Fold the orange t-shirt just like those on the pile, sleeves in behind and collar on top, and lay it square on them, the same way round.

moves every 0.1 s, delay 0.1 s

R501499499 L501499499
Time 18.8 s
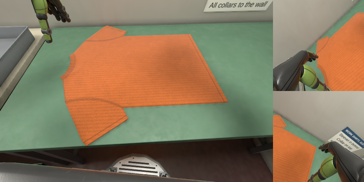C554 R557534365501600500507500600096t515488623i521606624m504606625r487607622l472604602e595530292 L440552340500600500493500400096t515512623i521394624m504394625r487393622l472396602e382541282 E505554

E490497
E466491
E432482
E400473
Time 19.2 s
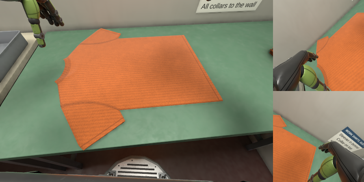C553 R547535368501600499500501600096t515488623i521606624m504606625r487607622l472604602e590530299 L432552335500600500500500400096t515512623i521394624m504394625r487393622l472396602e378542273 E500553

E380468
E377467
E391470
R501499499 E421478
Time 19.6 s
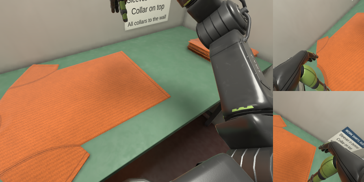C546 R475538372501600500453501588096t515488623i521606624m504606625r487607622l472604602e546533332 L389555289500600500548500412096t515512623i521394624m504394625r487393622l472396602e371545208 E472545

hold
hold
hold
hold
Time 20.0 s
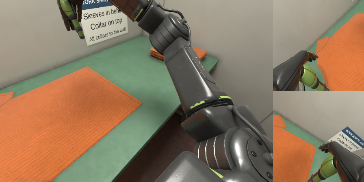C542 R445539363501600500435501576096t515488623i521606624m504606625r487607622l472604602e523534339 L379557264500600500565500424096t515512623i521394624m504394625r487393622l472396602e378546182 E460542

hold
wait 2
B498499501
B492495502
B482489505
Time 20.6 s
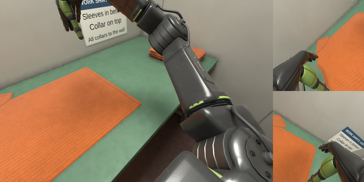C542 R445539363501600500435501576096t515488623i521606624m504606625r487607622l472604602e523534339 L379557263500600499565499424096t515512623i521394624m504394625r487393622l472396602e378546181 E460542

B471483508
B462478510
B455473511
B449470513
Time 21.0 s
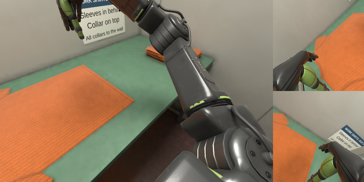C542 R445539363501600500435500576096t515488623i521606624m504606625r487607622l472604602e524534339 L380556263500600500565500424096t515512623i521394624m504394625r487393622l472396602e379546181 E460542

B445467515
B444466515
B444466515
B446468515
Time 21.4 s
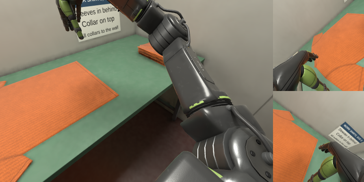C542 R445539363501600500435500576096t515488623i521606624m504606625r487607622l472604602e520534340 L379557263500600500565500424096t515512623i521394624m504394625r487393622l472396602e374546183 E460542

B450470514
B456474512
B464479509
B472484507
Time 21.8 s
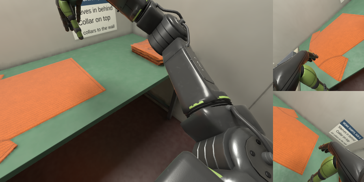C542 R444539363500600500435500576096t515488623i521606624m504606625r487607622l472604602e520535340 L378556264500600500565500424096t515512623i521394624m504394625r487393622l472396602e375546183 E460542

B482489505
L498500500 B492495503
hold
hold
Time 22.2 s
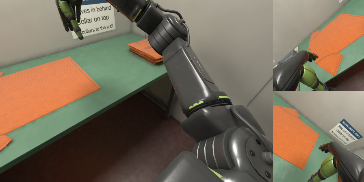C542 R444539363500600500435500576096t515488623i521606624m504606625r487607622l472604602e521535339 L378556264500600500565500424096t515512623i521394624m504394625r487393622l472396602e377546182 E460542

hold
hold
hold
hold
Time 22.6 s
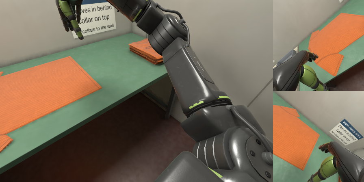C542 R445539363501600500435501576096t515488623i521606624m504606625r487607622l472604602e523534339 L379557263500600500565500424096t515512623i521394624m504394625r487393622l472396602e378546181 E460542

hold
hold
R501498499 L501498500
R502493499e500494500 L502492499e500494500
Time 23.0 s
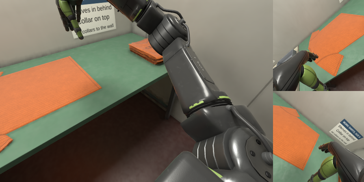C542 R444539363501600500435501576096t515488623i521606624m504606625r487607622l472604602e523534339 L379557263500600500565500424096t515512623i521394624m504394625r487393622l472396602e378546181 E460542

R502485499e500486500 L502485499e500486500
R501478500e499480500 L501478500e500480501
R501474500e498476499 L501474500e500477502
R501473500e498476499 L501473500e500477502
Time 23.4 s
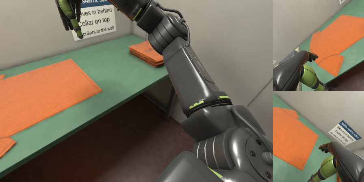C542 R445538363501600500435501576096t515488623i521606624m504606625r487607622l472604602e522534338 L379555263500600500565500424096t515512623i521394624m504394625r487393622l472396602e378546182 E460542

R501475499e499477499 L501475499e500478501
R501477499e499479500 L501478499e500479500
R502478499e500479500 L501478499e500479500
R501479499e500479500 L502478500e500479500
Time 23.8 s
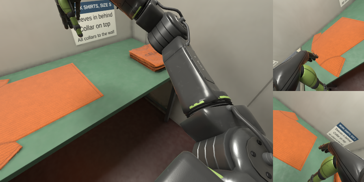C542 R445537363501600500435501576096t515488623i521606624m504606625r487607622l472604602e522534338 L379555263500600500565500424096t515512623i521394624m504394625r487393622l472396602e378547182 E460542

R501480500e500480500 L502479500e500480501
R502479500e499480500 L502479500e500480501
R502479500e500481500 L501480500e500481500
R502482499e500482501 L501482499e500482499
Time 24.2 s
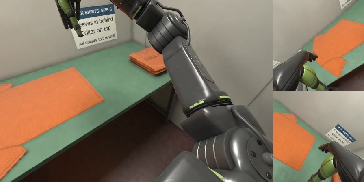C542 R445537363501600500435501576096t515488623i521606624m504606625r487607622l472604602e522534338 L379555263500600500565500424096t515512623i521394624m504394625r487393622l472396602e378546182 E460542

R501488499e501487502 L501487499e500485498
hold
hold
R502499500
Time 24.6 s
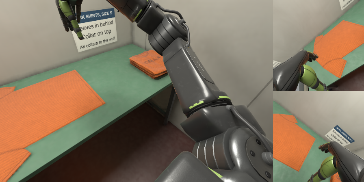C542 R445539363501600500435501576096t515488623i521606624m504606625r487607622l472604602e523534339 L379557263500600499565500424096t515512623i521394624m504394625r487393622l472396602e378546181 E460542

hold
hold
R501507500t500508501i500493501m500492500r500492500l500494503 L501505502500499500500t500492501i500507501m500508500r500508500l500506503
R501517502t500512501i500488501m500488500r500488500l500491505 L500513504500497500500t500489501i500512501m500512500r500512500l500509505
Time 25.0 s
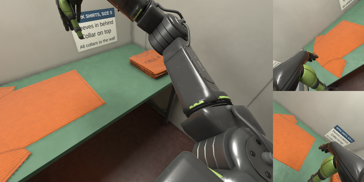C542 R445540363501600500435500576096t515490624i521604625m504605625r487605622l472603603e523535339 L379557264500600500565500424096t515510624i521396625m504396625r488395622l472397603e378546181 E460542

R501525504t500513501i500486501m500488500r500488500 L500520506500496500500t500487501i500514501m500512500r500512500
R501529504t500512500i500489500m500488500r500488500l501494503 L499523507500495500500t500488500i500511500m500512500r500512500l501506503
R500533504t500512500i500489500m500488500r500488500l501491503 L499526507500494500500t500488500i500511500m500512500r500512500l501509503
R500536505t500512500i500489500m500488500r500488500l501490502 L499529508500494500500t500488500i500511500m500512500r500512500l500510502
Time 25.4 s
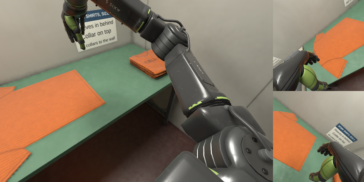C542 R444551365501600500435501576070t515504624i521589626m504590625r488590622l472594607e526540341 L378566266500600499570499429070t515496624i521411626m504410625r488410622l472406607e378549181 E460542

R500539505t500512500i500489500m500488500r500488500l500488501 L499532509500493500500t500488500i500511500m500512500r500512500l500511501
R500542505t500505500i500499500m500499500r500495500 L498534509500492500500t500495500i500501500m500501500r500505500l500507500
R500544506t501517497i500492499m500496499r500495500l500494500 L499535510501492501500t501483497i500508499m500504499r500505500l500507500
R500546506t500502500i500497500m500496500 L498536511501493501500t500498500i500503500m500503500e499509509
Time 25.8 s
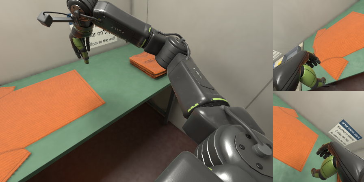C542 R444569367501600500435501576048t515516624i521579626m504580625r488578622l473581609e529550343 L377580270500600499577499437048t515484624i521421626m504420625r488422622l473419609e377554183 E460542

R500547506t501510498i500491499m500494499 L498537511500492500500t500494499i500506499
R500547505t499495501i500501500m500498500l500499500 L498537510500492500500t501482496i500512498m500508499
R500547505i500501500 L498538510500492500500t500503501i500499500m500501500
R500546506 L497538510500492500500i500496501
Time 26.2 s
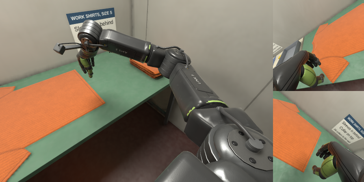C542 R443589370501600500435501576036t515523624i521573625m504575625r488576622l473578609e533560344 L375597275500600500584500446024t516469622i521432624m504427625r488424622l472422609e376559187 E460542

R499545506 L498536510501492500500
R499543506t500499500 L498535510501492501500
R500541504 L498532509500493501500
R500538504 L499530508500494500500e502512515
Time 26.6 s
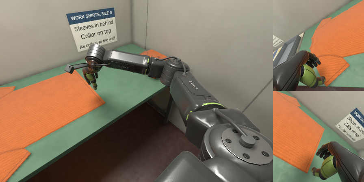C542 R443609372501600500435501576041t515519624i521575625m504575625r488576622l473578609e535568343 L374613279500600500590500456041t515481625i521425626m504425625r488424622l472422609e376566193 E460542

R500534504 L499527507500494500500e502510513
R500530503501500501500 L499524507500494500500e502510513
R500526503 L499521506501495500500
R500520502 L499516504501496500500
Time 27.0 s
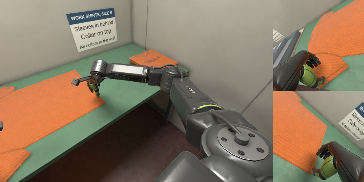C542 R442624374500600500435500576041t515519624i521575625m504575625r488576622l473578609e535575342 L373625283500600500593500464041t515481625i521425626m504425625r488424622l472422609e377571199 E460542

R500510501 L500508502
hold
hold
hold
hold
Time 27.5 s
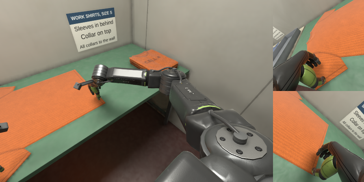C542 R442628375500600500435500576041t515519624i521575625m504575625r488576622l473578609e534578341 L373628284500600500594500467041t515481625i521425626m504425625r488424622l472422609e378573201 E460542

hold
R501497499 L501498499
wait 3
E502501
E518503
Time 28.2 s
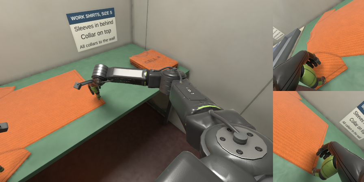C542 R442628375500600500435500576041t515519624i521575625m504575625r488576622l473578609e534577341 L373628284500600500594500467041t515481625i521425626m504425625r488424622l472422609e378573201 E460542

E547507
R501499499 E581512
E606516
E617518
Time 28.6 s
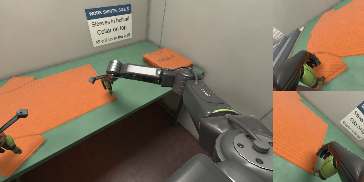C544 R466627382500600500448500585041t515519624i521575625m504575625r488576622l473578609e552577335 L384628303500600500588500452041t515481625i521425626m504425625r488424622l472422609e375572220 E469543

E608516
L500498499 E582512
hold
hold
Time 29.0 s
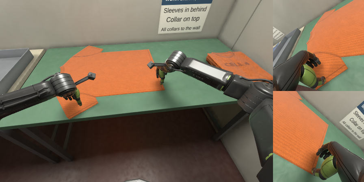C548 R539626381500600500491500600041t515519624i521575625m504575625r488576622l473578609e595575300 L430626347500600500557500418041t515481625i521425626m504425625r488424622l472422609e386571277 E496547

hold
hold
hold
hold
hold
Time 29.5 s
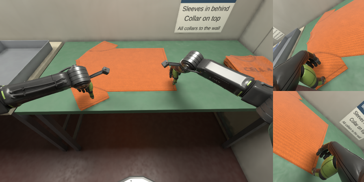C548 R551625378500600500499500600041t515519624i521575625m504575625r488576622l473578609e600575293 L439625352500600500551500414041t515481625i521425626m504425625r488424622l472422609e390570286 E500548

R500500499 L500500499
R500502499 L500502499
R500504499 L500504499500500501500
R500504499 L500505499
R500504499 L500505499
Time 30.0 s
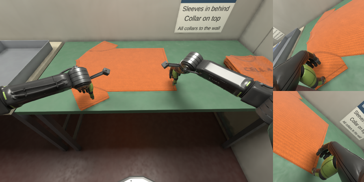C548 R551627378500600500499500600041t515519624i521575625m504575625r488576622l473578609e600576293 L439627352500600500551500414041t515481625i521425626m504425625r488424622l472422609e390571286 E500548

R500505499 L500505499
R500505499 L500505499
R500505500 L500505500
R500504500 L500505500
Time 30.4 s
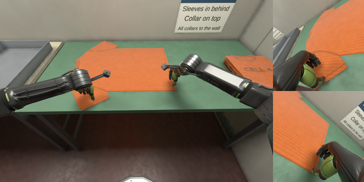C548 R551629378500600500499500600041t515519624i521575625m504575625r488576622l473578609e600577293 L439630352499600500551500414041t515481625i521425626m504425625r488424622l472422609e390572286 E500548

R500504499 L500505500
R500505499 L500504499
R500505499 L501504499
R500504499 L500505499
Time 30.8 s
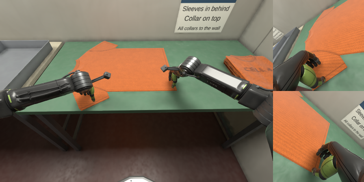C548 R551632378500600500499500600041t515519624i521575625m504575625r488576622l473578609e600578293 L439632353499600500551500414041t515481625i521425626m504425625r488424622l472422609e391573286 E500548

R500504499 L500505499
R500505499 L500504500
R500505499 L500504500
R500505500 L500505500
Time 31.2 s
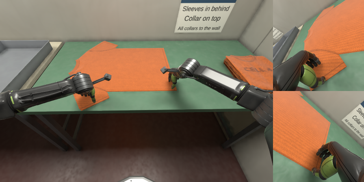C548 R551634378500600500499500600041t515519624i521575625m504575625r488576622l473578609e599579293 L439634353499600500551500414041t515481625i521425626m504425625r488424622l472422609e391574286 E500548

R500504500 L500505499
R500504499 L500505499
R501503499 L500503499
hold
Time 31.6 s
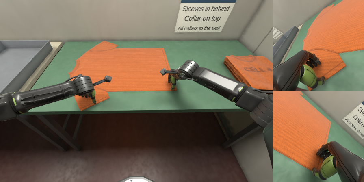C548 R551637378500600500499500600041t515519624i521575625m504575625r488576622l473578609e599580293 L439637353499600500551500414041t515481625i521425626m504425625r488424622l472422609e392576286 E500548

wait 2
R500499499 L500499499
R500501499 L500501499
R500502499 L500502499
R500502499 L500503499
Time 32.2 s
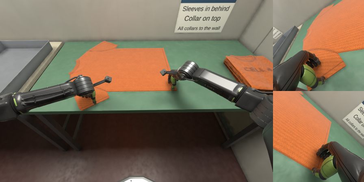C548 R551638379500600500499500600041t515519624i521575625m504575625r488576622l473578609e599580293 L439638353499600500551500414041t515481625i521425626m504425625r488424622l472422609e392576286 E500548

R500502499 L500502499
R500503499 L500502499
R500502499 L500503499
R500502499 L500503499
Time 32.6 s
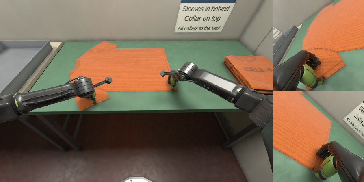C548 R551639379500600500499500600041t515519624i521575625m504575625r488576622l473578609e598581293 L439639353499600500551500414041t515481625i521425626m504425625r488424622l472422609e392577286 E500548

R500503499 L500503499
R500503499
R500503499 Lt500500499
Ri500501500m500500501 Li500499500
hold
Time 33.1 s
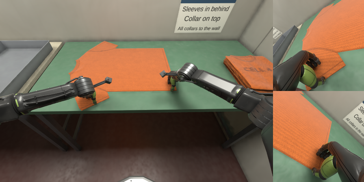C548 R551640379500600501499499600041t515519624i521574625m504575625r488576622l473578609e598581293 L439639354500600500551500414041t515481624i521425625m504425625r488424622l472422609e392577286 E500548

L500503499
R500503498t500501501i500500501m500499501r500499500l500499500 Li500501500m500500501r500501500l500501500
Rt500505500i500496500m500495500r500495500l500495500 Lt500496500i500505500m500504500r500505500l500505500
Lt500496501m500505500
Rt500506500i500495500m500495500r500495500l500495500 Li500505500m500505500r500505500l500505500
Rt500505500i500496500m500495500r500495500l500495500 Lt500496500i500505500m500504500r500505500l500505500
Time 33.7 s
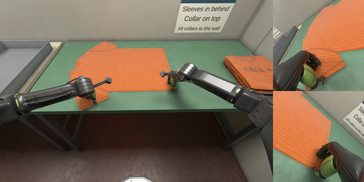C548 R551640379500600501499499600033t515522624i521571625m504571625r488571622l473573609e598581293 L439639354499600501551501414036t515480624i521429625m504429625r488429622l472427609e392577286 E500548

Ri500496500r500495500l500495500 Lt500495500i500505500m500505500r500505500l500505500
Rt500505500i500495500m500495500r500495500l500495500 Li500505500m500505500r500505500l500505500
R501504498t500505500m500496500r500495500l500495500 Lt501495500i500505500m500505500r500505500l500505500
Rt500505500i500496500m500496500r500495500l500495500 Lt501495500i500505500m500505500r500505500l500505500
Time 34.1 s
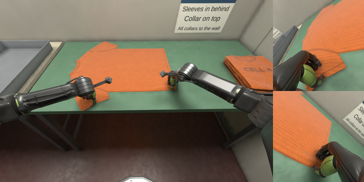C548 R551640379500600501499499600025t515526625i521567625m504567625r488566622l473568609e598581293 L439639354500600500551501414028t514477624i521434625m504434625r488434622l472432609e392577286 E500548

Rt500505500i500495500m500496500r500495500l500495500 Lt501495500i500506500m500505500r500505500l500505500
Rt500506499m500496500r500494500l500495500 Lt500495500i500506500m500505500r500505500l500505500
Rt500506499i500495500m500496500r500494500l500495500 Lt500494500i500506500m500505500r500505500l500506500
Rt500505500i500495500m500496500r500494500l500495500 Lt500494500i500506500m500505500r500505500l501506500
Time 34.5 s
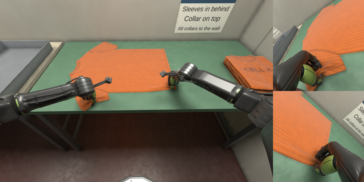C548 R551640379500600501499499600015t515532625i521562625m504562625r488559622l472562609e598581294 L439639354500600500551501414017t515472625i521440626m504440625r488440622l472439609e392577286 E500548

Ri500495500m500496500r500494500l500495500 L500503498t500494500i500506500m500505500r500505500l501506500
Rt500504500i500495500m500496500r500494500l500495500 Lt501494500i500507500m500505500r500505500l500506500
Rt500506500i500495500m500496500r500494499l500494500 Lt501494500i500507499m500505500r500506500l500505500
Ri500494500m500495500r500495499l500494500 L500503498t500493500i500507498m500505500r500506500l500505500
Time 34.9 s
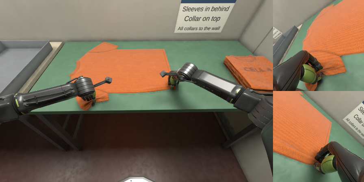C548 R551639379500600501499499600006t515536625i521557626m504557625r487552622l472555609e598581293 L439639354500600501551501414006t515466625i521446626m504445626r488446622l472446609e392577286 E500548

R501504497t500507499i500494499m500495500 Lt500496499m500506499r500505500
Rt500509499i500499499m500494500 Lt500498499i500503499m500506499
R500504498t500504499m500494500 L500503498t502479493i498512496m500506497
Rt501513496i500492498m500497499 Lt504464484i497519491m501508495
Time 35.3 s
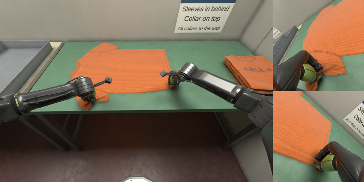C548 R551639379500600501499499600001t515538626i521554626m504554626r487547621l472550609e598581293 L439639354500600500551501414002t515466625i522449626m504449626r487453622l472451609e392577286 E500548

R501504497t503528488i499483494m501493496 Lt506454475i497525487m501511493
Rt505541477i498476489m501490493
Rt506544474i497475487m501488493 Lt506458476
L499503499
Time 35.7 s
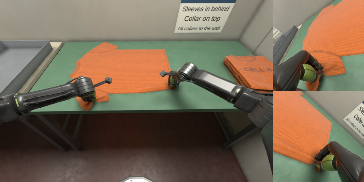C548 R551639379500600501499499600000t515541625i521553626m504552625r487547621l472549609e598581293 L439639354500600500551501414000t515461625i522448626m502452624r488453622l472451609e392577286 E500548

hold
Ri497475488 Lt506458476i496527486m503510495
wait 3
Lm503510494
hold
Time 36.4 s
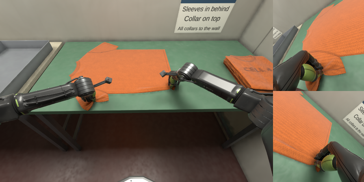C548 R551639379500600501499499600000t515541625i521553626m503552625r487547621l472549609e598581293 L439639354500600500551501414000t515461625i522448626m502452625r488453622l472451609e392577286 E500548

R500504498
Lm502511494
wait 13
R501500498 L500500499
R501496498498500500500 L499497498499500500500
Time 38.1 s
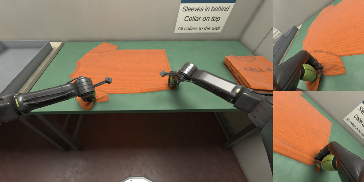C548 R551639379500600501499499600000t514541625i521553626m503552625r487547621l472549609e598581294 L439639354500600500551501414000t515461625i522448626m503452625r488453622l472451609e392577286 E500548

R500493497 L499493498
R500489496 L500490497
R501488494500501500500 L500489494
R501489493 L500490492
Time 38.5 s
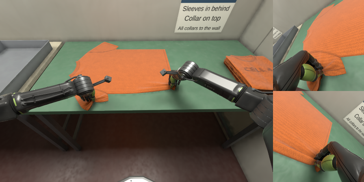C548 R551637378500600499499501600000t514541625i522553626m503552625r487547621l472549609e599580293 L439637353500600499551500414000t515460624i522448626m503452625r488453622l472451609e391576285 E500548

R500491490 L500491490
R500492488 L500492488
R500493486 L500493486
R500495485 L500495485
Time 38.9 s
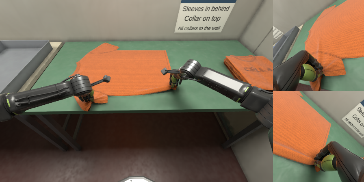C548 R551634374500600499500501600000t514542625i522553626m503552625r487547621l472549609e602578291 L439633349500600500551500414000t515460624i522448626m503452625r488453622l472451609e389575284 E500548

R500497486 L500497486
R500498489 L500498489
R500499493 L500498494
L500499497
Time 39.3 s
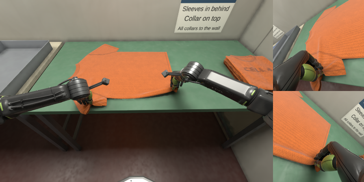C548 R551632369500600499500501600000t514542625i522553626m503552625r487547621l472549609e605578289 L439632343500600500551500414000t515460624i522448626m503452625r488453622l472451609e387575282 E500548

hold
hold
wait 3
R500498496 L500499495
R500498492 L500498491
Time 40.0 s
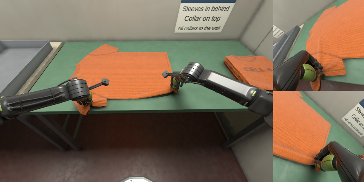C548 R551632368500600499500501600000t514542625i522553626m503552625r487547621l472549609e605578289 L439632343500600500551500414000t515460624i522448626m503452625r488453622l472451609e387575281 E500548

R500499488 L500498488
R500499486 L500498486e495498495
R500498484 L499499483e494497494
R500498483 L499499482e494497494
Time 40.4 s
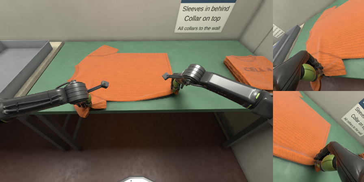C548 R551632364500600499500501600000t514542625i522553626m503552625r487547621l472549609e607578287 L439632339500600500551500414000t515460624i522448626m503452625r488453622l472451609e385574280 E500548

R500499481 L499499480
R500499481500499500500 L499498479
R500498480 L500498479
R500498480 L499498479
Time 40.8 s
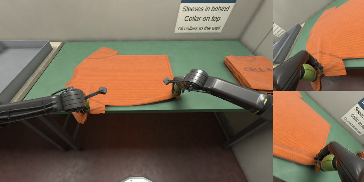C548 R551632357500600499499501600000t514542625i522553626m503552625r487547621l472549609e611578283 L439632331500600500551500414000t515460624i522448626m503452625r488453622l472451609e383574276 E500548

R499498480 L499499479
R499499480 L499499479
R500499481 L499499480500500499500
R500498482500500500500 L500498481
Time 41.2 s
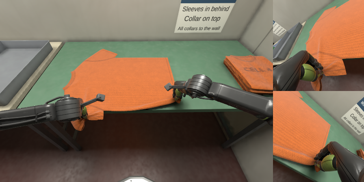C548 R551632349500600499499501600000t514542625i522553626m503552625r487547621l472549609e614578279 L438632322500600500551500414000t515460624i522448626m503452625r488453622l472451609e380574273 E500548

R500498484 L499498483
R500498486 L500499485
R499499488 L500499487
R500499490 L499499489
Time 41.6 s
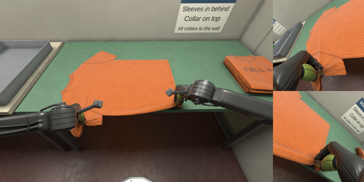C548 R551631342500600500499500600000t514542625i522553626m503552625r487547621l472549609e617577276 L438631315501600500551500414000t515460624i522448626m503452625r488453622l472451609e378574270 E500548

R500499494
L500499497
hold
hold
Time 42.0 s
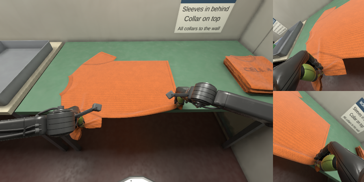C548 R551631340500600499499501600000t514542625i522553626m503552625r487547621l472549609e618577275 L438631312501600500551500414000t515460624i522448626m503452625r488453622l472451609e378574269 E500548

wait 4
R500498500 L500495501500501500500
R500497501499500500500 L500491504500502500500
R500496502498500500500 L500488505500502500500
R500495503497500500500 L499486507500502500500e499490502
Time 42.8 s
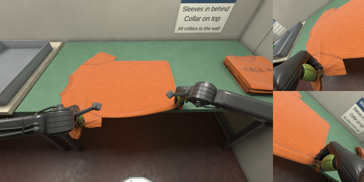C548 R551631340500600499499501600000t514542625i522553626m503552625r487547621l472549609e617577276 L438630313501600499550499413000t515460624i522448626m503452625r488453622l472451609e378573269 E500548

R501495504497500500500 L499485508499503500500
R501495504497500500500 L499484509499504500500
R501495505496500500500 L499483510499504500500
R500494505496500500500 L499483512499504499500
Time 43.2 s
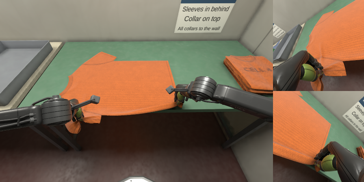C548 R551629342500600494499506600000t514542625i522553626m503552625r487547621l472549609e616576278 L438624317501600498546498411000t515460624i522448626m503452625r488453622l472451609e377570269 E500548

R500494506496500500500 L500483513500505499500
R500494506495500500500 L500483514500506500500
R501494507495500500500 L499483516499507500500
R501494507495500500500 L500483518499507499500
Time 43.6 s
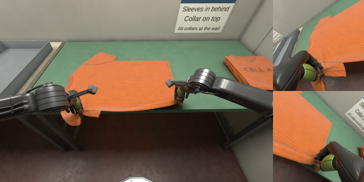C548 R551627344500599487499513599000t514542625i522553626m503552625r487547621l472549609e614575281 L437617323501600497539497408000t515460624i522448626m503452625r488453622l472451609e377566270 E500548

R501494507494500499500i497475487 L499483519499508499500
R500495508493500500500 L500483521499509499500
R500495508493500500500 L500483522499509500500
R501495508493500500500 L499485523499509500500
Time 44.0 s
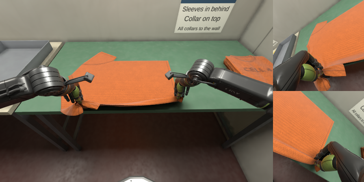C548 R551625347500598478499522598000t514542624i522553626m503553625r487547621l472549609e611573285 L437610331502600495528494404000t515460624i522448626m503452625r488453622l472451609e377564271 E500548

R500495508494500500500 L499489523499509500500e503492507
R500496508494500500500 L500492522499510499500e505494508
R500498507494500500500 L500494521499510499500
R500498508494500500500 L499497521499509500500
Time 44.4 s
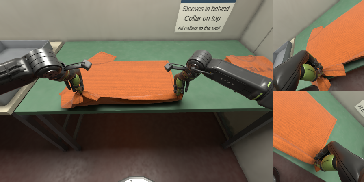C548 R551623351501595468499532595000t514542624i522553626m503553625r487547621l472549609e607572289 L437605341501600492514492401000t516460624i522448626m503452625r488453622l472451609e379561274 E500548

R500500507495500500500 L500500520499509500500
R500500507495500500500 L500499519499509500500
R501500506495500500500 L500499518499508500500
R500499506496500500500 L500499517499508500500
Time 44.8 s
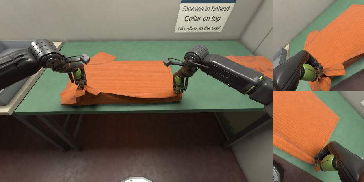C548 R551624354501592460499540592000t514542624i522553626m503553625r487547621l472549609e603571293 L436605350500599489500489401000t516460624i522448626m503452625r488453622l472451609e381561278 E500548

R500499505496500500500 L500500516499508500500
R500500505496500500500 L500500515500507500500
R501501505497500500500 L500500513500506500500
R501500504498500499500 L500500512500506500500
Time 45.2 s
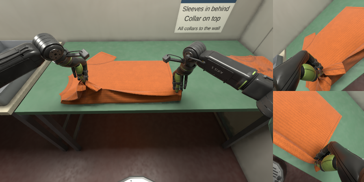C548 R551624356500589454499546589000t514542624i522553626m503553625r487547621l472549609e599571296 L436606358499599488489488401000t516460624i522448626m503452625r488453622l472451609e385562281 E500548

R500500502498500500500 L501500510499505500500
R500500502498500500500 L500501508499504500500
L500500504
L500499500501501501500
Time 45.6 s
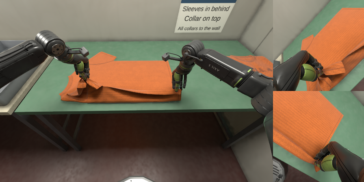C548 R551624358501587451499549587000t514542624i522553626m503553625r487547621l472549609e596571297 L436606362498599486481486403000t516460624i522448626m503452625r488453622l472451609e387562284 E500548

hold
R500499499500500500500
hold
hold
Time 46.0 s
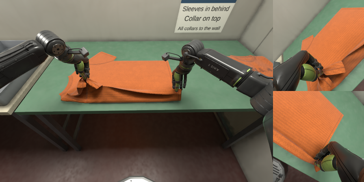C548 R551624358501587451499549587000t514542624i522553626m503553625r487547621l472549609e595571298 L436606363497599487480487403000t516460624i522448626m503452625r488453622l472451609e387562284 E500548

hold
hold
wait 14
R501500499499500500500 L501501503499502500500
R501500500498500500500 L501503507498504500500
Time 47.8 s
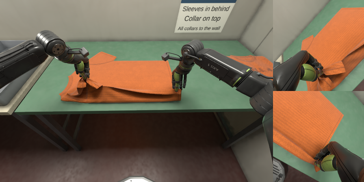C548 R551625358501587451499550587000t514542624i522553626m503553625r487547621l472549609e595571298 L436606363497599487480487403000t516460624i522448626m503452625r488453622l472451609e387562284 E500548

R500501502497500500500 L501506511498505500500
R500501503497500500500 L501507513498505500500
R501502502497500500500 L501509514498506500500
R501502501496500500500 L501510515498506501500
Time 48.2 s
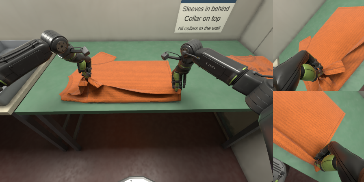C548 R551625359501585447499553585000t514542624i522553626m503553625r487547621l472549609e593571299 L436610368496599484473483405000t516460624i522448626m503452625r488453622l472451609e391563288 E500548

R501503502496500500500 L501511515498506501500
R500503502496500500500 L501512515498507501500
R500503502496500500500 L501514515499507501500
R500504502496500500500 L501514515499506500500
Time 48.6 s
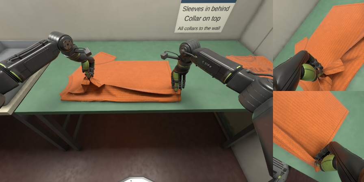C548 R551627360501581441499559581000t514542624i522553626m503553625r487547621l472549609e589571301 L436615375493598480464479409000t516460624i522448626m503452625r488453622l472451609e398565293 E500548

R500504502497500500500 L501515514499505501500
R501504501497500500500 L501516512499505501500
R501504501497500500500 L501516511499504501500
R500505501497500500500 L501515510499504501500
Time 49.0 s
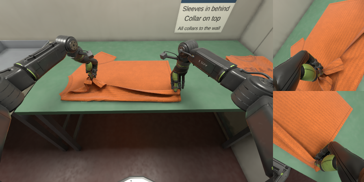C548 R551629361501578437499563578000t514542624i522553626m503553625r487547621l472549609e584571303 L436622381490597479457477413000t516460624i522448626m503452625r488453622l472451609e406568298 E500548

R500504500497500500500 L501514508
R500504500498500500500 L500513507500503500500
R500503500498500500500 L500511505t505459476
R500502499 L501508503500502501500
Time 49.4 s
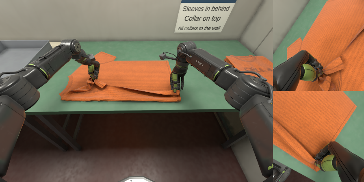C548 R551631362501575434499566575000t514542624i522553626m503553625r487547621l472549609e580572304 L436629385489597478453476415000t516460624i522447626m503452625r488453622l472451609e415570302 E500548

L501504501
R500500498500500500500
hold
hold
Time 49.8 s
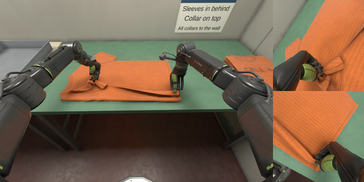C548 R551632362501574433499567574000t514542624i522553626m503553625r487547621l472549609e579572305 L437631386488597478452475416000t516459624i522447626m503452625r488453622l472451609e418571303 E500548

hold
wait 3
L500498497
hold
hold
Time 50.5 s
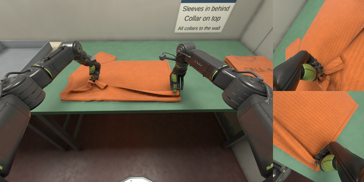C548 R551632362501574433499567574000t514542624i522553626m503553625r487547621l472549609e579572305 L436631386488597478452475416000t516459624i522447626m503452625r488453622l472451609e418571303 E500548

hold
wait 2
R500500501498500500500 L501500497
R500501504497500500500 L500502496
R500501505497500500500 L499504496
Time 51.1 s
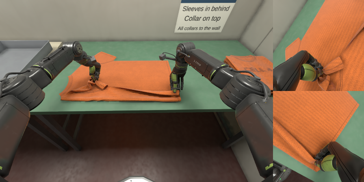C548 R551632363501573432499568573000t514542624i522553626m503553625r487547621l472549609e577572305 L437631386488597478452475416000t516459624i522447626m503452625r488453622l472451609e417571303 E500548

R500501503497500500500 L499503496501500499500
L500501496
R500499498
hold
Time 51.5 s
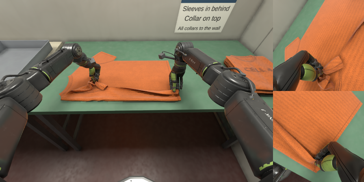C548 R551633364500571429499571571000t514542624i522553626m503553625r487547621l472549609e568571308 L436633385489597479452476416000t516459624i522447626m503452625r488453622l472451609e416572302 E500548

R501499498
hold
hold
hold
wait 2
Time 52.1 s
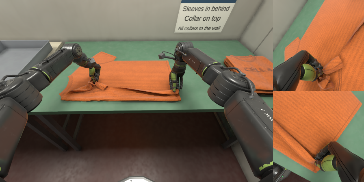C548 R551633364501571429499571571000t514542624i522553626m503553625r487547621l472549609e568571308 L436633385489597479452476416000t516459624i522447626m503452625r488453622l472451609e415572302 E500548

R500499496
hold
hold
hold
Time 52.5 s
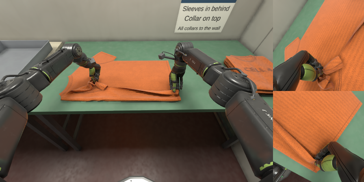C548 R551633364501571429499571571000t514542624i522553626m503553625r487547621l472549609e569571307 L436633385489597479452476416000t516459624i522447626m503452625r488453622l472451609e415572302 E500548

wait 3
R501497498t506537479i497478489m501490495r500502501l500501500 L501498499t505463479i496525488m502508495r500498500l500498500
R501496499501500500500t504517491i499494496m501502498r499510501l498508501 L501498500501500500500t502483492i498508496m501496499r500492500l498492501
R500495499502500500500t502489499i499514500m501516500r499520502l499519501 L502497501502500499500t499511500i499487500m500480501r498474502l498480501
R500495499t501476500i499519500m501521500r500521500l501526500 L501498501t499523501i499480500m501479501r499475500l500474500
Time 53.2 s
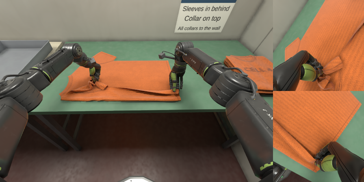C548 R551633364501571430499570571000t514543624i522555626m503556625r487553622l471554610e569571307 L437632386489597480452477415000t516459624i522445627m503449625r487448622l471446610e416572302 E500548

R501495499502500500500t501471501i499520499m501520500r501519499l502519499 L502498501502500499500t500526501i499480499m502482500r501483499l502481499
R500495500t500482501m500509500 L502497501502500499500t500516500m501488500r501492498
R501495500502500500500t500495500i500504499l501503499 L501497501502499499500t500505499i500495499m501494500l501497499e501497501
R500494500502500500500 L502497502502499499500i500499500m500497500r500498500
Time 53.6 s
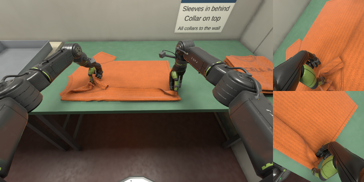C548 R551631365501573432499568573044t515517624i521576625m504576625r488575621l472577609e572570307 L437632387491598483452480415043t515482624i521424626m504425625r487425621l472423609e415572302 E500548

R501494500502500500500l500501500 L501497501502500499500t500499500
R500495500502500500500 L502497501502500499500
R500495499502500500500 L501498501502500499500
R500495499 L502498501502500499500
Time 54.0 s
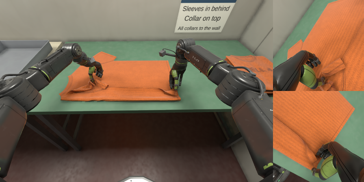C548 R551629366501575434499566575042t515518624i521575625m504576625r488576621l472578609e573569307 L438631388492599485452483414042t515482624i521424626m504425625r487424622l472423609e415572302 E500548

R500496500502500500500 L502498501502500500500
R500496500 L501498500502500500500
L501498499
hold
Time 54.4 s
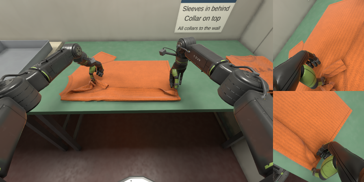C548 R551628367501576435499565576042t515518624i521575625m504576625r488576621l472578609e575569307 L438631389493599488452486414042t515482624i521424626m504425625r487424622l472423609e415572302 E500548

hold
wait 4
R497499499503501500500 L500499498501499499500
R495499499505502500500 L500499497502499499500
R494499498506502500500 L499500496503498498500
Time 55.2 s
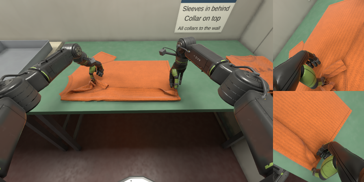C548 R550628367501577437500563577042t515518624i521575625m504576625r488576621l472578609e575569306 L438631389493599488452486413042t515482624i521424626m504425625r487424622l472423609e414572301 E500548

R492498498508503500500 L500500496503498498500
R491498498509503500500 L499500496504498498500
R490499498509503500500 L500500496504498498500
R490500499510504500500 L499500497504497498500
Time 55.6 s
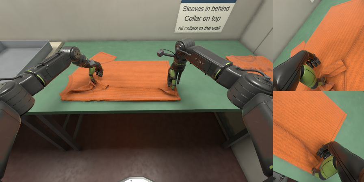C548 R547628367498585447503553585042t515518624i521575625m504576625r488576621l472578609e583571303 L438632388496600494454493411042t515482624i521424626m504425625r487424622l472423609e408574298 E500548

R491500499511504500500 L500500497504497498500
R492500498512504499500 L499501497505497498500
R493500498512505499500 L500501497505497497500
R495501498512505499500 L500501498505497497500
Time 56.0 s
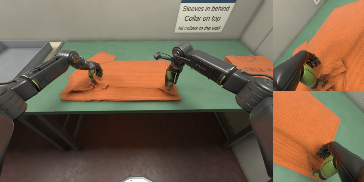C548 R543629367497592460508540591042t515518624i521575625m504576625r488576621l472578609e588572301 L438632388499600499458499409042t515482624i521424626m504425625r487424622l472423609e405575296 E500548

R496502498512504498500 L500500498505497498500
R497503498513504498500 L500501498505497498500
R497504498514505498500 L500501499504497498500
R498505498513505498500 L500501500504497498500
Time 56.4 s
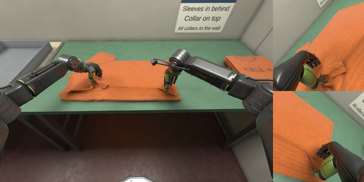C548 R541630368497598478515522596042t515518624i521575625m504576625r488576621l472578609e593573299 L438633388503600506462507408042t515482624i521424626m504425625r487424622l472423609e401577293 E500548

R498506497513505497500 L501500500505497498500
R498506498513505497500 L501501501505497498500
R498506498512505497500 L500501502505497499500
R499505498512505497500 L500500502505497499500
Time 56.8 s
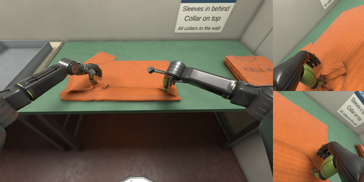C548 R540633368500600500524500597042t515518624i521575625m504576625r488576621l472578609e595577296 L438634389505599514467515407042t515482624i521424626m504425625r487424622l472423609e399579291 E500548

R500503499512505497500 L500500502505497498500
R504502502512506496500 L501500505506496498500
R509501505511506496500 L501500508506495498500
R516501508509505497500 L502500510506494498500
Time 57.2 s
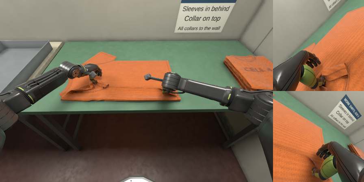C548 R540635369505599516531483594042t515518624i521575625m504576625r488576621l472578609e595580296 L438635391506598521471522407042t515482624i521424626m504425625r487424622l472423609e399581290 E500548

R520501510506504498500 L501500510506494498500e507504504
R519500512 L502499509506495499500
R516499512 L501498509505495499500
R514499511 L501499507503496499500
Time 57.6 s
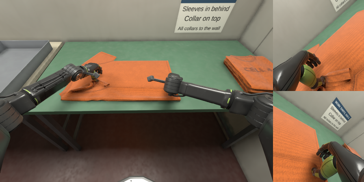C548 R547636374509597524535474590042t515518624i521575625m504576625r488576621l472578609e596581294 L438635396507595530480531407042t515482624i521424626m504425625r487424622l472423609e401583290 E500548

R511499509 L500499505502497500500
R507499506 L501499503
L500499500501499500500
R500498499 L500498499
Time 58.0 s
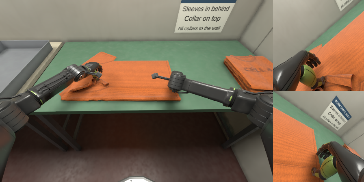C548 R552636378509597524535474590042t515518624i521575625m504576625r488576621l472578609e597580294 L439635399506594533484534407042t515482624i521424626m504425625r487424622l472423609e403585291 E500548

hold
hold
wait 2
R500499500
L500498500
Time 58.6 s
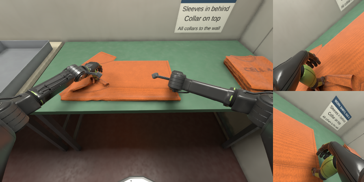C548 R552636379509597524535474590042t515518624i521575625m504576625r488576621l472578609e597580294 L439635399506594534485534407042t515482624i521424626m504425625r487424622l472423609e403585291 E500548

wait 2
L501499498
hold
R500498500500499500500 L500499500
R501495502499497500500 L499499503501499500500
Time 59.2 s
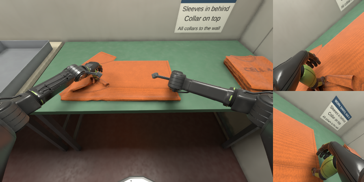C548 R552636379509597524535474590042t515518624i521575625m504576625r488576621l472578609e597580294 L439635399506594534485534407042t515482624i521424626m504425625r487424622l472423609e403585291 E500548

R503492504499496500500 L499498505502498500500
R503489506498494500500 L498498507502498500500
R502487506497493501500 L497498509503498500500
R502486506497493501500 L497498509503498500500
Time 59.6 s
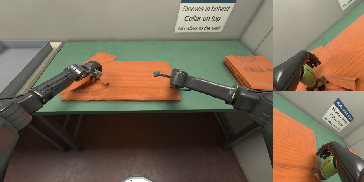C548 R553633381508597523530476592042t515518624i521575625m504576625r488576621l472578609e598578294 L438635402505593536486536408042t515482624i521424626m504425625r487424622l472423609e405586292 E500548

R502485506496493501500 L497498508503498500500
R501484505495493501500 L497497508503498500500
R501484504495494502500 L496498508503498500500
R500485503495495501500 L497498508503498500500
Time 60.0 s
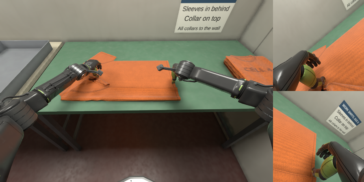C548 R553627383504598517520482596042t515518624i521575625m504576625r488576621l472578609e599573295 L436634406504592540489540409042t515482624i521424626m504425625r487424622l472423609e408586294 E500548

R500486503495496501500 L497498506
R499488502495496501500 L497498504502499500500
R500491501 L498498502
R500495499
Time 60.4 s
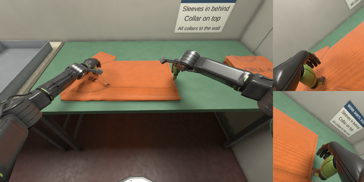C548 R553622385502600510514490599042t515518624i521575625m504576625r488576621l472578609e599569296 L435634410504590543491543410042t515482624i521424626m504425625r487424622l472423609e411586295 E500548

R500498498500500500500
L501499498
R500499499
L500497498t500512500i500488500m500488500r500488500l500488500
L500492498499499500500t500524500i500477499m500478500r500479500l500478496
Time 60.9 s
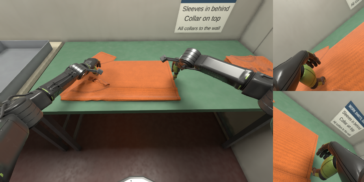C548 R553621385501600509513491599042t515518624i521575625m504576625r488576621l472578609e599568296 L435634410504590543491543410043t515482624i521424626m504424625r487424622l472422609e411586295 E500548

L499487497498498499500t500526499i500475499m500472500r500474500l500477493
L499484496497498500500t500520498m500480500r500480499
L498483495496498500500i500493499l500493496
L498484494496498500500i500496499
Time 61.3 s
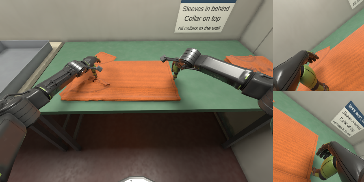C548 R553621385501600509513491599042t515518624i521575625m504576625r488576621l472578609e599568296 L434629409503592540494540409096t515510623i521397625m504395626r487395622l472398603e409584295 E500548

L497487493495498500500r500499500
L497491493495498500500
L496494491495498500500
L495497489494498500500
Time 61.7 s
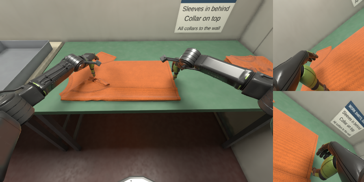C548 R553621385501600509513491599042t515518624i521575625m504576625r488576621l472578609e599568296 L433625407502594535496535406096t515513623i521394624m504394626r487393621l473397603e407581295 E500548

L495497488494498500500
L494498487494498501500
L494498487494498500500
L494498487494499500500e494493499
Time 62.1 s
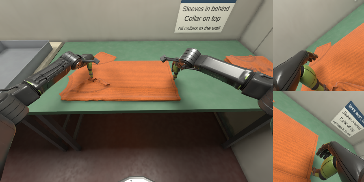C548 R553621385501600509513491599042t515518624i521575625m504576625r488576621l472578609e599568296 L430624401500597525500525403096t515513623i521394624m504394626r487393621l473397603e403579294 E500548

L494498488495499500500
L495498490496499500500
L497499492497499500500
hold
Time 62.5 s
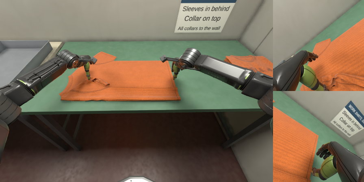C548 R553621385501600509513491599042t515518624i521575625m504576625r488576621l472578609e599568296 L428624397500598519501519402096t515513623i521394624m504394626r487393621l473397603e401578293 E500548

hold
hold
hold
L500498498 B501500500
L500498497 B502500500
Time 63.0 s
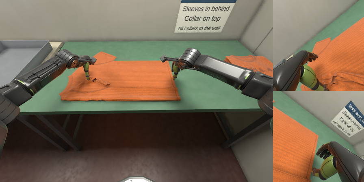C548 R553621385501600509513491599042t515518624i521575625m504576625r488576621l472578609e599568296 L428624396500598518502518402096t515513623i521394624m504394626r487393621l473397603e400577292 E500548

L500499496 B503500500
L500500495 B504500500
L500499495 B504500500
L501499494 B505500500
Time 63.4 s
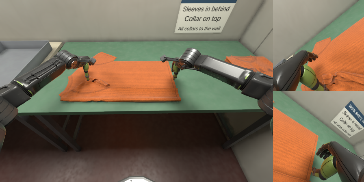C548 R553621385501600509513491599042t515518624i521575625m504576625r488576621l472578609e599568296 L428624395500598518502518402096t515513623i521394624m504394626r487393621l473397603e399578291 E500548

L500498492 B506500500
L500498491 B508500500
L500499491 B508500500
L501499491 B509500500
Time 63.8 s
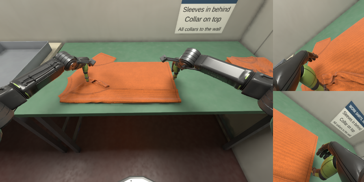C548 R553621385501600509513491599042t515518624i521575625m504576625r488576621l472578609e599568296 L428624392500598518502518402096t515513623i521394624m504394626r487393621l473397603e397578290 E500548

L500499490 B510500500
L501498489 B510500500
L500499488 B511500500
L501498487 B512500500
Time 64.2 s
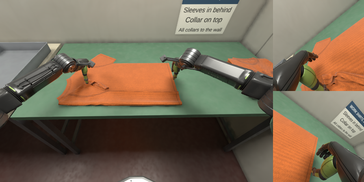C548 R553621385501600509513491599042t515518624i521575625m504576625r488576621l472578609e599568296 L428624387500598518502518402096t515513623i521394624m504394626r487393621l473397603e393578286 E500548

L501499487 B513500500
L500499487 B513501500
L500499486 B513501500
L500499484 B514500500
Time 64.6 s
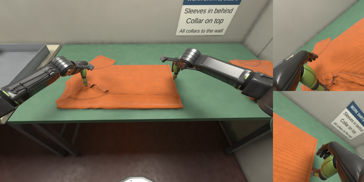C548 R553621385501600509513491599042t515518624i521575625m504576625r488576621l472578609e598568295 L428624383500598518502518402096t515513623i521394624m504394626r487393621l473397603e391579283 E500548

L501499484 B515500500
L501498484 B516500500
L501499484e492496492 B516500500
L500499484 B516500500
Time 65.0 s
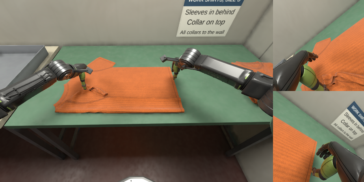C548 R553621385501600509513491599042t515518624i521575625m504576625r488576621l472578609e599568295 L428624376500598518502518402096t515513623i521394624m504394626r487393621l473397603e387579279 E500548

L501498483 B516500500
L501499482 B517500500
L500499482 B517500500
L501499483 B517500500
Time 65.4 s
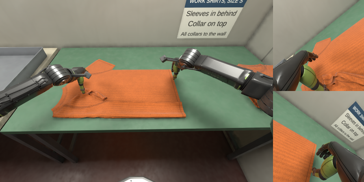C548 R553621385501600509513491599042t515518624i521575625m504576625r488576621l472578609e599569295 L428624369500598518502518402096t515513623i521394624m504394626r487393621l473397603e383578275 E500548

L501499482 B517500500
L501498482 B517500500
L500499482 B518501500
L501499482500501500500 B518501500
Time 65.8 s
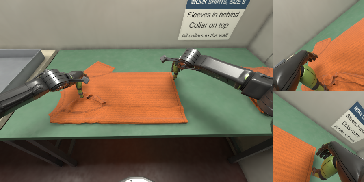C548 R553621385501600509513491599042t515518624i521575625m504576625r488576621l472578609e599569295 L429624362500598518502518402096t515513623i521394624m504394626r487393621l473397603e380577270 E500548

L500499482 B518500500
L500499482 B517500501
L501499482 B517500501
L501499482 B517500500
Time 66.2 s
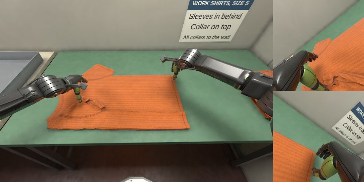C548 R553621385501600509513491599042t515518624i521575625m504576625r488576621l472578609e599569296 L429624354500598518501518402096t515513623i521394624m504394626r487393621l473397603e376576264 E500548

L501499482 B517500500
L501499483 B516500500
L501499484 B516500500
L501499483 B516500500
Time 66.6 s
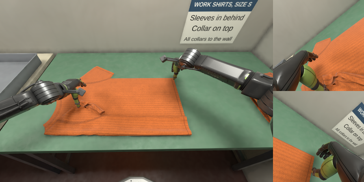C548 R553621385501600509513491599042t515518624i521575625m504576625r488576621l472578609e599569295 L429624347500598518501518402096t515513623i521394624m504394626r487393621l473397603e375575260 E500548

L501499484 B516500500
L500498485 B515500500
L501499485 B514501500
L500499485 B514501500
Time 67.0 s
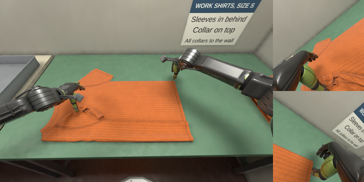C548 R553622385501600509513491599042t515518624i521575625m504576625r488576621l472578609e598569296 L429624340500598518501518402096t515513623i521394624m504394626r487393621l473397603e372573256 E500548

L500499486 B513500500
L501499487 B513500500
L502499487 B512500500
L501499488 B511500500
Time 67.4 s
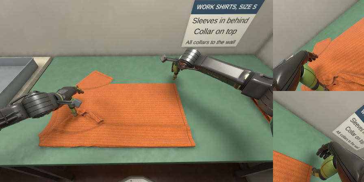C548 R553621385501600509513491599042t515518624i521575625m504576625r488576621l472578609e599569296 L429624335500598518501518402096t515513623i521394624m504394626r487393621l473397603e371572253 E500548

L500499489 B510500500
L501498489 B510500500
L501499490 B509500500
L500499492 B508500500
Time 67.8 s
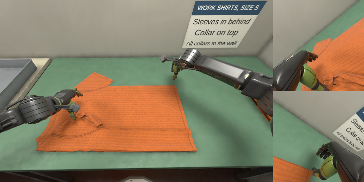C548 R553621385501600509513491599042t515518624i521575625m504576625r488576621l472578609e599569296 L430624331501598518501518402096t515513623i521394624m504394626r487393621l473397603e370571250 E500548

L500499493 B507500500
L501499493 B507500500
L501499493 B506500500
L500499494 B505500500
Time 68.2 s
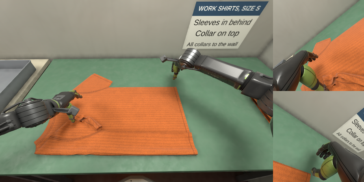C548 R553621385501600509513491599042t515518624i521575625m504576625r488576621l472578609e599569296 L429624328500598518501518402096t515513623i521394624m504394626r487393621l473397603e369570249 E500548

L500499495 B504500500
L501499496
B502500500
hold
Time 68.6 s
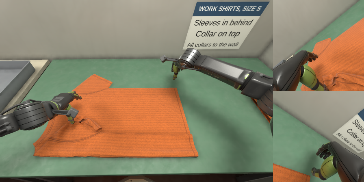C548 R553622385501600509513491599042t515518624i521575625m504576625r488576621l472578609e599569296 L429624327501598518501518402096t515513623i521394624m504394626r487393621l473397603e369569247 E500548

hold
L501499499
hold
hold
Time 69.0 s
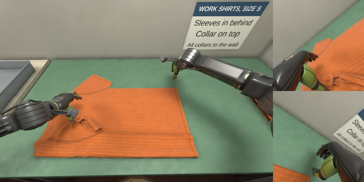C548 R553621385501600509513491599042t515518624i521575625m504576625r488576621l472578609e599569297 L430624326501598518501518402096t515513623i521394624m504394626r487393621l473397603e369569248 E500548

hold
L500503499
L500507499
L500510499
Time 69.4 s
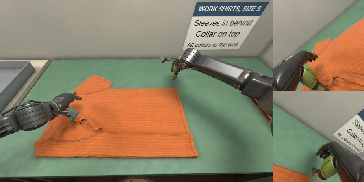C548 R553621385501600509513491599042t515518624i521575625m504576625r488576621l472578609e598569297 L429626326500598518501518402096t515513623i521394624m504394626r487393621l473397603e369569248 E500548

L500512499
L500513500
L500512500500500501500
L501510500
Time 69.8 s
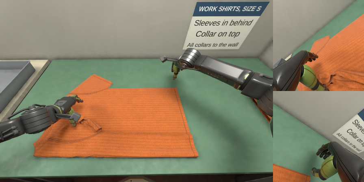C548 R553621385501600509513491599042t515518624i521575625m504576625r488576621l472578609e599569297 L429631327500598518501518402096t515513623i521394624m504394626r487393621l473397603e369571248 E500548

L501509501
L501508507
L501506512
L501502514
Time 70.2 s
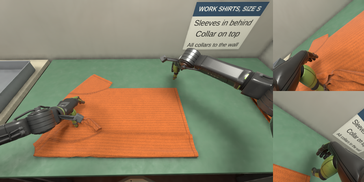C548 R553621385501600509513491599042t515518624i521575625m504576625r488576621l472578609e599569297 L429636330500598518501518402096t515513623i521394624m504394626r487393621l473397603e371575251 E500548

L501499515500500500500
L501498515
L501499515
L502499513
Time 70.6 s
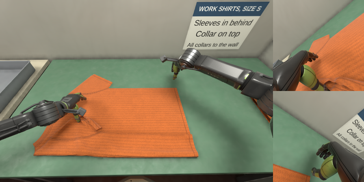C548 R553621385501600509513491599042t515518624i521575625m504576625r488576621l472578609e598569297 L429636336500599517501517401096t515513623i521394624m504394626r487393621l473397603e372577254 E500548

L502498512
L503499511
L504499510
L504499508
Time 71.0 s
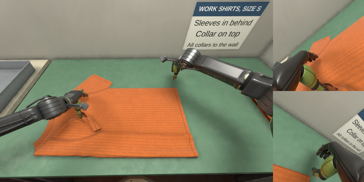C548 R553621385501600509513491599042t515518624i521575625m504576625r488576621l472578609e599569297 L430636341500599517501517401096t515513623i521394624m504394626r487393621l473397603e374579257 E500548

L503498506
hold
L501499500
hold
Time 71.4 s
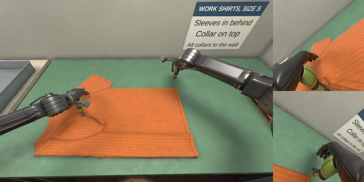C548 R553621385501600509513491599042t515518624i521575625m504576625r488576621l472578609e599569296 L431636344500598517501517402096t515513623i521394624m504394626r487393621l473397603e375580260 E500548

hold
L501499499
hold
L501499499
L501499499
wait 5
L503499500
L506499501
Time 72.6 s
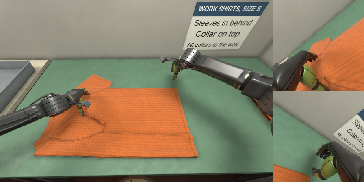C548 R553621385501600509513491599042t515518624i521575625m504576625r488576621l472578609e599569296 L432636344500598517501517402096t515513623i521394624m504394626r487393621l473397603e376580260 E500548

L508498503
L508498504
L510498504
L510498505
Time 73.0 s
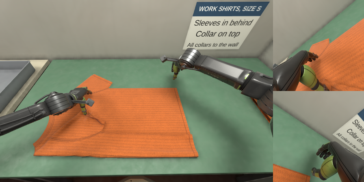C548 R553621385501600509513491599042t515518624i521575625m504576625r488576621l472578609e599569296 L435636345500598517501517402096t515513623i521394624m504394626r487393621l473397603e377582262 E500548

L510498507e507502512
L511498509
L511498510
L509498511
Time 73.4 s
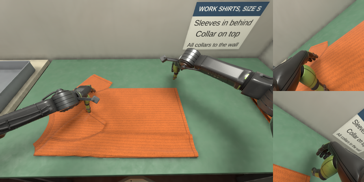C548 R553621385501600509513491599042t515518624i521575625m504576625r488576621l472578609e599569296 L439636349500598517501517402096t515513623i521394624m504394626r487393621l473397603e380584267 E500548

L506497511
L502496510
L501494510
L500492510
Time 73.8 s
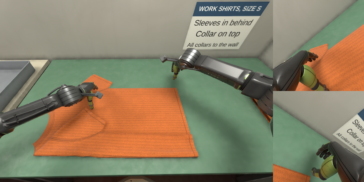C548 R553622385501600509513491599042t515518624i521575625m504576625r488576621l472578609e598569296 L441635354500598517501517402096t515513623i521394624m504394626r487393621l473397603e383585271 E500548

L501491509
L500491509
L500491508500500500500
L500491507
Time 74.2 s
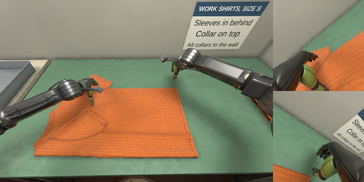C548 R553621385501600509513491599042t515518624i521575625m504576625r488576621l472578609e599569296 L441632358500598517501517402096t515513623i521394624m504394626r487393621l473397603e385584273 E500548

L500492506
L501493504
hold
L500498500
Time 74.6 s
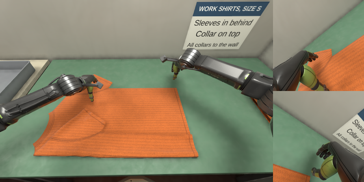C548 R553621385501600509513491599042t515518624i521575625m504576625r488576621l472578609e599569296 L441629361500599517501517401096t515513623i521394624m504394626r487393621l473397603e386583275 E500548

hold
hold
R500499497t500505500i500495500m500495500r500495500l500495500 L499496504499499500500t500489502i500505502m500506500r500506500l500505503
R500499496500499500500t500504500i500499500m500499500 L497494509t500483502i500512502m500512500r500513500l500510505
R500500494500498500500t501517497i500493499m500496499r500495500l500495500 L496493512499498500500t500484501i500511501m500511500r500512500l500510505
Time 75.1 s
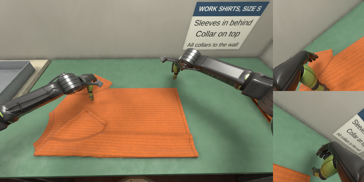C548 R553621385501600509513491599037t515520624i521573625m504573625r488573621l472575609e599569296 L441628362500599516502516401095t515507624i521397625m504397626r487397621l473400605e386583276 E500548

R500501493500498500500t500503500i500496500m500496500r500495500l500495500 L495493515498498500500t500489500i500511500m500511500r500512500l500511503
R500501493500498500500t499502501r500495500 L495493517498498500500t500490500i500509500m500511500r500512500l500511502
R500501493499498500500t499498502i500498501m500496501l500497500 L494492519498497500500t500487500i500510500m500512500r500512500l500514501
R500502492499498500500t500502500i500499500m500499500 L494494521498497500500t500488500i500510500m500512500r500512500l500512500
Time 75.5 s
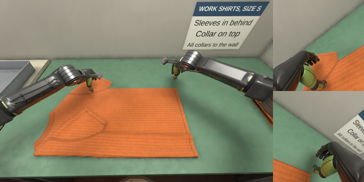C548 R553622382501600509510491599027t515527624i521568625m504569625r488567621l472569609e600569295 L438626369499599513505514401063t515490625i521412626m504412626r487414621l473416609e389582280 E500548

R500503491499497501500t502519494i500490497m500495498 L494495522498497500500t500490500i500509500m500512500r500512500l500511500
R500503491499497501500t500501500i500499500m500499500 L494496522498497500500t500491500i500511500m500512500r500512500l500509500e513494515
R500503491499498500500t501510497i500495499m500497499 L493496523498497500500t500491500i500513500m500512500r500511500l500504500
R500504492499498500500t501514495i499493498m500495499 L492498523498497500500t500497500i500509500m500506500r500505500l500503500
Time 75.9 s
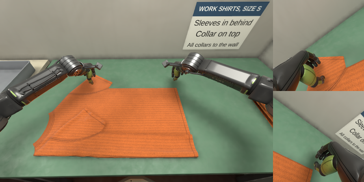C548 R553624379500600507506493600014t516535623i521564624m504566625r488566621l472569609e603569293 L435624379499600510509510401036t515477625i521425626m504428626r487429622l473430610e394580286 E500548

R500504492499497500500t499493502i500502501m500500501 L492500523499497499500t500496500i500507500m500505500r500503500
R500504492 L493501523499497500500t501491498i500506499m500503499
R500505492499498500500 L494503521499497500500t500499499i500503499m500501499
R500505493499498500500t500494501 L494505520499497500500t500501500i500500499
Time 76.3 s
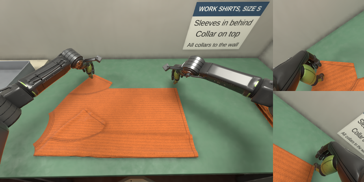C548 R553626375500600506503494600019t515531624i521565625m504565625r488566621l472569609e604570291 L432625389499600507514507401020t516469624i521435625m504434625r487433622l472431609e401579292 E500548

R500505494499498500500 L494506519i500499500
R499505494 L495507516500498500500
R499505494499499500500 L495508514500498500500m500501500
R500504495499499500500 L495506512
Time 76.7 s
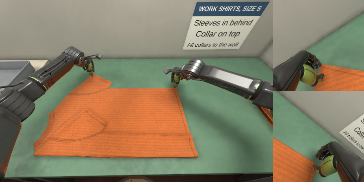C548 R552629373500600505500495600022t515528625i521566625m504566625r488566621l472569609e605571290 L429628397500600505517505402023t515472624i521435625m504434625r487433622l473431609e409579297 E500548

R500503497499499500500 L496505510500499500500
R500501498
L500500500
hold
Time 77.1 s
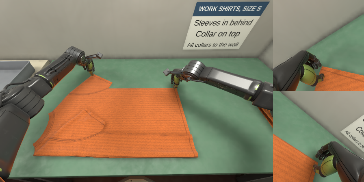C548 R552630372500600503499497600022t515528625i521566625m504566625r488566621l472569609e606571290 L428630401500600505518505402023t515473624i521435625m504435625r487433622l473431609e414578300 E500548

hold
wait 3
L499498498
hold
hold
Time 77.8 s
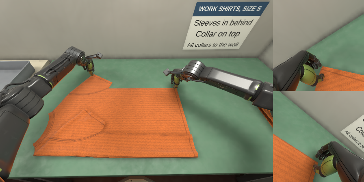C548 R553630372500600503499497600022t515528625i521566625m504566625r488566621l472569609e606571290 L428630401499600505518505402023t515473624i521435625m504435625r487433622l473431609e414578300 E500548

L500499499
R500500499 L500500499
R501507498 L501506499499500500500
R502514497499500500500 L500514499
R502517497 L500517499498500500500
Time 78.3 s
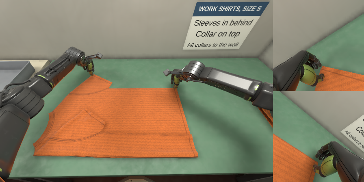C548 R553633372500600503499497600023t515528625i521566625m504566625r488566621l472569609e606573290 L428633401500600504518504402023t515473624i521435625m504435625r487433622l473431609e416579301 E500548

R502516498499500500500 L500516499498499500500
R501510498 L501509499
hold
hold
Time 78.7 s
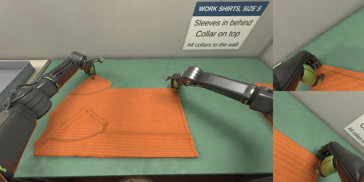C548 R554638371500600502499498600023t515528625i521566625m504566625r488566621l472569609e605574289 L428638401500600502519502402023t515473624i521435625m504435625r487433622l473431609e419580301 E500548

hold
hold
R500500499 L500500498
R500501499 L500501498
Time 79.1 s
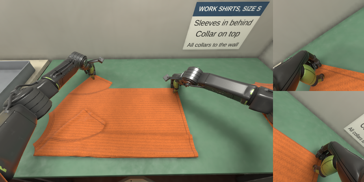C548 R553638371500600502499498600023t515528625i521566625m504566625r488566621l472569609e605575290 L428638401500600502519502402023t515473624i521435625m504435625r487433622l473431609e419581301 E500548

R500502499 L500502498
R500502499 L500502499
R500503499 L500503499
R500503500 L500503498
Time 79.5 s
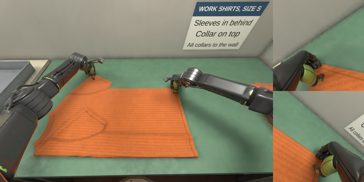C548 R553640371500600502499498600022t515528624i521566625m504566625r488566621l472569609e605575290 L428639402500600502519502402023t515473624i521435625m504435625r487433622l473431609e420581302 E500548

R500503500 Lt500499500
Li500499500
R500504499
hold
hold
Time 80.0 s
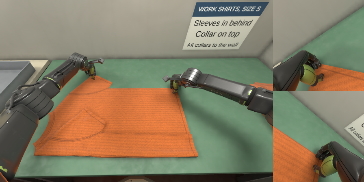C548 R553640372500600502499498600023t514528624i521566625m504566625r488566621l472569609e604575291 L428639402500600502519502402022t515472624i521434625m504435625r487433622l473431609e420581302 E500548

Rt501506500i500495500m500495500r500495500l500495500 Lt500495500i500504500m500504500r500505500l500505500
R501503499 L499503499
Ri500495500m500494500r500495500l500494500 Li500504500m500504500r500505500l500506500
Rt500505500i500495500m500494500r500495500l501494500 Lt500495500i500504500m500504500r500505500l500506500
Rt500505500i500495500m500494500r500495500l501494500 Li500504500m500504500r500505500l500506500
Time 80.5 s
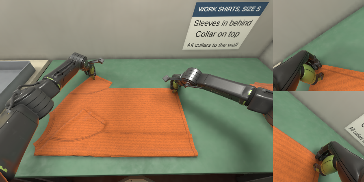C548 R553640372500600502499498600013t515532624i521560625m504560626r488561621l472563609e604575291 L428639402500600502519502402015t515468624i521438625m504439625r487439622l472437610e420581302 E500548

Rt500505500i500494500m500494500r500495500l500494500 L500504499t500495500i500504500m500504500r500505500l500506500
R501503499t500505500i500494500m500494500r500495500l500494500 Lt500494500i500505500m500504500r500505500l500506500
Rt500506500i500494500m500494500r500495500l500494500 L499503499m500504500r500505500l500506500
Rt500506499i500493499m500494499r500495500l500494500 Lt501494499i500505500m500504500r500505500l500506500
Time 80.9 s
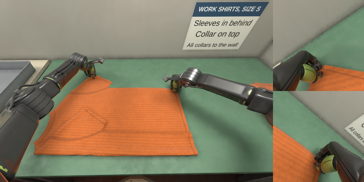C548 R553640372500600502499498600002t515536625i521554626m504553626r488554622l472555610e604575291 L428639402500600502519502402005t514464625i521444625m504444625r487445622l472445610e420581303 E500548

R501503499t500503499r500494500l500495500 Lt501493499i500505500m500504500r500505500l501505499
Rt502520493i499489496m501493497r500495500 Lt501493500i500505500m500504500r500506500
Rt504535484i498482492m501489494 Li500506499m500504500
Rt506545475i497476488m501487492 Lt500494499m500505500
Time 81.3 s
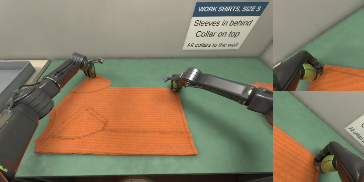C548 R553640372500600502499498600000t515536625i521551626m504551626r488548622l472549610e604575290 L428639402500600502519502402000t515459625i521448626m504449625r487452622l473451609e420581302 E500548

Li500503499m500501500
Lt502482493i499510496m500503498
Ri497475487m499487493 Lt504467484i498518492m501507495
Lt507458475i497525488m501510494
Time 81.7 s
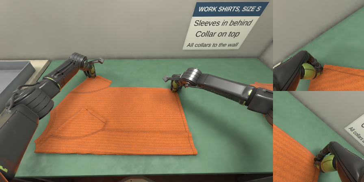C548 R553640372500600502499498600000t515538625i521551626m507550625r488547622l472549610e604575290 L428639402500600502519502402000t514456625i521449626m504451625r487453622l473451609e420581302 E500548

L499503498
Rt508543475m502487493 L500503498t507462477
hold
hold
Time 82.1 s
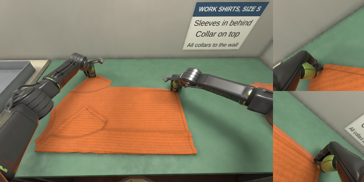C548 R553640372500600502499498600000t512539624i522549625m501550625r488547622l472549610e604575290 L428639402500600503519503402000t514452623i522450626m506450625r487453622l473451609e420581302 E500548

hold
R502503499 L500504498
hold
hold
R502504499
L500503498
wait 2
R502501498 L501499497500501500500
R502499497501500499500 L501495496
R502496497503500499500 L500490496502501501500
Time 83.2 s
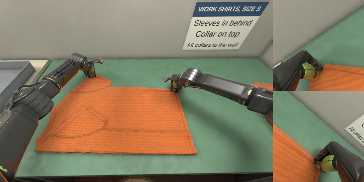C548 R553640372500600502499498600000t512540624i522549625m502550625r488547622l472549610e604575290 L428639402500600503518503402000t514451623i522450625m506450625r487453622l473451609e420581302 E500548

R502493496503500500500 L500484496503501501500
R501491496504500500500t509542476 L500482494503502501500
R500490496504500500500m504486493 L500481493504502500500
R500490495504500500500 L500481491504502500500
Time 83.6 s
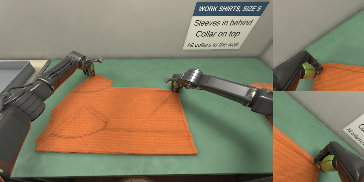C548 R553638371500600506499494600000t511541624i522548625m501551626r488547622l472549610e606575288 L428634400498600506516506402000t514451623i522450625m506450625r487453622l473451609e413581299 E500548

R500490495505500500500 L500481491504502500500
R500491495505500500500 L500482490505502500500t501505501i499499500m498500500r500496500l500496500
R500492495505500500500 L500484489505502501500
R500493495504500500500 L500485489504502501500t502494497i498506497m499503498
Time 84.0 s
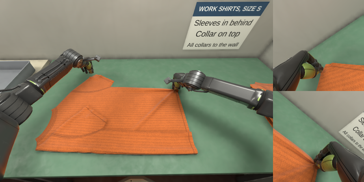C548 R554634369500599513499487599000t512544624i521547624m502552627r488547622l472549610e609575286 L428627397498599513513513402000t514452623i522449626m505450625r487453622l473450609e405581294 E500548

R500494494504500500500 L500486490504501500500t502486493i499510496m500504498
R500495495503500500500 L500489491503501500500
R500496496503500500500 L500491492503501500500t502492496i500507497m500502499
Lt501500499i499503499m499500500
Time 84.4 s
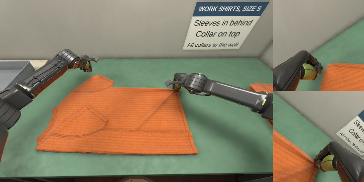C548 R553631368500598519499481598000t512544623i521547624m502552627r488547622l472549610e611575284 L428621393497598519511519402000t514453623i523448626m504450625r487449622l473447609e398581290 E500548

Lt500501500i499502500
L500499499
Li500502499
R500498499 L500499499m500499500
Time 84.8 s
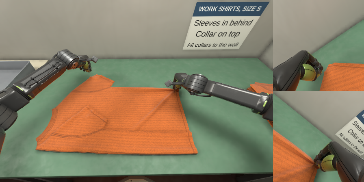C548 R553631368500598520499480598000t512544623i521547624m502552627r488547622l472549610e612575283 L428620392498598520511520403000t514456623i522448626m503450625r487449622l473447609e398581290 E500548

L501502500499500500500t500505500i500495500m500494501r500494500l499495501
L502505501498500500500t500517501i501484502m500484502r500489500l498486501
L503507501497500500500t500525501i500477502m500483501r500477501l500480500
L503509502497500500500i500482500m501483500r500483500
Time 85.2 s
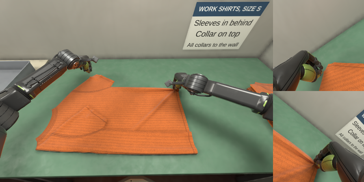C548 R553631368500598520499480598000t512544623i521547624m502552627r488547622l472549610e612575283 L428622393498598519511519402003t513461623i523443626m503443626r487444622l472441610e399581290 E500548

L504511503496501500500t501511500i499491498l501490499
L504512503496501500500i499498499r500497499
L504512503496500499500t501501500i499500499l500498500
L504513503496500499500
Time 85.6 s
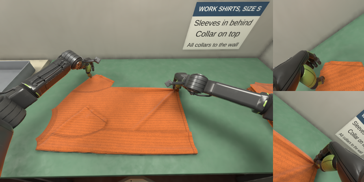C548 R553631368500598520499480598000t512544623i521547624m502552627r488547622l472549610e612575283 L430627394498599513510513401039t514480624i522426626m504427626r487427622l472425609e403582293 E500548

L505513503496500500500t500499500
L504512503496500500500t501499501i499501500
L504511503496501500500
L503510503497501500500
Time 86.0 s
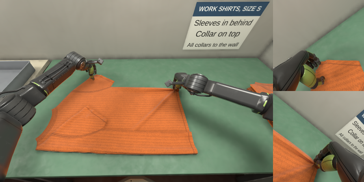C548 R553631367500598520499480598000t512544623i521547624m502552627r488547622l472549610e611575283 L432634396499600505510506401038t515480624i521427625m504426626r487426621l472424609e410583297 E500548

L502508502497500500500
L502506501
L501503500499500500500
hold
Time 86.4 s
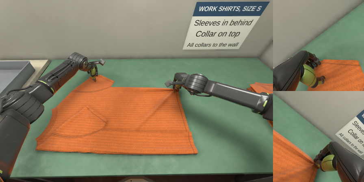C548 R553631367500598520499480598000t512544623i521547624m502552627r488547622l472549610e611575283 L433637397499600502509502400038t515480625i521427625m504426626r487426621l472424609e413583298 E500548

hold
L500498498
hold
hold
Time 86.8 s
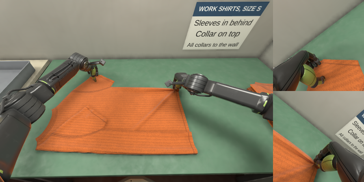C548 R553631367500598520499480598000t512544623i521547624m502552627r488547622l472549610e611575283 L433637397499600501509501400038t515480625i521427625m504426626r487426621l472424609e414583298 E500548

L500499499
L500500499
L500501499
R500499499 L500502499
L500502499
L500502499
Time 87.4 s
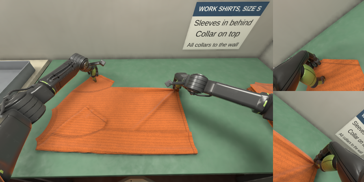C548 R553631367500598520499480598000t512544623i521547624m502552627r488547622l472549610e611575283 L433638397499600501509501400038t515480625i521427625m504426626r487426621l472424609e414583298 E500548

L500502498
L500502498
L500503499
L500503499t500500499m501501499
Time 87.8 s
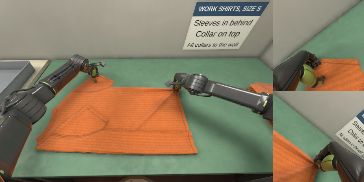C548 R553631367500598520499480598000t512544623i521547624m502552627r488547622l472549610e611575283 L433639397499600502509502400038t515480625i521427625m504426626r487426621l472424609e414584298 E500548

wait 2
Lt500499500
Li501499500m500499500
hold
Lt500495500i500505500m499504500r500505500l500506500
L500503498i500505500
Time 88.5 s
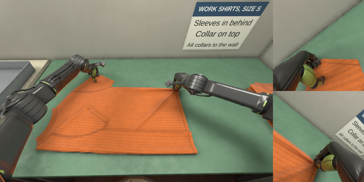C548 R553631368500598520499480598000t512544623i521547624m502552627r488547622l472549610e611575284 L433639397499600502509502400038t515480624i521427625m504427625r487427621l472424609e415584299 E500548

Li500505500r500505500l500505500
Lt500496500i500505500m500504500r500505500l500505500
L499503498i500505500m500504500r500505500l500505500
Lt500496500i500505500m500504500r500505500l500505500
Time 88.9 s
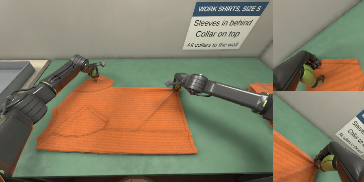C548 R553631368500598520499480598000t512544623i521547624m502552627r488547622l472549610e611575284 L433639397499600502509502400029t515476624i521433625m504432625r487433622l472431609e415584299 E500548

Lt500496500i500505500m500504500r500505500l500505500
Lt500496500i500505500m500504500r500505500l500505500
Lt500495500i500505500m500504501r500505500l501505500
Lt500495500i500505500m500504501r500505500l501505500
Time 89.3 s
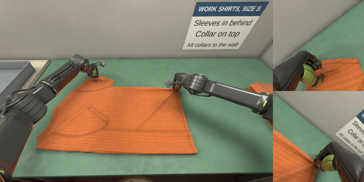C548 R553631368500598520499480598000t512544623i521547624m502552627r488547622l472549610e611575284 L433639397499600502509502400020t515474624i521439625m504437625r487439622l472438609e415584299 E500548

Lt500494500i500505500m500505500r500505500l500505500
Lt500494500i500505500m500505500r500505500l500505500
Lt500494500i500506500m500505500r500505500l500505500
Lt500493500i500506500m500505500r500506500l500505500
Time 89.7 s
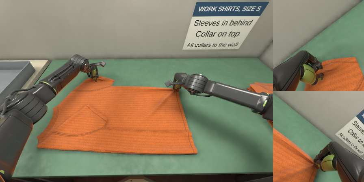C548 R553631368500598520499480598000t512544623i521547624m502552627r488547622l472549610e611575284 L433639397499600502509502400010t515469625i521445626m504443625r487445622l472444609e415584299 E500548

Lt500493500i500506499m500505500r500506500l500505500
Lt500492499i500505498m500505500l500504500
L499503498t501496499m500505500
Lt501491498i499504499m500502499
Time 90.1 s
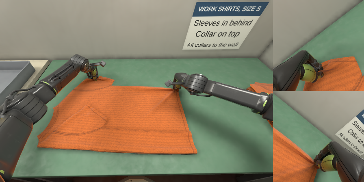C548 R553631368500598520499480598000t512544623i521547624m502552627r488547622l472549610e611575284 L433639397499600502509502400001t514465626i521450626m504448626r487452622l472450609e415584299 E500548

Lt502482494i499509497m501503498
Lt503474490i498513495m501504497
Lt503472489i498515494m501506497
hold
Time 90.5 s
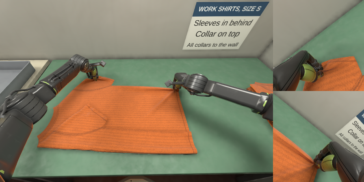C548 R553631368500598520499480598000t512544623i521547624m502552627r488547622l472549610e611575284 L433639397499600502509502400000t514464625i520450625m504449625r487452622l472451609e415584299 E500548

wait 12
L499504498
hold
hold
L499500498501500500500
L498496497
L498491497502500500500
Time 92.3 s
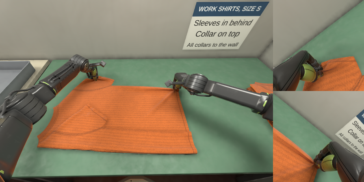C548 R553631368500598520499480598000t512544623i521547624m502552627r488547622l472549610e611575284 L433639397499600502509502400000t514464625i520450625m504449625r487452622l472451609e414584299 E500548

L498486496504500500500
L499483495504500500500
L499482494504500500500
L499482494504500500500
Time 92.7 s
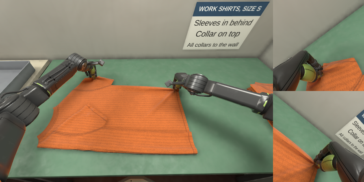C548 R553631367500598520499480598000t512544623i521547624m502552627r488547622l472549610e612575283 L433633395499600508509508401000t514464625i520450626m504449626r487453622l472451609e408583295 E500548

L499484492505500500500
L499484491505501500500
L499484490504502500500
L499485490504502500500
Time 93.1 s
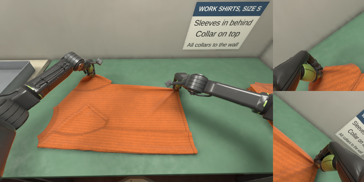C548 R553631367500598520499480598000t512544623i521547624m502552627r488547622l472549610e612575283 L432627393499599514509514401000t514464625i520450626m504449626r487453622l472451609e404583292 E500548

L499487490504501500500
L500489491504501500500
L500492493503501500500
L500495496
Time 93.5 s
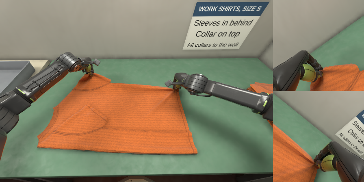C548 R553631368500598520499480598000t512544623i521547624m502552627r488547622l472549610e612575283 L432622389499598520506520402000t514464625i520450626m504449626r487453622l472451609e398583289 E500548

hold
hold
hold
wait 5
R500497498 L500496495501500500500
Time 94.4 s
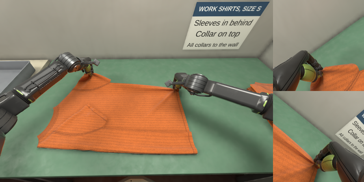C548 R553631368500598520499480598000t512544623i521547624m502552627r488547622l472549610e612575283 L432622389499598520506520402000t514463625i520450626m504449626r487453622l472451609e397583288 E500548

R500496496 L499492492
R500494495 L499490489502501501500
R500494495 L500490488503501501500
R500494494 L500490486
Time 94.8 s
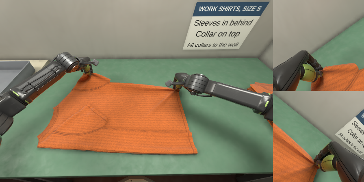C548 R554630366500598520499480598000t512544623i521547624m502552627r488547622l472549610e612574283 L432619386499597522506522403000t514463625i520450626m504449626r487453622l472451609e395583286 E500548

R500494494 L499489485502500500500e488495491
R500493493 L499488484503501500500
R500493492 L500488482504501500500
R500494491 L500489480504501500500
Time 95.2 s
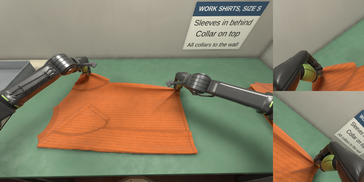C548 R554627364500598520499480598000t512544623i521547624m502552627r488547622l472549610e613573282 L432615381498597526505526404000t514463625i520450626m504449626r487453622l472451609e390581282 E500548

R499495491 L499491479504501500500
R500495490m503484491 L499492478504500500500
R500495489 L500493477504500500500
R500495488 L500494475504501500500
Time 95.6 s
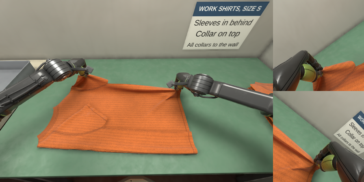C548 R554625360500598520499480598000t512544623i521547624m503552627r488547622l472549610e616572280 L432611371498594533504533406000t514463625i520450626m504449626r487453622l472451609e383581273 E500548

R500496487 L500494474505501500500
R500496486m502483491 L499495473505501500500
R500497485 L499496473505501500500
R500498486 L499497473505501500500
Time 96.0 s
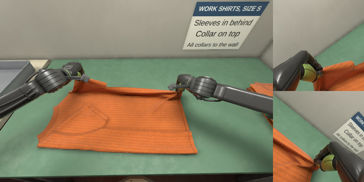C548 R553624356500598520499480598000t512544623i522547624m503553627r488547622l472549610e617572278 L432609362499592539503539408000t514463625i520449626m504449626r487453622l472451609e378580266 E500548

R500498486 L500499473505500500500
R500499487 L500503474505500501500e490493481
R500501487 L499506475505501501500
R500503487 L499509475505501500500
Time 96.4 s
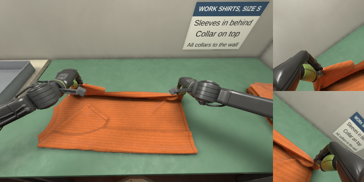C548 R553624350500598520499480598000t512544623i521547624m503552627r488547622l472549610e620572275 L432609350498588547502547412000t514463625i520449626m504449626r487453622l472451609e373577255 E500548

R500503487 L499513476504501500500
R500504487 L500514477504501500500
R499504489 L500514479504500500500
R500504490 L500513481504500500500
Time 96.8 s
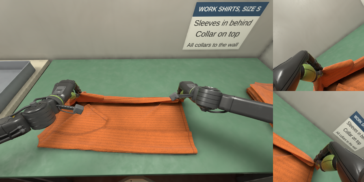C548 R553626344500598520499480598000t512544623i521547624m503552627r488547622l472549610e621573273 L431615340499585553500553415000t514463625i520449626m504449626r487453622l472451609e371576248 E500548

R500505491 L499513482504500500500
R500505492 L500514483503500500500
R500505493 L500514485503500500500
R500505493 L500514487503500500500
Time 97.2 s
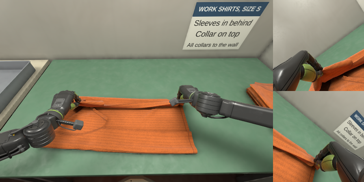C548 R553628341500598520499480598000t512544623i521547624m503552627r488547622l472549610e621574272 L431620334499582557500557418000t514463625i520449626m504449626r487453622l472451609e370577244 E500548

R500505494 L500514488502500500500
R500505495 L500513490502500500500
R500505496 L500512491502500500500
R500504497 L500510493502500500500
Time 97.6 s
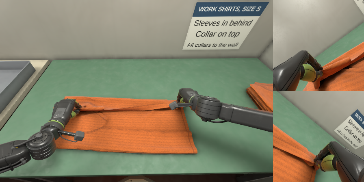C548 R553631339500598520499480598000t512544623i521547624m503552627r488547622l472549610e621575271 L431627329499580560500560420000t514463625i520449626m504449626r487453622l472451609e370579241 E500548

R500504497 L500508494
L500505496
hold
hold
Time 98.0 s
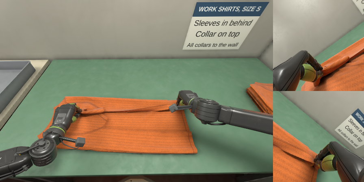C548 R553632338500598520499480598000t512544623i521547624m503552627r488547622l472549610e621575270 L431630327499579561500561421000t514463625i520449626m504449626r487453622l472451609e370580241 E500548

R501499499501500500500
hold
hold
hold
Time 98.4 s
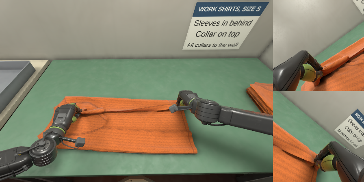C548 R553632338500598521499479598000t512544623i521547624m503552627r488547622l472549610e622576270 L431630327499579561500561421000t514463625i520449626m504449626r487453622l472451609e370580241 E500548

R500499500
hold
L500499500
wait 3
R500500497499500500500 L500500496
R500502495498500500500 L500502493501500500500
R501503494498500500500 L500504489
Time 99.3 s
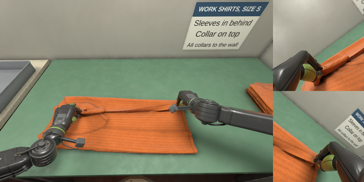C548 R553632338500598520499480598000t512544623i521547624m503552627r488547622l472549610e622576270 L431630326499579561500561421000t514463625i520449626m504449626r487453622l472451609e370580241 E500548

R501504493497500501500 L500504488
R500504494497500501500 L501503489
R500503495498500500500 L500503491
L500502495
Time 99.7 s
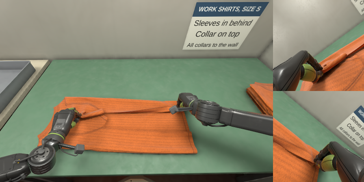C548 R553634335499599516499484599000t512544623i521547624m503552627r488547622l472549610e622576270 L431632322500579562500562421000t514463625i520449626m504449626r487453622l472451609e370580239 E500548

R500500498
hold
hold
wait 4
R501498498499500500500t508535480i497482491m502486492r500502501l500502500 L500498497498499500500t504476491i500513495m500504497r500498500l500498501
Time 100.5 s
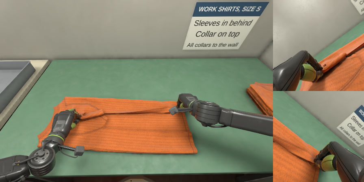C548 R553635335500599516499484599000t512544623i521547624m503553627r488547622l472549610e622576270 L431633321499579562500562421000t514463625i520449626m504449626r487453622l472451609e370580239 E500548

R501498496497500500500t505513494i499501500m501503498r498516503l496513503 L500497494496499500500t502495497i501496500m499490500r500490502l496488503
R500497495496500500500t503478502i502530504m501524501r498534502l497533502 L500497493495500500500t501521500i501470502m500474501r497466502l498467502
R500496495497500500500t503463502i500540501m501534499r499535500l500538498 L500497494495500500500t500534499i500460500m500463500r498459500l500464499
R500496497497500500500t502455501i499535499m501529498r501528497 L500496496494500500500t500535500i499468498r501471498
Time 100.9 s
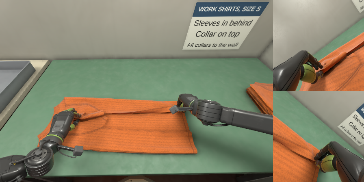C548 R553634333500599511499489599012t514538624i522563628m503567628r486571625l468572613e622575270 L431632319499582557501557418023t515471625i522434629m504432627r485431625l468428613e369578238 E500548

R500496498496500500500t500473499i498520497r502514497 L500495498494500500500t500519499i499483497m500484499l502489497
R500496500496500500500t500489499i499507499m500507499l501507498 L501495500494500500500i499495498r502496499l502493498
R500495500496500500500t500498500i500502499l501506498 L501495500493500500500t500501500
R500494500496500500500r500501500 L500494500493500500500
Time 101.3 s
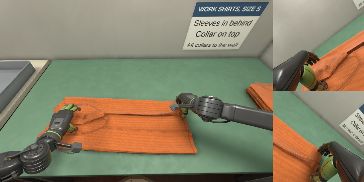C548 R553633333500600506499494600073t515502624i521591626m504590625r487591621l472589609e622574271 L431631318499587549501549413073t515497624i521409625m504409626r487410622l472410609e369575239 E500548

R500494500496500500500 L500494500493500500500
R500494500496500500500 L500494500493500500500i500500501
R501494500497500500500 L500493500493500500500
R501494500497500500500 L500493500494500500500
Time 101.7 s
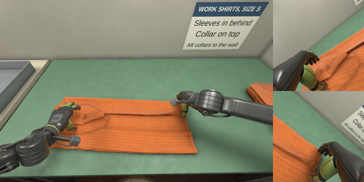C548 R553631332500600500499500600073t515502625i521591625m504591626r487591622l473592608e621572272 L431629318499592540501540408073t515497624i521409625m504409626r487409622l472407608e368572240 E500548

R501493500497500500500 L501493500494500500500
R500493500497500500500 L500493500494500500500
R500493500497500500500 L500493500494500500500
R500494500497500500500 L500493501495500500500
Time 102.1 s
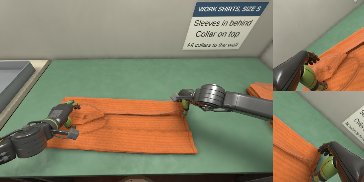C548 R553628333500600496499504600073t515502625i521591625m504591626r487591622l473592608e621571273 L431627318499595531502531405073t515497624i521409626m504409626r487409622l472407608e368570241 E500548

R500494499498500500500 L501494500496501500500
R500496499
L500498499499500500500
hold
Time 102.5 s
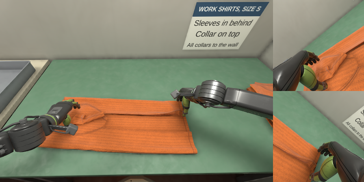C548 R553626333500600493499507600073t515502625i521591625m504591626r487591622l473592608e621570274 L431625318499597526501526403073t515497624i521409626m504409626r487409622l472407608e368569241 E500548

hold
Rt500494500i500506501m500506500r500506500l500506498 L501499501499500500500t500507500i500493500m500494500r500493500l500495498
R500499498t500485498i500514499m500516499r500515500l500511495 L502499502498501500500t500515499i500485499m500485500r500484500l500489495
Rm500514500l499510495 L502499502498501500500l500490495
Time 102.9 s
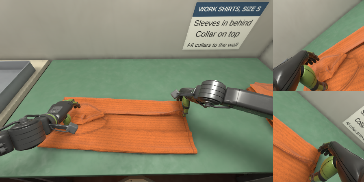C548 R553626333500600493499507600081t515499625i521595626m504594626r487595622l473595607e621570274 L431625318499597524501524403081t515501625i521405626m504406626r487405622l472404607e368570242 E500548

R499499498499500500500i500507499r500509500l499507496 L502499502497501500500r500492499l500493496
R499498497i500503500l499504498 L502499503497502500500
R499498497 L502499504497502500500i500499500
R499498497 L502499503496502500500
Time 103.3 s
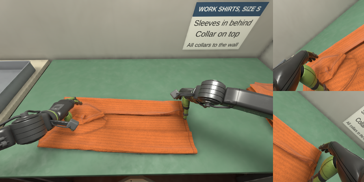C548 R552626332500600492499508600096t515488623i521605625m504606626r487607622l472603603e621569274 L432625320500598520498520402096t515512623i521394624m504394626r487393621l473397603e368571244 E500548

R499499497 L502499503496502500500
R499499497499500500500 L502499503496502500500
R499499497 L502500503495503500500
R499498497 L501500503495503500500
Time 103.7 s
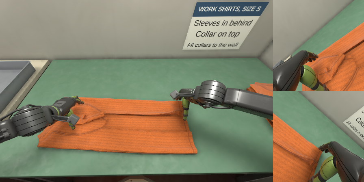C548 R552626331500600491499509600096t515488623i521604625m504606626r487607622l472604602e621570274 L433625321501599514496514401096t515512623i521394624m504394626r487393621l473397603e369572246 E500548

R499498496 L501500502495503500500
R500499496499500500500 L501500502495503500500
R500499497 L502500501495503501500
R500499497 L501500501495503501500
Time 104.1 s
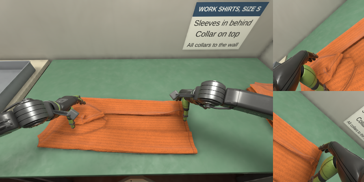C548 R552626329500600490499510600096t515488623i521604625m504606626r487607622l472604602e621569274 L433626322501600505491505401096t515512623i521394624m504394626r487393621l473397603e370573249 E500548

R500499496499500500500 L500501501495504501500
R500500496 L500502501495505501500
R500501496499500500500 L500504500494505501500
R500504496498500500500 L499507499494505501500
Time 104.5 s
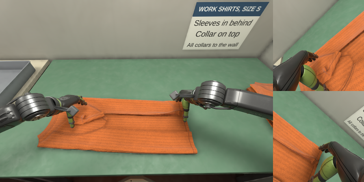C548 R552626328500599489499511599096t515488623i521604625m504606626r487607622l472604602e621569274 L433627322500600498485498401096t515512623i521394624m504394626r487393621l473397603e370574250 E500548

R500506497 L498509498494505501500
R500507497499500500500 L498510498495505501500
R500508496499500500500 L499509498496505501500e501499504
R501507494 L500507496497503501500
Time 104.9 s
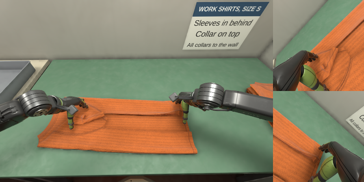C548 R551629327500599487499513599096t515488623i521604625m504606626r487607622l472604602e621570274 L432631322498599489478489403096t515512623i521394624m504394626r487393621l473397603e371575252 E500548

R501507493499500500500 L500505495498502500500
R500506489 L500504489499501500500
R500506485 L500503484
R500505483e505498494 L501502481
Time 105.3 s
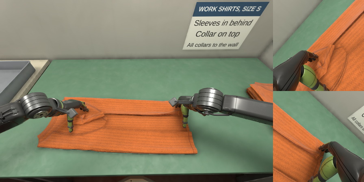C548 R551632323500599486499514599096t515488623i521604625m504606626r487607622l472604602e621571273 L432634318497599487475486404096t515512623i521394624m504394626r487393621l473397603e371574252 E500548

R501504483 L501500481
R500502485 L500499482500501500500
R500502485 L499499484499502500500
R500501486 L499499484498504500500
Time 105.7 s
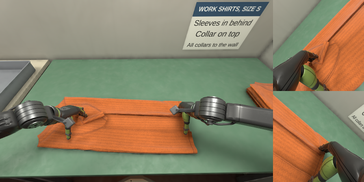C548 R552634316500599486499514599096t515488623i521604625m504606626r487607622l472604602e623571270 L432634310496599486474486405096t515512623i521394624m504394626r487393621l473397603e369570246 E500548

R501501487 L500498485498505501500
R500501487 L499498486498504501500
R500500487 L499498486498504500500
R500499488 L499498487498504501500
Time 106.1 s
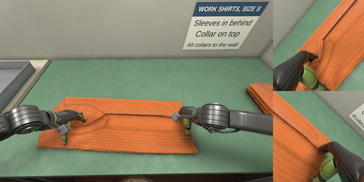C548 R552635311500599486499514599096t515488623i521604625m504606626r487607622l472604602e624572268 L432634304495599484468483407096t515512623i521394624m504394626r487393621l473397603e367567243 E500548

R501499490 L500498487498504501500
R500499490 L500498488498503501500
R500499491 L500498490498503501500
R501499491 L500499491498503501500
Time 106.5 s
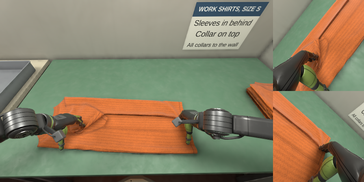C548 R552634307500599486499514599096t515488623i521604625m504606626r487607622l472604602e625572266 L432633300493598482464480409096t515512623i521394624m504394626r487393621l473397603e367565241 E500548

R501499492 L499499491498503501500
R500499493 L499498492498503501500
R500499494 L500498494498502501500
L501498496
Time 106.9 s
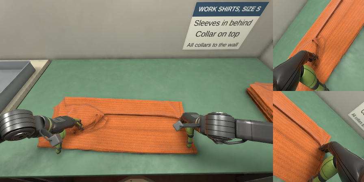C548 R552634304500599486499514599096t515488623i521604625m504606626r487607622l472604602e625572265 L431633296490597479460477411096t515512623i521394624m504394626r487393621l473397603e367563240 E500548

L501499498
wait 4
R500499500
hold
hold
hold
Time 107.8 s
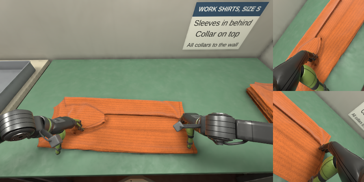C548 R552634304500599486499514599096t515488623i521604625m504606626r487607622l472604602e626571265 L431633296490597478460476411096t515512623i521394624m504394626r487393621l473397603e367563240 E500548

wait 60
L499499498499501500500
L498499497498503500500
R500498499 L497498496498504501500
R500497499499500500500 L497498495497504502500
R500496499 L497497494497505502500
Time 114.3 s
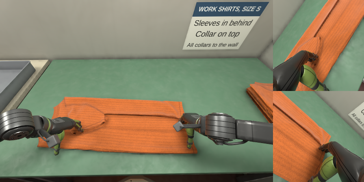C548 R552634304500599486499514599096t515488623i521604625m504606626r487607622l472604602e626571265 L430633295489597477457474414096t515512623i521394624m504394626r487393621l473397603e367562240 E500548

R500495499 L496497493496506502500
R500494500 L495497492496506502500
R501494500 L496497491496506502500
R501493500 L496496490496506503500
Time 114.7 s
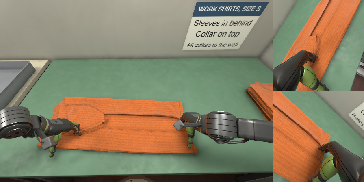C548 R552632304500599485499515599096t515488623i521604625m504606626r487607622l472604602e626571265 L428632292484595472451468419096t515512623i521394624m504394626r487393621l473397603e366561239 E500548

R500491502 L496496489495506503500
R500489503 L496495491496506503500
R500489503 L496494494496507503500
R500488505500502500500 L496491496497507502500
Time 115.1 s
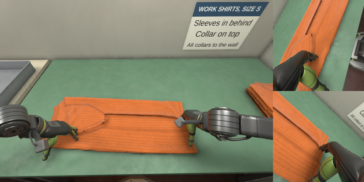C548 R552629305500599485499515599096t515488623i521604625m504606626r487607622l472604602e626569265 L426630287477592468446461426096t515512623i521394624m504394626r487393621l473397603e366560238 E500548

R500487507500503500500 L496487498498506502500
R500488507501504500500 L496485499499505502500
R501488507501504500500 L496484499499505501500
R501489506501504500500 L497485499499505500500
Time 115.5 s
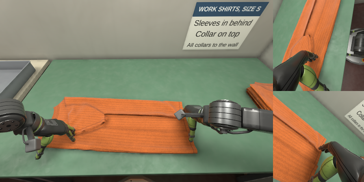C548 R552624307500599485503515599096t515488623i521604625m504606626r487607622l472604602e625568267 L424625286471590468440457432096t515512623i521394624m504394626r487393621l473397603e366559238 E500548

R500491505501504500500 L498487499499504500500
R500494503 L499492499
hold
hold
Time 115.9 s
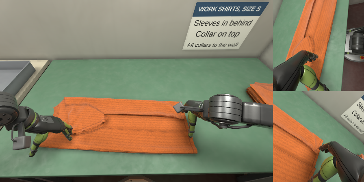C548 R552620310499599487508513599096t515488623i521604625m504606626r487607622l472604602e624567269 L423620286470590468437456436096t515512623i521394624m504394626r487393621l473397603e366558237 E500548

hold
hold
hold
R501500499
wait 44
E506500
E524501
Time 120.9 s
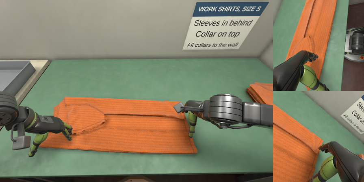C548 R552620309499599487508513599096t515488623i521604625m504606626r487607622l472604602e624567269 L423620286470590468437456436096t515512623i521394624m504394626r487393621l473397603e366558237 E500548

E552502
E584502
E613503
E637503
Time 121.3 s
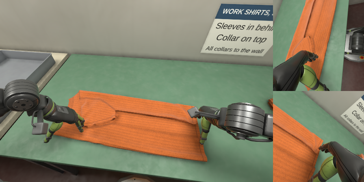C549 R566620299497599487525513596096t515488623i521604625m504606626r487607622l472604602e630567246 L435620299465590474426456449096t515512623i521394624m504394626r487393621l473397603e370558261 E510548

E651504
E657504
E651504
E636503
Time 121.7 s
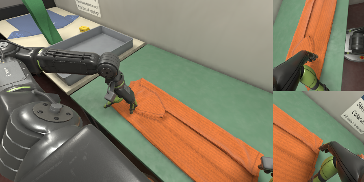C549 R595620248490599491576513564096t515488623i521604625m504606626r487607622l472604602e617567168 L488620323456590499410456501096t515512623i521394624m504394626r487393621l473397603e414557330 E545549

E612503
E581502
E547501
hold
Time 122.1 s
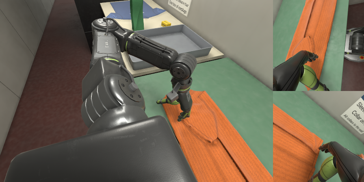C550 R593620198487599498598513517096t515488623i521604625m504606626r487607622l472604602e571566117 L538620316462590521423456546096t515512623i521394624m504394626r487393621l473397603e477557359 E576550

hold
hold
hold
hold
hold
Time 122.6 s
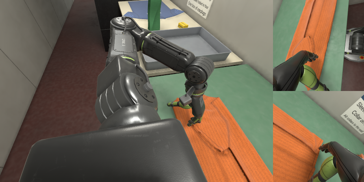C550 R590620191487599499599513509096t515488623i521604625m504606626r487607622l472604602e563566112 L545620313463590524426456551096t515512623i521394624m504394626r487393621l473397603e487557361 E580550

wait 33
B499501497
B497502489
B493504477
B490507465
R498499500 B486510454
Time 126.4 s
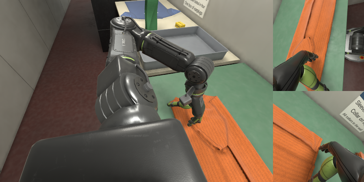C550 R590620191486599499599514509096t515488623i521604625m504606626r487607622l472604602e562566112 L545620313463590524426456551096t515512623i521394624m504394626r487393621l473397603e486557361 E580550

B484512445
B482513437
B480515431
B478516426
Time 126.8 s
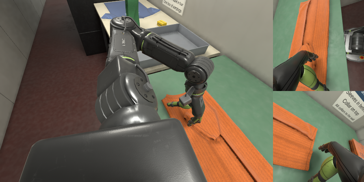C550 R590620191487599499599513509096t515488623i521604625m504606626r487607622l472604602e563566112 L545620313463590524426456551096t515512623i521394624m504394626r487393621l473397603e487557361 E580550

B478517422
B478517421
B477517422
B478516423
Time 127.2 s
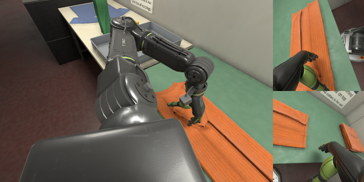C550 R591620191487599499599513509096t515488623i521604625m504606626r487607622l472604602e563566112 L545620313463590524426456551096t515512623i521394624m504394626r487393621l473397603e487557361 E580550

B479516427
B481514433
B483513441
B485511449
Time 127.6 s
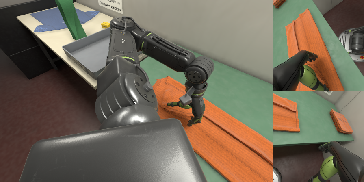C550 R591620191487599499599513509096t515488623i521604625m504606626r487607622l472604602e563566112 L545620313463590524426456551096t515512623i521394624m504394626r487393621l473397603e488557361 E580550

B488509458
B491506469
B494504481
hold
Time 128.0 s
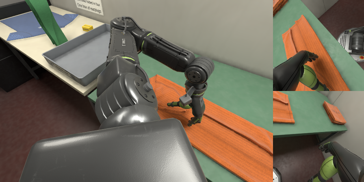C550 R591620191487599499599513509096t515488623i521604625m504606626r487607622l472604602e563566112 L545620313463590524426456551096t515512623i521394624m504394626r487393621l473397603e488557361 E580550

hold
hold
hold
hold
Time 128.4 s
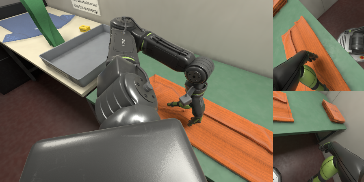C550 R590620191487599499599513509096t515488623i521604625m504606626r487607622l472604602e563566112 L545620313463590524426456551096t515512623i521394624m504394626r487393621l473397603e487557361 E580550

hold
hold
hold
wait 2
E498500
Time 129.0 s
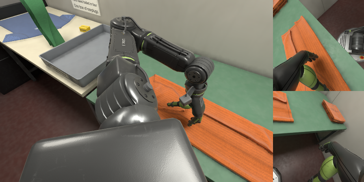C550 R590620191487599499599513509096t515488623i521604625m504606626r487607622l472604602e563566112 L545620313463590524426456551096t515512623i521394624m504394626r487393621l473397603e487557361 E580550

E482499
E454497
E419495
E388493
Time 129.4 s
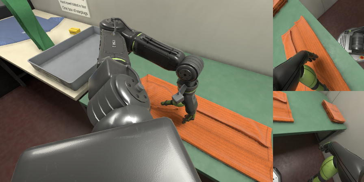C550 R594620200487599497597513520096t515488623i521604625m504606626r487607622l472604602e575566119 L536620317461590520421456543096t515512623i521394624m504394626r487393621l473397603e473557359 E574550

E367492
E357491
E361491
E377492
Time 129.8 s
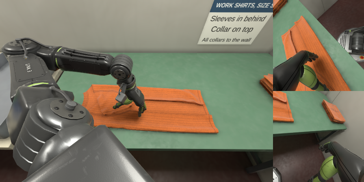C548 R594621254490599491572513568096t515488623i521604625m504606626r487607622l472604602e621567175 L482621322456590496410456495096t515512623i521394624m504394626r487393621l473397603e407558324 E542548

E406494
E442496
hold
hold
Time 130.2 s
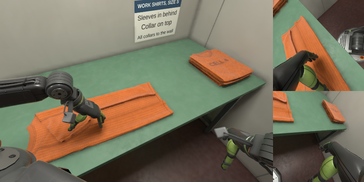C546 R576621287495599488540513591096t515488623i521604625m504606626r487607622l472604602e631568225 L447621308461590480419456461096t515512623i521394624m504394626r487393621l473397603e377558281 E519546

hold
hold
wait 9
R494497504500501500500t500513502i500493501m500493500r500493500l500495503 L504496507501500499500t500488501i500506501m500507499r500508500l500506503
R488494509500502500500t500518502i500488501m500488500r500488500l501491505 L509492514501499498500t500483501i500512501m500511499r500512500l500510505
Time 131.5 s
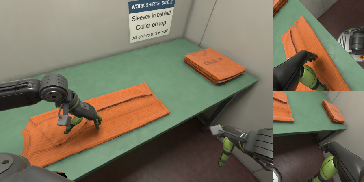C546 R575621289495599488538513591096t515488623i521604625m504606626r487607622l472604602e631568228 L445621307461590479420456459096t515512623i521394624m504394626r487393621l473397603e376559278 E518546

R484493514501502500500t500517501m500489500r500489500l501491504 L513491521501499497500t500485501i500514501m500511500r500512500l500511505
R482493516501503500500t500512500i500495499m500489500r500489500l501491504 L514490524502499496500t500488500i500512500m500513500r500512500l500511503
R480492518501503499500t500512500i500494499m500488500r500489500l500493503 L517490527503499496500t500487500i500512500m500513500r500512500l500512501
R478492519501504499500t500514500i500491499m500488500r500489500l500483502 L519490529503498496500t500487500i500511500m500512500r500512500l500512500
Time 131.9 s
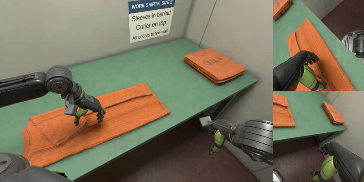C546 R569619294495599489541513590070t515507624i521592626m504593626r487594622l473594607e628570239 L450618315465592481419460457071t515494624i521410626m504408625r487408621l473410609e379563284 E518546

R477493520501504500500t500512500i500491500m500488500r500489500l500487501 L521490531503498495500t500488500i500512500m500512500r500512500l499510500
R476494521501505500500t500504500i500489500m500488500r500488500l500490499 L522491532503499495500t500492500i500511500m500512500r500512500l500505500
R476495522501505499500t500501500i500488500m500494500r500489500l500498499 L524493533503500495500t500499500i500502500m500501500r500506500l500501500
R476496522502506499500t500501500i500495500m500494500r500494500l500496500e477494535 L525493535504500495500t501490498i500506499m500502499r500504500l500502500
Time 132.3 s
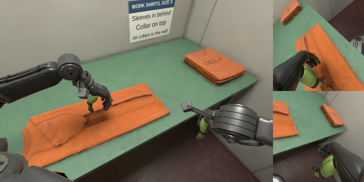C546 R559616303495599490547511587044t515520624i521581626m504577626r487579622l473578609e620571255 L459614329472595484417468454041t515480624i521424626m504424625r487424622l472424609e386571293 E518546

R477497523502506500500t500502500i500495500r500497500e476484533 L526494536504499495500t500498500i500503500m500501500
R479497524502506499500t500505499i500497499m500497499e475481531 L528496535504499495500t501490498i500508499m500506500
R481497524502507499500t500502500i500498500m500499500e475487527 L529497535504500495500t500501500i500501500m500500501r500501500
R483498523502507499500e477487523 L529498535504500494500t500504500i500499500m500502500
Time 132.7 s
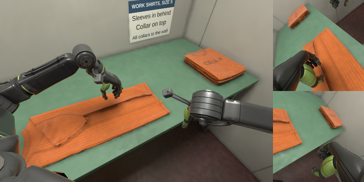C546 R548615315496600493556508582033t515523624i521571625m504571625r487572622l473574609e607565272 L472613347480597488415477452028t516472623i521431625m504428625r487428622l472426609e400578306 E518546

R485500523502507500500e478486520 L530500534504501494500t499506501
R487501523502507500500 L530502533503501495500
R488503522502507499500 L530504532503502495500
R489506521502507499500 L530507530503503495500
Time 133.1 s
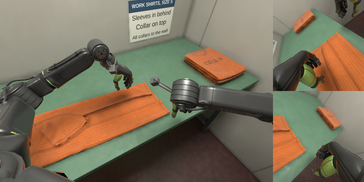C546 R542615324496600495564506577034t515522624i521572626m504571626r487572622l473574609e599561279 L483613360487599492413485452034t515478624i521429625m504428625r487428622l472426609e410580312 E518546

R490509519503507500500 L528510529503503496500
R491510518503508500500 L527512527503504496500
R492511516503507500500 L526514525503505496500
R492511514503507500500 L525514523503505496500
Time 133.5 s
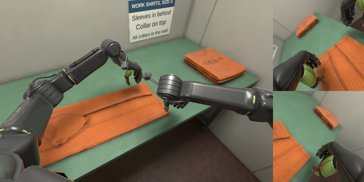C546 R537619333496600499572504569034t515522624i521572626m504571626r487572622l473574609e590563284 L496617374493600496410492456034t515478624i521429625m504428625r487428622l472426609e423583317 E518546

R493511512503506500500 L522514520503504496500
R494510510503506500500 L520513517502504497500
R496509508502505500500 L517511515502503497500
R497507506502504500500 L514508512502503498500
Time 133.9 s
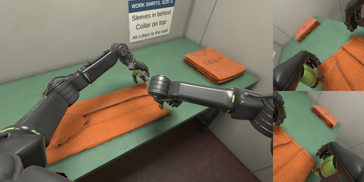C546 R534624339496600503578501562034t515522624i521572626m504571626r487572622l473574609e583567286 L505624383498600498407497463034t515478624i521429625m504428625r487428622l472426609e436585320 E518546

R498503503 L508505506
hold
hold
hold
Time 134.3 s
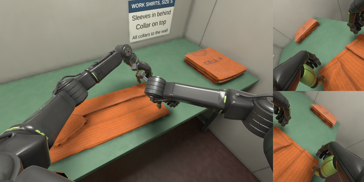C546 R532626342497600504581500559034t515522624i521572626m504571626r487572622l473574609e580568287 L509626387500600500406500465034t515478624i521429625m504428625r487428622l472426609e442585321 E518546

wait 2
L501498498
R502498499
L501498498
hold
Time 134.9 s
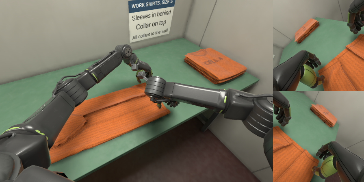C546 R533626342497600504580500559034t515522624i521572626m504571626r487572622l473574609e581568287 L509626387500600500406500465034t515478624i521429625m504428625r487428622l472426609e442585321 E518546

hold
R500504499 L501503498
R500509499499501499500 L501508498e502500500
R500513499 L501512499
R500514500 L500513500500500499500
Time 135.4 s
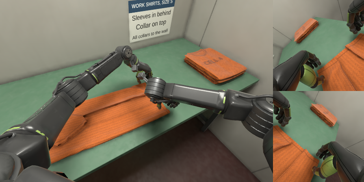C546 R533628342497600504581500559034t515522624i521572626m504571626r487572622l473574609e580569287 L510628387500600500406500465034t515478624i521429625m504428625r487428622l472426609e442585321 E518546

R501516500 L500516498
R502515499500501500500 L500515499
R501513499499501500500 L501513499
R500510499 L501509498
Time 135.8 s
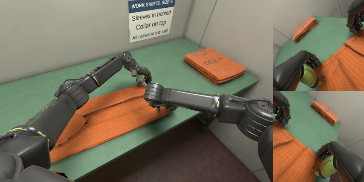C546 R533635342498600503581500558034t515522624i521572626m504571626r487572622l473574609e579572287 L509635387501600500406500465034t515478624i521429625m504428625r487428622l472426609e443588320 E518546

R500505499 L501504498
hold
hold
L500499499
R501500499 L500500499
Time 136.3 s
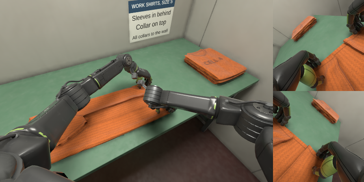C546 R533638342498600502582500558034t515522624i521572626m504571626r487572622l473574609e578574287 L510638387501600500406500465034t515478624i521429625m504428625r487428622l472426609e444589319 E518546

R501502499 L501502499
R501503499 L501503498
R500503499 L500502498
R500503499 L500502498
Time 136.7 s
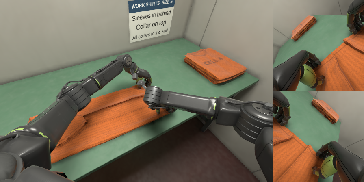C546 R533639342498600502582500558034t515522624i521572626m504571626r487572622l473574609e578574287 L510639387501600500406501465034t515478624i521429625m504429625r487428621l472426609e444589319 E518546

Ri500499500 L500503499
R500502499500500500500m500501500r500500499 L500503499
hold
L500504498t501500501m500499501
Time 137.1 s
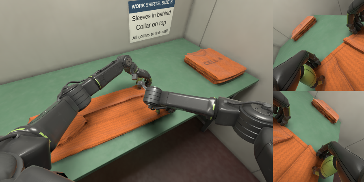C546 R533640343498600503582500558034t515522625i521572626m504571625r487572622l473574609e577575287 L510640388501600500406501465034t515478624i521429625m504429625r487428621l472426609e444589320 E518546

R500503499 Li500499501
hold
Ri501500499r500500501
hold
Rt500499500 Lm501499501
Rt500505500i500497501m500496501r500495500l500495500 Lt501493500i500506500m500505501r500505500l500505500
Lm500505500
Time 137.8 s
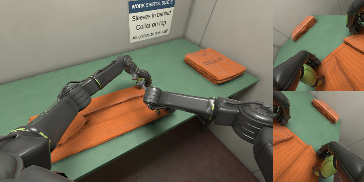C546 R533640343498600503582500558034t515522624i522571625m504571625r487572622l473574609e577575288 L510640388501600500406501465034t515478625i521429626m504429626r487428621l472426609e445589320 E518546

Rt500505500i499496500m500496500r500495500 Lt500493499i500507499m500506499r500505500l500505500
Rt500505500i500494500m500495500r500495500l500495500 L499504498t500493499i500507499m500506499r500505500l500505500
Rt500505500i500494500m500495500r500495500l500495500 Li500506500m500505500r500505500l500506500
Rt500506500m500496500r500495500l500495500 Li500505500m500504500r500505500l500506500
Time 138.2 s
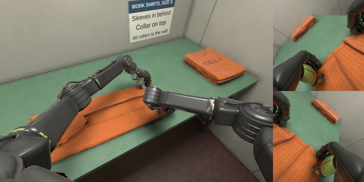C546 R533640343498600503582500558024t515527625i521566626m504565625r487564622l472567609e577575288 L510640388501600500406501465020t515472625i521437625m504436625r487435622l472433609e445589320 E518546

Rt500506500i500494500m500496501r500495500l500495500 Lt500495500i500506500m500504500r500505500l500506500
Rt500507500i500494500m500496501r500495500l500494500 L499504499t500495500i500507500m500505500r500505500l500506500
Rt500507499i500494499m500496500r500495500l500494500 Lt500494499i500507499r500505500l501506500
R501503498t500508499i500493499m500495500r500495500l500494500 Lt500493499i500508499m500505500r500505500l501506500
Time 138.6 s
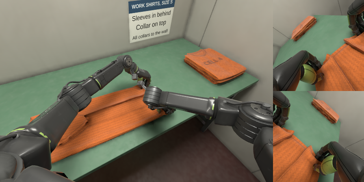C546 R533640343498600503582500558013t515531625i521560626m504559625r487558622l472560609e577575288 L510639388501600500406501465012t515469625i521442626m504441625r487442622l472441609e445589320 E518546

Rt500508499i500494500m500495500r500495500l500494500 Lt500493499i500508499m500505500r500505500l500506500
Rt500503499r500495500l500494500 Lm500505500r500505500l500506500
Ri500493499m500495500r500494500l500494500 Lt500499500i500502499m500505500r500505500l500505500
Ri500492499m500495500r500494500 Lm500505500r500505500
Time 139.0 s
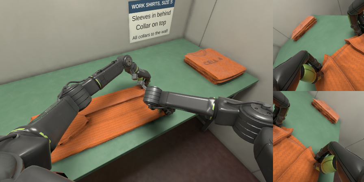C546 R533640343498600503582500558006t515534625i521555626m504555625r487552622l472553610e577575288 L510639388501600500406501465005t515467625i521447626m504447625r487448622l472449610e445589320 E518546

Rm500495500 Lm500505500r500505500
Ri499494499m500495500 Lt500492498i500504499m500501499
R499502497t501509498i499496499m500499499 Lt501481495i499510497m500503498
R499503497t502519495i499492497m500497498 Lt502472490i498514494m501505497
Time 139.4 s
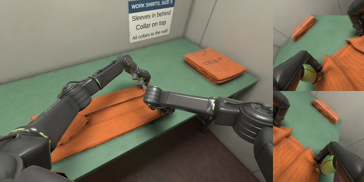C546 R533640343498600503582500558004t515531625i521550626m504550626r487548622l472549610e577575288 L510639388501600500406501465002t515467625i521450626m504450625r487453622l472451610e445589320 E518546

Rt503529489i498487494m500494496 Lt503471488i498516493m501506497
Rt503531488i498485493m501492496 Lt503472488
Rm501492496 L499503499i502518493
hold
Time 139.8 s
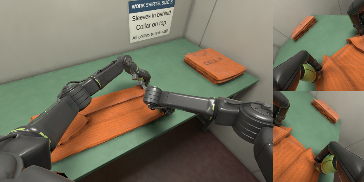C546 R533640343498600503582500558001t514535625i520551626m504551625r487547622l472549610e577575288 L510640388501600500406501465000t515463625i519449626m505450625r487453622l472451610e445589320 E518546

L499504498m500506497
hold
hold
Lm500506497
hold
R500502499
hold
R500503499
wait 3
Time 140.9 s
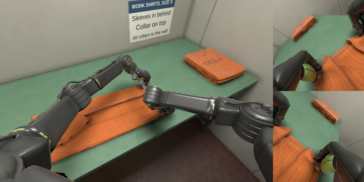C546 R533640343498600503582500558001t516535625i523551626m504551626r487548622l472549610e577575288 L510640388501600500406501465000t515463625i519449626m504451625r487453622l472451610e445589320 E518546

hold
L499505498
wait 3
R500499499 L499501499
R500496499 L499498499
R499492499501500501500 L498494499
R498488499502500501500 L497489499501500500500
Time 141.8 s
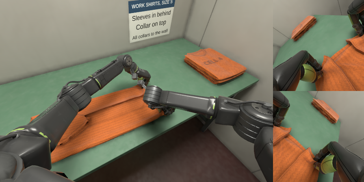C546 R533639343498600502582500558001t516535625i523551626m504551626r487547622l472549610e577574287 L510639387501600500406500465000t515463625i520449626m504451625r487453622l472451610e444589319 E518546

R498486498502500501500 L496486499501500499500
R498485498502500501500 L497485498
R497485498502501501500 L496484498501500498500
R496486498502502501500 L495485498501499498500
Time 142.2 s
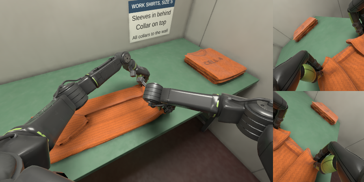C546 R531632342496600506582500557001t516535625i523551626m504551626r487547622l472549610e578571287 L508633387502600501406503465000t515463624i520449626m504452625r487453622l472451610e440588319 E518546

R495487497503501501500 L494487498501499497500
R495488497503501501500 L494488498501499497500
R496490497503502501500 L495490497501499497500
R496492497 L496492497
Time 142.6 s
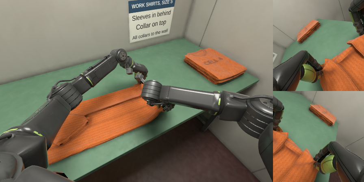C546 R529628342495599509583499556001t516535625i523551626m504551626r487547622l472549610e578570288 L506629387506600502407506464000t515463624i520449626m504452625r487453622l472451610e437588319 E518546

L498495498500500499500
hold
L501498499
hold
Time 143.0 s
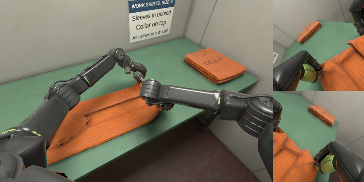C546 R528627342495599510583499555001t516535625i523551626m504552626r487547622l472549610e578569288 L505627387508600502407508464000t515463624i520449626m504452625r487453622l472451610e435588318 E518546

R500499499501500500500
hold
hold
hold
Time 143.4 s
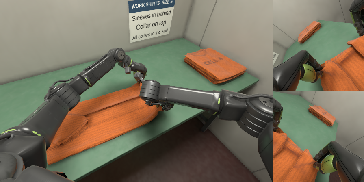C546 R528627342495599511583498555001t516535625i523551626m504552626r487547622l472549610e578569288 L505627387507600502407508464000t515463624i520449626m504452625r487453622l472451610e435588318 E518546

R499495498501501500500 L499495498501500499500
R497492497 L497491498501499498500
R494488496502501501500e498490502 L494488498501499498500
R493486496503501501500e497484503 L494486497501499498500
R493484496504501501500 L493484497502499497500
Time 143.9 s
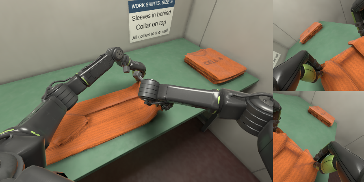C546 R527624341494599513584498554001t516535625i523551626m504552626r487547622l472549610e577567288 L504625386510599504408510463000t515463624i520449626m504452625r487453622l472451610e432588318 E518546

R492484496504501501500 L493483497502498497500
R492484496504501501500 L493483497501498497500
R492484496504501501500e495489502 L493484497501499497500
R492484496503502501500e493481503 L493484498501499497500
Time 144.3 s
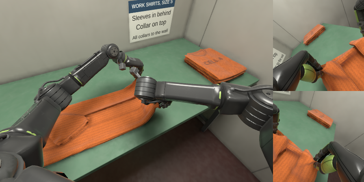C546 R523618340493598518585496552001t516535625i523551626m504552626r487547622l472549610e576563290 L501618386514599506409515461000t515463624i520449626m504452625r487453622l472451610e427587317 E518546

R493485496503502501500 L494485498502499497500e490497498
R494488496 L495488497501499497500
R496489497502500501500e496490501 L496488498501499498500e497497500
R499495498 L498495498e498500499
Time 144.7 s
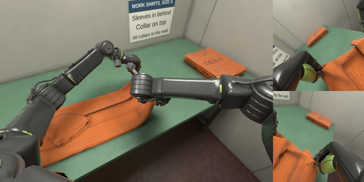C546 R520612339493597523586495550001t515535625i523551626m504552626r487547622l472549610e573556290 L498612385518598509410520460000t515463624i520449626m504452625r487453622l472451610e423586316 E518546

hold
hold
L501498499
hold
hold
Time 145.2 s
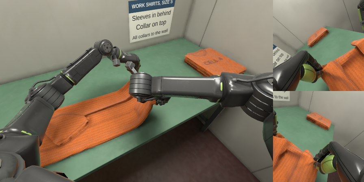C546 R520611339492597524586495550001t515535625i523551626m504552626r487547622l472549610e573555290 L497611385519598509411521460000t515463624i520449626m504452625r487453622l472451610e422586315 E518546

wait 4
B499501500
hold
B498502500
B498502500
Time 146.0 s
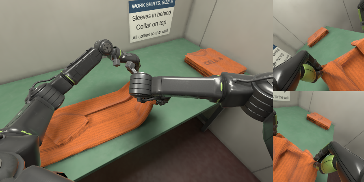C546 R519611339492597524586495550001t515535625i523551626m504552626r487547622l472549610e573555290 L497611385519598509411521460000t515463624i520449626m504452625r487453622l472451610e422586315 E518546

B497502500
B497503500
B497504500
B497504500
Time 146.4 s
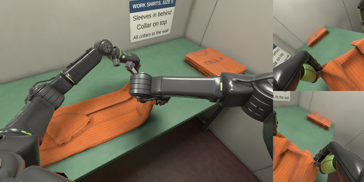C546 R519611339492597524586495550001t515535625i523551626m504552626r487547622l472549610e573555291 L497611385519598509411521460000t515463624i520449626m504452625r487453622l472451610e422586316 E518546

R500499499 B496504500
B495504500
B495505500
B494505500
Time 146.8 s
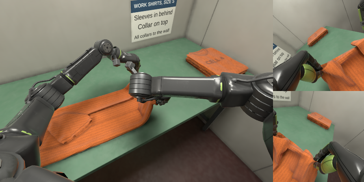C546 R519611339492597524586495550001t515535625i523551626m504552626r487547622l472549610e573555290 L497611385519598509411521460000t515463624i520449626m504452625r487453622l472451610e422586316 E518546

B494506500
B494506500
B494506500
B493507500
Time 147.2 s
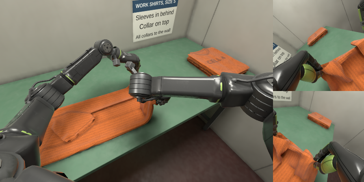C546 R519611339492597524586495550001t515535625i523551626m504552626r487547622l472549610e573555290 L497611385519598509411521460000t515463624i520449626m504452625r487453622l472451610e422586315 E518546

B493507500
B492507500
B492508500
B491508500
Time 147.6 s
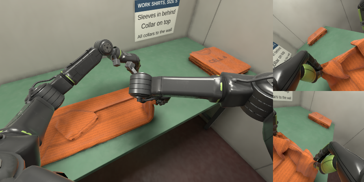C546 R519611339492597524586495550001t515535625i523551626m504552626r487547622l472549610e573555291 L497611385519598509411521460000t515463624i520449626m504452625r487453622l472451610e423586316 E518546

B491508500
B491509500
B491510500
B491509500
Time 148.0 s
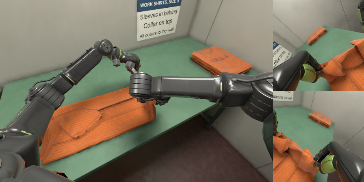C546 R519611339492597524586495550001t515535625i523551626m504552626r487547622l472549610e573555291 L497611385519598509411521460000t515463624i520449626m504452625r487453622l472451610e423586316 E518546

B490509500
B490510500
B490510500
B489510500
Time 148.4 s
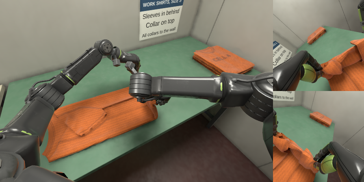C546 R519611339492597524586495550001t515535625i523551626m504552626r487547622l472549610e574555291 L497611385519598509411521460000t515463624i520449626m504452625r487453622l472451610e423586316 E518546

B489511500
B489511500
B489511500
B488511500
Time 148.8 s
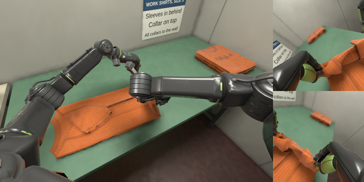C546 R519611339492597524586495550001t515535625i523551626m504552626r487547622l472549610e574555291 L497611385519598509411521460000t515463624i520449626m504452625r487453622l472451610e423586316 E518546

B488512500
B488512500
B488512500
B488512500
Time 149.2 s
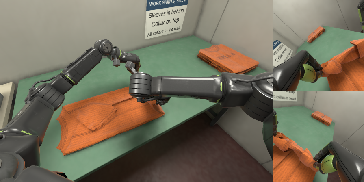C546 R519611339492597524586495550001t515535625i523551626m504552626r487547622l472549610e574555291 L497611385519598509411521460000t515463624i520449626m504452625r487453622l472451610e423586316 E518546

B488512500
B488512500
B487512500
B487512500
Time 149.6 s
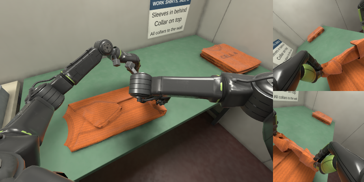C546 R519611339492597524586495550001t515535625i523551626m504552626r487547622l472549610e574555291 L497611385519598509411521460000t515463624i520449626m504452625r487453622l472451610e423586316 E518546

B487512500
B487512500
B487512500
B488513500
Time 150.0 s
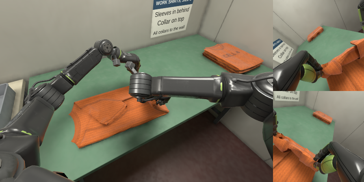C546 R519611339492597524586495550001t515535625i523551626m504552626r487547622l472549610e574555291 L497611385519598509411521460000t515463624i520449626m504452625r487453622l472451610e423586316 E518546

B488513500
B487513500
B487512500
B487512500
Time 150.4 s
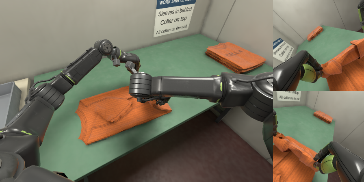C546 R519611339492597524586495550001t515535625i523551626m504552626r487547622l472549610e574555291 L497611385519598509411521460000t515463624i520449626m504452625r487453622l472451610e423586316 E518546

B487512500
B487512500
B488512500
B488513500
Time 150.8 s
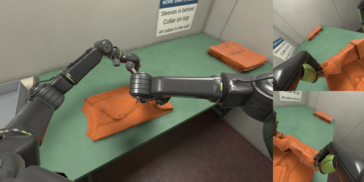C546 R519611339492597524586495550001t515535625i523551626m504552626r487547622l472549610e573555291 L497611385519598509411521460000t515463624i520449626m504452625r487453622l472451610e422586316 E518546

B488512500
B488512500
B488512500
B488512500
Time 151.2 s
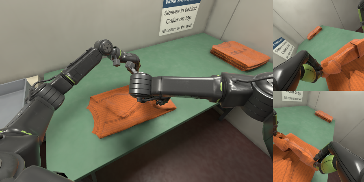C546 R519611339492597524586495550001t515535625i523551626m504552626r487547622l472549610e574555291 L497611385519598509411521460000t515463624i520449626m504452625r487453622l472451610e423586316 E518546

B488511500
B488511500
B488511500
B489511500
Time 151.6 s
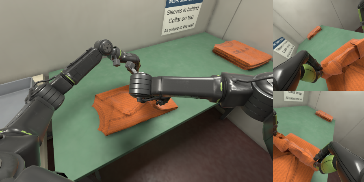C546 R519611339492597524586495550001t515535625i523551626m504552626r487547622l472549610e573555290 L497611385519598509411521460000t515463624i520449626m504452625r487453622l472451610e422586316 E518546

B489511500
B489511500
B490510500
B490510500
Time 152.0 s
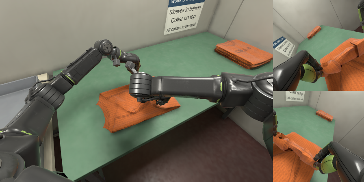C546 R519611339492597524586495550001t515535625i523551626m504552626r487547622l472549610e574555291 L497611385519598509411521460000t515463624i520449626m504452625r487453622l472451610e423586316 E518546

B490510500
B490509500
B491509500
B491509500
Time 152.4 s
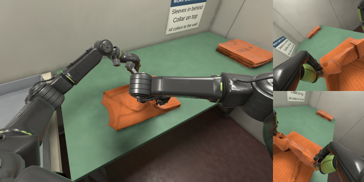C546 R520611339492597524586495550001t515535625i523551626m504552626r487547622l472549610e574555291 L498611385519598509411521460000t515463624i520449626m504452625r487453622l472451610e423586316 E518546

B491509500
B491508500
B492508500
B492507500
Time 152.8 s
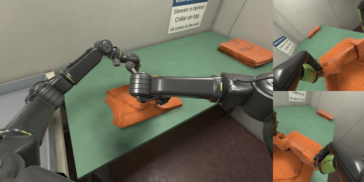C546 R520611339492597524586495550001t515535625i523551626m504552626r487547622l472549610e574555291 L498611385519598509411521460000t515463624i520449626m504452625r487453622l472451610e423586316 E518546

B493507500
B493507500
B493507500
B494506500
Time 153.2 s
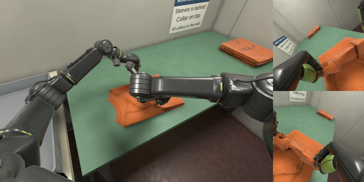C546 R519611339492597524586495550001t515535625i523551626m504552626r487547622l472549610e573555291 L497611385519598509411521460000t515463624i520449626m504452625r487453622l472451610e423586316 E518546

B494505500
B494505500
B495505500
B496505500
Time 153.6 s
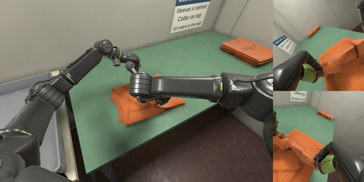C546 R519611339492597524586495550001t515535625i523551626m504552626r487547622l472549610e573555291 L497611385519598509411521460000t515463624i520449626m504452625r487453622l472451610e422586316 E518546

B496504500
B496504500
B496504500
B497503500
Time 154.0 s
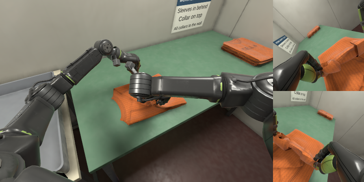C546 R519611339492597524586495550001t515535625i523551626m504552626r487547622l472549610e573555290 L497611385519598509411521460000t515463624i520449626m504452625r487453622l472451610e422586316 E518546

B498502500
B498502500
B498502500
hold
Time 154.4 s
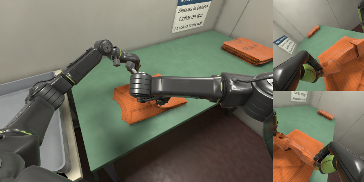C546 R519611339492597524586495550001t515535625i523551626m504552626r487547622l472549610e573555290 L497611385519598509411521460000t515463624i520449626m504452625r487453622l472451610e422586316 E518546

B499501500
hold
hold
hold
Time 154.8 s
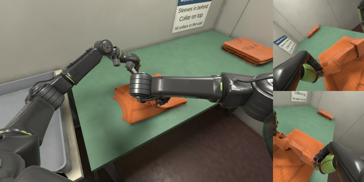C546 R519611339492597524586495550001t515535625i523551626m504552626r487547622l472549610e573555290 L497611385519598509411521460000t515463624i520449626m504452625r487453622l472451610e422586316 E518546

hold
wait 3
R498501498501500499500 L498501498
R495503498 L495503498501499498500
R493506498502501498500 L493505498501499497500
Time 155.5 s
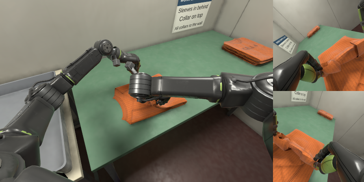C546 R519611339493597524586494550001t516535625i523551626m504552626r487547622l472549610e572555291 L497611385519598509411521460000t515463624i520449626m504452625r487453622l472451610e422586315 E518546

R492507497502501498500e489513502 L492506498501499497500e497504498
R491509497502500498500e489519502 L492508498501499497500e492507493
R491510497502500497500e489516501 L491509497502498497500
R491511497503501497500 L491511497502499497500
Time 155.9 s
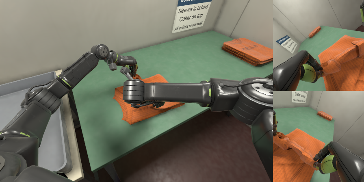C546 R516615338495596526586491550001t515535625i523551626m504552626r487547622l472549610e568560291 L494615385523597511412525459000t515463624i520449626m504452625r487453622l472451610e418589312 E518546

R490511497503501497500e485513501 L490510498502499497500
R491513496502500497500e486520500 L491514498501499497500
R491512497502500497500e485516500 L492513498501499497500
R492512498503500496500e486512499 L493512498501499497500
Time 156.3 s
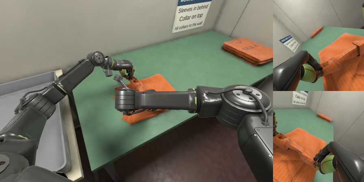C546 R512620338500596529586485549001t516535625i523551626m504552626r487547622l472549610e562566292 L490620384527595513414530458000t515462624i520449626m504452625r487453622l472451610e414592309 E518546

R492514498503500496500e485516498 L493513498502499498500
R493513497502500497500e488519497 L493512498502499498500
R494513497502500498500e490517497 L494513498501499498500
R495511498502500498500e491513497 L496511498501499498500
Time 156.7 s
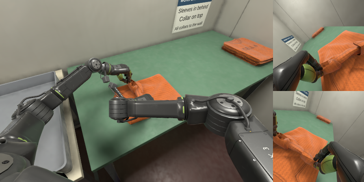C546 R508626337505594533585479548001t516536625i523551626m504552626r487547622l472549610e557573291 L487626384530594516416534458000t515462624i520449626m504452625r487453622l472451610e412595305 E518546

R495510498501500497500e490511497 L497510498501499498500
R496508498501500498500e491511497 L498508498
R498507498501500499500e494510497 L498507498500500499500
R499504498501500499500e496506498
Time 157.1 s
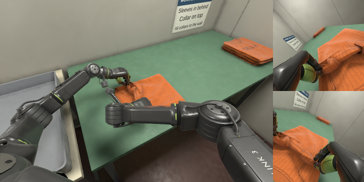C546 R506631337508593535584475547001t516536625i523551626m504552626r487547622l472549610e553579290 L485631384533593517418537457000t515462624i520449626m504452625r487453622l472451610e412598303 E518546

hold
L501499499
R501498499
hold
hold
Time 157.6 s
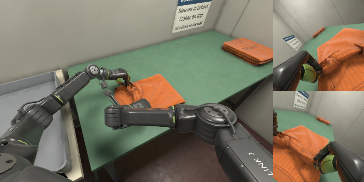C546 R506632337509593535584474547001t516536625i523551626m504552626r487547622l472549610e552580289 L485632384533593517418537457000t515462624i520449626m504452625r487453622l472451610e412599303 E518546

R499500498500500501500 L498499498
R498501497499500502500 L496500497
R496501497499500502500 L494502496
R496501497499500503500 L493502495
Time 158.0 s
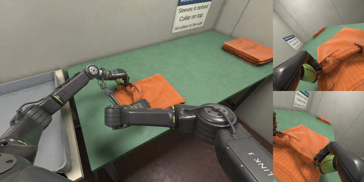C546 R505633336508594534585476548001t516536625i523551626m504552626r487547622l472549610e552580289 L483633384533593517418537457000t515462624i520449626m504452625r487453622l472451610e411599302 E518546

R496502497499500503500 L494501496
R497501497499500502500 L495500497
R498500497499500501500 L497500498
hold
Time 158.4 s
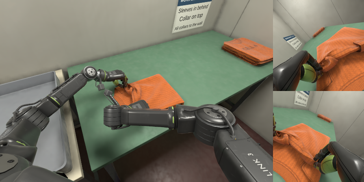C546 R503634336505594533585479548001t516536625i523551626m504552626r487547622l472549610e552581289 L481634383533593517418537457000t515462624i520449626m504452625r487453622l472451610e409599300 E518546

hold
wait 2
R500498499499500501500t502523491i497489496m500496497r500504501l499503501 L499497498500500501500t502479492i500513495m500501499r499495501l499497501
R498496498498499502500t500500499i499510502m499515502r498521503l496517503 L498495497500500502500t500502500i502490502m500482503r498480503l495482503
R498495498497499502500t499472501i499535502m500530502r497536502l498539500 L497494497499500503500t500530501i502469502m500466502r499459502l498461500
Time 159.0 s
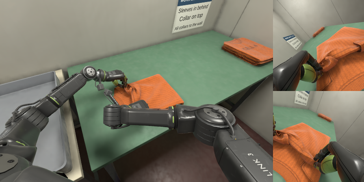C546 R502633335503595531585481549002t515537624i523553626m504556626r487554623l470555611e552581289 L480633382532593517417536457000t515462624i520448626m504447625r486447623l470445611e408598300 E518546

R498495498497499502500t500461500i501542499m500539499r500542498l501540496 L497494497498500504500t500540500i501456500m500458500r498458499l502458495
R499495499497500502500t500465499i499532498 L498494497498501504500t500535499r501473497l504474495
R500494499497500503500t500483498i498517496m500516497r503514497l503512496 L500493498498501504500m500484498r502487497l502488496
R501494499496499503500m500506499r501505499l501507497 L501493499498500504500i500495498l501496498
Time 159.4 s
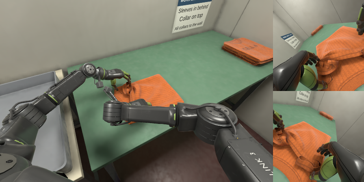C546 R501632335501596527585486550076t515500625i522591627m504592626r486594622l471591609e552580289 L479632382527595514415531457077t515499625i521407627m504407626r486407623l471406607e408596301 E518546

R501493500496499503500 L501492499498500504500
R501493500496499502500 L501492499498500505500
R501492500497499502500 L502492499498500505500
R502492499497499503500 L502492499498500504500
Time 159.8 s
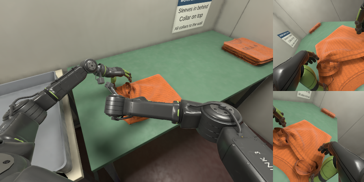C546 R501629335497598521585492552083t515498624i521596626m504596625r487597622l472597606e554578290 L479629382521597511413524456083t515503624i521405625m504404625r487403622l473406607e408594304 E518546

R502492499497499503500 L502492499498501504500
R502492500497499502500 L502492499498501505500
R502492500496499502500 L502491499498500505500
R502492501497499502500e504490502 L502492499498500504500
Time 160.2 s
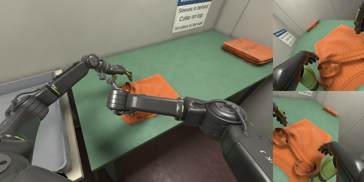C546 R502627335493598516585498553083t515498624i521596626m504596625r487597622l472597606e556577290 L479626382515599508412516456083t515503624i521404625m504404625r487403622l473407608e410591306 E518546

R502492500497499502500e503487503 L503492499498501504500
R502492500497499502500 L503492499498501504500
R503492500498499502500 L503492499498500504500
R503492500498499502500 L503492499498500504500
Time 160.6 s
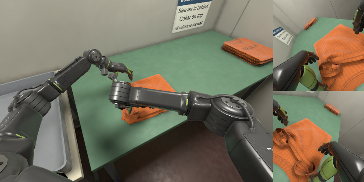C546 R502623336490599511584503555083t515498624i521596626m504596625r487597622l472597606e558573291 L480623382509600505411510456083t515503624i521404625m504404625r487403622l473407608e412588309 E518546

R502493500e501490502 L503493499499501504500
R502495500499500501500e499492502
hold
hold
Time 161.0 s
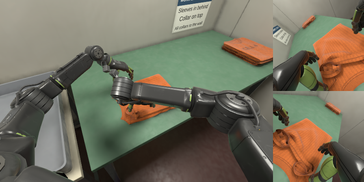C546 R503621336488599509583505555083t515498624i521596626m504596625r487597622l472597606e560570292 L480621382505600503410505456083t515503624i521404625m504404625r487403622l473407608e414586311 E518546

hold
L501498499
R503499500 L503498500 B499501500
R505499501 L505498500 B497503500
R506498501 L506499501 B495505500
R507498501 L507499502 B494506500
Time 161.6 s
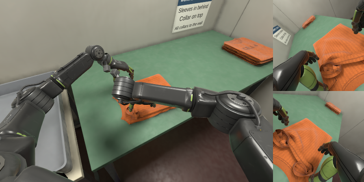C546 R504622336487599509583506555083t515498624i521596626m504596625r487597622l472597606e560570291 L481621382505600503410505456083t515503624i521404625m504404625r487403622l473407608e414586311 E518546

R509499503 L509498502 B493507500
R511499504 L511498503 B492509500
R513499505 L513499504 B491510500
R513499505 L513499505500500500500 B490510500
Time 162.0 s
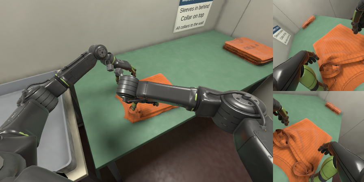C546 R507621338488599509583505555083t515498624i521596626m504596625r487597622l472597606e563569291 L484621384505600503410505456083t515503624i521404625m504404625r487403622l473407608e418587313 E518546

R514499505 L514499505 B490511501
R515498505 L515498505 B489511501
R514499505 L515498506 B489511500
R515499505 L515498505 B489511500
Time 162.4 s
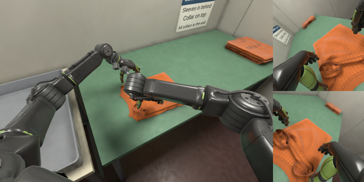C546 R513621341488599509583505555083t515498624i521596626m504596625r487597622l472597606e568569291 L490621386505600503410505456083t515503624i521404625m504404625r487403622l473407608e424586316 E518546

R515499505 L515498505 B489512500
R514499506 L514499505 B489511500
R512499505 L512499504 B490510500
R512498504 L512498504 B491509500
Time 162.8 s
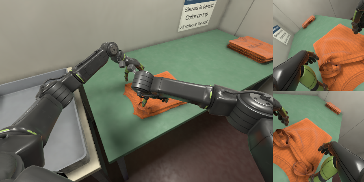C546 R519622344488599509583506555083t515498624i521596626m504596625r487597622l472597606e572568290 L496621389505600502410505456083t515503624i521404625m504404625r487403622l473407608e430585318 E518546

R512498503 L512498504 B492509500
R510499503 L510499503 B493507500
R508499502 L507499502 B495506500
R506499502 L506498501 B496504500
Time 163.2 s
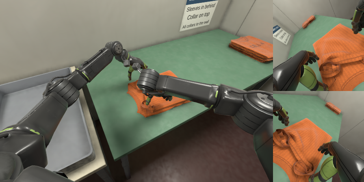C546 R524621346488599509583505555083t515498624i521596626m504596625r487597622l472597606e575567289 L501622392505600503410505456083t515503624i521404625m504404625r487403622l473407608e436584320 E518546

R504499501 L504498500 B497503500
L503499499
hold
hold
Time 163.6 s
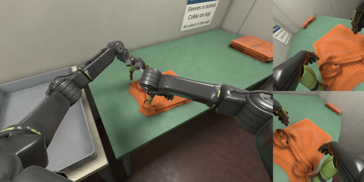C546 R525621347488599509583505555083t515498624i521596626m504596625r487597622l472597606e576567289 L502621392505600503410506456083t515503624i521404625m504404625r487403622l473407608e437584321 E518546

hold
hold
Rt500498500i500502500m500502500r500502500l500501499 L503498497500500501500t500501500i500499500m500499500r500499500l499496498
R500499499499500501500t500490499i500510499m500510500r500507500l500507496 L506498497501500502500t500510499i500490499m500490500r500492500l500493497
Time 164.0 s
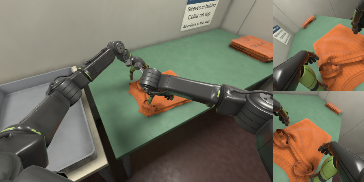C546 R525621347488599509583505555083t515498624i521596626m504596625r487597622l472597606e576567289 L502621392505600503410506456083t515503624i521404625m504404625r487403622l473407608e437584320 E518546

R500499499r500507500l500507497 L508499496501499503500
R500500499499500501500r500507500l500506497 L508500496501499504500r500493500l500493497
R499500499499500501500l500502499 L509500496501500504500r500496500l499494497
R498500499499500501500 L509500496501500504500
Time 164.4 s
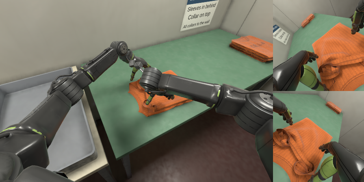C546 R525622347487599508583507555096t515488623i521605625m504606625r487604622l472604602e576567289 L505622391501600504411502455096t515512623i522395624m504395625r487395622l473400605e439584321 E518546

R498501499499500501500 L508500495501499504500
R498502498498501501500 L508500495501499504500
R498502498498501501500 L508502496501500504500
R499502499499500501500 L508503496501500504500
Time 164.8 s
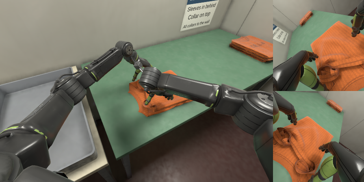C546 R523623347485599505584509554096t515488623i521604625m504606625r487606622l472605602e575568289 L508622390495600505411498455096t515513623i522394624m504394625r487393622l472396602e441583321 E518546

R499503499499500502500 L507503496500499504500
R498504499498501502500 L506503496500500504500
R497504498498501501500 L504504497499500504500
R497505498498500501500 L503505498499500504500
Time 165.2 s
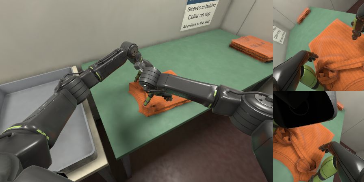C546 R522624347483599503584513553096t515488623i521604625m504606625r487606622l472605602e574569289 L511624389489599505411492454096t515513623i522394624m504394625r487393622l472396602e445582322 E518546

R497509499497500501500 L502507498499500503500
R497512499497501501500 L501510498499500503500
R497513498498501500500 L500512498499500503500
R497513498498501500500 L499512498499500503500
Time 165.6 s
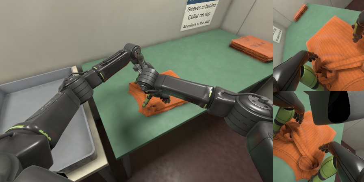C546 R521629346482598499584516552096t515488623i521604625m504606625r487606622l472605602e571572289 L511629389483599503412486455096t515513623i522394624m504394625r487393622l472396602e449583322 E518546

R496509497 L498508497
R494504497 L496504496
R493500496 L493501495
R492500495 L489500494
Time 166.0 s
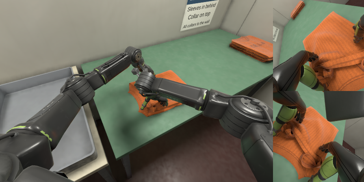C546 R518633346482598497584517551096t515488623i521604625m504606625r487606622l472605602e568573290 L510632388481598502412484455096t515513623i522394624m504394625r487393622l472396602e447584321 E518546

R491500494 L487500493
R490499494 L486500492
R490499494 L485500492
R491499494 L485499493
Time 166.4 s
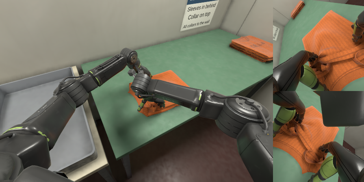C546 R514633344482598497584517551096t515488623i521604625m504606625r487606622l472605602e565573290 L504633386481598502412485455096t515513623i522394624m504394625r487393622l472396602e440586320 E518546

R491499495 L487499493
R492499495 L489500493
R492500495 L489499494
R492500495 L489499494
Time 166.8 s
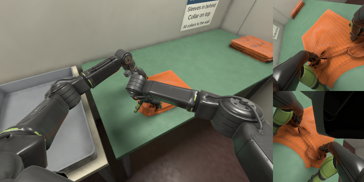C546 R510633342482598497584517551096t515488623i521604625m504606625r487606622l472605602e563574290 L498633383481598502412484455096t515513623i522394624m504394625r487393622l472396602e434587318 E518546

R492499495 L489499494
R492499495 L489499494
R493499495 L490499495
R493499496 L490500495
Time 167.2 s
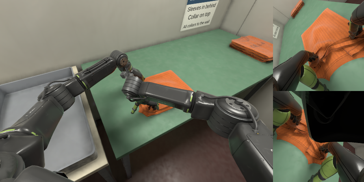C546 R507633340482598497584517551096t515488623i521604625m504606625r487606622l472605602e560574291 L493633381481598502412485455096t515513623i522394624m504394625r487393622l472396602e429588317 E518546

R493499496 L492499495
R494499496 L492499495
R495499496 L492499495
R495499496 L493499495
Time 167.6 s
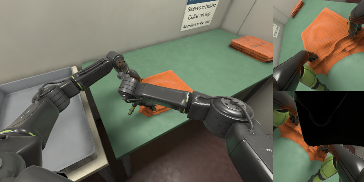C546 R504633339482598497584517551096t515488623i521604625m504606625r487607622l472605602e559574291 L490634380481598502412484455096t515513623i522394624m504394625r487393622l472396602e426588316 E518546

R496499496 L493499496
R496499497 L494499496e493497499
R496499497 L495499497
R497498497 L496499497
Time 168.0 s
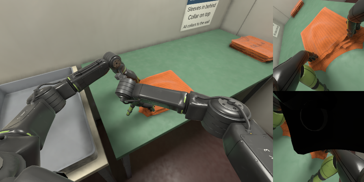C546 R502633338482598497584517551096t515488623i521604625m504606625r487607622l472605602e557574291 L487634378481598502412484455096t515513623i522394624m504394625r487393622l472396602e422588315 E518546

L498499497
hold
hold
hold
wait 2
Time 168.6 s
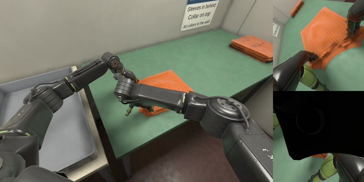C546 R501633338482598497584517551096t515488623i521604625m504606625r487607622l472605602e556574291 L486634378481598502412484455096t515513623i522394624m504394625r487393622l472396602e421588314 E518546

R500496497t500511501i500488500m500488500r500488500l501491505 L498495500500501499500t500488501i499516501m500512500r500512500l500509505
R499493495501499501500t500512501 L496492501499501498500
R499490495503499500500t500515501i500488500m500488500r500489500 L495489502498502497500t500485501i500513500m500512500r500511500l500509504
R500489495503499500500t500512500i500488500m500488500r500489500l500490504 L496489502498503497500t500487500i500512500m500512500r500511500l501509503
R502488495502499499500t500513500i500489500m500488500r500488500l500489503 L498488503499503497500t500487500i500506500m500512500r500511500l501508502
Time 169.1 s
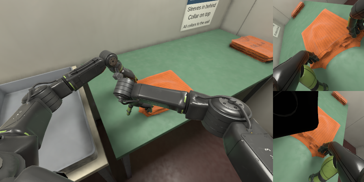C546 R500631337482598499584516552078t515500624i521592625m504594625r487595622l473596607e557573291 L484631378484599501411486457077t515500624i521410625m504406625r487405622l472405607e420587314 E518546

R504488496502499498500t500505500i500495500m500490500r500489500l500489502 L500487505499503496500t500495500i500506500m500510500r500511500l500509501
R508488498502499497500t500504500i500497500r500495500l500496500 L504486507499503496500t500496500i500503500r500505500l500506501
R513488500501499496500t500502500i500498500m501500500r500497500l500498499e506496500 L508487509500503496500t500497500m501500500r500504500
R516491502501499496500t501511500i500493500m500499500r500499500 L511490509500502496500t500488499i500506499m500501499l500501500
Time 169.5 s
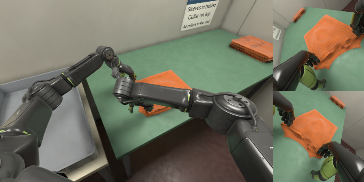C546 R502626336484599502583512554056t515510624i521582625m504582625r487582622l473584610e559571291 L484626381490599500408490461056t515490624i521418625m504418625r487417622l473416609e421585316 E518546

R516494504501499496500t500503500i500498500m500498500l500499500 L513493509500502496500t500497500i500502500m500502500
R515497505501499496500t501512499i500494500m500495500 L513496509500502496500t500501500i500499500m500501500
R514498506501499496500t500496500i500503500m500499500 L513498508500502497500
R514499506500499496500m500501500 L512499507500502498500
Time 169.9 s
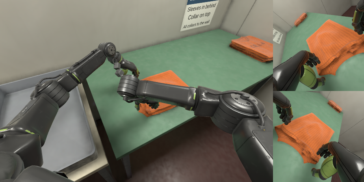C546 R509624338490599503583506555045t515518624i521577625m504579625r487581622l473583609e562569291 L489624386496600499407496464048t515484624i521421625m504420625r487419622l473417609e427584318 E518546

R514500505500499497500 L512499507501501498500
R513500505500500497500 L512500506501501498500t500501500
R512500505500500498500 L512500505
R510500504500500498500 L510500504
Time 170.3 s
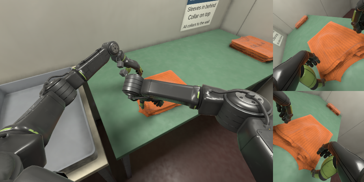C546 R515624341495600503583502556052t515514624i521580625m504580625r487581622l473583609e565568291 L494624389499600500406499466051t515486624i521420625m504419625r487419622l473417609e434583320 E518546

R508500503500500498500 L508500502500500499500
R505500501 L504500500
hold
hold
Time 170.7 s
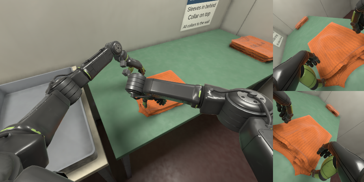C546 R518625343498600503583500556052t515513624i521580625m504580625r487581622l473583609e566568291 L497625391500600499406500467052t515486624i521420625m504419625r487419622l473417609e437583321 E518546

hold
L501499499
hold
R500499498
hold
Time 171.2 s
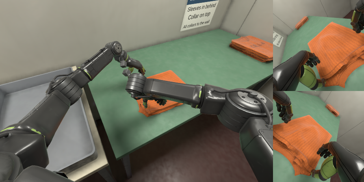C546 R518625342498600503583500556052t515513624i521580625m504580625r487581622l473583609e566568291 L498625391500600500406500467052t515486624i521420625m504419625r487419622l473417609e438583321 E518546

hold
hold
R500503499500500499500t500503500i500499500m500499500r500496500l500496500 L500502498501500499500t500497500i500501500m500501500r500504500l500504500
R499508499t500512499i500494500m500497500 L499507498t501489499i500505500m500503500
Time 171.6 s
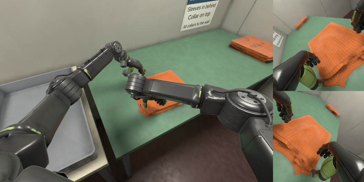C546 R518625342498600503583500556052t515513624i521580625m504580625r487581622l473583609e566568291 L498625391500600500406500467052t515486624i521420625m504419625r487419622l473417609e438583321 E518546

R499512499501499498500t500504500i500498500m500499500 L498512498501500498500t500496500i500502500m500501500
R499515499501500497500t500512498i500493499m500495499 L498515498502500497500t501488499i500507500m500504500
R499516499501500497500t500497500i500499500m500498500 L498516498502500496500t500498500i500502500m500501500
R499515499502500497500e492516498 L498515498501500497500t500490498i500506499m500504499
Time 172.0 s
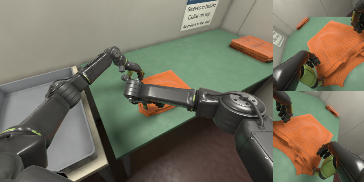C546 R517631342502600503582497556037t515524624i521575625m504577625r487577622l472579609e563570291 L497631391504600502406504467038t516477624i521425625m504422625r487423622l472421609e436586319 E518546

R500513500e494518497 L498512498501500497500t499507501i500498500m500501500
R500511499501500498500e495514497 L499509498
Re497507498 L499505498501500499500
hold
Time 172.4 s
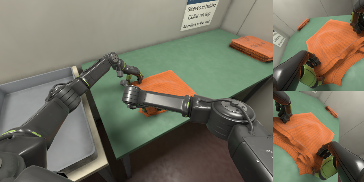C546 R517637343505600505582493557043t515518624i521575625m504576625r487577622l472579609e561576290 L496636391508600503406508467041t515480624i521425625m504424625r487423622l472421609e435590317 E518546

hold
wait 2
R500500499
R501501499 L501500499
R501503499 L501502499
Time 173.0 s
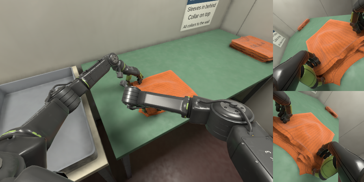C546 R517637343505600505582493557043t515518624i521575625m504576625r487577622l472579609e560577290 L496637391508600503406509467043t515482625i521424625m504424625r487423622l472421609e435591317 E518546

R501503499 L501503499
R500503499 L501504498
R501504499 L501504498
R501504499 L501504499
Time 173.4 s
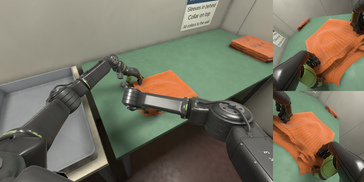C546 R517639343505600505582493557043t515518624i521575625m504576625r487577622l472579609e560578290 L496639391508600503406509467043t515482625i521424625m504424625r487423622l472421609e436591317 E518546

R501504499i501501500 L501503499
L501503499
Li501499501
R501503499 L500503499i501498501
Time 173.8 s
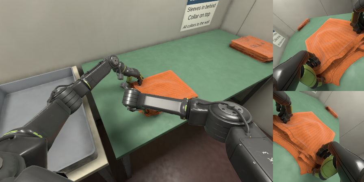C546 R517640343506600506582492556043t515518624i521575625m504576625r487577622l472579609e560578290 L497639391508600504406509467042t515482625i521425625m504425625r487423622l472421609e436591318 E518546

L500504499m499499501r500501499
R501504499i500502500
Rm500500501 Li500497500
Lm500498501
hold
Lr501500500
Rt500499501i500503501
Rm500501501 Li500497500
Lr500500501
hold
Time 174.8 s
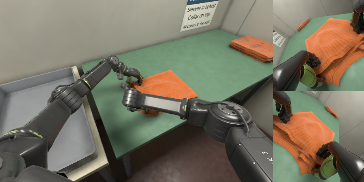C546 R517640344506600506582492556043t515518625i521576626m504576625r487577622l472579609e560578290 L497639392509600504406509467044t515482625i521424625m504424625r488423621l472421609e437591318 E518546

hold
Ri501503500m500501501 Li500498501
L500505498
R500504499500500499500t499499499 L500505498500500500500t500501499m500498500r499501500
R500504499501500498500 L500505498500500499500
R500504499502500498500 L500505498500500499500
Rm500501501 Li500499500r500501499
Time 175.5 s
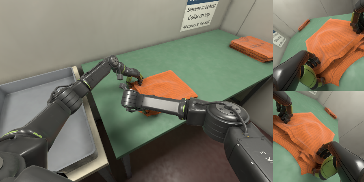C546 R517640344508599507582489556044t514518624i521577625m504576625r487577622l472579609e559578291 L497639392510599504406511467045t515483624i521423626m504423625r487423622l472421609e436592318 E518546

L500504499500500500500t501500501
R502503499500500500500t501498501m500500501
Ri500500501 L500505498
R501504499
Lr501500500
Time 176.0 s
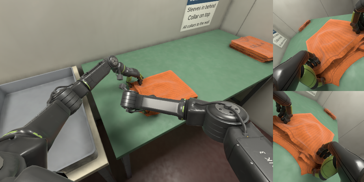C546 R517640344509599509582488556044t514517624i521577626m504576626r487577622l472579609e558578291 L497639392511599505406512467045t515483624i521423626m504423625r487424621l472421609e436592318 E518546

Lt501499501
Ri500500499m500501500
Ri500499499 Lm500500501r500499501
Rt501504500i500493499m500494499r500495500l500495500 Lt500495500i500506500m500505500r500504501l500505500
Ri500495500 Lt500494500
Rt501504500i500495500r500495500l500495500 Li500506500m500506500r500506500l500505500
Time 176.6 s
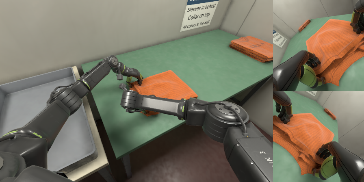C546 R517640344509599508582488556040t515518624i521574625m504574625r487575622l472576609e558578291 L497639392511599505406512467040t515481625i521425626m504425626r488425622l472424609e436592318 E518546

R501503498t500504500i500495500m500495500r500494500l500495500 L500505498t500495500i500507500m500505500r500506499l500505500
Rt500504500i500495500r500494500l500495500 Lt500495500m500505500r500506499l500505500
R501504498i500494500m500496500r500494500l500495500 Lt501495500i500507500m500506500r500506500l500505500
Rt500504500i500494500m500496500r500494500l500495500 L498505498t500494500i500508500m500505500l500505500
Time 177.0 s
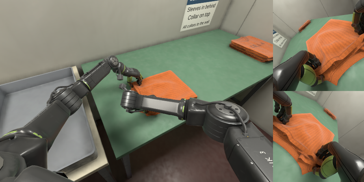C546 R517640344509599509582488556032t515523624i521570626m504569625r487568622l472570609e558578290 L497639392511599505406512467030t515475625i521431626m504431625r488432621l472430609e436592317 E518546

R500504498t500504500i500493499m500496500r500494500l500495500 Lt500494499i500508499m500506499r500505500l500505500
Rt500504500i499493499m500496500r500494499l500495500 Lt500494500i500510499m500506500r500505500l500505500
Rt500505500i499493499m500496500r500493499l500495500 Lt500494500i500504499m500506500r500505500l500505500
Rt500505500m500496501r500494499l500495500 Lt500494500m500506500r500505500l500505500
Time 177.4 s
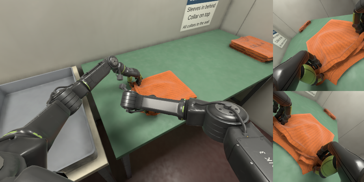C546 R517640344509599509582487556025t515525624i521565626m504565625r487562622l472564609e558578290 L497639392512599505406513467020t515471625i521436627m504436626r488438622l472436609e436592317 E518546

Rt500506500i500494500m500496501r500494500l500495500 Lt500492499m500507499r500505500l500505500
Rt500506500i500499500m500496501r500495500l500494500 Lt500491499m500502499r500505500l500505500
Rt499507500m501500500r500494500l500494500 Lr500505500l500505500
Rt499507499r501493499l501494500 Lt501488496i500508498m500505498r500502500l501502500
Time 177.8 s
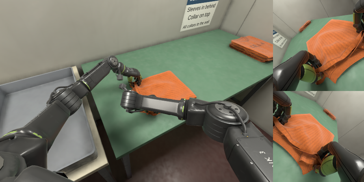C546 R517639344510599509582487556018t516529625i521563626m504562626r487557622l472557609e558578290 L497639392512599505406513467015t515466625i521435626m504437626r488444622l472442609e436592317 E518546

Rt499508499r501493499l501494500 Lt502478491i500515495m500509497
Rt499508499r501493499l501495500 Lt503471486i499519493m501512496
Rt499506499r500498499 Lt502475488i499517494
Rt500513496i500492498m500497499r500504499l500508500 Lt502477489
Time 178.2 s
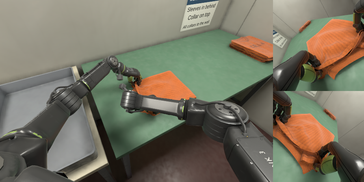C546 R517640344510599509582487556015t516533625i521564626m504563625r487552623l473550610e558578290 L497639392512599505406513467005t516459623i521438625m504439625r488445622l473444609e436592317 E518546

Rt501523491i500486496m500494498 Lr500501500
Rt502530487i499482494m500492498
Rt502525488r500499499
Rr501496498
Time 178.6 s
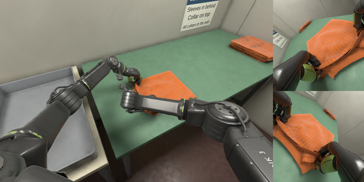C546 R517640344509599509582487556005t517542623i521562625m504561625r487556621l472558610e558578290 L497639392512599505406513467005t516458623i521438625m504439626r488445622l473444609e436592317 E518546

Rm500493497l500499500
L498506498
Rr500498499
hold
hold
hold
L498505498
R501505497
L498506498
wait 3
R500504498
hold
hold
R501505497
hold
hold
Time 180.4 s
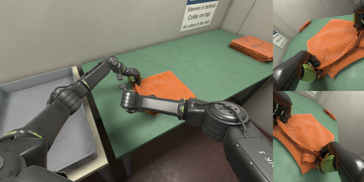C546 R517640344509599509582487556004t517542623i521562625m504561624r488555621l472557610e558578290 L497639392512599505406513467005t516458623i521438625m504439626r488445622l473444609e436592317 E518546

hold
R501502498 L499503498
R501498498 L499500499
R502495498 L499496499
R503491498500500501500 L500492499
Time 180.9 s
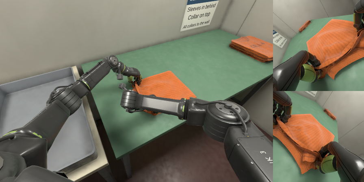C546 R517639344509599509582488556004t517542623i520562625m504561624r488555621l472557610e558578290 L497638391511599505406512467004t516458623i521438625m504440625r488445622l473444609e436592317 E518546

R503488499501500501500i500484494 L501489499
R503486499 L502487499500500500500
R503485499501500501500 L502485499
R503485499501500502500 L502485499
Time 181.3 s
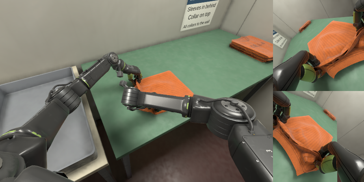C546 R518634343508599509582488556004t518542623i521562625m504560624r488555621l472557610e561575290 L497634391511599504406512467003t516457622i521438625m504441625r488445622l473444609e435591317 E518546

R503485500 L502485499
R503486500 L502486500
R502487499501500501500 L502486500500500499500
R502488499 L502488499
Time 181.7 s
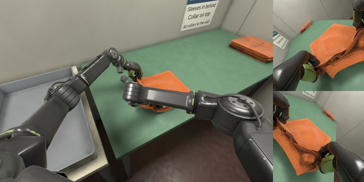C546 R519628344507599510582489556004t518542623i522562625m504560624r488555621l472557610e563572291 L498629392511599504406512467003t516457622i521438625m504441625r488445622l473444609e435589318 E518546

R502490499 L502489499
R501492499 L501491499
R501495499
R501497499
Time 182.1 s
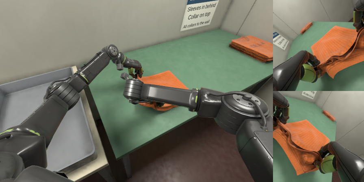C546 R519625344506599511582489556004t518542623i522562625m504560624r488555621l472557610e564570291 L498625392512599504406513467003t516457622i521438625m504441625r488445622l473444609e435587319 E518546

hold
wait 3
R502496499 L502495499
R503492500501500501500 L503491500
R504488501 L505488500
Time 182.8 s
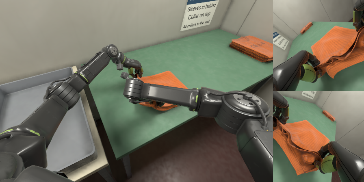C546 R520624344506599511582489556004t518542623i522562625m504560624r488555621l472557610e565569291 L499625392512599504406513467003t516457622i521438625m504441625r488445622l473444609e435587319 E518546

R505487501 L505487500
R505486500501500500500 L505485500
R505485500 L505484501
R506483501501500501500e505495500 L506482501
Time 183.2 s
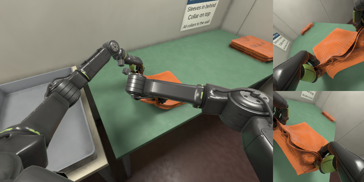C546 R522619345505599513582489556004t518542623i522562625m504560624r488555621l472557610e567566291 L501619393512599504406512467003t516457622i521438625m504441625r488445622l473444609e437584320 E518546

R507482502e507496499 L506481501500500499500
R507481501e505491500 L506481500
R506480501501500501500e506482500 L506479501
R506479501e506477500 L506478501
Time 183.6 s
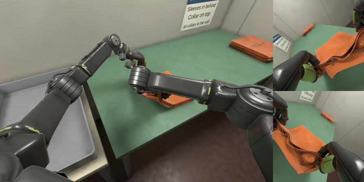C546 R524612346504599513582489556004t518542623i522562625m504560624r488555621l472557610e569563291 L503612394513599504407513467003t516457622i521438625m504441625r488445622l473444609e438581322 E518546

R506478501 L506477500
R505478500501500501500e503476499 L506478499
R505476500e503470498 L505476500
R506476500e503472497 L504476500
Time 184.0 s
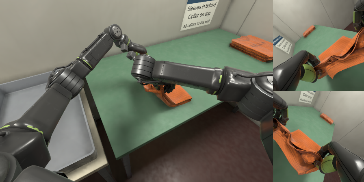C546 R526603347503599514582489556004t518542623i522562625m504560624r488555621l472557610e572553290 L505603394513599504407513467003t516457622i521438625m504441625r488445622l473444609e441576323 E518546

R505477500501500501500e503480497 L504477500
R505477500e503480496 L505477499
R505477500e502478495 L505477499
R504477499500500501500e502481495 L504477499
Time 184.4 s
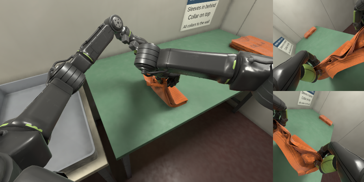C546 R528594348502599516582489556004t518542623i522562625m504560624r488555621l472557610e573543289 L507594395513599504407513467003t516457622i521438625m504441625r488445622l473444609e443571325 E518546

R504477499 L504476499
R504478499501499501500 L504477499
R504479499 L504478499
R503479499 L503480499
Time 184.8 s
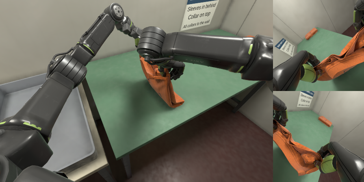C546 R529585348501599516582490556004t518542623i522562625m504560624r488555621l472557610e575536287 L508584396513599504407513467003t516457622i521438625m504441625r488445622l473444609e446564326 E518546

R503480499500500501500e500486496 L503480498
R503482498e500482494 L502481498
R503482498 L502482498501499500500
R502484498501499501500 L502485498
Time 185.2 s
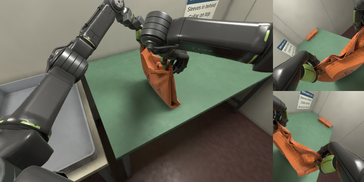C546 R530577348500599516582491557004t518542623i522562625m504560624r488555621l472557610e575530285 L509577396513599504407514467003t516457622i521438625m504441625r488445622l473444609e448559326 E518546

R502485498 L502485498
R502488498 L501487498
R501490498 L501490498
R501493499 L501493498
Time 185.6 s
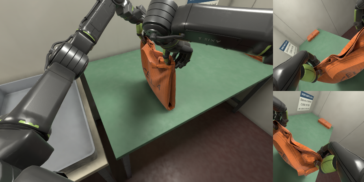C546 R531571348499599517582491557004t518542623i522562625m504560624r488555621l472557610e576526283 L510571396513599505407514466003t516457622i521438625m504441625r488445622l473444609e450556326 E518546

hold
hold
hold
hold
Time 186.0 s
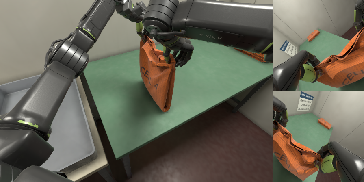C546 R531570348499599517582491557004t518542623i522562625m504560624r488555621l472557610e576526283 L510570396513599505407514466003t516457622i521438625m504441625r488445622l473444609e450554326 E518546

hold
R500499498 L500499497
hold
hold
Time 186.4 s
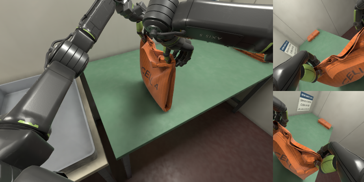C546 R531570348499599517582491557004t518542623i522562625m504560624r488555621l472557610e575526283 L510570396513599505407514466003t516457622i521438625m504441625r488445622l473444609e450555326 E518546

hold
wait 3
R501497498 L501497498
R501493498e500495500 L501492498e501491500
R501485498e500486500 L501485498e501483500
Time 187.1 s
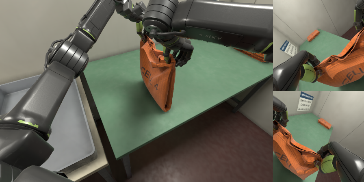C546 R531569348499599517582491557004t518542623i522562625m504560624r488555621l472557610e575526283 L510569396513599505407514466003t516457622i521438625m504441625r488445622l473444609e450555326 E518546

R501477498e500480500 L500476498e502477500
R501472498e499478500 L500472497e504474500
R501474499e499479500 L501474497e504475500
R500478499e499480501 L501478498e504477500
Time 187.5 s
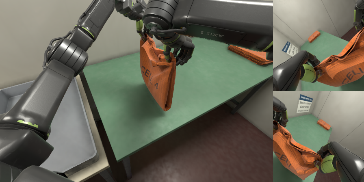C546 R531568348499599517582491557004t518542623i522562625m504560624r488555621l472557610e575526283 L510568395513599505407514466003t516457622i521438625m504441625r488445622l473444609e450554326 E518546

R500479498e499480501 L501478498e503478500
R501479498e500480501 L500479498e503478500
R501483498e501482501 L500483498e501481500
R501491498e500490502 L500490497
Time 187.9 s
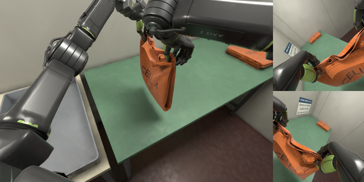C546 R531568348499599517582491557004t518542623i522562625m504560624r488555621l472557610e575526283 L510568396513599505407514466003t516457622i521438625m504441625r488445622l473444609e450554326 E518546

Li499516494
L500500498
hold
hold
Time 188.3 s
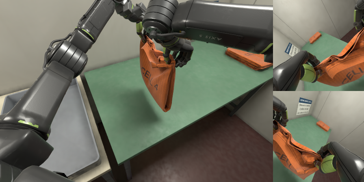C546 R531570348499599517582491557004t518542623i522562625m504560624r488555621l472557610e576526283 L510570395513599505407514466003t516457622i520438625m504441625r488445622l473444609e449554326 E518546

hold
hold
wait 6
R504498498500499500500 L501498496500499500500
R507498497500498500500 L502498494500498500500
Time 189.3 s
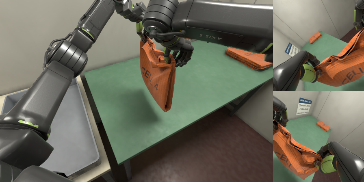C546 R531570348499599517581491557004t518542623i522562625m504560624r488555621l472557610e576526283 L510570395513599505407514466003t516457622i520438625m504441625r488445622l473444609e449554326 E518546

R509498496500498500500 L503499493500497500500
R510499496500498499500 L504499492500496499500
R511499496500497499500 L504498492500496499500
R511499496500497499500 L503498492500496499500
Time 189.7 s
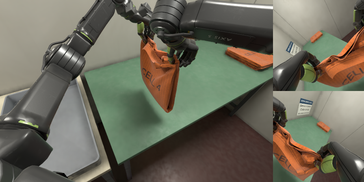C546 R535570347499599517579490560004t518542623i522562625m504560624r488555621l472557610e579525282 L511570393513599505409514461003t515457622i520438625m504441625r488445622l473444609e447557326 E518546

R513498496500497499500 L504498491500496500500
R513498496500496499500 L505498490500496500500
R515498496500496499500 L505498490500495499500
R515499496499496499500 L505499490499495499500
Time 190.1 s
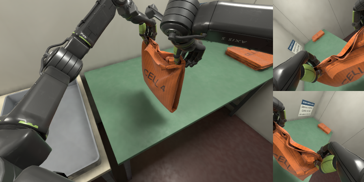C546 R540570346500599517576489564004t518542623i522562625m504560624r488555621l472557610e584525279 L512570390514599506412515456003t515457622i520438625m504441625r488445622l473444609e444559326 E518546

R515499496499496499500 L505498489499495499500
R516499496500496499500 L506498488500494500500
R517498495500495499500 L506498488500494500500
R517498495500495499500 L507498487500494499500
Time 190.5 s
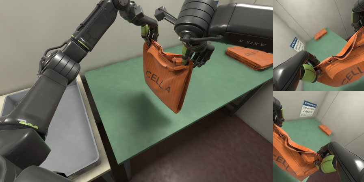C546 R546570345501599516572489569004t518542623i522562625m504560624r488555621l472557610e591526276 L515570386514599506416515448003t515457622i520438625m504441626r488445622l473444609e441562326 E518546

R517499496500495499500 L507498487500493499500
R518499496500495499500 L507499486500493499500
R518499496500495498500 L507498486500493499500
R519499496500495498500 L508499485500493499500
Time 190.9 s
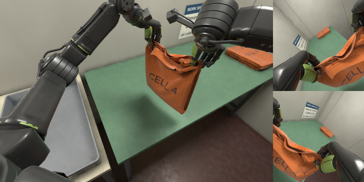C546 R555570344501599516565487575004t519542623i522562625m504560624r488555621l472557610e600527271 L518570381515599508422517439003t515457622i520438625m504441626r488445622l473444609e439564325 E518546

R519498497500494498500 L508499485500493499500
R520498496500494499500 L508498484500492499500
R520499496500494499500 L509498483500492500500
R520499497501494498500 L510498483500492500500
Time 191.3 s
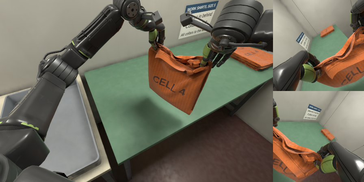C546 R562569343502599516559486580003t519542623i522562625m504560624r488555621l472557610e605528266 L521570375515598510429518431003t514457622i520438625m504440626r488445622l473444609e438565325 E518546

R519499497501494498500 L510498483500492499500
R519499497500494498500 L510498483500492499500i500516494
R519499498500494498500 L510499482500492499500
R519498498500494498500 L510498482500492499500
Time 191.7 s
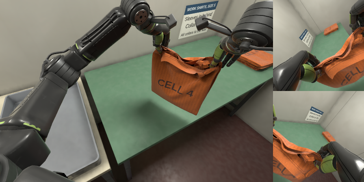C546 R570570343503599516551484585003t519542623i522562625m504560624r488555621l472557610e612530260 L525570369515598512438518424003t514457622i521439625m504440626r488445622l473444609e440565325 E518546

R518498497500494499500 L510499482500492499500l500501500
R517498497501494499500 L510498482500492499500
R517499498501494498500t499522490 L511498482501492500500
R517499498501494498500 L511498482501492500500e513496501
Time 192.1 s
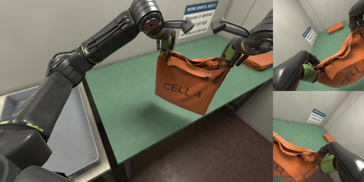C546 R579570342504598517542482589003t519542623i521562625m504560624r488555621l472557610e618533253 L531569361514598514450520416003t514457622i522439625m505440626r488445622l473444609e445565326 E518546

R517498499501494498500 L511499482500492499500e513494501
R516498499501494498500m500494498 L511499482500492499500e516497500
R515499499500494498500i499483494 L511499482500493499500e517497500
R515499498501494498500t499522489 L511499483500493499500e517496500
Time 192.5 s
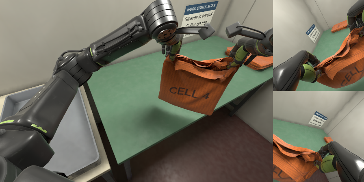C546 R587570342505598519533481592003t520543623i521562626m504560624r488555620l472557610e621535248 L536570354514598516460521411003t514457622i522439625m505440626r488445622l473445609e451564326 E518546

R514499498501494499500 L510499483500493500500e520498499
R513497498501495499500m501494498r500499500 L510497483501493500500e522498498
R512498499501495498500 L511498484501493499500e519496498
R511500499500495498500 L510500485500493499500e517492498
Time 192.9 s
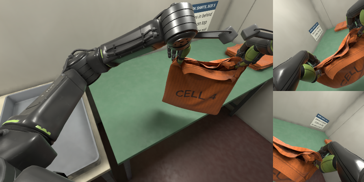C546 R592569342505598520526479594003t520543623i521562626m504560625r488555621l472557610e624537244 L540569348513597519469522408003t514457622i522439625m505440626r488445622l473445609e457562326 E518546

R510498499501495499500m500493497r500498499l500499500 L509499486500493500500e512484499
R510498499501495499500 L509499486500494500500e513482499
R510498499501496499500e501502497 L509499486500494499500e512482498
R509498499501496499500e502502495 L509498486501494499500e513481497
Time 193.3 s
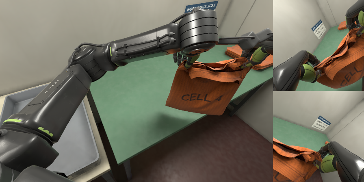C546 R597570342506598521518478596003t520543623i522562626m504559625r487554620l472557610e625539241 L545570342512597520478522405003t513457622i522439625m505440626r488445622l473445609e464557325 E518546

R508498499501496498500e502504496 L508499487501495500500e513482497
R507498499501496498500 L508498488500495500500e514481495
R507499499500496499500 L508499489500495499500e513485495
R506499499500496499500 L508498489500496499500e513489495
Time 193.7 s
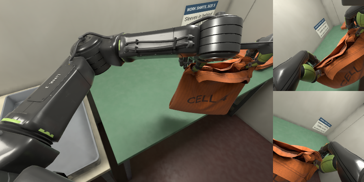C546 R601570342506597523512477597002t520543623i522562626m504559625r487554620l472556610e626540238 L549569337511597522486523404003t513457622i522439625m505440626r488445622l473445609e469549324 E518546

R505498499501497499500 L507499489500496500500e512491495
R505498499501497499500 L506498490501496500500e511491495
R505499499 L505499491501496500500e510492495
R504498499500498500500 L505498492500497499500e509491495
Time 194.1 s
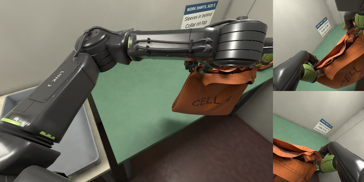C546 R605569343506597523507476597002t520543623i522562626m504559625r487554620l472556610e627541237 L553569333510597523492524403003t513457622i522439625m505440626r488445622l473445609e475543321 E518546

R502498499500497500500 L505499493500497499500e509492495
R502498499 L503499494500497500500e508492495
R501499499501499499500 L501499496
hold
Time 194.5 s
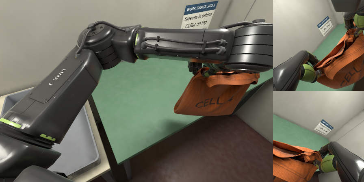C546 R606569343506597524504476597002t520543623i522562626m504559625r487554620l472556610e627541236 L555569331509597524496524403003t513457622i522439625m505440626r488445622l473445609e478540319 E518546

L498498499
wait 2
R498498499
R497498499 L498499500
R496497499 L497499500
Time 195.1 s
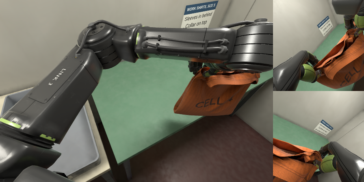C546 R606569343506597524504475597002t520543623i522562626m504559625r487554620l472556610e628541236 L555569331509597523496524403003t513457622i522439625m505440626r488445622l473445609e478540319 E518546

L496498500
hold
hold
L499499499
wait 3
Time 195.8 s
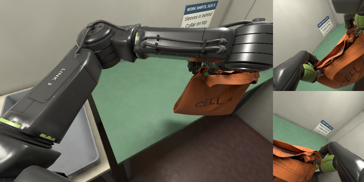C546 R606569343506597524504475597002t520543623i522562626m504559625r487554620l472556610e627541236 L555569331509597523496524403003t513457622i522439625m505440626r488445622l473445609e477540319 E518546

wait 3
B501499500
B503496501
B505492502
B508488502
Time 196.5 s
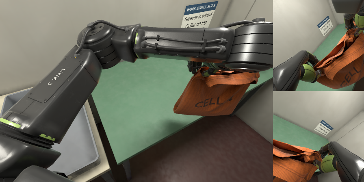C546 R606569343506597524504475597002t521543623i522562626m504559625r487554620l472556610e628541236 L555569331510597523496524403003t513457622i522439625m505440626r488445622l473445609e478540320 E518546

B512484502
B515480503
B517476505
B520472505
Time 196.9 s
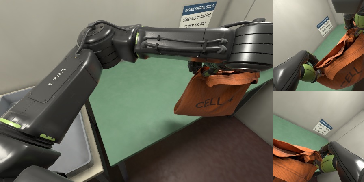C546 R606569343506597524504475597002t521543623i522562626m504559625r487554620l472556610e626541235 L555569332509597523496524403003t513457622i522439625m505440626r488445622l473445609e477540319 E518546

B522469506
B525466506
B527463507
B529459507
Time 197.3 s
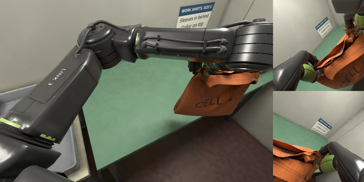C546 R606569343506597524504475597002t521543623i522562626m504559625r487554620l472556610e626541235 L555569331509597524496524403003t513457622i522439625m505440626r488445622l473445609e476540319 E518546

B531456508
B534453508
B536451509
B538449509
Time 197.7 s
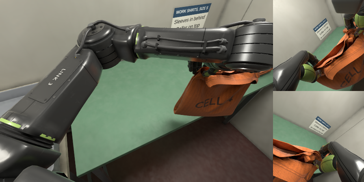C546 R606569343506597524504475597002t521543623i522562626m504559625r487554620l472556610e625541235 L555569331509597524496524403003t513457622i522439625m505439626r488445622l473445609e475540319 E518546

B539447510
B540445510
B541443511
B542442510
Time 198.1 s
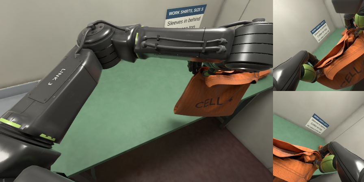C546 R606569343506597524504476597002t521543623i522562626m504559625r487554620l472556610e624541234 L555569331509597523496524403003t513457622i522439625m505439626r488445622l473445609e475540318 E518546

B543440511
B544440511
B544439511
B544439511
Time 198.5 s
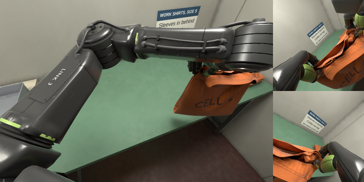C546 R606569343506597524504475597002t521543623i522562626m504559625r487554620l472556610e624541234 L555569331509597524496524403003t513457622i522439625m505439626r488445622l473445609e474540318 E518546

B545439511
B545439511
B544439511
B543440511
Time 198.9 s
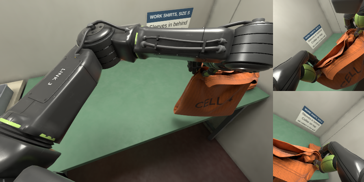C546 R606569343506597524504475597002t521543623i522562626m504559625r487554620l472556610e624541234 L555569331509597523496524403003t512457622i522439625m505439626r488445622l473445609e474540318 E518546

B543442510
B542443510
B541444510
B539445510
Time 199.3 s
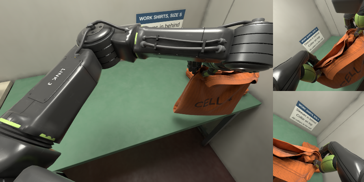C546 R606569343506597524504475597002t521543623i522562626m504559625r487554620l472556610e624541234 L555569331509597523496524403003t512457622i522439625m505439626r488445622l473445609e474540318 E518546

B538448510
B536450509
B535452509
B533455508
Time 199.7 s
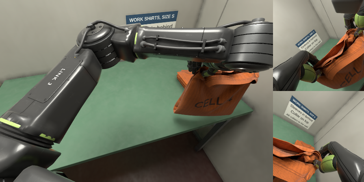C546 R605569343506597524504475597002t521543623i522562626m504559625r487553620l472556610e627541236 L555569331509597523496524403003t512457622i522439625m505439626r488445622l473445609e477540319 E518546

B531458508
B528461507
B526464507
B523467506
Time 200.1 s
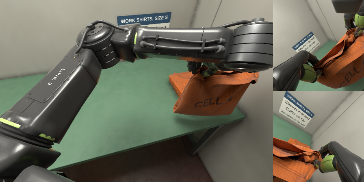C546 R605569342506597524504476597002t521543623i522562626m504559625r487553620l472556610e625541235 L554569331509597523496524403003t512457622i522439625m505439626r488445622l473445609e474540319 E518546

B521470505
B518474504
B516478504
B513482503
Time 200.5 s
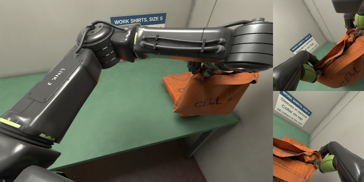C546 R605569342506597524504475597002t521543623i522562626m504559625r487553620l472556610e625541235 L554569331509597523496524403003t512457622i522439625m505439626r488445622l473445609e475540319 E518546

B510486503
B507490502
B505494501
hold
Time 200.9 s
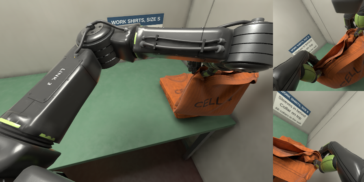C546 R605569342506597524504476597002t521543623i522562626m504559625r487553620l472556610e626541235 L554569331509597523496524403003t512457622i522439625m505439626r488445622l473445609e476540319 E518546

hold
hold
hold
hold
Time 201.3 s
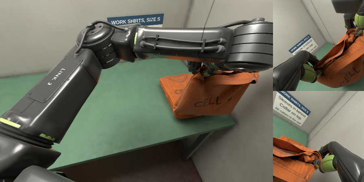C546 R606569343506597524504475597002t521543623i522562626m504559625r487553620l472556610e628541236 L555569331510597523496524403003t512457622i522439625m505439626r488445622l473445609e477540319 E518546

hold
hold
hold
hold
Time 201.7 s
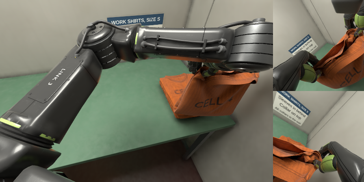C546 R606569343506597524504476597002t521543623i522562626m504559625r487553620l472556610e627541236 L555569331509597523496524403003t512457622i522439625m505439626r488445622l473445609e477540319 E518546

hold
hold
hold
hold
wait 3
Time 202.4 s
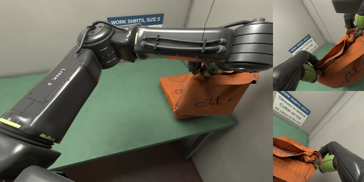C546 R606569343506597524504475597002t521543623i522562626m504559625r487553620l472556610e627541236 L555569331509597523496524403003t512457622i522439625m505439626r488445622l473445609e477540319 E518546

R499499500 L500500500500499500500
R501501502500499500500 L502501501500497500500e504495497
R503503504500498500500 L503502502500496500500e507492495
R505503505499498500500 L504502503500496500500e508493495
R505503505 L505504503499495500500e510495494
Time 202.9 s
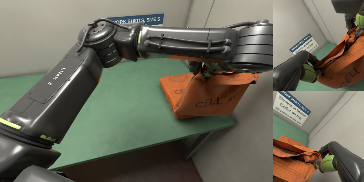C546 R607570344505597524502476597002t521543623i522562626m504559625r487553620l472556610e627542237 L556570332508597524500524403003t512457622i522439625m505439626r488445622l473445609e480537318 E518546

R505503506500498499500 L506504504499494500500e512496493
R506505506500498499500 L506504504499494500500e513497493
R506504506499498500500 L507504503500494499500e514496492
R506504506499498500500 L507505504500494499500e513497492
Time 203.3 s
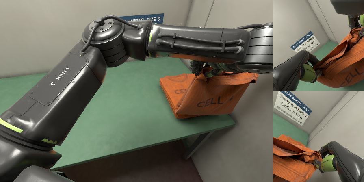C546 R610572347505597523500477597002t521543623i522562626m504559625r487553620l472556610e627542238 L559572334506597523507522403003t512457622i522440625m505439626r488445622l473445609e483536316 E518546

R506504507500497500500 L506505504499494500500e514497491
R506504507500498500500 L506504504499493500500e514498491
R506504506499498499500 L506503504500494500500e514499491
R505503505499498499500 L506503503500495499500
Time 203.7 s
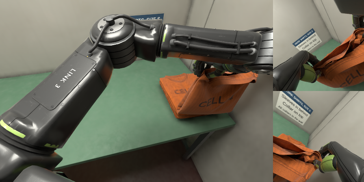C546 R613575350504597522497478597002t521543623i522562626m504559625r487553620l472556610e626544241 L562575336504597522517521404003t511457622i522440625m505439626r488445622l473445609e488535312 E518546

R504503504500498500500 L505503503500495499500
R502502503500499500500 L503503502500496500500
R501501502e498497503 L502502501500497500500
Re498495503
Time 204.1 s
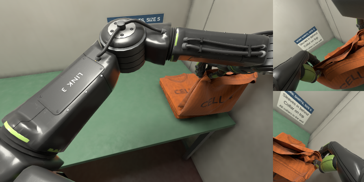C546 R615577352504598521494479598002t521543623i522562626m504559625r487553620l472556610e625544243 L565577338503597522524521405003t511457622i522440625m505439626r488445622l473445609e493536309 E518546

L499499500
hold
hold
hold
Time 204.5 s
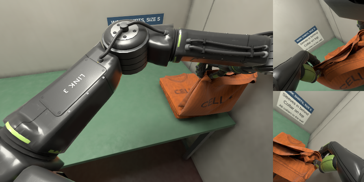C546 R616577353504598521494479598002t521543623i522562626m504559625r487553620l472556610e625543243 L566577338503597522525521405003t511457622i522440625m505439626r488445622l473445609e494536309 E518546

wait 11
R499498498 L498498496500500499500
R499498497500500501500 L499498493500501498500
R499498496 L499499492500502497500
R499499496500501501500 L499499492501503497500
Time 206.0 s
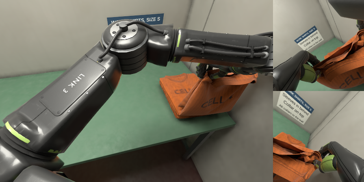C546 R616577352503598521495479598002t521543623i522562626m504559625r487553620l472556610e625543243 L566577337505597522524521405003t511457622i522440625m505439626r488445622l473445609e493536309 E518546

R499499496500502502500 L498499492501503497500
R500499497 L499499492501502496500
R500499497500501501500 L499499492500502496500
R499499497499501501500 L499500493500502497500
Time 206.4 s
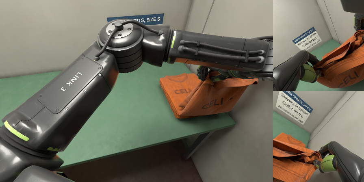C546 R616577351501598521497479598002t521543623i522562626m504559625r487553620l472556610e626543242 L567577334510597523522521405003t511457622i522440625m505439626r488445622l473445609e491536311 E518546

R498499498499502501500 L498500495500502498500
R498500499500502501500 L498501496500502498500
R498502499 L498502498500502499500
R498504500500502500500 L498504500
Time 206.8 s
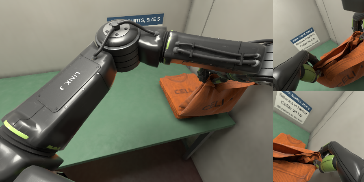C546 R616578351500598521500479598002t521543623i522562626m504559625r487553620l472556610e626543241 L567578332514596523519520404003t511457622i522440625m505439626r488445622l473445609e490537312 E518546

R498508501 L498508502501501500500
R497510503500502500500 L497510504
R497509504500502500500 L497509506500501500500e496504503
R497506505500502500500 L496506507e497501502
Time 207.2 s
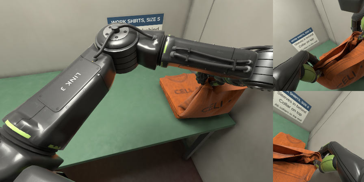C546 R616582352500598520503480598002t521543623i522562626m504559625r487553620l472556610e626545243 L567582334515596523517521404003t511457622i522440625m505439626r488445622l473445609e488539314 E518546

R497504506501502499500 L496504508500501499500
R496502507501502499500 L496503508501502499500
R496501508501502500500 L496502510501502500500
R496501509501502500500 L496501512501501500500
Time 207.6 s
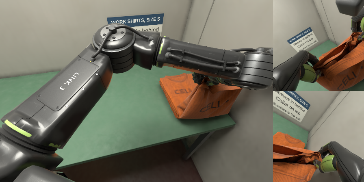C546 R615584354502598521505479598002t521543623i522562626m504559625r487553620l472556610e625545245 L566584337516596523515521403003t512457622i522440625m505439626r488445622l473445609e487539315 E518546

R496502510501502500500 L496501513501501500500
R496501510501502500500 L495501513501501500500e496507504
R496501510501502499500 L495501513501501500500e495512505
R495501510502502499500 L495501512501501500500e494512505
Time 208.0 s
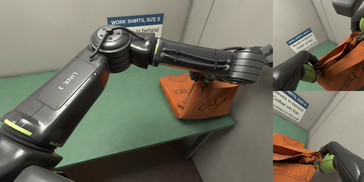C546 R614585359502597522509478597002t521543623i522562626m504559625r487553620l472556610e622545250 L564585343516596524513522403003t512457622i522440625m505439626r488445622l473445609e484542317 E518546

R496501510 L495502512502502500500e495508504
R497501509501501500500 L496501512e495504503
R496502508501501500500 L496503510501501500500e497503502
R496503508502502500500 L496503510501501499500
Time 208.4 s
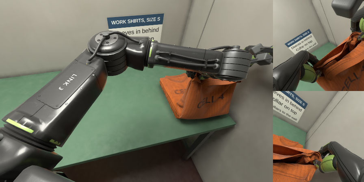C546 R613587364503597524510476597002t521543623i522562626m504559625r487553620l472556610e621546252 L563587348516595525511524404003t512457622i522440625m505439626r488445622l473445609e482545318 E518546

R496503508 L496503510502501500500
R496503507501502499500 L496503510e497509502
R497503507501502499500 L496503509501501500500e496513503
R496503507501501500500 L496503508501501499500e497513503
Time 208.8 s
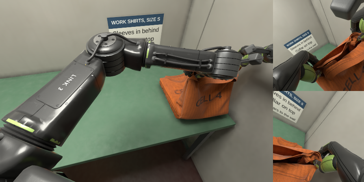C546 R613588367504597525513474596002t521543623i522562626m504559625r487553620l472556610e619547256 L562588353516595527510526404003t512457622i522440625m505439626r488445622l473445609e480546319 E518546

R497502507502501500500 L496503508e497507502
R496503506 L496504508501501500500
R497503505501501499500 L497503508
R497503505501502499500 L497503507501501500500
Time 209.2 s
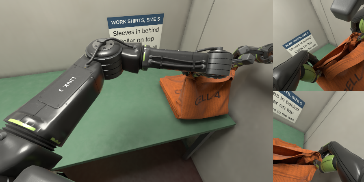C546 R612590371504596527514473595002t521543623i522562626m504559625r487553620l472556610e618548258 L561591357517595528508527404003t512457622i522440625m505439626r488445622l473445609e478550320 E518546

R497503505 L497503506
R496503505501501500500 L497503505501501500500
R497502504 L497503505
R498502503 L497502504501500499500
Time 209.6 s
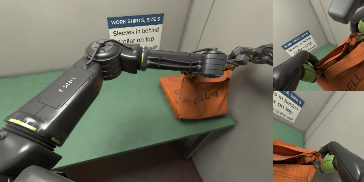C546 R611592374505596528516472595002t521543623i522562626m504559625r487553620l472556610e616548261 L561592360517594528507528404003t512457622i522440625m505439626r488445622l473445609e477551321 E518546

R498502502501501500500 L497501504501500499500
R497501502 L497501503501500500500
hold
R498499500
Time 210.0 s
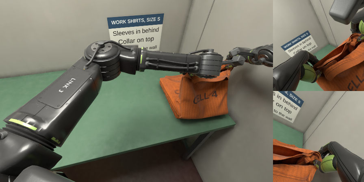C546 R611594375505596529517471594002t521543623i522562626m504559625r487553620l472556610e615549262 L560594362517594530507529404003t512457622i522440625m505439626r488445622l473445609e476552321 E518546

L499499499
hold
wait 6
R498499500 L498500501
R498501502 L497501503501501500500
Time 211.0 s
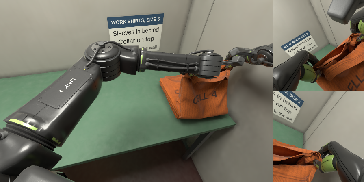C546 R611594375505596529517471594002t521543623i522562626m504559625r487553620l472556610e615549262 L560594362517594530507529404003t512457622i522440625m505439626r488445622l473445609e477552321 E518546

R497503504 L497503506
R496504506501501499500 L497504507
R496504507 L496505508501501500500
R496505507 L496505508
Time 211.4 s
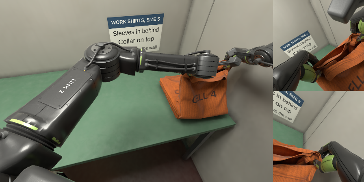C546 R610595378506595529517470594002t521543623i522562626m504559625r487553620l472556610e613550264 L560596365517594530506529405003t512457622i522440625m505439626r488445622l473445609e476553321 E518546

R496506507501500500500 L496505508501501499500
R496506508502501500500 L496506508501501499500
R497506508 L496506510502501500500
R496506508501501499500 L496506510502501500500
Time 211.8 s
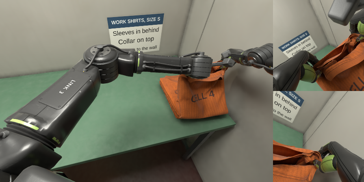C546 R609598381506595531518469593002t521543623i522562626m504559625r487553620l472556610e611552267 L559599369518593531504531405003t512457622i522440625m505439626r488445622l473445609e474555322 E518546

R496506508 L496506509
R496505508 L496506510501501500500
R496505508502501500500 L496506509
R496505507 L496506508501501499500
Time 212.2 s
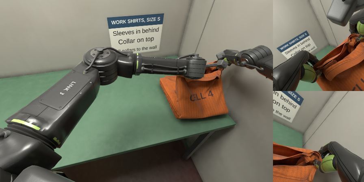C546 R609602385507595531519468593002t521543623i522562626m504559625r487553620l472556610e607555271 L558602373518593532503532405003t512457622i522440625m505439626r488445622l473445609e474557322 E518546

R496505506 L497504507501501499500
R496503506501500499500 L497503507501501500500e502500500
R497503504e491503508 L497503505501501500500
R497502502501501500500e491501508 L497502504
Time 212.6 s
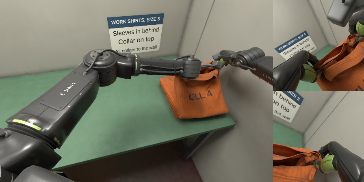C546 R608604389507594533519466592002t521543623i522562626m504559625r487553620l472556610e604556274 L557604377519593533501533406003t512457622i522440625m505439626r488445622l473445609e473557322 E518546

R498497502e493501504
hold
hold
hold
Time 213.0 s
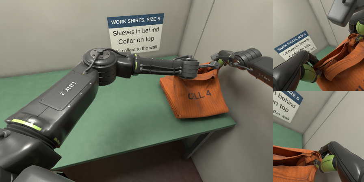C546 R607605391507594533520466592002t521543623i522562626m504559625r487553620l472556610e602557276 L556605379519592533501534406003t512457622i522440625m505439626r488445622l473445609e473558322 E518546

hold
hold
R498498497
hold
hold
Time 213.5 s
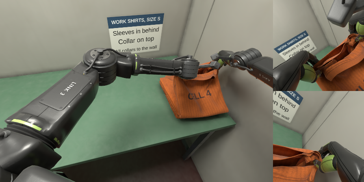C546 R607605390507594534520466592002t521543623i522562626m504559625r487553620l472556610e602557275 L557605378519592533501534406003t512457622i522440625m505439626r488445622l473445609e473558322 E518546

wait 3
L499499499
R499499496 L499499498 B501500501
R500499494 L500499495 B502500502
R501498492 L502499493501501500500 B504501503
R502498490500501500500 L503499492 B506502504
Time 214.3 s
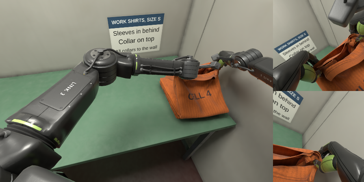C546 R608605389507594534520466592002t521543623i522562626m504559625r487553620l472556610e603557275 L557605378519592533501534406003t512457622i522440625m505439626r488445622l473445609e473558323 E518546

R503499487 L503499490500501500500 B508502505
R504499485500501499500 L503499488 B509502506
R506498482500502500500 L505498486500502500500 B510502507
R506498480 L506498484 B511502508
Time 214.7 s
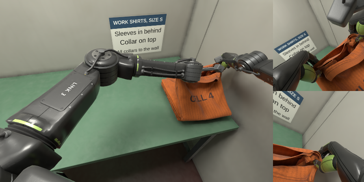C546 R610605384508594533521466591002t521543623i522562626m504559625r487553620l472556610e610555269 L559605373519592533499534406003t512457622i522440625m505439626r488445622l473445609e474558323 E518546

R506499478500502500500 L506498482500502500500 B513503509
R507499477 L507499480 B514503510
R507499477499502500500 L507499480500502499500 B515503511
R508499475499502500500 L507499479500502499500 B515504512
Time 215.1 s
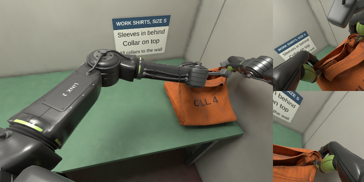C546 R614605376509594533524465591002t521543623i522562626m504559625r487553620l472556610e615555263 L562605367520592533497534406003t512457622i522440625m505439626r488445622l473445609e476558322 E518546

R508498474500502500500 L507498478500502500500 B516504511
R508498473500502500500 L507498478500502500500 B516504511
R508498473500502500500 L508498477500503500500 B516503512
R508499473500502500500 L508499478500503500500 B516503512
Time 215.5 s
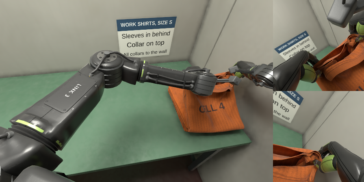C546 R618605365510594533527466590002t521543623i522562626m504559625r487553620l472556610e622554253 L566605358521592532494534406003t512457622i522440625m505439626r488445622l473445609e478559321 E518546

R507499474500502500500 L507499478500502500500e509498496 B516504511
R507499475499502500500 L506499479500502500500 B515504511
R505499477499502500500 L505498480500502500500 B514503510
R505498477500502500500 L504499481500502500500 B514503510
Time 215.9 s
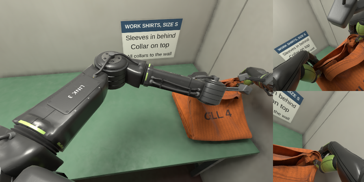C546 R622606354511594532530466589002t521543623i522562626m504559625r487553620l472556610e626555243 L570606349523592532490534407003t512457622i522440625m505439626r488445622l473445609e481558319 E518546

R506499478500502500500 L505498481 B513503509
R504499481500502500500 L504499484500501500500 B511502508
R503499484 L503499486500501500500 B510502507
R503498485500501500500 L502498486500502500500 B509502506
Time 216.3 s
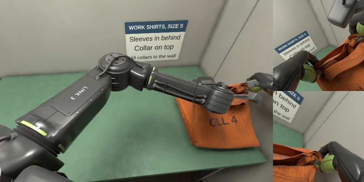C546 R624606346512594532532466588002t521543623i522562626m504559625r487553620l472556610e629555234 L573606341523592531488534407003t512457622i522440625m505439626r488445622l473445609e484559318 E518546

R502498488 L501498489 B507502505
R501498491500501500500 L500499493 B505501504
R500498493 L500499494 B504501503
hold
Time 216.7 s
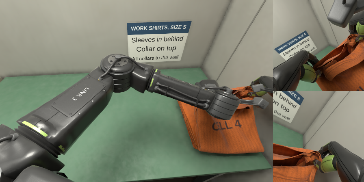C546 R626605341512594532534466588002t521543623i522562626m504559625r487553620l472556610e630556229 L574606337523592531487534407003t512457622i522440625m505439626r488445622l473445609e485559317 E518546

hold
hold
R498498499
hold
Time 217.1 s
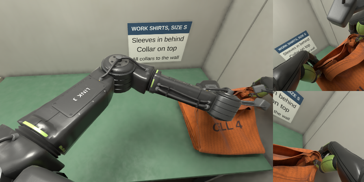C546 R626606340512594532534466588002t521543623i522562626m504559625r487553620l472556610e630556229 L574606336523592531486534407003t512457622i522440625m505439626r488445622l473445609e486559317 E518546

hold
hold
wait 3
R499500501 L499500501
R499501503 L498501503e499508500
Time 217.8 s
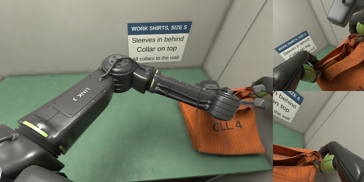C546 R626606340512594532534466588002t521543623i522562626m504559625r487553620l472556610e630556229 L574606337523592531487534407003t512457622i522440625m505439626r488445622l473445609e486559317 E518546

R498502504 L498502504e498513500
R498502504 L498502504e498510500
R498502504500499500500 L498502504e501508499
R499502503 L499502503e500508499
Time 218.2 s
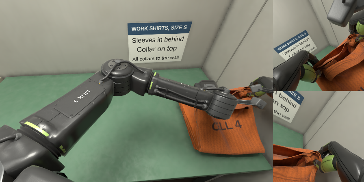C546 R626607342512594532534466588002t521543623i522562626m504559625r487553620l472556610e630556231 L574607338523592530486534407003t512457622i522440625m505439626r488445622l473445609e485563318 E518546

R499502503 L499502503e500507499
R498502503 L498502504499500500500e498506500
R498502504499500500500 L498502504e498506500
R498502504 L498502503e500507499
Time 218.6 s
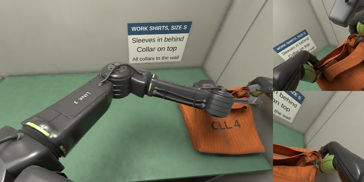C546 R626609344512594531533466588002t521543623i522562626m504559625r487553620l472556610e630556233 L574609341523593530486533407003t512457622i522440625m505439626r488445622l473445609e484566318 E518546

R499502504 L499502503
R499502503 L498502504
R499502503500499500500 L498503503
R498502503 L498503503
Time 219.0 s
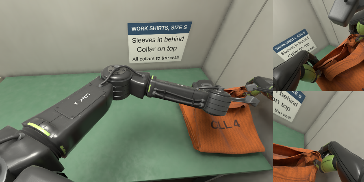C546 R626610346511594531533467589002t521543623i522562626m504559625r487553620l472556610e629557235 L574610342523593529486533407003t512457622i522440625m505439626r488445622l473445609e484568318 E518546

R498502504 L499502504499500499500
R498502504 L499502504
R498502504 L498502504
R499502503499500500500 L498503503500500500500
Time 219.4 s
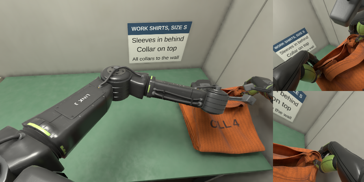C546 R626612348511595531532467589002t521543623i522562626m504559625r487553620l472556610e629557237 L574612344524593528486532406003t512457622i522440625m505439626r488445622l473445609e483569318 E518546

R499502503 L498503503
R498502503500499500500 L498502503
R498503503 L498502504500500500500
R499503503 L498502504
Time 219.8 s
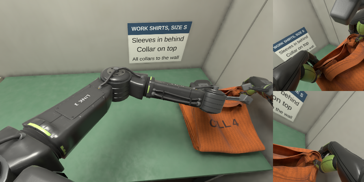C546 R626614350511595530532468589002t521543623i522562626m504559625r487553620l472556610e628558239 L574614346523593528486532406003t512457622i522440625m505439626r488445622l473445609e483570318 E518546

R498502504 L498503503
R498502504500500500500 L498503503499500500500
R498502503499499500500 L498503503
R498503503 L499502504
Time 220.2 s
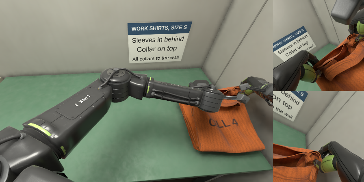C546 R626615351510595530532469590002t521543623i522562626m504559625r487553620l472556610e627559241 L574615347523593527486531406003t512457622i522440625m505439626r488445622l473445609e482571318 E518546

R499502503 L499502503
R499503503 L499502503
R498502503 L498503503e501507498
R498502503 L498503503e500508498
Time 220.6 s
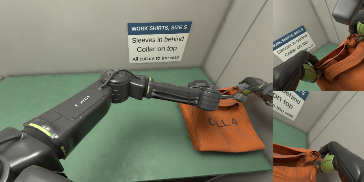C546 R626617353510595529531469590002t521543623i522562626m504559625r487553620l472556610e626559243 L574617349523593527486531406003t512457622i522440625m505439626r488445622l473445609e482571317 E518546

R499502503499499500500 L498503503499500500500e501506498
R498503503 L498503503e502506498
R498502503 L498503503
R498503503 L498503503
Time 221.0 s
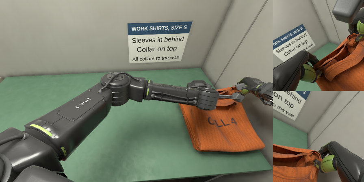C546 R626619355510596528530470591002t521543623i522562626m504559625r487553620l472556610e626559245 L574619351523594526486530406003t512457622i522440625m505439626r488445622l473445609e482574317 E518546

R499502503 L498502503
R499502503 L498503503
R499503503500499500500 L499503503499500500500
R498503503499499500500 L499503503
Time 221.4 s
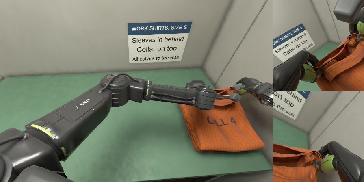C546 R626621356510595528530470591002t521543623i522562626m504559625r487553620l472556610e625561247 L573621352523594526486530406003t512457622i522440625m505439626r488445622l473445609e482575317 E518546

R498503502 L499503502
R498502503 L498503503
R498503502500500500500 L498503503
R498503502 L498503503499500500500
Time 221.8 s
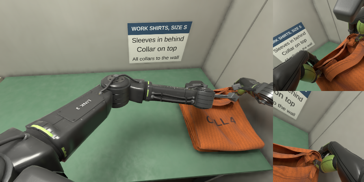C546 R625623358509596527529471591002t521543623i522562626m504559625r487553620l472556610e624561249 L574623354523594525486529405003t512457622i522440625m505439626r488445622l473445609e482576316 E518546

R498503503 L498503502
R498503503499499500500 L498503502
R499503502 L498503503
R499502502 L498503503
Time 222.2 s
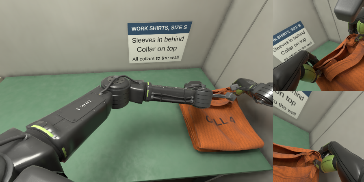C546 R625625359509596526529472592002t521543623i522562626m504559625r487553620l472556610e622562251 L573625356523594524486528405003t512457622i522440625m505439626r488445622l473445609e482577316 E518546

R498503502 L499503502499500500500
R498503503500500500500 L499504502
R498503503 L498504503
R498504502499499501500 L498503503
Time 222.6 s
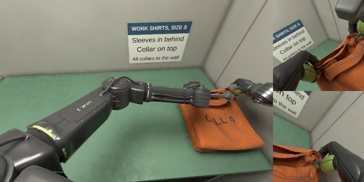C546 R625627361509596526529473592002t521543623i522562626m504559625r487553620l472556610e622563252 L573627357523595523486527405003t512457622i522440625m505439626r488445622l473445609e482578316 E518546

R499504502 L498503502
R499503502 L498503502499500500500
R498503502 L498503502
R498503502499500500500 L499503502
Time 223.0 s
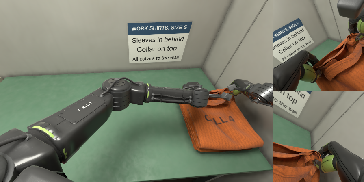C546 R625629362507597525528474592002t521543623i522562626m504559625r487553620l472556610e620564255 L573629358522595522486526404003t512457622i522440625m505439626r488445622l473445609e482579315 E518546

R498503502 L499503502
R498503502 L498503503499499500500
R498503502499499500500 L498504503
R499503502 L499504502
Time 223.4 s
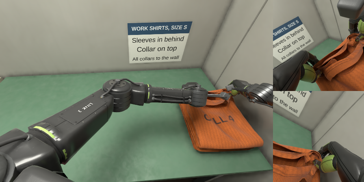C546 R625631363507597524528475593002t521543623i522562626m504559625r487553620l472556610e619564256 L573631359522595521486525404003t512457622i522440625m505439626r488445622l473445609e483580315 E518546

R499503502 L499503502
R498504502500499500500 L498503502499501500500
R498503502499499500500 L498503502
R498503502 L498504503
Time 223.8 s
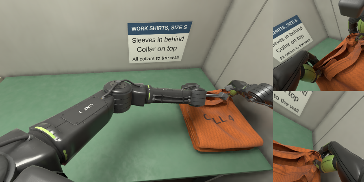C546 R625633365507597523527476593002t521543623i522562626m504559625r487553620l472556610e618565258 L573633361522595520486524404003t512457622i522440625m505439626r488445622l473445609e483581314 E518546

R498502502 L499503502
R497503501499499500500 L498503502499500499500
R498504501 L498503502
R498503502500499500500 L498504503499499500500
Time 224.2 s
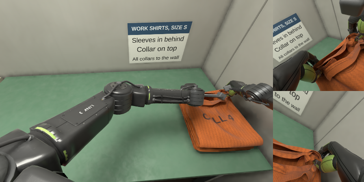C546 R625635366506597522526478594002t521543623i522562626m504559625r487553620l472556610e616566260 L573635362523596519486523404003t512457622i522440625m505439626r488445622l473445609e484582314 E518546

R498504502500499500500 L499504502
R498503502499499500500 L498503502499500500500
R498503501499499500500 L498503502
R498502501 L498504502
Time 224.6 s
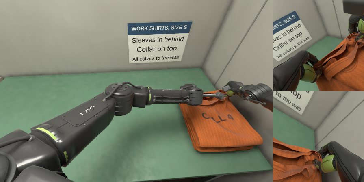C546 R625637367506598521525479595002t521543623i522562626m504559625r487553620l472556610e614567262 L573637363522596518486521403003t512457622i522440625m505439626r488445622l473445609e484582313 E518546

R498502501 L499502501
L499500500500500500500
hold
hold
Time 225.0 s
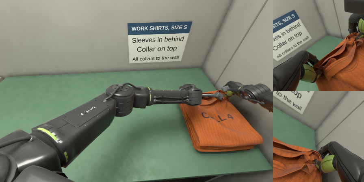C546 R625639368505598521524479595002t521543623i522562626m504559625r487553620l472556610e613568264 L573639364522596518486521403003t512457622i522440625m505439626r488445622l473445609e485583312 E518546

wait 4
R497499498 L498499499
R497501499500501500500 L498501499500501501500
R497503500500503500500 L498503500500502501500
R497504501501503500500 L498504500500502501500
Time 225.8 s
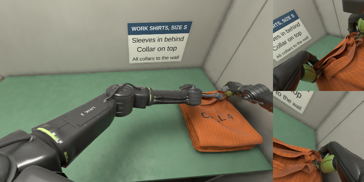C546 R625639368506598521526479594002t521543623i522562626m504559625r487553620l472556610e613568264 L573639364521596517485521403003t512457622i522440625m505439626r488445622l473445609e485583312 E518546

R497503500501503500500 L498503500500502501500
hold
hold
hold
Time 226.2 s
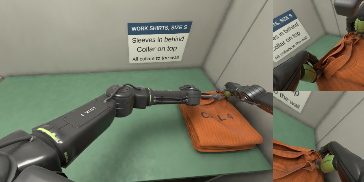C546 R625641369506598521529478593002t521543623i522562626m504559625r487553620l472556610e612569265 L573641364521596517482521404003t512457622i522440625m505439626r488445622l473445609e485584312 E518546

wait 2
R498498501 L499499501500501500500
R498498504501501499500t497515493i499488496m500498499r500504501l499504500 L500499504501502500500t505486494i499510497m500506497r499496500l499496501
R498498505502502499500t495494500i499503499m500510501r500512502l498512502 L500498506t503507501i499495500m499493499r499487501l499487502
R499498505502502499500t495473502i500517500m500515501r500522502l499523501 L500498506501502499500t503527502i499481500m499483499r500476500l499476501
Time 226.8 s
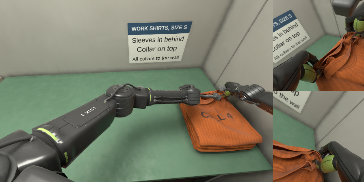C546 R625641370507597522529477593003t521543623i522562626m504559625r487554620l472557610e611570266 L573641365521596517481521404003t512457622i522440625m505439626r488445622l473444609e485583312 E518546

R499497505502502499500t495468502i500521500m500520500r500525500l500520500 L500497506502503499500t502532502i499478500r501482500l501477499
R498496504502502499500t498472501i500518500m500516500 L499496506502503500500t501528501i500482500m500484500l501485498
R498496502502502499500t499488500i500507500l502508498 L499496504502503500500t500519499i500493500m500492500r500492499l501492498
R498495501503503499500m500503500r500503500 L499496503502502499500t500512499
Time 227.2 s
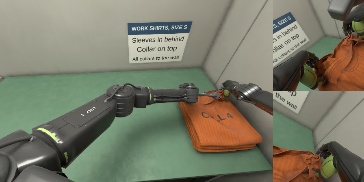C546 R625640373508597524532474591052t515513625i521582626m504580625r487581622l471580610e609570267 L574640368522596518478523405051t515486624i521418626m504422625r488423622l472418610e486583312 E518546

R498495500t500501500 L498495502502502499500l500498500
R498494500502502499500 L498494502501503499500t500501500i500501500m500501500r500502500l500503500
R498493500502502498500 L498494502501503499500t500485501i500506500m500503500r500505500l500506500
R497493500502502499500 L498493502502502499500t501473499i500511499m500506499l500505500
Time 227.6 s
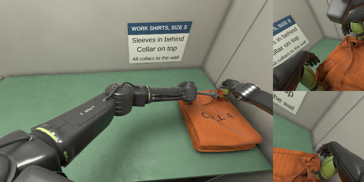C546 R625638374510596527534471589057t515511625i521583626m504583625r487583622l473585609e609571267 L574638369523595519474525407065t515497623i521417626m504417625r487418622l473415609e484583313 E518546

R497491500 L497491501502502499500t500496501i500501500m500501500r500501500l499500500
R496490499501501499500 L497490501501503500500i500495500m500497500r500495500l500497500
R496490499502502499500 L497490501501503500500l500496500e498493504
R496490499 L497490500502502499500
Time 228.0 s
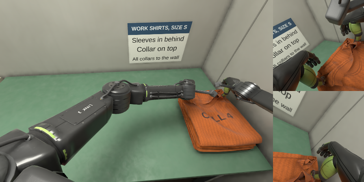C546 R625635374512595529536469588057t515511625i521583626m504583625r487584622l473585609e610570266 L573636370525595520471527408049t515485625i521421625m504420625r487420622l472418609e482581314 E518546

R497490499501501499500 L497490500502502499500l500498500
R497490499501501499500 L497490500501502499500
R497491499501502500500 L497490500501502499500
R497491499501501500500 L496491499
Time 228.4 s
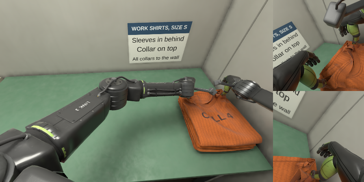C546 R624632374514594530538467586057t515511625i521583626m504583625r487584622l473585609e611569265 L573632371526594522468530410056t515489625i521418625m504418625r487417622l472415609e480579316 E518546

R497493499 L497494499501501500500
L498497499
hold
hold
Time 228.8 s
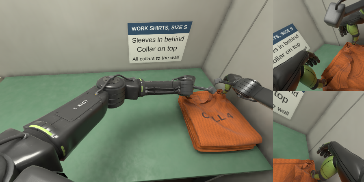C546 R623629375514594531538466586057t515511625i521583626m504583625r487584622l473585609e612568265 L572630371527594523467531411056t515489625i521418625m504418625r487417622l472415609e478578317 E518546

hold
hold
R498499499
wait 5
R499499498
R501499497500501500500 B500500502
R504499495 B500500505
R506498493500501499500 B500500507
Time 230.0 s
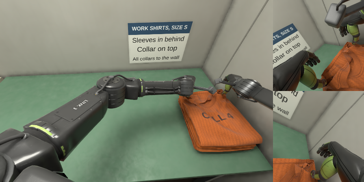C546 R624630374514594531539466586057t515511625i521583626m504583625r487584622l473585609e612569264 L572630371527594522467531411056t515489625i521418625m504418625r487417622l472415609e478578317 E518546

R508498490500502499500 B500500509
R511498488500503500500 B500500512
R513498486500503500500 B500500514
R514499485500503500500 B500500516
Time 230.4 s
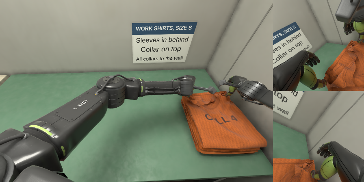C546 R629630370515594530542466584057t515511625i521583626m504583625r487584622l473585609e615568261 L572630371527594522467531411056t515489625i521418625m504418625r487417622l472415609e478578318 E518546

R516499483500503500500 B500500517
R517499481500504500500 B500500519
R518498479500504500500 B500500520
R518498478500504500500e509495487 B500499522
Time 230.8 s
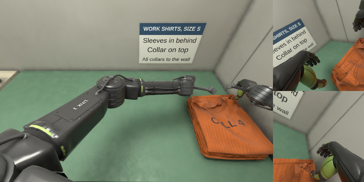C546 R637630362517594530547466582057t515511625i521583626m504583625r487584622l473585609e620568254 L572630371527594522467531411056t515489625i521418625m504418625r487417622l472415609e478578317 E518546

R520498477500505500500e509497485 B500499523
R520498476500505500500e509498483 B500500523
R520500475500505500500 B500500523
R519498476500504500500 B500500524
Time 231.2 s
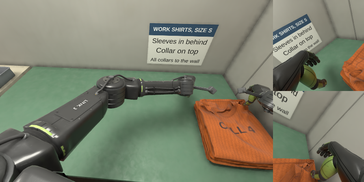C546 R645630353519594528552466578057t515511625i521583626m504583625r487584622l473585609e623566247 L572630371527594522467531411056t515489625i521418625m504418625r487417622l472415609e478578318 E518546

R518499475500504500500 B500500524
R518498475500505500500 B500500524
R517498475500505500500 B500500523
R516499475500504500500 B500500522
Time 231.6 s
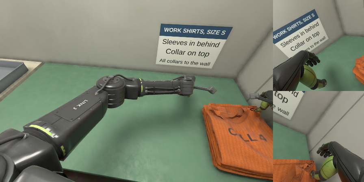C546 R654629343521594527557466575057t515511625i521583626m504583625r487584622l473585609e627566238 L572629371527594522467531411056t515489625i521418625m504418625r487417622l472415609e479578318 E518546

R515499476499504500500 B500499521
R514499478499504500500 B500499520
R513499479500503500500 B500500518
R511499481500503500500 B500500516
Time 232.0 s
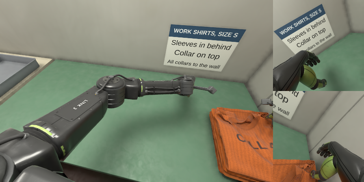C546 R661630333522594525561466571057t515511625i521583626m504583625r487584622l473585609e629565231 L572629371527594522467531411056t515489625i521418625m504418625r487417622l472415609e478578318 E518546

R508498483500503499500 B500500514
R507498485500503499500 B500500512
R506498488500502500500 B500500510
R504498491 B500500508
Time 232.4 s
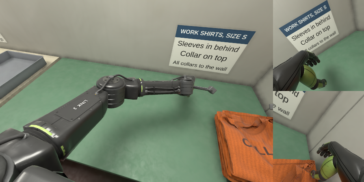C546 R666630327524594525564466569057t515511625i521583626m504583625r487584622l473585609e631565226 L572629371527594522467531411056t515489625i521418625m504418625r487417622l472415609e478578318 E518546

R502498493500501500500 B500500506
R501499495 B500500504
R500498498
hold
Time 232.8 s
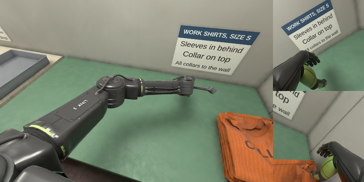C546 R667630324524594524565466568057t515511625i521583626m504583625r487584622l473585609e631564224 L572629371527594522467531411056t515489625i521418625m504418625r487417622l472415609e478578318 E518546

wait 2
E495500
E476500
E445500
E410500
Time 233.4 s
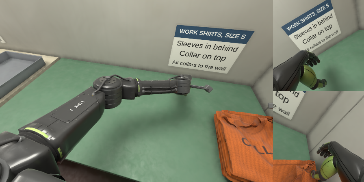C546 R662629333523594525561466571057t515511625i521583626m504583625r487584622l473585609e631564231 L565629375526594524471531409056t515489625i521418625m504418625r487417622l472415609e473578317 E515546

E382500
E366500
E363500
E375500
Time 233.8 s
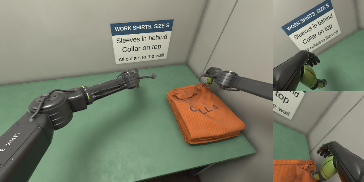C546 R592629397508594533520466592057t515511625i521583626m504583625r487584622l473585609e613564292 L487629388511594533518531407056t515489625i521418625m504418625r487417622l472415609e434578293 E487546

E401500
E437500
hold
hold
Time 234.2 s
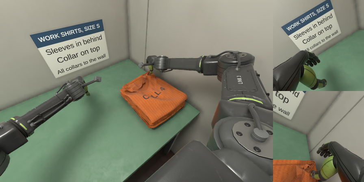C546 R517629419494594534482466592057t515511625i521583626m504583625r487584622l473585609e578564332 L424629369497594535554531421056t515489625i521418625m504418625r487417622l472415609e413578261 E463546

hold
hold
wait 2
R499498497500499500500t500496500i500504500m500504500r500504500l500504500
R498498495499497500500t500484500i500516500m500516500r500514500l500513496
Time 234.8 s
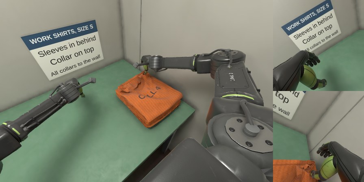C546 R512629420493594533480466592057t515511625i521583626m504583625r487584622l473585609e575564334 L420629367496594535556531423056t515489625i521418625m504418625r487417622l472415609e412578259 E462546

R496498494499496500500t500478498i500519499m500523500r500519500l499518493
R496498494499496500500t500482498
R496499494499495499500i500508498r500508500
R495499493498495499500r500505500l500502499
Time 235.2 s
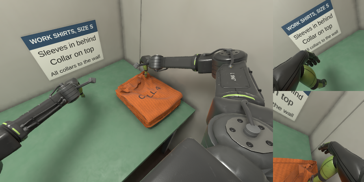C546 R511629418492595531475467591096t515489623i521602625m504606626r487603622l472603603e576564333 L420629367496594535556531423056t515489625i521418625m504418625r487417622l472415609e412578259 E462546

R494499492498495500500
R495498492498495500500
R495498492499494500500
R495498492499494499500
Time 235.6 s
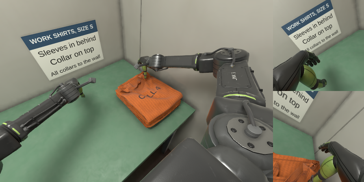C546 R508629415490595528467470590096t515487623i521605624m504607626r487607622l472604602e577563333 L420629367496594535556531423056t515489625i521418625m504418625r487417622l472415609e412578259 E462546

R494499491498495499500
R494499491498495499500
R494499491498495500500
R494498491499495500500
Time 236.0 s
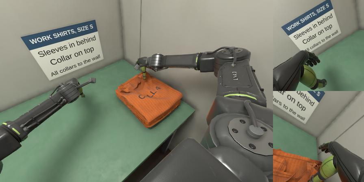C546 R506630412489596525459473587096t515487623i521605624m504607626r487607622l472604602e577562333 L420629367496594535556531423056t515489625i521418625m504418625r487417622l472415609e412578259 E462546

R494499490499496499500
R495499489499496499500
R494499489499496500500
R494499490499497500500
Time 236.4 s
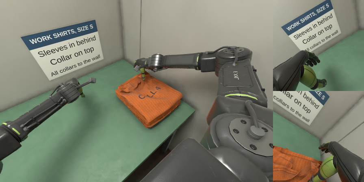C546 R503630408488597522453475585096t515487623i521605624m504607626r487607622l472604602e578561333 L420629367496594535556531423056t515489625i521418625m504418625r487417622l472415609e412578259 E462546

R493500489
R493500489
R495502488
R495504487
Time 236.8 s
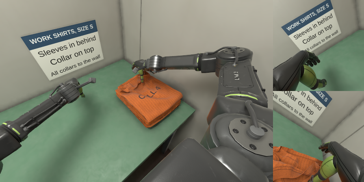C546 R501630404488597521452475584096t515487623i521605624m504607626r487607622l472604602e578562333 L420629367496594535556531423056t515489625i521418625m504418625r487417622l472415609e412578259 E462546

R495507487
R495509487
R495511488
R495512489
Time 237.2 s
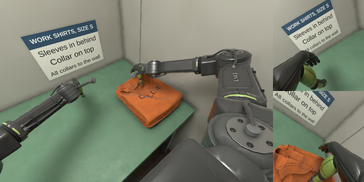C546 R499634399488597521452475584096t515487623i521605624m504607626r487607622l472604602e578563332 L420629367496594535556531423056t515489625i521418625m504418625r487417622l472415609e412578259 E462546

R496512491
R496510493
R493509498
R491509502
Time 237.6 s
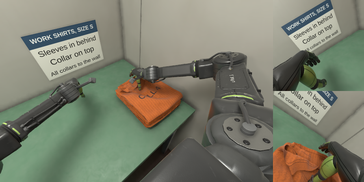C546 R497640396488597521452475584096t515487623i521605624m504607626r487607622l472604602e577566333 L420629367496594535556531423056t515489625i521418625m504418625r487417622l472415609e412578259 E462546

R489506503
R488502503
R487499503
R486499504t503504502
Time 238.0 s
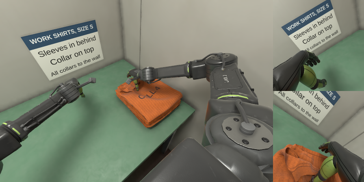C546 R492642399488597521452476584096t512485622i521605624m504607626r487607622l472604602e571568335 L420629367496594535556531423056t515489625i521418625m504418625r487417622l472415609e412578259 E462546

R486499503t504504502
R486499503t504505502
R487499503t505506502
R487498503t506506502e486499505
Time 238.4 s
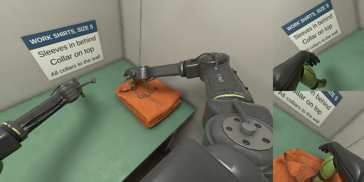C546 R487642400488597521452476584096t512485622i521605624m504607626r487607622l472604602e567569337 L420629367496594535556531423056t515489625i521418625m504418625r487417622l472415609e412578259 E462546

R488498503
R488499502t506506502
R490499502
R490498502
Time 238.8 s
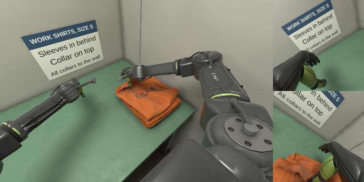C546 R482642402488597521452476584096t515487623i521605624m504607626r487607622l472604602e562568338 L420629367496594535556531423056t515489625i521418625m504418625r487417622l472415609e412578259 E462546

R490499502t504505502
R490499501
R492499501
R493498501
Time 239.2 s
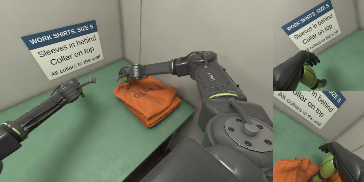C546 R478641403488597521452476584096t515488623i521605624m504607626r487607622l472604602e558569340 L420629367496594535556531423056t515489625i521418625m504418625r487417622l472415609e412578259 E462546

R493499501
R494499501t503504501
R496499500
hold
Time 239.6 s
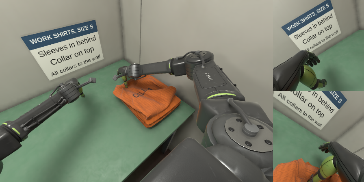C546 R476641404488597521452476584096t516488623i521605624m504607626r487607622l472604602e556569340 L420629367496594535556531423056t515489625i521418625m504418625r487417622l472415609e412578259 E462546

hold
Rt502504501
hold
hold
hold
hold
Rt502504501
Rt502505501
Rt501504500
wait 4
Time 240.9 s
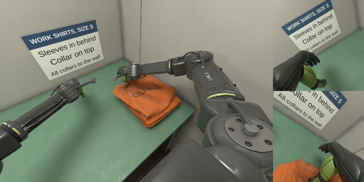C546 R476641404488597521452476584096t515490623i521605624m504607626r487607622l472604602e556569340 L420629367496594535556531423056t515489625i521418625m504418625r487417622l472415609e412578259 E462546

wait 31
R502499500
R503499501
R505500502
R507500502
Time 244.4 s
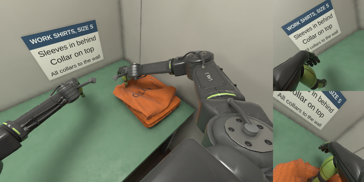C546 R477641404488597521452476584096t517490622i521605624m504607626r487607622l472604602e556569340 L420629367496594535556531423056t515489625i521418625m504418625r487417622l472415609e412578259 E462546

R508500502t499502501
R508499502t498501500
R509499503t497501500
R509500503
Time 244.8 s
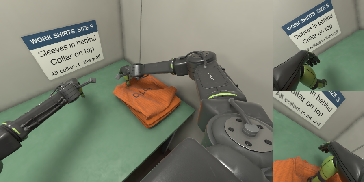C546 R480641406488597521452476584096t518492623i521605624m504607626r487607622l472604602e559568339 L420629367496594535556531423056t515489625i521418625m504418625r487417622l472415609e412578259 E462546

R508500502t497500500
R507499501t497500500
R505499501t497500500
R504499501501499500500
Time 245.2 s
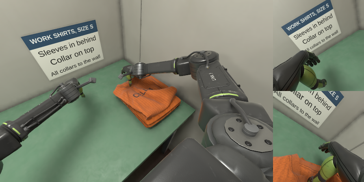C546 R483642407488597521452476584096t515492623i521605624m504607626r487607622l472604602e560568339 L420629367496594535556531423056t515489625i521418625m504418625r487417622l472415609e412578259 E462546

hold
Rt499501500
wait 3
Rt499500500
hold
Rt499500500
Rt500500501
Rt501500500
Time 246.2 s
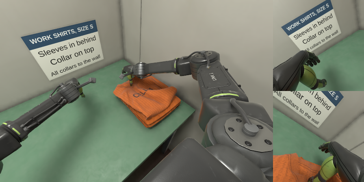C546 R484642407488597521452475584096t515492623i521605624m504607626r487607622l472604602e561568339 L420629367496594535556531423056t515489625i521418625m504418625r487417622l472415609e412578259 E462546

hold
hold
hold
hold
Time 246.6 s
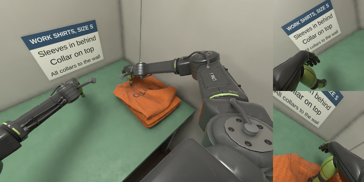C546 R484642407488597521451475584096t515492623i521605624m504607626r487607622l472604602e561568339 L420629367496594535556531423056t515489625i521418625m504418625r487417622l472415609e412578259 E462546

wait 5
R500494499t500516503i500486501m500490500r500491500l501493504
R500490499500501500500t500516502i500484501m500488500r500488500l501491505
R500486499i500486501m500489500r500489500
R501484498500501500500t499501500m500489500r500489500l500491504
R501483499500501500500t499500500i500495500m500490500r500496500l500495502
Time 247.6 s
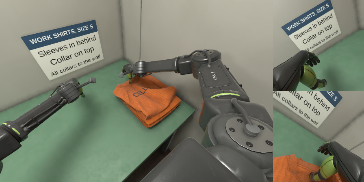C546 R484638408488597521452475584070t515506625i521589625m504594626r487594622l473596607e562566339 L420629367496594535556531423056t515489625i521418625m504418625r487417622l472415609e412578259 E462546

R502484499500502500500i500497500m500495500r500496500l500496502
R503483499499502500500m500497500r500496500l500497501
R507483498498502499500t500501500
R511482498498503499500t500502500
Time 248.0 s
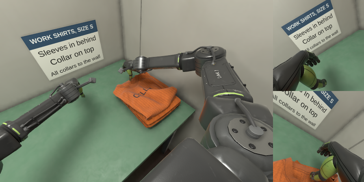C546 R485632408488597521454476586065t515506625i521586626m504587626r487589622l473590609e563563339 L420629367496594535556531423056t515489625i521418625m504418625r487417622l472415609e412578259 E462546

R515482497498503499500l500499500
R518482497497503498500t500499500i500499500m500499500
R521482497497504498500t501508500i500494500m500497500
R522484496497504498500t500502500i500498500m500499500
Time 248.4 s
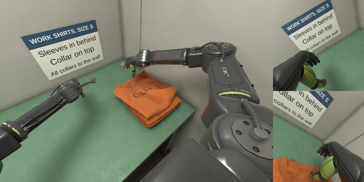C546 R492624407492598517458481589063t515507625i521585626m504585626r487586622l472588609e570558336 L420629367496594535556531423056t515489625i521418625m504418625r487417622l472415609e412578259 E462546

R522486495497504499500t501513499i500494500m500497499
R521489496496504499500t500497500i500504500m500502500
R521491496496503498500
R520492496497503498500t500493500
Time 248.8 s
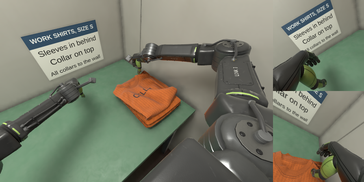C546 R502619406495599513463486592055t515513625i521583626m504584625r487586622l472588609e576556334 L420629367496594535556531423056t515489625i521418625m504418625r487417622l472415609e412578259 E462546

R520493495497503499500
R520494494497503499500
R520494494497503499500
R520495494497503499500
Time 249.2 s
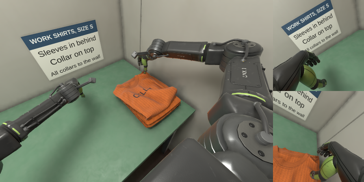C546 R510617404497600509467490594062t515509625i521586626m504586626r487586622l472588609e580556331 L420629367496594535556531423056t515489625i521418625m504418625r487417622l472415609e412578259 E462546

R519496494497503499500
R518496494497503499500
R517496494497503499500
R516497494497502499500
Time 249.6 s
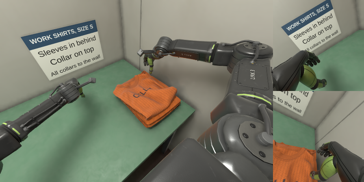C546 R518616402498600505471495596062t515508625i521586626m504586626r487586622l472588609e585556328 L420629367496594535556531423056t515489625i521418625m504418625r487417622l472415609e412578259 E462546

R514498495498502499500
R512498496498502499500
R510498496
R506498497499500500500
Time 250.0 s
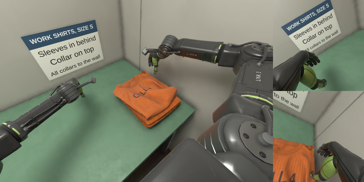C546 R524616401500600501474499597062t515508625i521586626m504586626r487586622l472588609e588556326 L420629367496594535556531423056t515489625i521418625m504418625r487417622l472415609e412578259 E462546

hold
hold
hold
hold
R498502497500498500500t500493500i500506500m500506500r500506500l500506498
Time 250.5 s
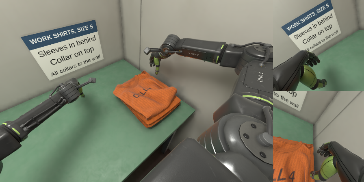C546 R526616400500600500474500597062t515508625i521586626m504586626r487586622l472588609e589556325 L420629367496594535556531423056t515489625i521418625m504418625r487417622l472415609e412578259 E462546

R497504497500496500500t500482499i500518500m500518500r500517500l500515494
R496507497501495500500t500481498m500519499r500519500l500514494
R495508497501494500500t500487498m500513499l500510495
R494509496501493500500i500504499
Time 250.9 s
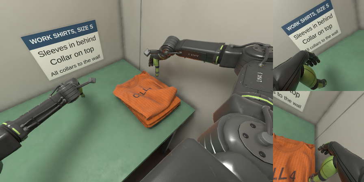C546 R525618400500600500470500595093t515493624i521602625m504601626r487601622l472601604e589556325 L420629367496594535556531423056t515489625i521418625m504418625r487417622l472415609e412578259 E462546

R494510496501493500500
R495512496500493500500
R494513496500494500500
R494514496501495500500e495500505
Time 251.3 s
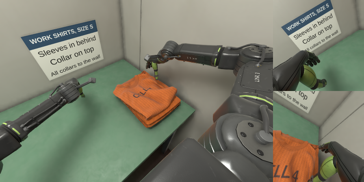C546 R523623399500600501460499592096t515488623i521606624m504606625r487606622l472604602e589557326 L420629367496594535556531423056t515489625i521418625m504418625r487417622l472415609e412578259 E462546

R494514496501495500500e495499505
R495513496
R496514496
R496514497501499500500
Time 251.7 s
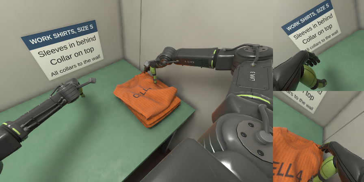C546 R520630398500600501454499589096t515488623i521606624m504606625r487606622l472604602e587557327 L420630367496594535556531423056t515489625i521418625m504418625r487417622l472415609e412578259 E462546

R496514497
R497513497
R498512497
R497510497
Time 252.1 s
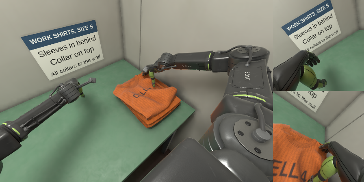C546 R519636397500600502453498588096t515488623i521606624m504606625r487606622l472604602e585559328 L420629367496594535556531423056t515489625i521418625m504418625r487417622l472415609e412578259 E462546

R498510498
R498508498
R499506498
hold
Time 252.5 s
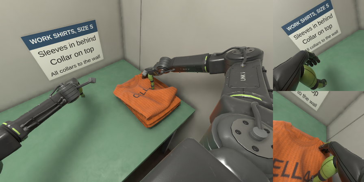C546 R518641397500600502453498588096t515488623i521606624m504606625r487606622l472605602e583560330 L420629367496594535556531423056t515489625i521418625m504418625r487417622l472415609e412578259 E462546

R500500498
hold
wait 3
R499498499
hold
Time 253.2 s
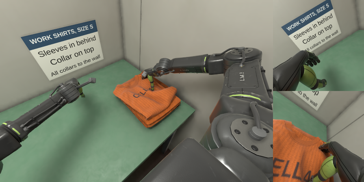C546 R518642397500600502453498588096t515488623i521606624m504606625r487606622l472605602e583560330 L420629367496594535556531423056t515489625i521418625m504418625r487417622l472415609e412578259 E462546

hold
R500498499
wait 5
R500499498
R500500498
R500501498
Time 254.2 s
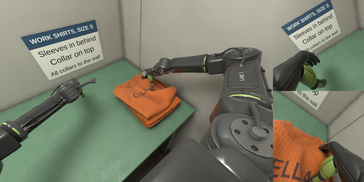C546 R518642397500600502453498588096t515488623i521606624m504606625r487606622l472604602e583561330 L420629367496594535556531423056t515489625i521418625m504418625r487417622l472415609e412578259 E462546

hold
R499500499
R499500499
R500501498
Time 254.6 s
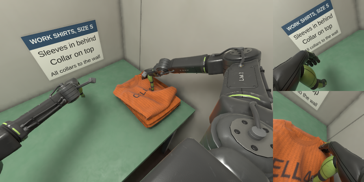C546 R518643397500600502453498588096t515488623i521606624m504606625r487606622l472604602e582561330 L420629367496594535556531423056t515489625i521418625m504418625r487417622l472415609e412578259 E462546

hold
R500500498
hold
R500500499
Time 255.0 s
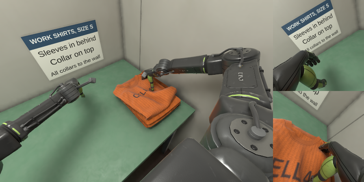C546 R518644397499600502453498588096t515488623i521606624m504606625r487606622l472604602e582561330 L420629367496594535556531423056t515489625i521418625m504418625r487417622l472415609e412578259 E462546

R500500499
hold
Rm500501500
hold
hold
Rm501501501
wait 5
Rm500499499
hold
hold
Rt500501500
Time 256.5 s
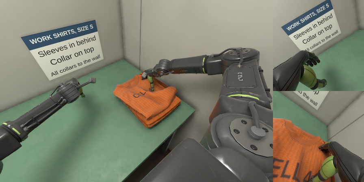C546 R518644397500600502453498588096t515488623i521606624m504606625r487606622l472604602e582561330 L420629367496594535556531423056t515489625i521418625m504418625r487417622l472415609e412578259 E462546

hold
Rt500502500m499500500
hold
Rt500502500
Rt500503500
hold
Rm500500501
hold
Rt500501501
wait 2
Rt500501500m501499500
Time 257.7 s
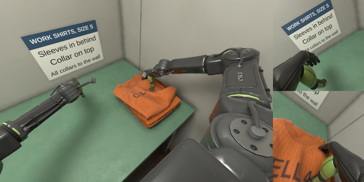C546 R518644397500600502453498588096t515492623i521606624m504607626r487606622l472604602e582561330 L420629367496594535556531423056t515489625i521418625m504418625r487417622l472415609e412578259 E462546

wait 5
Rt501500500
R500500498m500500499
hold
Rm499500500
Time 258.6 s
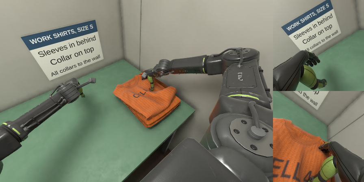C546 R518644397500600502453498588096t516491623i521606624m504607625r487606622l472604602e582561330 L420629367496594535556531423056t515489625i521418625m504418625r487417622l472415609e412578259 E462546

R500499499m499499500
R501499500t500501500
R503499501m500499500
R504500502
R504500502m500500501
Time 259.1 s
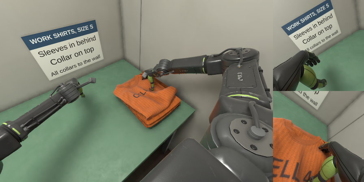C546 R518644398500600502453498588096t516492623i521606624m504606625r487606622l472604602e582561330 L420629367496594535556531423056t515489625i521418625m504418625r487417622l472415609e412578259 E462546

R503499502
R503499502
R503500502
R503500502t499501501
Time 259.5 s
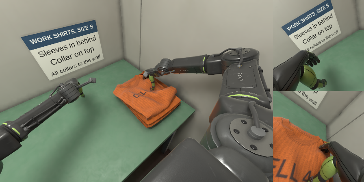C546 R520644399499600502453498588096t517491623i521606624m504606625r487606622l472604602e582561330 L420629367496594535556531423056t515489625i521418625m504418625r487417622l472415609e412578259 E462546

R504500501t498501501
R504500501t498501500
R504500502
R504500502
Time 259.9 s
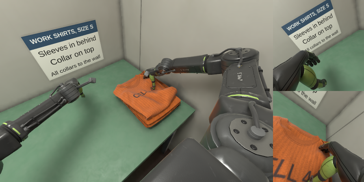C546 R521644401499600502453498588096t517491623i521606624m504606626r487606622l472605602e582561331 L420629367496594535556531423056t515489625i521418625m504418625r487417622l472415609e412578259 E462546

R504500502t498501500
Rm499500500
R502500500t497501500
hold
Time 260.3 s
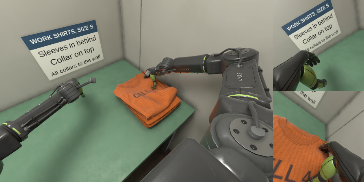C546 R522644402499600502453498588096t516491623i521606624m504606626r487606622l472604602e582561331 L420629368496594535556531423056t515489625i521418625m504418625r487417622l472415609e412578259 E462546

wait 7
Rm498500499
Rt497502500
hold
hold
Rt498502501m500500501
hold
Rm500499501
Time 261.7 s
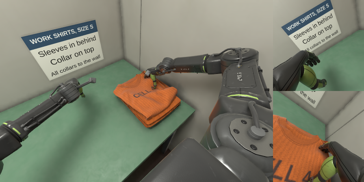C546 R522644402499600502453498588096t515492623i521606624m503607625r487606622l472604602e582561331 L420629368496594535556531423056t515489625i521418625m504418625r487417622l472415609e412578259 E462546

Rt498501500
hold
hold
hold
hold
Rt499501500m501500500
hold
hold
hold
hold
Rm499500500
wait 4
R502499499
R503500500
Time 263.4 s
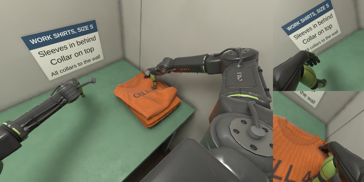C546 R522644402499600502453498588096t516491623i521606624m504607625r487606622l472604602e582561331 L420629368496594535556531423056t515489625i521418625m504418625r487417622l472415609e412578259 E462546

R503500501m500499501
R503500501
R504499501
R505500501
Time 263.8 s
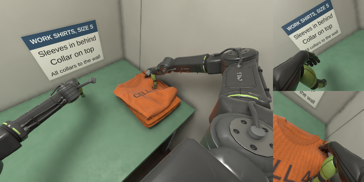C546 R523644403499600502453498588096t516491623i521606624m505606626r487606622l472604602e582561331 L420629368496594535556531423056t515489625i521418625m504418625r487417622l472415609e412578259 E462546

R505500502m499500500
R504500501
hold
hold
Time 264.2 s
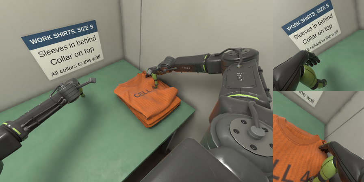C546 R524644404499600502453498588096t516491623i521606624m505606626r487606622l472605602e582561331 L420629368496594535556531423056t515489625i521418625m504418625r487417622l472415609e412578259 E462546

Rm498500499
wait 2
Rt497501500
hold
R501500499501500500500
Rm500500501
Ri499500500
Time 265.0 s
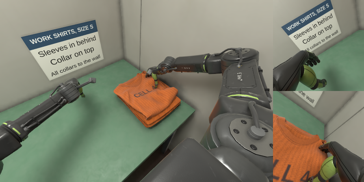C546 R525644404499600502453498588096t516491623i521606624m503606625r487606622l472604602e582561331 L420629367496594535556531423056t515489625i521418625m504418625r487417622l472415609e412578259 E462546

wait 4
Rm501500500
hold
hold
hold
R501499498500500500500
hold
R500500498i501500500
Rm499500499
hold
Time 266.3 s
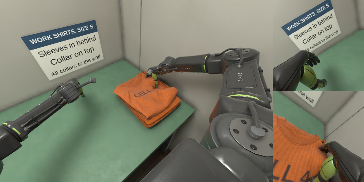C546 R525644404499600502453497588096t515491623i521606624m505606625r487606622l472604602e582561330 L420629367496594535556531423056t515489625i521418625m504418625r487417622l472415609e412578259 E462546

hold
Rm499500500
hold
Rm499500501
hold
Rm500499501
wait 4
Rt498501500
hold
hold
hold
Rt499501501
hold
hold
Rt498501500
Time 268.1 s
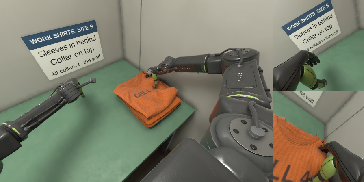C546 R525644404499600502453497588096t516492624i521606624m504606626r487606622l472604602e582561330 L420629367496594535556531423056t515489625i521418625m504418625r487417622l472415609e412578259 E462546

hold
hold
Rm500500499
hold
hold
hold
Rm500499501
hold
hold
hold
Rt499500500
hold
hold
hold
hold
hold
hold
Rt498501500
hold
hold
hold
hold
hold
hold
hold
hold
hold
Rm499500500
hold
hold
hold
hold
hold
Rm500499500
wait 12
Rm500500501
hold
hold
hold
hold
hold
Rm500499499
hold
hold
R500495498
R500489498
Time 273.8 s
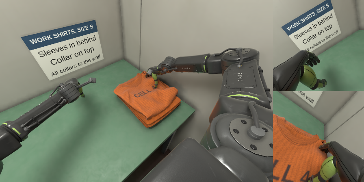C546 R525644404499600502453498588096t516492623i522606624m504606625r487606622l472604602e582561330 L420629367496594535556531423056t515489625i521418625m504418625r487417622l472415609e412578259 E462546

R500486498
R499486498500500500500t500498500m500500501
R499490498t501496500m500501500
Rt501496500
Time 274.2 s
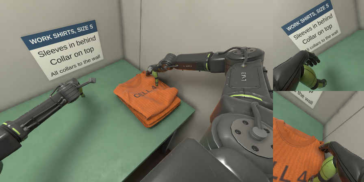C546 R525639404499600502453498588096t514491623i522606624m504606625r487606622l472605602e583560329 L420629367496594535556531423056t515489625i521418625m504418625r487417622l472415609e412578259 E462546

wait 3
R500498498
hold
R501498498t500515501i499485501m500488500r500490500l500492504
R501497496500501500500t500516501i499484501m500487500r500489500l500491505
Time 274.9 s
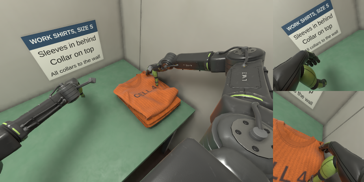C546 R525639404499600502453498588096t515489623i521605624m504606625r487606622l472604602e584560329 L420629367496594535556531423056t515489625i521418625m504418625r487417622l472415609e412578259 E462546

R502496495t500514500i500487500m500487500r500489499
R504495494499501500500t500511500i500488500m500487500r500489500l500493503
R505495493t500514500i500487500m500488500r500488500l500491503
R505495492499501500500t500514500i500487500m500488500r500488500l500490502
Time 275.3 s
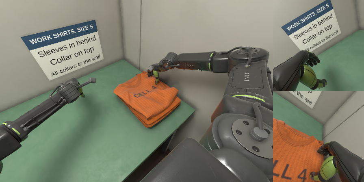C546 R526638402499600501455499589063t515508624i521585625m504588625r487590622l472593608e585560328 L420629367496594535556531423056t515489625i521418625m504418625r487417622l472415609e412578259 E462546

R506495491t500512500i500488500m500488500r500488500l500486501
R506496491499502500500t500509500i500488500m500488500r500488500l500488500
R506497490t500508500i500489500m500488500r500488500l500489500
R506498490500501500500t500508500i500495500m500489500r500488500l500489500
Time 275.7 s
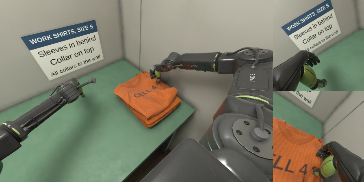C546 R529637399499600500457500590033t515523624i521569625m504573625r487574622l472577609e589559326 L420629367496594535556531423056t515489625i521418625m504418625r487417622l472415609e412578259 E462546

R507498490t500502500i500497500m500495500r500494500l500495500
R508499490500501500500t500503500m500497500r500495500l500495500
R508499490i500497500r500493500l500492500
R507500490500501500500t501511497i500493498m500497499
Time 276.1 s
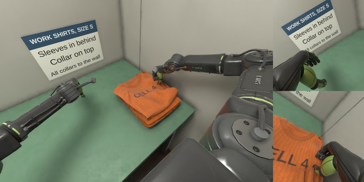C546 R532637395499600500458500591022t515528624i521564625m504565625r487565622l472568610e592559323 L420629367496594535556531423056t515489625i521418625m504418625r487417622l472415609e412578259 E462546

R507500491t500504499i500498500m500499500
R507500491500501500500t500499500i500502500r500504500l501503500
R506500492
R505501492
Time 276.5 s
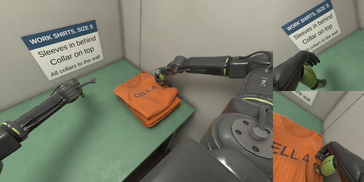C546 R535637392499600500459500591017t515531624i521563625m504564625r487563622l473565610e596559319 L420629367496594535556531423056t515489625i521418625m504418625r487417622l472415609e412578259 E462546

R505501493500501500500
R505500494
R503500495
hold
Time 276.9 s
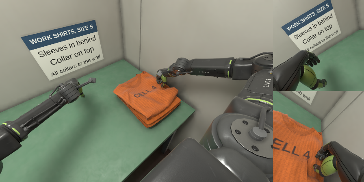C546 R537638390499600500460500592019t515530624i521564625m504564625r487565622l473566610e598559318 L420629367496594535556531423056t515489625i521418625m504418625r487417622l472415609e412578259 E462546

hold
hold
R501500497
R502502496500500499500
R503503494
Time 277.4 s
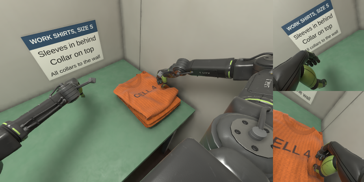C546 R538639389499600500460500592019t515530624i521564625m504564625r487565622l473566610e598559317 L420629367496594535556531423056t515489625i521418625m504418625r487417622l472415609e412578259 E462546

R504504493
R505504492
R505503492500499500500
R506501491
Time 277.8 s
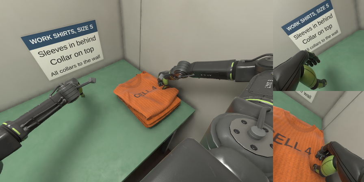C546 R540641387500600500459500591019t515530624i521564625m504564625r487565622l473566610e599559316 L420629367496594535556531423056t515489625i521418625m504418625r487417622l472415609e412578259 E462546

R507500490
R508499489500501500500
R508499488
R508499488500501500500
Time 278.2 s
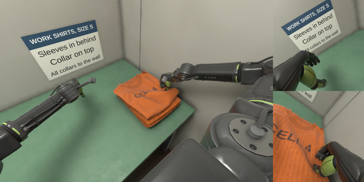C546 R543641384500600500460500592019t515530624i521564625m504564625r487565622l473566610e601558313 L420629367496594535556531423056t515489625i521418625m504418625r487417622l472415609e412578259 E462546

R508499488
R508499488500501499500
R508499489
R508499489500501500500t500500501
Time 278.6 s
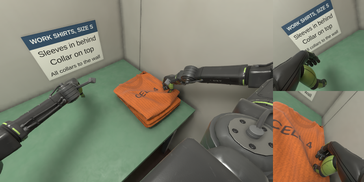C546 R546641379501600500461500592019t515530624i521564625m504564625r487565622l473566610e604558309 L420629367496594535556531423056t515489625i521418625m504418625r487417622l472415609e412578259 E462546

R508499489
R507499490
R507499490t499499500e504501491
R506499491500501500500e504502492
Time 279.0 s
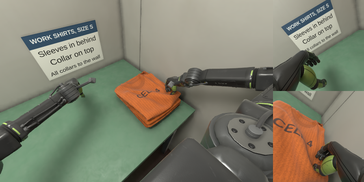C546 R550641375500600500462500592018t515531625i521564625m504564625r487565622l473566610e607557305 L420629367496594535556531423056t515489625i521418625m504418625r487417622l472415609e412578259 E462546

R505498492e503501493
R504498493e502500495
R504499494
hold
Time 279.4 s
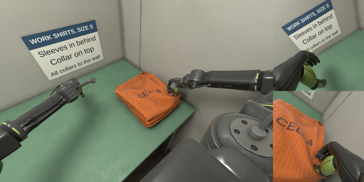C546 R552641373500600500463500593018t515530624i521564625m504564625r487565622l473566610e609557301 L420629368496594535556531423056t515489625i521418625m504418625r487417622l472415609e412578259 E462546

Rt500498500
hold
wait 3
R498499500t500499501
R495499502
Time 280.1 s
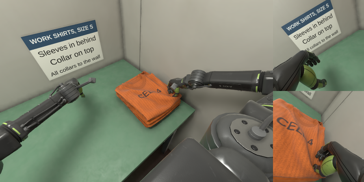C546 R552641372500600500463500593019t515530624i521564625m504564625r487565622l473566610e609557301 L420629368496594535556531423056t515489625i521418625m504418625r487417622l472415609e412578259 E462546

R494498504
R494495504
R494491504t500501499
R494488503
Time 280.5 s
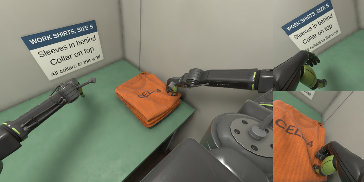C546 R550640374501600500463501593020t515529625i521564625m504564625r487565622l473566610e608557303 L420629368496594535556531423056t515489625i521418625m504418625r487417622l472415609e412578259 E462546

R495487503
R496487502
R496486502
R497487501
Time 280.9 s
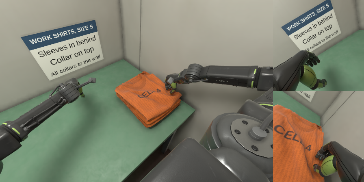C546 R548636376500600500463500593019t515530624i521564625m504564625r487565622l473566610e608557304 L420629368496594535556531423056t515489625i521418625m504418625r487417622l472415609e412578259 E462546

R497487501
R497488500
R498489499
R499492499
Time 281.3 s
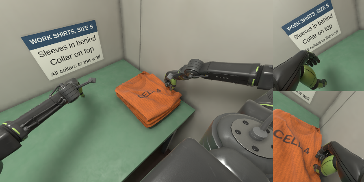C546 R547631377500600500463500593019t515530624i521564625m504564625r487565622l473566610e608557304 L420629367496594535556531423056t515489625i521418625m504418625r487417622l472415609e412578259 E462546

R499495499
hold
hold
R498498501t500487500i500513500m500513500r500511500l500511500
R495497504t500475500i500524500m500523500r500524500l499524499
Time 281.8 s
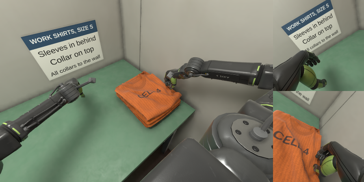C546 R546629377500600500463500593019t515530624i521564625m504564625r487565622l473566610e608557304 L420629368496594535556531423056t515489625i521418625m504418625r487417622l472415609e412578259 E462546

R493496506501499501500t500466500i500534500m500529501r500527501l499529496
R492496507i500522500m500523500l500520495
R491497508501499500500t500485500i500511500m500516500r500516499l501510497
R490497508501498500500i500504500m500508499
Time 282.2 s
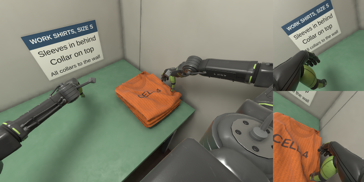C546 R544628380499600500462499592082t515497625i521597626m504593626r487592623l472595607e607557306 L420629368496594535556531423056t515489625i521418625m504418625r487417622l472415609e412578259 E462546

R490497510i500503500
R489497511501498501500l500502499
R488498511
R487499511500499500500
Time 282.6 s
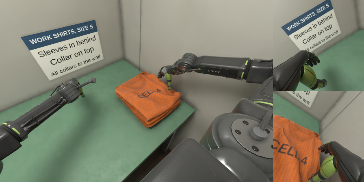C546 R539628385499600501459498591094t515492624i521601626m504601625r487602622l472599605e603557311 L420629367496594535556531423056t515489625i521418625m504418625r487417622l472415609e412578259 E462546

R487499512500498500500
R486500514l500501500
R486502515501499500500
R486504514501498500500
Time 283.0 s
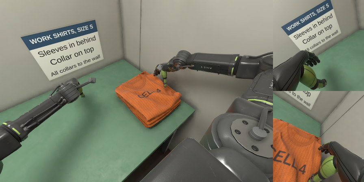C546 R533629392499600501457498590094t515492624i521601626m504601625r487602622l472601604e597558319 L420629367496594535556531423056t515489625i521418625m504418625r487417622l472415609e412578259 E462546

R487505512
R489506511500499500500
R492507507
R495508504
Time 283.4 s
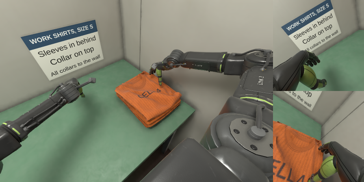C546 R528631397499600501455498589094t515492624i521601626m504601625r487602622l472600605e592559323 L420629367496594535556531423056t515489625i521418625m504418625r487417622l472415609e412578259 E462546

R497509502e492499508
R498511501
R498510501
R499512499
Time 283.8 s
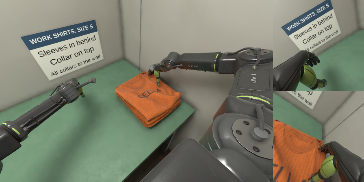C546 R527637399499600501455498589094t515492624i521601626m504601625r487602622l472600605e588559326 L420629367496594535556531423056t515489625i521418625m504418625r487417622l472415609e412578259 E462546

R499510499
R499508499
R500504498
R500501498
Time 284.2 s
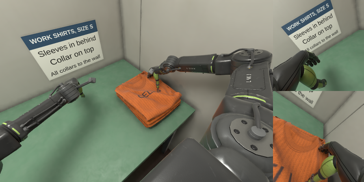C546 R526641399499600501455498589094t515492624i521601626m504601625r487602622l472600605e587560327 L420629367496594535556531423056t515489625i521418625m504418625r487417622l472415609e412578259 E462546

hold
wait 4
R500499498
R500500498
hold
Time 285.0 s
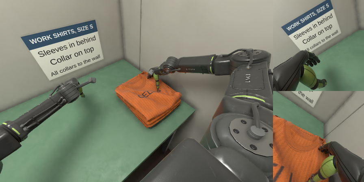C546 R526642399499600501455498589094t515492624i521601626m504601625r487602622l472600605e587561327 L420629367496594535556531423056t515489625i521418625m504418625r487417622l472415609e412578259 E462546

R499500499
R499500499
R500500498
R500500498
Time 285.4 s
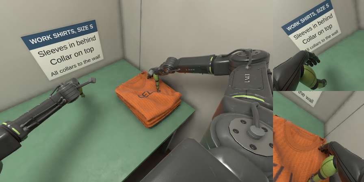C546 R526642399499600501455498589094t515492624i521601626m504601625r487602622l472600605e586561327 L420629367496594535556531423056t515489625i521418625m504418625r487417622l472415609e412578259 E462546

R500500498
hold
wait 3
R499500498
hold
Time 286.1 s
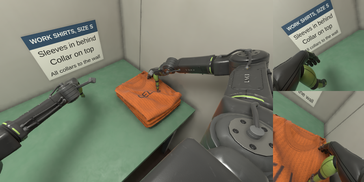C546 R526643399499600501455498589094t515492624i521601626m504601625r487602622l472600605e586561327 L420629367496594535556531423056t515489625i521418625m504418625r487417622l472415609e412578259 E462546

R500500499
hold
R500500498
Rt501501500
hold
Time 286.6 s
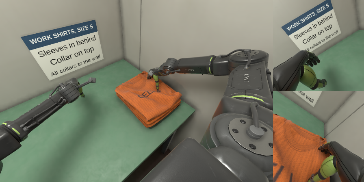C546 R526643399499600501455498589094t515492624i521601626m504601625r487602622l472600605e586561327 L420629367496594535556531423056t515489625i521418625m504418625r487417622l472415609e412578259 E462546

hold
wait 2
R500500498
R499500499
R498499501
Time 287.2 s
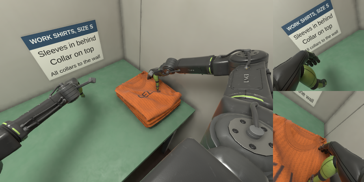C546 R526644399499600501455498589094t515492624i521601626m504601625r487602622l472600605e586561327 L420629367496594535556531423056t515489625i521418625m504418625r487417622l472415609e412578259 E462546

R497499502
R496499503
R496499503
R496499502t501502501
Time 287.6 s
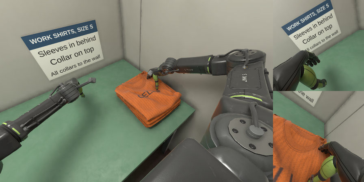C546 R525644400499600501455498589094t515492624i521601626m504601625r487602622l472600605e585561329 L420629367496594535556531423056t515489625i521418625m504418625r487417622l472415609e412578259 E462546

R497500502
R497499502
R497499502
R496499502
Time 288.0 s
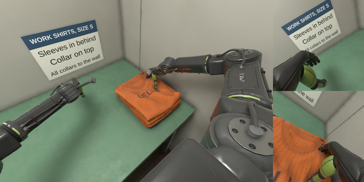C546 R524644402499600501455499589095t515491624i521601626m504601625r487602622l472600605e583562330 L420629367496594535556531423056t515489625i521418625m504418625r487417622l472415609e412578259 E462546

R496499502t500503501
R497499503t500504501
R497499503
R497499502
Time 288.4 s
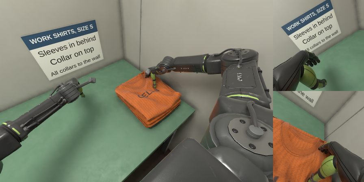C546 R523644403499600501455499589094t516492624i521601626m504601625r487602622l472600605e581562331 L420629367496594535556531423056t515489625i521418625m504418625r487417622l472415609e412578259 E462546

R497499501
hold
hold
Rt500504501
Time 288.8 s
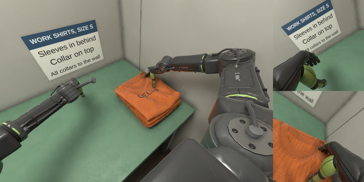C546 R522644405499600501455499589094t515492624i521601626m504601625r487602622l472600605e580562331 L420629367496594535556531423056t515489625i521418625m504418625r487417622l472415609e412578259 E462546

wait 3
R500494499
R500489498501499500500
R500486498
R500487497t500499500
R500491497t500497499
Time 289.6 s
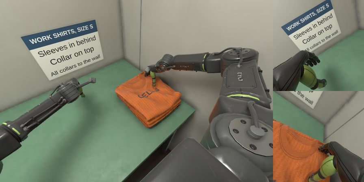C546 R522640404499600502454498589090t515496625i521601626m504601625r487602622l472600605e582561330 L420629367496594535556531423056t515489625i521418625m504418625r487417622l472415609e412578259 E462546

hold
hold
hold
R497496498t500506500i500495500m500494500r500495500l500495502
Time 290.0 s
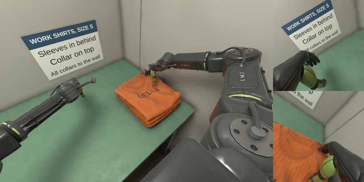C546 R522639404499600502454498589093t515493624i521601626m504601625r487602622l472600605e582561330 L420629367496594535556531423056t515489625i521418625m504418625r487417622l472415609e412578259 E462546

R494494497500499499500t500513500i500489500m500488500r500489500l500489504
R491493496t500512500i500489500m500488500r500489500l500489504
R490493495499498499500t500511500i500490499m500488500r500489500l500494501
R489492495t500511500i500490500m500489500r500488500l499499499
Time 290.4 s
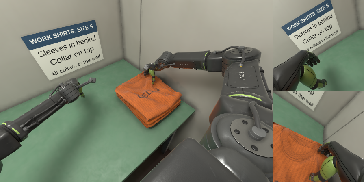C546 R520637404500600502454498589072t515504625i521591626m504591625r487592622l473587610e582560330 L420629367496594535556531423056t515489625i521418625m504418625r487417622l472415609e412578259 E462546

R487493495499498500500t500505500i500491500m500495500r500490500l499502499
R485495494500497500500t500504500i500495500m500496500r500495500l499503498
R484496494500497500500i500499500m500499500r500498500l499499498
R483498493500497500500t500511499i500496500m500496500
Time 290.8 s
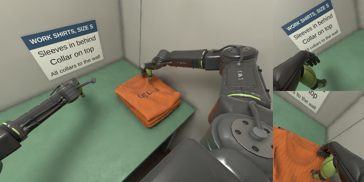C546 R514635402500600500450500587053t515512625i521580626m504581625r487580622l473583611e579560332 L420629367496594535556531423056t515489625i521418625m504418625r487417622l472415609e412578259 E462546

R481499492500497500500t500504500m500498500
R480501492500497500500t501514498i500492499m500495499
R480501493500497500500t500495500i500502500m500501500
R484501494500498500500
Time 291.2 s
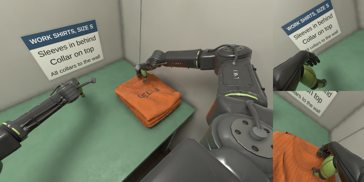C546 R507635399500600500447500585041t516520624i521576625m504578625r487580622l472581609e576560333 L420629367496594535556531423056t515489625i521418625m504418625r487417622l472415609e412578259 E462546

R487501495500498500500
R492503496
R496505497
R498509498
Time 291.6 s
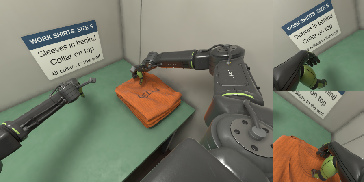C546 R501637398500600500444500583050t515514624i521579626m504579625r487580622l472582609e573561335 L420629367496594535556531423056t515489625i521418625m504418625r487417622l472415609e412578259 E462546

R499511498
R499510498
R500508498
R500504498
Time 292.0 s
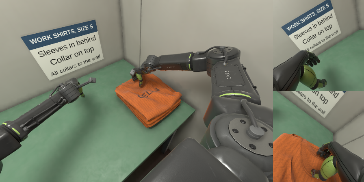C546 R500641398500600500444500583050t515514624i521579626m504579625r487580622l472582609e571563336 L420629367496594535556531423056t515489625i521418625m504418625r487417622l472415609e412578259 E462546

hold
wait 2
R500500498
R500501498
R500501498
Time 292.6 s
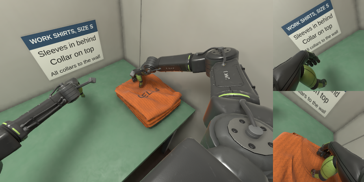C546 R500643398500600500444500583050t515514624i521579626m504579625r487580622l472582609e571563336 L420629367496594535556531423056t515489625i521418625m504418625r487417622l472415609e412578259 E462546

R500501499
R500502499
R500502498
R500501498
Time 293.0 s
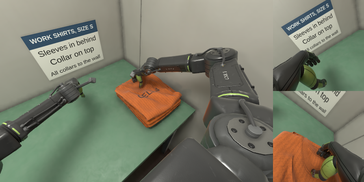C546 R500644398500600500444500583050t515514624i521579626m504579625r487580622l472582609e571564336 L420629367496594535556531423056t515489625i521418625m504418625r487417622l472415609e412578259 E462546

R500501498
R500502498
Rt500501500
hold
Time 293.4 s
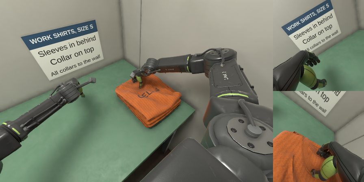C546 R500645398500600500444500583050t515514624i521579626m504580625r487580622l472582609e570564336 L420629367496594535556531423056t515489625i521418625m504418625r487417622l472415609e412578259 E462546

hold
Rt500501501
hold
R500502498i501500500
Rm500499500
R499502499t500501500
R497502500i500500499
R496501501
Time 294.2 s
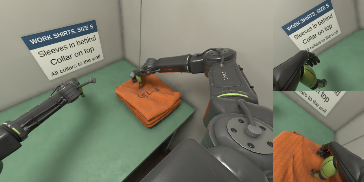C546 R500645398500600500444500583050t515514625i521579626m504579625r487580622l472582609e570564336 L420629368496594535556531423056t515489625i521418625m504418625r487417622l472415609e412578259 E462546

R496501501
R496501502i500501500m500501500
R495501502t502503499m499500500r500496500l500497500
R495501502t502511499i500496500m500498500r500494500l500494500
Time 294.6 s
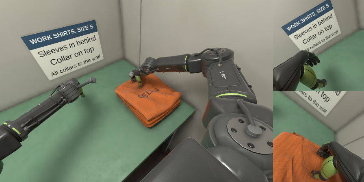C546 R499645399500600499444501583052t514511625i521579625m504578625r487580622l472582609e568565337 L420629368496594535556531423056t515489625i521418625m504418625r487417622l472415609e412578259 E462546

R495501501t502520498i499492500m500496500
R495500501t503525496i499489499m501495499r500496500l500496500
R495501501t502516498i500493500m500496500r500495500l500496500
R496500501t501507499i500496500m500496500r500494500l500494500
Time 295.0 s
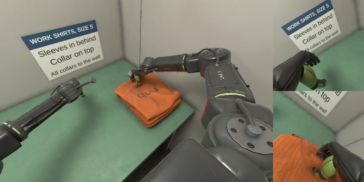C546 R497645400500600500444501583034t514524623i520572625m504574625r487574622l472576609e566565338 L420629368496594535556531423056t515489625i521418625m504418625r487417622l472415609e412578259 E462546

R496500501t500499501m500496501r500493500l500493500
Rt500498501l500494500
Rr500496500
Rm500499500r500497500l500497500
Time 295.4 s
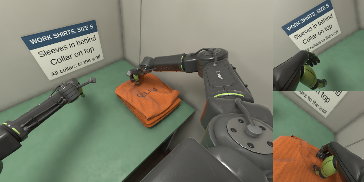C546 R496645401500600500444500583026t515527623i520567624m504568625r487566622l472568609e565565338 L420629368496594535556531423056t515489625i521418625m504418625r487417622l472415609e412578259 E462546

Rt501499501
hold
Rr500499500
Rt501499500i500500501m500499500r500499500l500499500
R500499497501500500500
R500496497r500499500
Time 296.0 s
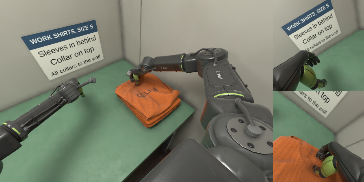C546 R496645401500600500444500583026t514526624i520567625m504567625r487563622l472565609e565565338 L420629368496594535556531423056t515489625i521418625m504418625r487417622l472415609e412578259 E462546

R501493497l501499500
R501490497r500499500
R501488497
R500487497t500489500i501512500m500512500r500515500l500512501
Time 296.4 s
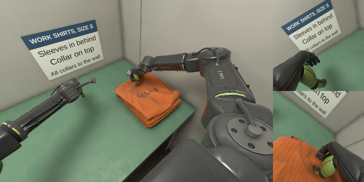C546 R496643400500600500444500583027t515525624i520567625m504567625r487562622l473564609e567564337 L420629367496594535556531423056t515489625i521418625m504418625r487417622l472415609e412578259 E462546

R501487497m500513500l500513501
R502487497l500513500
R504487496i500503500r500507500l500509499
R504487496
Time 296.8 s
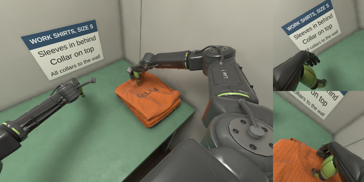C546 R497638400500600501444499583048t515515624i521579625m504579625r487576622l473576610e569562337 L420629367496594535556531423056t515489625i521418625m504418625r487417622l472415609e412578259 E462546

R505487496500501500500
R506488496
R507489497500501500500
R507489497500501500500
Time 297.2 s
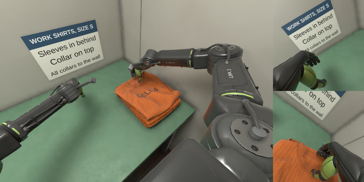C546 R499633399500600501445500584050t515514624i521579626m504579625r487580622l472582609e572561335 L420629367496594535556531423056t515489625i521418625m504418625r487417622l472415609e412578259 E462546

R507490497
R506492496500501500500
R506493497
R505494497500501500500
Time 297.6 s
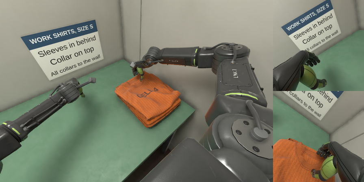C546 R502630398500600501446499584050t515514624i521579626m504579625r487580622l472582609e575559334 L420629367496594535556531423056t515489625i521418625m504418625r487417622l472415609e412578259 E462546

hold
hold
hold
R499498494
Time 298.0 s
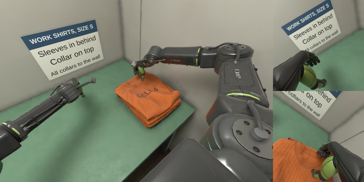C546 R503629398500600501447500585050t515514624i521579626m504579625r487580622l472582609e577559333 L420629367496594535556531423056t515489625i521418625m504418625r487417622l472415609e412578259 E462546

R498498488
R497498484
R497499481500501500500
R496499479
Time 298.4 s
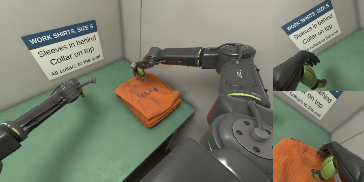C546 R503628394500600501447499585050t515514624i521579626m504579625r487580622l472582609e578559332 L420629367496594535556531423056t515489625i521418625m504418625r487417622l472415609e412578259 E462546

R496499478
R496500476
R496500474499501500500
R495501473
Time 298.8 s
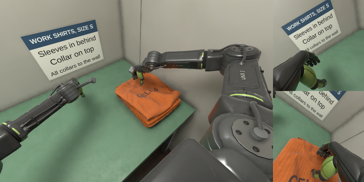C546 R501629385500600501448499585050t515514624i521579626m504579625r487580622l472582609e581559331 L420629367496594535556531423056t515489625i521418625m504418625r487417622l472415609e412578259 E462546

R495501472500501500500
R495503470
R495505469500501500500
R496507471
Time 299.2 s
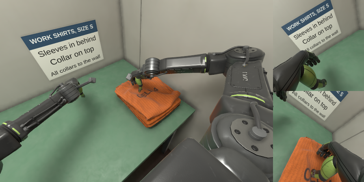C546 R499630374500600500449500586050t515514624i521579626m504579625r487580622l472582609e583560330 L420629367496594535556531423056t515489625i521418625m504418625r487417622l472415609e412578259 E462546

R497509476
R498511484
R498512490e495502503
R499514494e493500504
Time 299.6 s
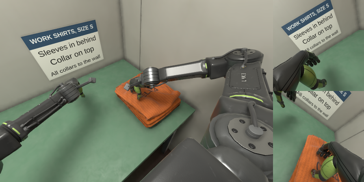C546 R498634364500600500450500587050t515514624i521579626m504579625r487580622l472582609e583561330 L420629367496594535556531423056t515489625i521418625m504418625r487417622l472415609e412578259 E462546

R499515496e495503503
R499515497
R500513498
R501507498
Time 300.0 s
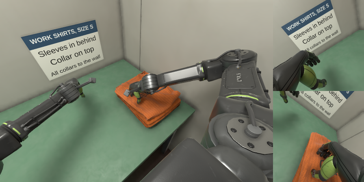C546 R498641363500600500450500587050t515514624i521579626m504579625r487580622l472582609e581563331 L420630367496594535556531423056t515489625i521418625m504418625r487417622l472415609e412578259 E462546

R500503498t500500501
hold
hold
Rm500500501
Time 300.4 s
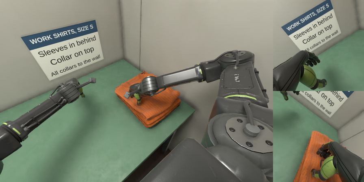C546 R498643363500600500450500587049t515515625i521579626m504579626r487580622l472582609e581564331 L420629368496594535556531423056t515489625i521418625m504418625r487417622l472415609e412578259 E462546

hold
hold
Rt500499500
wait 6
Rt501499500
Ri499500499
Rm500501499
Rt501498499
hold
R500500498
R499500497i500500501
R497500496t500499501i501500501m500500501
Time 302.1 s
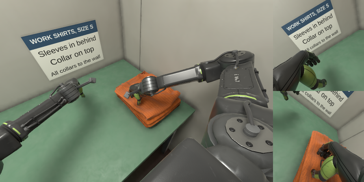C546 R498643362500600500450500587050t515514623i520579625m504580625r487580622l472582609e580564331 L420629368496594535556531423056t515489625i521418625m504418625r487417622l472415609e412578259 E462546

R496500496i501500501
R496500496
R497500495t501500500
R497500495t502500500
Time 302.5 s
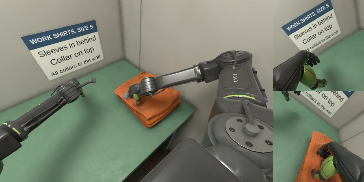C546 R496643362500600500450500587050t514513624i521579626m504579625r487580622l472582609e580564332 L420629367496594535556531423056t515489625i521418625m504418625r487417622l472415609e412578259 E462546

R496499495
R496499496
hold
R499500498
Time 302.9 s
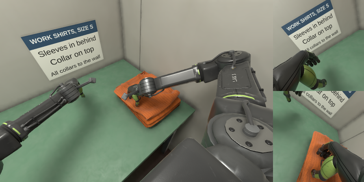C546 R495643361500600500450500587050t514514624i521579626m504579625r487580622l472582609e579564332 L420629367496594535556531423056t515489625i521418625m504418625r487417622l472415609e412578259 E462546

Rt502500500
Ri500500499
Rt503501501
R500497498
R501491499
R502485500m500501500
R505482502500501500500t501500500
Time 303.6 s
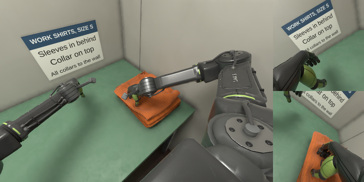C546 R496641361500600500450500586050t516515625i521579625m504579625r487580622l472582609e580563331 L420630367496594535556531423056t515489625i521418625m504418625r487417622l472415609e412578259 E462546

R511482504t499500500i500500501m500500499
R516482508m500499500
R521484511t498500499
R524488513
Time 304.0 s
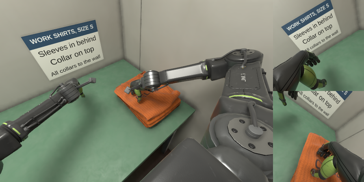C546 R500635363500600500450500587050t516515625i521580626m504580625r487580622l472582609e585561329 L420629367496594535556531423056t515489625i521418625m504418625r487417622l472415609e412578259 E462546

R526492515
R527494516
R528496516
R529497517
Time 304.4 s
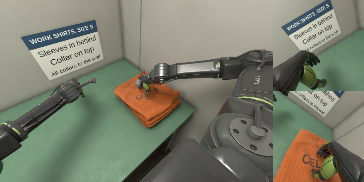C546 R511632370500600500450500587049t515515624i521579626m504579625r487580622l472582609e592559323 L420629367496594535556531423056t515489625i521418625m504418625r487417622l472415609e412578259 E462546

R529497517
R529497517
R528499516
R528501516
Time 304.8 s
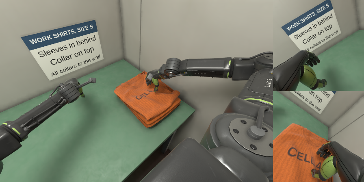C546 R523631378500600500450500587049t515515624i521579626m504579625r487580622l472582609e598558318 L420629367496594535556531423056t515489625i521418625m504418625r487417622l472415609e412578259 E462546

R526504514
R523509512
R517513508
R509515504
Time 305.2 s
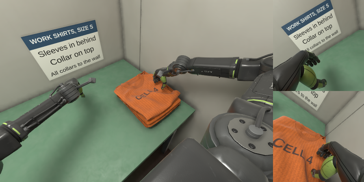C546 R534633385500600500450500587049t515515624i521579626m504579625r487580622l472582609e600558315 L420629367496594535556531423056t515489625i521418625m504418625r487417622l472415609e412578259 E462546

R502516501
R500516499
R500513498
hold
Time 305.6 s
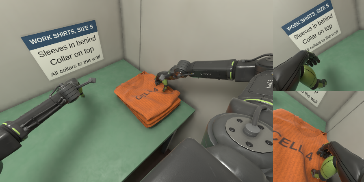C546 R537641386500600500450500587049t515515624i521579626m504579625r487580622l472582609e598559317 L420629367496594535556531423056t515489625i521418625m504418625r487417622l472415609e412578259 E462546

hold
R500499498
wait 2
Rm500501500
R500500499t500499501
hold
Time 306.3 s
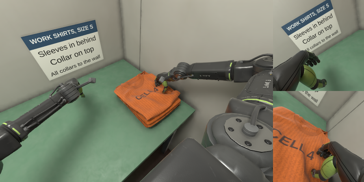C546 R537642386500600500451500587049t515515624i521579626m504579625r487580622l472582609e598559317 L420629367496594535556531423056t515489625i521418625m504418625r487417622l472415609e412578259 E462546

hold
R499500498
hold
hold
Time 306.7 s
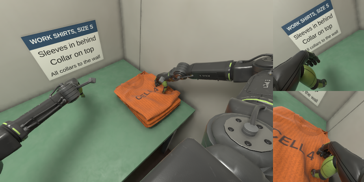C546 R537643386500600500451500587050t515514625i521579626m504580625r487580622l472582609e598559317 L420629367496594535556531423056t515489625i521418625m504418625r487417622l472415609e412578259 E462546

hold
R500500499t501500500
R501500499t501500499
R502500500m500499500
R503500501
R503500502
R503499502
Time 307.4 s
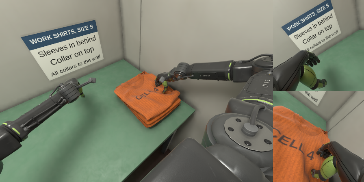C546 R538643387500600500451500587050t516514624i521579626m504579625r487580622l472582609e598559318 L420629368496594535556531423056t515489625i521418625m504418625r487417622l472415609e412578259 E462546

R503499502t499500500i500500499
R503500502m500501500
R503500502t498500500
R503499501
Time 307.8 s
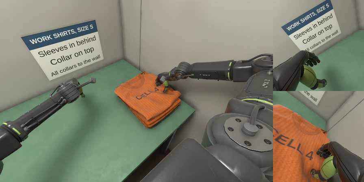C546 R539643388500600500450500587050t516514624i521579625m504579625r487580622l472582609e598559318 L420629368496594535556531423056t515489625i521418625m504418625r487417622l472415609e412578259 E462546

R503499501
R503500502t498501500
R503500502
R503500501i500501501
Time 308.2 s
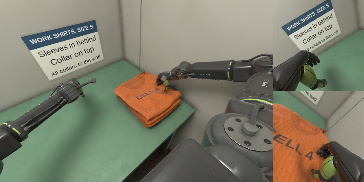C546 R540643389500600500451500587050t516514624i521579625m504579625r487580622l472582609e598560318 L420629368496594535556531423056t515489625i521418625m504418625r487417622l472415609e412578259 E462546

Rt497501500
hold
R501499499m500501500
hold
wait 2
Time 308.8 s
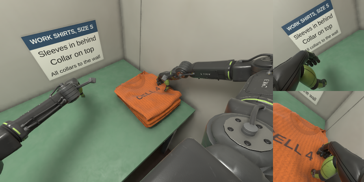C546 R540643390500600500451500587050t515514624i521579626m504580625r487580622l472582609e598560318 L420629368496594535556531423056t515489625i521418625m504418625r487417622l472415609e412578259 E462546

Ri499500500
R500498499t498501501
R500493499
R500488498501499499500
R500484497
R501481495500501500500t501500499m500499500
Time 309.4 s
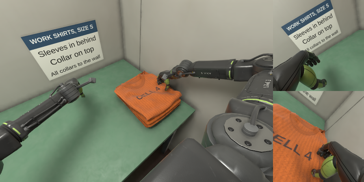C546 R541641390500600500450500587049t513515625i520579626m504580625r487580622l472582609e598559317 L420630367496594535556531423056t515489625i521418625m504418625r487417622l472415609e412578259 E462546

R501478492500502500500i501500500
R502478490500502500500t502499499
R504480489500503500500t501499500
R506483487500503500500
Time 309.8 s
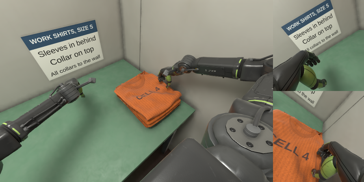C546 R542632387501600500452500588049t515515624i521579626m504579625r487580622l472582609e603557312 L420629367496594535556531423056t515489625i521418625m504418625r487417622l472415609e412578259 E462546

R507485485500503500500
R508487483500504500500
R509488482500504500500
R510490482500503500500
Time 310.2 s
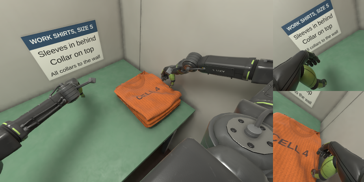C546 R544627382501600500457500590050t515514624i521579626m504579625r487580622l472582609e606556307 L420629367496594535556531423056t515489625i521418625m504418625r487417622l472415609e412578259 E462546

R510492483500503500500
R510494484500503500500
R508496485500503500500e508500486
R506497489e505502490
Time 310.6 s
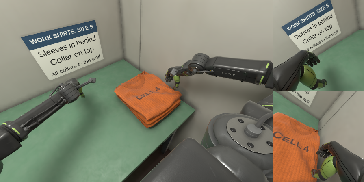C546 R550624374501600501462500592050t515514624i521579626m504579625r487580622l472582609e611555298 L420629368496594535556531423056t515489625i521418625m504418625r487417622l472415609e412579259 E462546

R502498494
hold
hold
R500499499
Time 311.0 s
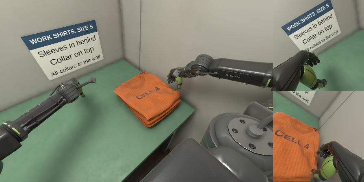C546 R550623373501600501462500593050t515514624i521579626m504579625r487580622l472582609e612555297 L420629368496594535556531423056t515489625i521418625m504418625r487417622l472415609e412578259 E462546

hold
hold
R502500495
R504501492500501501500
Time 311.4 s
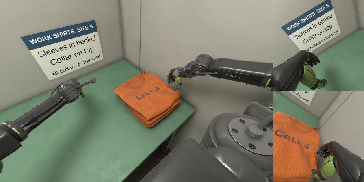C546 R551623372501600500462500593050t515514624i521579626m504579625r487580622l472582609e612555297 L420629368496594535556531423056t515489625i521418625m504418625r487417622l472415609e412578259 E462546

R505503490
R506505488500501500500
R506507488500501500500
R506509489
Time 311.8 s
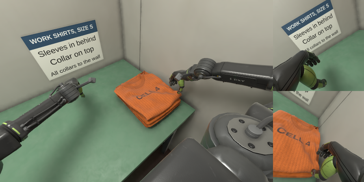C546 R553626369500600500464500593050t515514624i521579626m504579625r487580622l472582609e613554294 L420629368496594535556531423056t515489625i521418625m504418625r487417622l472415609e412578259 E462546

R505510490
R504512491500501500500
R503514493
R503516494
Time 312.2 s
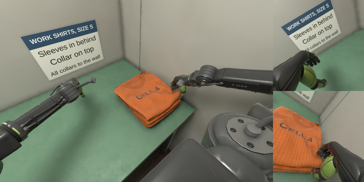C546 R555631365500600500465500594050t515514624i521579626m504579625r487580622l472582609e614553291 L420629368496594535556531423056t515489625i521418625m504418625r487417622l472415609e412578259 E462546

R503515495
R502514495
R502513495
R502512495e500504502
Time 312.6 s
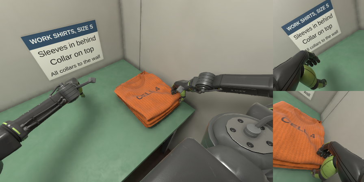C546 R556638363500600500465500594050t515514624i521579626m504579625r487580622l472582609e614554292 L420629368496594535556531423056t515489625i521418625m504418625r487417622l472415609e412578259 E462546

R502510496e501505500
R501507497
hold
R500500498
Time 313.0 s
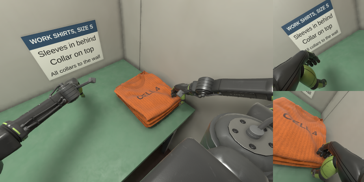C546 R557642362500600500465500594050t515514624i521580626m504579625r487580622l472582609e614556292 L420629368496594535556531423056t515489625i521418625m504418625r487417622l472415609e412578259 E462546

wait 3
R500500499
Rm500501500
R500500499i500499499
R500500498
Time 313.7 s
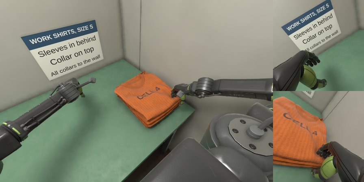C546 R557642362500600500465500594050t515514624i521580626m504579625r487580622l472582609e614556293 L420629368496594535556531423056t515489625i521418625m504418625r487417622l472415609e412578259 E462546

R500500498
R500500499i499500500
R500500499m500500501
hold
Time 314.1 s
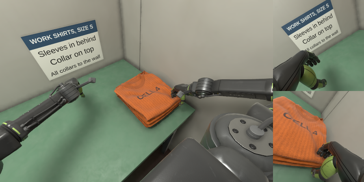C546 R557643362500600500465500594050t515514624i521579625m504580625r487580622l472582609e613556293 L420629368496594535556531423056t515489625i521418625m504418625r487417622l472415609e412578259 E462546

R500500498
Rm499499500
R500500499i500500501
hold
Ri501499501
hold
Ri501500500m501500500
R500495498
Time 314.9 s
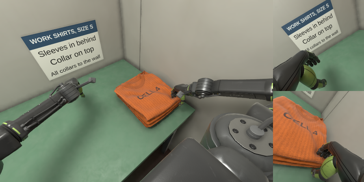C546 R557643363500600500465500594049t515514624i521579626m503579626r487580622l472582609e613556293 L420629368496594535556531423056t515489625i521418625m504418625r487417622l472415609e412578259 E462546

R500490498499500500500
R499485498
R499482499
R499483499
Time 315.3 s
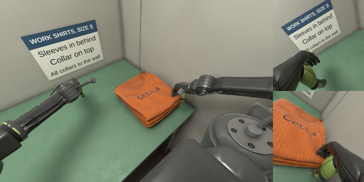C546 R557639362500600499465500594050t515514624i521579626m504579626r487580622l472582609e614555292 L420629368496594535556531423056t515489625i521418625m504418625r487417622l472415609e412578259 E462546

R499486499500499500500
R499491499
hold
hold
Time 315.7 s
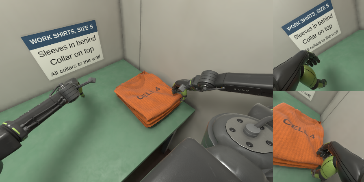C546 R557634362500600499464501593050t515514624i521579626m504579626r487580622l472582609e614553290 L420629368496594535556531423056t515489625i521418625m504418625r487417622l472415609e412578259 E462546

R500495498t500496500i500505500m500504500r500504500l500504500 L500495492499500500500t500505499i500495500m500495500r500495500l500496500
R500491498t500484500i500516500m500516500r500516500l500512498 L499491485t500517499i500483500m500483500r500483500l501489497
R499488498501501499500t500475499i500526498m500526500r500526500l500519494 L498488480498500499500t500522498i500478499m500478500r500478500l500485494
R498486498t500479498r500521499 L498488477497500499500m500482500l500488495
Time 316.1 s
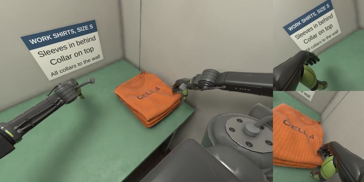C546 R557632362500600499464501593070t515505625i522590626m504589626r487590623l472590608e615553289 L420627364496594534556530422078t515500625i521406626m504407625r487405622l473407608e409578257 E462546

R498485498500501500500m500512499 L498486474496499499500
R498484497l500503499 L498485472496499499500
R498483497500501500500e502501494 L497485469496500499500r500499500l500498499e480488485
R498483497l500502499 L496485467496500500500l500498499
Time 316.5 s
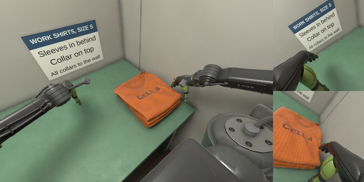C546 R556626362500600500465501594096t515488623i522606624m504606625r487606621l472603603e615552287 L419622353497596529557525422096t515512623i521395624m504393625r487394622l472398603e401575252 E462546

R497483496501501500500 L495485465495500500500l500498499
R496483495 L494486464495500499500
R495483495500501500500 L493486463495500499500
R494483494 L493486462495500499500
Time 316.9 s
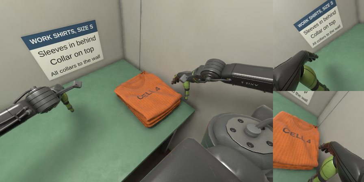C546 R555619361500600500467500594096t515488623i522606624m504607625r487606621l472603603e616552285 L417616338498597523557520420096t515512623i521395624m504393625r487393622l472396602e392571243 E462546

R494484493500501500500 L493487462495500499500e483487477
R493484492500501500500 L493487463495500500500
R492485492 L492488464495500500500
R492486492500501500500e500504500 L492489465496499500500
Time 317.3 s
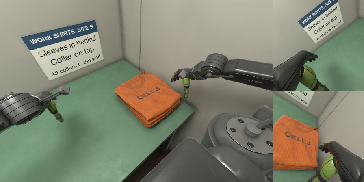C546 R552612358500600500468500595096t515488623i522606624m504607625r487606621l472603603e616551284 L414610320498599515558514419096t515512623i521395624m504393625r487393622l472396602e383565231 E462546

R492487492 L492491467496499500500
R492488492 L492491469496500499500
R492490492 L492492471
R492491492500501500500 L493493474497500500500
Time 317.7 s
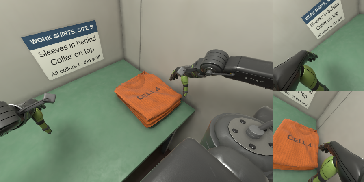C546 R549608355500600500469500595096t515488623i522606624m504607625r487606621l472603603e617552284 L411607308499599511558510419096t515512623i521395624m504393625r487393622l472396602e379563223 E462546

R493492493 L494495478
R495494494 L495496483498500500500
R497496497 L497498490
R499498498
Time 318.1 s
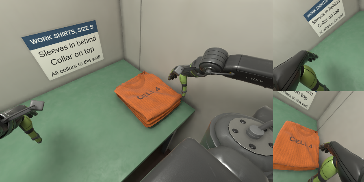C546 R547606353500600500470500595096t515488623i522606624m504607625r487606621l472603603e617552285 L409606300499600508559507419096t515512623i521395624m504393625r487393622l472396602e377562216 E462546

L500499498
hold
hold
hold
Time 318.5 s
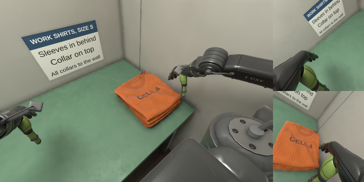C546 R547606353500600500470500595096t515488623i522606624m504607625r487606621l472603603e616552285 L409606300499600508558507419096t515512623i521395624m504393625r487393622l472396602e377562215 E462546

hold
hold
hold
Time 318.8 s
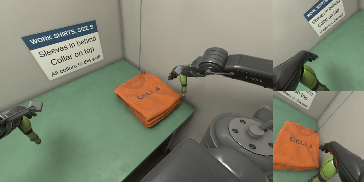C546 R547606353500600500470500595096t515488623i522606624m504607625r487606621l472603603e616552285 L409606300499600508559507419096t515512623i521395624m504393625r487393622l472396602e377562215 E462546

hold
hold
hold
hold
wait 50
done
